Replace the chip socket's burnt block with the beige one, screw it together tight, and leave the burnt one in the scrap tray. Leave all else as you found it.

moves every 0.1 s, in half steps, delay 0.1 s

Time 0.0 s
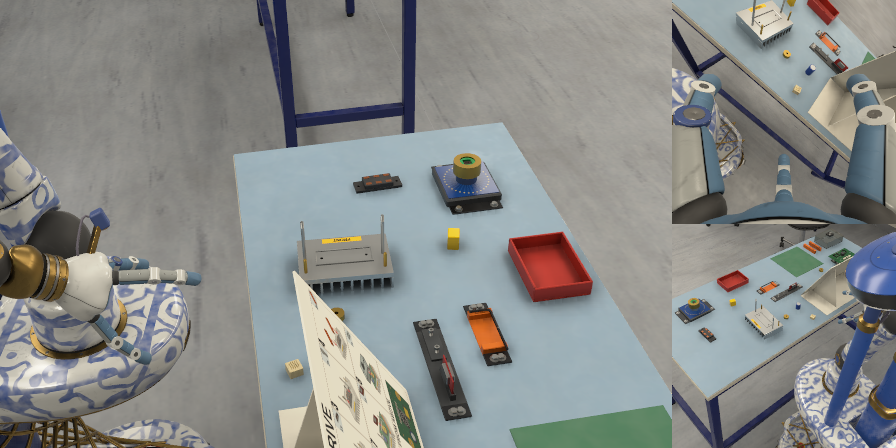C536 R429693476569561539545505411142t500418647i571541647m429541647e352619516

hold
R509502503499502504500t500506500i495497500m505497500
R523504508497508514500t500512500i490494500m510494500
R534508514496510521500t500511500i490494500m510494500
R540510517495512526500t500509499i491495499m509495499
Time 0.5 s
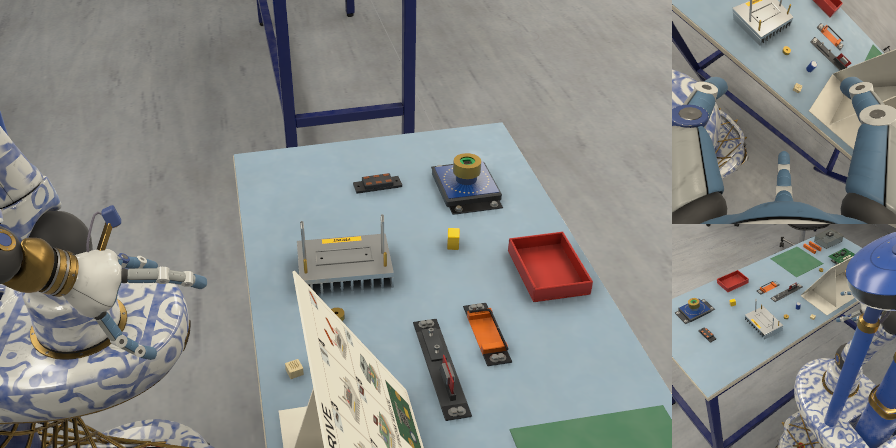C536 R431694477567564536543506410135t500424647i565538647m435538647e352619517

R541510518495514526500t500506500i491495500m509495500
R544510518493514524500t500505500i490495500m510495500
R543510517493514524500t500506500i490494500m510494500
R543510517495514526500t500507500i490494500m510494500
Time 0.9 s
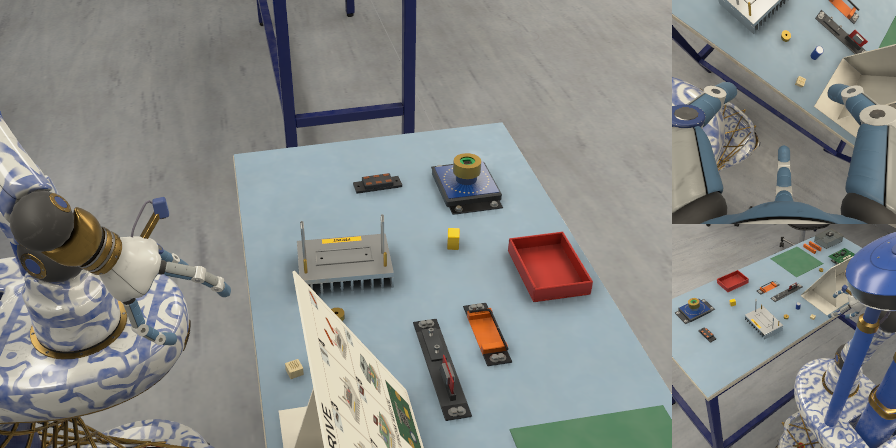C536 R441697481556579527531510406107t500435647i552530647m448530647e355618520

R541512515495514526500t500508500i490494500m510494500
R544516512493514527500t500508500i490494500m510494500
R543518511493514527500t500508500i490494500m510494500
R541518510493514524500t500508500i490494500m510494500
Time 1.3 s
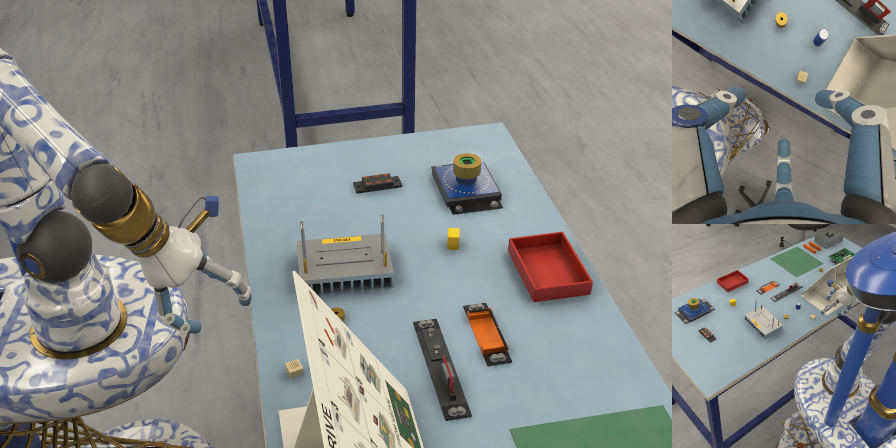C536 R449700483541590518519510402082t500445647i540523647m460523647e363616520

R541520507492514523500t500508500i489494500m511494500
R541524504490514521500t500511500i489494500m511494500
R540526502490516518500t500512500i495497500m505497500
R537526502490516518500t500512500i495497500m505497500
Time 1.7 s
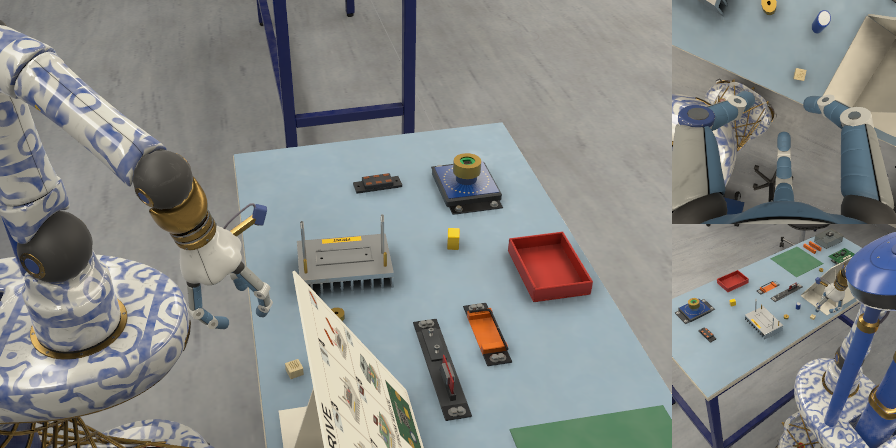C536 R458705485526596508508507401056t500457647i528516647m472516647e374614517

R537526500490514518500t500512500
R537528500489514520500t500504499i493496498m507496498
R535530498489514520500t500512495i482490492m518490492
R535532498489514520500t500504500i501500500m499500500
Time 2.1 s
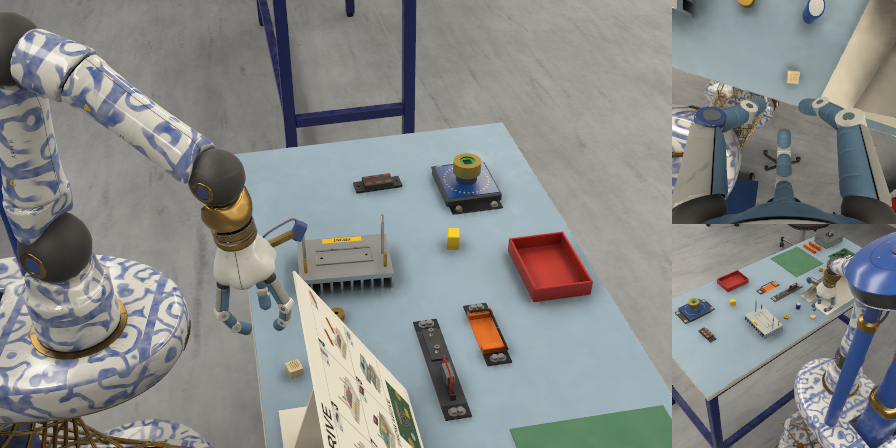C536 R465711484513599499496499400039t500468646i522513646m478513646e387614512

R532534495490512516500t500507499i495497498m505497498
R528536494493510510500t500498503i509505504m491505504
R521536496496506507500t500498501
R515534493
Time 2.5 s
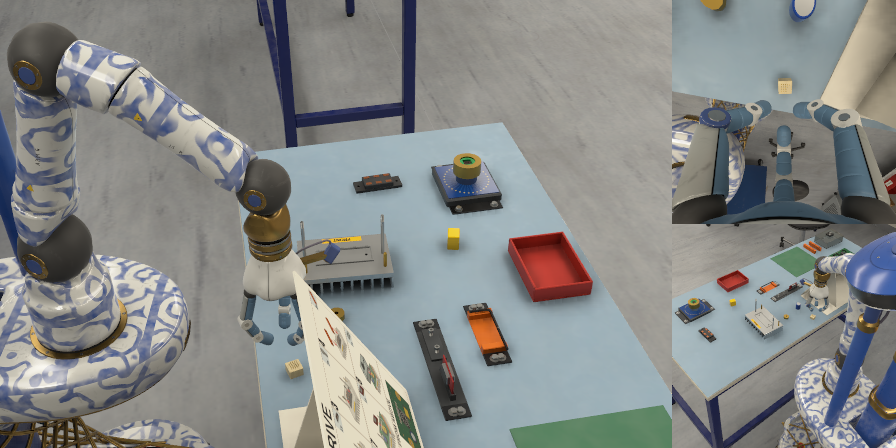C536 R471718483502600493489493401032t500474646i520511645m480511645e401616507

R508524494
hold
hold
R500502500i499500500m501500500
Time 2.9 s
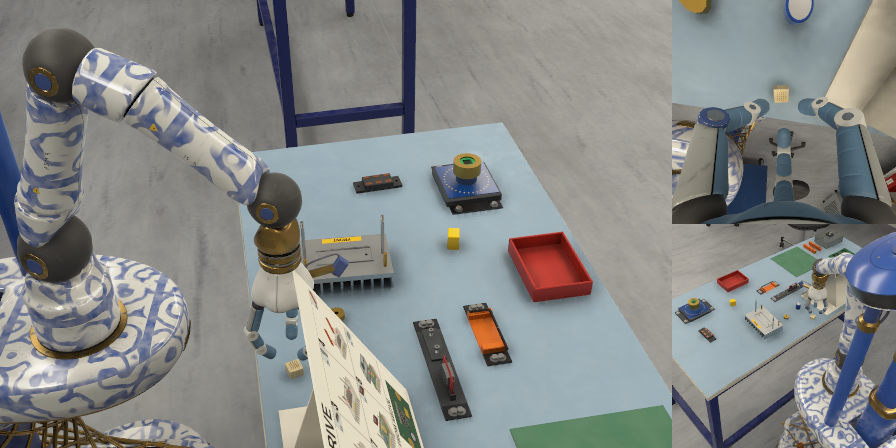C536 R473722482501600492488492401039t500472646i524514647m476514647e406617506

R503516503t500501500i497498499m503498499
R504532504500498500500t500506498i492495497m508495497
R504538504t500501500i498499499m502499499
R503536503t500500501i502501501m498501501
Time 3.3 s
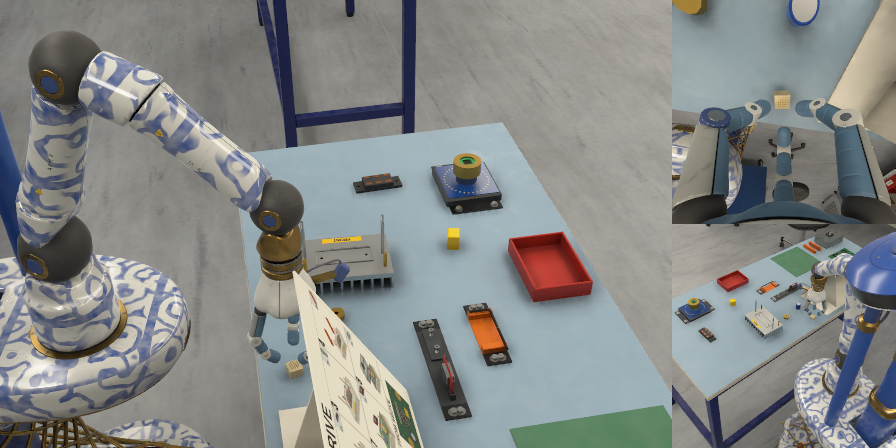C536 R473727483501600492489492401030t500475645i519511645m481511645e408618505

R501532501
R500528500
R499518499
hold
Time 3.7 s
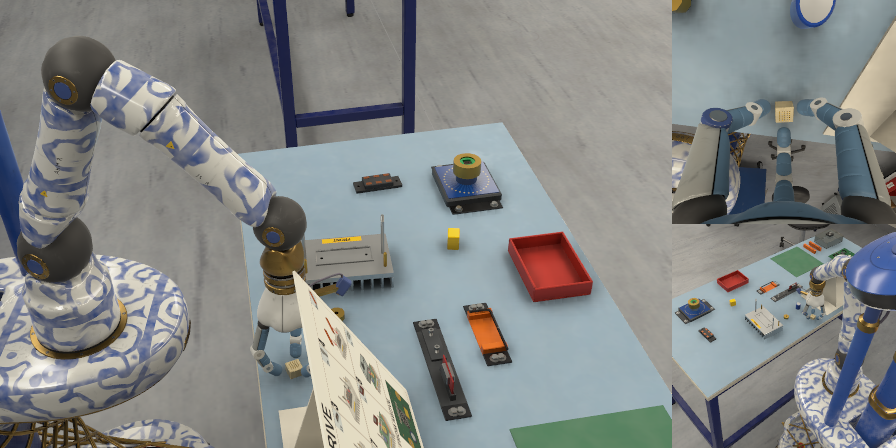C536 R474733483501600492489493401036t500474647i522513647m478513647e412620504

hold
Rt500504500i497499500m503499500
Rt500506500i495497500m505497500
Rt500506500
Rt500506500i495497500m505497500
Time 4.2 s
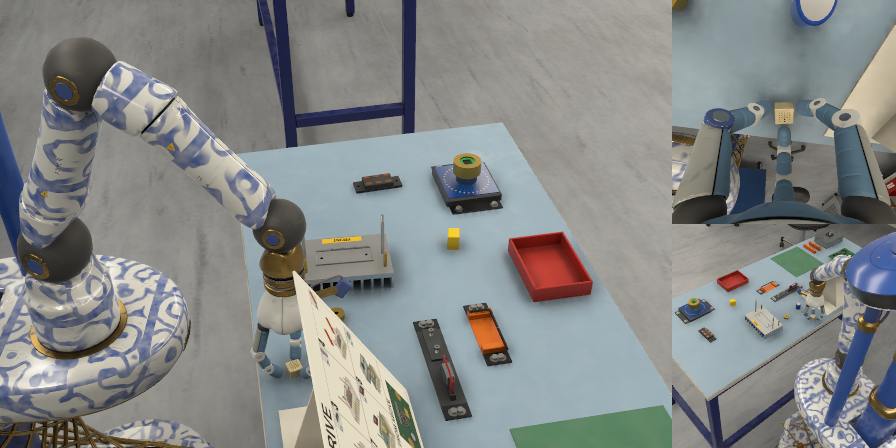C536 R474734483501600492489492401033t500476647i521512647m479512647e412620504

Rt500506500i495497500m505497500
Rt500500499i500500499m505497500
Ri500499499m505497500
Rt500507498i493495497m505497498
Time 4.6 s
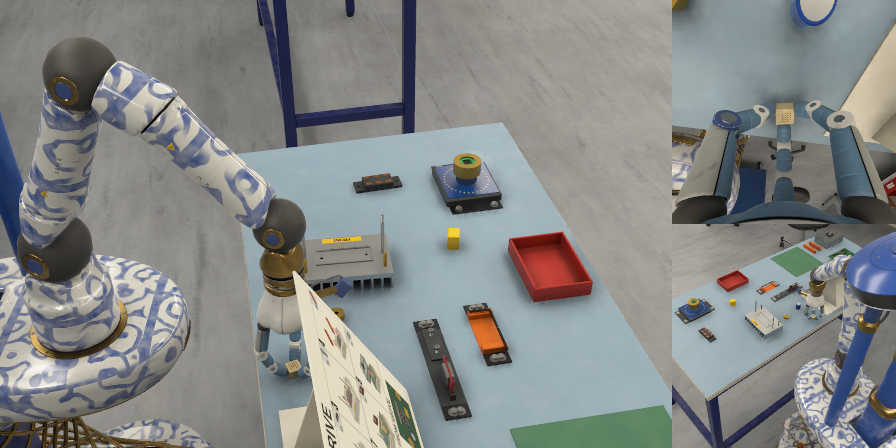C536 R474733483501600492489492401022t500481648i518511648m485509647e412620504

Rt500516494i482489492m513492492
Rt500519492i478487488m517490488
hold
Ri480486488
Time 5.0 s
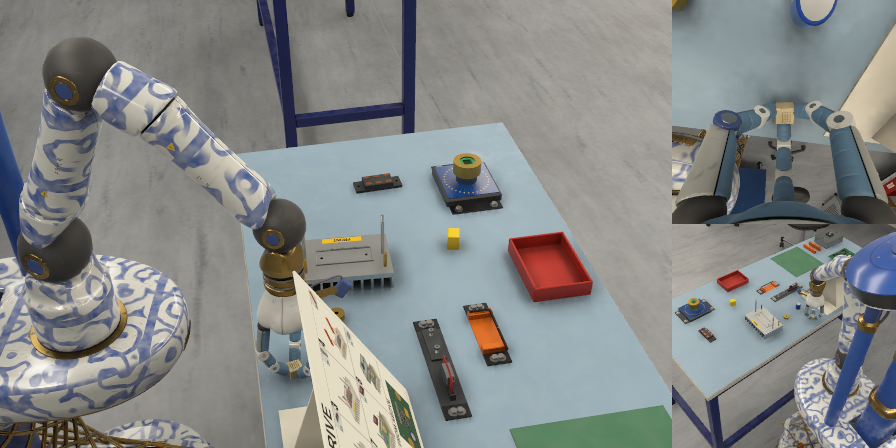C536 R474733483501600492489492401018t500483647i516511647m488507646e412620504

Rm516491490
hold
hold
R500480500
R501458501
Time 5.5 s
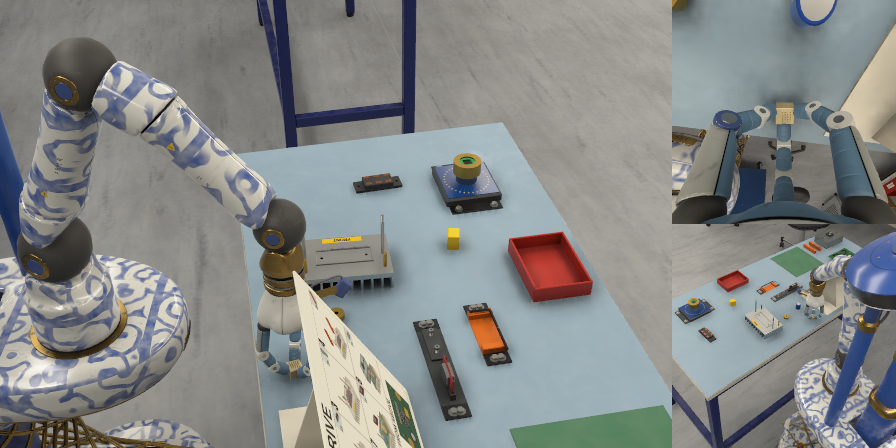C536 R474733483501600492489493401018t500483647i516511647m488507646e412620504

R503438508500496497500i481485488
R509428517500492494500
R514416528501488490500
R523408539503484486500t500519490i478483485m518490488
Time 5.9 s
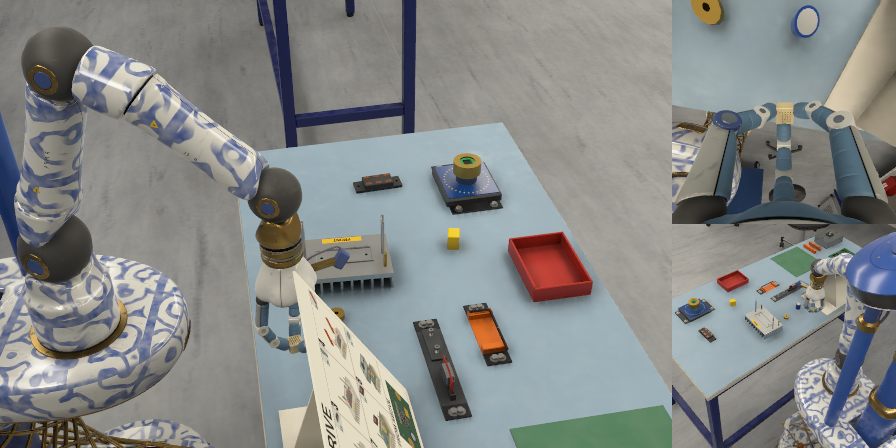C536 R475720485504600492493493401018t500483647i516511647m488507646e405617507

R536412549503480483500t500521489i476482483m520489486
R550422555501478482500t500523487i474481481m523488484
R567442560500478480500m522488485
R577460562500476477500i474480481
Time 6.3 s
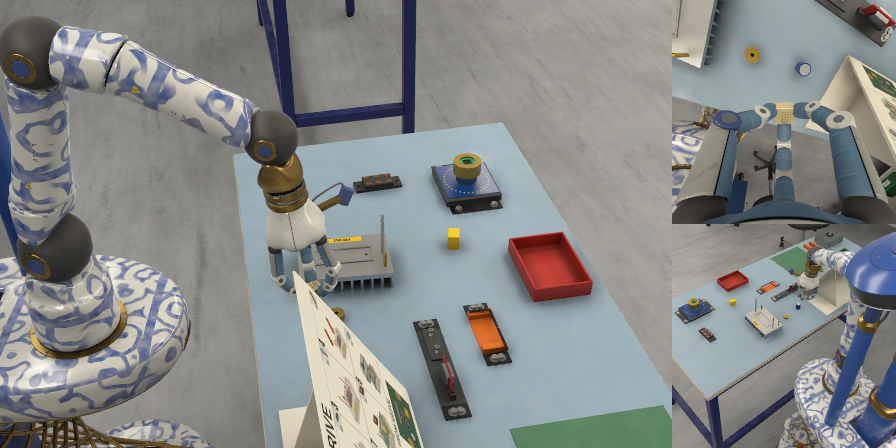C536 R484702496518598495506494400017t500483647i516511647m489507645e397615511

R584472566500476477500
R585476564498476476500
R580480559498480479500
R570482552500482480500
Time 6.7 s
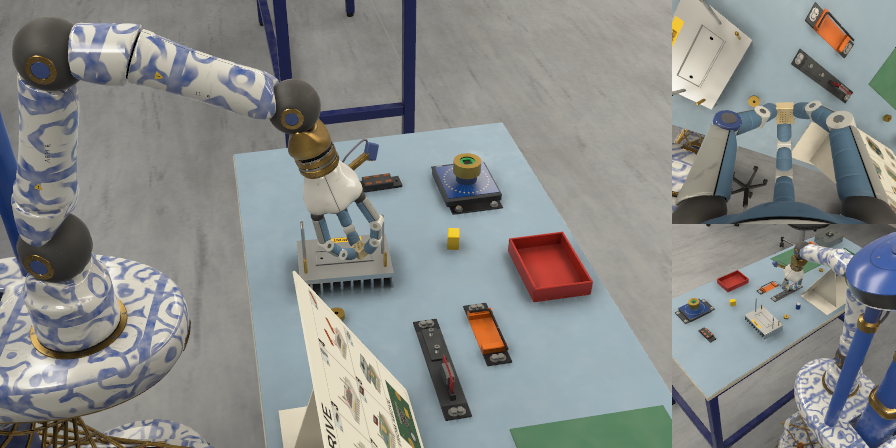C536 R501696510533594498522490403017t500483647i516511647m489507645e401616511

R554488539500486483500
R536492527500490489500
R517496511500494494500
R506498503500498497500t501517492i480483487m515492491
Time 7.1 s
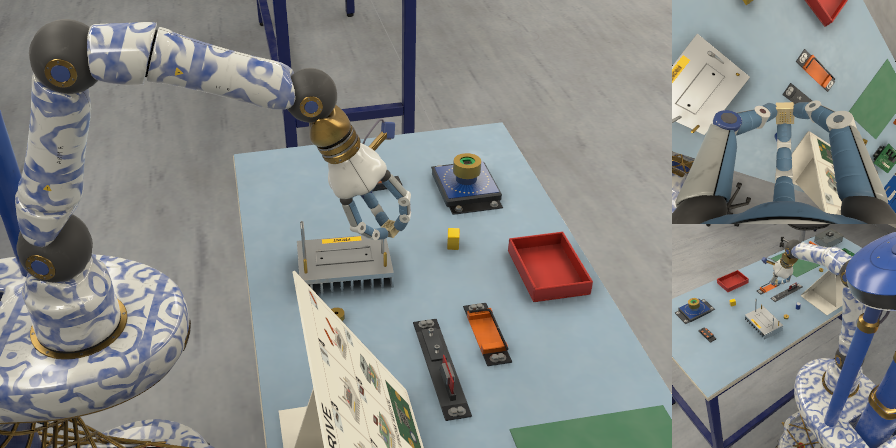C536 R511693517542591501530487405017t500483647i516511647m489507645e406617512

Rt501516492i481483488m514492492
Rt501517492i481483487
Rt501517492
B499502500
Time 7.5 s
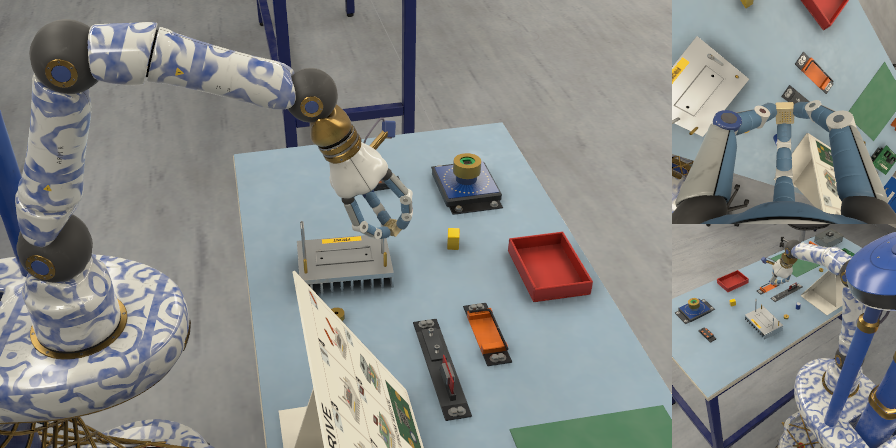C536 R512693517543590501530487405018t500483647i517510647m488507645e406617512

B498506499
B496512499
B494517499
B493521499
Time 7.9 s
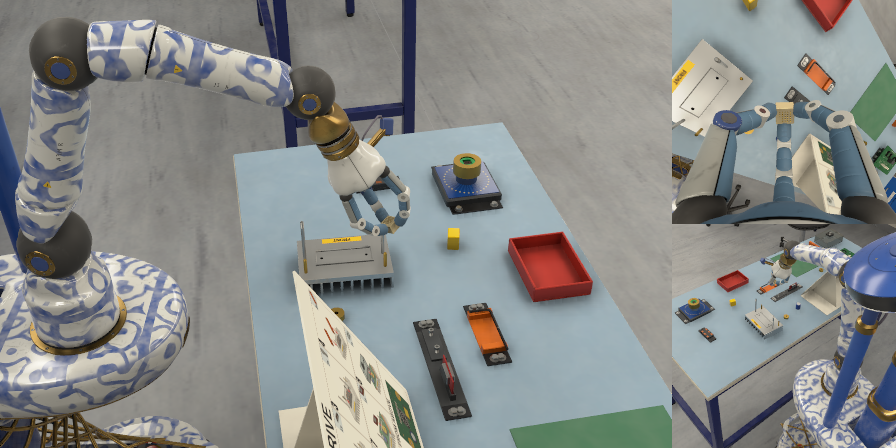C536 R511693520543590501530487405018t500483647i517510647m488507645e406617514

B491525498
B490529497
B488533497
Rt501518491m513492492 B488537497
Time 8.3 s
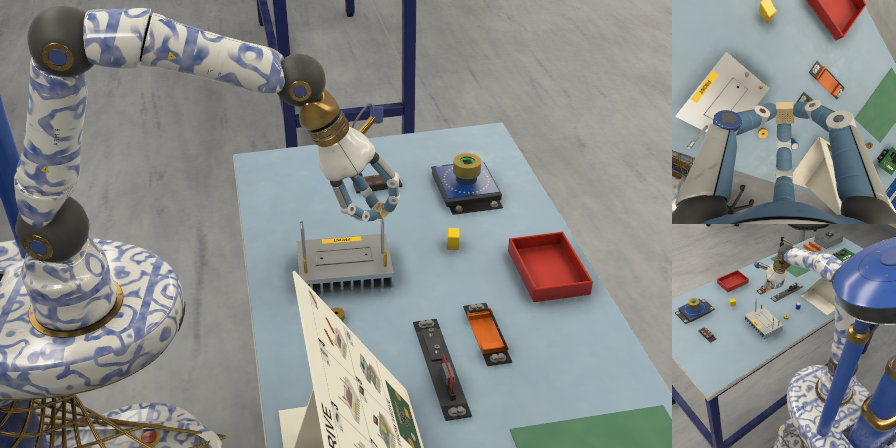C536 R507693529543590501529487405018t500483647i517510647m488507645e402617524

B486540497
B486543496
B485545496
B484547496
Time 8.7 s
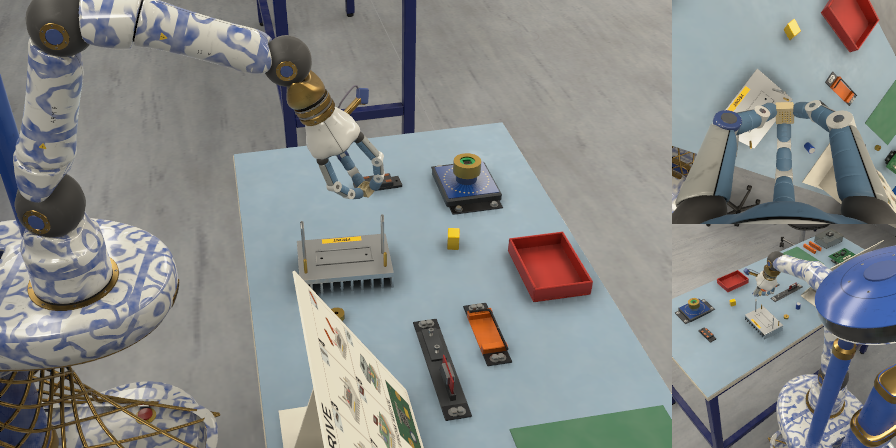C536 R501693546543590500528487405018t500483647i517510647m488507645e397617540

B483548496
Rt501518491i480482486m512493493 B483549496
B483550496
B483550496
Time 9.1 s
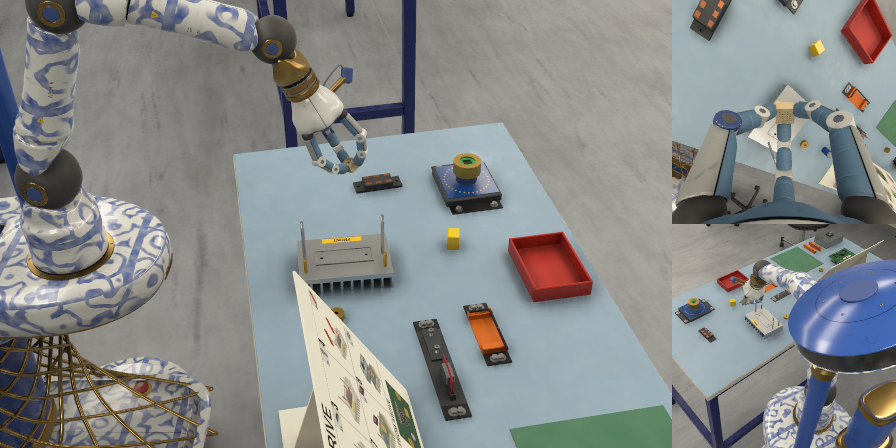C536 R495693565543590500527487405018t500483647i517510647m488507645e390617560

B483549496
B484547496
B484546496
Rt501518491m512493494 B485544497
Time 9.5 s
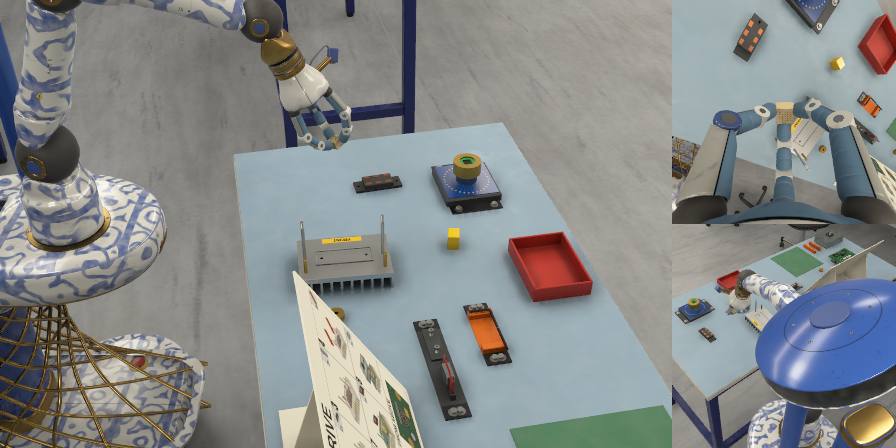C536 R489693584543590499526487404018t500483647i517510647m488507645e384617580

Rt501518491 B485542497
Rt501518491 B487539497
Rt501518491 B488536497
Rt501518490 B489532497
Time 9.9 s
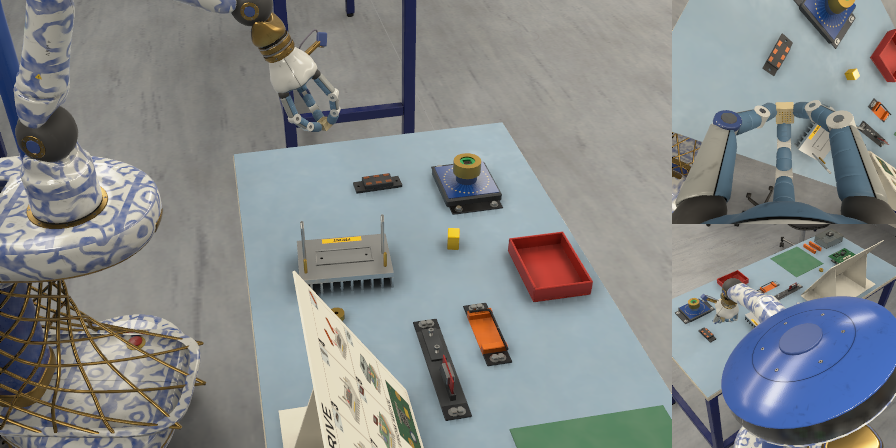C536 R484693600543590499525487404018t500483647i517510647m488507646e379617598

Rt501518490 B490528497
Rt501518490m511493493 B492524498
Rt501518491i479482485 B493520499
Rt501518491 B495515499
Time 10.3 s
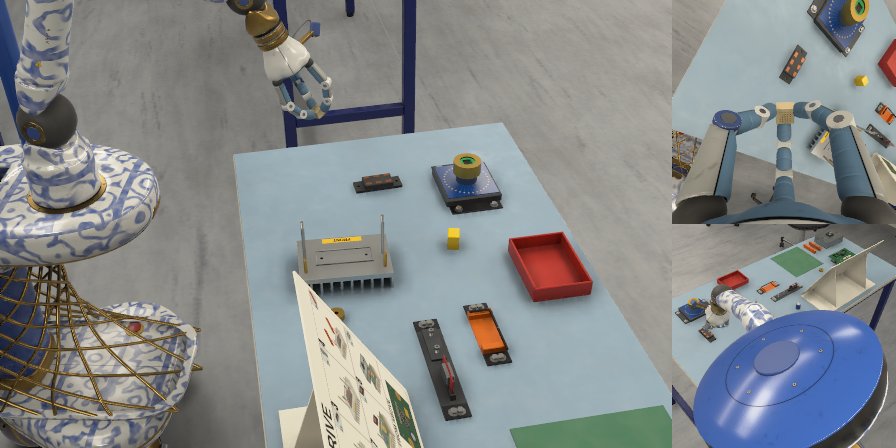C536 R481693611543590499524487404018t500483647i517510647m488507646e376617610

Rt501518491m511493494 B496510499
Rt501518491
Rt501518491 B499502499
Rt501518491 B500504496
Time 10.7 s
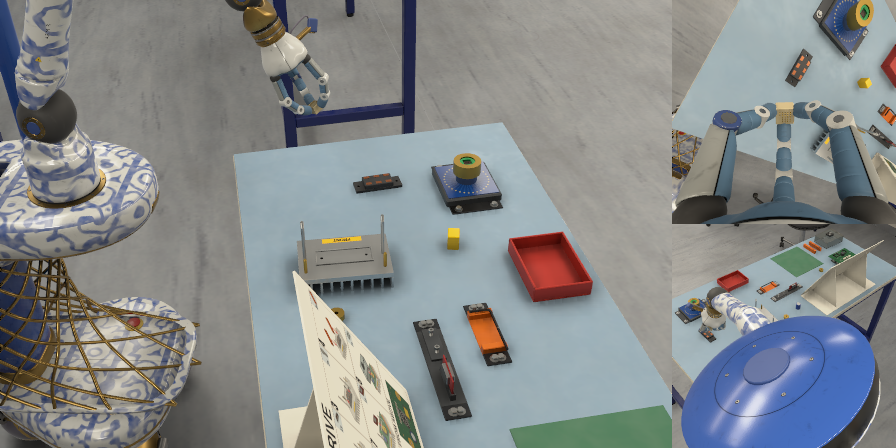C536 R480693614543590498524487404018t500483647i516510647m488507646e374617615

Rt502519491i479481485 B500509491
Rt502519490m512493493 B500513486
Rt502520490i478481484m513492493 B499517481
Rt502520489i478480483 B499521477
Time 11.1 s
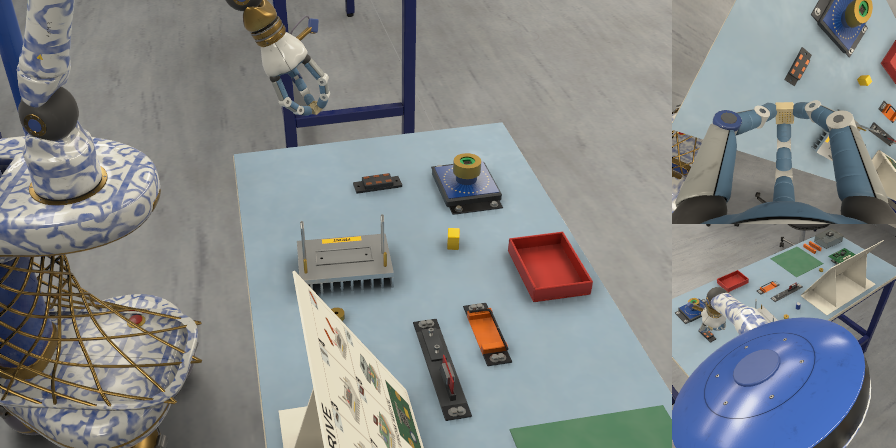C536 R480693614542590497521487403018t500483647i516510647m488507646e374617617

Rt502520489i477480483m514492492 B499525472
Rt502521489 B499529468
Rt502521489 B499533464
Rt502521489 B499537461
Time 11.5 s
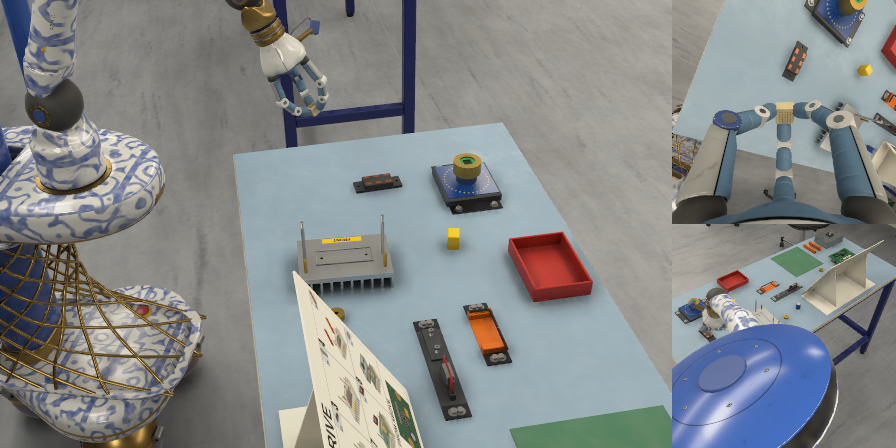C536 R479693612542590494513487402017t500483647i516510647m488507646e374617624

Rt502521489 B499540457
Rt502521489m513492492 B499542454
Rt502521489 B499545450
Rt502521489 B500548447
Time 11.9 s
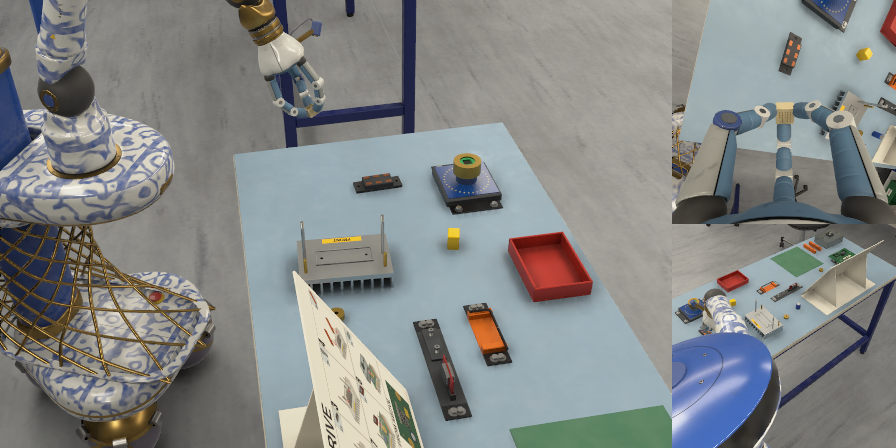C536 R478693611541590488500487401017t500483647i516510647m488507646e376617636

Rt502521489 B500551445
Rt502521489 B500553443
Rt502521489 B499555440
Rt502521489 B499556439
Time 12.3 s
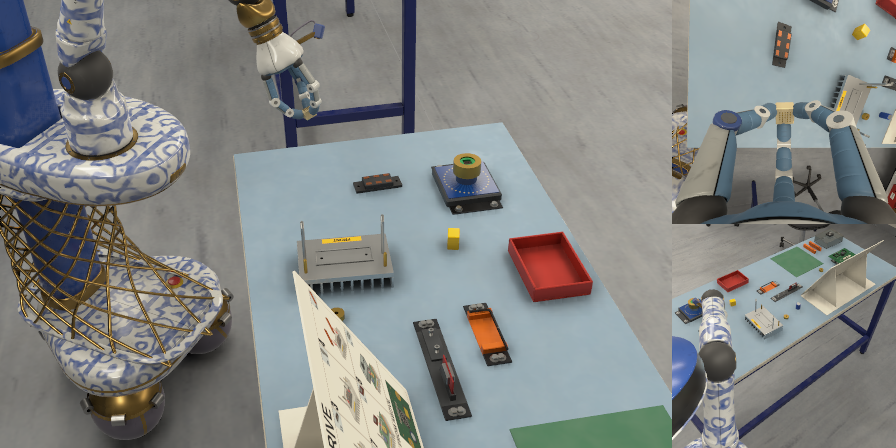C536 R477693609539590483486487402017t500483647i516510647m488507646e380617650

Rt502521489 B500557438
Rt502521489i477479483m513493493 B500558437
Rt502521489 B500559435
Rt502521489 B500559435
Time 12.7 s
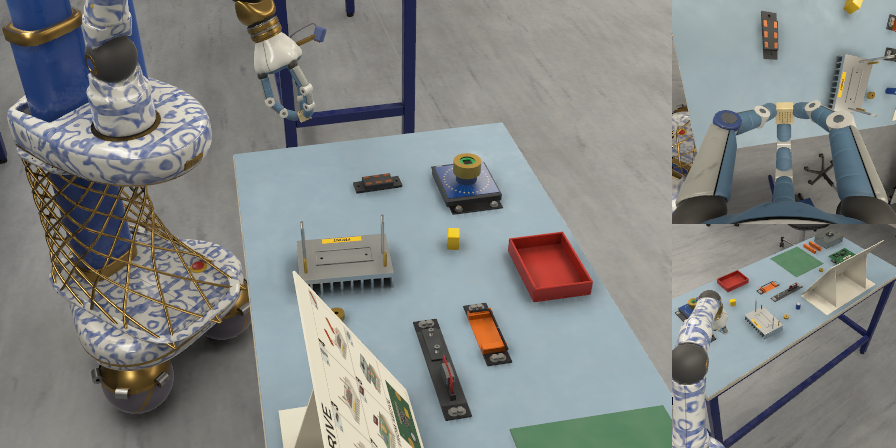C536 R475693607535590475466487407017t500483647i516510647m488507646e387617665

Rt502521489 B500559435
Rt502521489m513492493 B500559436
Rt502522488i477479482m513492492 B500558437
Rt502522488i476479482m514491492 B500557438
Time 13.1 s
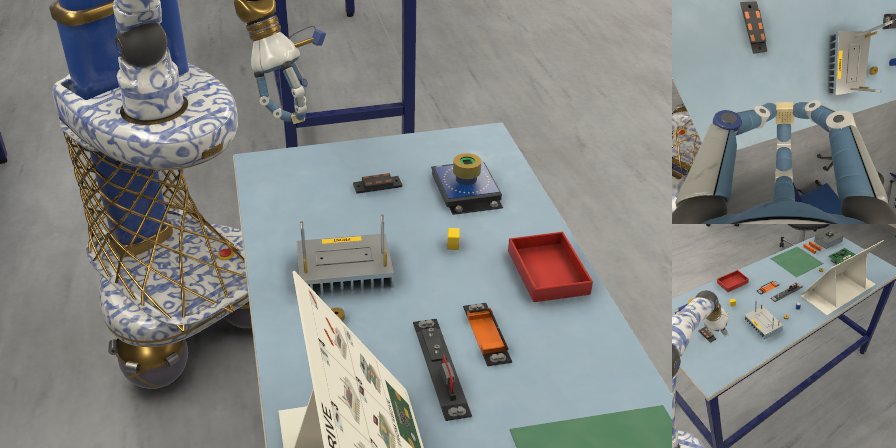C536 R473693606529590469449487415017t500483647i516510647m488507646e397617679

Rt502522488i476479481m514491491 B499555440
Rt502522488m515491491 B499554441
Rt502522488i475478481 B499552443
Rt502522488i476478481 B500550445
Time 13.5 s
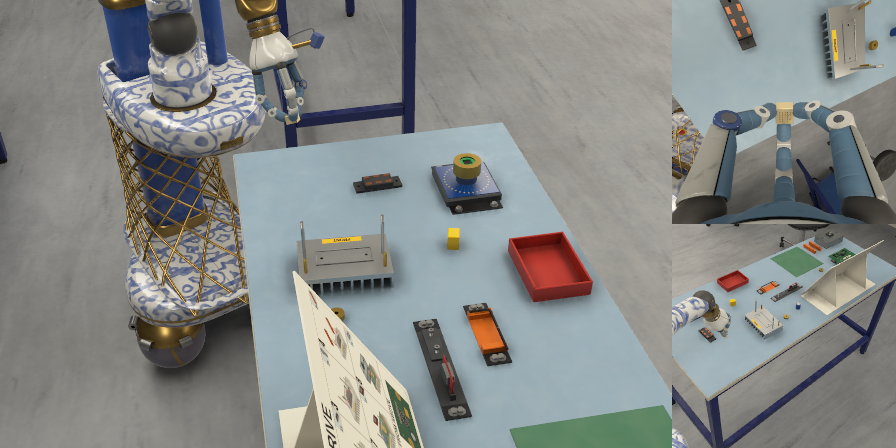C536 R470693605524590464435487425017t500483647i516510647m488507646e409617690

Rt502522488 B500547449
Rt502522488i476479482 B499545452
Rt502522488 B499542455
Rt502522488i476478481 B499539457
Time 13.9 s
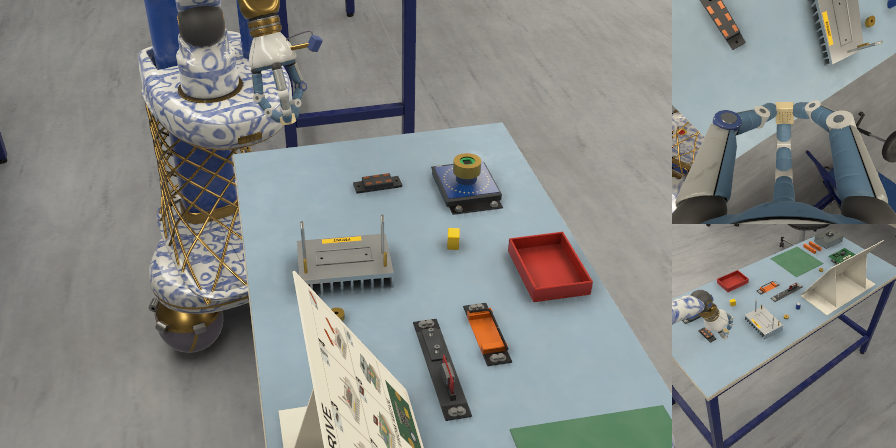C536 R468693605518590461425487435017t500483647i516510647m488507646e420617698

Rt502522488 B499535461
Rt502522488 B499531465
Rt502522488 B499528470
Rt502522488 B499524474
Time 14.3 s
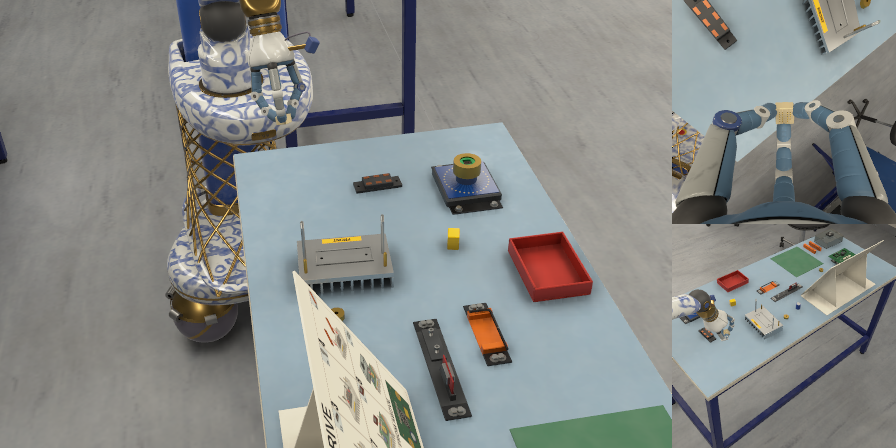C536 R467693604514590460418487444017t500483647i516510647m488507646e430617703

Rt502522488m514492492 B499520479
Rt502522488 B499515483
Rt502522488 B500511487
Rt502522487m515491491 B500507492
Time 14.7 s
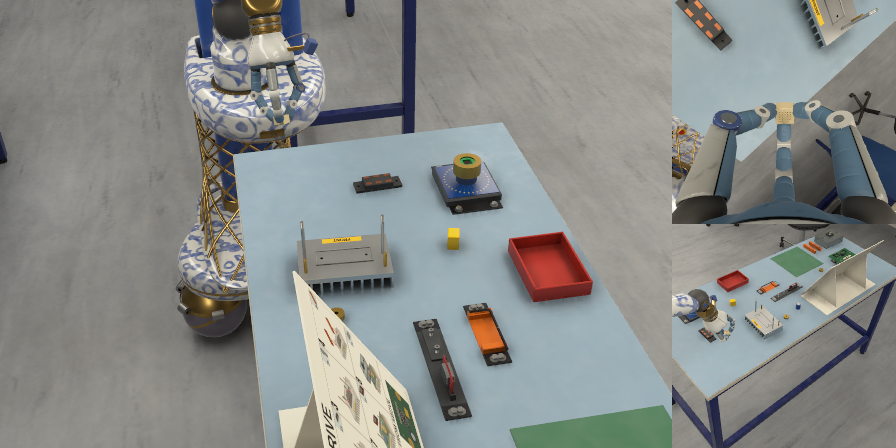C536 R466693604511590459415487449017t500483647i516510647m488507646e435617705

Rt502523487 B500504497
Rt502523487i475478480 B501505499
Rt502523487 B503512498
Rt502523487 B506522497
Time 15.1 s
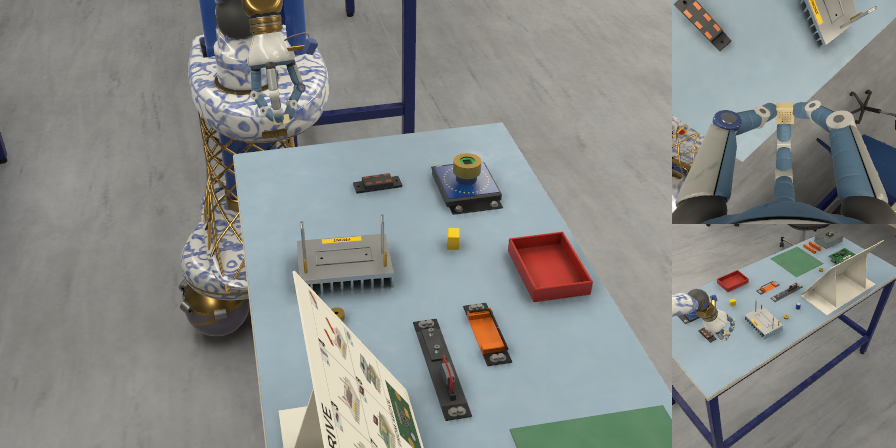C536 R466693604511590459414487450017t500483646i516510647m488507646e437617706

Rt502523487 B509531495
Rt502523487 B512539494
Rt502523487i475477480 B514546493
Rt502523487 B515553492
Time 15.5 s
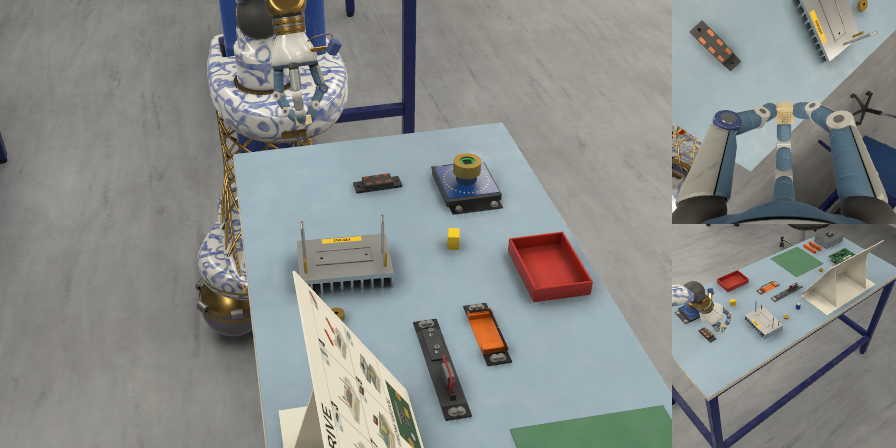C536 R479693603510590459414487451017t500483646i516510647m488507646e449617705

Rt502523487 B517559491
Rt502523487 B519563490
Rt502523487 B520566490
Rt502523487 B520567489
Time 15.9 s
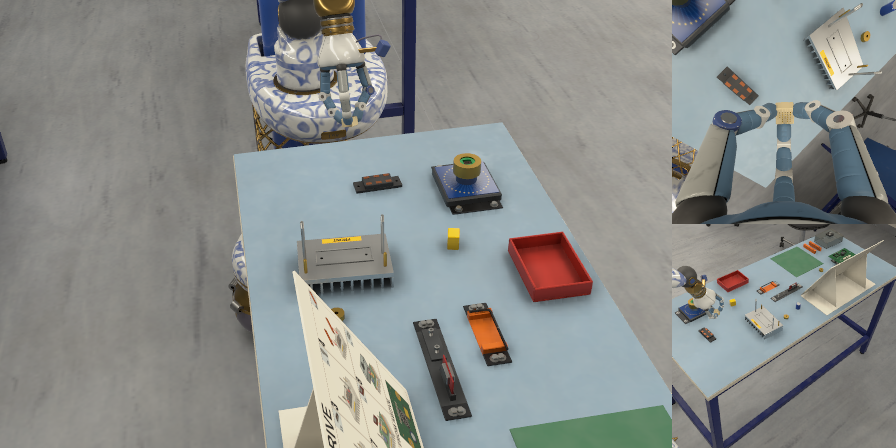C536 R498693600509590458413487453017t500483646i516510647m488507646e473617702

Rt502523487 B520568489
Rt502523487 B520568489
Rt502523487 B519566490
Rt502523487 B518563490
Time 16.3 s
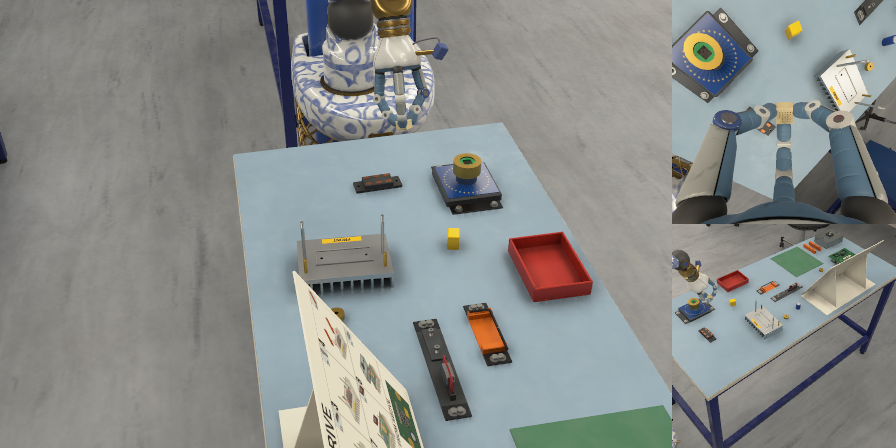C536 R523693596508590458411487456017t500483646i516510647m488507646e501617699

Rt502523487 B517558491
Rt502523487 B516553492
Rt502523487 B514546493
Rt502523487 B511538494
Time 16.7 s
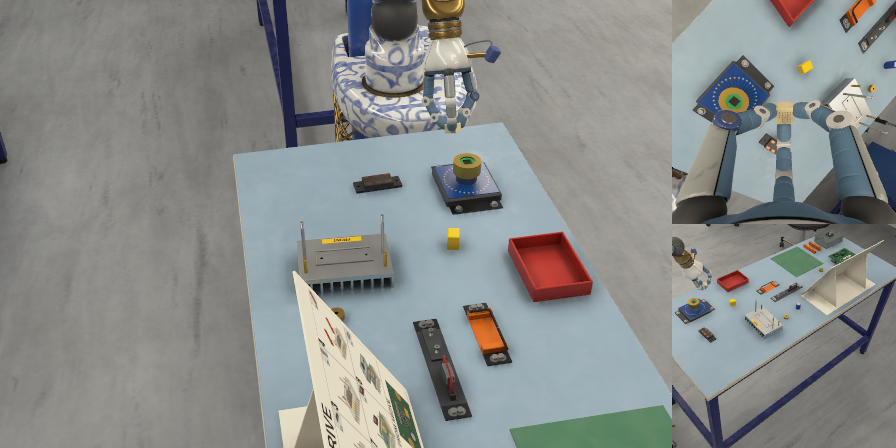C536 R545693591507590458410487458017t500483646i516510647m488507646e526617695

Rt502523487 B509530495
Rt502523487i476477480 B506522496
Rt502523487 B504513498
Rt502523487
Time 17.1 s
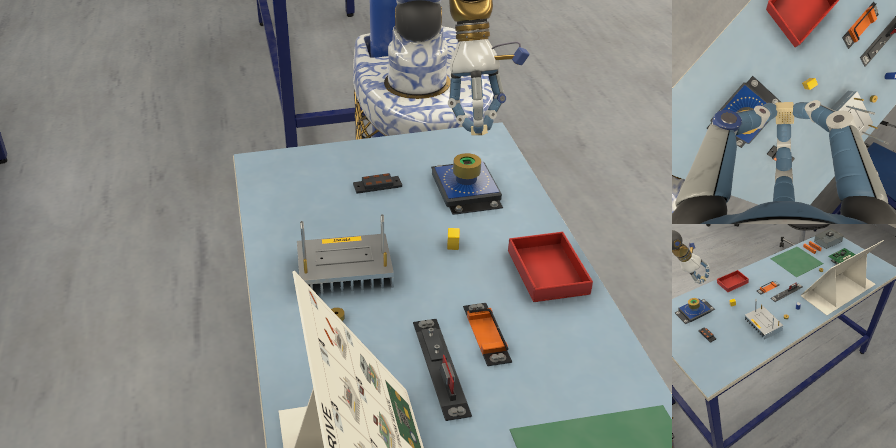C536 R557693589506591458409487460017t500483646i516510647m488507646e539617693

Rt502523487
Rt502523487
Rt502523487
Rt502523487
Rt502523487i476476480m515492491
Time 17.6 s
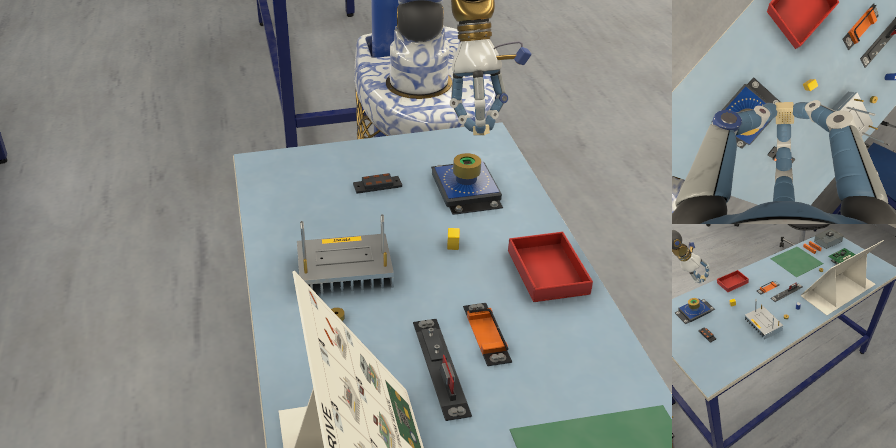C536 R557693588506590458409487460017t500483646i516510647m488507646e540617692

Rt502523487
Rt502523487
Rt502523487
Rt502523487m514491492
R500500500t502523487
R501508493504506499500t502523487
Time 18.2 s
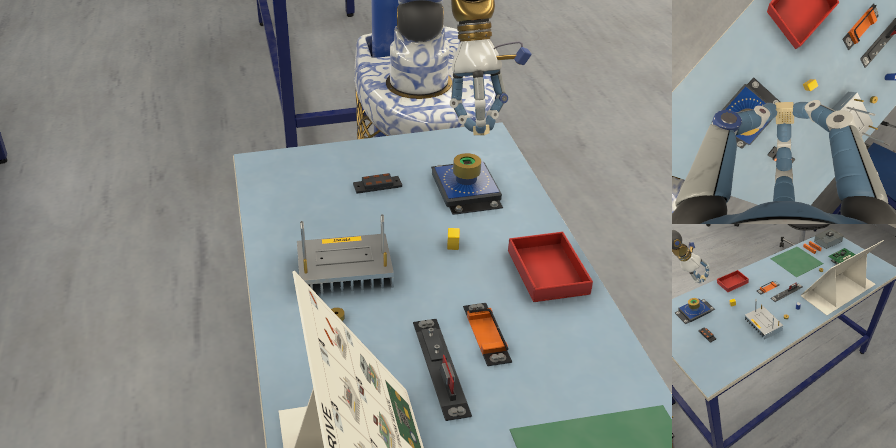C536 R557693588506590458409487460017t500483647i516510647m488507646e540617692

R505520483510512498500t502523487
R510536470517520500500t502523487
R512548459524528501500t502523487
R516562449530536501500t502523487
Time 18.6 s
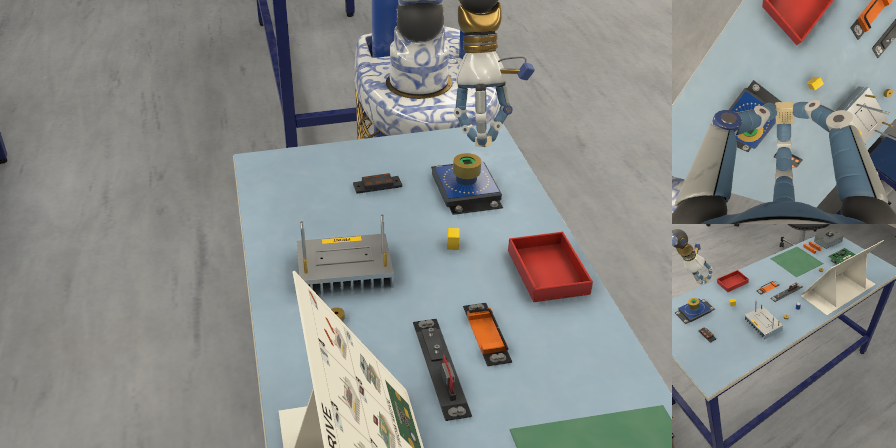C536 R559699584503594466405491469017t500483647i516510647m488507646e541620685

R519572440533540498500t502523487
R518578442533540498500t502523487
R515582450530538498500t502523487
R511582466518524498500t502523487
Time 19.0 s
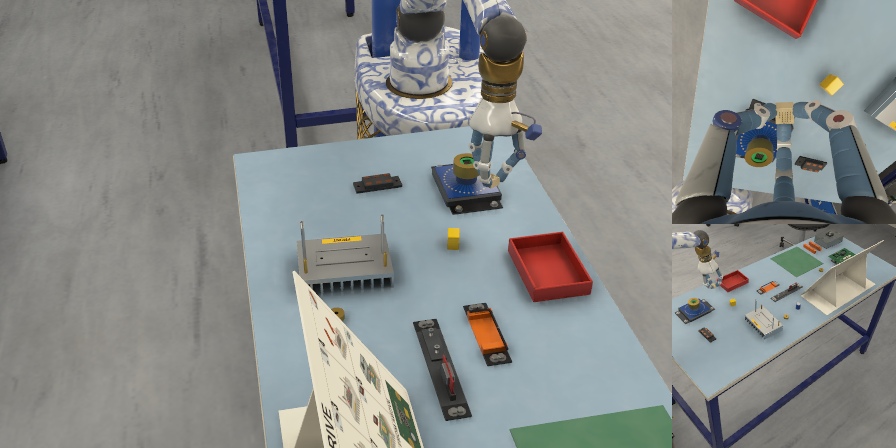C536 R562712575497599487400496492017t500483647i516510647m488507646e546635661

R505580483506510500500t502523487
R501564496t502523487
R500548500t502523487
R499534499t502523487
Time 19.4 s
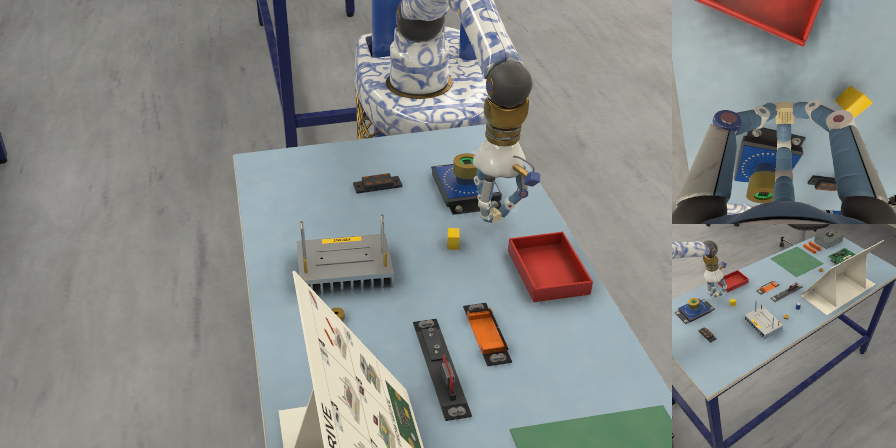C536 R563729570497600496400497503017t500483647i516510647m488507646e549647650

R499526499t502520489i478480483m512493493
R500514500t501509496i490491494m505497497
Rt500499500i500500501m499500500
Rt500499500i501500500m499500500
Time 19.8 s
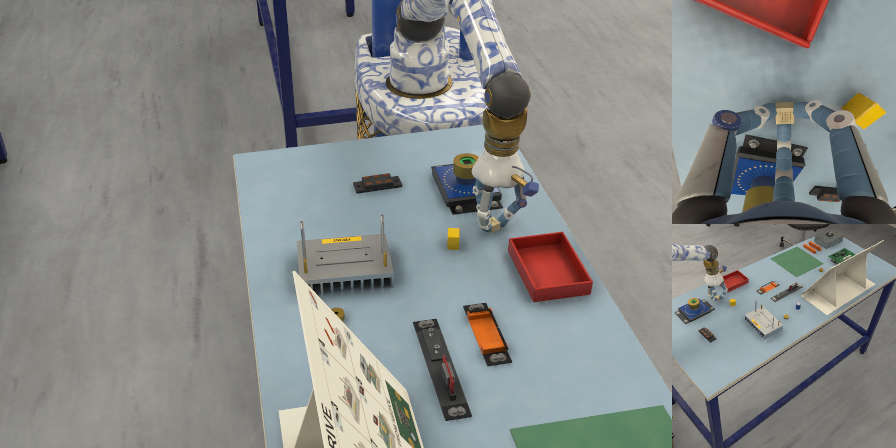C536 R563734570497600495400497503018t500483647i517510647m488507646e549648649

Rt500498500i501500500m499501500
Rt500498500i502500499m498501500
R500502500t500496500i503501499m496503500
Rt500494499i505502499m493504500
Rt500495500i504502500
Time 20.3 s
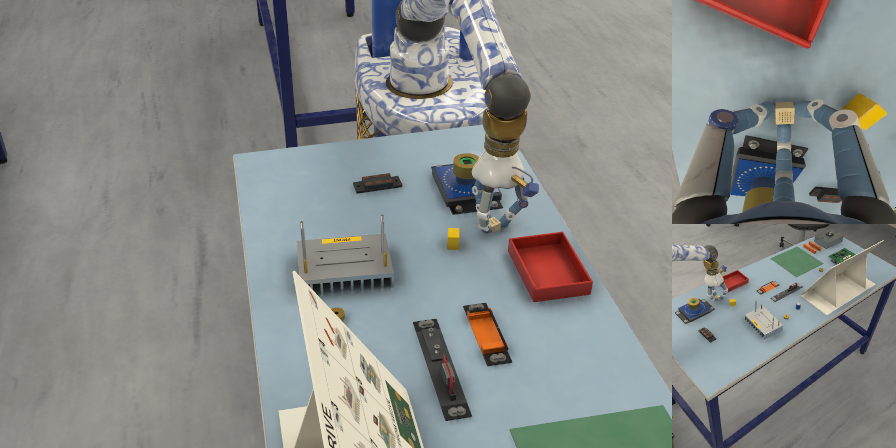C536 R563734570497600495400497503025t500479647i519512647m485509646e549649649

Rt500498500i501500500m495502501
hold
hold
R499480501
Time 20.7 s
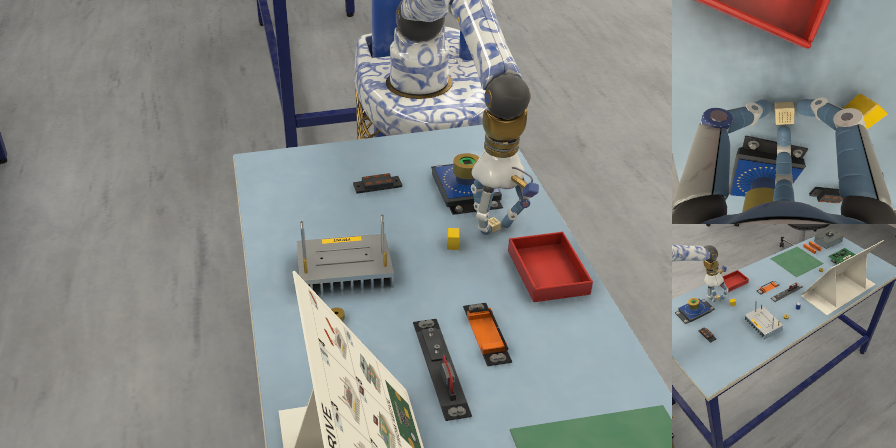C536 R563734570497600495400497503034t500475647i522513646m479512647e549649649

R500460500t500497500i502501500m497502500
R500440500501504499500t500492500i507504500m492505500
R500428500506510497500t500486500i512507500m488507500
R497414509507518496500t500485500i513508500m487508500
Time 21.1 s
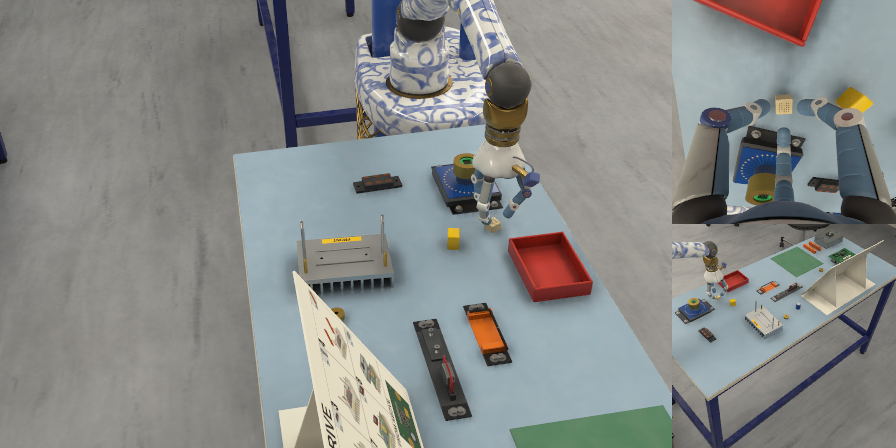C536 R563727570497600495400497504040t500472647i524514646m476514647e549647650

R495410523506526494500
R488428550504540496500
R481456577501554499500
R477478595500558500500e485422584
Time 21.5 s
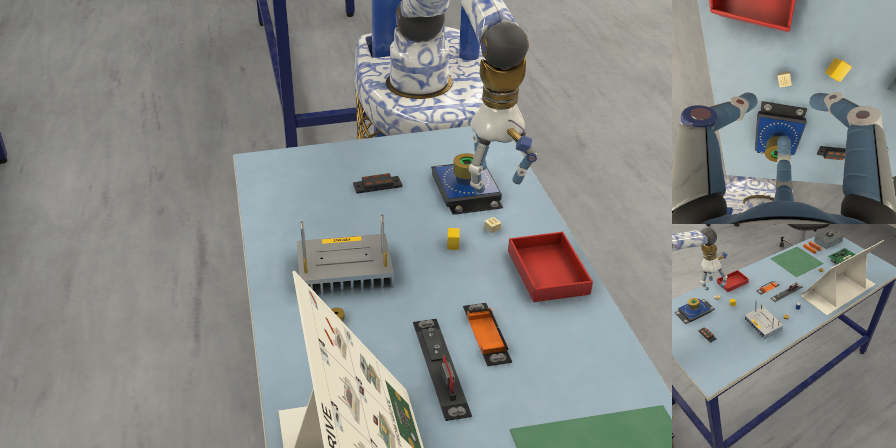C536 R562710575500600499403500523068t500457647i536521646m464521647e548641655

R478488599501556499500i501500500
R478498591503546500500
R482506578503534500500
R488512558501520501500
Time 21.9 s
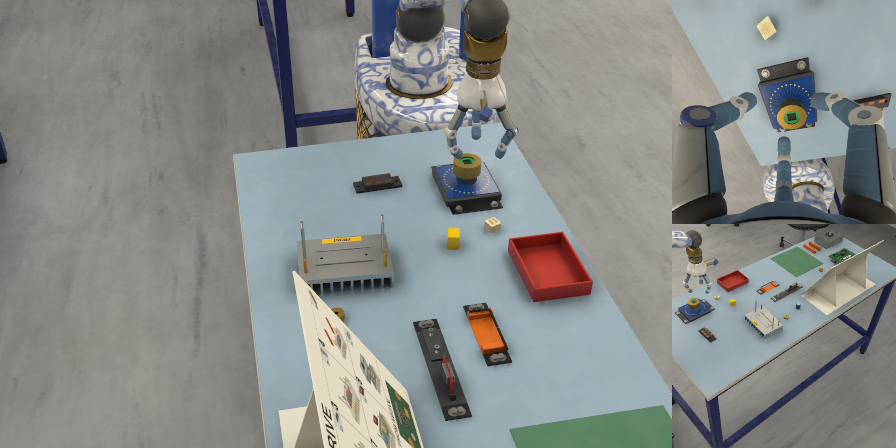C536 R557707595500600499418501558070t500457647i537521646m463521647e545626673

R490514538
R495510520
hold
hold
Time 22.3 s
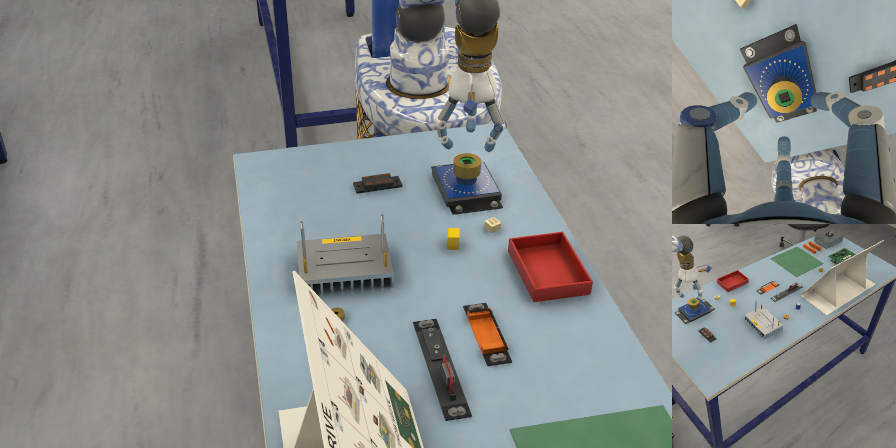C536 R555710604500600500424500565070t500457647i537521646m463521647e545622680

hold
R501512499500510500500t500501500i499500500m501500500
R500526497500522500500
R500536497500530500500
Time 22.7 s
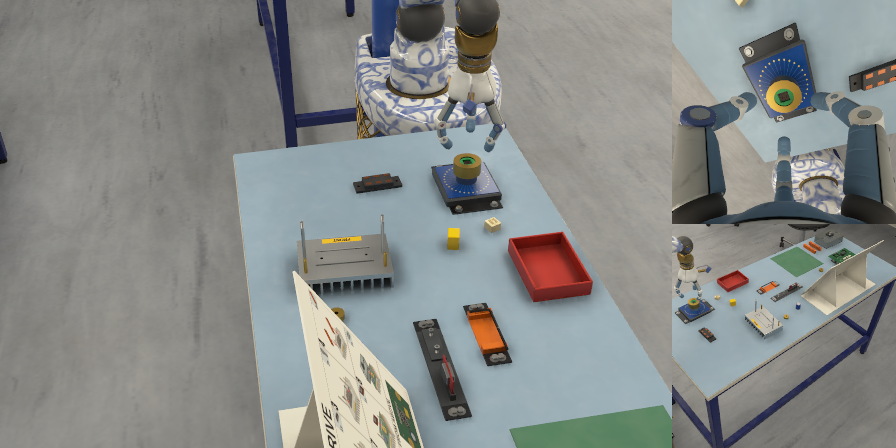C536 R555711604500600500426500567070t500457647i537521646m463522647e545622680

R500538500500530500500t500503500i498499500m502498500
R500536500500520500500t500505499i494497499m506496499
R500532500500510500500t500502500i499499500m501499500
R500532500
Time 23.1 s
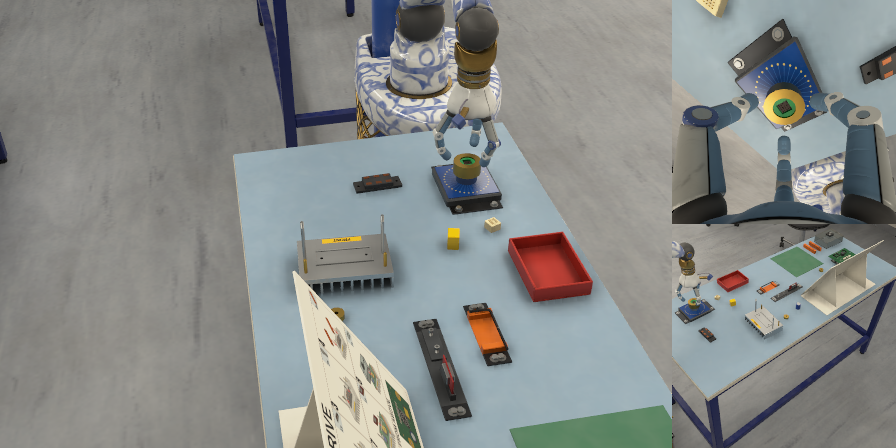C536 R555718603500600500440500580064t500460646i535520646m465520647e546624677

R500528500
R500516500
hold
hold
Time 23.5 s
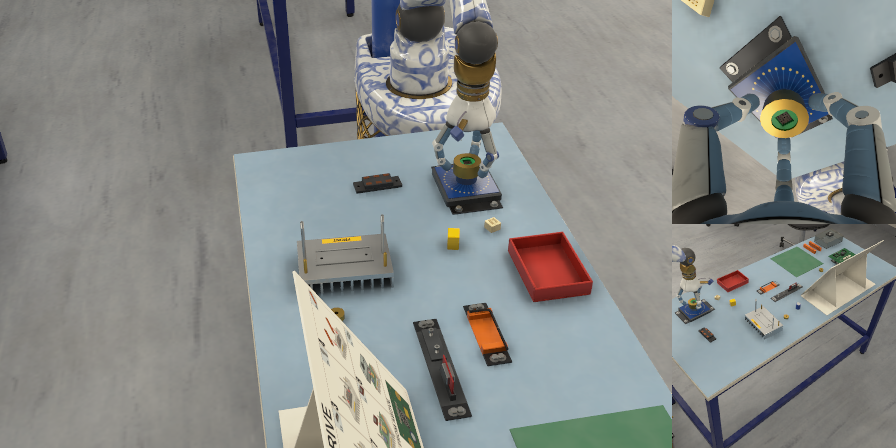C536 R555724603500600500441500581064t500460647i535520646m465520647e546625675

Rt500503500i498499500m503498500
Rt500505500i496498500m505497500
Rt500505500
Rt500505500i496498500m505497500
Rt500505500i496498500m505497500
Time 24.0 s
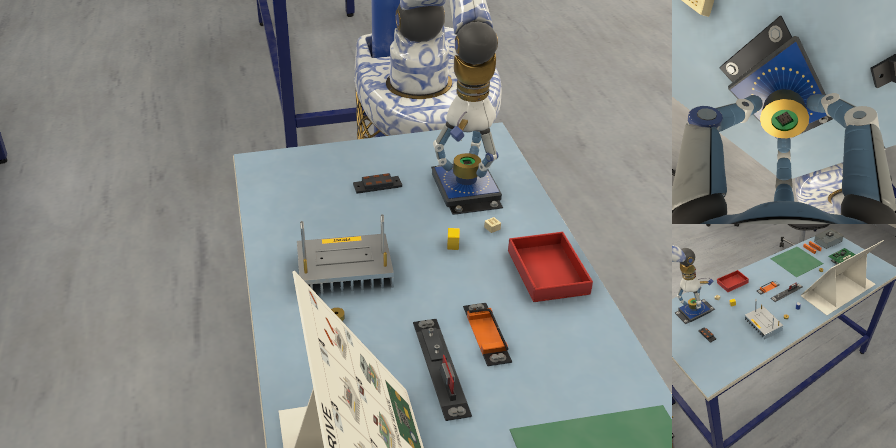C536 R555724603500600500441500581056t500464647i532519646m469518647e546625675

Rt500502500i496498500m505497500
Rt500499500i501500500m505497500
Rt500506498i495497498m506497498
Rt500517494i481489493m518490492
Rt500526489i470482485m529484483
Rt500528488i467480482m532481481
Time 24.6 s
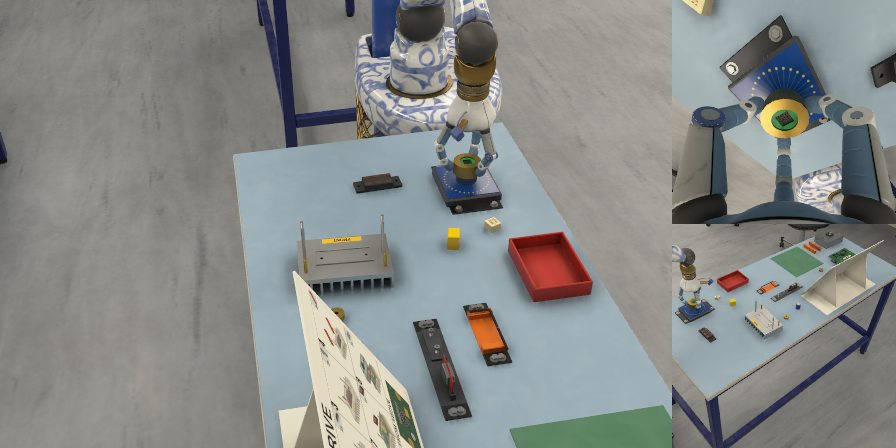C536 R555724603500600500441500581047t500468646i529517646m475515646e546625675

hold
Rm531482481
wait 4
R499496499
hold
hold
R499496499500494500500
R499496499500488500500
R499496499500484500500
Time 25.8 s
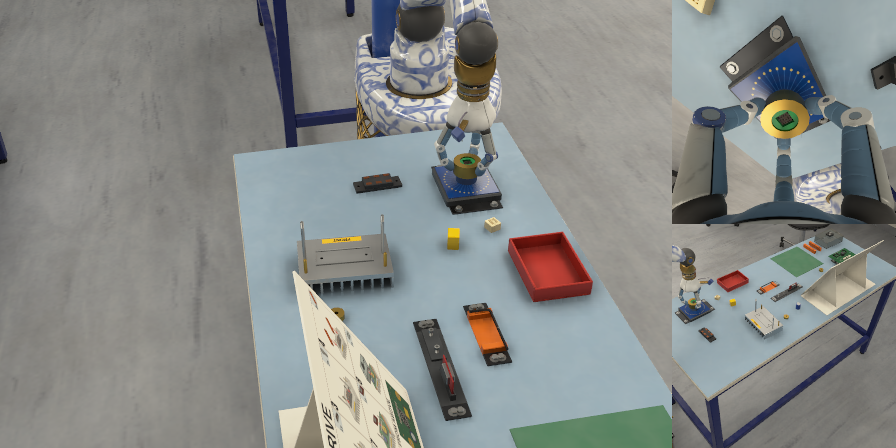C536 R555724603500600500439500579046t500469646i528518646m475514646e546625675

R500496500499482499500i470478482
R500498500499480499500
R500496500500480500500i472476483m534485481
R500496500500480500500
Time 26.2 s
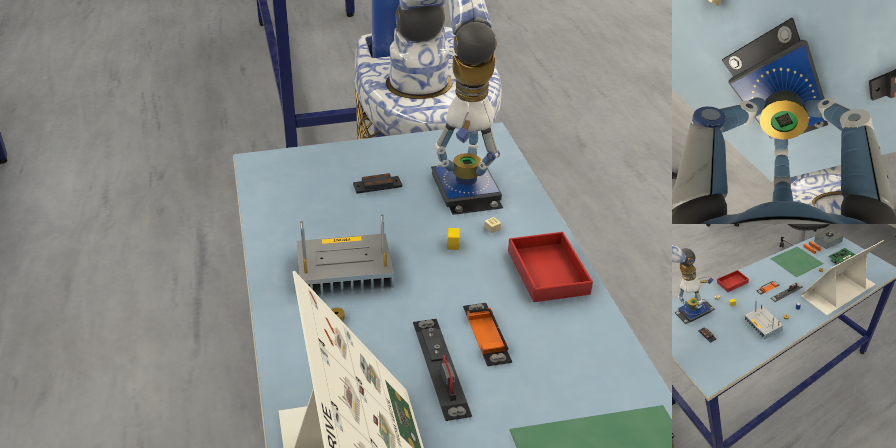C536 R555724603500600500430500571046t500469646i525520646m472511646e546625675

R501498501500478500500i475474483m536488480
R501498501500478500500
R501496501500478500500i477471483m538491480
R501496501500476500500i478469483
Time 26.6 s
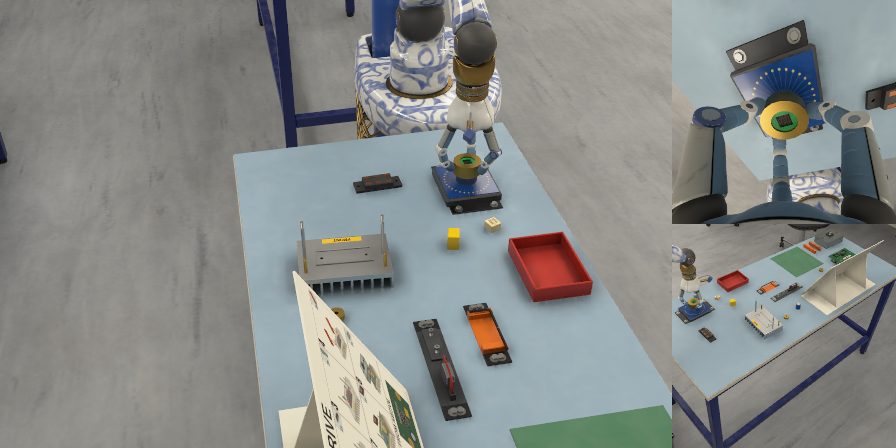C536 R555724603500600500421500562047t500469646i523522645m471509646e545625675

R501498501500476500500i478468483m539493481
R501498501500474500500
R500498500500472500500i477467482m538493480
R500498500500468500500
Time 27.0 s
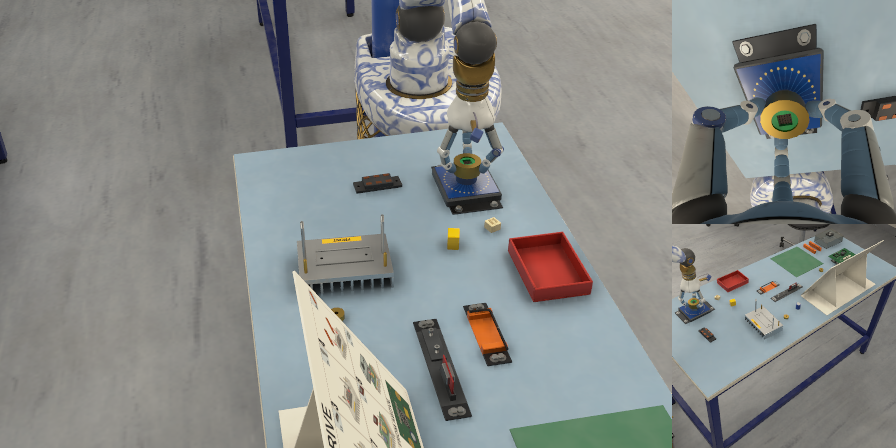C536 R555724603500600500413500549046t500469646i526520646m473511646e544625675

R500498500500464500500
R500498497500460500500
R501498496500456500500m534489481
R500498494500454500500
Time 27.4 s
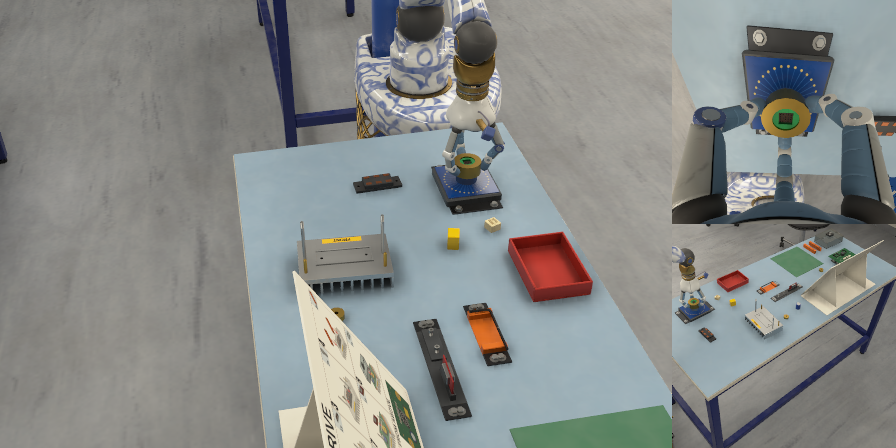C536 R555724604500600500403500525046t500469646i530517646m477515646e544625675

R500498494500458500500
R500498494501472499500i471472481m532487482
hold
hold
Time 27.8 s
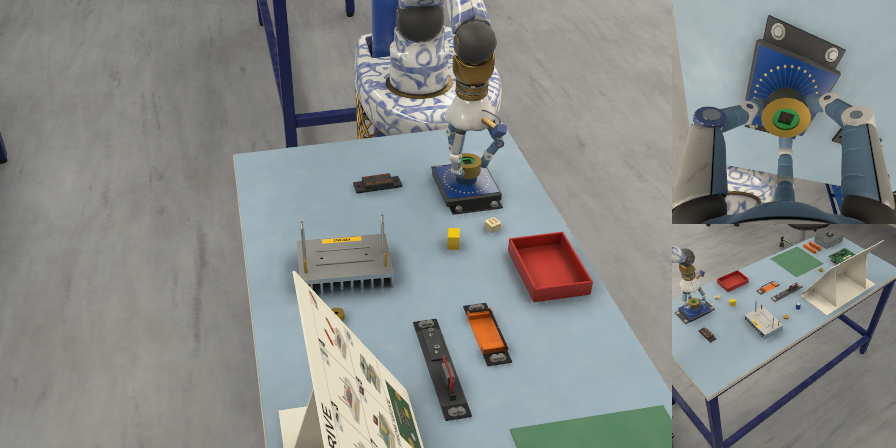C536 R555724604500600500400500502046t500469646i531516646m478515646e542625675

hold
R500500500
hold
Ri469474481m529486483
R501500496i467476481
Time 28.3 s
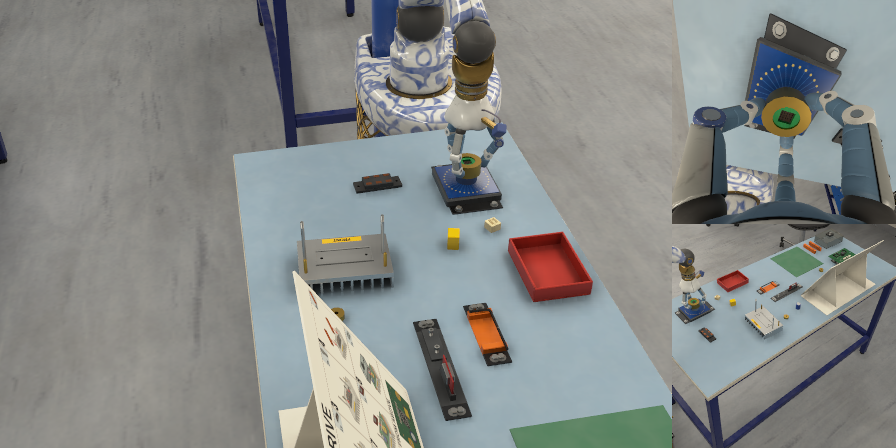C536 R555724605500600500400500501046t500469646i533515646m480516645e542624676

R500500500m527485484
hold
Ri466477481m526484484
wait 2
R500500500500500500500i465478481m525484484
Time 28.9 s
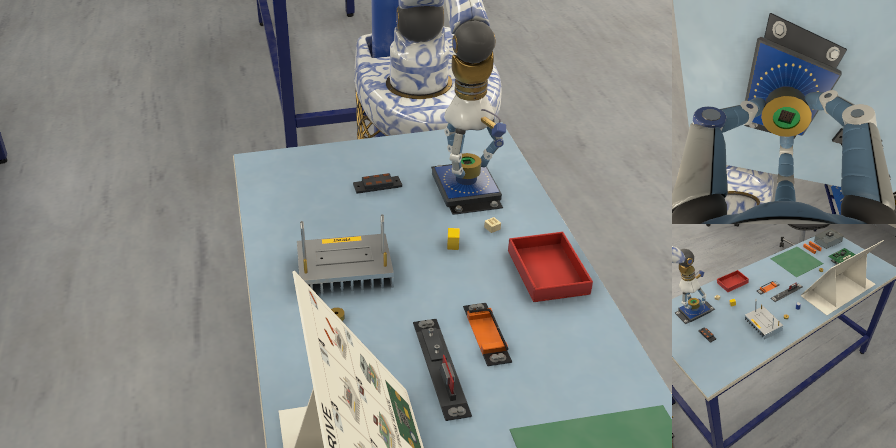C536 R555724605500600500400500501046t500469646i534515646m480516645e542624676

hold
hold
hold
R501498496501478501500t501524490i467480484m522484487
R501496490501450501500t501520493i472483488m517487491
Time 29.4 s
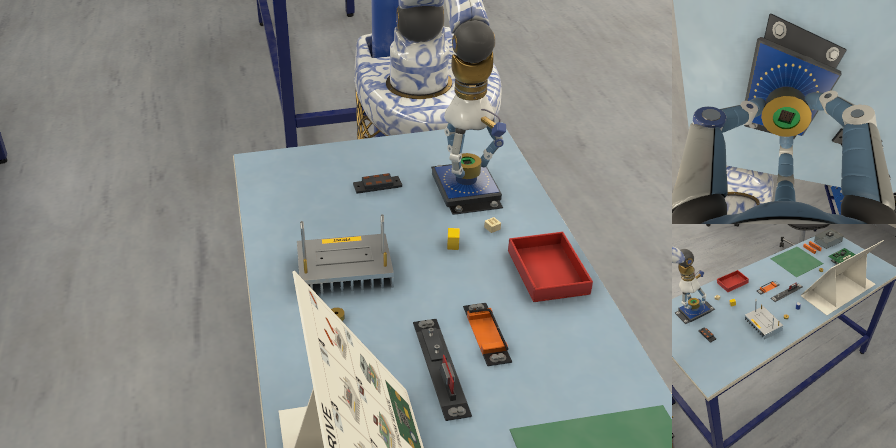C536 R555724605500600499400500501046t500469646i533515646m480516645e542624676

R501496490503420500500t501517494i477484490m514490493
R501496493501400499500t501514495i481484492m514493494
R503496494501388499500t501513496i486485493m512496495
R503496497500386500500t501511497i488486495m511497496
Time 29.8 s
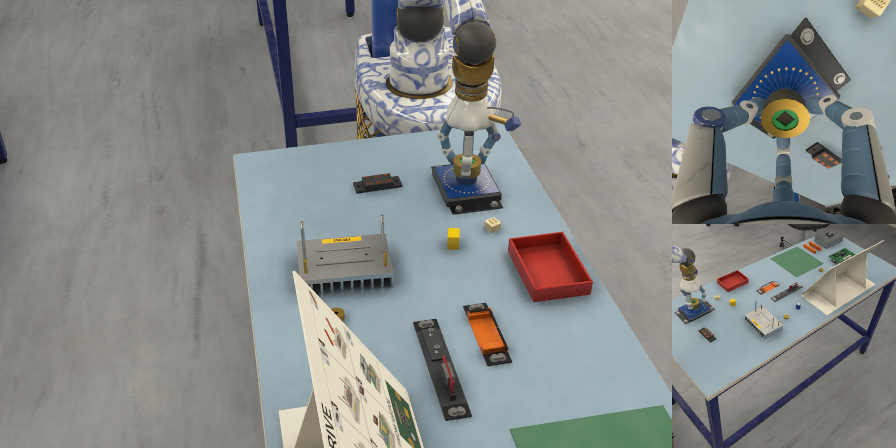C536 R555724604500600500412500452047t500469646i529518646m475514647e540625675

R503498497500384500500i489486495m511497496
R504498499500384497500t501510497m510498496
R504498499501386499500i490486495m510498497
R506498500501386499500
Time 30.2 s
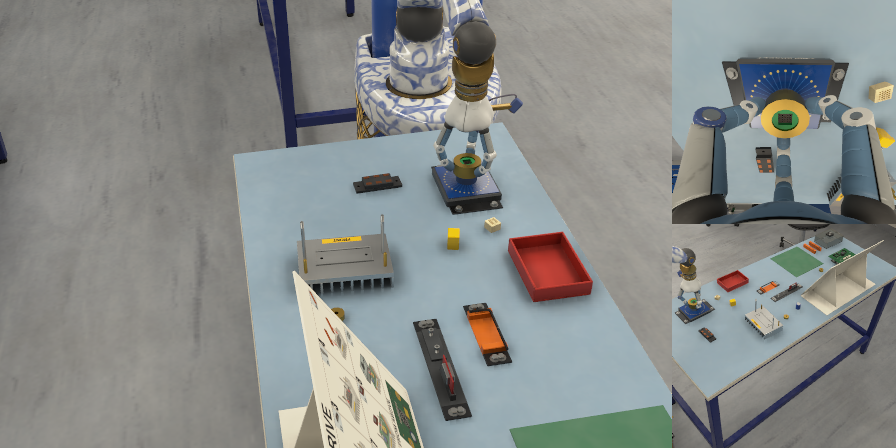C536 R554723603500600500475500403048t500468646i529518646m474515647e536625674

R504498501501384499500t501511497i489486495m511497497e472506495
R504498501501384499500i488486495
R504498501501386499500i489486495
R504498504501386499500t500510497i490487495
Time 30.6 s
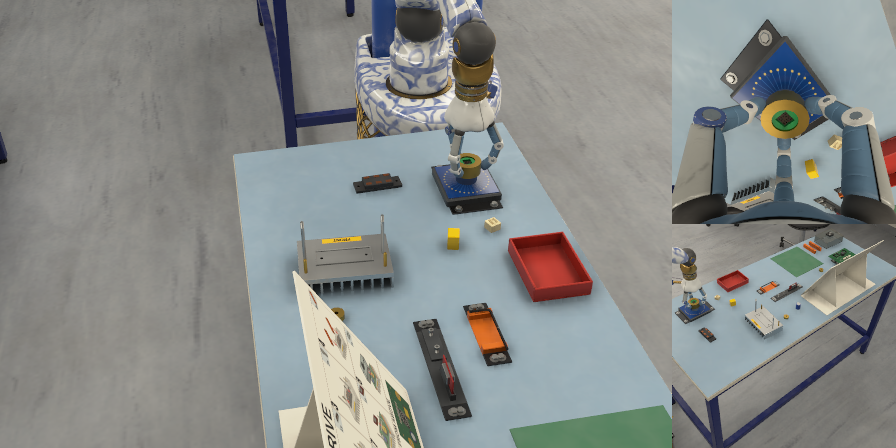C536 R555723603500600500554500416048t500468646i529518646m474515647e531627673

R504498504501386499500
R504498504501384499500t500509497i491488496m510497497
R501498504501384499500
R501498504501386499500e466510495
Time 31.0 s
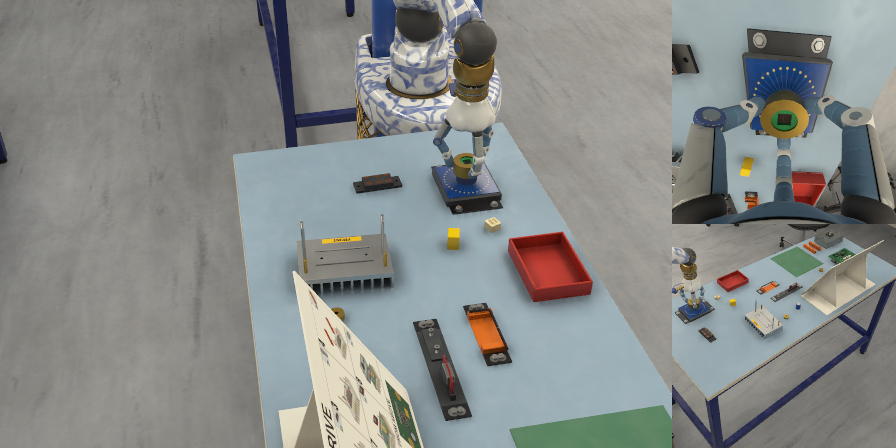C536 R555723603500600500598500482048t500468647i529517646m473515647e527628671

R500498506501386499500t500511497i489487495m511497497
R499498504500386500500
R499498504500386500500t500512496i488487494m512497496
R499498504501384499500i490488495
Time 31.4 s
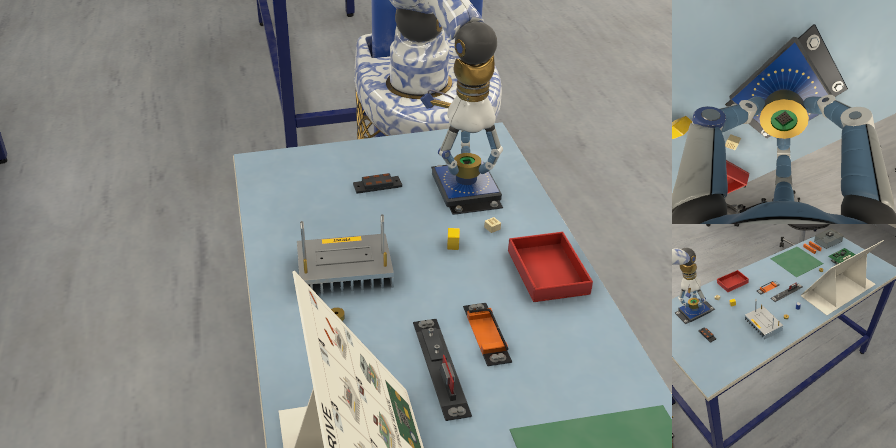C536 R555723603500600500581500559048t500467647i529517646m474515647e520630670

R497498503501384499500t500511497e459524488
R497498503500390500500t500508498i492492497m508498498
R497498503500410500500t500503499i497497499m502499499
R497498500501436501500t500499500i500501500m499500500
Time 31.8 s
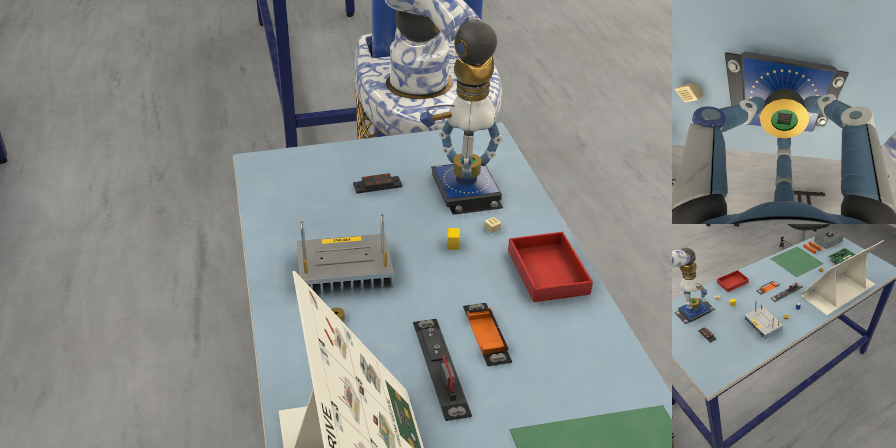C536 R555723603500600500512500599048t500467647i529516646m474515646e513635668

R497500500501484501500t500499500i501500500m499501500
R499500501500530500500t500498500i502500500m499501500
R499500501500572500500t500497500i502500500m499501500
R500498500500596500500t500496500i503502500m495503500
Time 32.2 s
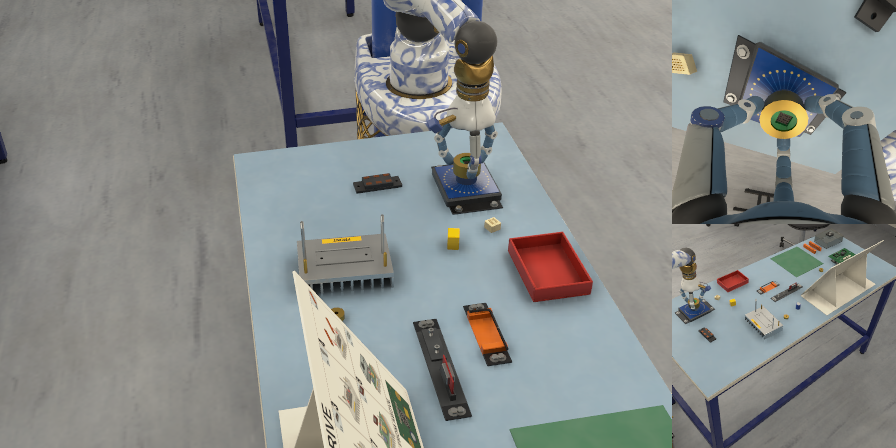C536 R555723603500600500496500600052t500465647i530517646m472516647e512635667

R500498500500606500500m494503500
R500498500500608500500
R500500500500608500500m498501500
R501500499499608501500
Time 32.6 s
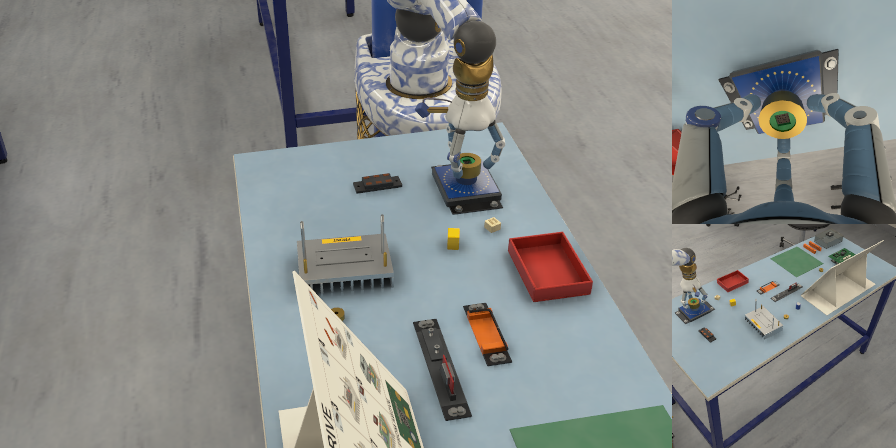C536 R555723603500600500564500577061t500461647i533519646m466519647e518631670

R500500500500608503500m501500500
R500498500500608500500e523490505
R500498500500606500500
R499498501500606500500
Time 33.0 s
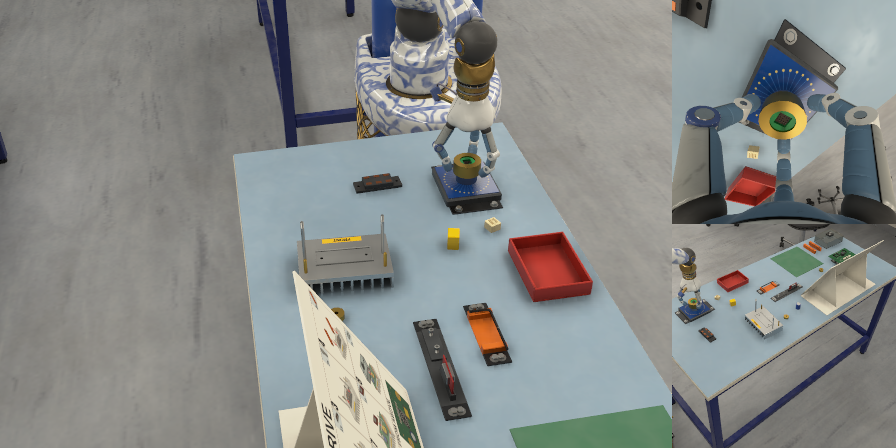C536 R555723603500600500600500509061t500461647i533519646m466519647e525629671

R500500500500608500500
R500500500499608501500
R500500500500608500500
R500498500500608500500
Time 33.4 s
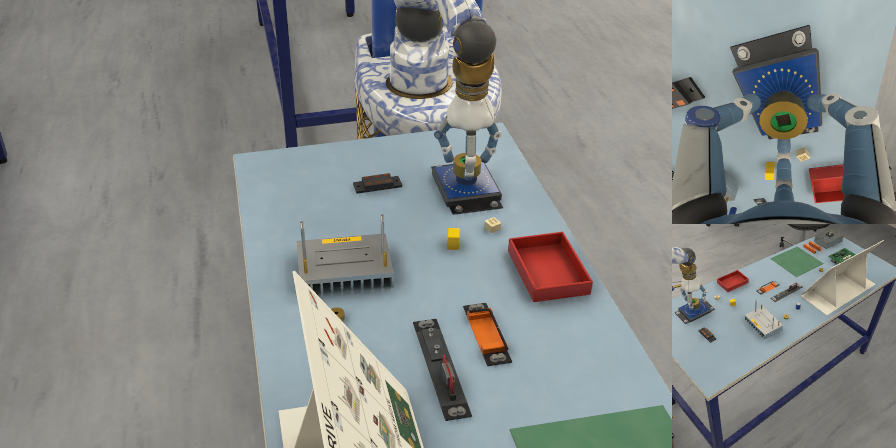C536 R555723603500600500577500437061t500461647i533519646m467519647e530627673

R499498499500608500500
R500500500500606500500
R500500500500608500500
R500500500499608501500e514498503
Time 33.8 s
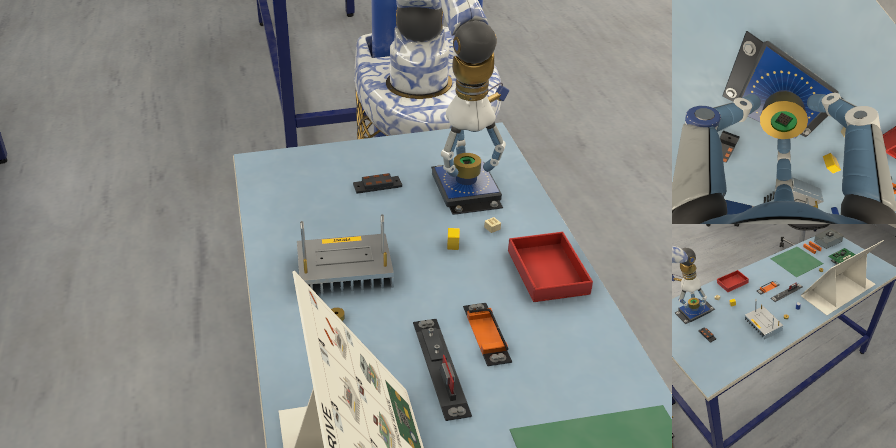C536 R555723603500600500520500402061t500461647i533519646m467519647e535626674

R500498500500608503500
R499498501500608500500
R500500500500608500500
R500500500500606500500
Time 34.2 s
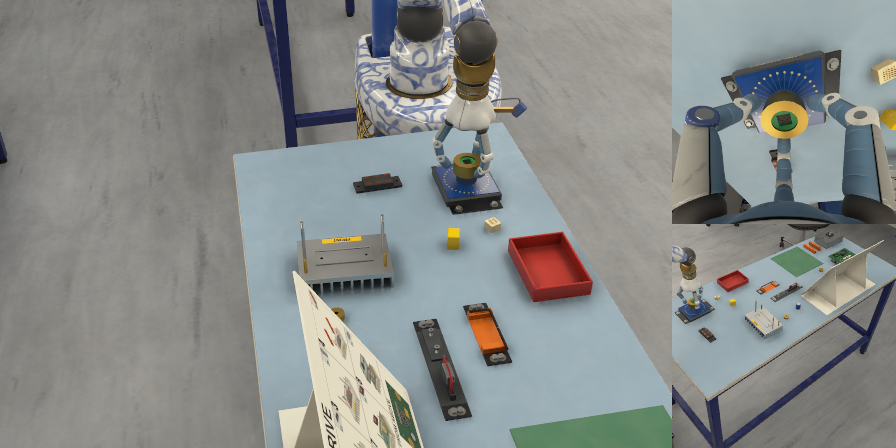C536 R555723603500600500437500422061t500461647i533519646m467519647e538625674

R500500500499606501500
R500498500499608501500
R500500500500608500500
R500500500500608500500t500503500i498499500m503498500
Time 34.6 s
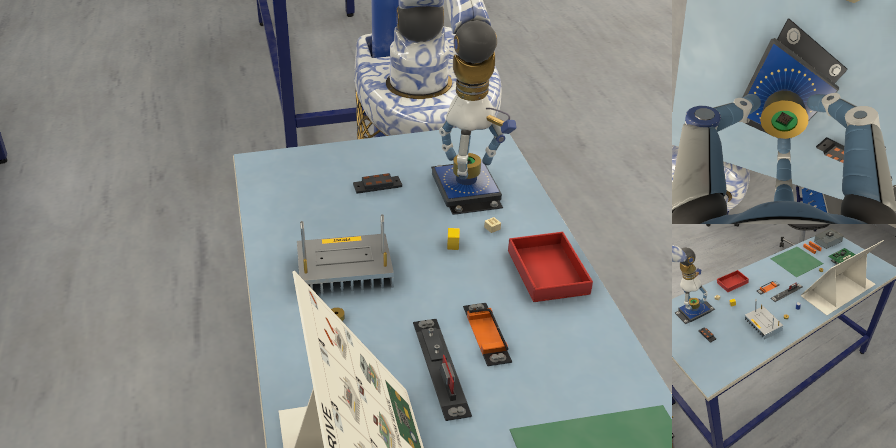C536 R555723603500600500402500479061t500461647i533519646m467519647e542625675

R500500500499608501500t500505500i496498500m505497500
R500498500499604501500t500505500
R500498500500586500500t500505500i496498500m504498500
R499500501500562500500t500501499i500499500m502499499
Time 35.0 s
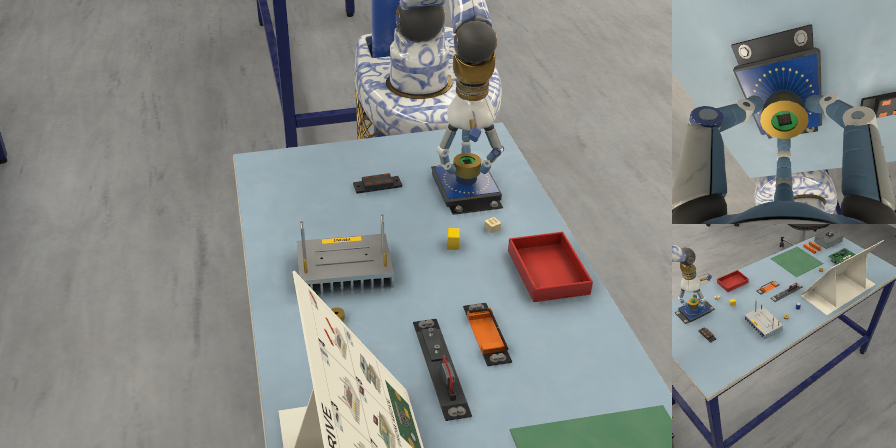C536 R555723603500600500421500561053t500466647i530518646m470517647e546625675

R500500500500534500500t500509497i490494497m512493496e497500500
Rt500517494i480489492m521487491
Rt500521492i474486488m525484487
Ri476487489m524484488
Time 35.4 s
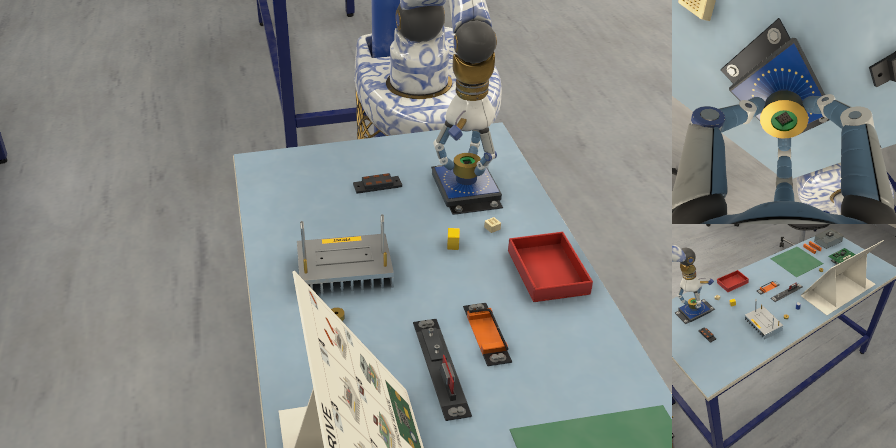C536 R555723603500600500442500582048t500468646i529516646m473517646e547625675

R500498500500496500500t500517494i478489491m522486490
R499498501500478500500t500516495i479489492m521487491
R499498501500452500500t500515495i480490492m520488491
R500498500500420500500i481490492
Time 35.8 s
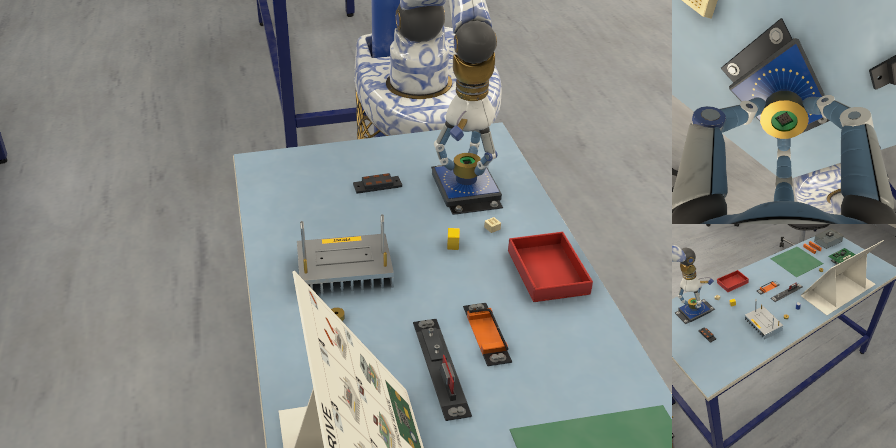C536 R555723603500600500440500580047t500469646i528516646m473516646e546625675

R500498500500398500500t500515495i482490493m519489492
R500498500500388500500t500514495i483490493
R500498500500386500500
R500498500501384499500i484491494m518490493
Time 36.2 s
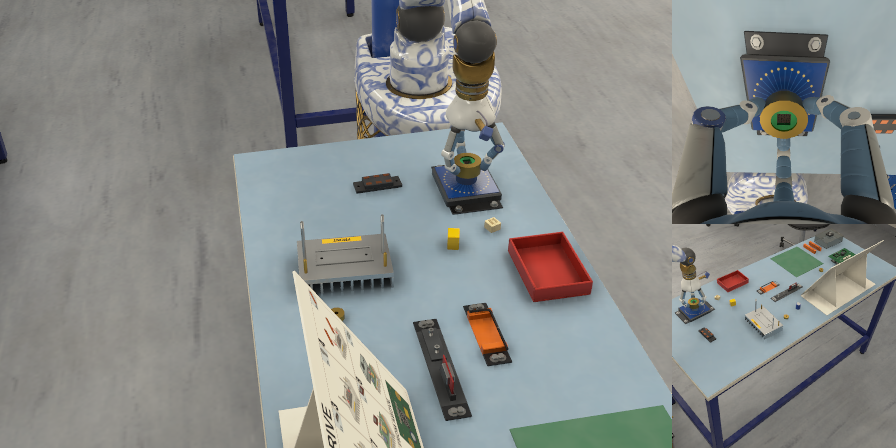C536 R555723603500600500402500522048t500468646i528516646m472515646e544625675

R500498500501384499500
R501500501500384500500
R501500501500386500500
R501498501501386499500t500513496
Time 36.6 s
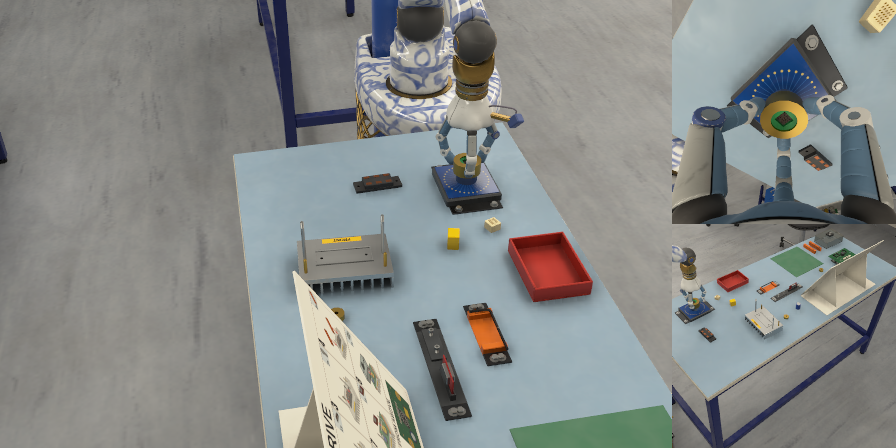C536 R555723603500600500418500443048t500468646i528516646m472516646e540625675

R500500500501384499500e474504495
R500500500500384500500
R501498501500386500500
R501500501501386499500
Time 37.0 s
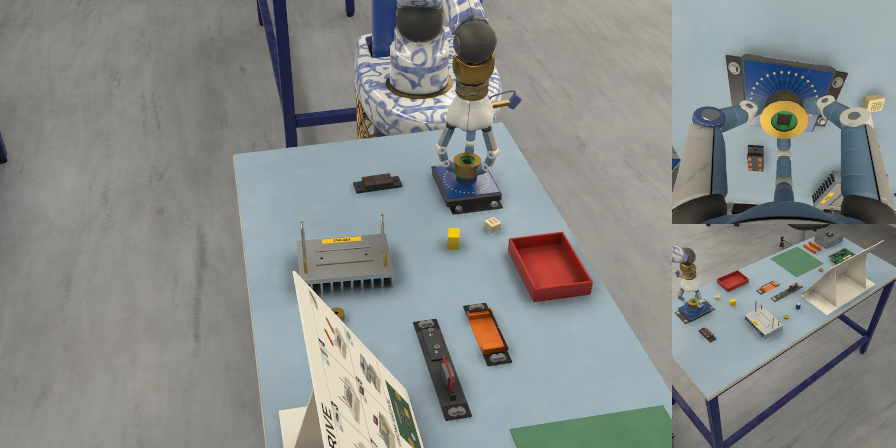C536 R555723603500600500488500401048t500468646i527517646m472516646e535626674

R501500501501384499500
R501500501501384499500
R501500501501386499500e472508492
R501500501500386500500
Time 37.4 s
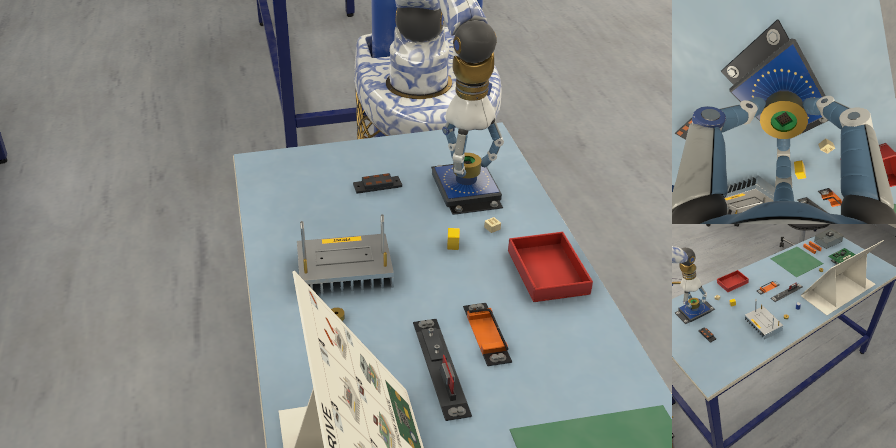C536 R555723603500600500565500424048t500468646i527517646m472516646e531626673

R500500500500384500500t500513496i486491494m518491493
R501500501500384500500
R500500500503384500500
R501500501503386500500t500512496i486491494
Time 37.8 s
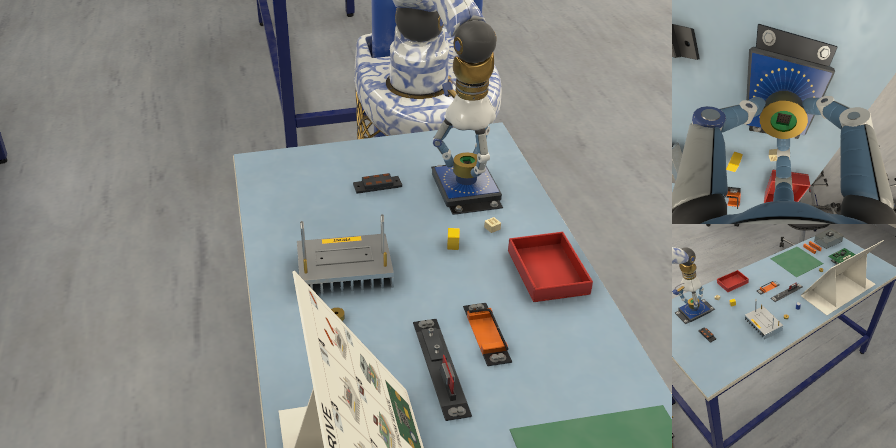C536 R555723603500600499600500497048t500468646i527516646m472515646e526628672

R501500501501386499500e465516490
R500500503499386499500m517492494
R499500501500384500500t500514495i485492494m518491493
R500500500500384500500t500515495i484491493m519491492
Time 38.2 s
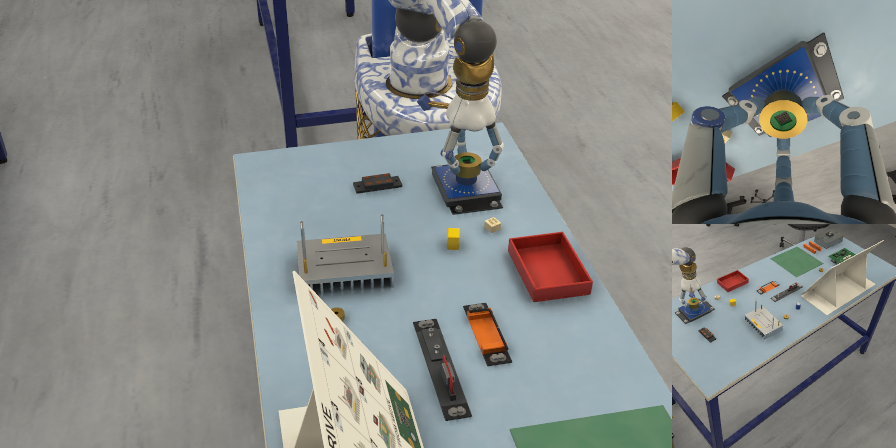C536 R555723603500600500570500571048t500467646i528515646m472515646e519631670

R500500500501390499500t500512497i487493496m515493495
R501500501501408499500t500504499i495497499m505497499
R500500500500436500500t500499500i500501500m499500500
R500500500500486500500t500498500i500501500m498500500e491508497
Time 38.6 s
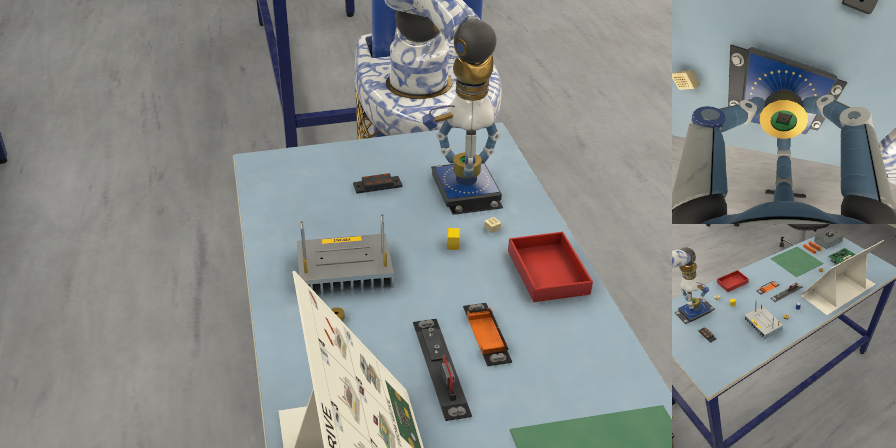C536 R555723603500600500500500600049t500467646i528516646m473516646e513635668

R501500501500536500500t500498500i501501500m498501500
R500500500500578500500t500498500i502501500m498501500
R500500500500602500500t500497500i503501500m497502500
R500500500500612500500t500497500
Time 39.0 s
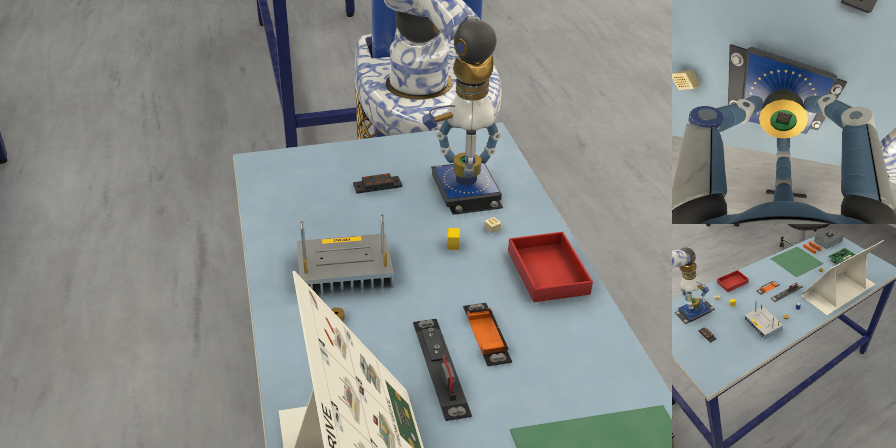C536 R555723603500600500517500599054t500464646i530517646m470517647e514634668

R500498500500614500500t500498500i502501500
R500498500501616501500i501501500m499501500
R500498500500616503500i501501500m499501500
R500500500499614501500
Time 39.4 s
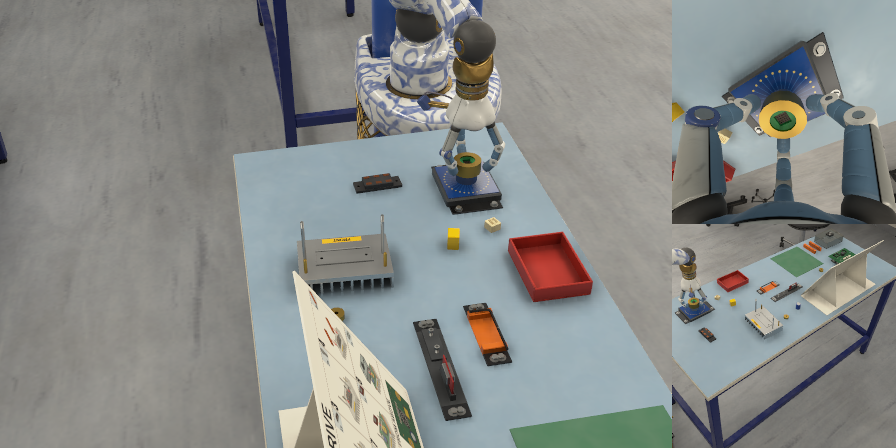C536 R555723603500600500584500555059t500462646i532518646m467518647e521630671

R500500500500614500500
R500500500500616500500e521492504
R500498500500616500500
R499498501499614501500
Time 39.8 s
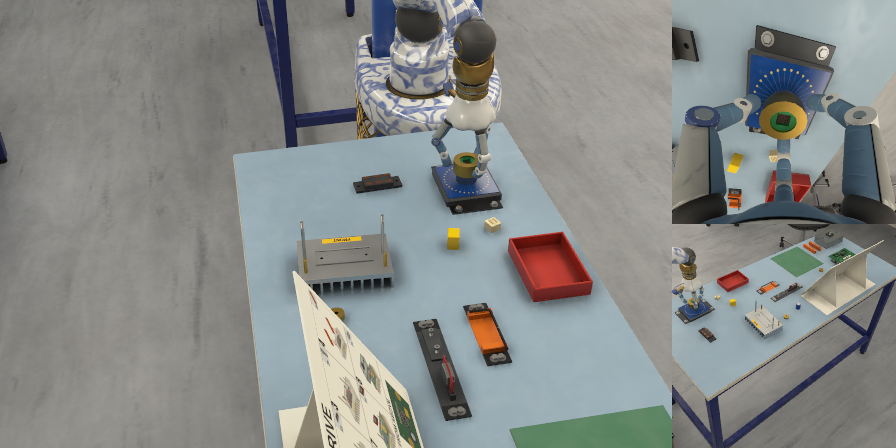C536 R555723603500600500597500475060t500462646i533519646m467519647e527628672

R500500500500614500500
R500500500500614500500
R500498500500616500500
R500498500500616500500
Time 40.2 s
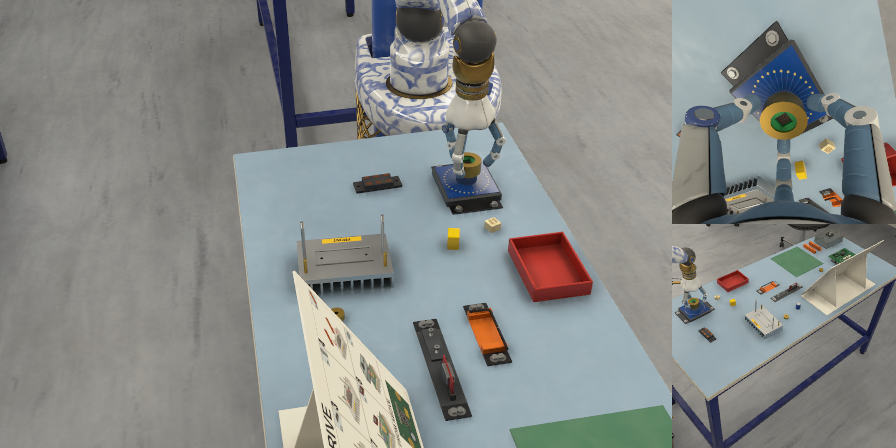C536 R555723603500600500547500412060t500462646i533519646m467519647e532626673

R500500500500614500500
R500500500499614501500
R500500500500614503500
R500500500500614500500
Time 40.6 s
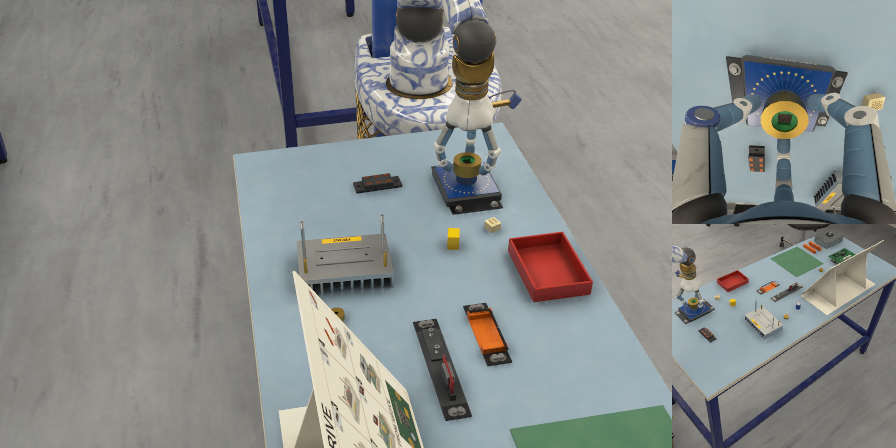C536 R555723603500600500466500406060t500462646i533519646m467519647e537625674

R500500500500614500500e511498503
R500498500499616501500
R500498500499616501500
R500500500500614500500
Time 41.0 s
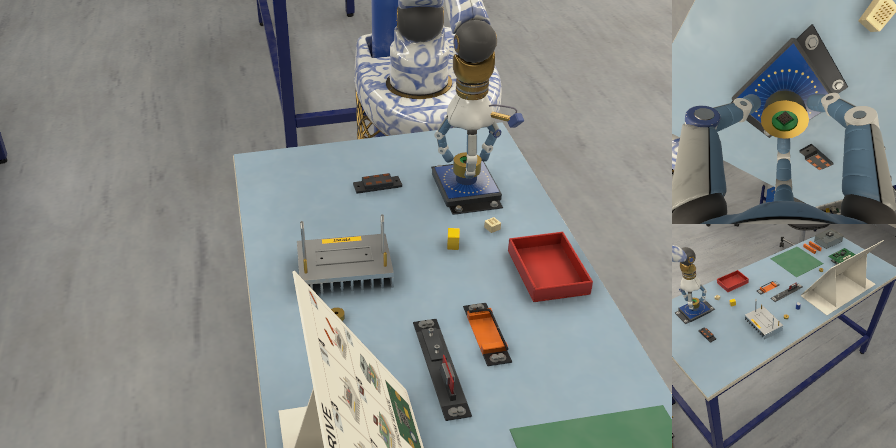C536 R555723603500600500408500462060t500462646i533519646m467519647e541625675

R500500500500614500500t500502500i498499500m503499500
R500500500499616501500t500505500i496498500m504498500
R500498500499612501500i496498500m504498500
R500498500500592500500t500505500i496498500m504498500
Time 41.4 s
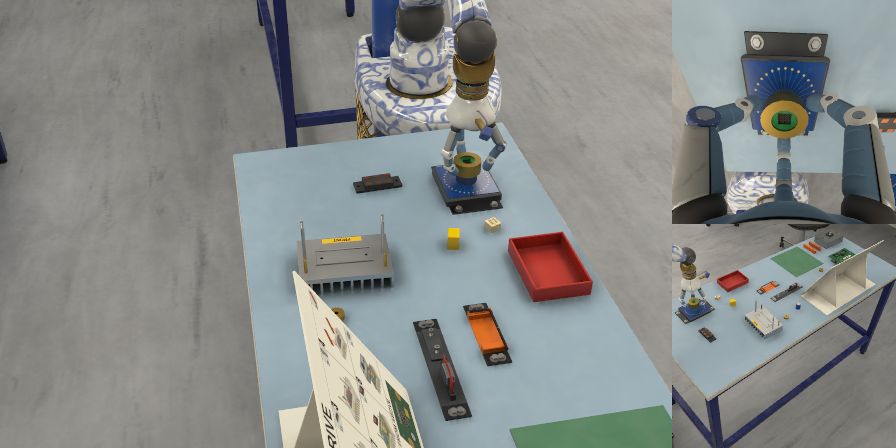C536 R555723603500600500410500543057t500464646i532518646m469518647e545625675

R500500500500566500500t500505499i494497498m506496498
R500500500500536500500t500514495i481489492m519489492
Rt500523490i470483485m528483485
Rt500522491i471484486m526484487
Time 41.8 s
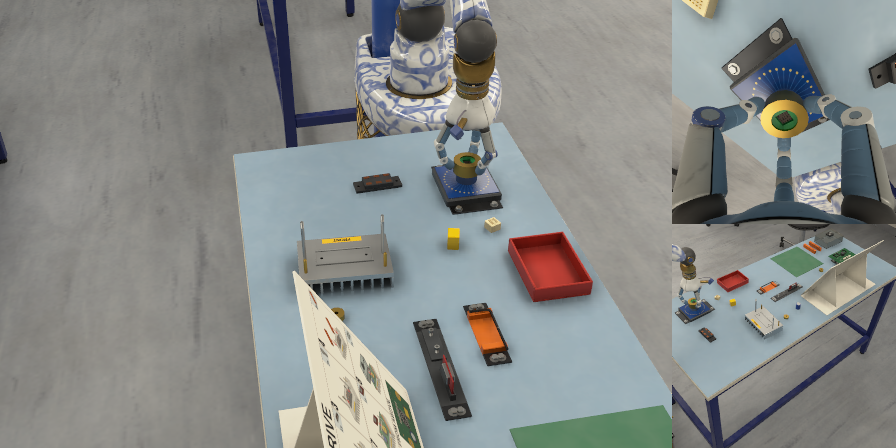C536 R555723603500600500442500581049t500468646i529516646m473516646e547625676

Rt500520492i473485487m524486488
R499498501500496500500t500519493i475486489m523487489
R499498501500478500500t500518494i476486490m522487490
R499500501500452500500
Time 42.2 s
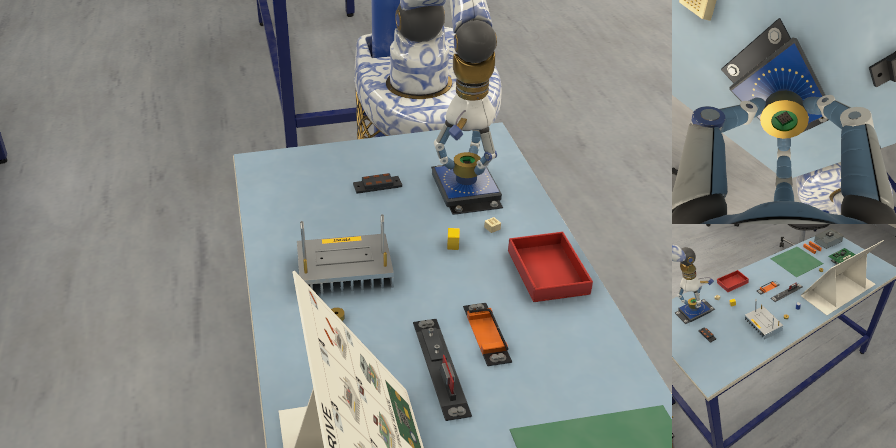C536 R555723603500600500442500581047t500469646i528516646m473515645e547625676

R499500501500422500500t500518494i477486490m522488491
R501500501500398500500t500517494i479487490m522489491
R501500501500388500500i479487491m521490492e476500496
R500500500501386499500t500516494i480487491m520490492
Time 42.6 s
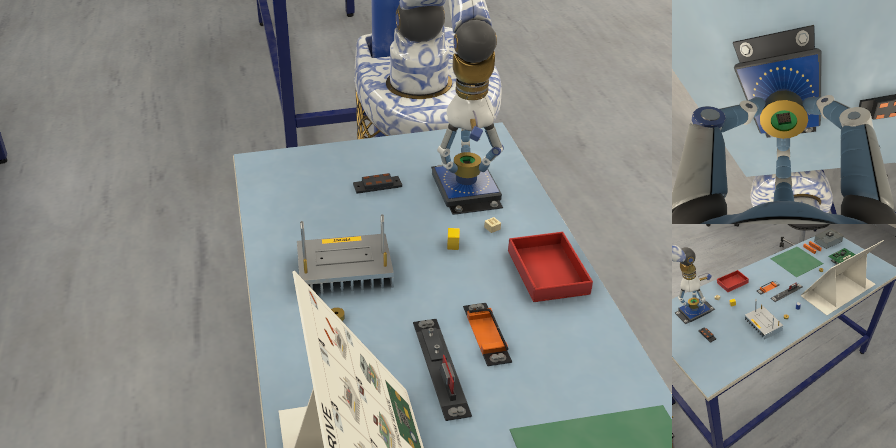C536 R555723603500600500409500542047t500468646i528516646m473515646e545625676

R500500500501386499500m519490492
R500500500500386500500t500515495i481488492
R501500501500386500500
R501500501501384499500
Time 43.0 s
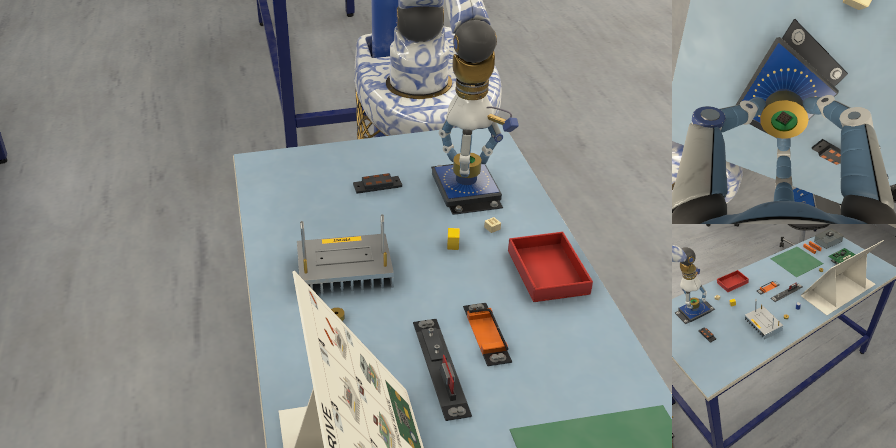C536 R555723603500600500408500462047t500468646i528516646m473515646e541625675

R501500501501384499500
R501500501501386499500
R501500501500386500500
R501500501500386500500
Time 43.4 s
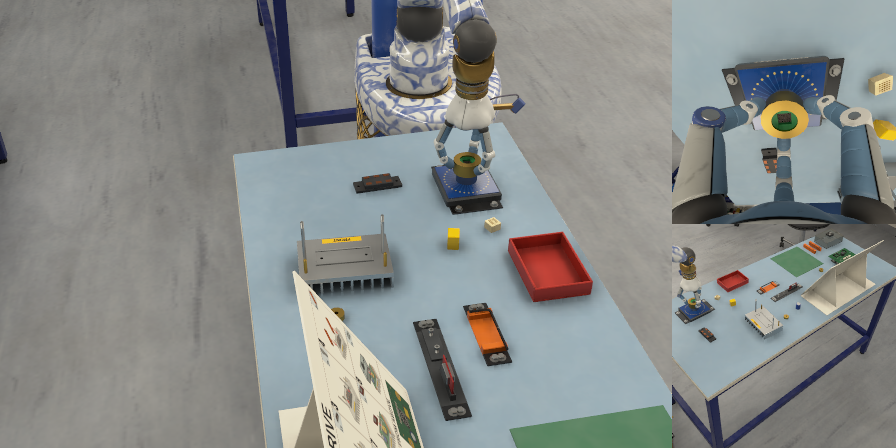C536 R555723603500600500466500406047t500469646i528517646m473516646e537625674

R501500501501386499500t500514495i482486492m519491493e473506493
R501500501503386500500
R501500501501384499500
R501500501500384500500
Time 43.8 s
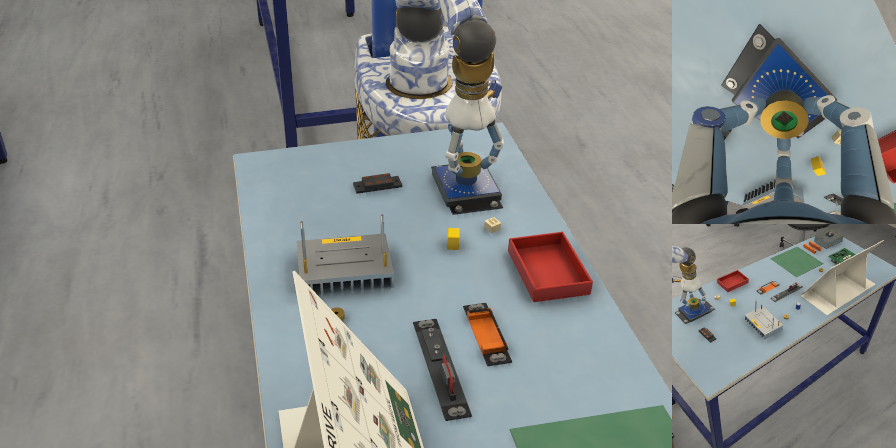C536 R555723603500600500546500411047t500469646i528517646m473516646e532626673

R501500501500386500500
R501500501503386500500
R500502503503386500500
R501502504501384499500t500515495m520491492e466512492
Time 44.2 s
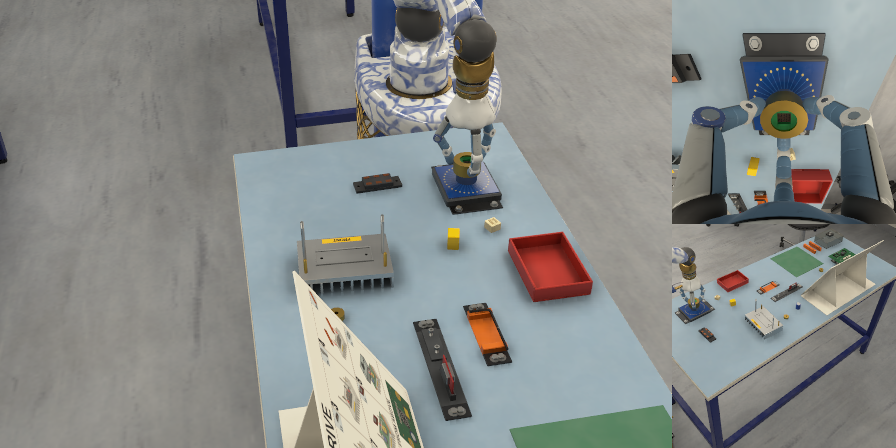C536 R555722603500600500597500474048t500468646i528516646m473515646e528627672

R501500504500384500500
R500502503500386500500
R500502503501386499500
R500502503503386500500
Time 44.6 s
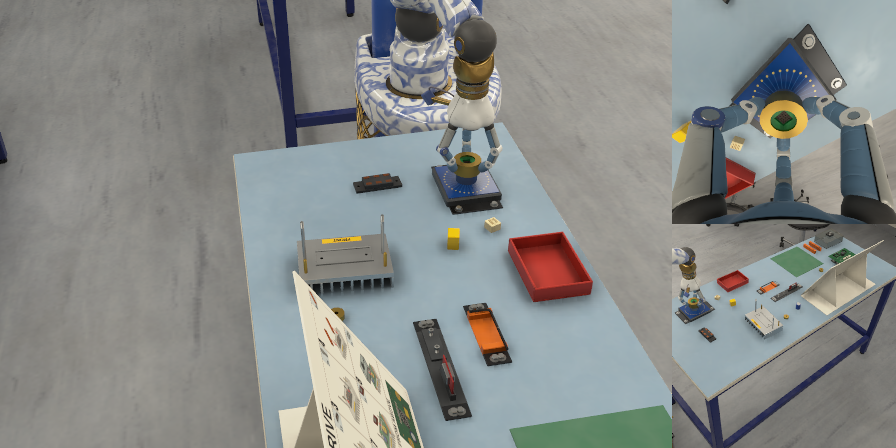C536 R555722603500600499584501554047t500468646i528516646m473515646e521630671

R500502503500386500500
R500502503500390500500t500512496i486490494m515494495e463524489
R500502503501408499500t500504499i495497499m505498499
R500502500501436499500t500499500i500501500m499500500
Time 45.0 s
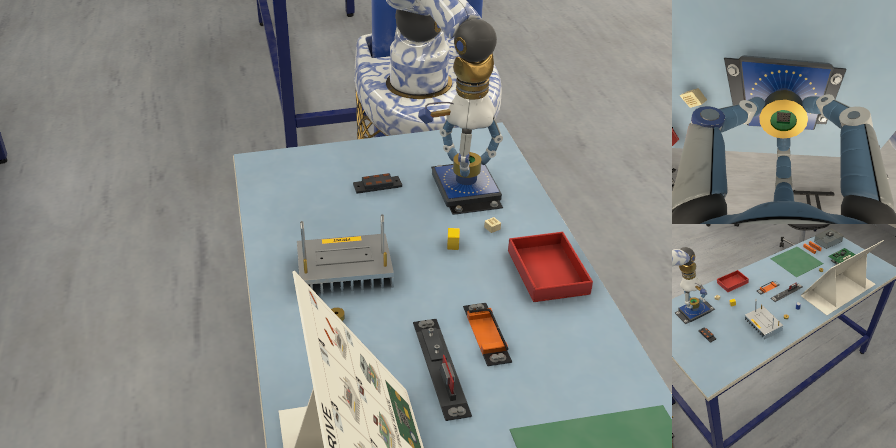C536 R555722603500600499519501598048t500467646i528515646m473515646e514634669

R500502500500484500500i500501500m498501500
R500502500501532501500t500499500i501501500m498501500
R501500501501572501500t500498500i502501500m498501500
R500500500500596500500t500497500i503502500m497501500
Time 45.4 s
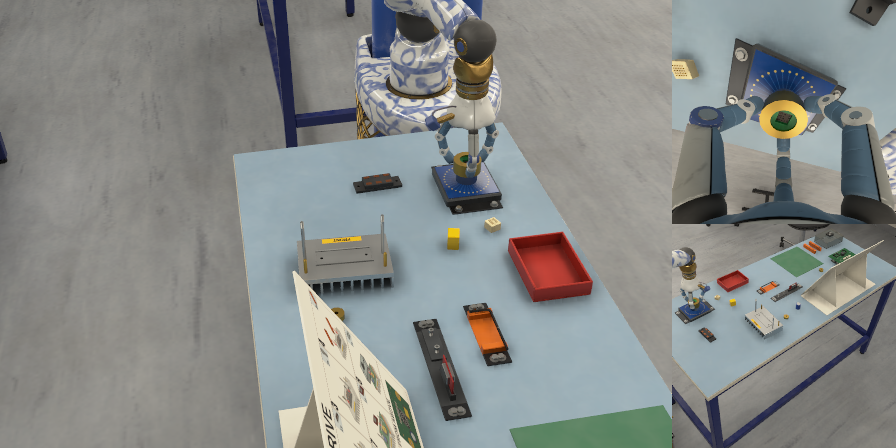C536 R555722603500600500502500600052t500465646i530517646m471516646e513635668

R499498501499606501500i502501500m498501500
R500500500499608501500m498501500
R500500500500608500500i501501500m499502500
R500500500500608500500m499502500
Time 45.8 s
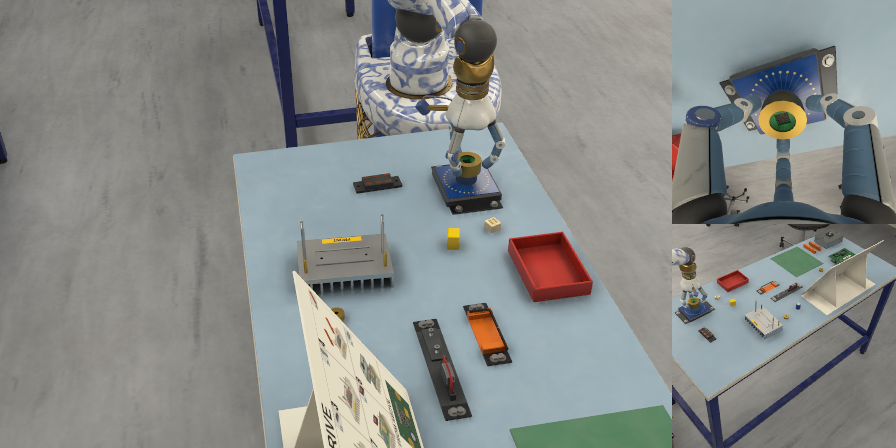C536 R555723603500600500568500573058t500462646i532518646m468517646e519631670

R500498500500606500500i501501500
R500498500500606500500
R500498500500608500500t500499500
R500500500500608503500e520492503
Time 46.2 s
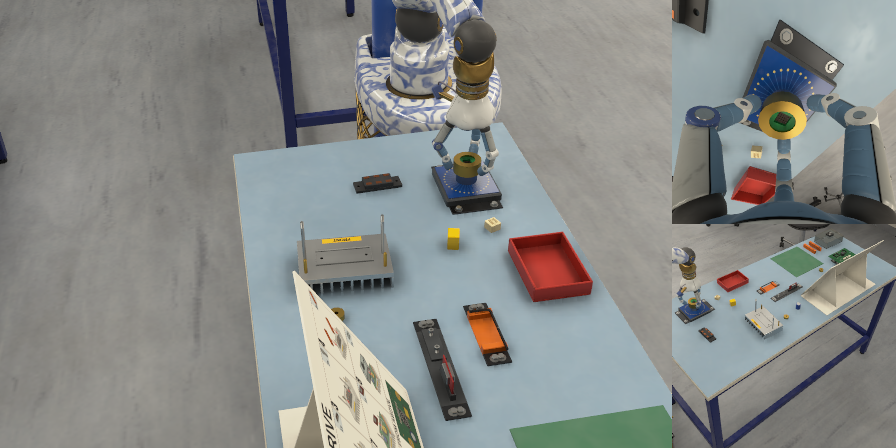C536 R555723603500600500600500504059t500462646i533519646m468519646e526628672

R500500500500606503500
R500500500500606500500
R500498500500608500500
R500498500500608500500
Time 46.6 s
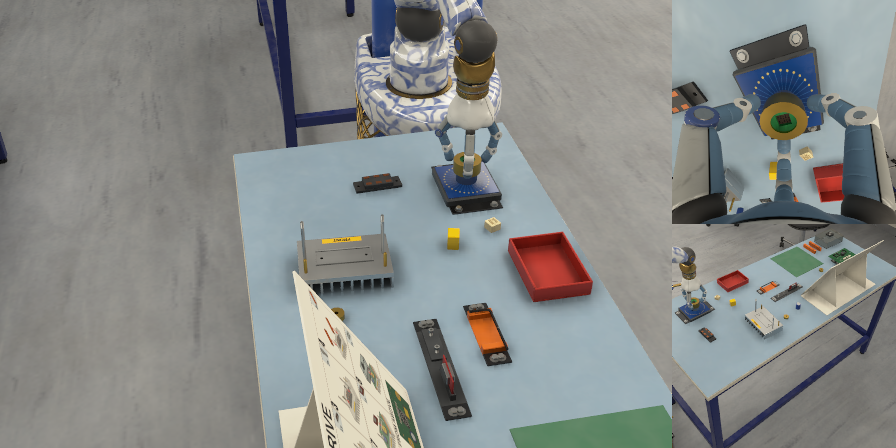C536 R555723603500600500574500433060t500461646i533519646m468519646e530627673

R500500500499606501500
R500500500499606501500
R499500501500608500500
R497498500500608500500
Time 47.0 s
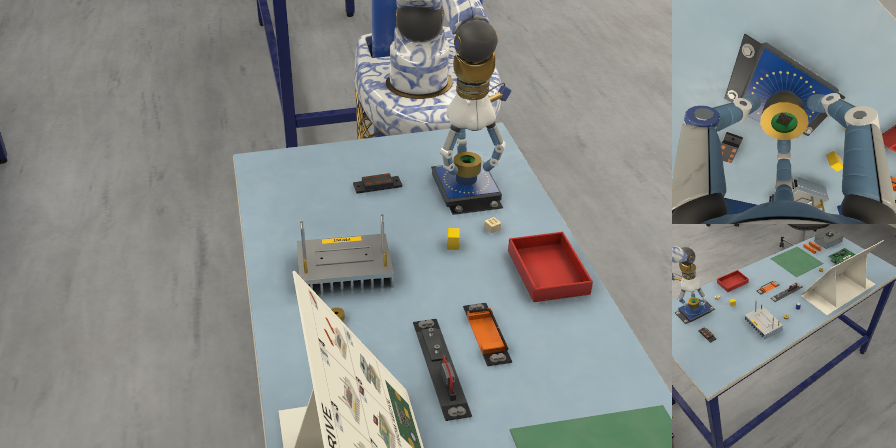C536 R555723603500600500506500400060t500461646i533519646m468519646e535626674

R500498500499608501500
R500500500499608501500
R500500500500606500500
R500500500500606500500t500502500i498499500m501499500
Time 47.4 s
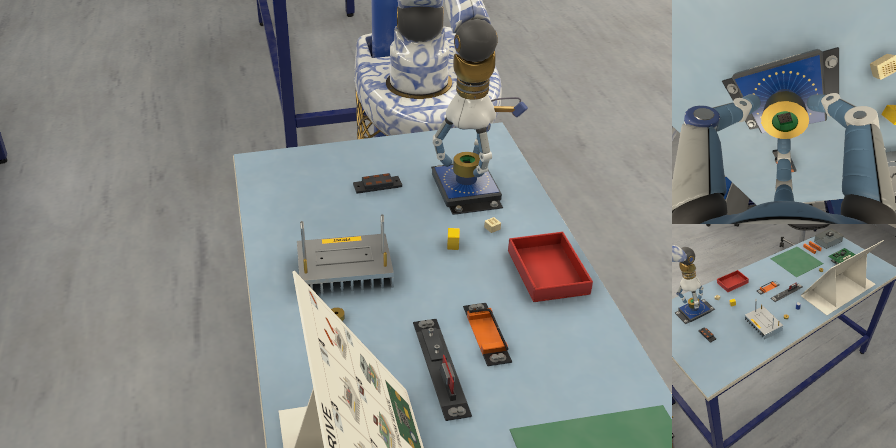C536 R555722603500600500434500425060t500461646i533519646m468519646e539625675

R500500500499608501500t500505500i496498500m503498500e511500503
R500500500499604501500
R500498500500586500500t500504500i496498500m503498500
R500498500500562500500t500504500i496498500m503498500
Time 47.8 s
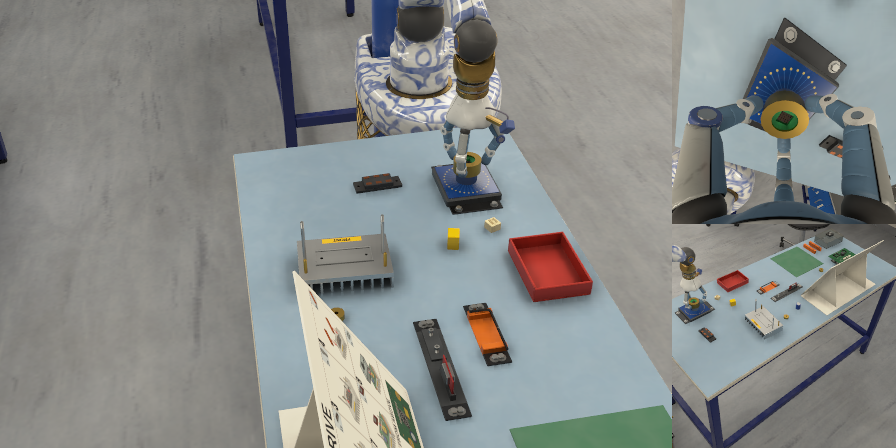C536 R555723603500600500401500483055t500464646i531518646m469518646e542625675

R500500500500534500500t500505499i493496498m506497499
R500500500t500515495i481489492m518490493
Rt500523490i470483484m528484486
Rt500521491i472485486m525485487
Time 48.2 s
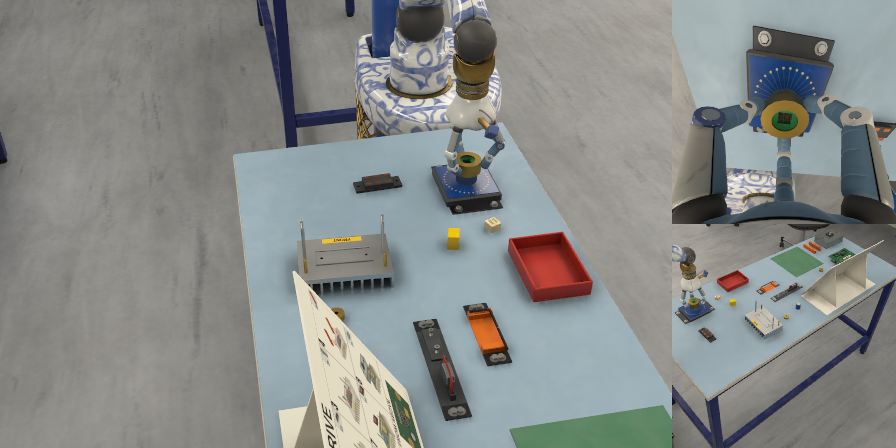C536 R555723603500600500402500522049t500468646i529516646m473516646e543625675

R499498501499496501500t500518493i475487489m522487490
R499498501499478501500t500517494i477488490m521488491
R499498501500456500500t500516494
R499498501501428499500m520489491
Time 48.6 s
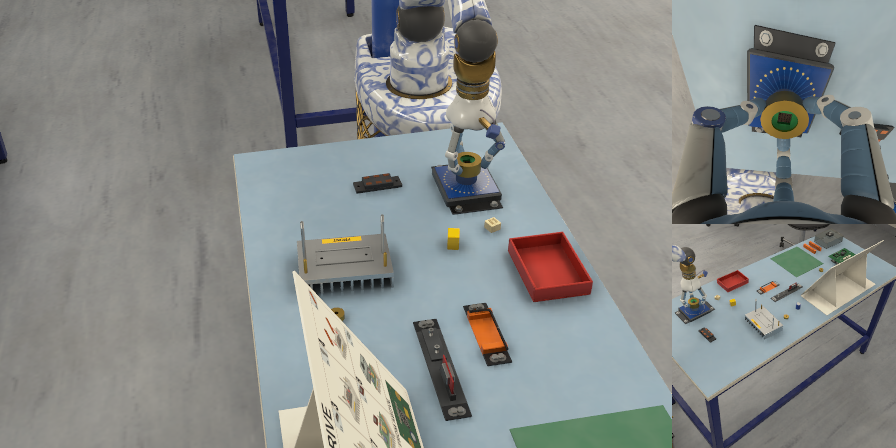C536 R555723603500600500401500516047t500469646i528516646m473515645e543625675

R501498501500406500500i478488490
R501498501500394500500
R500498500501392499500
R500498500501394499500
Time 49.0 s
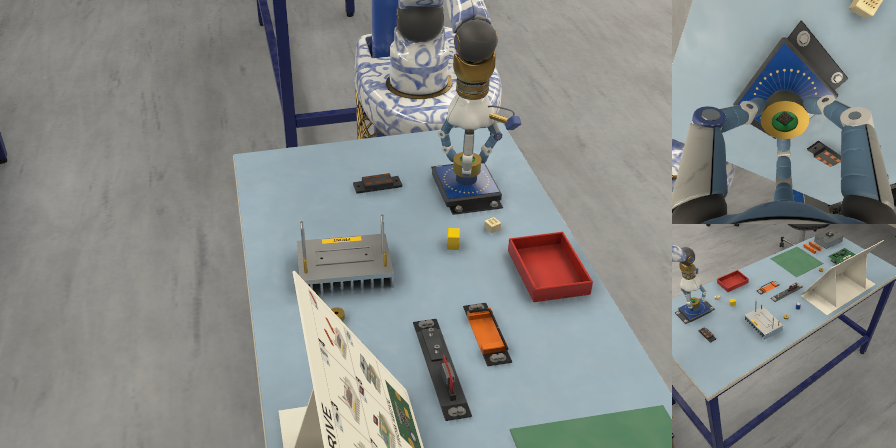C536 R555723603500600500410500455047t500469646i528517646m473515645e541625675

R501498501500394500500
R501498501500392500500
R501496501501392499500e475502497
R500496500501394499500i479486491m522489491
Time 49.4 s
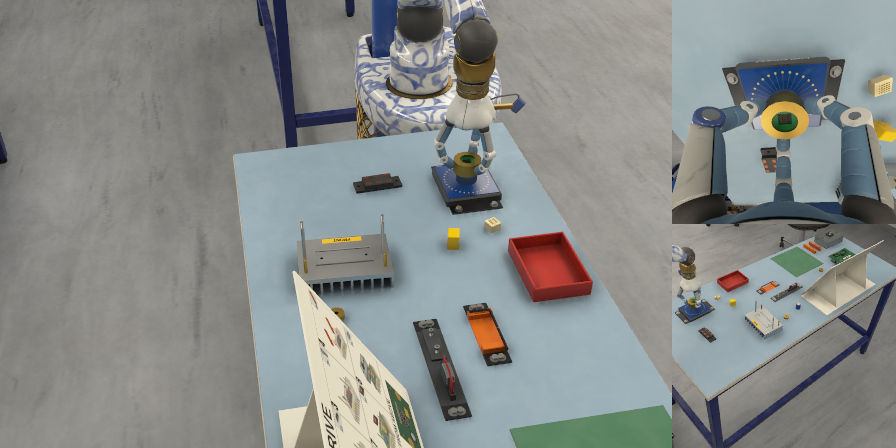C536 R555723603499600500467500406047t500469646i528517646m472515646e537625675

R500496500501394499500
R501494501501392499500
R501494501501396499500
R501496501500416500500
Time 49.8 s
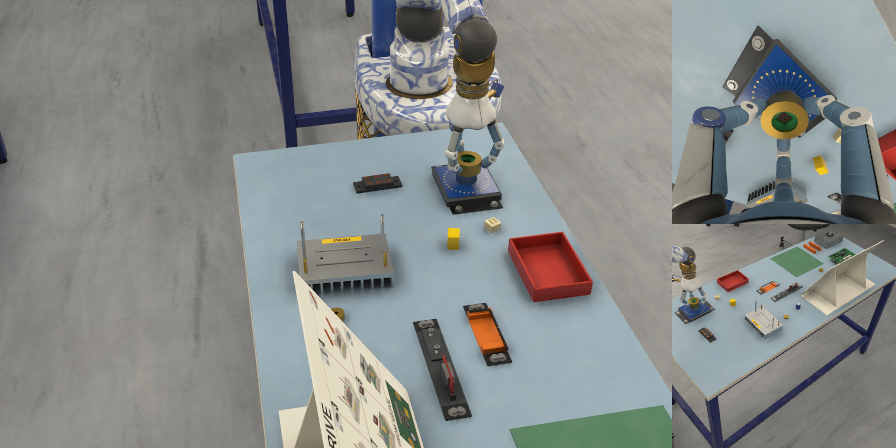C536 R555722603500600500543500410047t500469646i528516646m472516646e533626674

R501498501500438500500
R501500501500466500500
hold
Rt500515495m522490491
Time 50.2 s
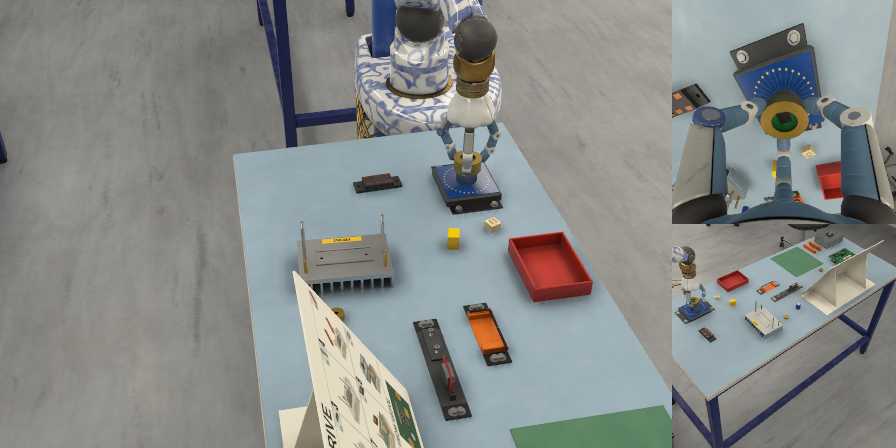C536 R555722603500600500579500439047t500469646i528516646m472515646e530626673

hold
R501496501
R501482501
R499466501501500499500i480488491m521491491
R489456497m521491492
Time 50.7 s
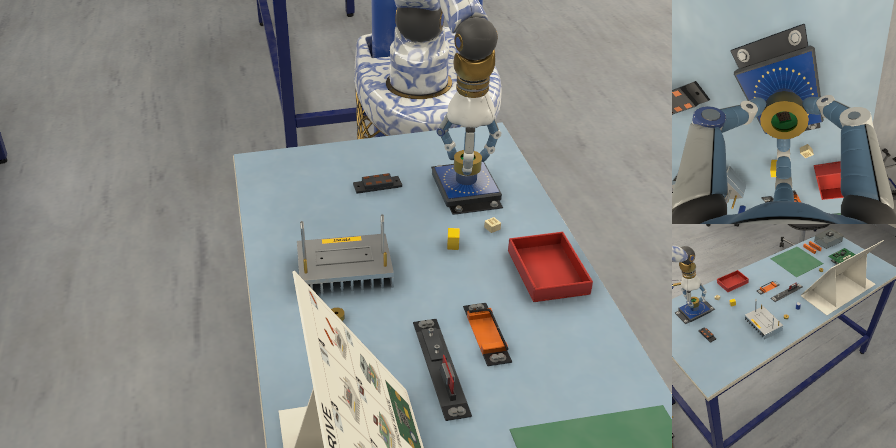C536 R555721603500600500580500439047t500469646i528516646m473516645e530626674

R477458492t500515495m520491492
R455472481500498500500t500514495
R432488472500496500500i480489492
R412498464500494500500
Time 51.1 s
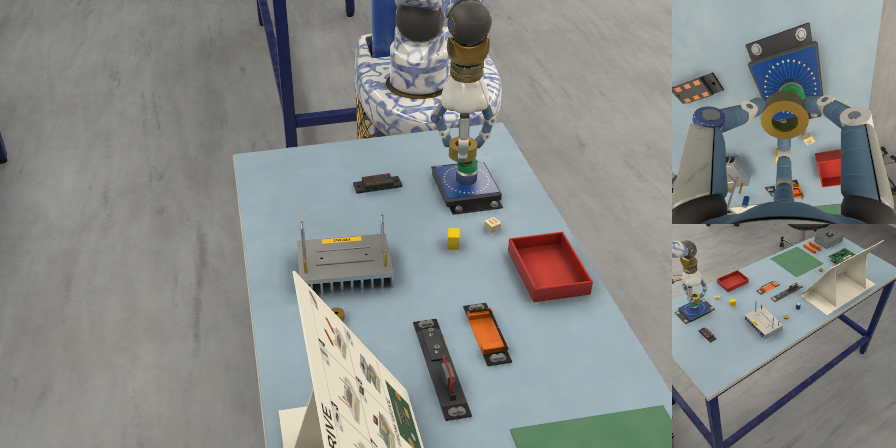C536 R550713602500600500580500440047t500469646i528516646m473516645e529625676

R405498463500494500500
R403498461500494500500e457524478
R405500463499494501500e456528476
R405500463499494501500
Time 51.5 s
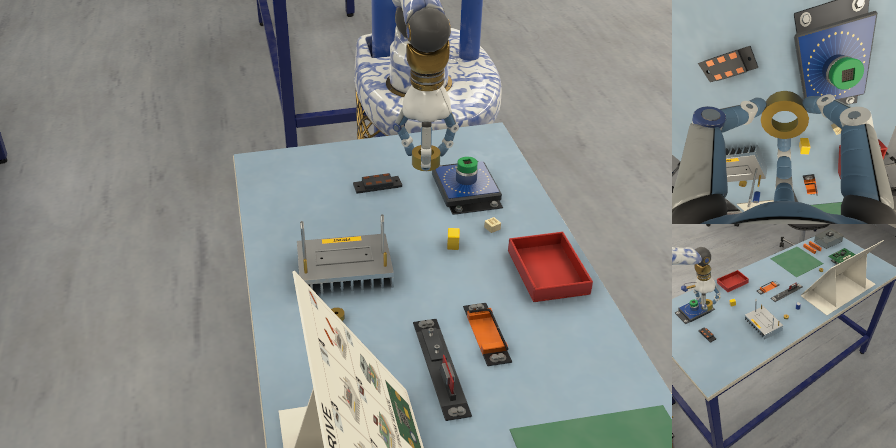C536 R531712594501600501583500444047t500469646i529516646m473516645e522629671

R408502463499494501500
R411516465500494500500
R419534468500492500500
R447558479
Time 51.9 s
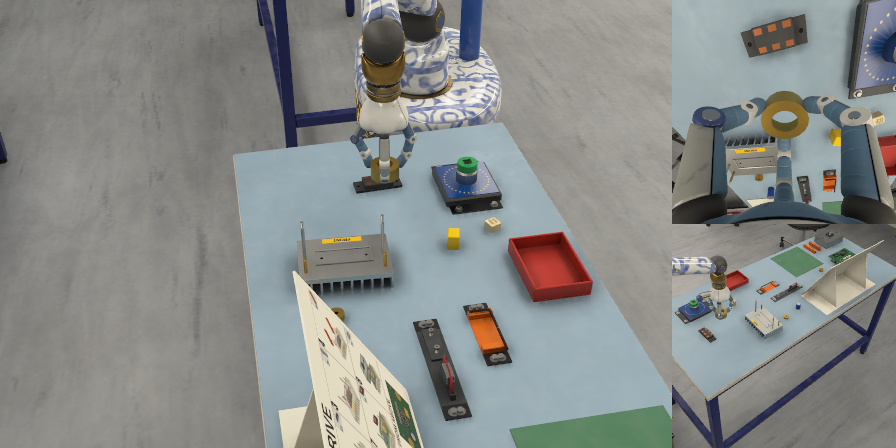C536 R512714586501600500585500448047t500469646i529516646m473516645e513637665

R479572490499496501500
R497566500499496501500
R501548501
R501534501
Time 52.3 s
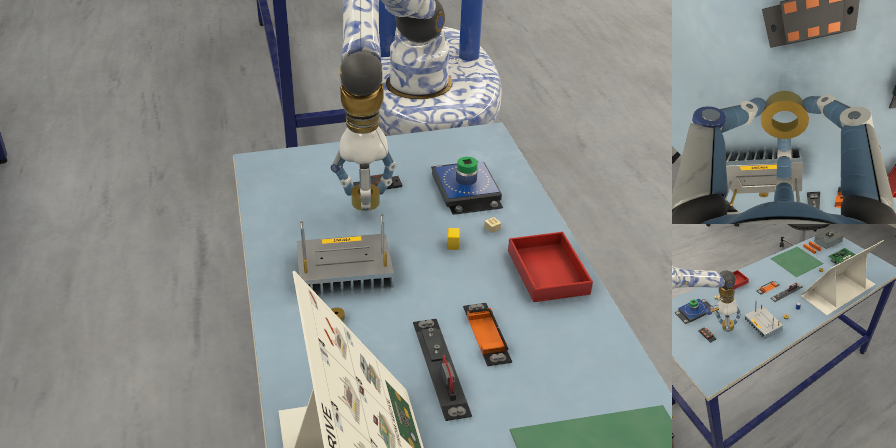C536 R505727583500600500587500451047t500469646i529516646m473516645e509643661

R501526501t500511496i484492494m515492494
R500514500t500504499i494497499m505497499
R500502500t500499500i501500500m499500500
Rt500499500i501500500m499501500
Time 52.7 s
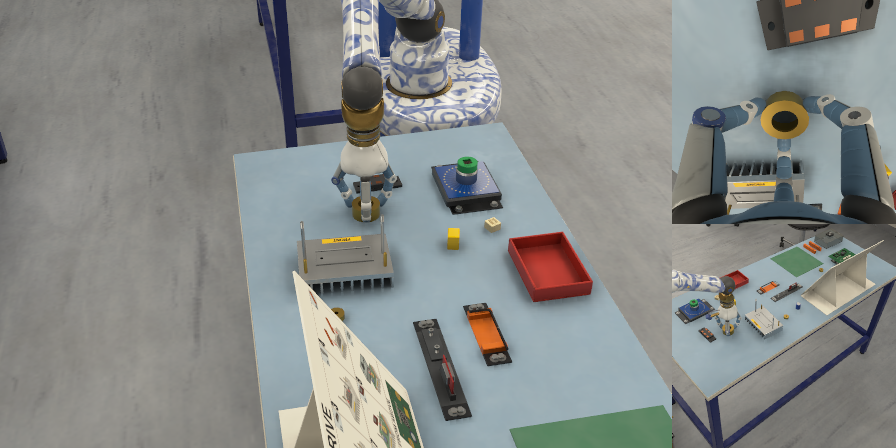C536 R505733583500600500587500451048t500469646i529516646m473516645e508644660

Rt500498500i501501500m499501500
Rt500498500i501501500m498501500
Rt500495500i504503500m496503500
Rt500495500m495503500
Rm496502501
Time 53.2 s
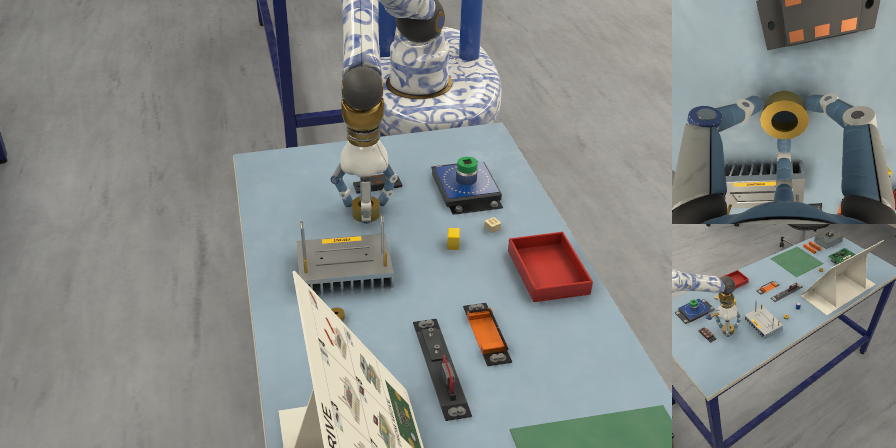C536 R505733583500600500587500451058t500463646i533518647m469518646e508644660

hold
Rt500499500
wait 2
R500480500
R500458500
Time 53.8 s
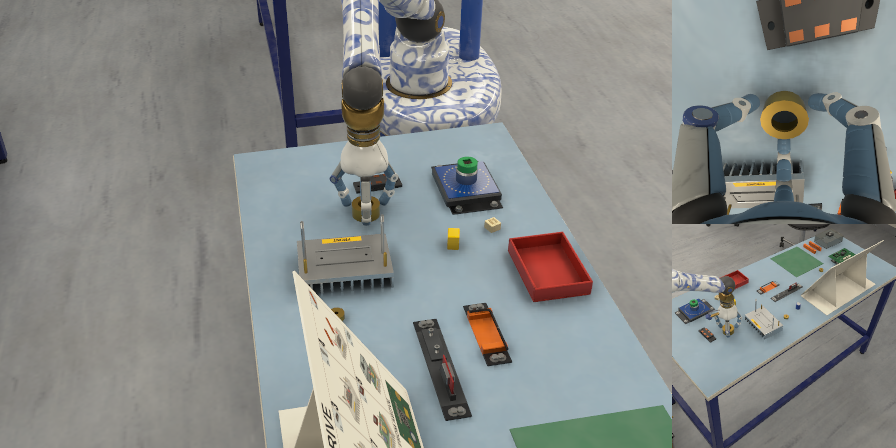C536 R505733583500600500587500451063t500461646i535520647m465520647e508644660

R504430501
R513418504t500502501i498499500m503499500
R543426517500496500500t500504501i496498500m504497500
R571448528500492500500t500504500i496498500m504497500
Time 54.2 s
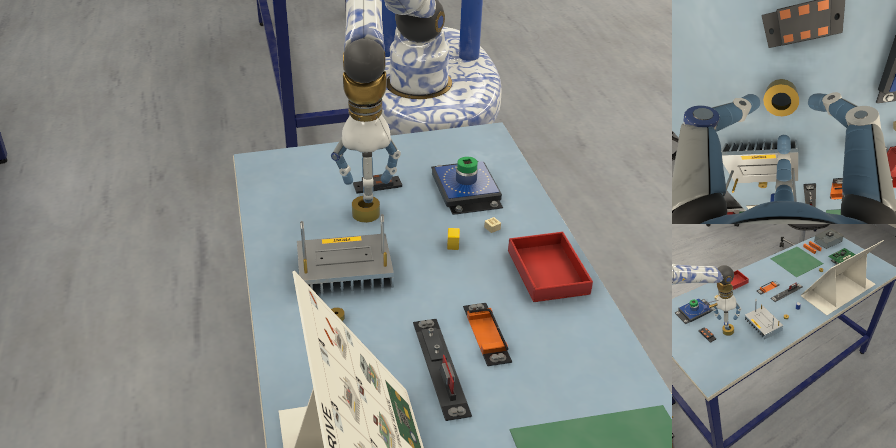C536 R507718584500600500587500451061t500461647i534519647m467519647e510640663

R592472537500492500500m502499500
R598490540500492500500t500508498i491495498m510495498
R599498541501492499500t500502500i498499500m503499500
R602500541501492499500t500507499i492495498m509495498e530476521
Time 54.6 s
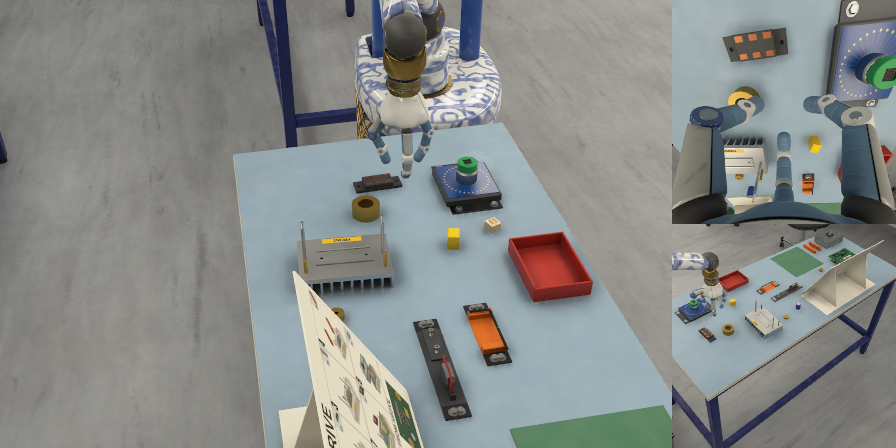C536 R526713592500600499590500457047t500468646i527516646m473516646e518632670

R604500540501492499500t500497501i503502501m496502501
R599500539501492499500i503502501
R588502536501492499500
R571506530501492499500
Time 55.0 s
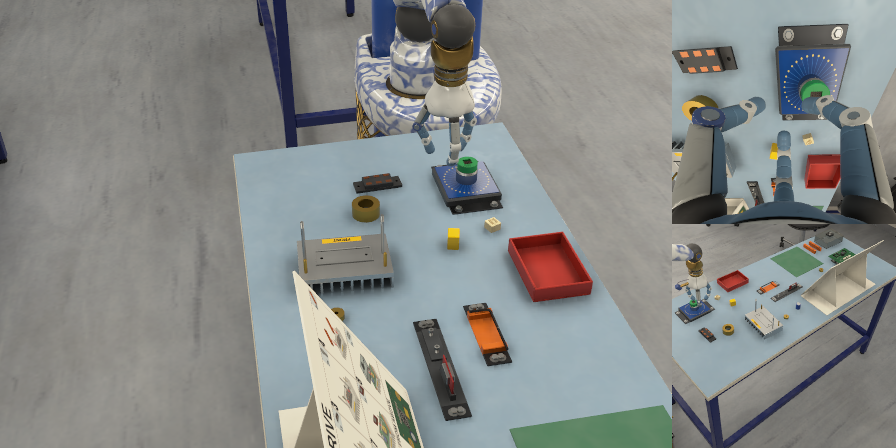C536 R544713599500600499592500461048t500467646i527516646m473516646e525627674

R544520518
R521534507
R506540503500500500500
R501534501
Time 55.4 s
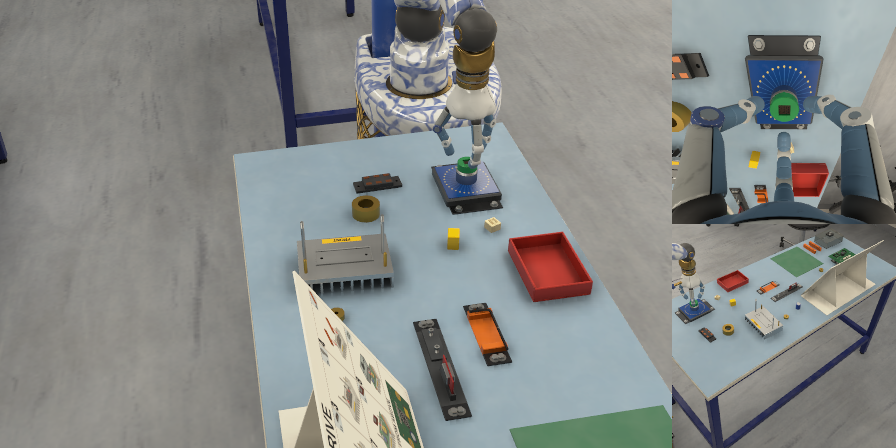C536 R555719603500600500594500465052t500466647i529517647m471517647e528626674

R500520500
hold
hold
Rt500503500i497498500m503498500
Rt500505500i496497500m505497500
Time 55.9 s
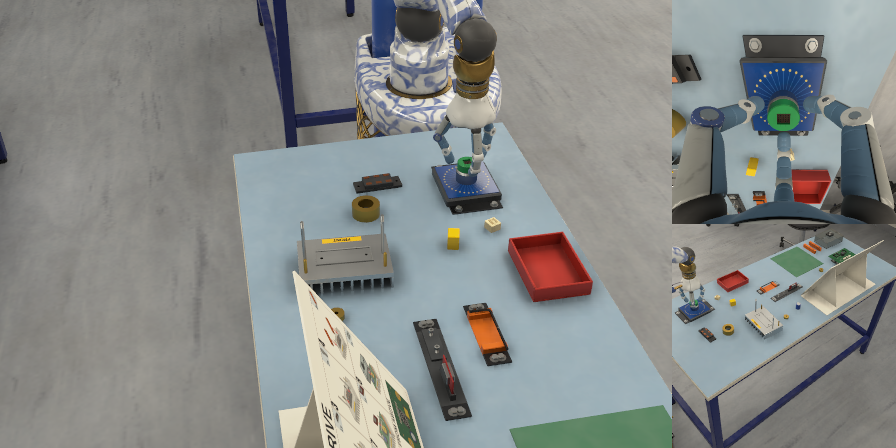C536 R555722603500600500594500465052t500466647i529517647m471517647e528627673

Rt500505500i495497500
Rt500505500i495497500m505497500
Rt500505500i495498500m505497500
Rt500505500i495498500m505497500
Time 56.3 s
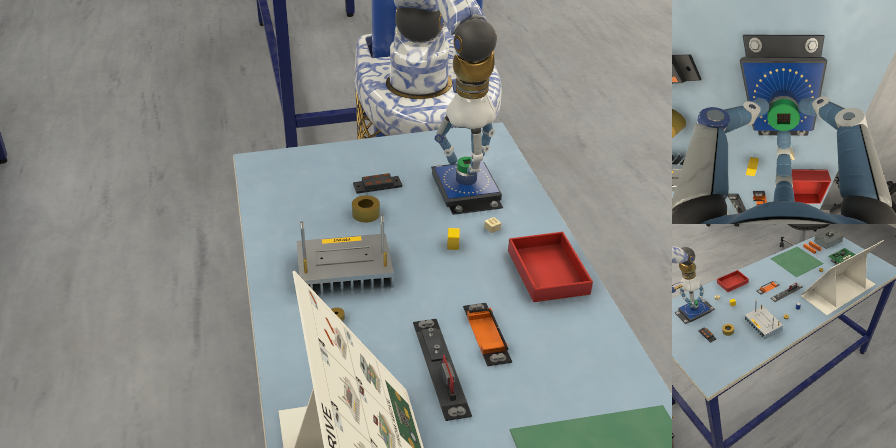C536 R555722603500600500594500465039t500472647i524513647m476514647e528627673

Rt500502500i495497500m501500500
Rt500504498i495497497m506496497
Rt500511495i487492493m515492493
Rt500513495i485491492m518490492
Rm516491492
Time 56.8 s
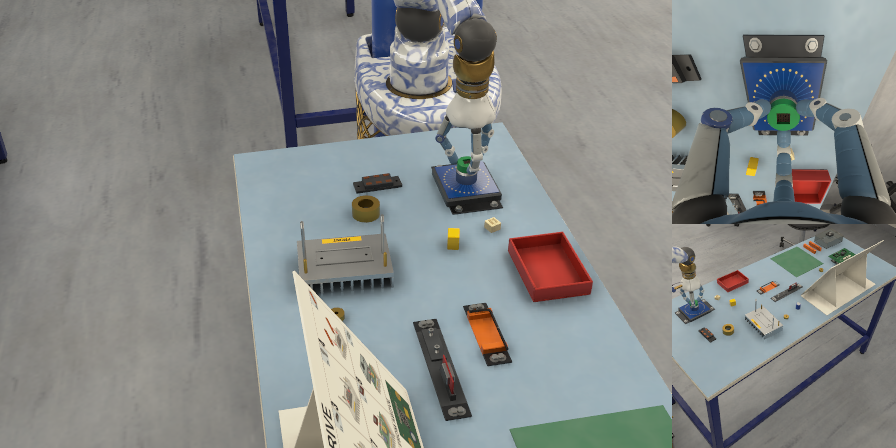C536 R555722603500600500594500465034t500475646i521512646m478513647e528627673

hold
Rm516490493
Ri485493494m515490493
hold
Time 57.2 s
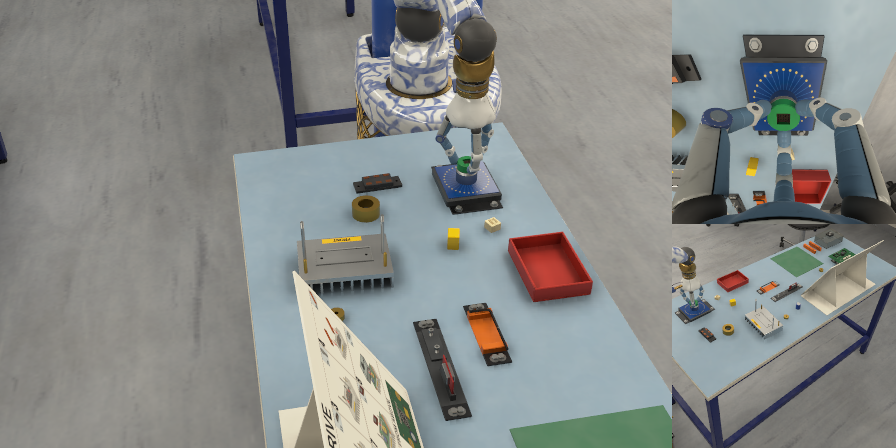C536 R555722603500600500594500465033t500475646i521511646m478513646e528627673

R500496500
R500480500
R496464499
R480462489
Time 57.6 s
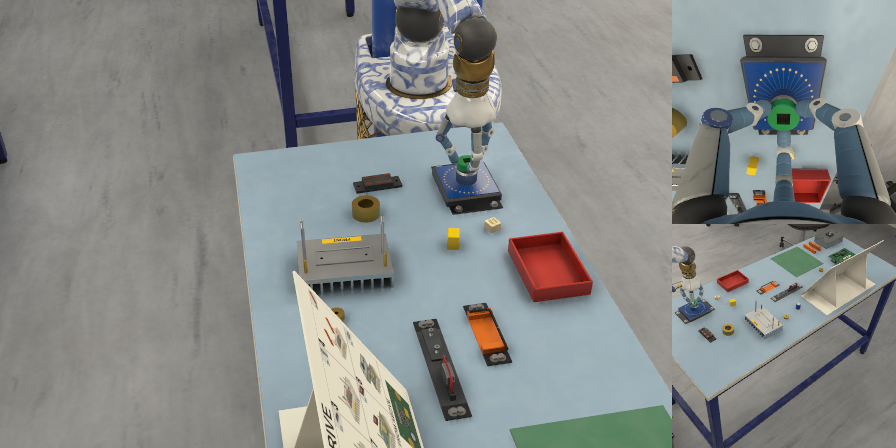C536 R555721603500600500594500465034t500475646i521512646m478513646e528627673

R462470476
R435484461
R415496450
R406506444
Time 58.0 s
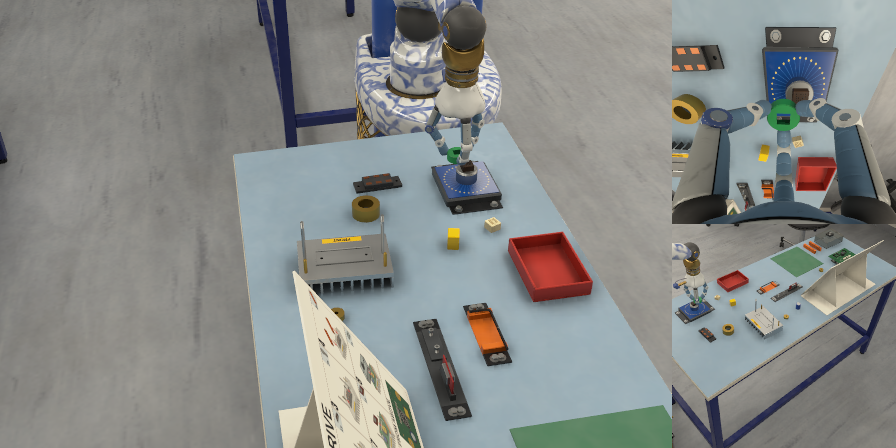C536 R550715600500600500594500465034t500475646i521512646m478512646e526627673

R410516446
R432546461t500514494i484491492m518489491
R460574478t500515494i482490491m520488490
R484574490t500517492i480489489m522487488e481528476
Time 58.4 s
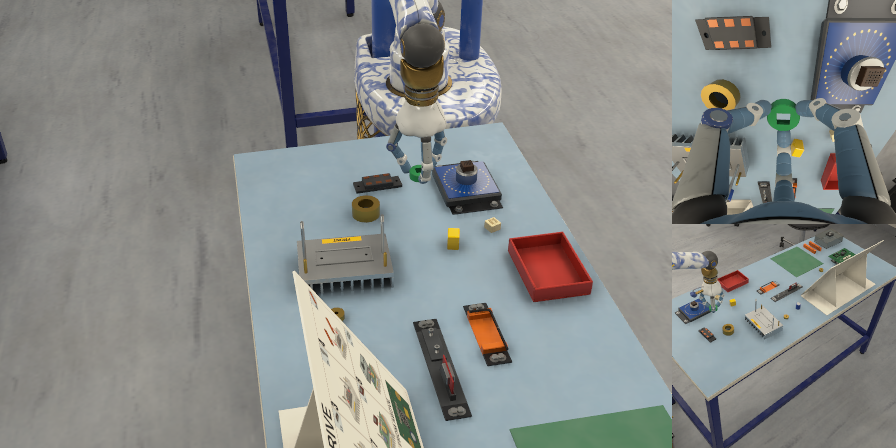C536 R530719588501600500594500465033t500475646i521512646m478512646e519634666

R497560497
R501542501
R501528501t500511496i487493494m514491493
R500516503t500503499i496497498m505497498
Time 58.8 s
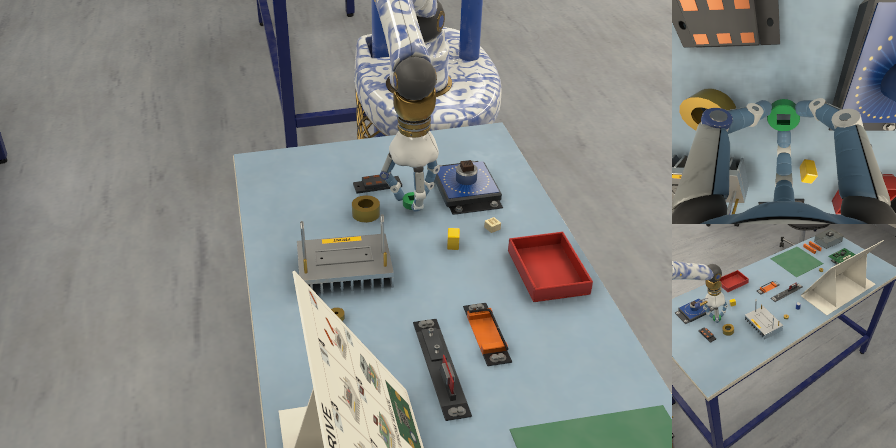C536 R528732587500600500594500465033t500476646i520512646m478513646e516639661

R500506500t500499500i501500500m499500500
Rt500499500i501500500m499500500
Rt500498500i501501500m499501500
Rt500498500i501501500m498501500
Rt500495500i505503500m496502500
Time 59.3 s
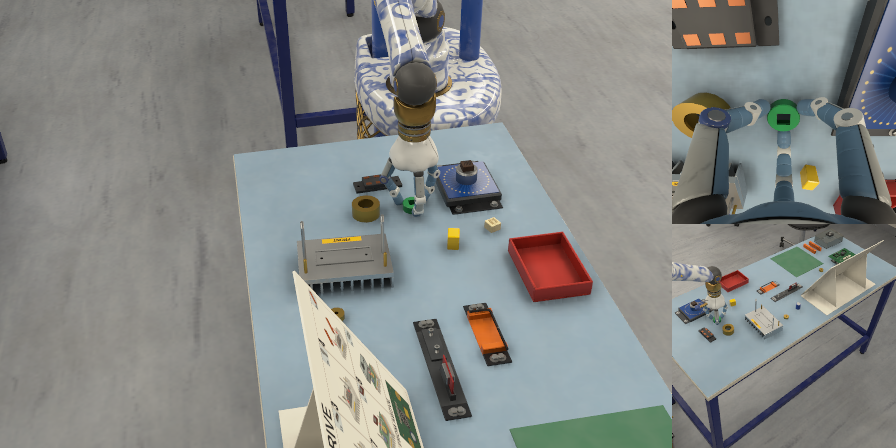C536 R528734587500600500594500465038t500473646i523513646m476514647e516640661

Rt500495500m496502500
hold
hold
Ri501501500
hold
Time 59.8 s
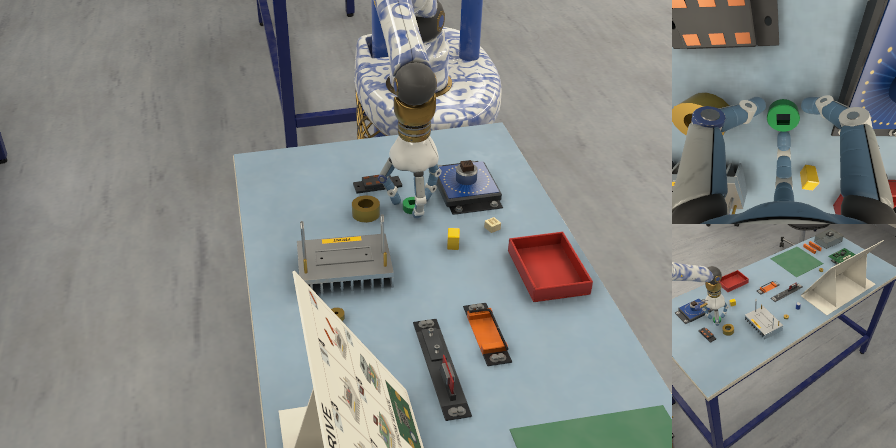C536 R528734587500600500594500465048t500468646i528516646m472516647e516640661

hold
R500478500
R500454500
R503428503
R511414506t500502500i498499500m503499500
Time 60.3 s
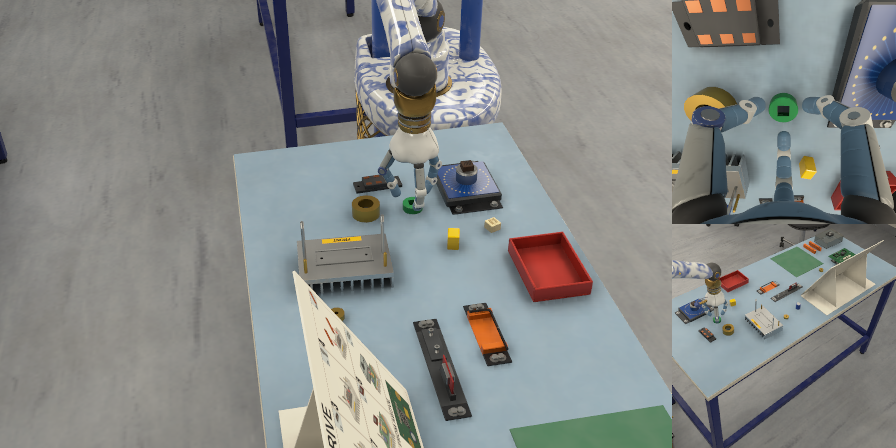C536 R528728587500600500594500465049t500468646i528516646m472516647e517638662

R537422522t500504500i496498500m505497500
R568444539t500504500
R590472551t500504500i496498500m504498500
R594490553t500501500i499499500m502499499
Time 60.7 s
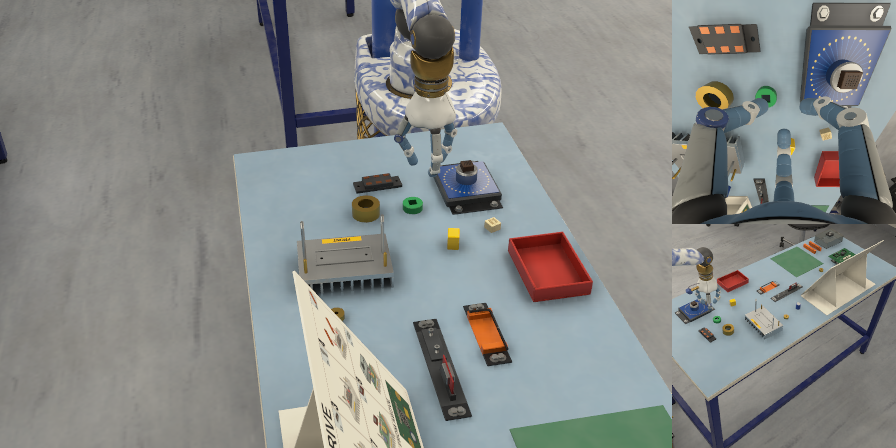C536 R535714591500600499594500465042t500471646i525515646m476514647e521631669

R584502549t500506498i492495497m509495496
R568508539t500501500i499499500m502499500
R543524525t500506498i492495497m508495497
R519536513t500499501i502501502m496502502
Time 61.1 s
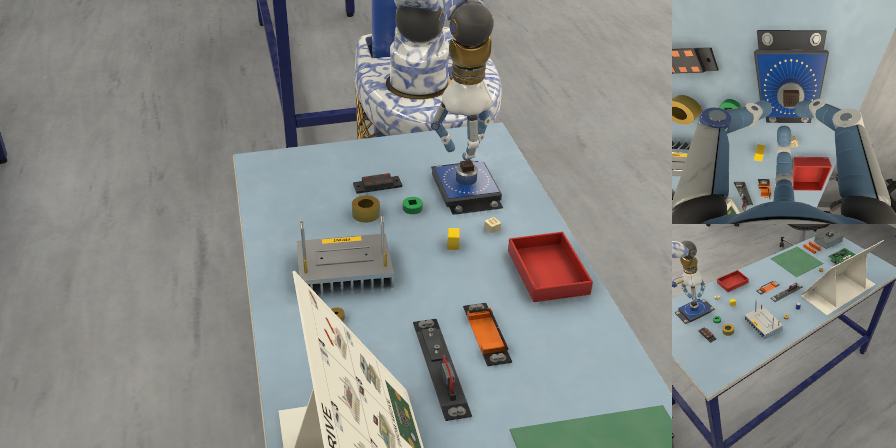C536 R554715602500600499594500465031t500475645i520512645m481511645e528626675

R504540504t500502499i497498499m502498499
R500536500t500498502i504502502m495503502
R500522500
R500508500
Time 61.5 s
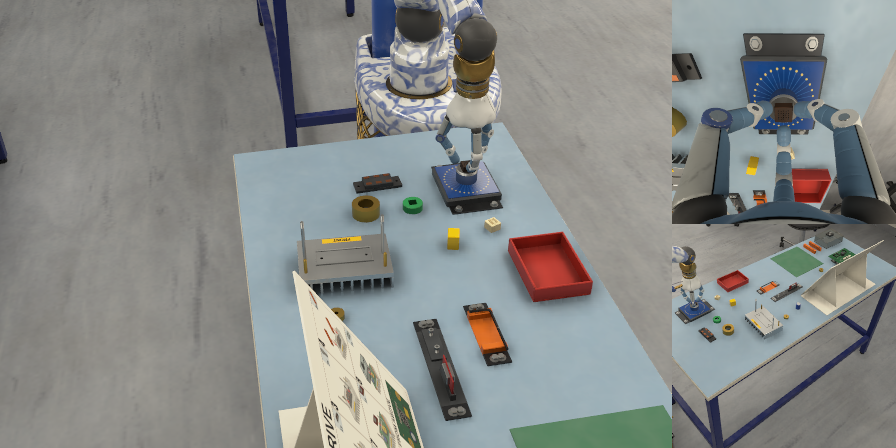C536 R555722603500600500594500465028t500476645i519511645m481510645e529627673

hold
Rt500503500i498499500m502499500
Rt500506500i496498500m504498500
Rt500506500
Rt500506500i496498500m504498500
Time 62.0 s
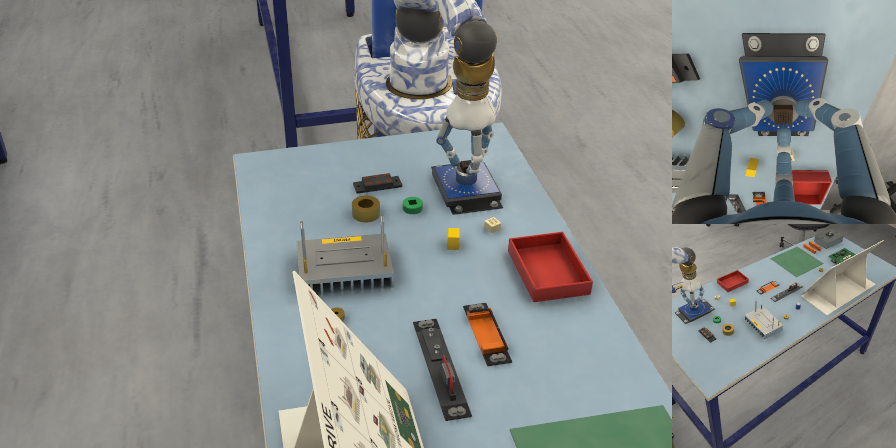C536 R555723603500600500594500465030t500478647i520511647m480512646e529627672

Rt500500499i496498500m504498500
Ri500499500m504498500
Rm504498500
Rt500501500i498499499m500499500
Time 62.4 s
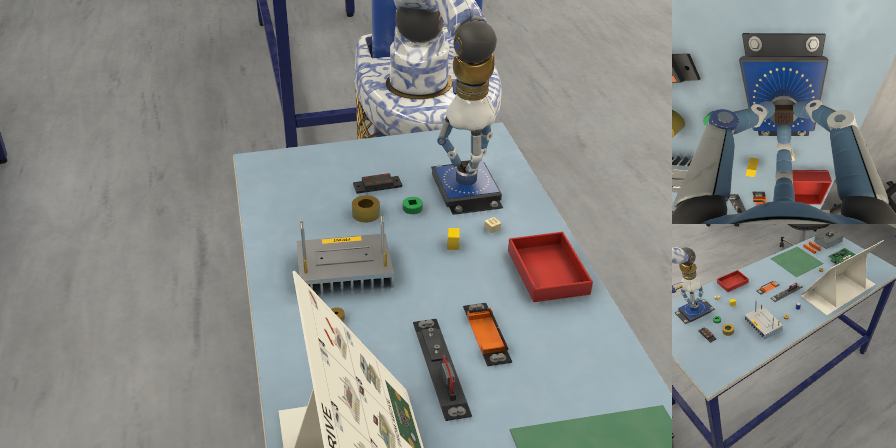C536 R555723603500600500594500465024t500479647i518511647m484509647e529627673

Rt500508497i489494495m507496496
Rt500513495i483491491m513492492
Rt500513495i484491492m514492492
Rt500512495
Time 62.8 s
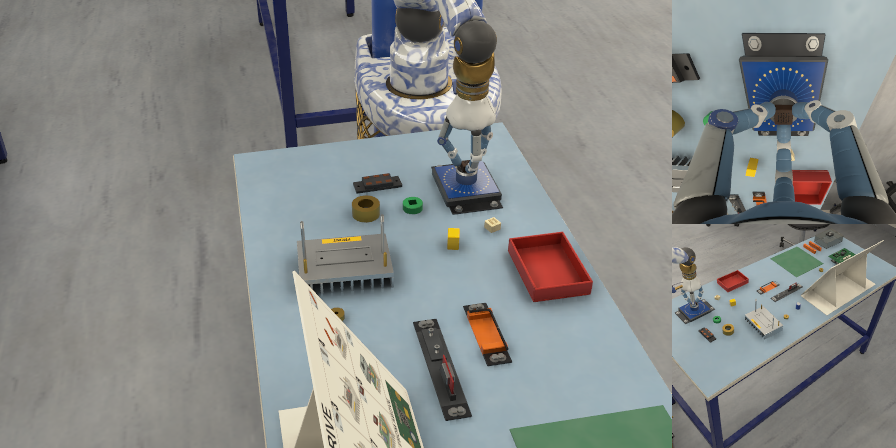C536 R555723603500600500594500465020t500481646i516510646m486508646e529627672

Ri486490492m513493493
hold
hold
R500480497
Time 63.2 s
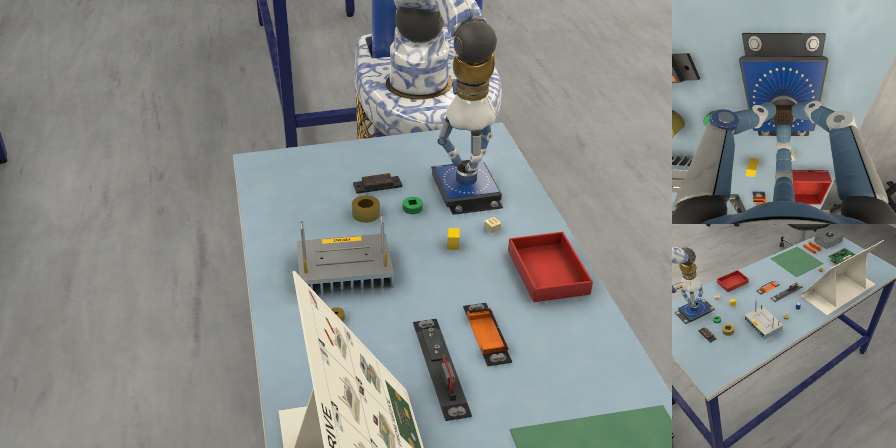C536 R555723603500600500594500465020t500481646i516510646m486508646e529627672

R503460491499500499500
R512452473489500497500
R524456450476498496500e501494507
R535462428467496496500
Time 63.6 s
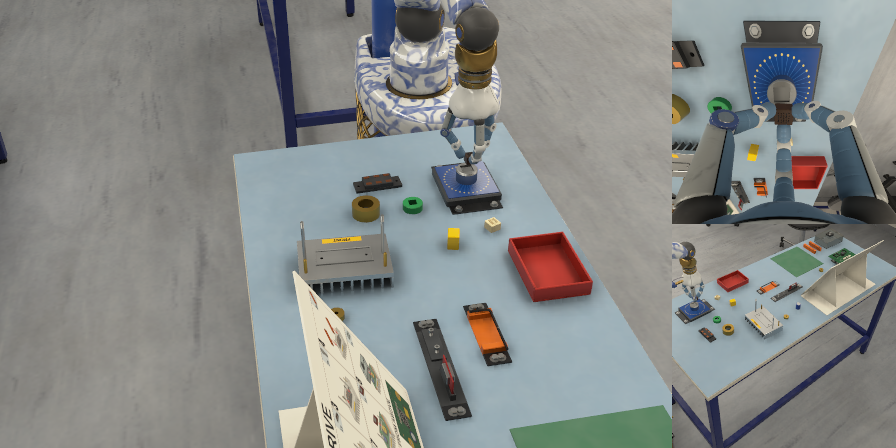C536 R557715599501600494594497465019t500481646i516510646m486508645e529626674

R542468415465496493500t500512494i485489491m514493492
R546476408462496493500t500514493i483488490m516492491
R544482406462496493500t500516492i481487488m518491489
R546494405472496495500t500516492i480486488m519490489
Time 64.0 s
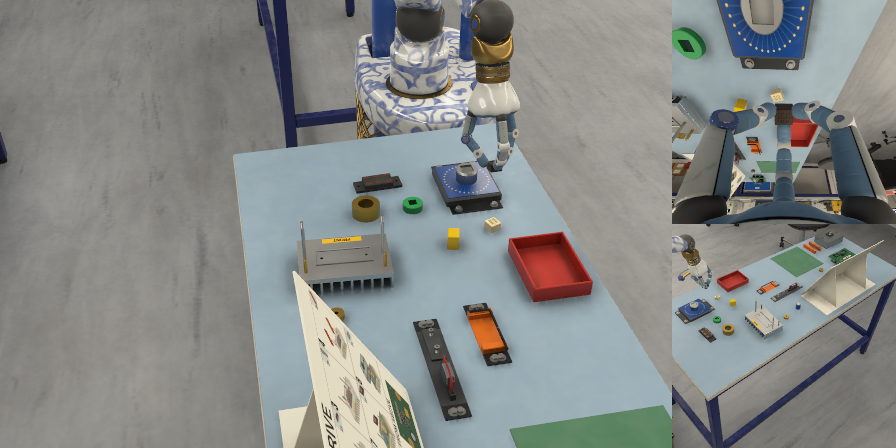C536 R565709580506595470594485470019t500481646i516510646m487508645e531627672

R546506402486496497500
R547522401494496500500m518490489
R546532402497496500500
R543538410
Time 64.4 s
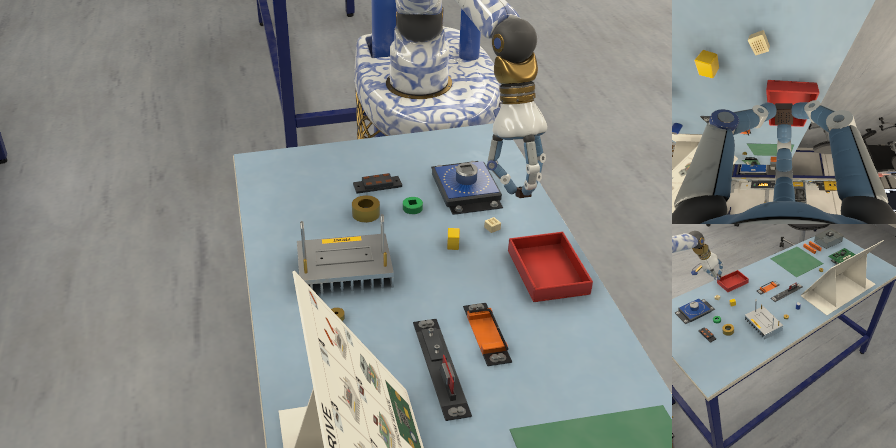C536 R575711560509592462595481474019t500481646i516509646m487508645e536637659

R537542422499498501500
R528538443499498501500
R519528463
R508514480t500514494i483488490m514492492
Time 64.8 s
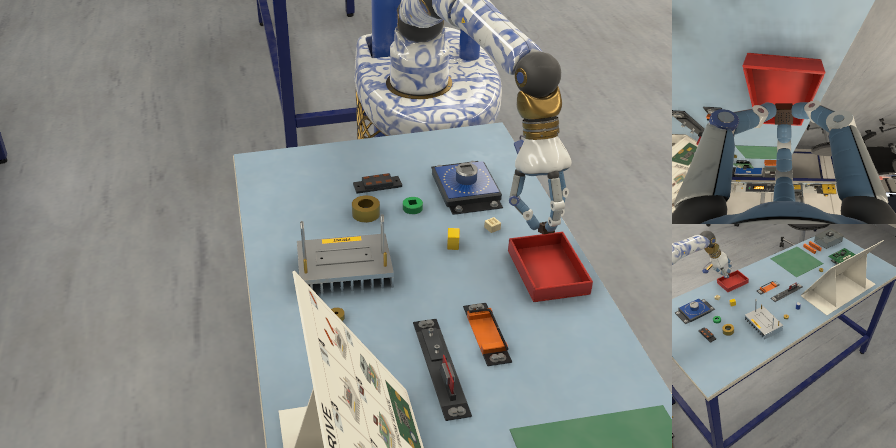C536 R582718546509592463595481475019t500481646i516509646m487508645e544655645

Rt500512494i485489491m512493493
Rt500511495i486489492m511494494
hold
R500504500
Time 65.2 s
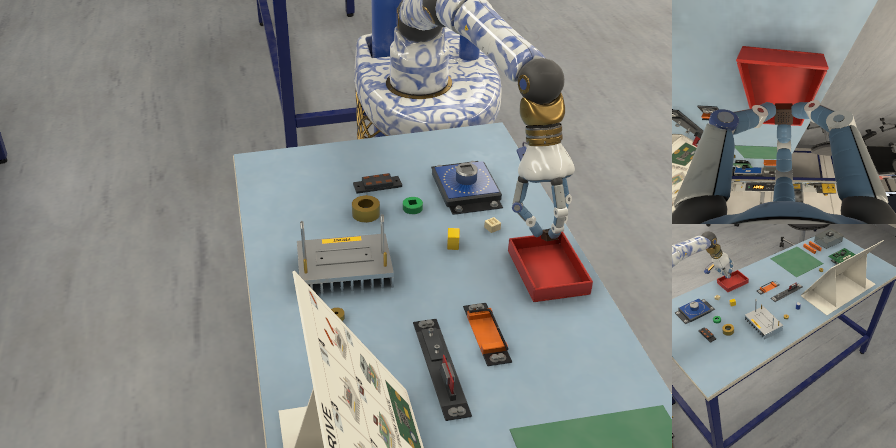C536 R583719544509592462595481476019t500481646i516509646m487508645e546658643

R500516494
R500530489
R500536489
R501536493
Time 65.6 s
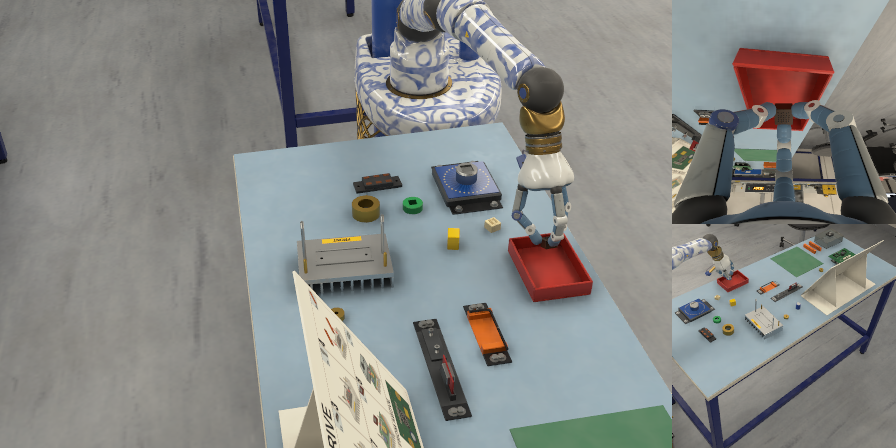C536 R582724542509592462595481475019t500481646i516509646m487508645e547660642

R500532497
R500528500t500509496i489492494m509495496
R500518500t500503499i496497499m503498499
Rt500499500i501500500m499500500
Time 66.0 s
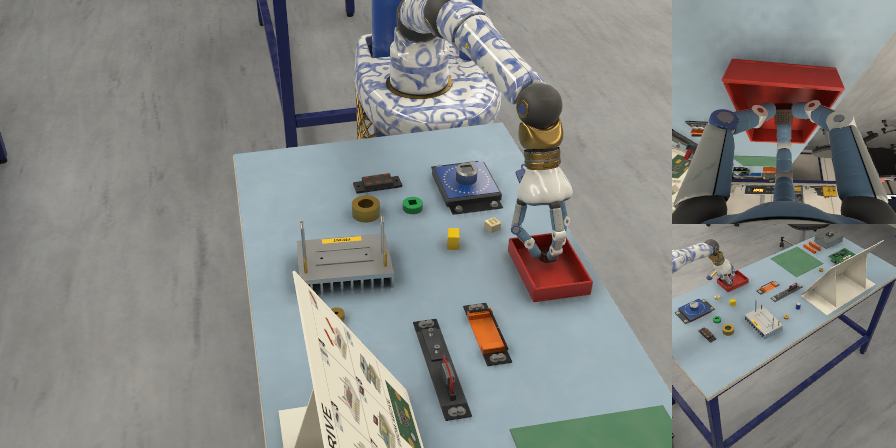C536 R583730542509592462595481475020t500481646i516509646m487508646e547663640

R500500500t500499500i501500500m499501500
Rt500499499i501501499m499501499
Rt500498499i502501499m498501499
Rt500496500i503502500m497502500
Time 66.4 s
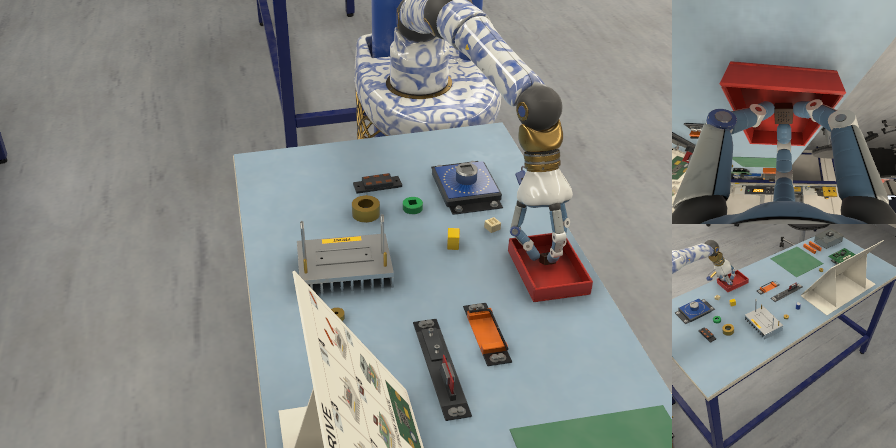C536 R583731542509592462595481476024t500479646i518510647m485509646e547663640

hold
Rt500499500i502501500m496502501
Rm496502501
hold
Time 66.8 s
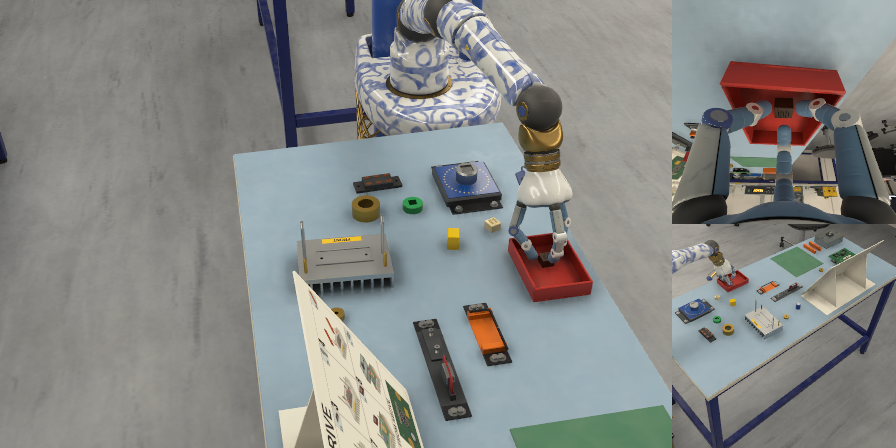C536 R583731542509592462595481476031t500475646i521512646m482511646e547663640

Rt500499500
hold
R500496500m499501500
R500480500
R499460501t500497500i504502500m496502500
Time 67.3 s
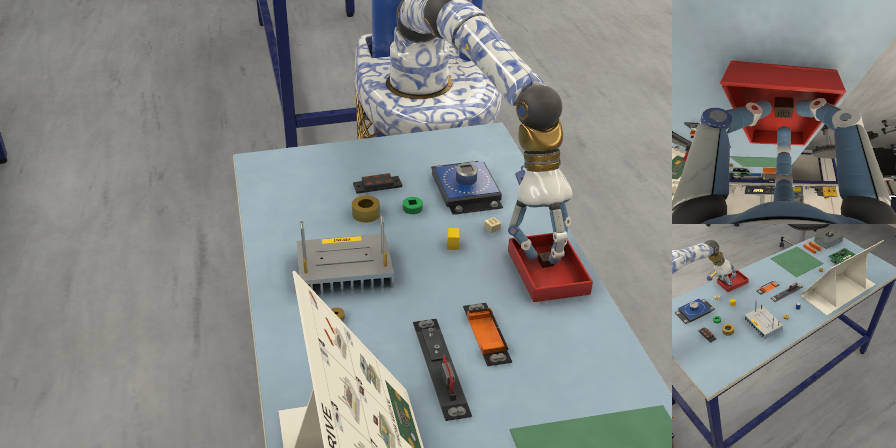C536 R583730542509592462595481476033t500475646i521512646m479512646e547663640

R493444510504498501500t500496500
R486436523510494504500
R471436541517488508500
R457444561526482511500m499501500
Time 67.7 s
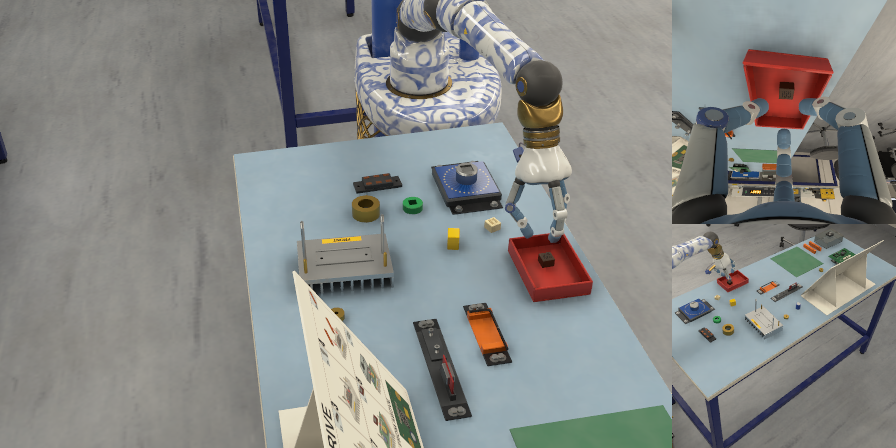C536 R581719545508594466596484478041t500471646i525514646m476514646e547660642

R444468574533478512500
R441498580534476514500
R447528574531478511500
R457544561527482507500e465496502
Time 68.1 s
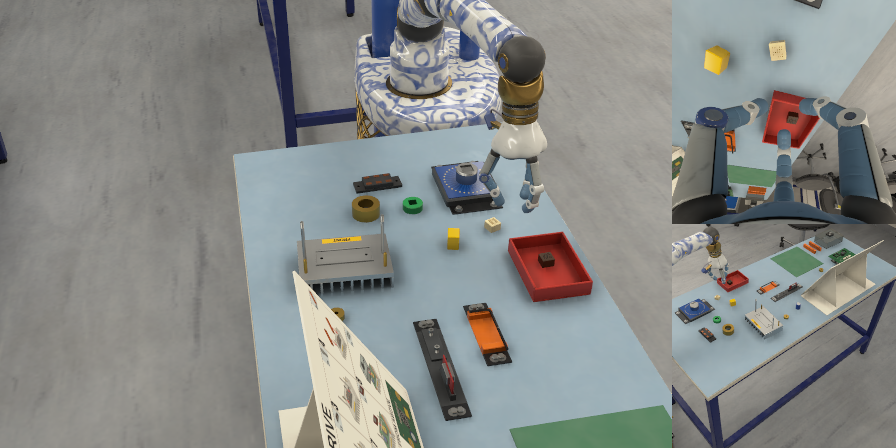C536 R570714561503599487600496491042t500471646i525514646m475515646e542654645

R469544543520488505500e473506496
R479534527513492504500e484506496
R490518516
hold
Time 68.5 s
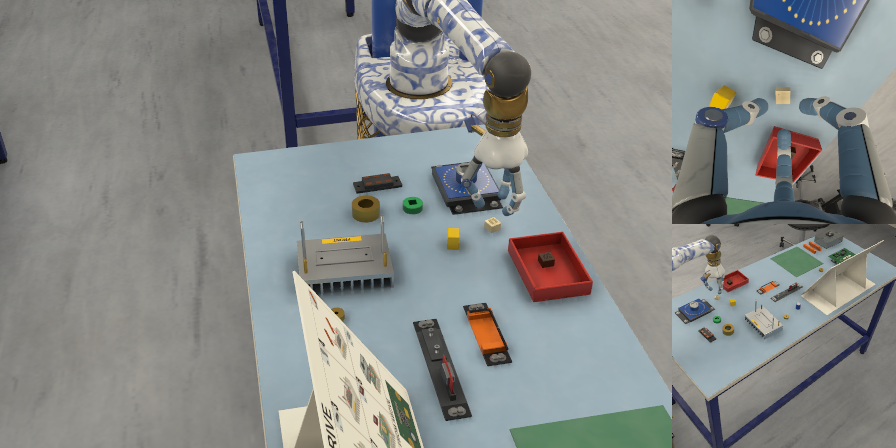C536 R564722569500600499600500499042t500471646i525514646m475515646e536653646

R499500501501500501500
R500500500
hold
hold
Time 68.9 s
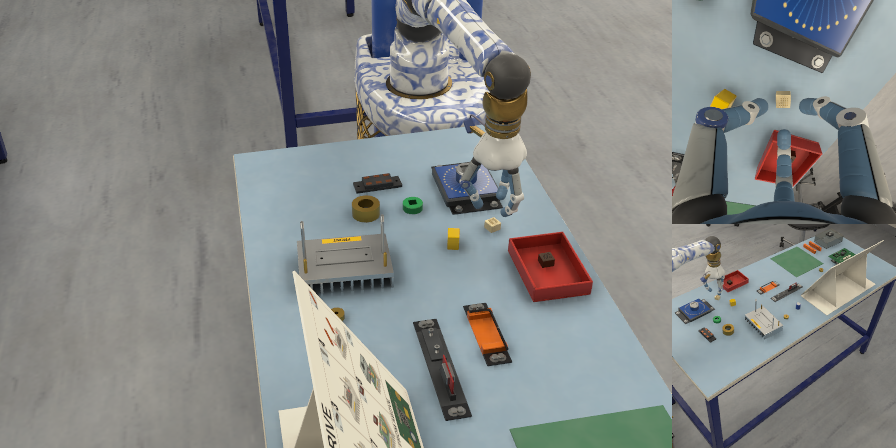C536 R563723569500600500600500499042t500471646i525514646m475515646e536653645

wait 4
R501516499t500501500
R503530497t500505499i493496498m507496498
R501534499t500501500i499499500m501499500
R500530500t500503500i496498499m504497499
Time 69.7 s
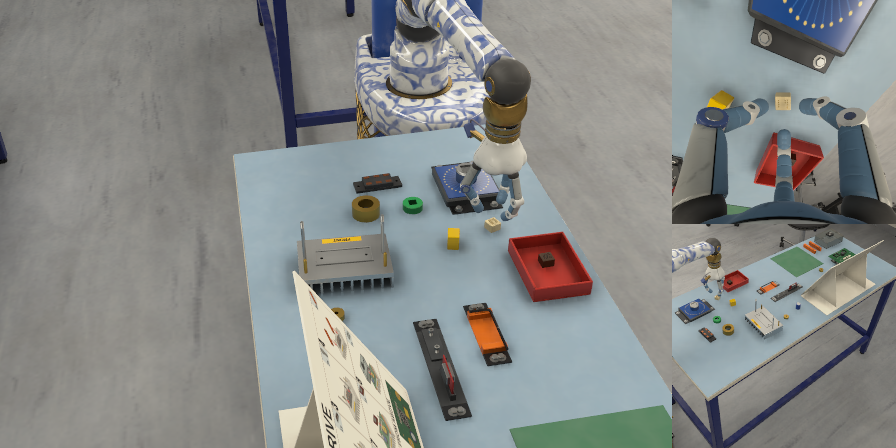C536 R564726569500600500600500499039t500472646i524514646m476514646e536655645

R500530500t500510497i488493495m512493495
R500526500t500501500i499500500m501499500
R500516500t500506498i492496497m508496497
Rt500494502i507504503m493504503
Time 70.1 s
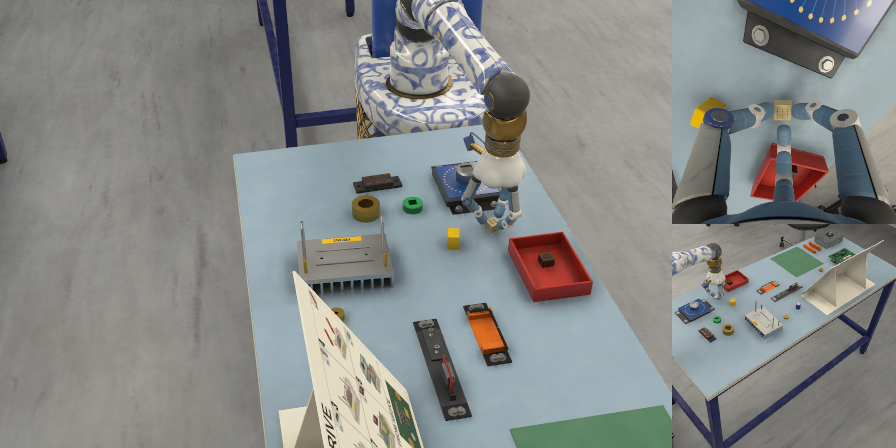C536 R564732569500600500600500499022t500479644i515509643m484509643e535656644

hold
Ri506503503m497502503
Rm502499501
hold
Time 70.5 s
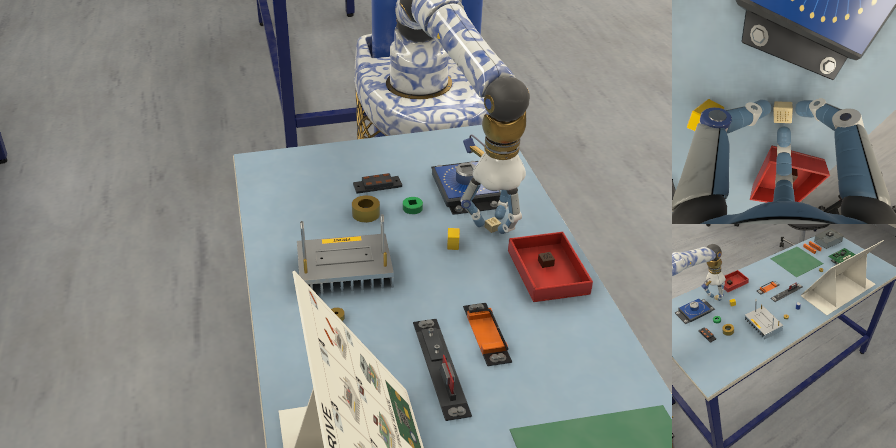C536 R564733569500600500600500499034t500474646i521512646m479512646e535657644

Rm504498500
Rm504498500
Rm504498500
Rm504497500
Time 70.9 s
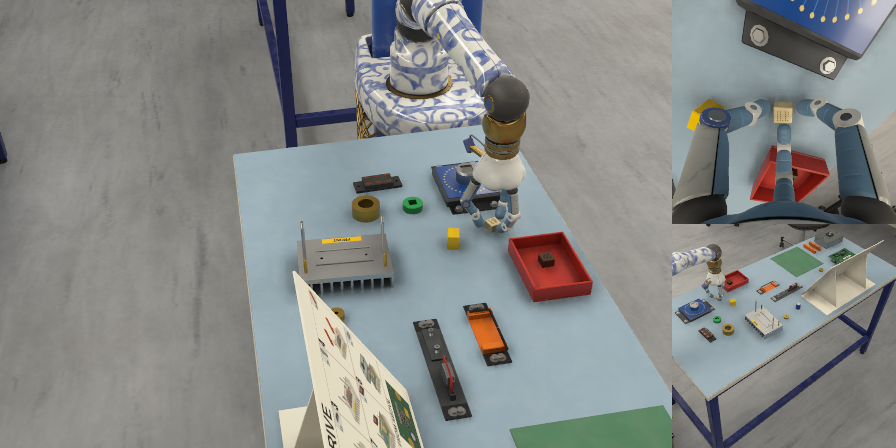C536 R564733569500600500600500499031t500473646i522513647m484510646e535657644

Rm504497500
Rm504497500
Rm504498500
Rm505498500
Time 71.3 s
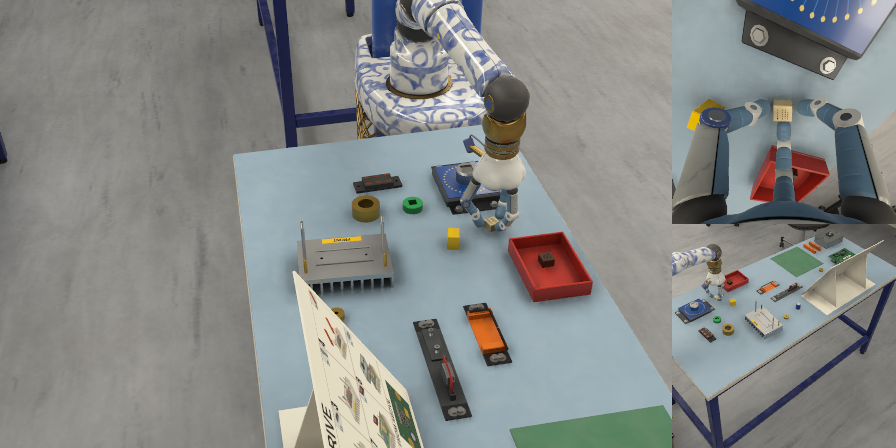C536 R564733569500600500600500499028t500473646i522513647m488507647e535656644

Rm505498500
Rm505497500
Rm505497500
Rt500508498i489494496m509494494
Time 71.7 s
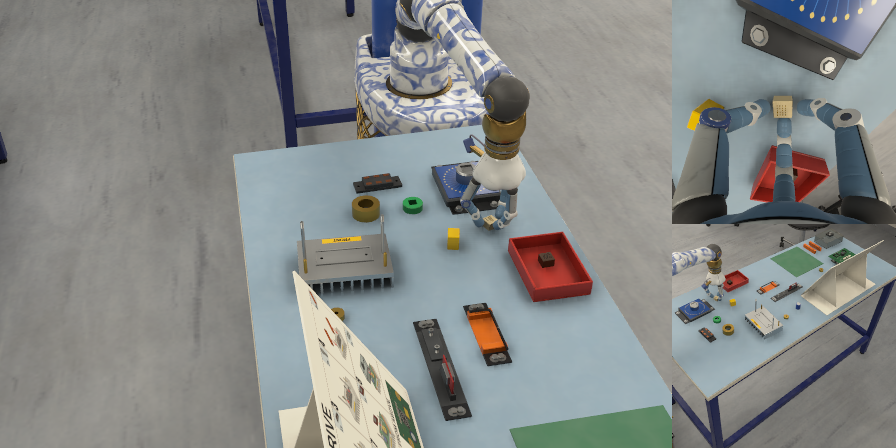C536 R564733569500600500600500499024t500473646i522513647m493504647e535656644

Rt500502501i498499500m502499500
Rt500504501i497498501
Rt500501500i500499500m499500501
Rt500511496i487492494m512493492
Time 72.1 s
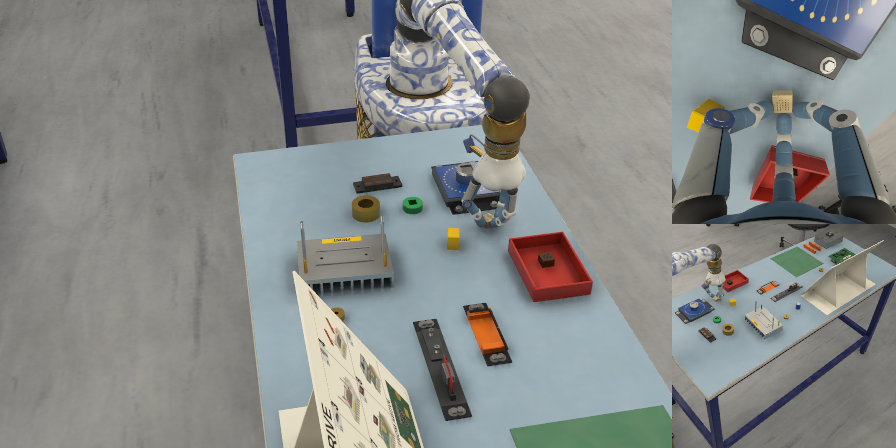C536 R564733569500600500600500499015t500477647i518511646m497502646e535656644

Rt500519491i477487486m522487482
Rt500521489i475485484m523487480
Rt500517491i479487487m519489485
Rt500513494i485489491m514492490
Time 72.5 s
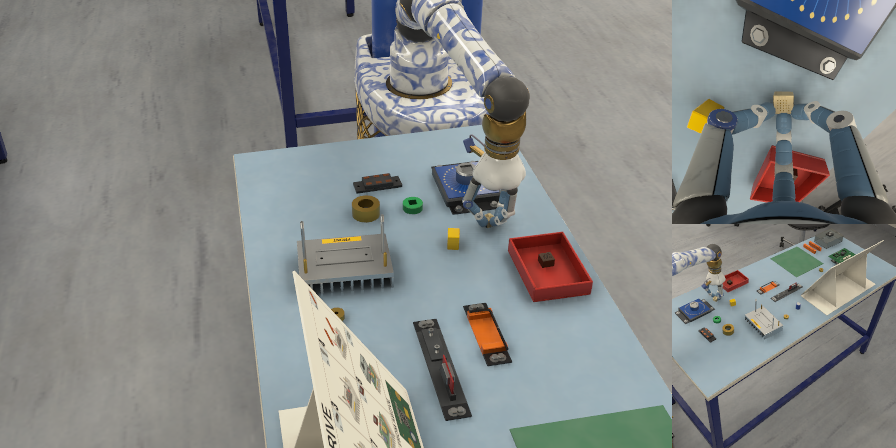C536 R564733569500600500600500499009t500481646i514509645m501499644e535656644

hold
hold
Rt500507497i492494496m508496495
Rt500501500i499500500m501500500
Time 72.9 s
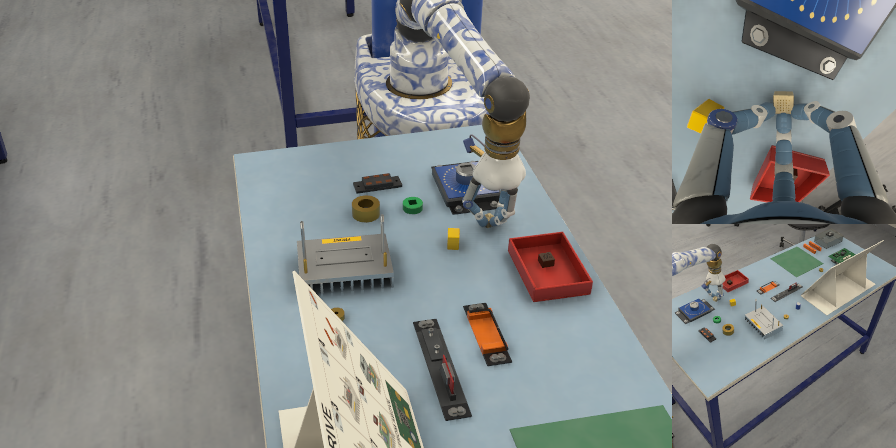C536 R564733569500600500600500499009t500480646i515509645m501499644e535656644

Rt500499500i501500500m499500500
Rt500499499i501501499m499501499
Rt500498499i501501499m498501499
Rt500498500i502501500m498501500
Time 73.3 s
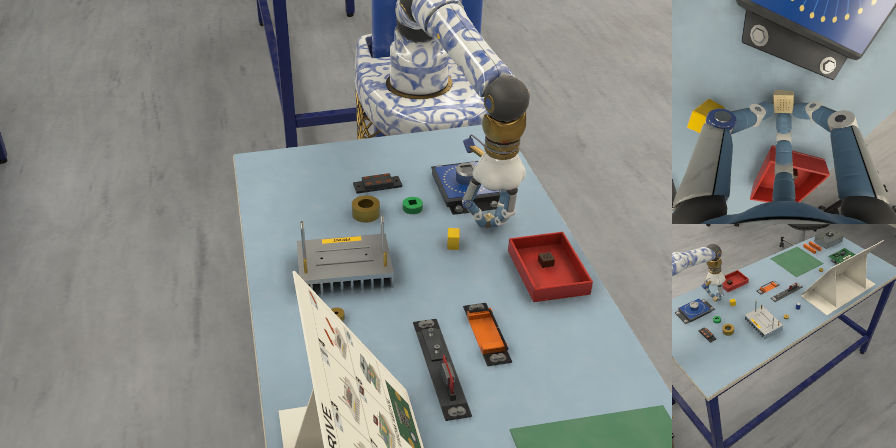C536 R564733569500600500600500499012t500478646i516511646m499500645e535657644

Rt500491500i508504500m488507501
Rt500492501i508503501m483510502
Rt500495501i505502501m481511502
Rt500500501i501500501
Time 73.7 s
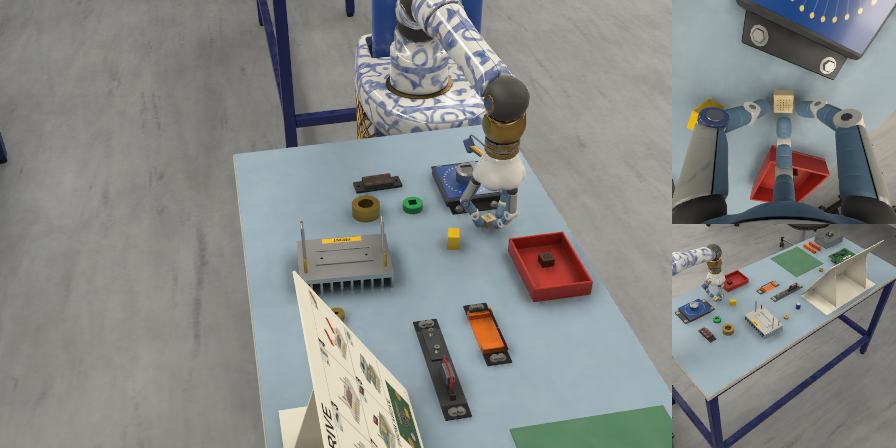C536 R564733569500600500600500499023t500473646i521513646m493504645e535656644

Rt500503500
hold
hold
R496500507t500502500i499499500m501500500
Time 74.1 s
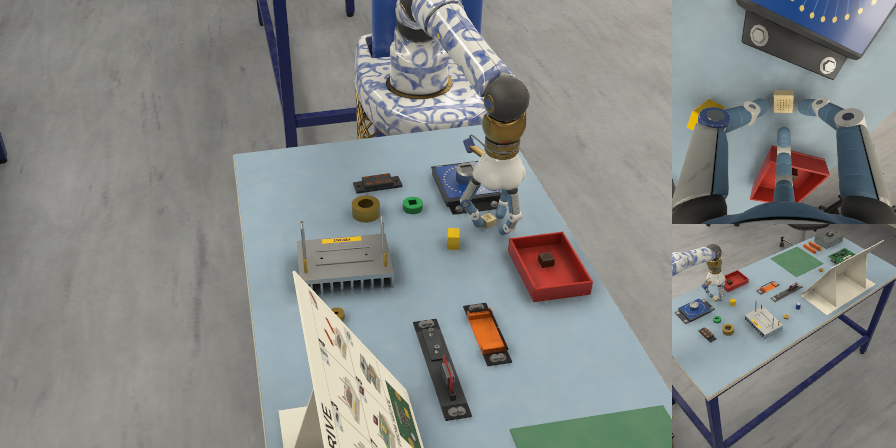C536 R564733569500600500600500499038t500472647i523514647m478513647e535656644

R492502514500502500500t500503499i496497498m505497498
R490500518t500501500i499499500m501500500
R492500517m499500500
R496500510
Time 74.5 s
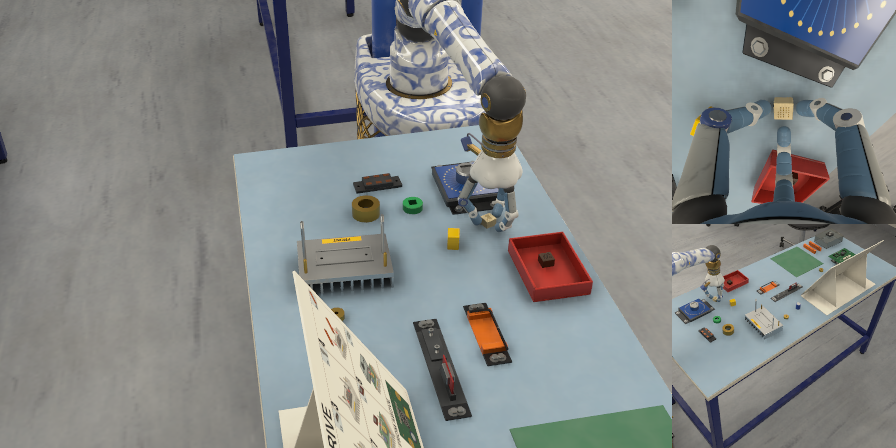C536 R563733571500600500600500498032t500475646i521512646m480512646e534654645

hold
hold
Rt500502500i498499500m502499500
Rt500508500i493496500m507496500
Rt500507500i495497500m505497500
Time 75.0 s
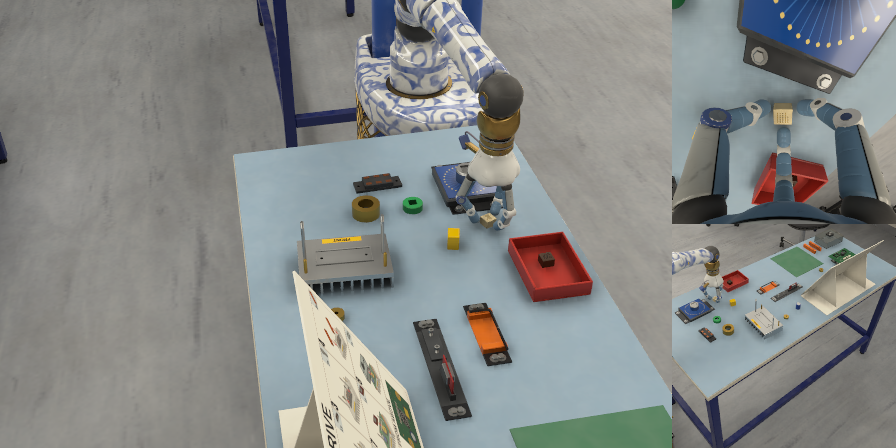C536 R562733572500600500600500498035t500474646i522513647m478512646e533653646

Rt500506498i492495497m508496497
Rt500512494i484490491m516491491
Rt500519490i475485484m523487485
Rt500517491i478487486m519489488
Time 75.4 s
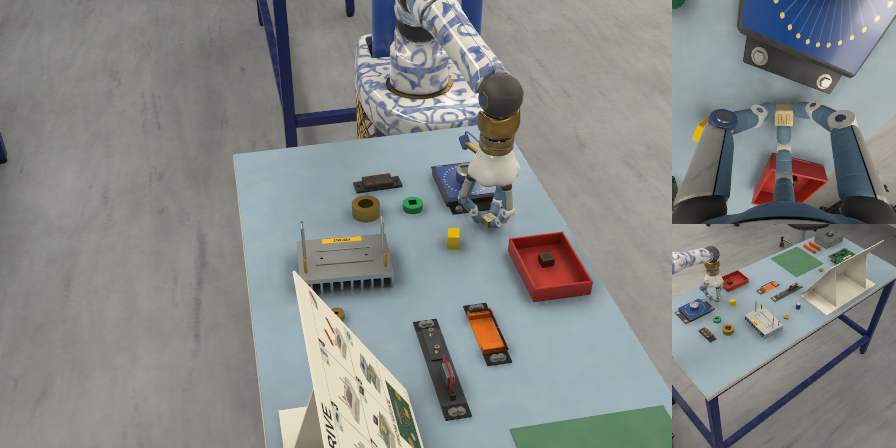C536 R562733572500600500600500498021t500481646i517510646m485508645e533653646

Rt500512494i483489490m513493493
Ri484489490
hold
hold
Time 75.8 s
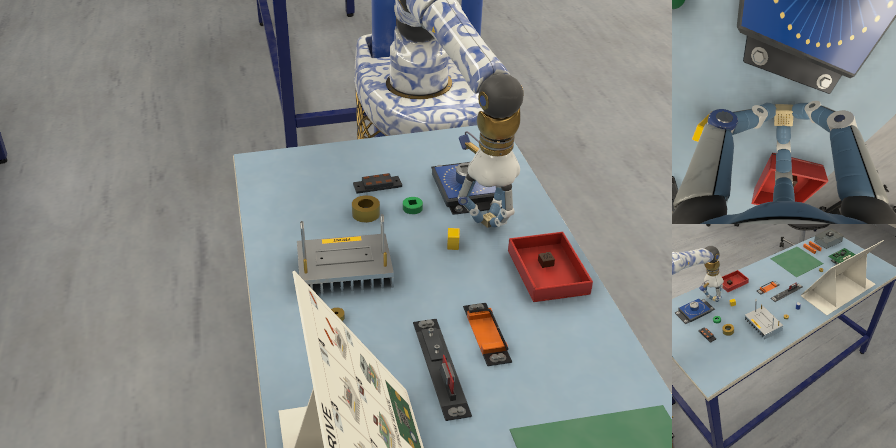C536 R562733572500600500600500498019t500481645i516510646m486507644e533653646

R499480501500502500500
R497458506
R496434516499504499500
R495422528497508497500
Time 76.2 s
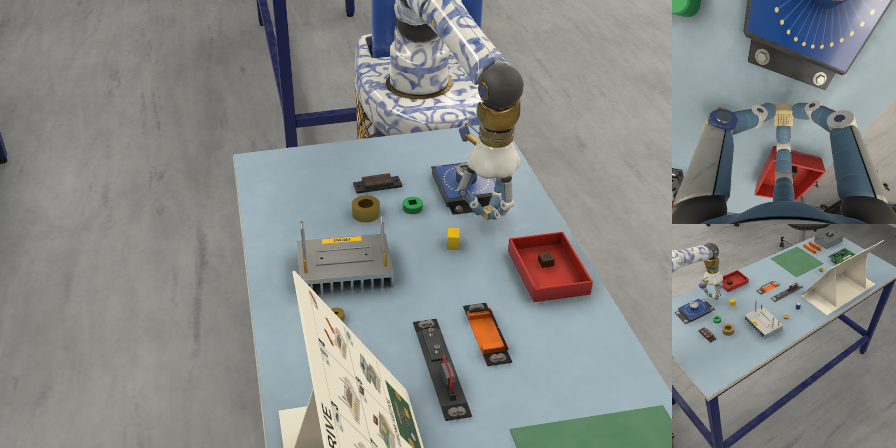C536 R562728573500600500600500497019t500481645i516510646m486507644e533651647

R491418547494516497500
R485428567493522499500t500514493i483487489m514493492
R481454585497528500500t500516492i481486487m517491490
R480484592501530499500t500518491i478484485m519490488
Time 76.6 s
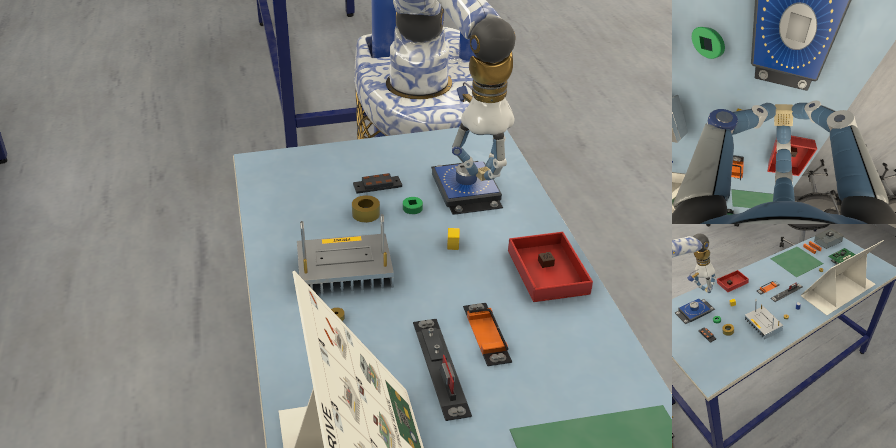C536 R559712584501600495599499485019t500481645i516509646m486507644e530637659

R481514585507528499500t500518490i477484484m520489487
R484534571508522500500
R491538550508516500500
R493530533506508500500
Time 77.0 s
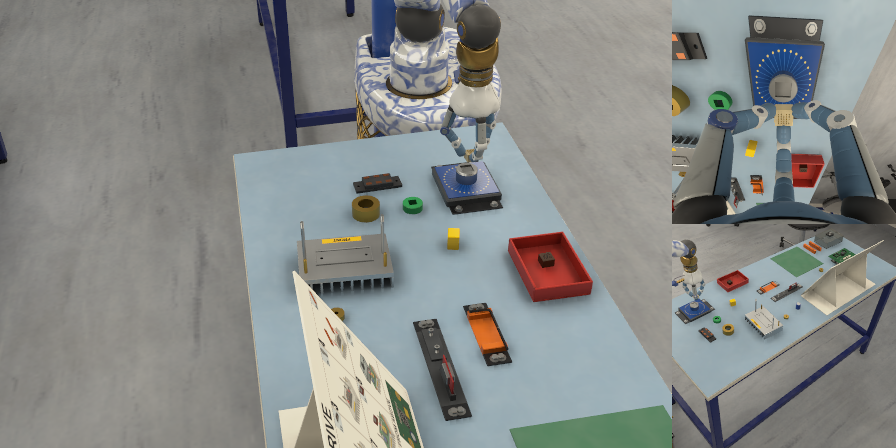C536 R556716601500600498594499467019t500482645i516509646m487507644e529627673

R496518516t500516492i480485486m516491490
Rt500512495i485487490m512494494
hold
hold
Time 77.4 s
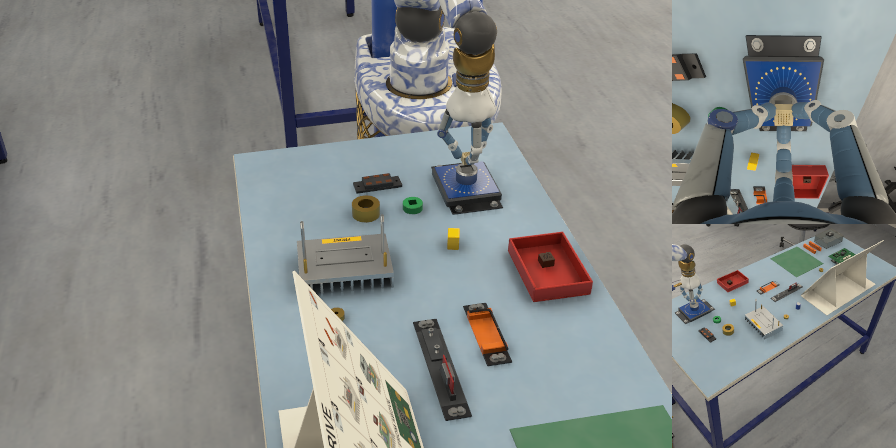C536 R555719603500600500594500465019t500481645i516509646m487507644e529626674

R500500500501502501500t500513494
R500504497504500501500
R500508497506500500500
R499510496506500500500
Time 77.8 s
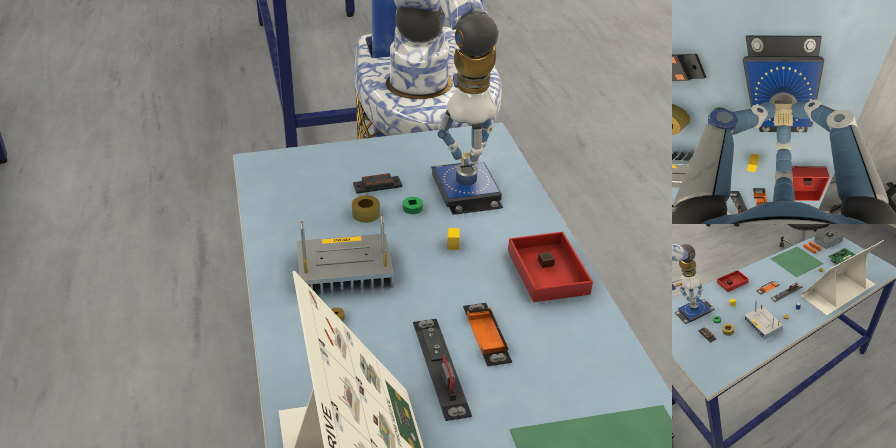C536 R555720603500600502594501465019t500481646i516509646m487507644e529627673

R499510496506500500500e491512480
R500512497e491512483
R500510500501500501500
R500510500
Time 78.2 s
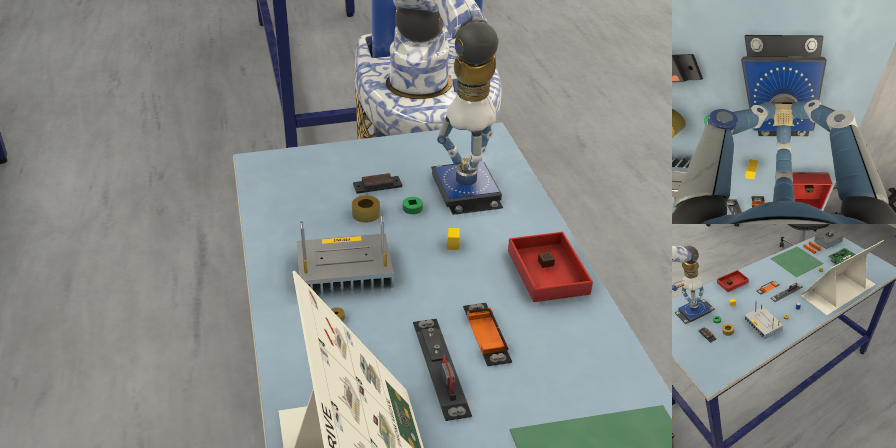C536 R555722603500600505594502465019t500481646i516509646m487507644e528629670

R500510500m511493494
R500510500
R500508500
R500510500t500516492i482486488m514492492
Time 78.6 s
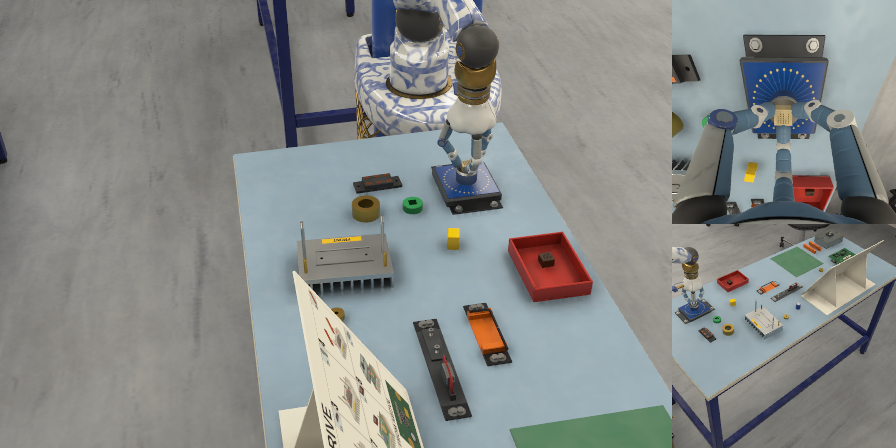C536 R555723603499600505594502465019t500481646i516509645m486507644e528630669

R500500500t500518490i480485486m516491490
Ri479484485m517490489
Rt501518490
Rm517490490
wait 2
Rt500514493i484487490m513493493
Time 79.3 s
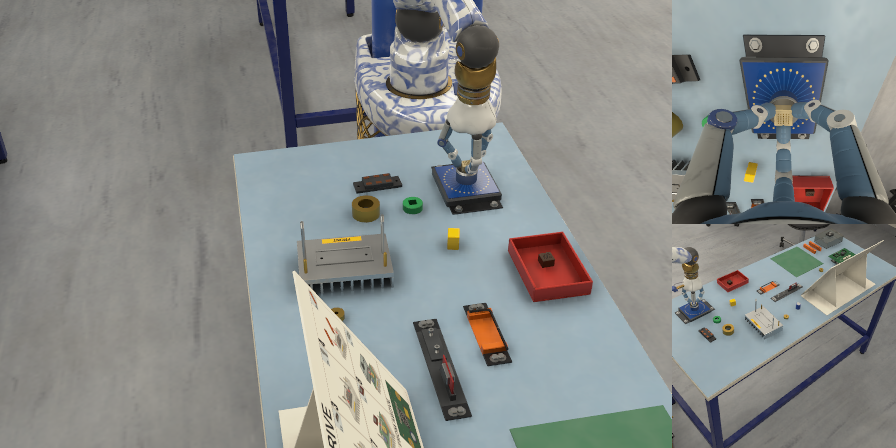C536 R555723603499600505594502465019t500481645i516509645m487507644e528630669

Rt500505498i494495497m504497498
Rt500499500i501500500m499500500
Rt500499500i501501500m499501500
Rt500499500i501501500m499501500
Rt500499500i501501500m498501500
Ri501501500
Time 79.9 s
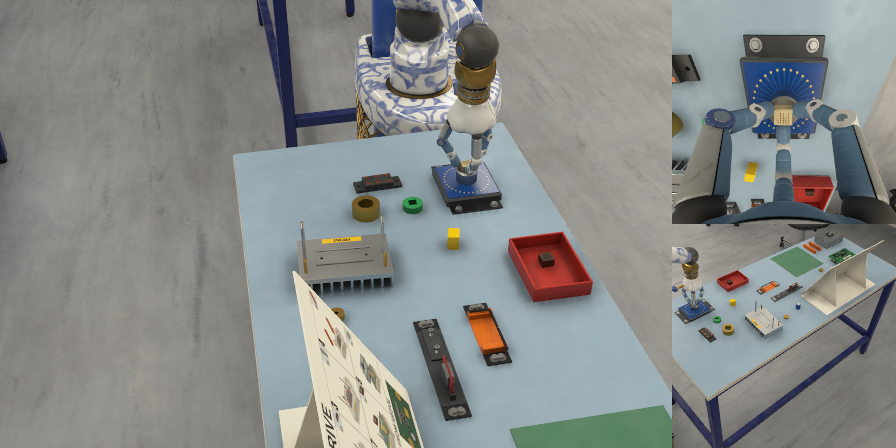C536 R555723603499600505594502465023t500479646i518510646m485508645e528630669

Rt500499499
R500498500i502500500m499501500
R500480500499500499500m499501500
R499462499496500499500t500497500i504502500m496503500
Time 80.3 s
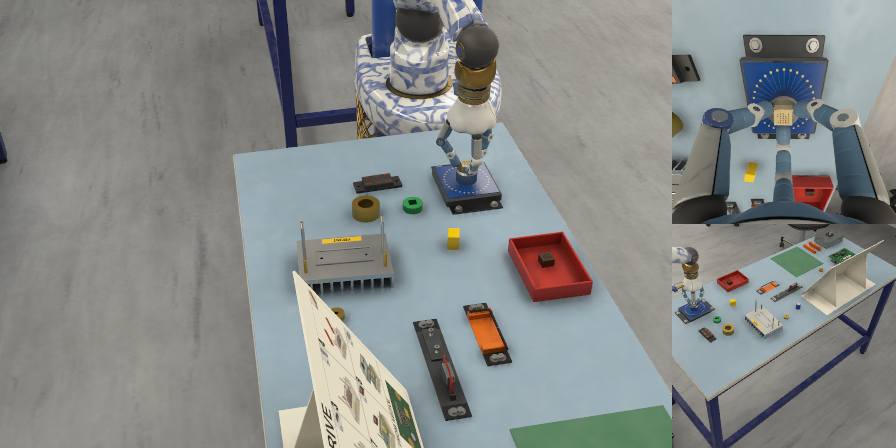C536 R555723603499600505594502465025t500477645i519510645m484508644e528630669

R484452493493500499500t500491501i508505500m490506501
R469454483493500499500t500489502i510507501m488508502
R442470468m490506502
R420490455m494504501
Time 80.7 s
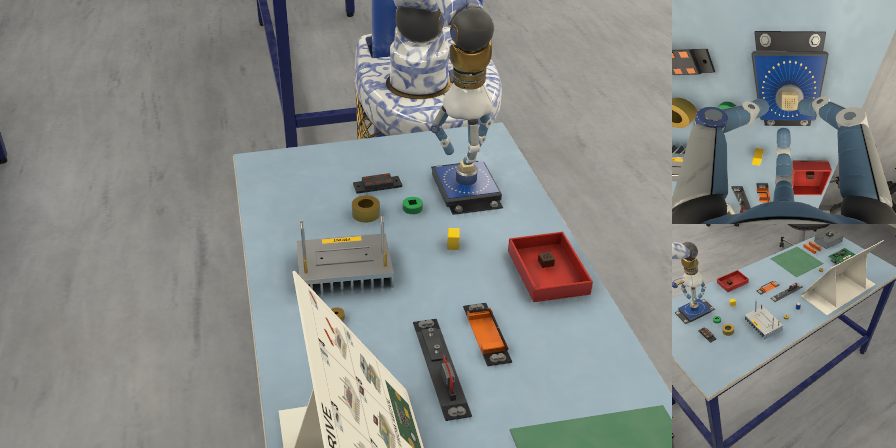C536 R552715601500600501594500465042t500470646i526514646m476513645e527627674

R409504447t500498500
R410512449
R427536460499500501500
R450558474
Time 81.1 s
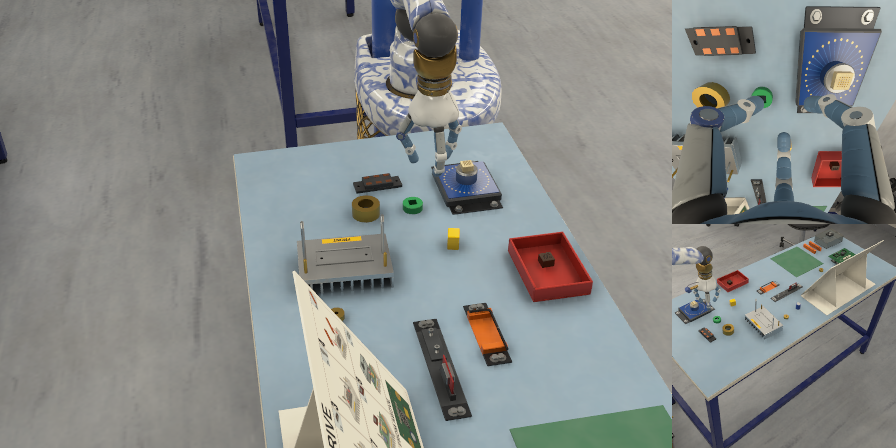C536 R535714591501600501594499465053t500465647i530517646m470517646e521632668

R476558487
R491544494
R499522499
R501508501
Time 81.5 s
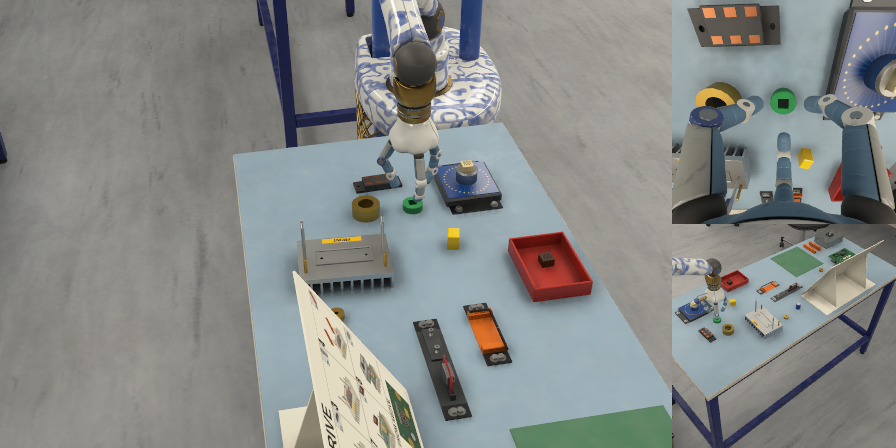C536 R528725587500600500594500465053t500465647i530517646m470517646e517637663

hold
hold
R500508500
R500520500500502500500t500504499i495497499m505497499
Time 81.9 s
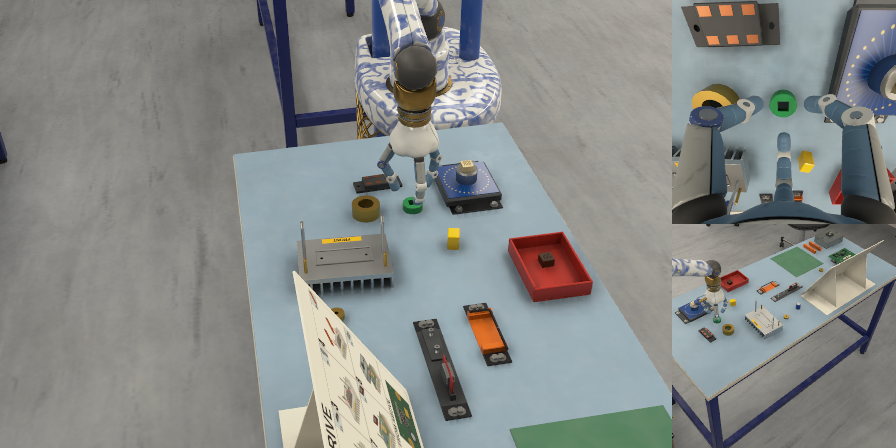C536 R528726587500600500594500465053t500465647i530517646m470517646e517637663

R500526500t500501500i499500500m501499500
R500526500t500504499i495497499m505497499
R500524500t500499501i501501501m499501501
R500522500
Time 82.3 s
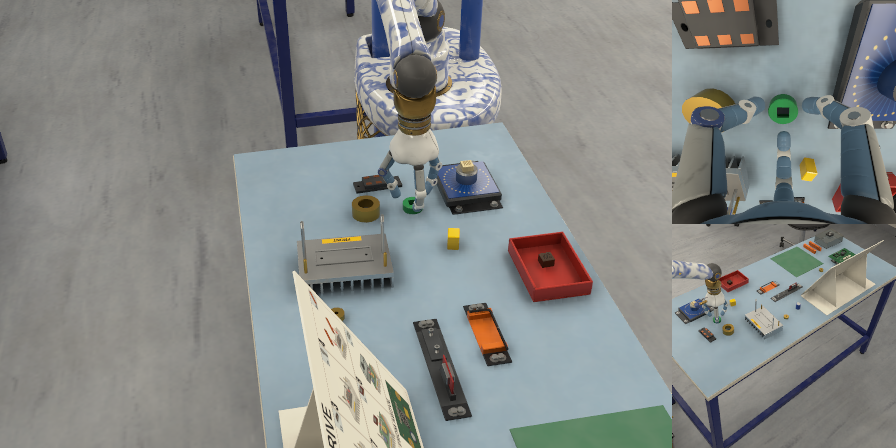C536 R528730587500600500593500464049t500467646i528516646m472516646e517638662

hold
R501504501
Ri501500500
R500500500t500506500i495497500m505497500
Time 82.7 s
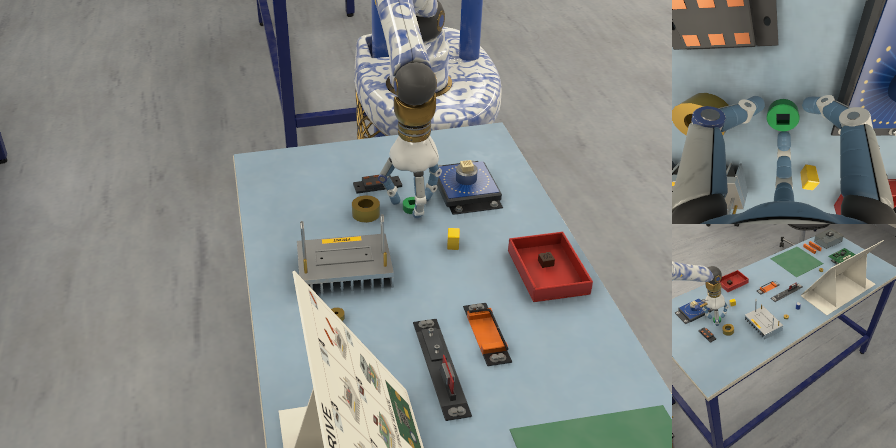C536 R528734587500600500593500464050t500466647i528517647m472517647e517639661

hold
Rt500506500m505497500
Rt500506500i495497500m505497500
Rt500506500i495497500m505497500
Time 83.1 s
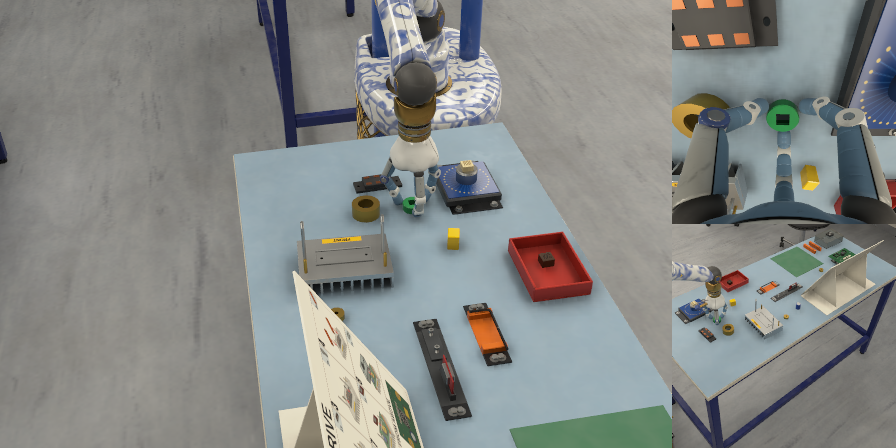C536 R528734587500600500593500464041t500471647i525514647m475514647e517639661

Rt500501500i495497500m501499500
Rt500505498i495497498m506496498
Rt500512495i487492493m514491493
Rt500515494i484491492m518489491
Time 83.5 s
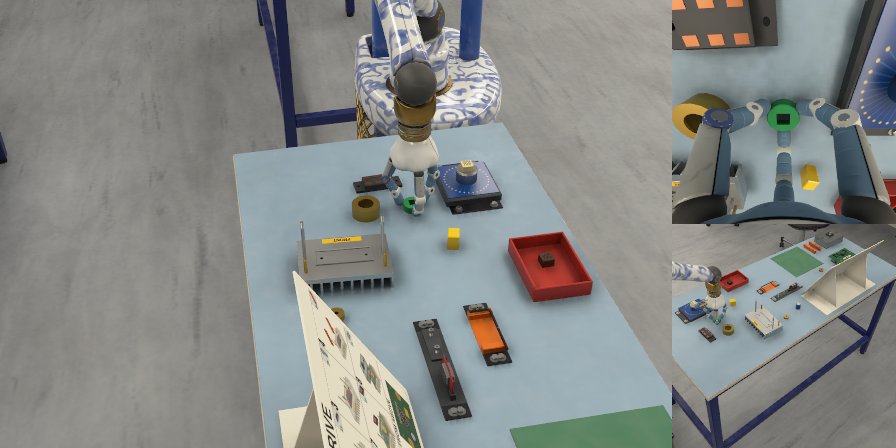C536 R528734587500600500593500464035t500474647i521512647m477513647e517639661

hold
Rm517490492
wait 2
R500480500
R500458500
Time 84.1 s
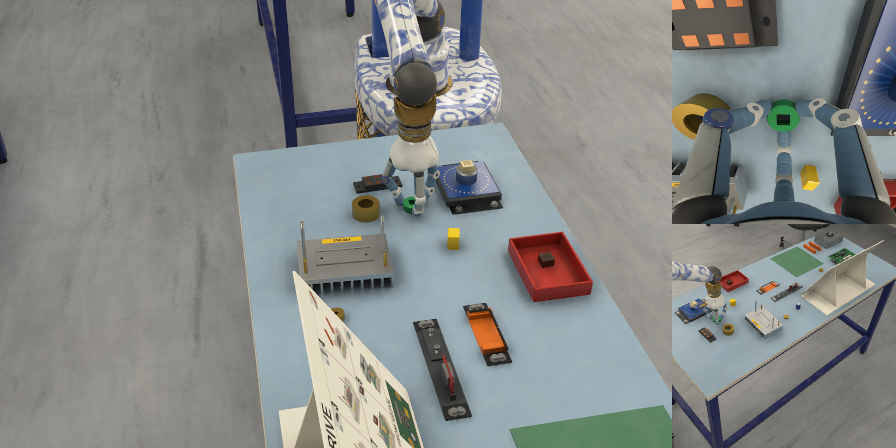C536 R528734587500600500593500464033t500475647i521512646m478513647e517639661

R501434501
R507420504
R533424518t500515494i484491492m518489491
R558442535t500516493i482490491m520487490e522466535
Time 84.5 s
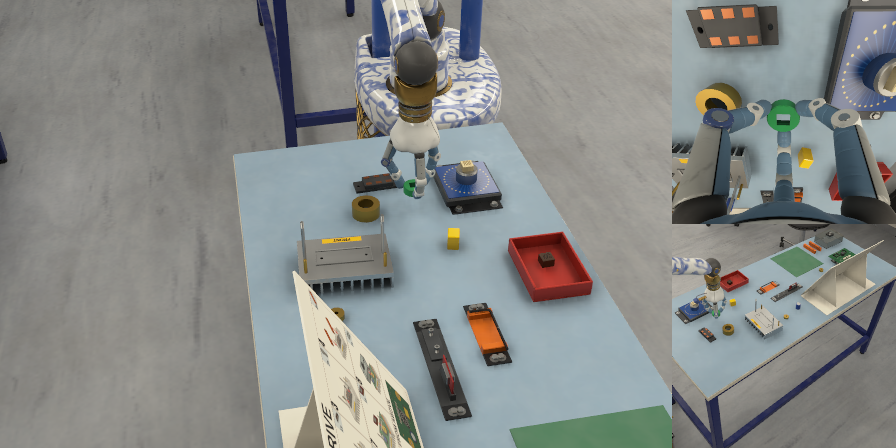C536 R528722587500600500593500464033t500475647i521512646m478513647e518635665

R580468547t500514494i484491492m518489491
R587488552t500516493i482490491m520487490
R585500550t500518492i480489489m522486488
R575502543i479488489m523485487
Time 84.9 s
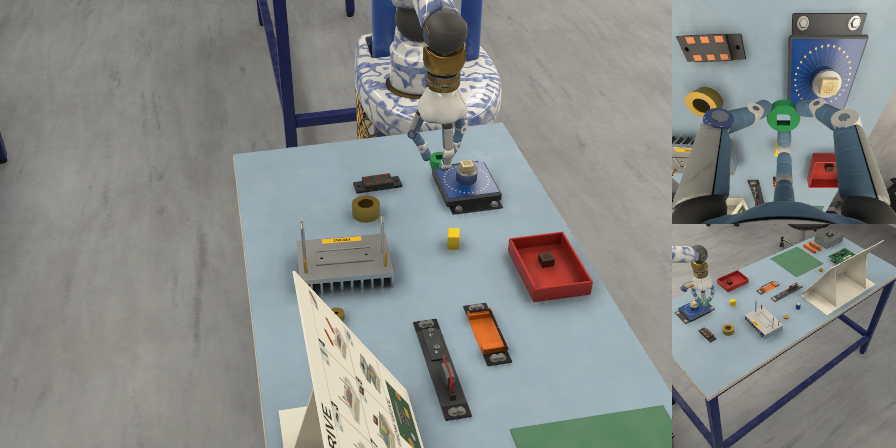C536 R543714596500600500593500464033t500476647i520512646m478513647e524628672

R551512531
R530520518t500513495i486492493m517489492
R510516507501498499500
hold
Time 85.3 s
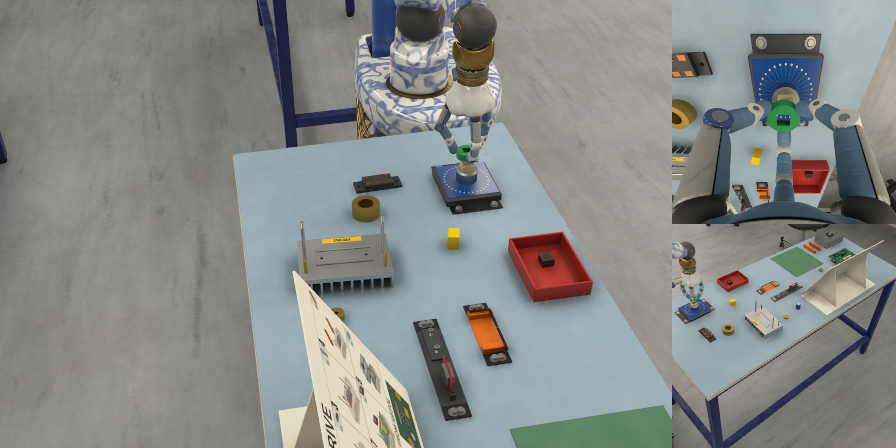C536 R555716603500600500593500464033t500476647i520512646m478513647e529626675

R500500500
hold
hold
R500504500
R500510500
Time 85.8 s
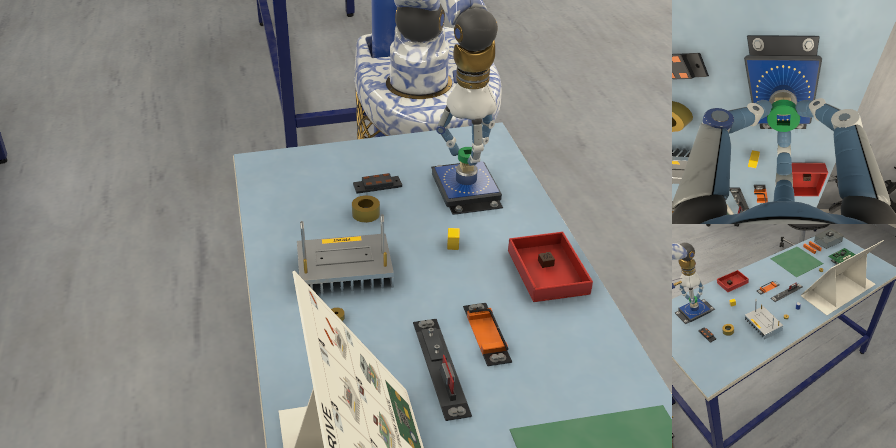C536 R555717603500600500594500465033t500476647i520512646m478513647e529626675

R500512500500498500500
R500510500
R500510500
R500510500
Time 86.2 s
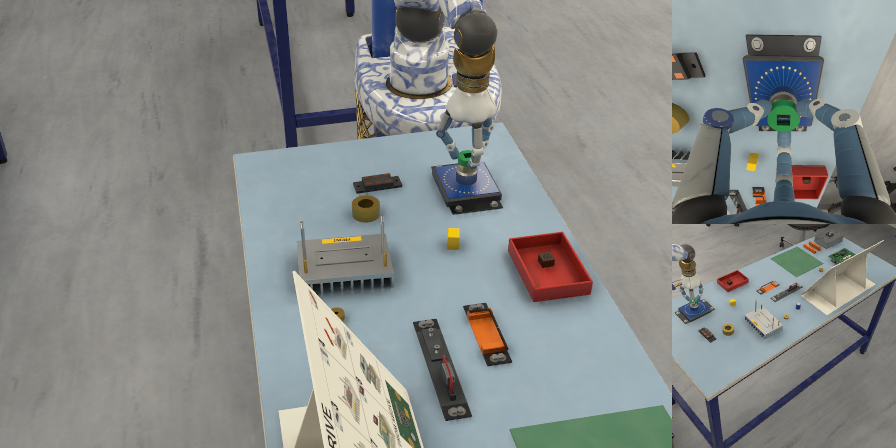C536 R555719603500600500594500466033t500476647i520512646m478513647e528626674

R500510500
R500510500
R500512500
R500512500
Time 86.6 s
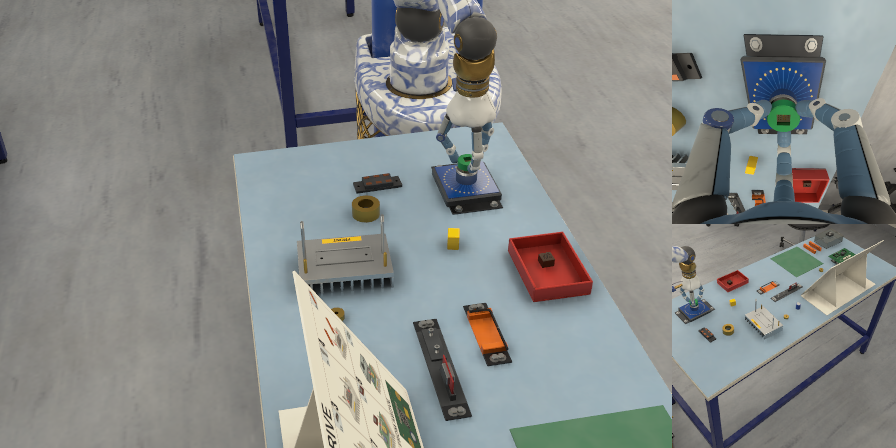C536 R555722603500600500594500466033t500475647i520512646m478513647e528627673

R500510500
R500508500
Rt500515494i483491492m519487490
R500500500t500517493i481490491m521486489
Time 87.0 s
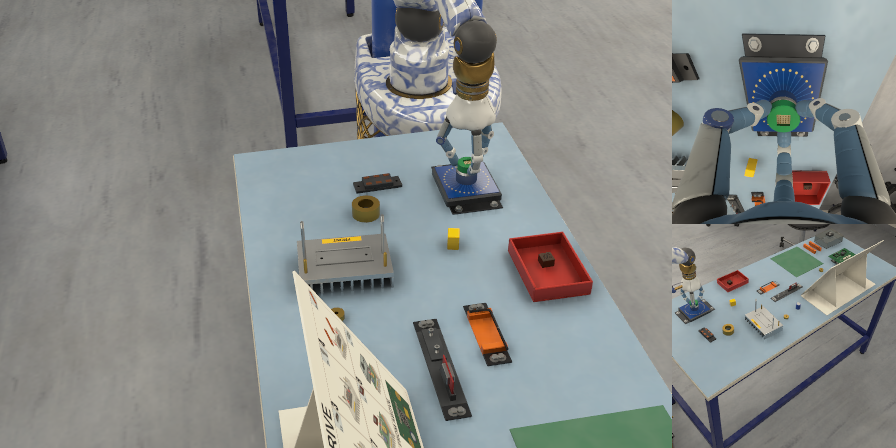C536 R555723603500600500594500466033t500475647i520512646m478513647e528627672

Ri480489490m521485488
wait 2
Rm521486488
hold
Rt500512495i486493494m515490493
Rt500504499i496498499m505497499
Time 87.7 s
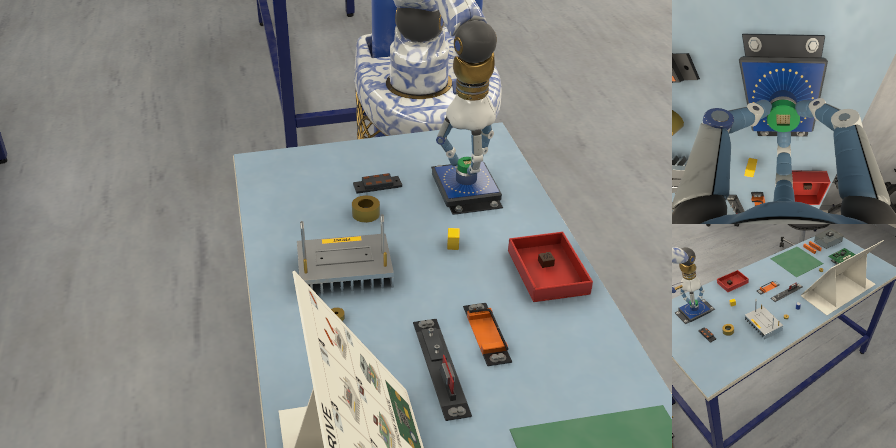C536 R555723603500600500594500466033t500475647i520512646m478513647e528627672

Rt500499500i501500500m499500500
Rt500499500i501501500m499500500
Rt500498500i501501500m499501500
Rt500498500i502501500m498501500
Rt500494500i506503500m495503500
hold
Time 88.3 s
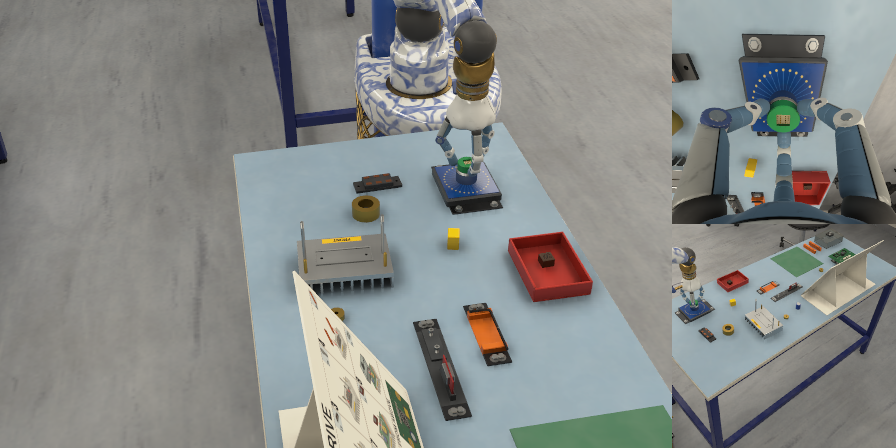C536 R555723603500600500594500466039t500472647i523513647m476514647e528627672

hold
hold
R500494500
R500478500
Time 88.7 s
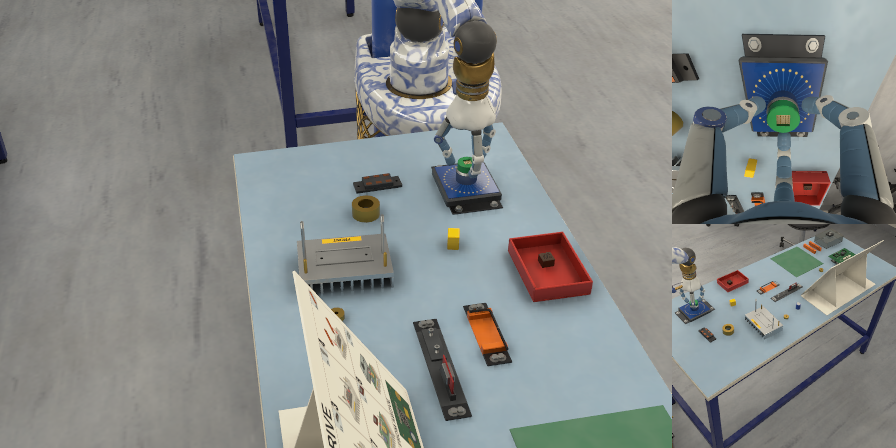C536 R555723603500600500594500466049t500467647i528516647m471517647e528627672

R496460499t500498500i502501500m498501500
R480454492500494500500t500492500i507504500m494504500
R460460483500486500500t500490500i509505500m492505500
R432476472500476500500
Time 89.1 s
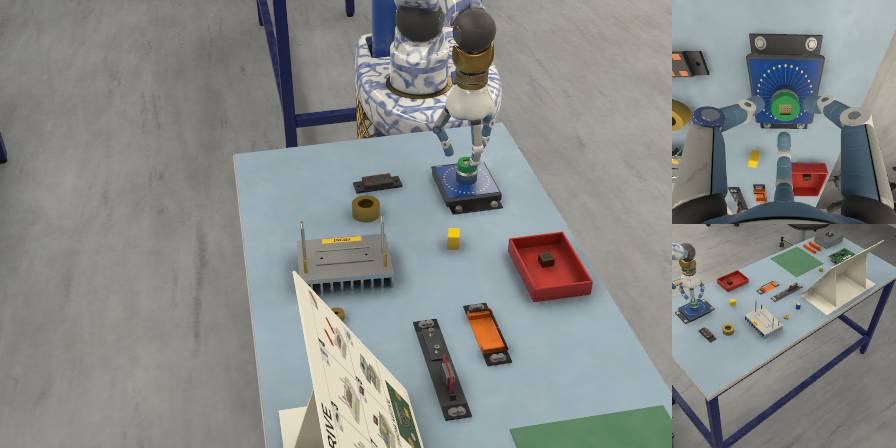C536 R554716603500600500594500467054t500465647i530517647m469518647e528626675

R411492465500470500500
R399500460500466500500
R398502459500464500500
R398502459500464500500
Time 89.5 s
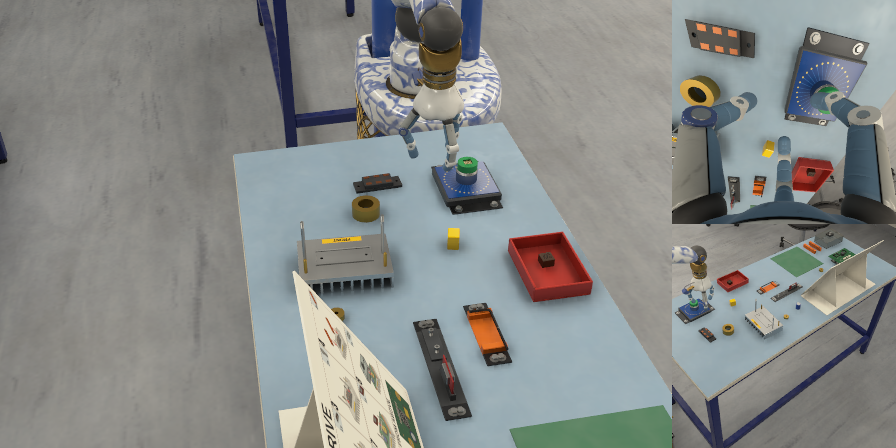C536 R537713596501600500599499487069t500457647i537521647m463522647e521629672

R399502460499464501500
R401504461499464501500
R411512465499464501500
R433530474499466501500
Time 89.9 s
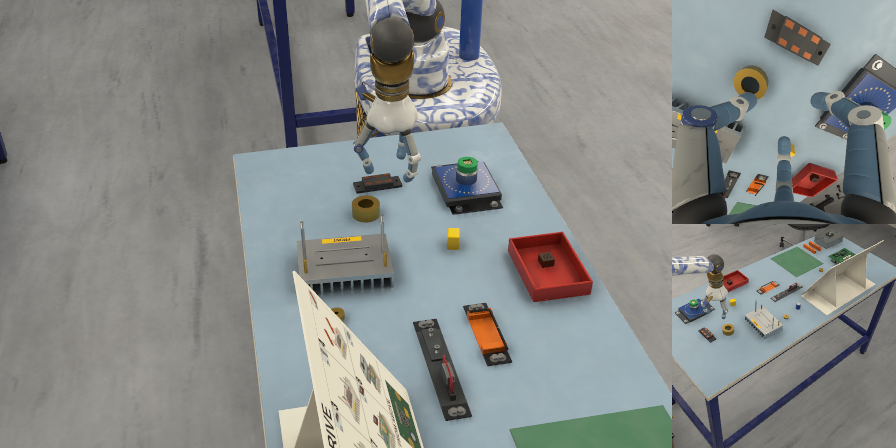C536 R515714587501600500599499513070t500457647i537521647m463522647e512636667

R457542483499466501500
R480542492500472500500
R493534496499482501500
R500520500499492501500
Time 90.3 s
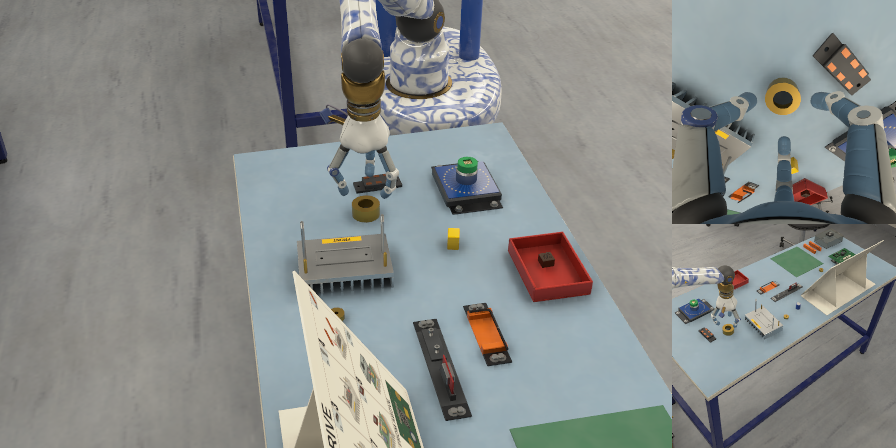C536 R505721583501600500593499536070t500457647i537521647m463522647e506643663

hold
hold
R500500500500498500500t500501500i499500500m501499500
R500504500500484500500t500503499i497498499m504497499
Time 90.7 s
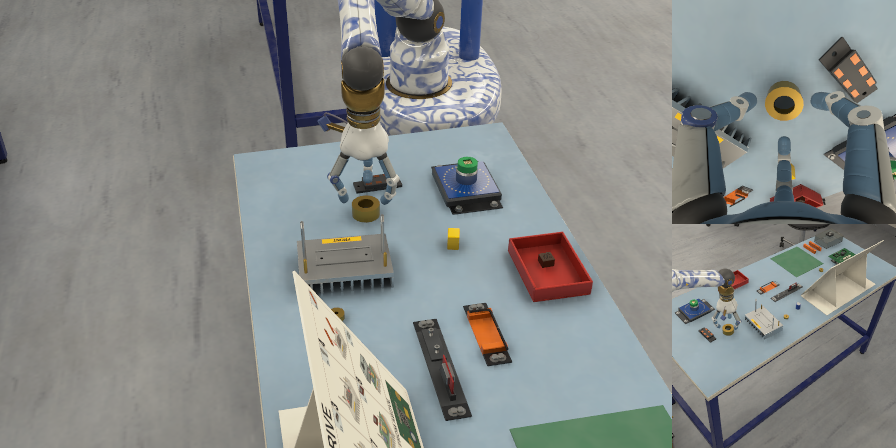C536 R505724583500600500592500539070t500457647i537521647m463522647e505643662

R499510501500468500500t500507499i492496499m508495498
R500514503500458500500t500501500i499500500m500499500e483510500
R501518504500454500500m498501500
R500524503500468500500
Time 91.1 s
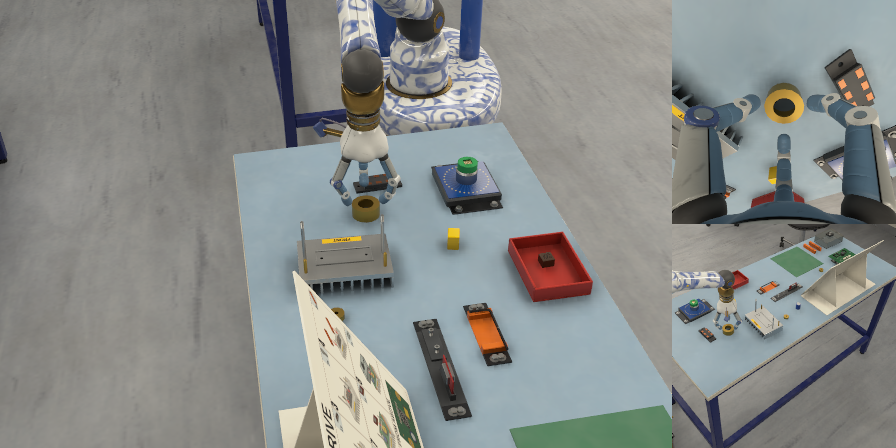C536 R505725583500600500583500556059t500462646i532519646m468518646e503645662

R501528501500486500500
R500528500i501500500
R499526501t500503500i498498500m502499500
R500516500500500500500t500505500i496497500m504498500
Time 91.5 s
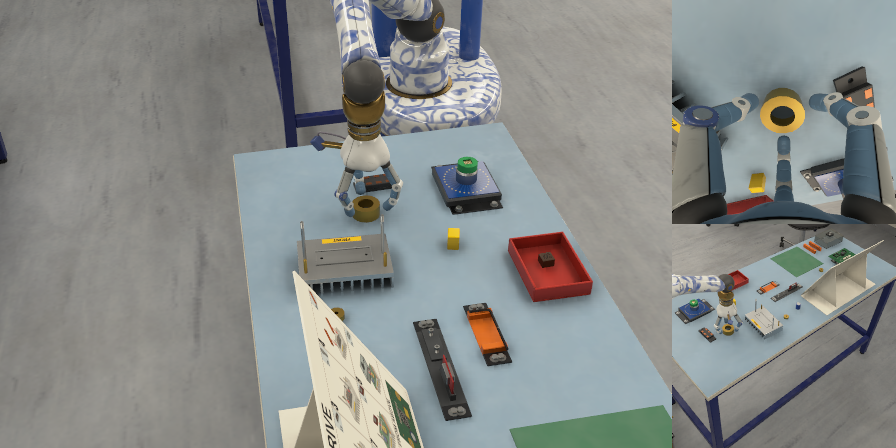C536 R505731584500600500573500568065t500459647i535521646m465520646e501647662

R500506500t500505500
Rt500506500i496498500m504498500
Rt500505500i496498500m504498500
Rt500501500i496498500m504498500
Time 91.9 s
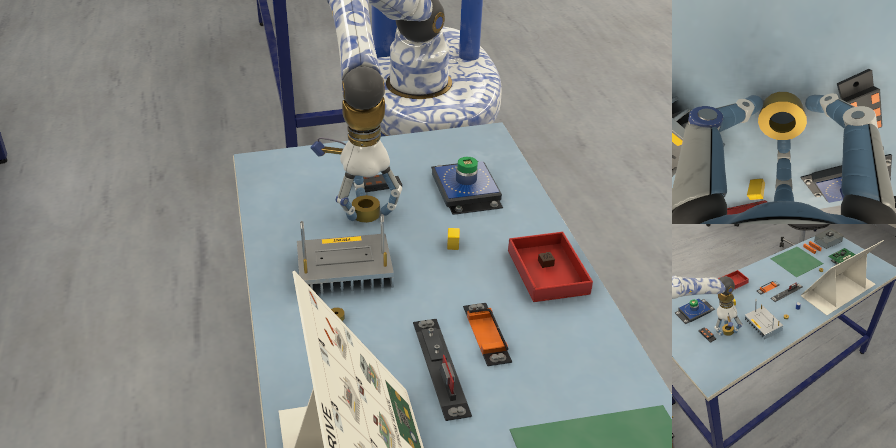C536 R505733584500600500573500568056t500465647i531518646m468518646e501647661

Ri496498500m504498500
Ri496498500m499500500
Rt500505499i496498499m504497499
Rt500512497i488493496m513493496
Rt500518494i481489492m521488492
Rt500518494i480488491m521488491
Rt500517494
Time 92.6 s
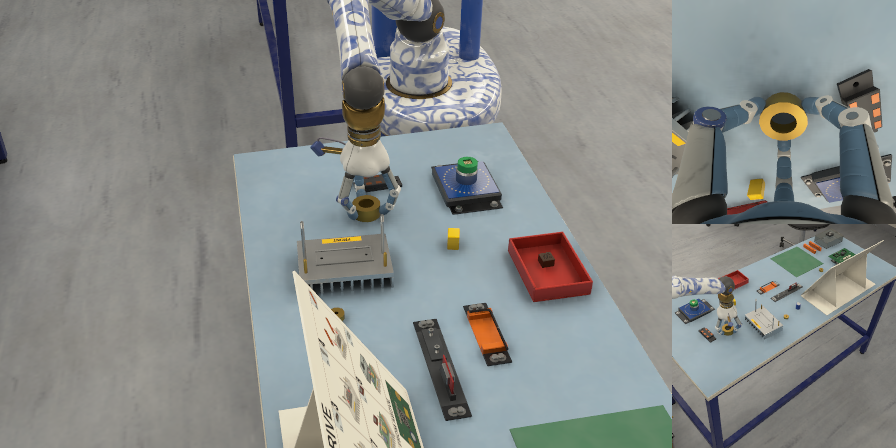C536 R505733584500600500573500568047t500468646i527515646m472517646e501647661

Ri480489491
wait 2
R500480500500494500500
R500458500500486500500
R501432501500478500500
R507418501500470500500
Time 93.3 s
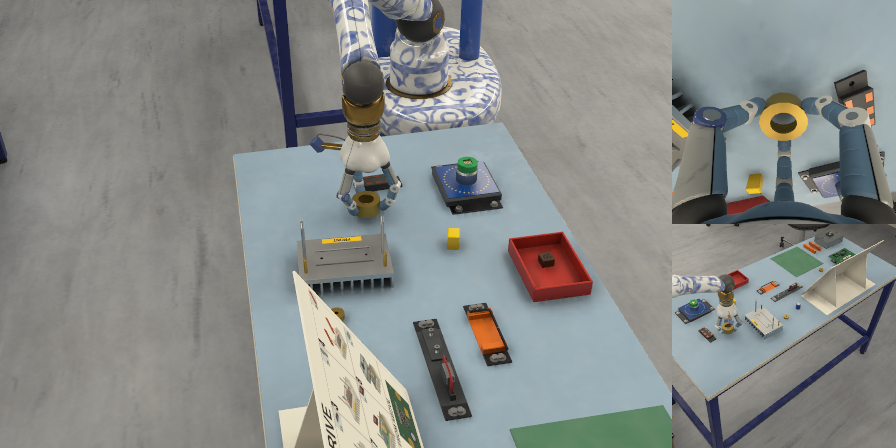C536 R505729584500600500570500571047t500468646i526515646m472517646e501646662

R527420510500466500500
R553440521501464499500
R577466530501464499500
R594486536500466500500
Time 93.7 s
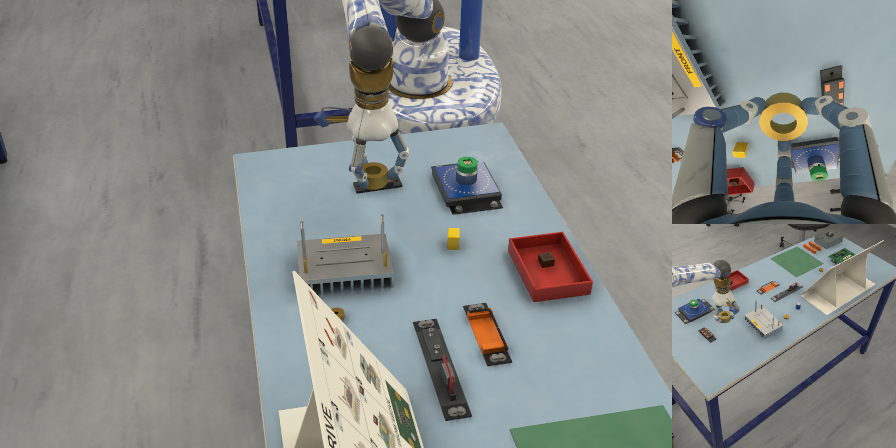C536 R510714586500600500551500586047t500468646i526515646m472517646e504641666

R604496540500466500500
R605498541501466499500e523476517
R604500540501468499500e521482513
R602498539501468499500
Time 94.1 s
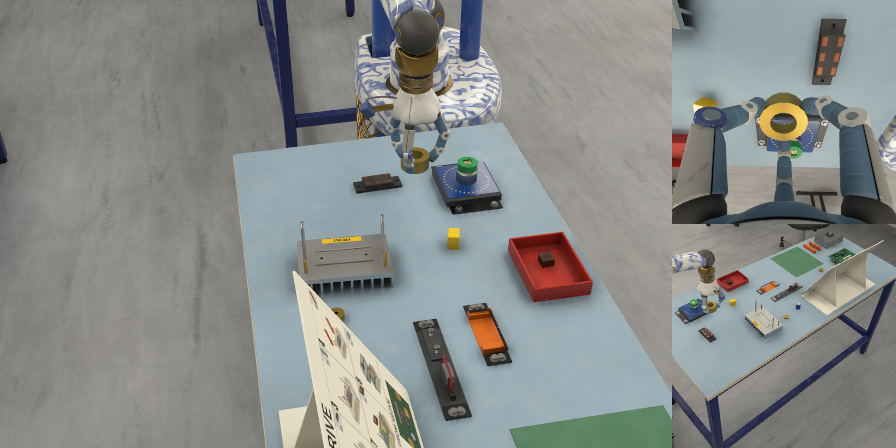C536 R531713594500600500528500596047t500468646i526515646m472517646e510634671

R598498537501470499500
R585500533501472499500
R558510523500482500500
R533518512499490499500
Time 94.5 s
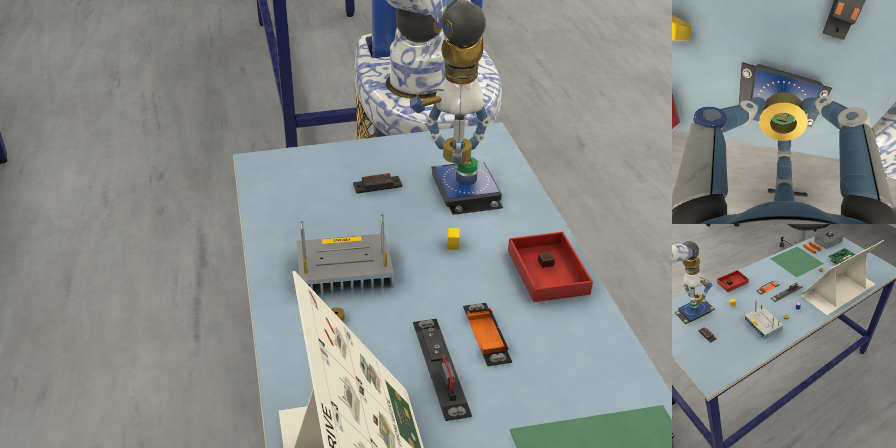C536 R551713602500600500507500600047t500468646i526515646m472517646e515631672

R511514506
R503504503501498499500
R500498500
hold
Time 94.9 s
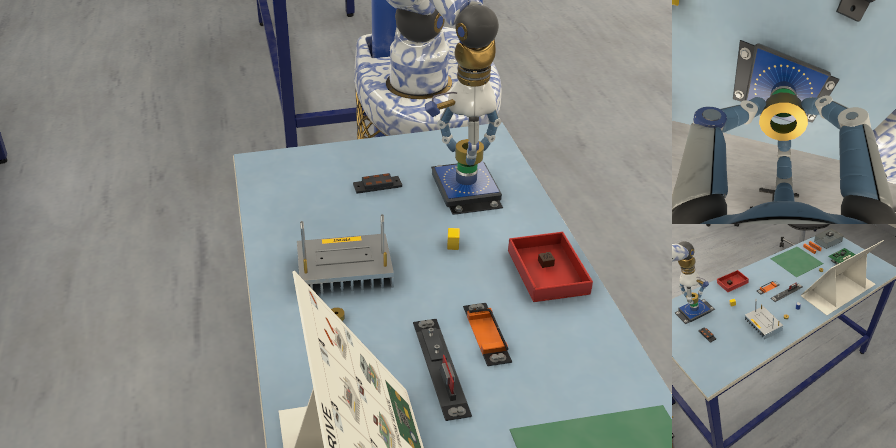C536 R555716603500600500502500600047t500468646i526515646m472517646e516631671

hold
hold
R496506499
R494514497
R494518497
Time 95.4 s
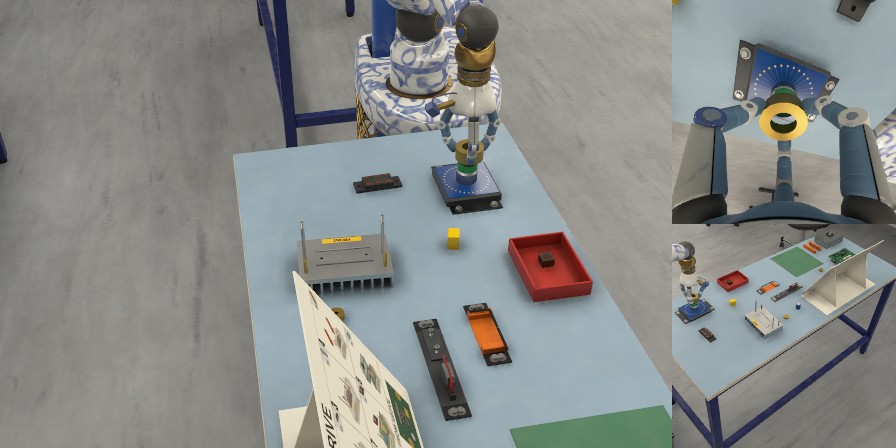C536 R555716603500600500502500600047t500468646i526515646m472517646e516631671

R499516499
R500516500i480490491m520487491
R501516501
R499510501
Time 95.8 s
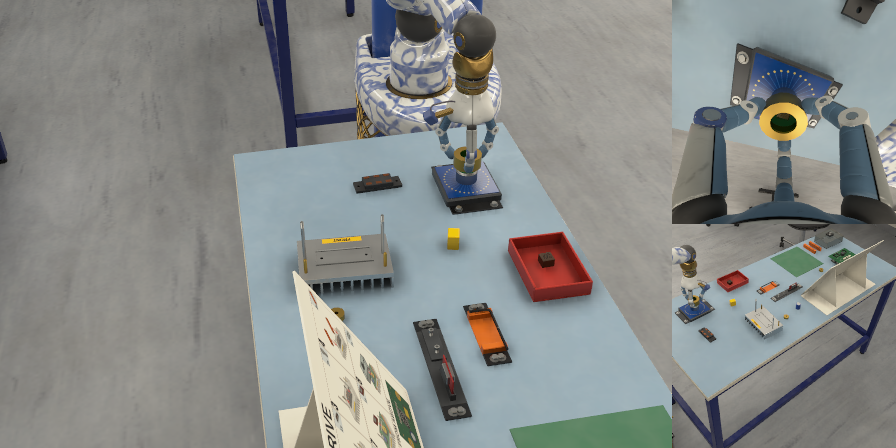C536 R555720603500600500502500600047t500468646i526515646m472517646e516633669

R499502501
hold
hold
R500498500500512500500
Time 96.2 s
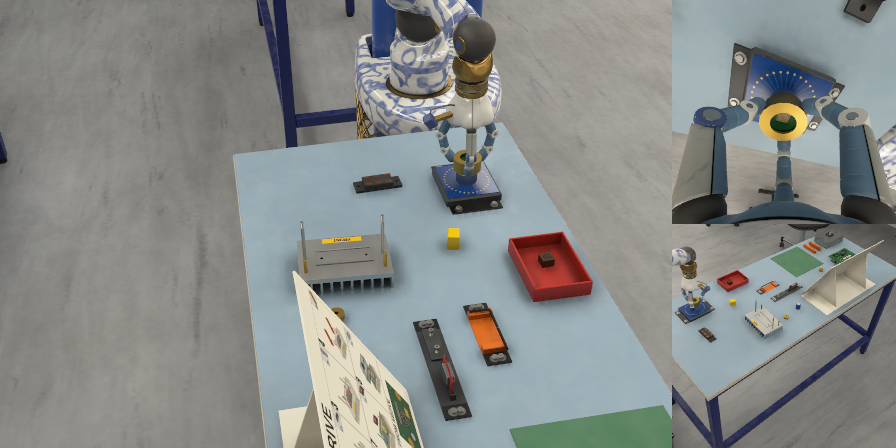C536 R555722603500600500502500600047t500468647i526516646m471516646e515633669

R500500500500534500500
R500500500500562500500
R500500500499590501500
R500500500499606501500m521488491
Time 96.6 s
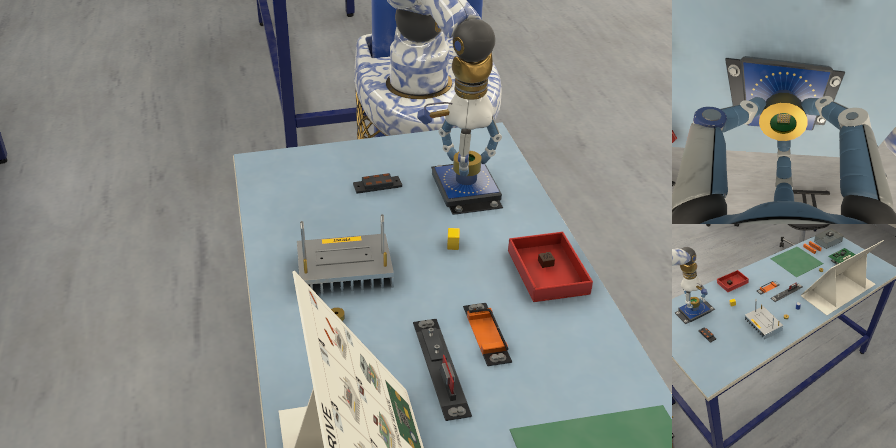C536 R554722603500600500525500597047t500468646i526516646m471516646e517632670

R500500500499610501500
R500498500500612500500
R500498500500612500500
R499500499500612500500
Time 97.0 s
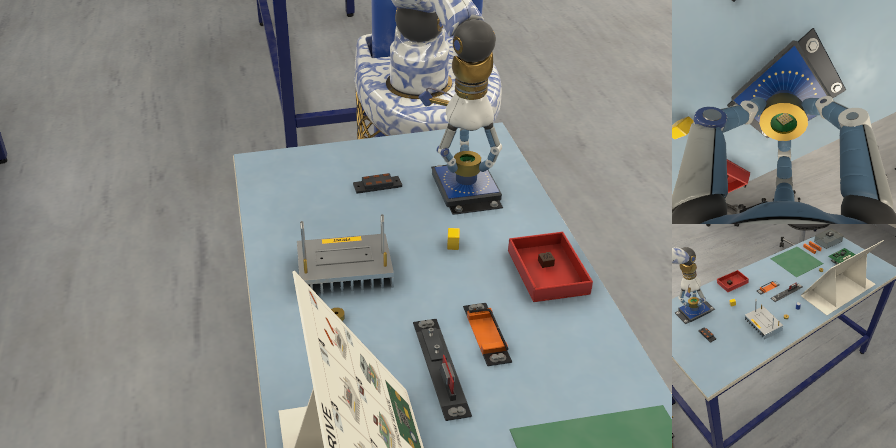C536 R555722603500600500591500541047t500469646i526516646m472517646e524629672

R499500499499612501500
R499498499499612501500
R499500499500612500500
R499500499500612500500
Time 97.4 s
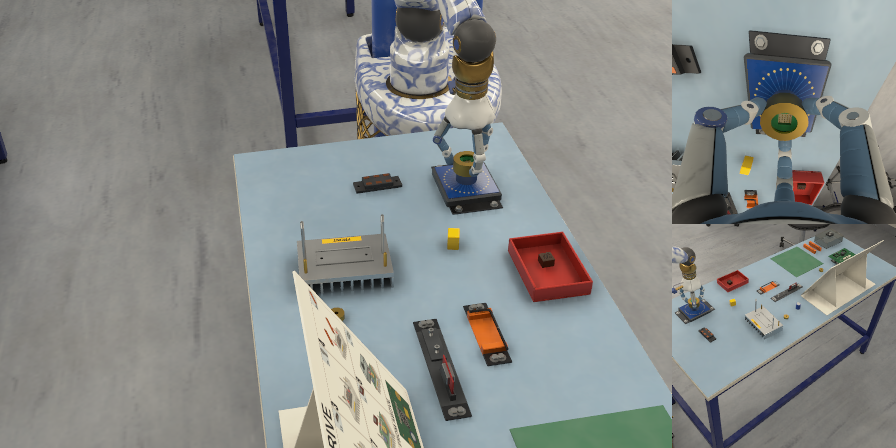C536 R555722603500600500593500463047t500469646i527516646m472518646e530627673

R499502499500612500500
R499502499499612501500
R497500497500612503500
R496500499501612501500
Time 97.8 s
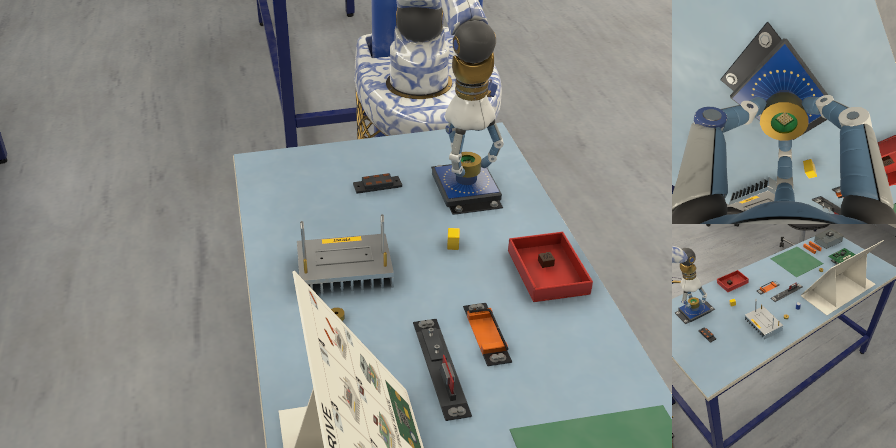C536 R555723603500600500537500407047t500469646i527515646m473518646e535626674

R496500499500612500500
R496500499499614501500i479492492m519487492
R496502499499614501500i478491491
R496502499499612501500
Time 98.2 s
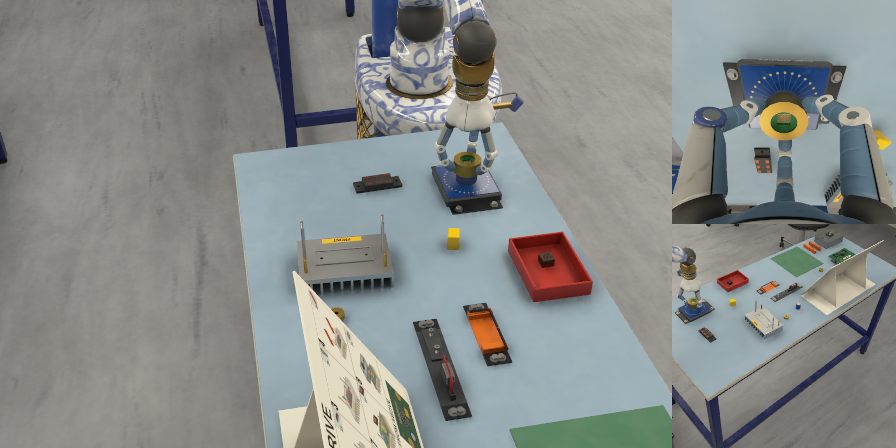C536 R555723603500600500457500410047t500468646i527515646m473517646e539625674

R497502500500612500500
R497502500501612501500
R497502500501612501500
R496504501500612503500
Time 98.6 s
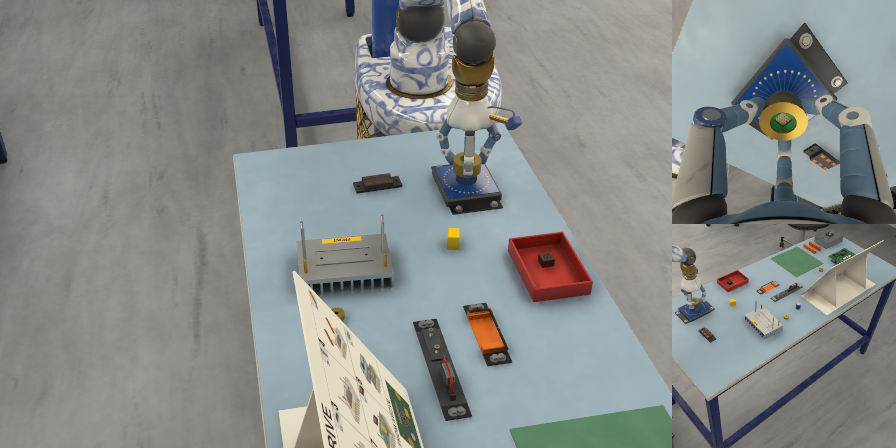C536 R555723603501600500405501469047t500468646i527515646m472517646e543625675

R496502501499612501500
R497502500499612501500i479492492
R497504500500612500500
R497504500501600501500
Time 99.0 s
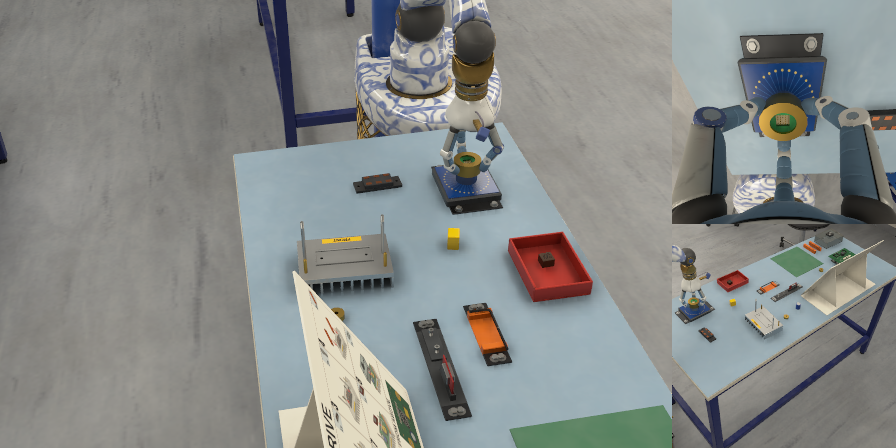C536 R555723603500600499412501547047t500468646i526516646m472517646e547625676

R499502501501580501500
R499502501501550501500
R499502501500522500500
hold
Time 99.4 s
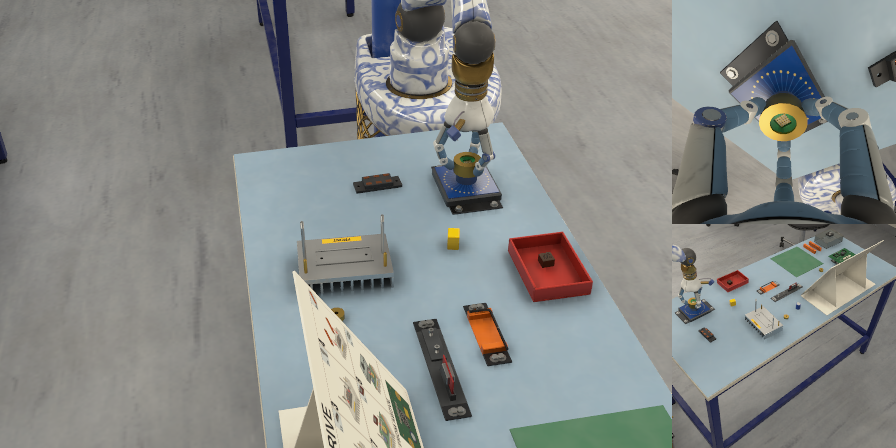C536 R555723603500600500445500584047t500469646i525516646m471517646e550625676

hold
R500500500500500500500t500512496i486493495m516491494
Rt500504499i495497499m506497499
Rt500499500i501500500m499500500
Rt500499500i501501500m499500500
Rt500498500i501501500m499501500
Rt500498500i501501500m499501500
Rt500495500i505503500m497502500
Ri505502500m497502500
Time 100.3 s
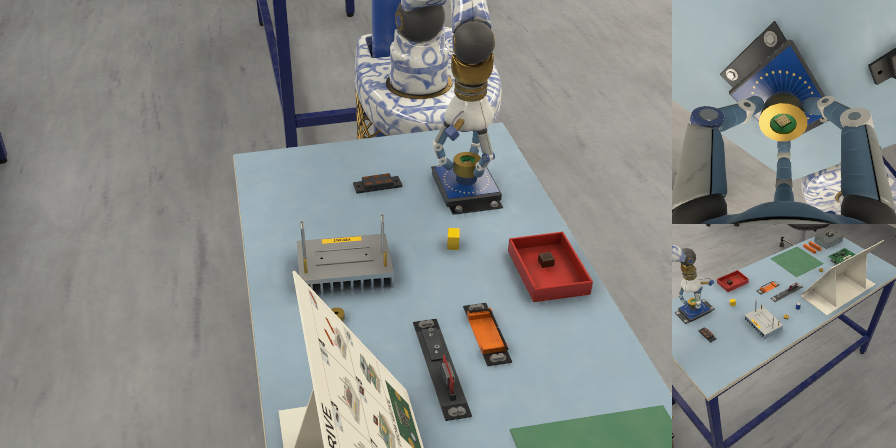C536 R555723603501600500446501584053t500465647i528518646m469518647e550625676

Rm498501500
hold
R500500500500496500500i501500500
R500500500501476501500
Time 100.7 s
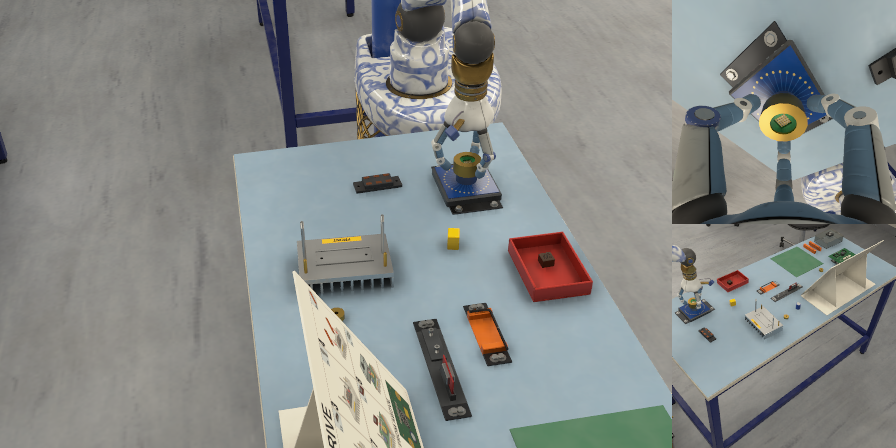C536 R555723603501600500446501584061t500461647i532519646m466519647e550625676

R500500500501452501500
R500500500500424500500
R501498501500400500500
R501498501500390500500
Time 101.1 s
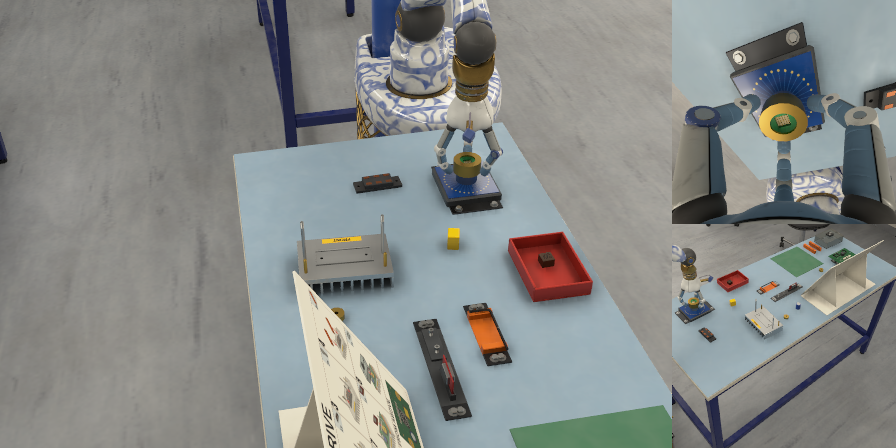C536 R555723603500600500416500555061t500461647i533519646m466519647e549625675

R501498501501386499500
R500498500501386499500
R501498499501386499500
R503498500500386500500
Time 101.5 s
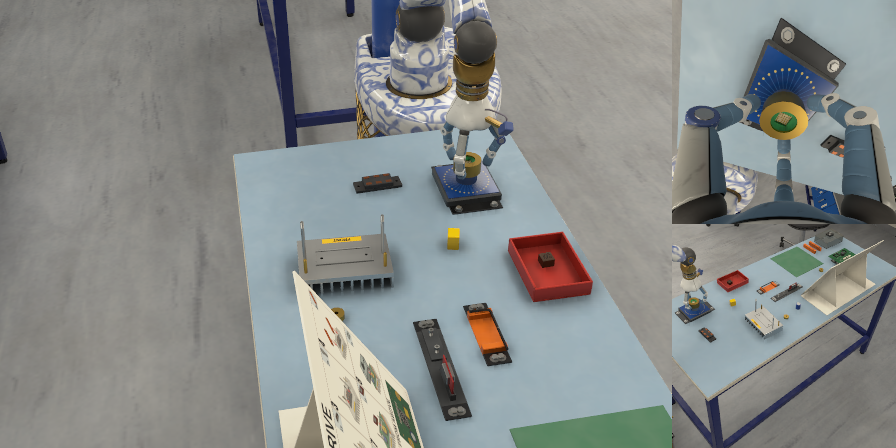C536 R555723603500600500403500476061t500461647i533519646m466519647e546625675

R501498501500386500500
R500498500501388499500
R500500500501388499500
R500500500501386499500
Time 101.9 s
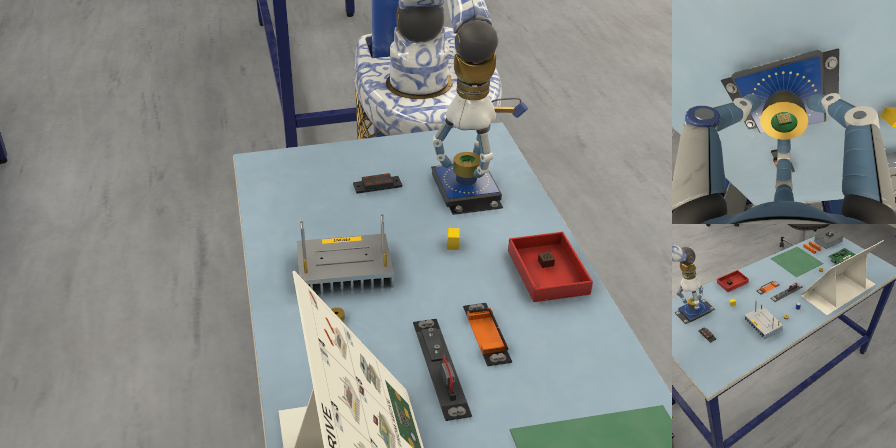C536 R555723603500600500451500413061t500461647i533519646m466519647e542625675

R500500500500386500500
R500500500501388499500
R500500500501388499500
R500500500501386499500
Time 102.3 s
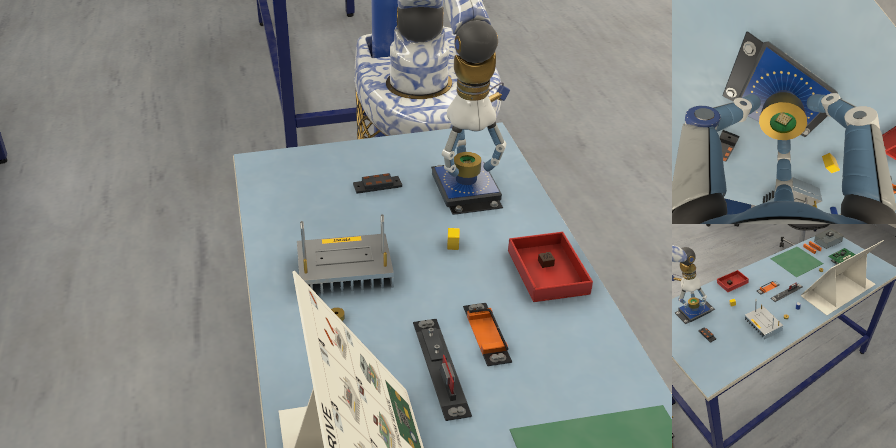C536 R555723603500600500530500405061t500461647i533519646m466519647e538625674

R500500500500386500500e473504496
R500500500500386500500
R500500500500388500500
R500500500501388499500
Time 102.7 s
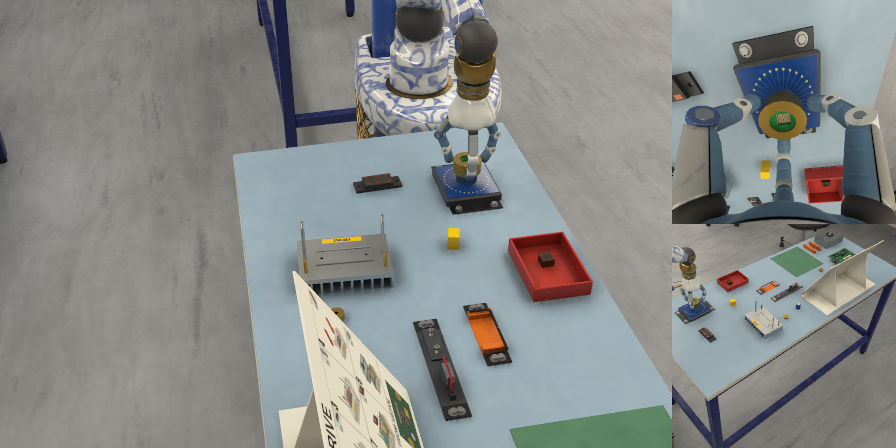C536 R555723603500600500591500458061t500461647i533519646m466519647e533626673

R499500501501386499500
R500498500500386500500
R500500500500386500500
R500500500501386499500
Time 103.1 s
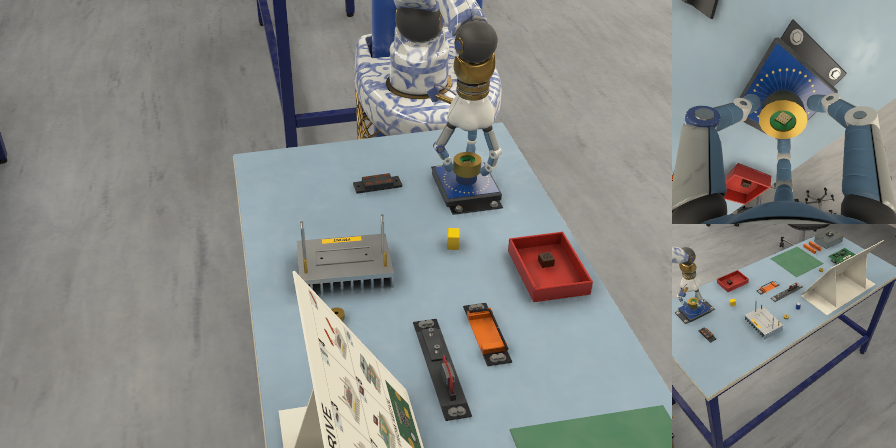C536 R555723603500600500593500538061t500461647i533519646m466519647e529627672

R500500500501386499500t500503500i498499500m503498500
R500500500499388499500t500505500i496497500m505497500
R500500500499392499500t500505500
R500500500500410500500t500505500i496498500m505497500
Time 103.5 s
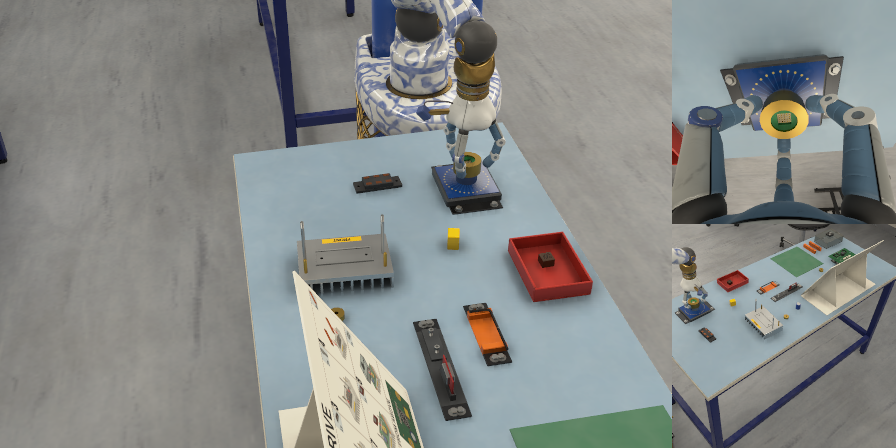C536 R555723603500600500545500589057t500464647i531518646m469518647e523629671

R500500500500434500500t500503499i497498499m504498499
R500500500500464500500t500511496i486491495m514492494
Rt500519493i476484489m524487489
Rt500519493i476484489m524487489
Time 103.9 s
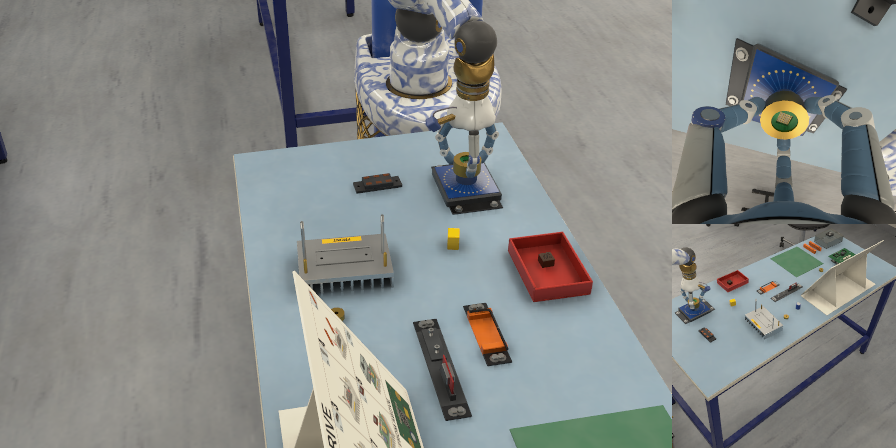C536 R555723603500600500496500600048t500468646i528518646m473515646e520631670

R500498500500500500500t500517493i477485489m522488490
R500498500500504500500t500516494i480486490m520490491
R500498500500522500500t500515495i481486491m519490492
R500498500500548500500e506496503
R500498500500578500500i480487491m518490492
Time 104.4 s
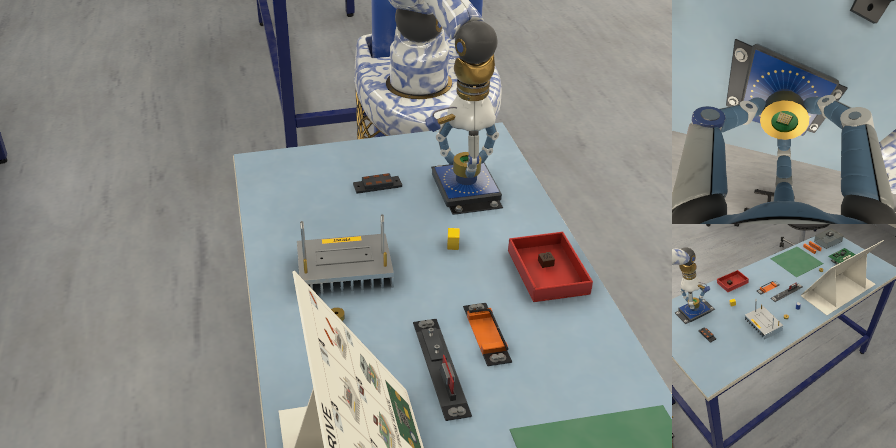C536 R555723603500600500502500600047t500468646i528517646m474515646e520631670

R500500500500600500500
R500498500500612500500t500515495
R499498501500614500500
R500498503500614500500
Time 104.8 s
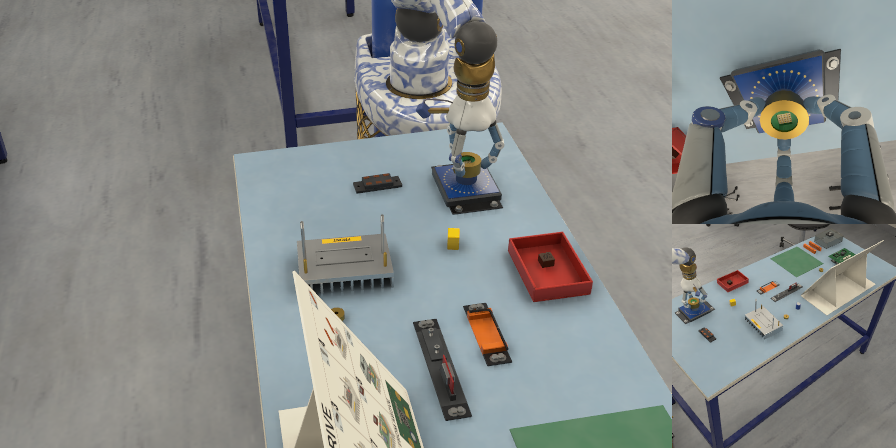C536 R555723603500600500563500577047t500468646i529516646m474515646e524629671

R500498503500614500500i481488492m517491493
R500498503500614500500
R500498503501614501500
R500498503501614501500
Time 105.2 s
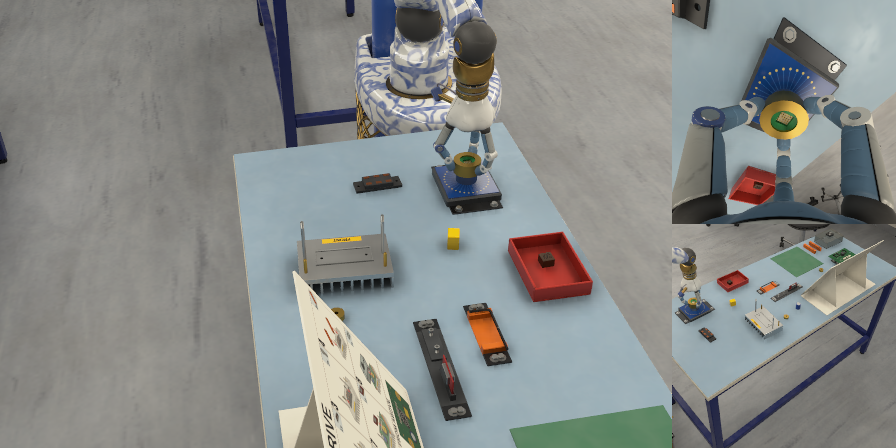C536 R555723603500600500600500506047t500468646i528516646m474515646e530627673

R503498503500614500500
R503498503500614500500
R503498503500614500500
R503498503499614501500
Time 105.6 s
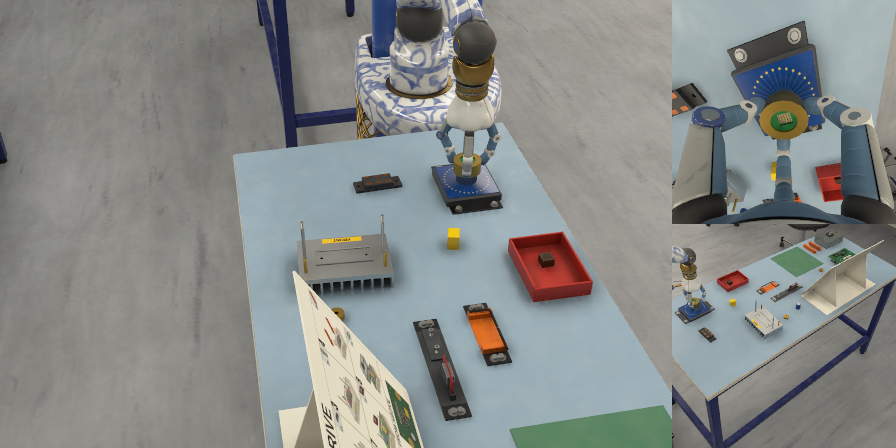C536 R555723603500600500572500431047t500468646i528517646m473515646e535626673

R503498503499614501500t500515495i483487492m518492493
R504498501500614500500
R504498501500614500500
R504498501500614500500
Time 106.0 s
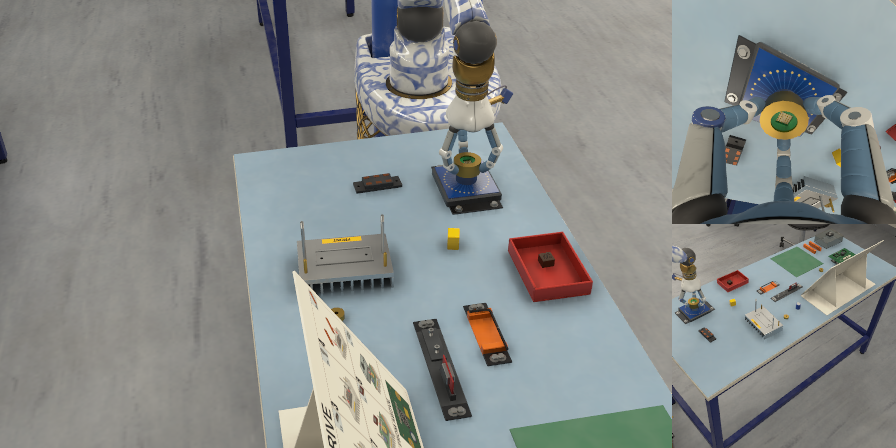C536 R555723603500600500498500400047t500468646i528516646m473515646e540625674

R504498501500614500500
R503498500500614500500e511500503
R504498499499614501500
R504498499499614501500
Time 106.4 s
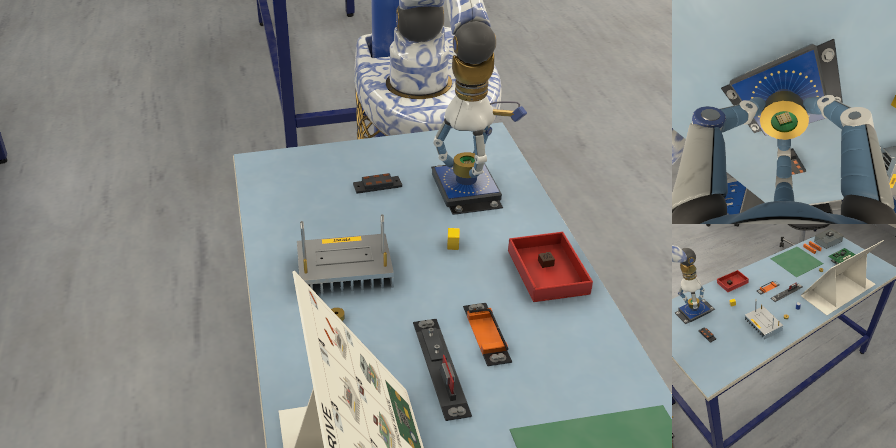C536 R555723603500600500425500434047t500468646i528517646m474515646e543625675

R504498499499614501500t500514495m517492493
R504498499500614500500t500513495i484487493
R501498499499614501500
R501498499499614501500i483487492m517491493
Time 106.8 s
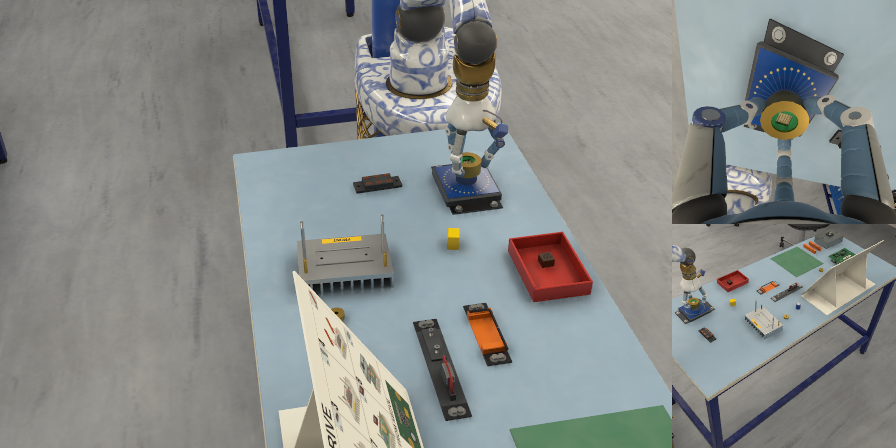C536 R555723603500600501401500510048t500469646i528517646m474516646e547625675

R501498499499610501500t500510497i486490495m513493495
R501498499500592500500t500504499i495497499m504497499
R501498499500564500500t500499500i500501500m499500500
R499498499500514500500t500499500i500501500m499501500
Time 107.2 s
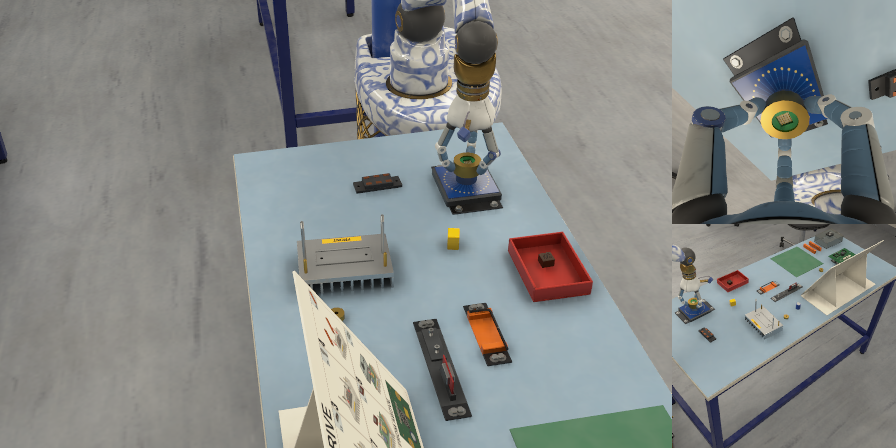C536 R555723603500600500435500576048t500468646i529517646m474516646e551625676

R499498499500464500500t500498500i501500500m498501500
R500500500500424500500t500498500i502500500m498501500
R500500500500398500500t500497500i503501500m498501500
R500500500500388500500
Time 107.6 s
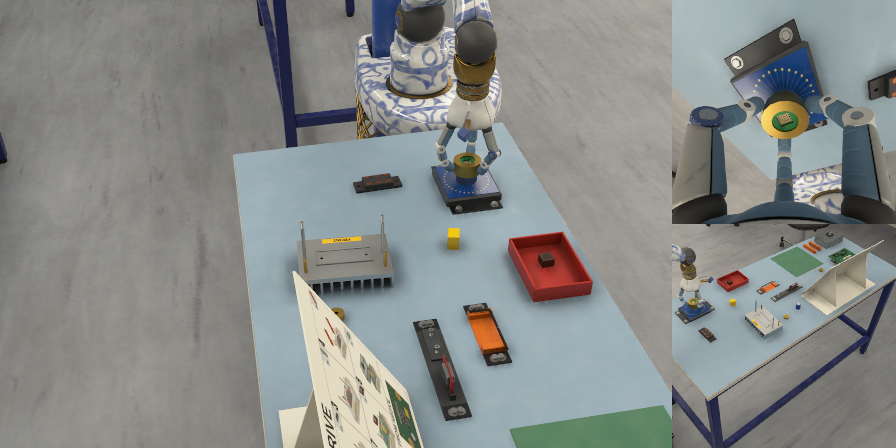C536 R555723603500600500424500565053t500466646i531518647m471518646e550625676

R500500500500386500500t500498500m497501500
R500500500501386499500
R499500501501386499500t500498500
R499500501501386499500
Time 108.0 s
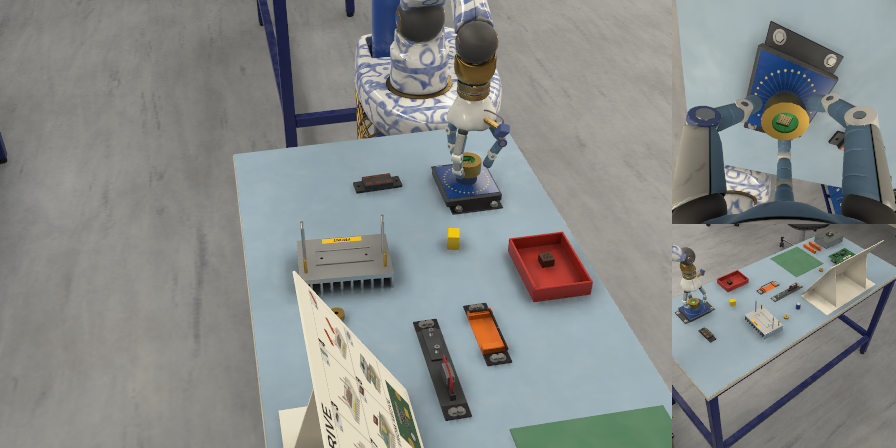C536 R555723603500600500400500499058t500463646i533519647m469519647e547625675

R500500500500386500500m499500500
R500500500500386500500e476500496
R500500500501386499500
R500500500501388499500
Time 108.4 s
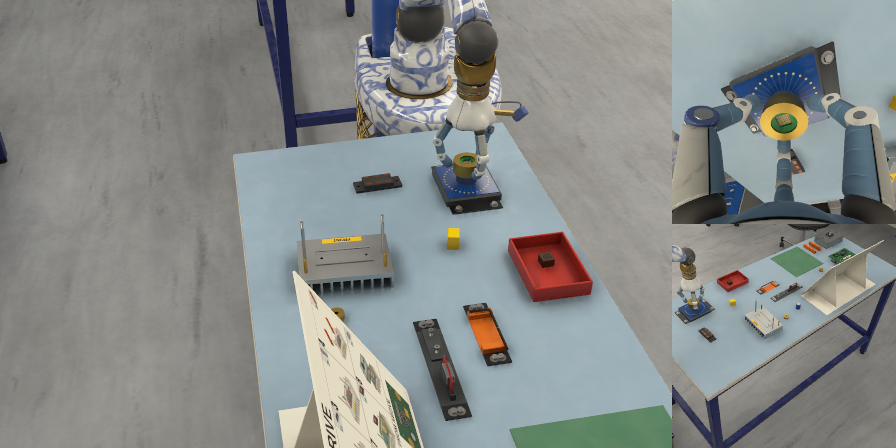C536 R555723603500600500441500419060t500462646i533519647m467519647e542625675

R500500500501388499500
R501500501500386500500
R500500500500386500500
R500500500500386500500
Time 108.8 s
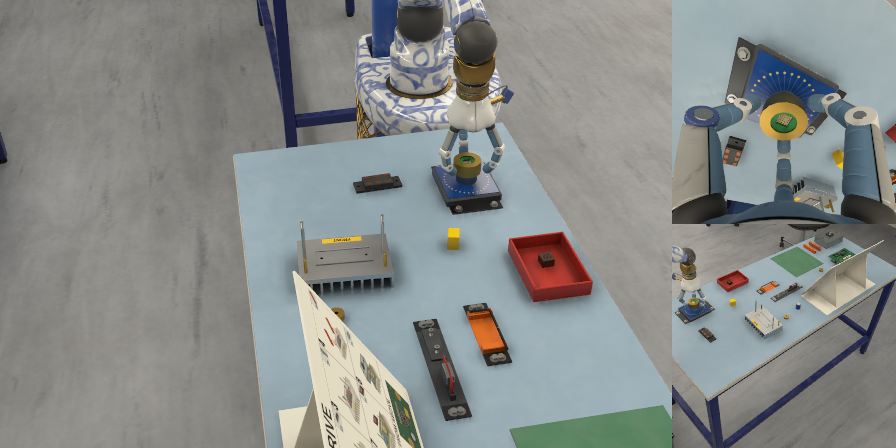C536 R555723603500600500519500402060t500462646i533519647m467519647e538625674

R500500500501386499500
R500498500501386499500
R500498500500386500500
R500500500500386500500
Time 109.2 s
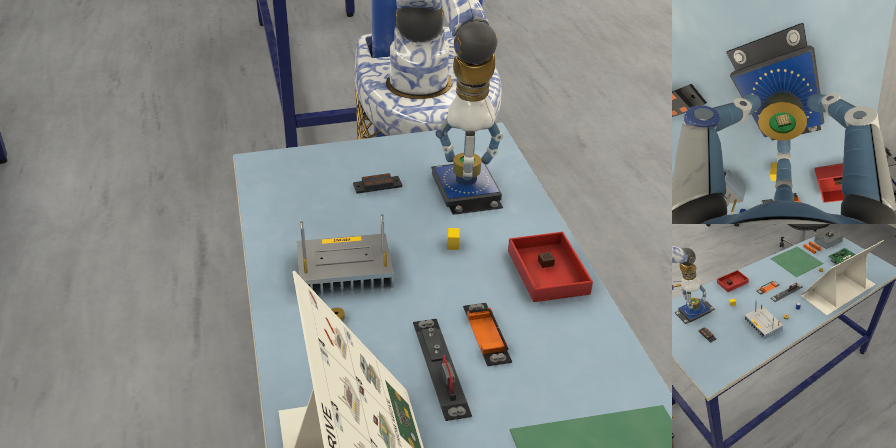C536 R555723603500600500579500439060t500462646i533519647m467519647e534626673

R500502500500386500500
R500500500501386499500e469510492
R499498501501388499500
R500500500500388500500
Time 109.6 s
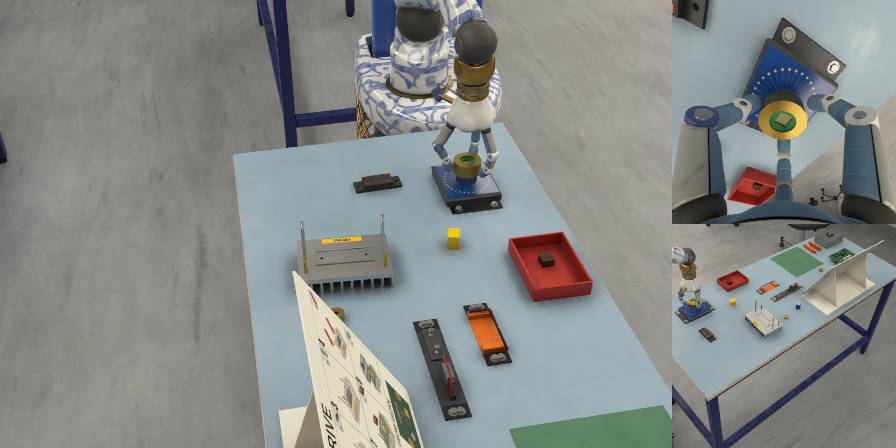C536 R555723603500600500599500517060t500462646i533519647m467519647e529627672

R500500500500386500500t500502500i498498500m502499500
R500500500500386500500t500504500i496497500m504498500
R500500500501390499500
R501500501501410499500t500504500i496498500m504498500
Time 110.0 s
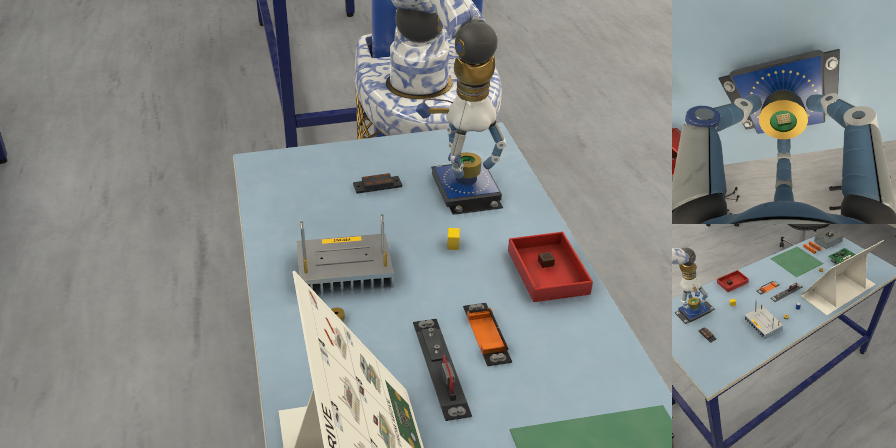C536 R555723603500600500546500589057t500464646i532518647m468518647e523629671

R500500500500434500500t500504500i497498500m503498500
R500500500499464499500t500505499i492495498m507496498
Rt500515495i479487491m520489491
R500500500500498500500t500524490i468481482m530483483
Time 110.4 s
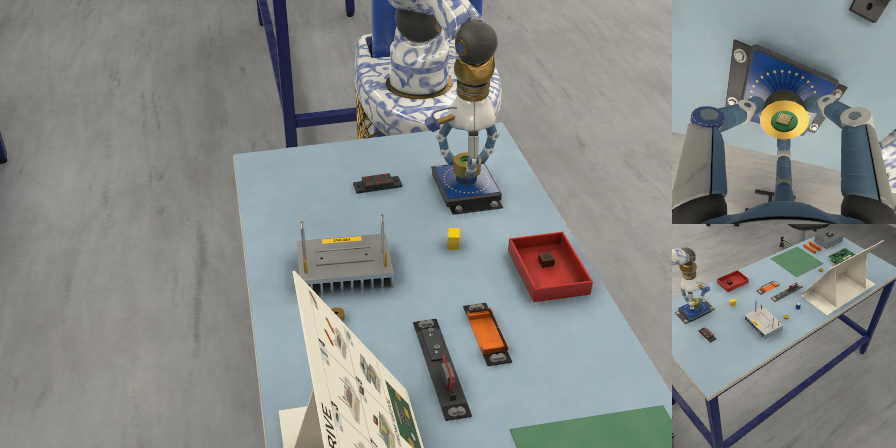C536 R555723603500600500498500600050t500467646i529517647m472516646e519631670

Rt500522491i471483485m527485486
R500498500500504500500t500519493i475485488m524488489
R500498500500524500500t500517494i476486489m523489490
R500498500500548500500
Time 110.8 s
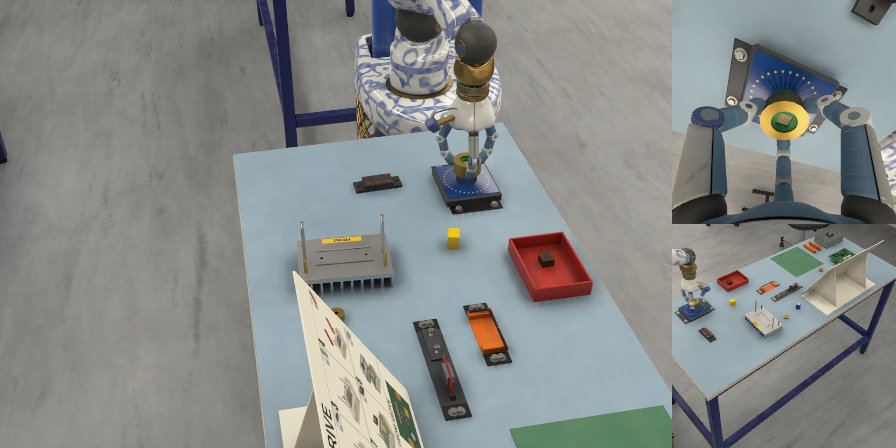C536 R555723603500600500497500600047t500468645i528516646m473515645e519631670

R500498500500578500500t500516494i476487489m522488490
R500498500500600500500
R500498500500612500500
R500498500499614501500
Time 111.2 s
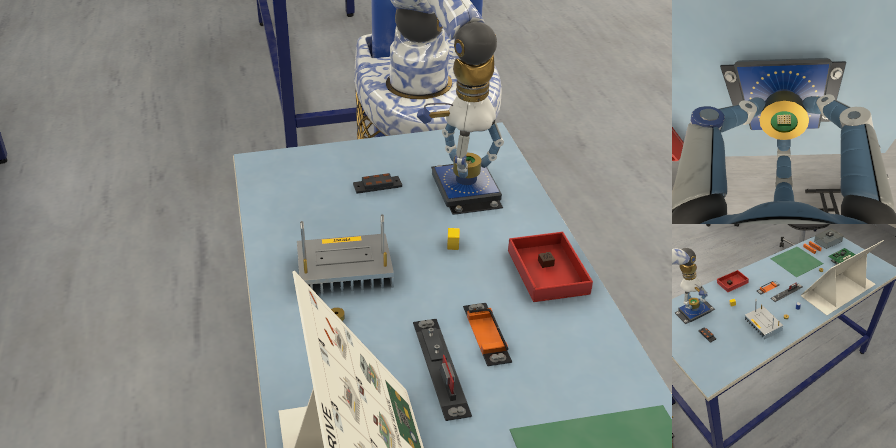C536 R555723603500600500547500588047t500468646i528516646m474515645e523629671

R501498501499614501500
R501498501500614500500
R501498501500614500500
R500498503500614500500t500518494i475487489m523489490
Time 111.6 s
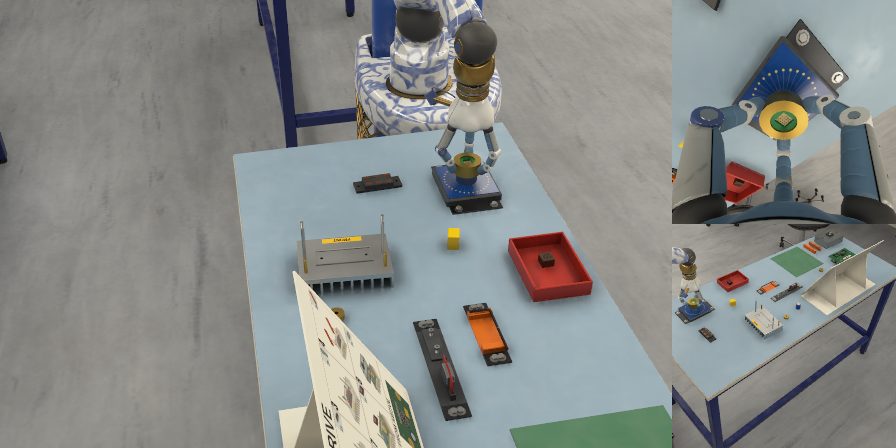C536 R555724603500600500597500525047t500468646i528516646m473515645e529627672

R500498503500614500500
R501498501500614500500
R501498501501614501500e516498501
R501498501501614501500i477486489m523490490
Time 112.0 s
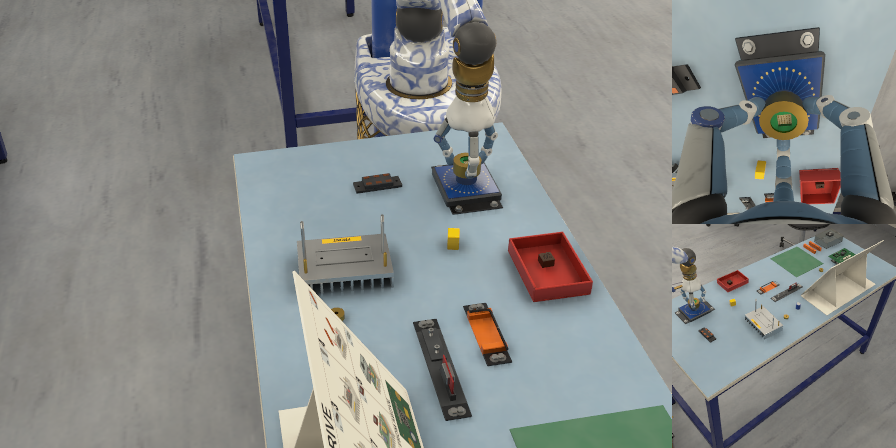C536 R555724603500600500589500455047t500468646i528516646m473515646e534626673

R503498503500614500500
R503498503499614501500t500516494i478487490m522490491
R503498503500614500500
R504498501500612500500i479487490m522491491
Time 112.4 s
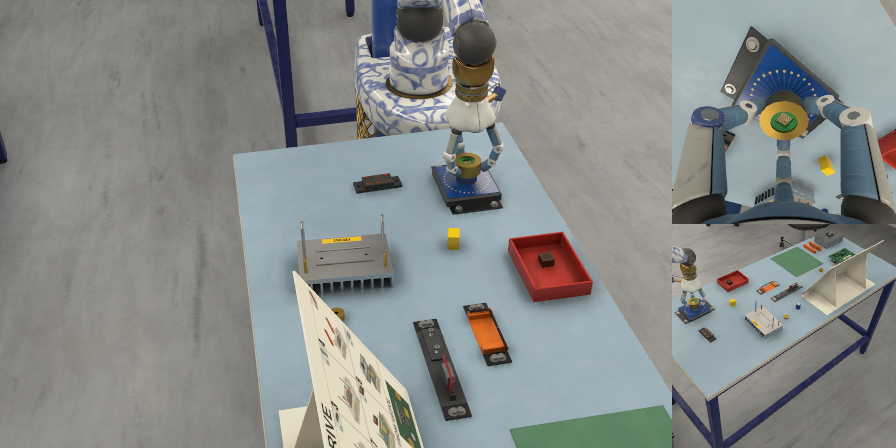C536 R555724603500600500517500401047t500468646i528516646m473515646e538626674

R503498500500614500500t500515495i479487491
R504498501500614500500
R503498500499614501500m521491491
R503498500499614501500
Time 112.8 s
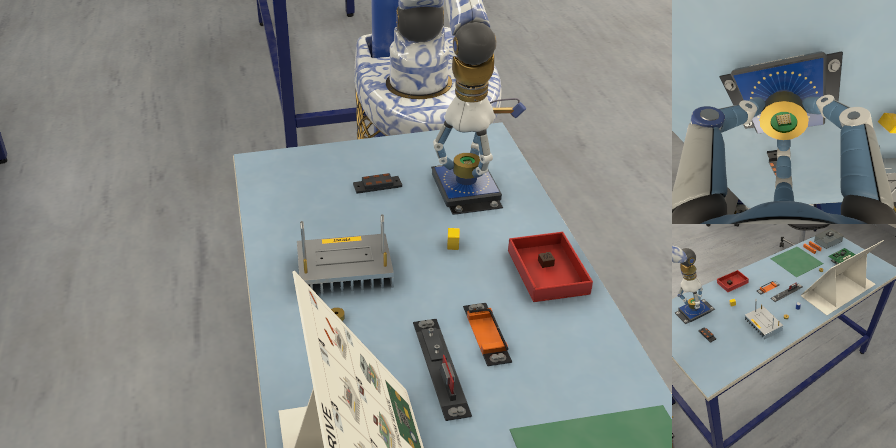C536 R555724603500600500439500421047t500468646i528516646m473516646e542625675

R503498500500614500500
R503498500500614500500
R503498500500612500500
R501498499499612501500t500514495i479488491m520490492
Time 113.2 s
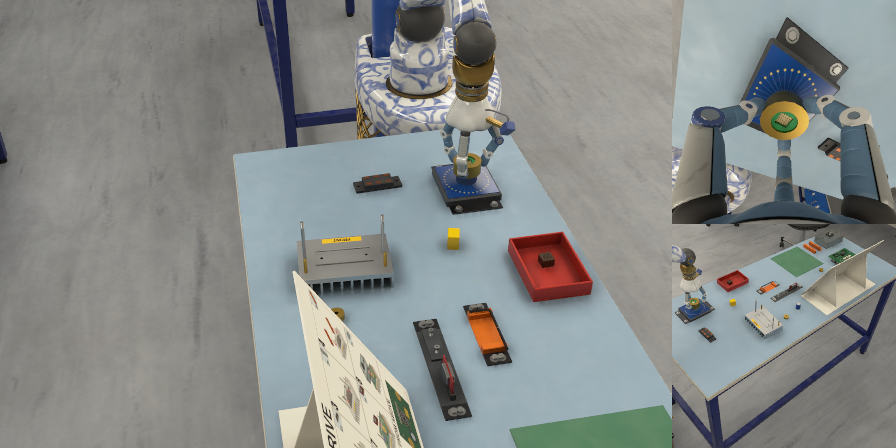C536 R555724603500600500400500491048t500468646i528516646m473516646e547625675

R501498499499614501500
R501498499500612500500t500510497i484491494m515493495
R501498499500592500500t500503499i495497498m505497498e508500500
R500498500500562500500t500499500i500499500m499500500
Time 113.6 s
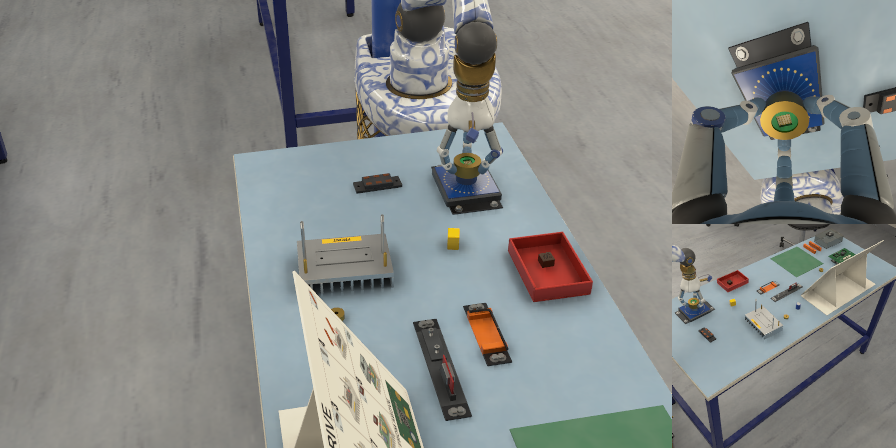C536 R555724603500600500425500566048t500469646i529517646m473516646e551625676

R500498500500514500500t500499500i501500500m499500500
R500498500500466500500t500498500m499500500
R500500500500426500500t500498500i501501500m498501500
R500500500500402500500t500496500i502501500m498502500
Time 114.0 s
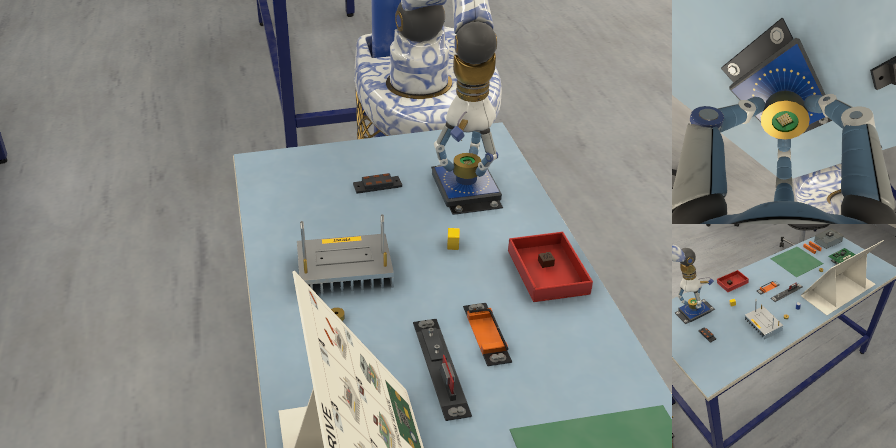C536 R555724603500600500436500576052t500467646i531517647m471517646e550625676

R500500500500390500500t500498500m498502500
R500500500500388500500i502501500m498501500
R499500501501388499500t500499500m498501500
R499500501501390499500
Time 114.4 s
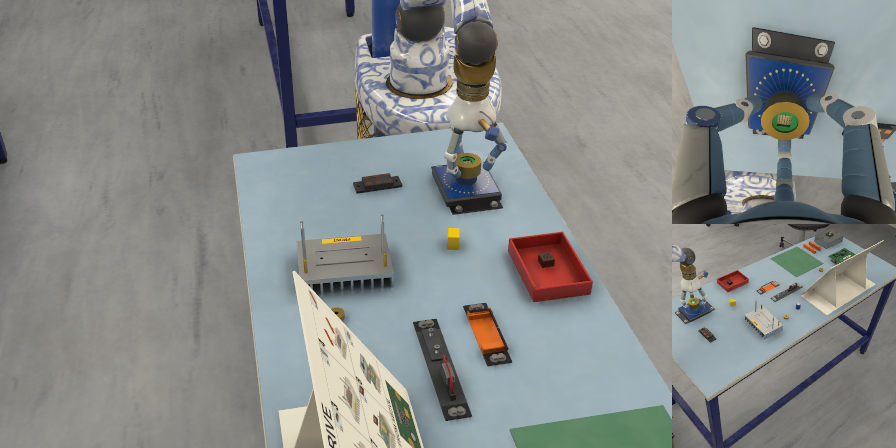C536 R555724603500600500401500512057t500464646i532518647m469519646e547625675

R500500500500390500500t500498501
R500500500500388500500m499500500
R500500500500388500500
R500500500501390499500
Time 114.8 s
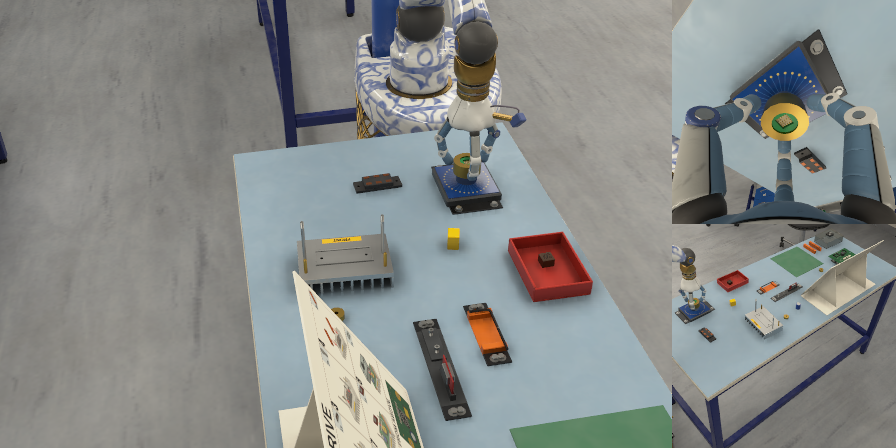C536 R555724603500600500423500437060t500462647i533519647m468519646e544625675

R500500500501390499500
R500500500500388500500
R500500500500388500500
R500500500500388500500
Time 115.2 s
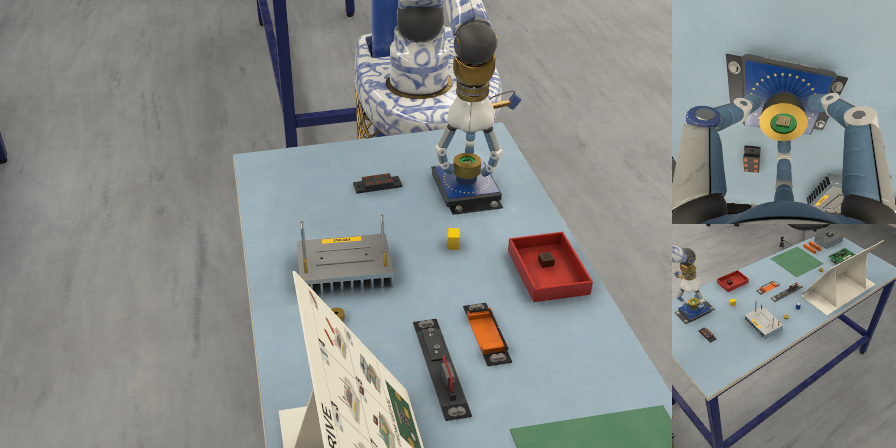C536 R555724603500600500482500402060t500461647i533519647m467519646e540625674

R500500500501388499500
R500498500500390500500
R500498500500390500500e474506495
R500500500500388500500t500503500i497499500m502499500
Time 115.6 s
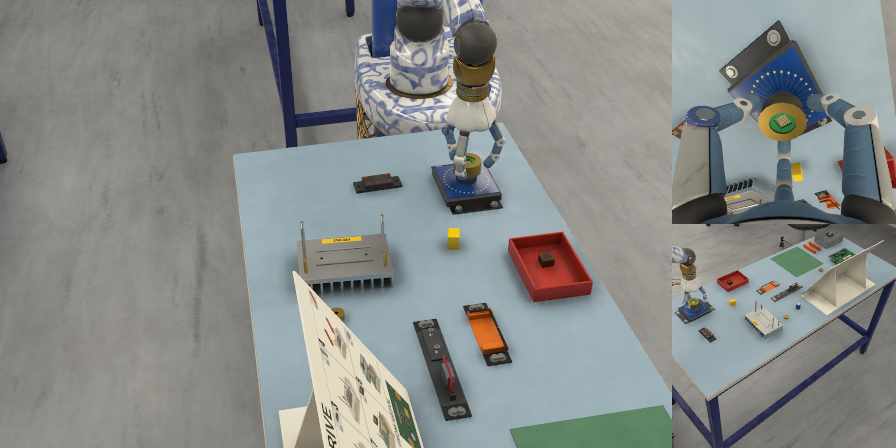C536 R555724603500600500566500425060t500461647i533519647m467519646e536626674

R499500499500388500500t500506500i495498500m504497500
R500500500500392500500i495497500
R500500500500412500500t500505500i496497500m504498500
R500500500501436499500t500504499i497498499
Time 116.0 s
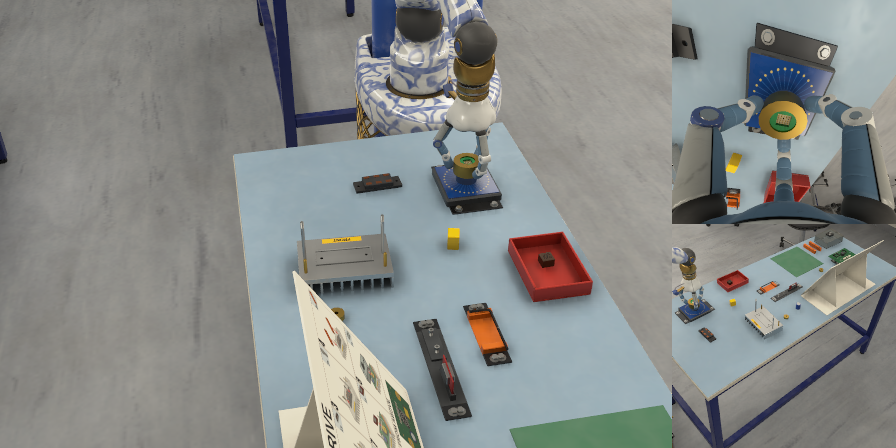C536 R555724603500600500600500496053t500465647i529517647m470517646e531627673

R500500500500464500500t500511496i488493495m511494496
Rt500517494i480488491m519489492
Ri481487491
Ri482488492m517490493
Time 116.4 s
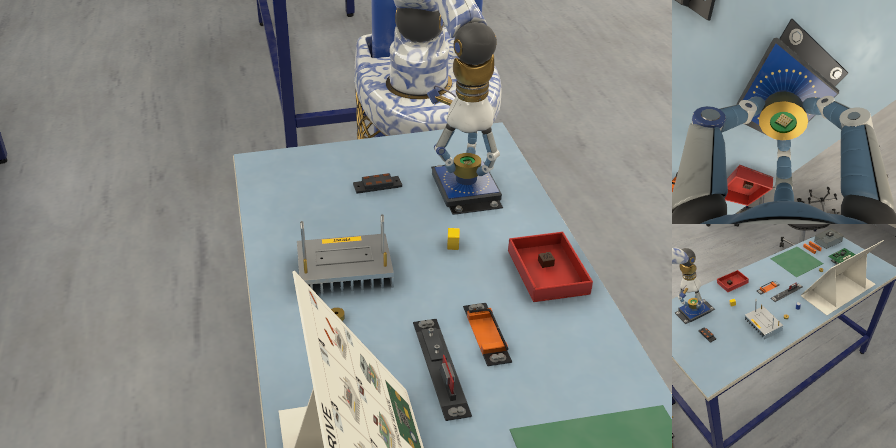C536 R555724603500600500597500526048t500467646i527517646m473516646e529627672

R500498500500504500500t500518493i479486490m520489491
R500498500500524500500t500527488i469480482m530483483
R500498500500548500500t500528487i467479480m532482481
R500498500500578500500m531481482
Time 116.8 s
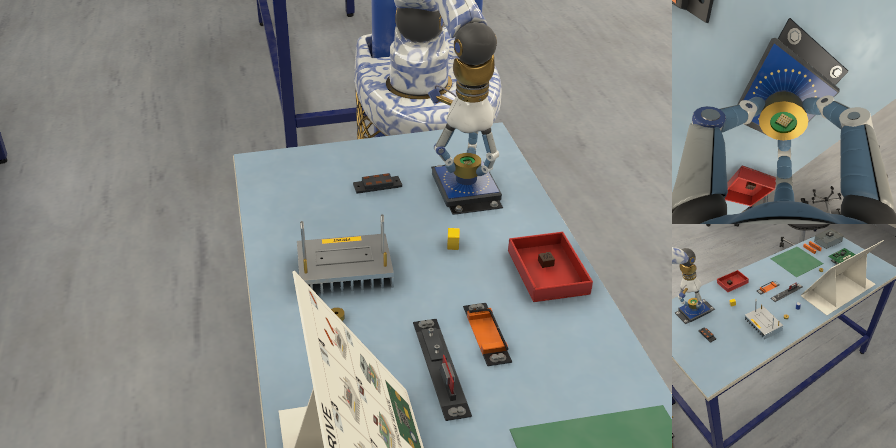C536 R555724603500600500598500519047t500468646i527516646m474516645e529627672

R500498500500602500500t500528487
R501496501500612500500
R501496501500614500500
R501498501500614500500
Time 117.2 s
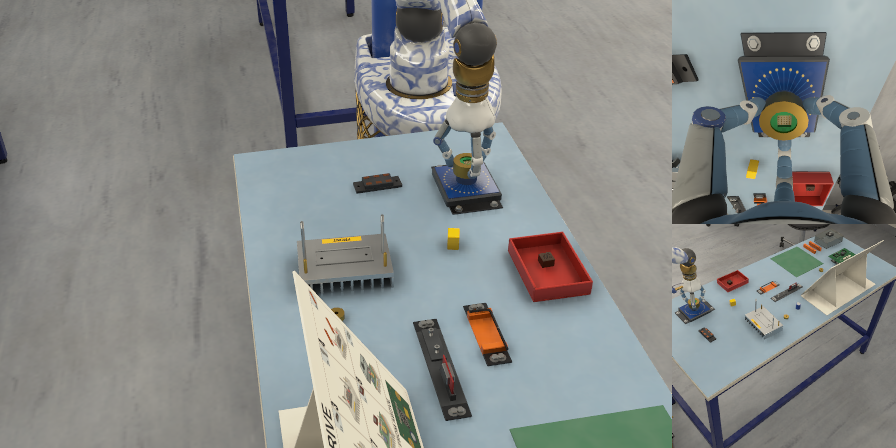C536 R555724603500600500589500455047t500468646i527516646m474516645e534626673

R501496501500614500500
R501496501499614501500
R501496501499612501500
R501496501500598500500
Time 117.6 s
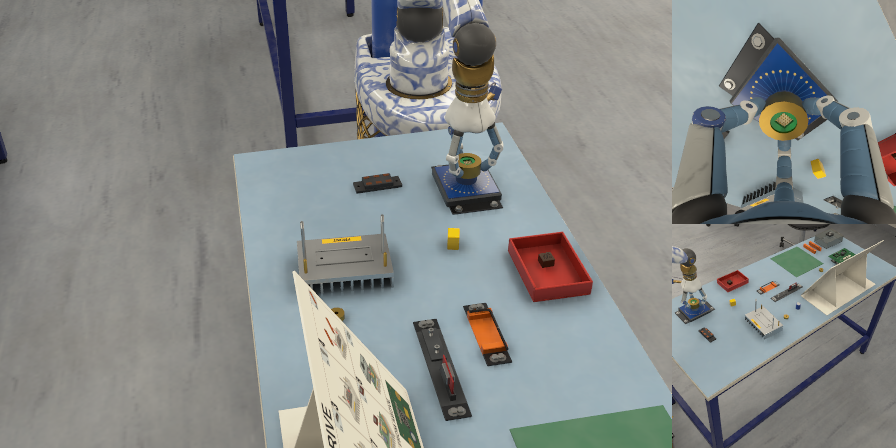C536 R555724603500600500527500404047t500468646i527516646m474516645e538626674

R503496500500582500500
R503496500500568500500
R503496500500560500500
R503496500500554500500
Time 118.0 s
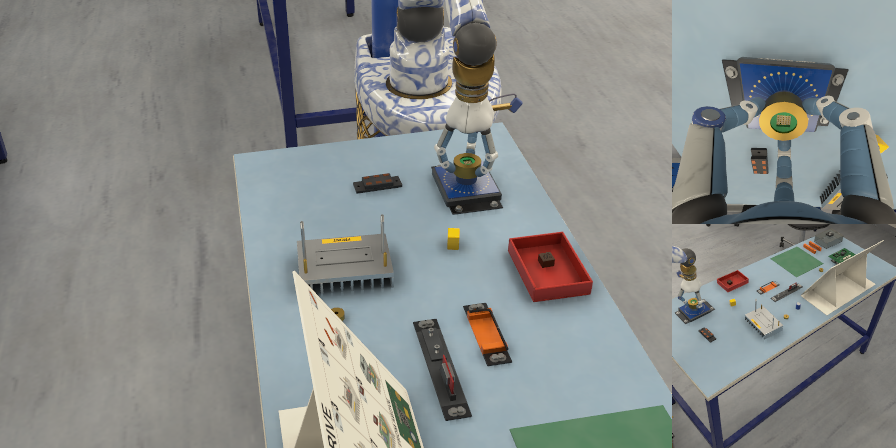C536 R555724603500600500466500406047t500468646i527517646m474516645e541625674

R503496500500550500500
R503496500500544500500
R503496500500540500500
R503496500500534500500e499500501
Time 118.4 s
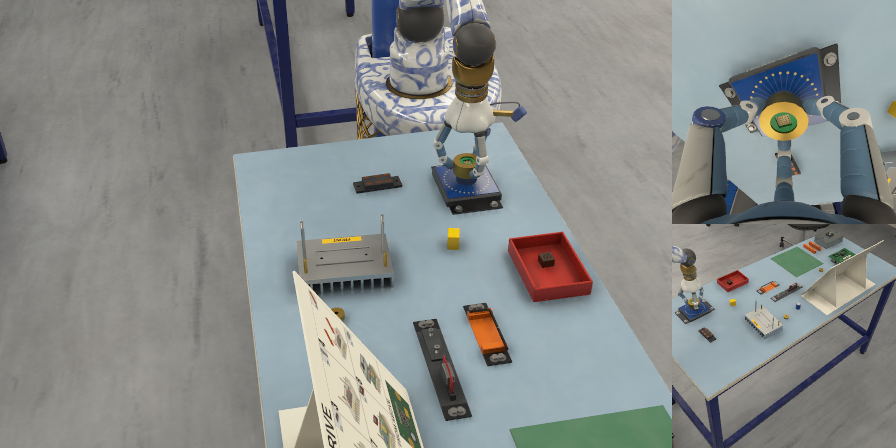C536 R555724603500600500434500425047t500469646i527517646m473516646e543625675

R503496500500530500500
R503496500500528500500
R503496500500528500500
R503496500500528500500
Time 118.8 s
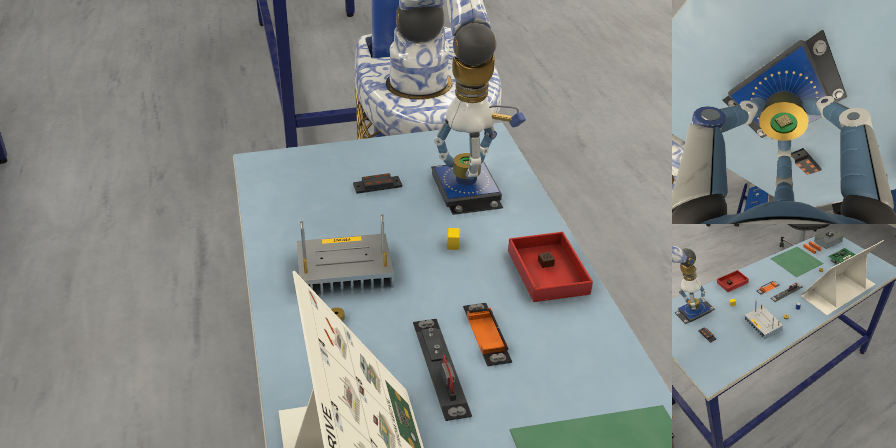C536 R555724603500600500420500440047t500469646i527517646m473516646e543625675

R501496499500528500500
R501496499500528500500
R503496500500528500500t500527488i468478480m532480481
R503496500500528500500
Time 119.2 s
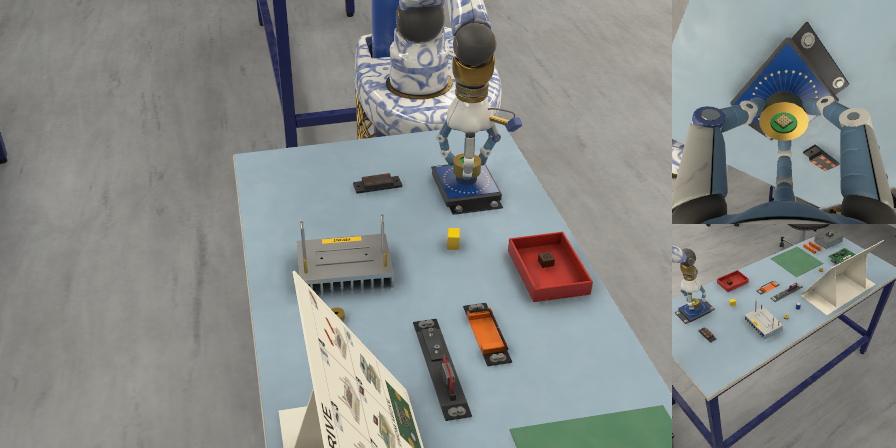C536 R555724603500600500408500461047t500469646i527517646m474516646e545625675

R501496499500528500500
R501496499500528500500
R501496499500528500500
R501496499500528500500
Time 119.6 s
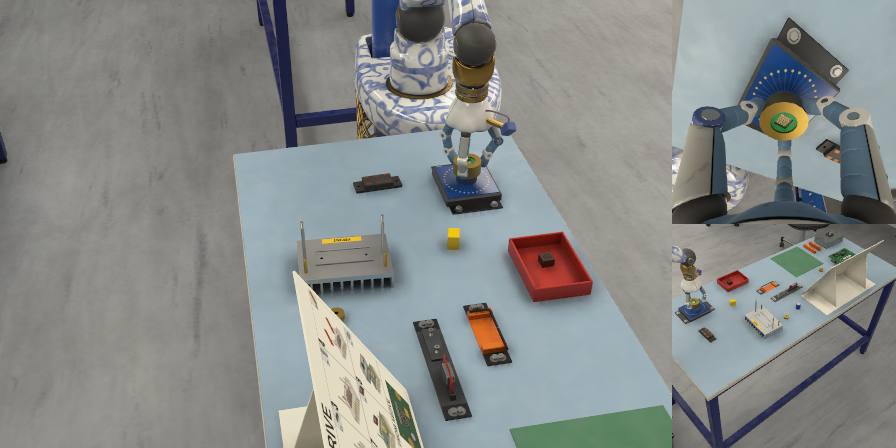C536 R555724603500600500402500481047t500469646i527517646m474516646e546625675

R501496499500528500500
R503496500500528500500
R501496499499528501500
R501496499499528501500
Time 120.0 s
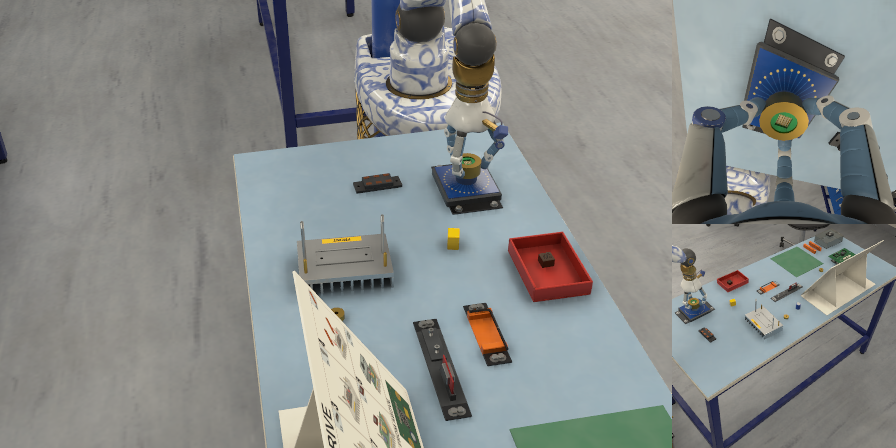C536 R555724603500600500400500501047t500469646i527517646m474516646e547625675

R501496499500528500500
R501496499500528500500
R501496499500528500500
R501496499500530500500
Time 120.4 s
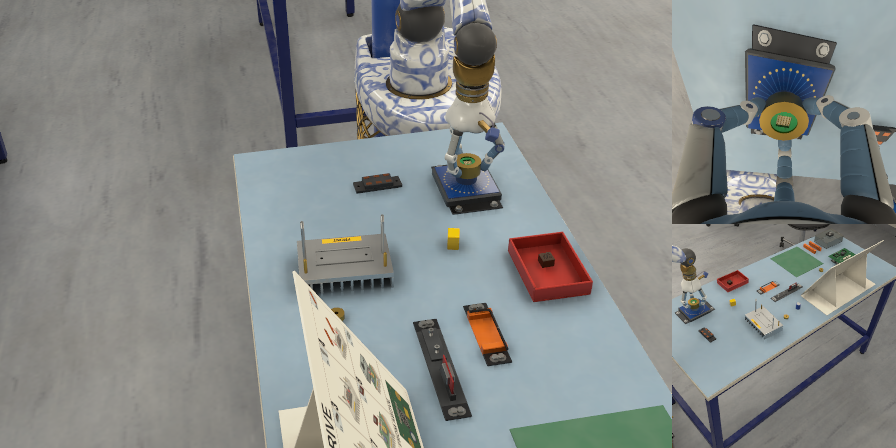C536 R555724603500600500402500522047t500469646i527516646m474516646e548625675

R501496499500530500500
R501496499500528500500
R501496499500526500500
R501496499500518500500m530479481
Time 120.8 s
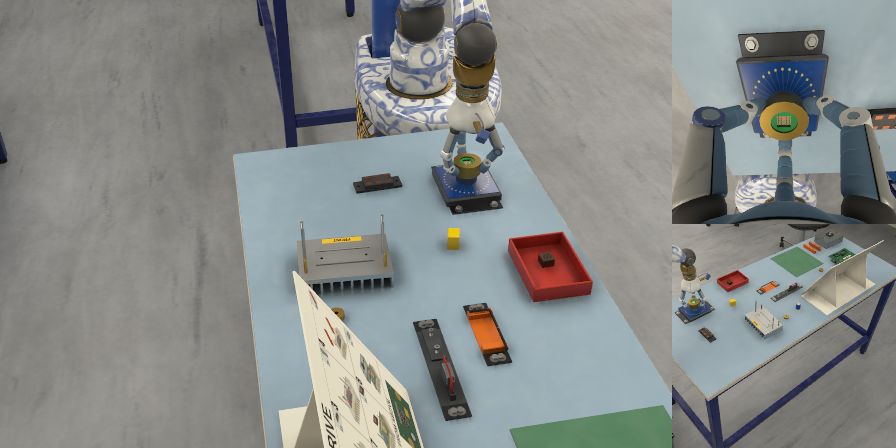C536 R555724603500600500409500542047t500469646i528516646m475517645e549625675

hold
hold
R500500500
Rm529478481
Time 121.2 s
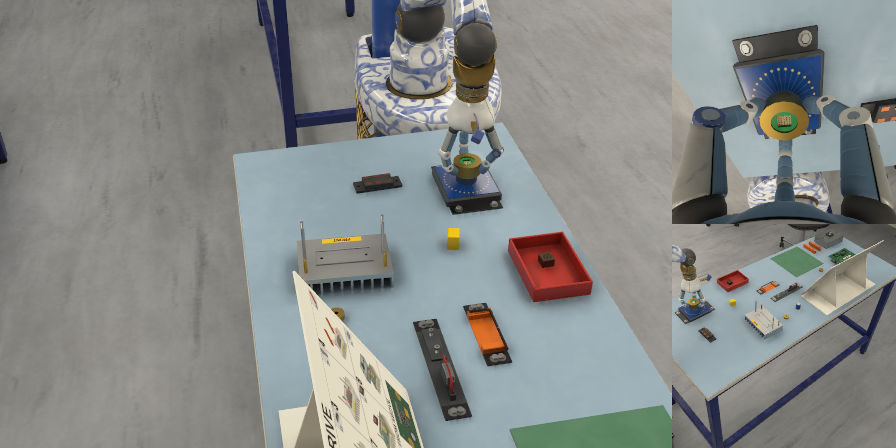C536 R555724603500600500413500549047t500469646i528516646m475517645e549625675

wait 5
Ri466480480m529477481
Rt500526489i467481481m528480482
Rt500513496i483490494m514489494
Rt500499500i500499500m501500500
Ri501500500m499500500
Rt500499500i501500500m499500500
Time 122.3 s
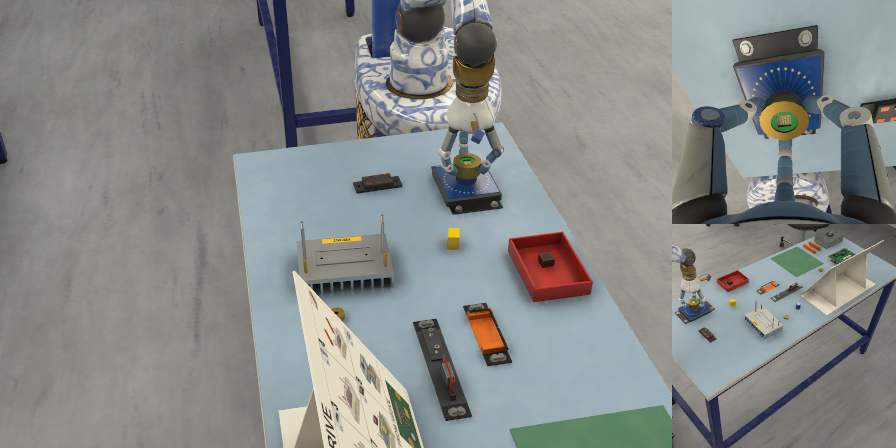C536 R555724603500600500412500548050t500467646i529516646m474518646e549625675

Rt500499500i501500500m499500500
Rt500497500i502501500m498501500
Rt500490500i507505500m491504500
Rt500492500i507505500m490504500
Ri505503500m493502500
hold
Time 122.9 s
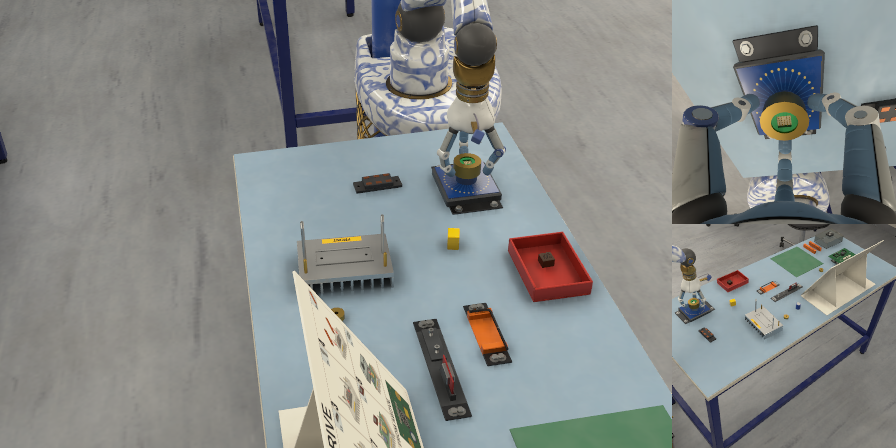C536 R555724603500600500413500549062t500460646i534519647m468520646e549626675

R500498500500488500500
R501496499500468500500
R501494499500444500500
R501496499500422500500
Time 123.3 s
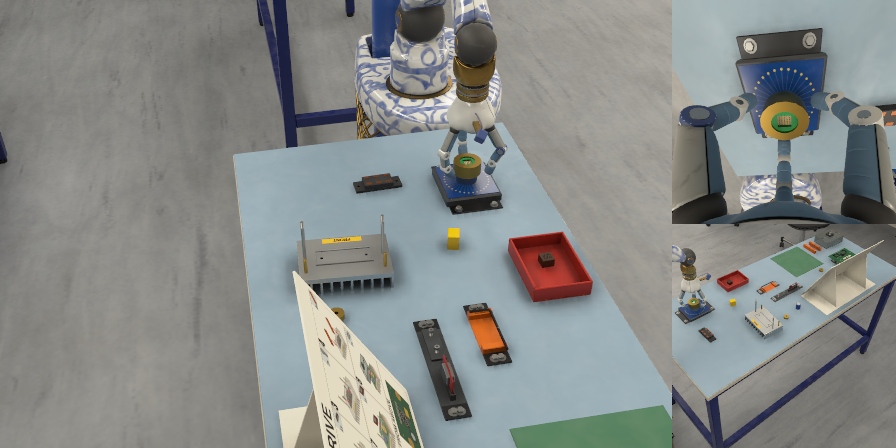C536 R555724603500600500410500543069t500458646i537521646m464521646e549625675

R500498500500410500500
R500500500500406500500
R500500500501404499500
R500500500501404499500
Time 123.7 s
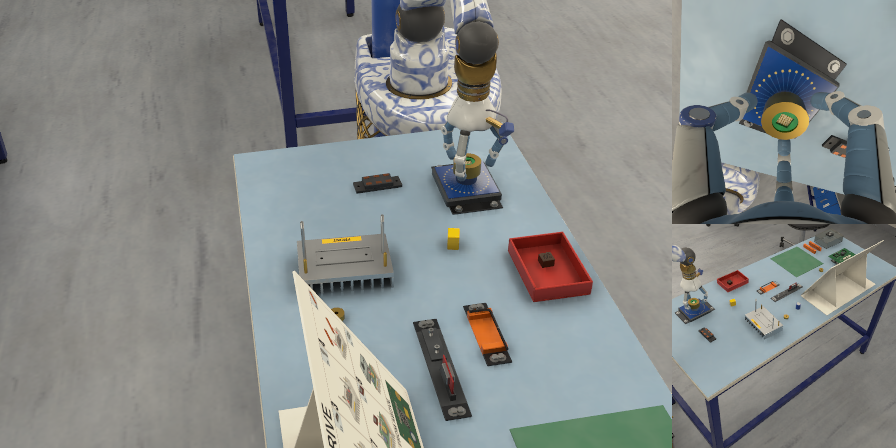C536 R555723603499600500402499479069t500457646i537521646m464521646e546625675

R500500500501416499500
R500500500500436500500
R500500500500460500500
hold
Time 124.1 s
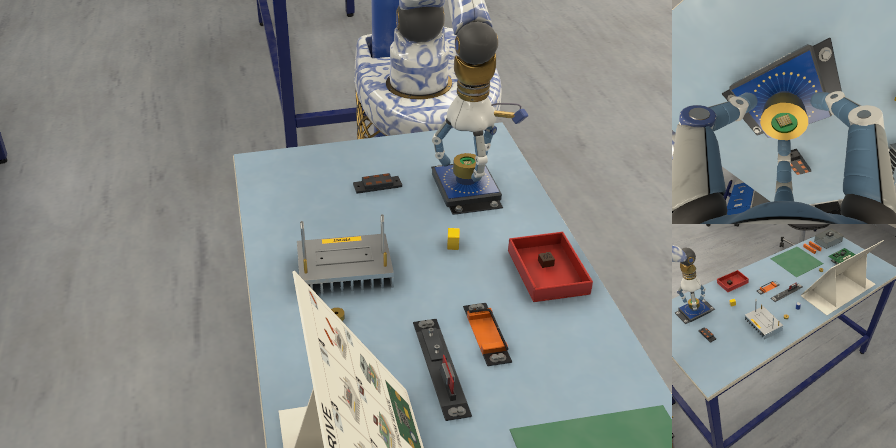C536 R555724603500600500431500428069t500457646i537521646m463521646e543625675

hold
Ri499500500
Rt500506500i495497500m505497500
Rt500511500i490494500m510494500
Rt500504500i494497499m505497500
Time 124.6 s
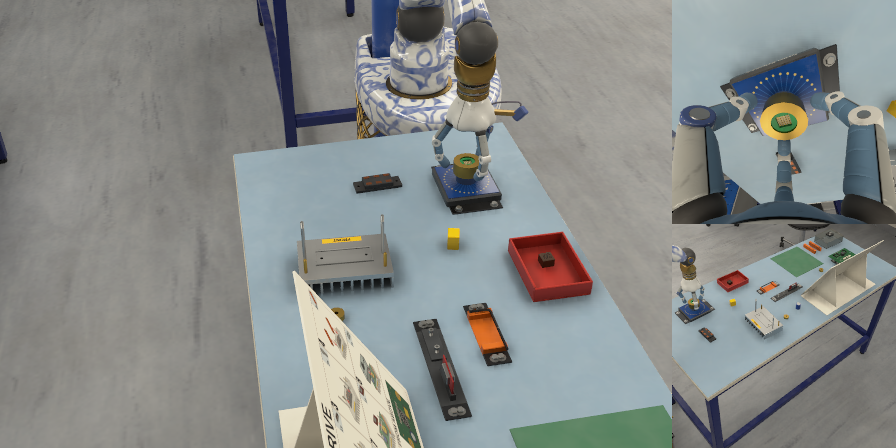C536 R555724603500600500436500423069t500458646i537521646m464521646e543625675

Rt500513497i482490495m517490495
Rt500503500i498499500m499500500
Rt500506499i493496498m508495498
Rt500515495i480489491m521488491
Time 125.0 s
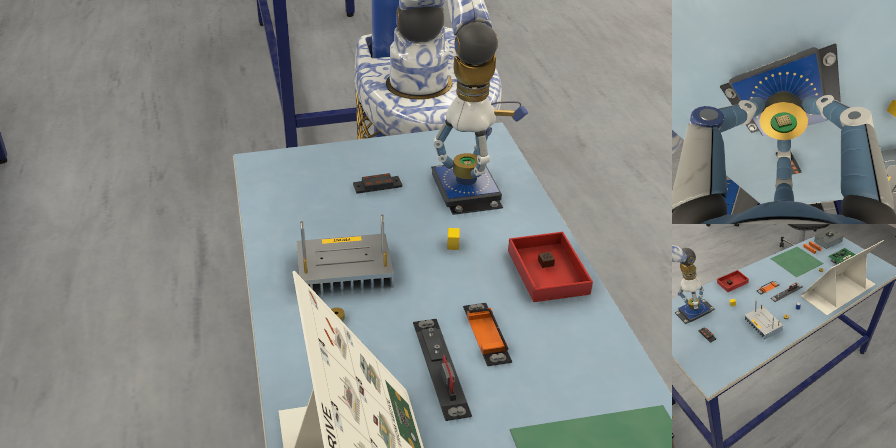C536 R555724603500600500436500423050t500467646i528516646m470517646e543625675

Rt500525489i468482482m533481482
Rt500523490i471483484m531482484
Rt500521492i473485486m528483486
Rt500519492i474486487m526484487
Rt500518493i475486488m526484488
Ri476487489m525485489
R500498500500506500500t500523490i470483483m531481483
R499498501500518500500t500525489i468482482m533480481
R499498501500526500500i467483481
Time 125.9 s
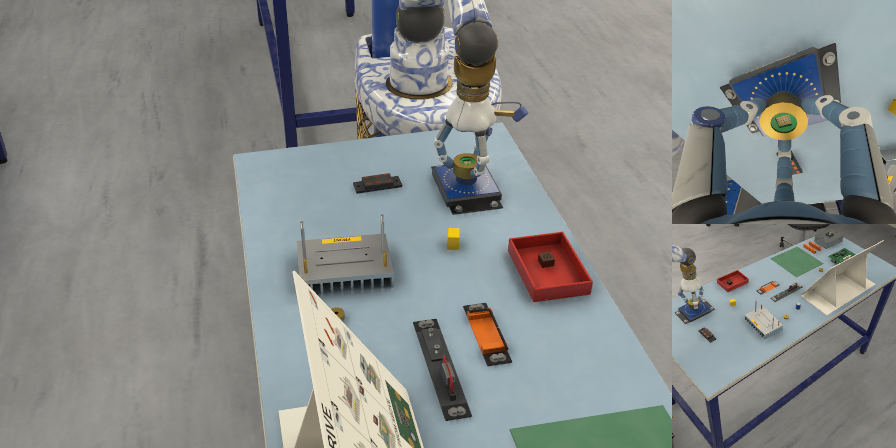C536 R555724603500600500434500425047t500469645i527515645m472517646e543625675

R500498500499530499500m532479481
R500498500499530499500
R500498500500530500500
R500498500500530500500i465485481m530477481
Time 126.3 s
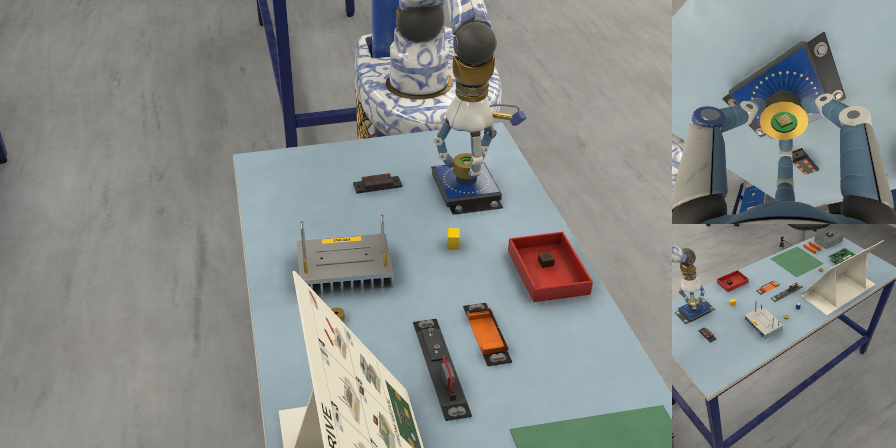C536 R555724603500600500420500440047t500469645i528513645m474518645e544625675

R500498500500530500500
R500498500500530500500
R500498500500530500500i464487481
R500498500500526500500
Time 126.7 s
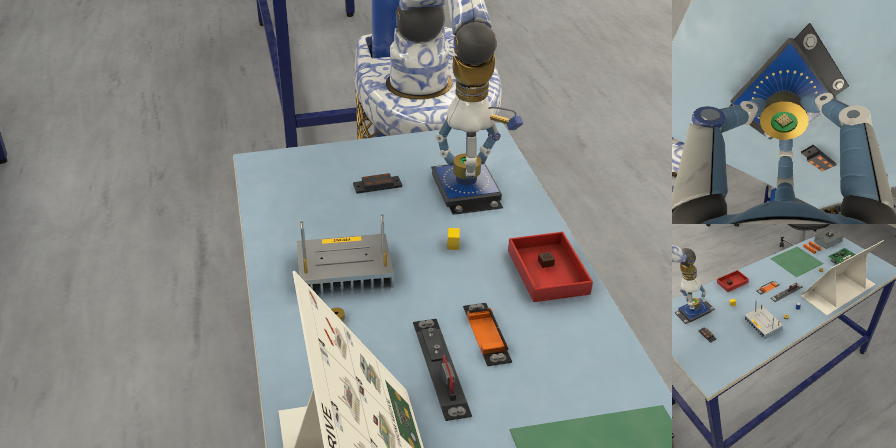C536 R555724603500600500410500457047t500469645i529513645m474518645e545625675

R501498499500520500500i463488480m529476481
R500498500500514500500
R500498500500512500500
R500498500500512500500i462490480m529475481
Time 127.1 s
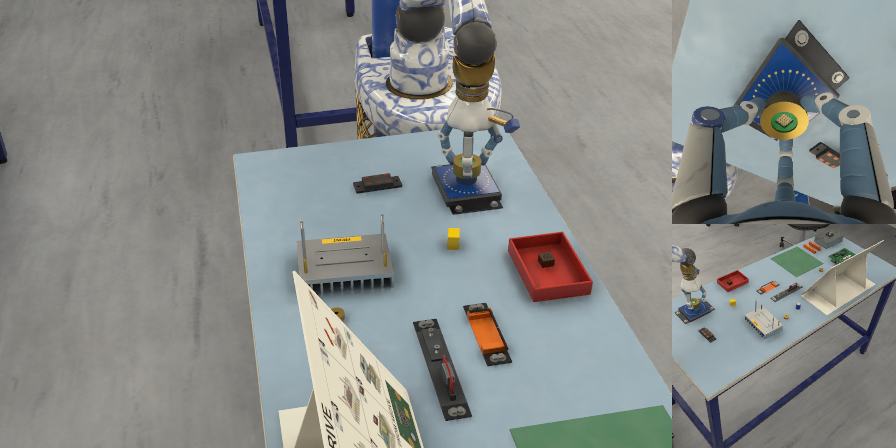C536 R555724603500600500405500467047t500469645i529513645m474518645e546625675

R500498500500514500500
R500498500500514500500
R500498500500512500500
R500498500500512500500i461491480m528474481
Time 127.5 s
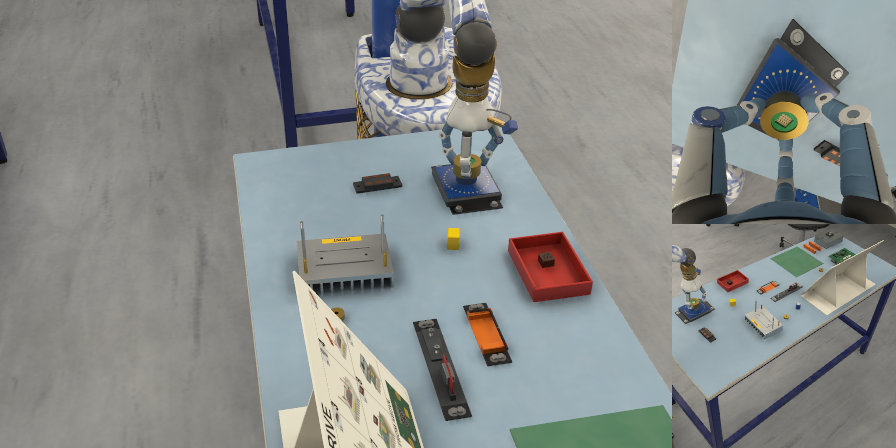C536 R555724603500600500403500475047t500469645i529513645m474518645e546625675

R500498500499514501500
R500498500500514500500
R500498500500514500500
R500498500500514500500i460492480m528473481
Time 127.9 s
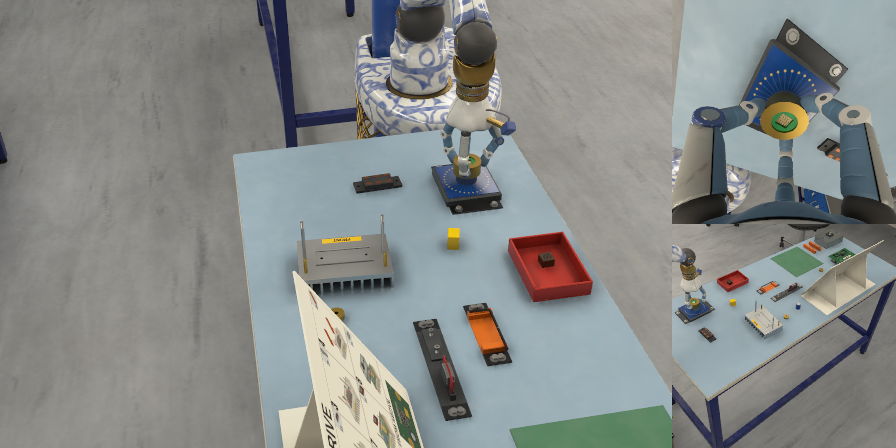C536 R555724603500600500402500480047t500469645i529513645m474518645e546625675

R500498500500514500500
R500498500500514500500i460493479m527472481
R500498500500514500500
R500498500500514500500
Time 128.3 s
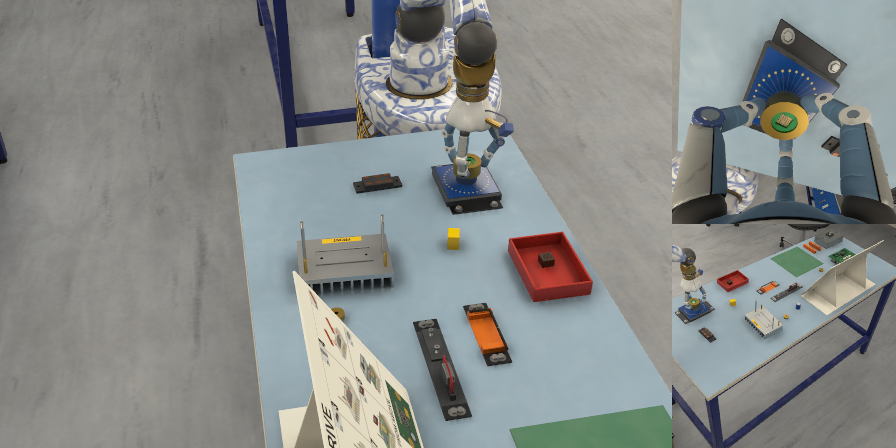C536 R555724603500600500401500488046t500470645i528513645m474518645e547625675

R500498500500514500500i459494479
R500498500500514500500
R500498500500516500500i459495479m528471480
R500500500500498500500
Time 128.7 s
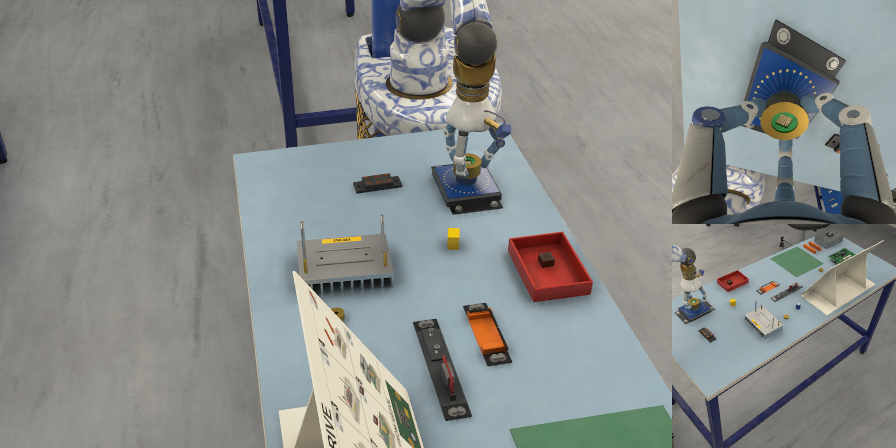C536 R555724603500600500400500494046t500470645i528513645m474518646e547625675

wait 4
Rt501519492i465494484m526479485
Rt500508498i487497496m510491497
Rt500499500i500500501m500500501
Rt500499500i501501500m499500500
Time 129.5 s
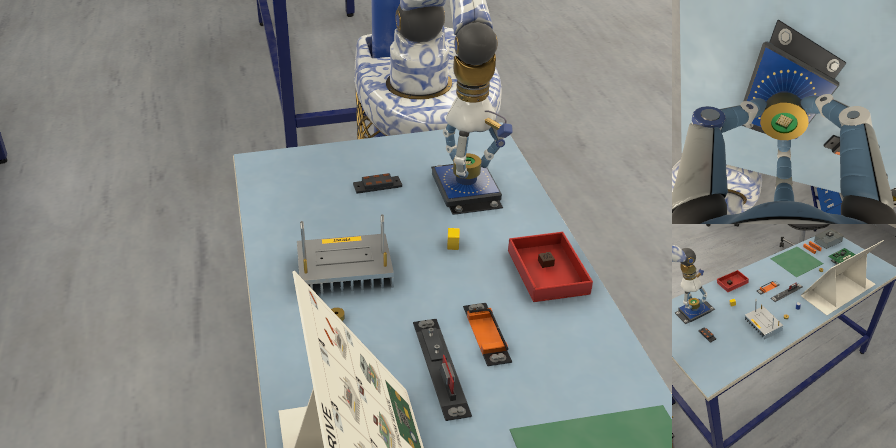C536 R555724603500600500400500491047t500469645i528514645m472517646e547625675

Rt500498500i500502500m498500500
Ri500502499m498500499
Rt500495500i503504500m496502500
Rt500493500i506505500m495503500
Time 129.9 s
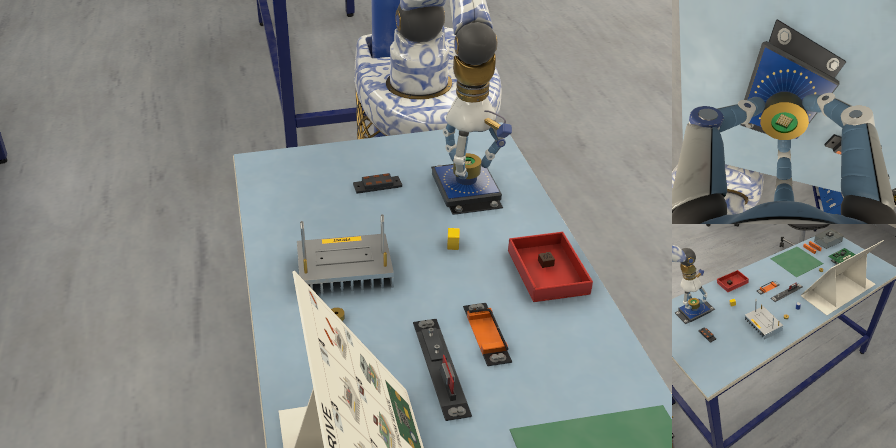C536 R555724603500600500400500492052t500467646i530515646m470518646e547625675

Rt500494501i505505501
Ri503503501
R500496500
R500482500t500499500
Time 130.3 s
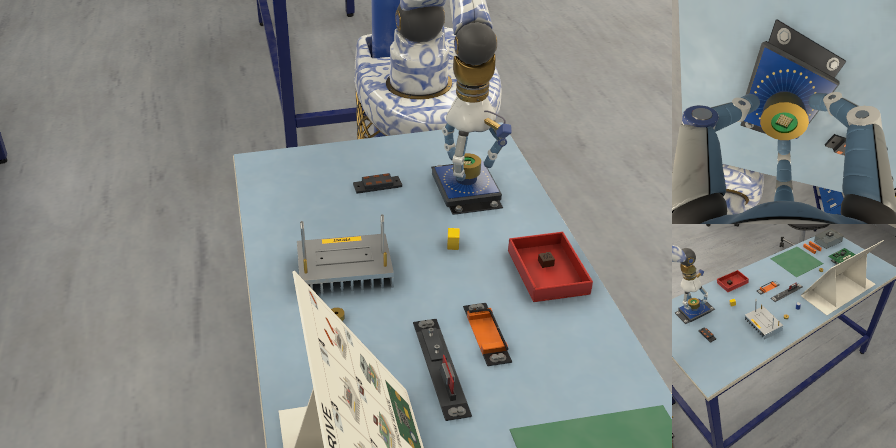C536 R555724603500600500400500492065t500460646i535520647m465520646e547625675

R500466500t500497500i501501500m498501500
R499450501t500492500i506504500m493504500
R499438504497500500500t500487500i511506500m488507500
R499426510494500500500t500486500i513507500m487507500
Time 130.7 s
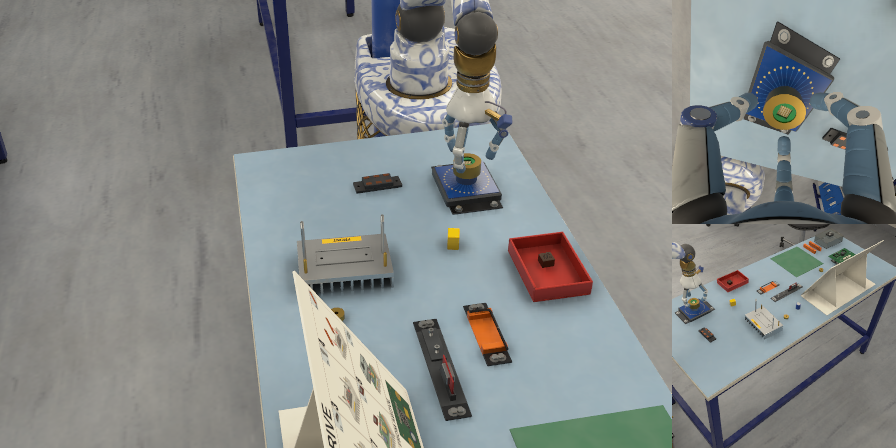C536 R555718603500600500400500492070t500456646i537522647m463522646e547624678

R499416518493500499500t500490500
R497414520491500497500m495503500
R496420518491500497500
R497440514494502500500i501501500
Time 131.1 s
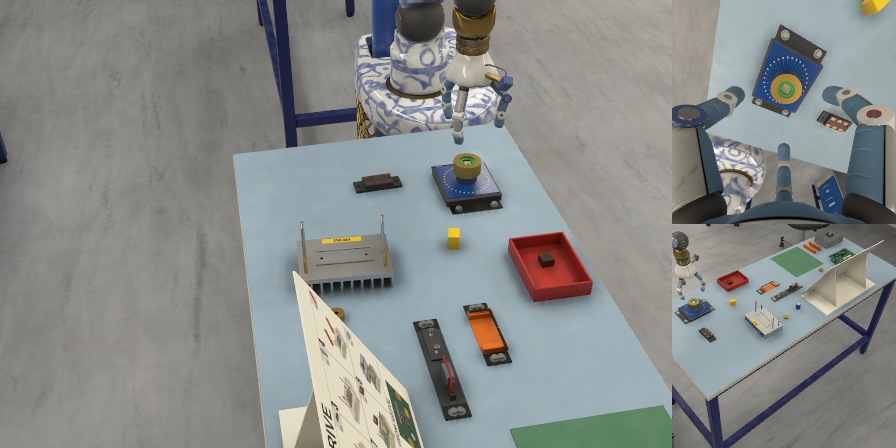C536 R555701606501600494400501492098t500443647i549528647m451528646e545619688

R499458510496502501500
R500478503
R499492501
hold
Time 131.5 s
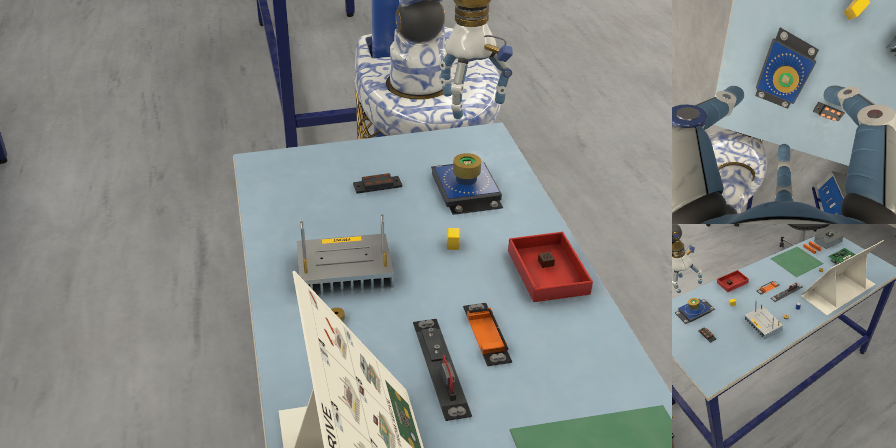C536 R555691608501600491400500493099t500442647i550529647m450529646e544617694

hold
hold
hold
hold
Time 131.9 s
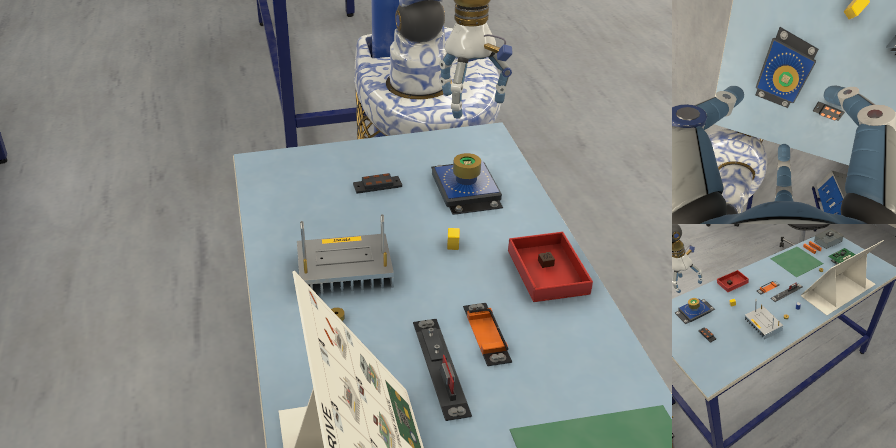C536 R554691608501600491400500493099t500442647i550529647m450529646e544617693

hold
hold
hold
hold
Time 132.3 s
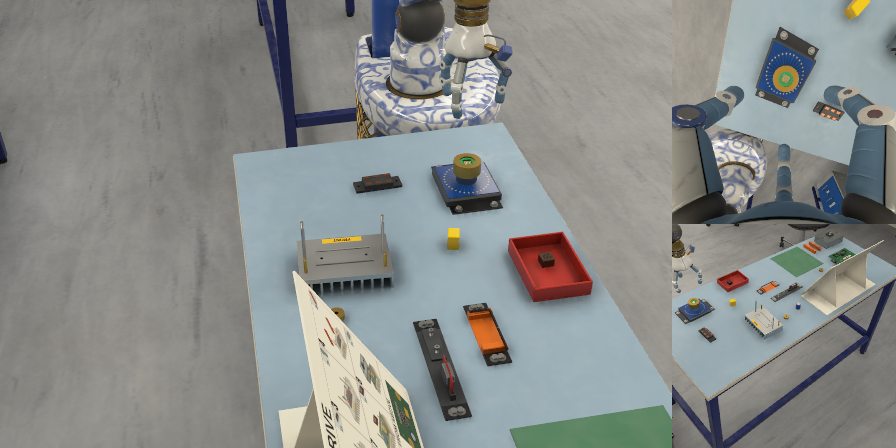C536 R554691608501600491400500493099t500442647i550529647m450529646e544617693

done
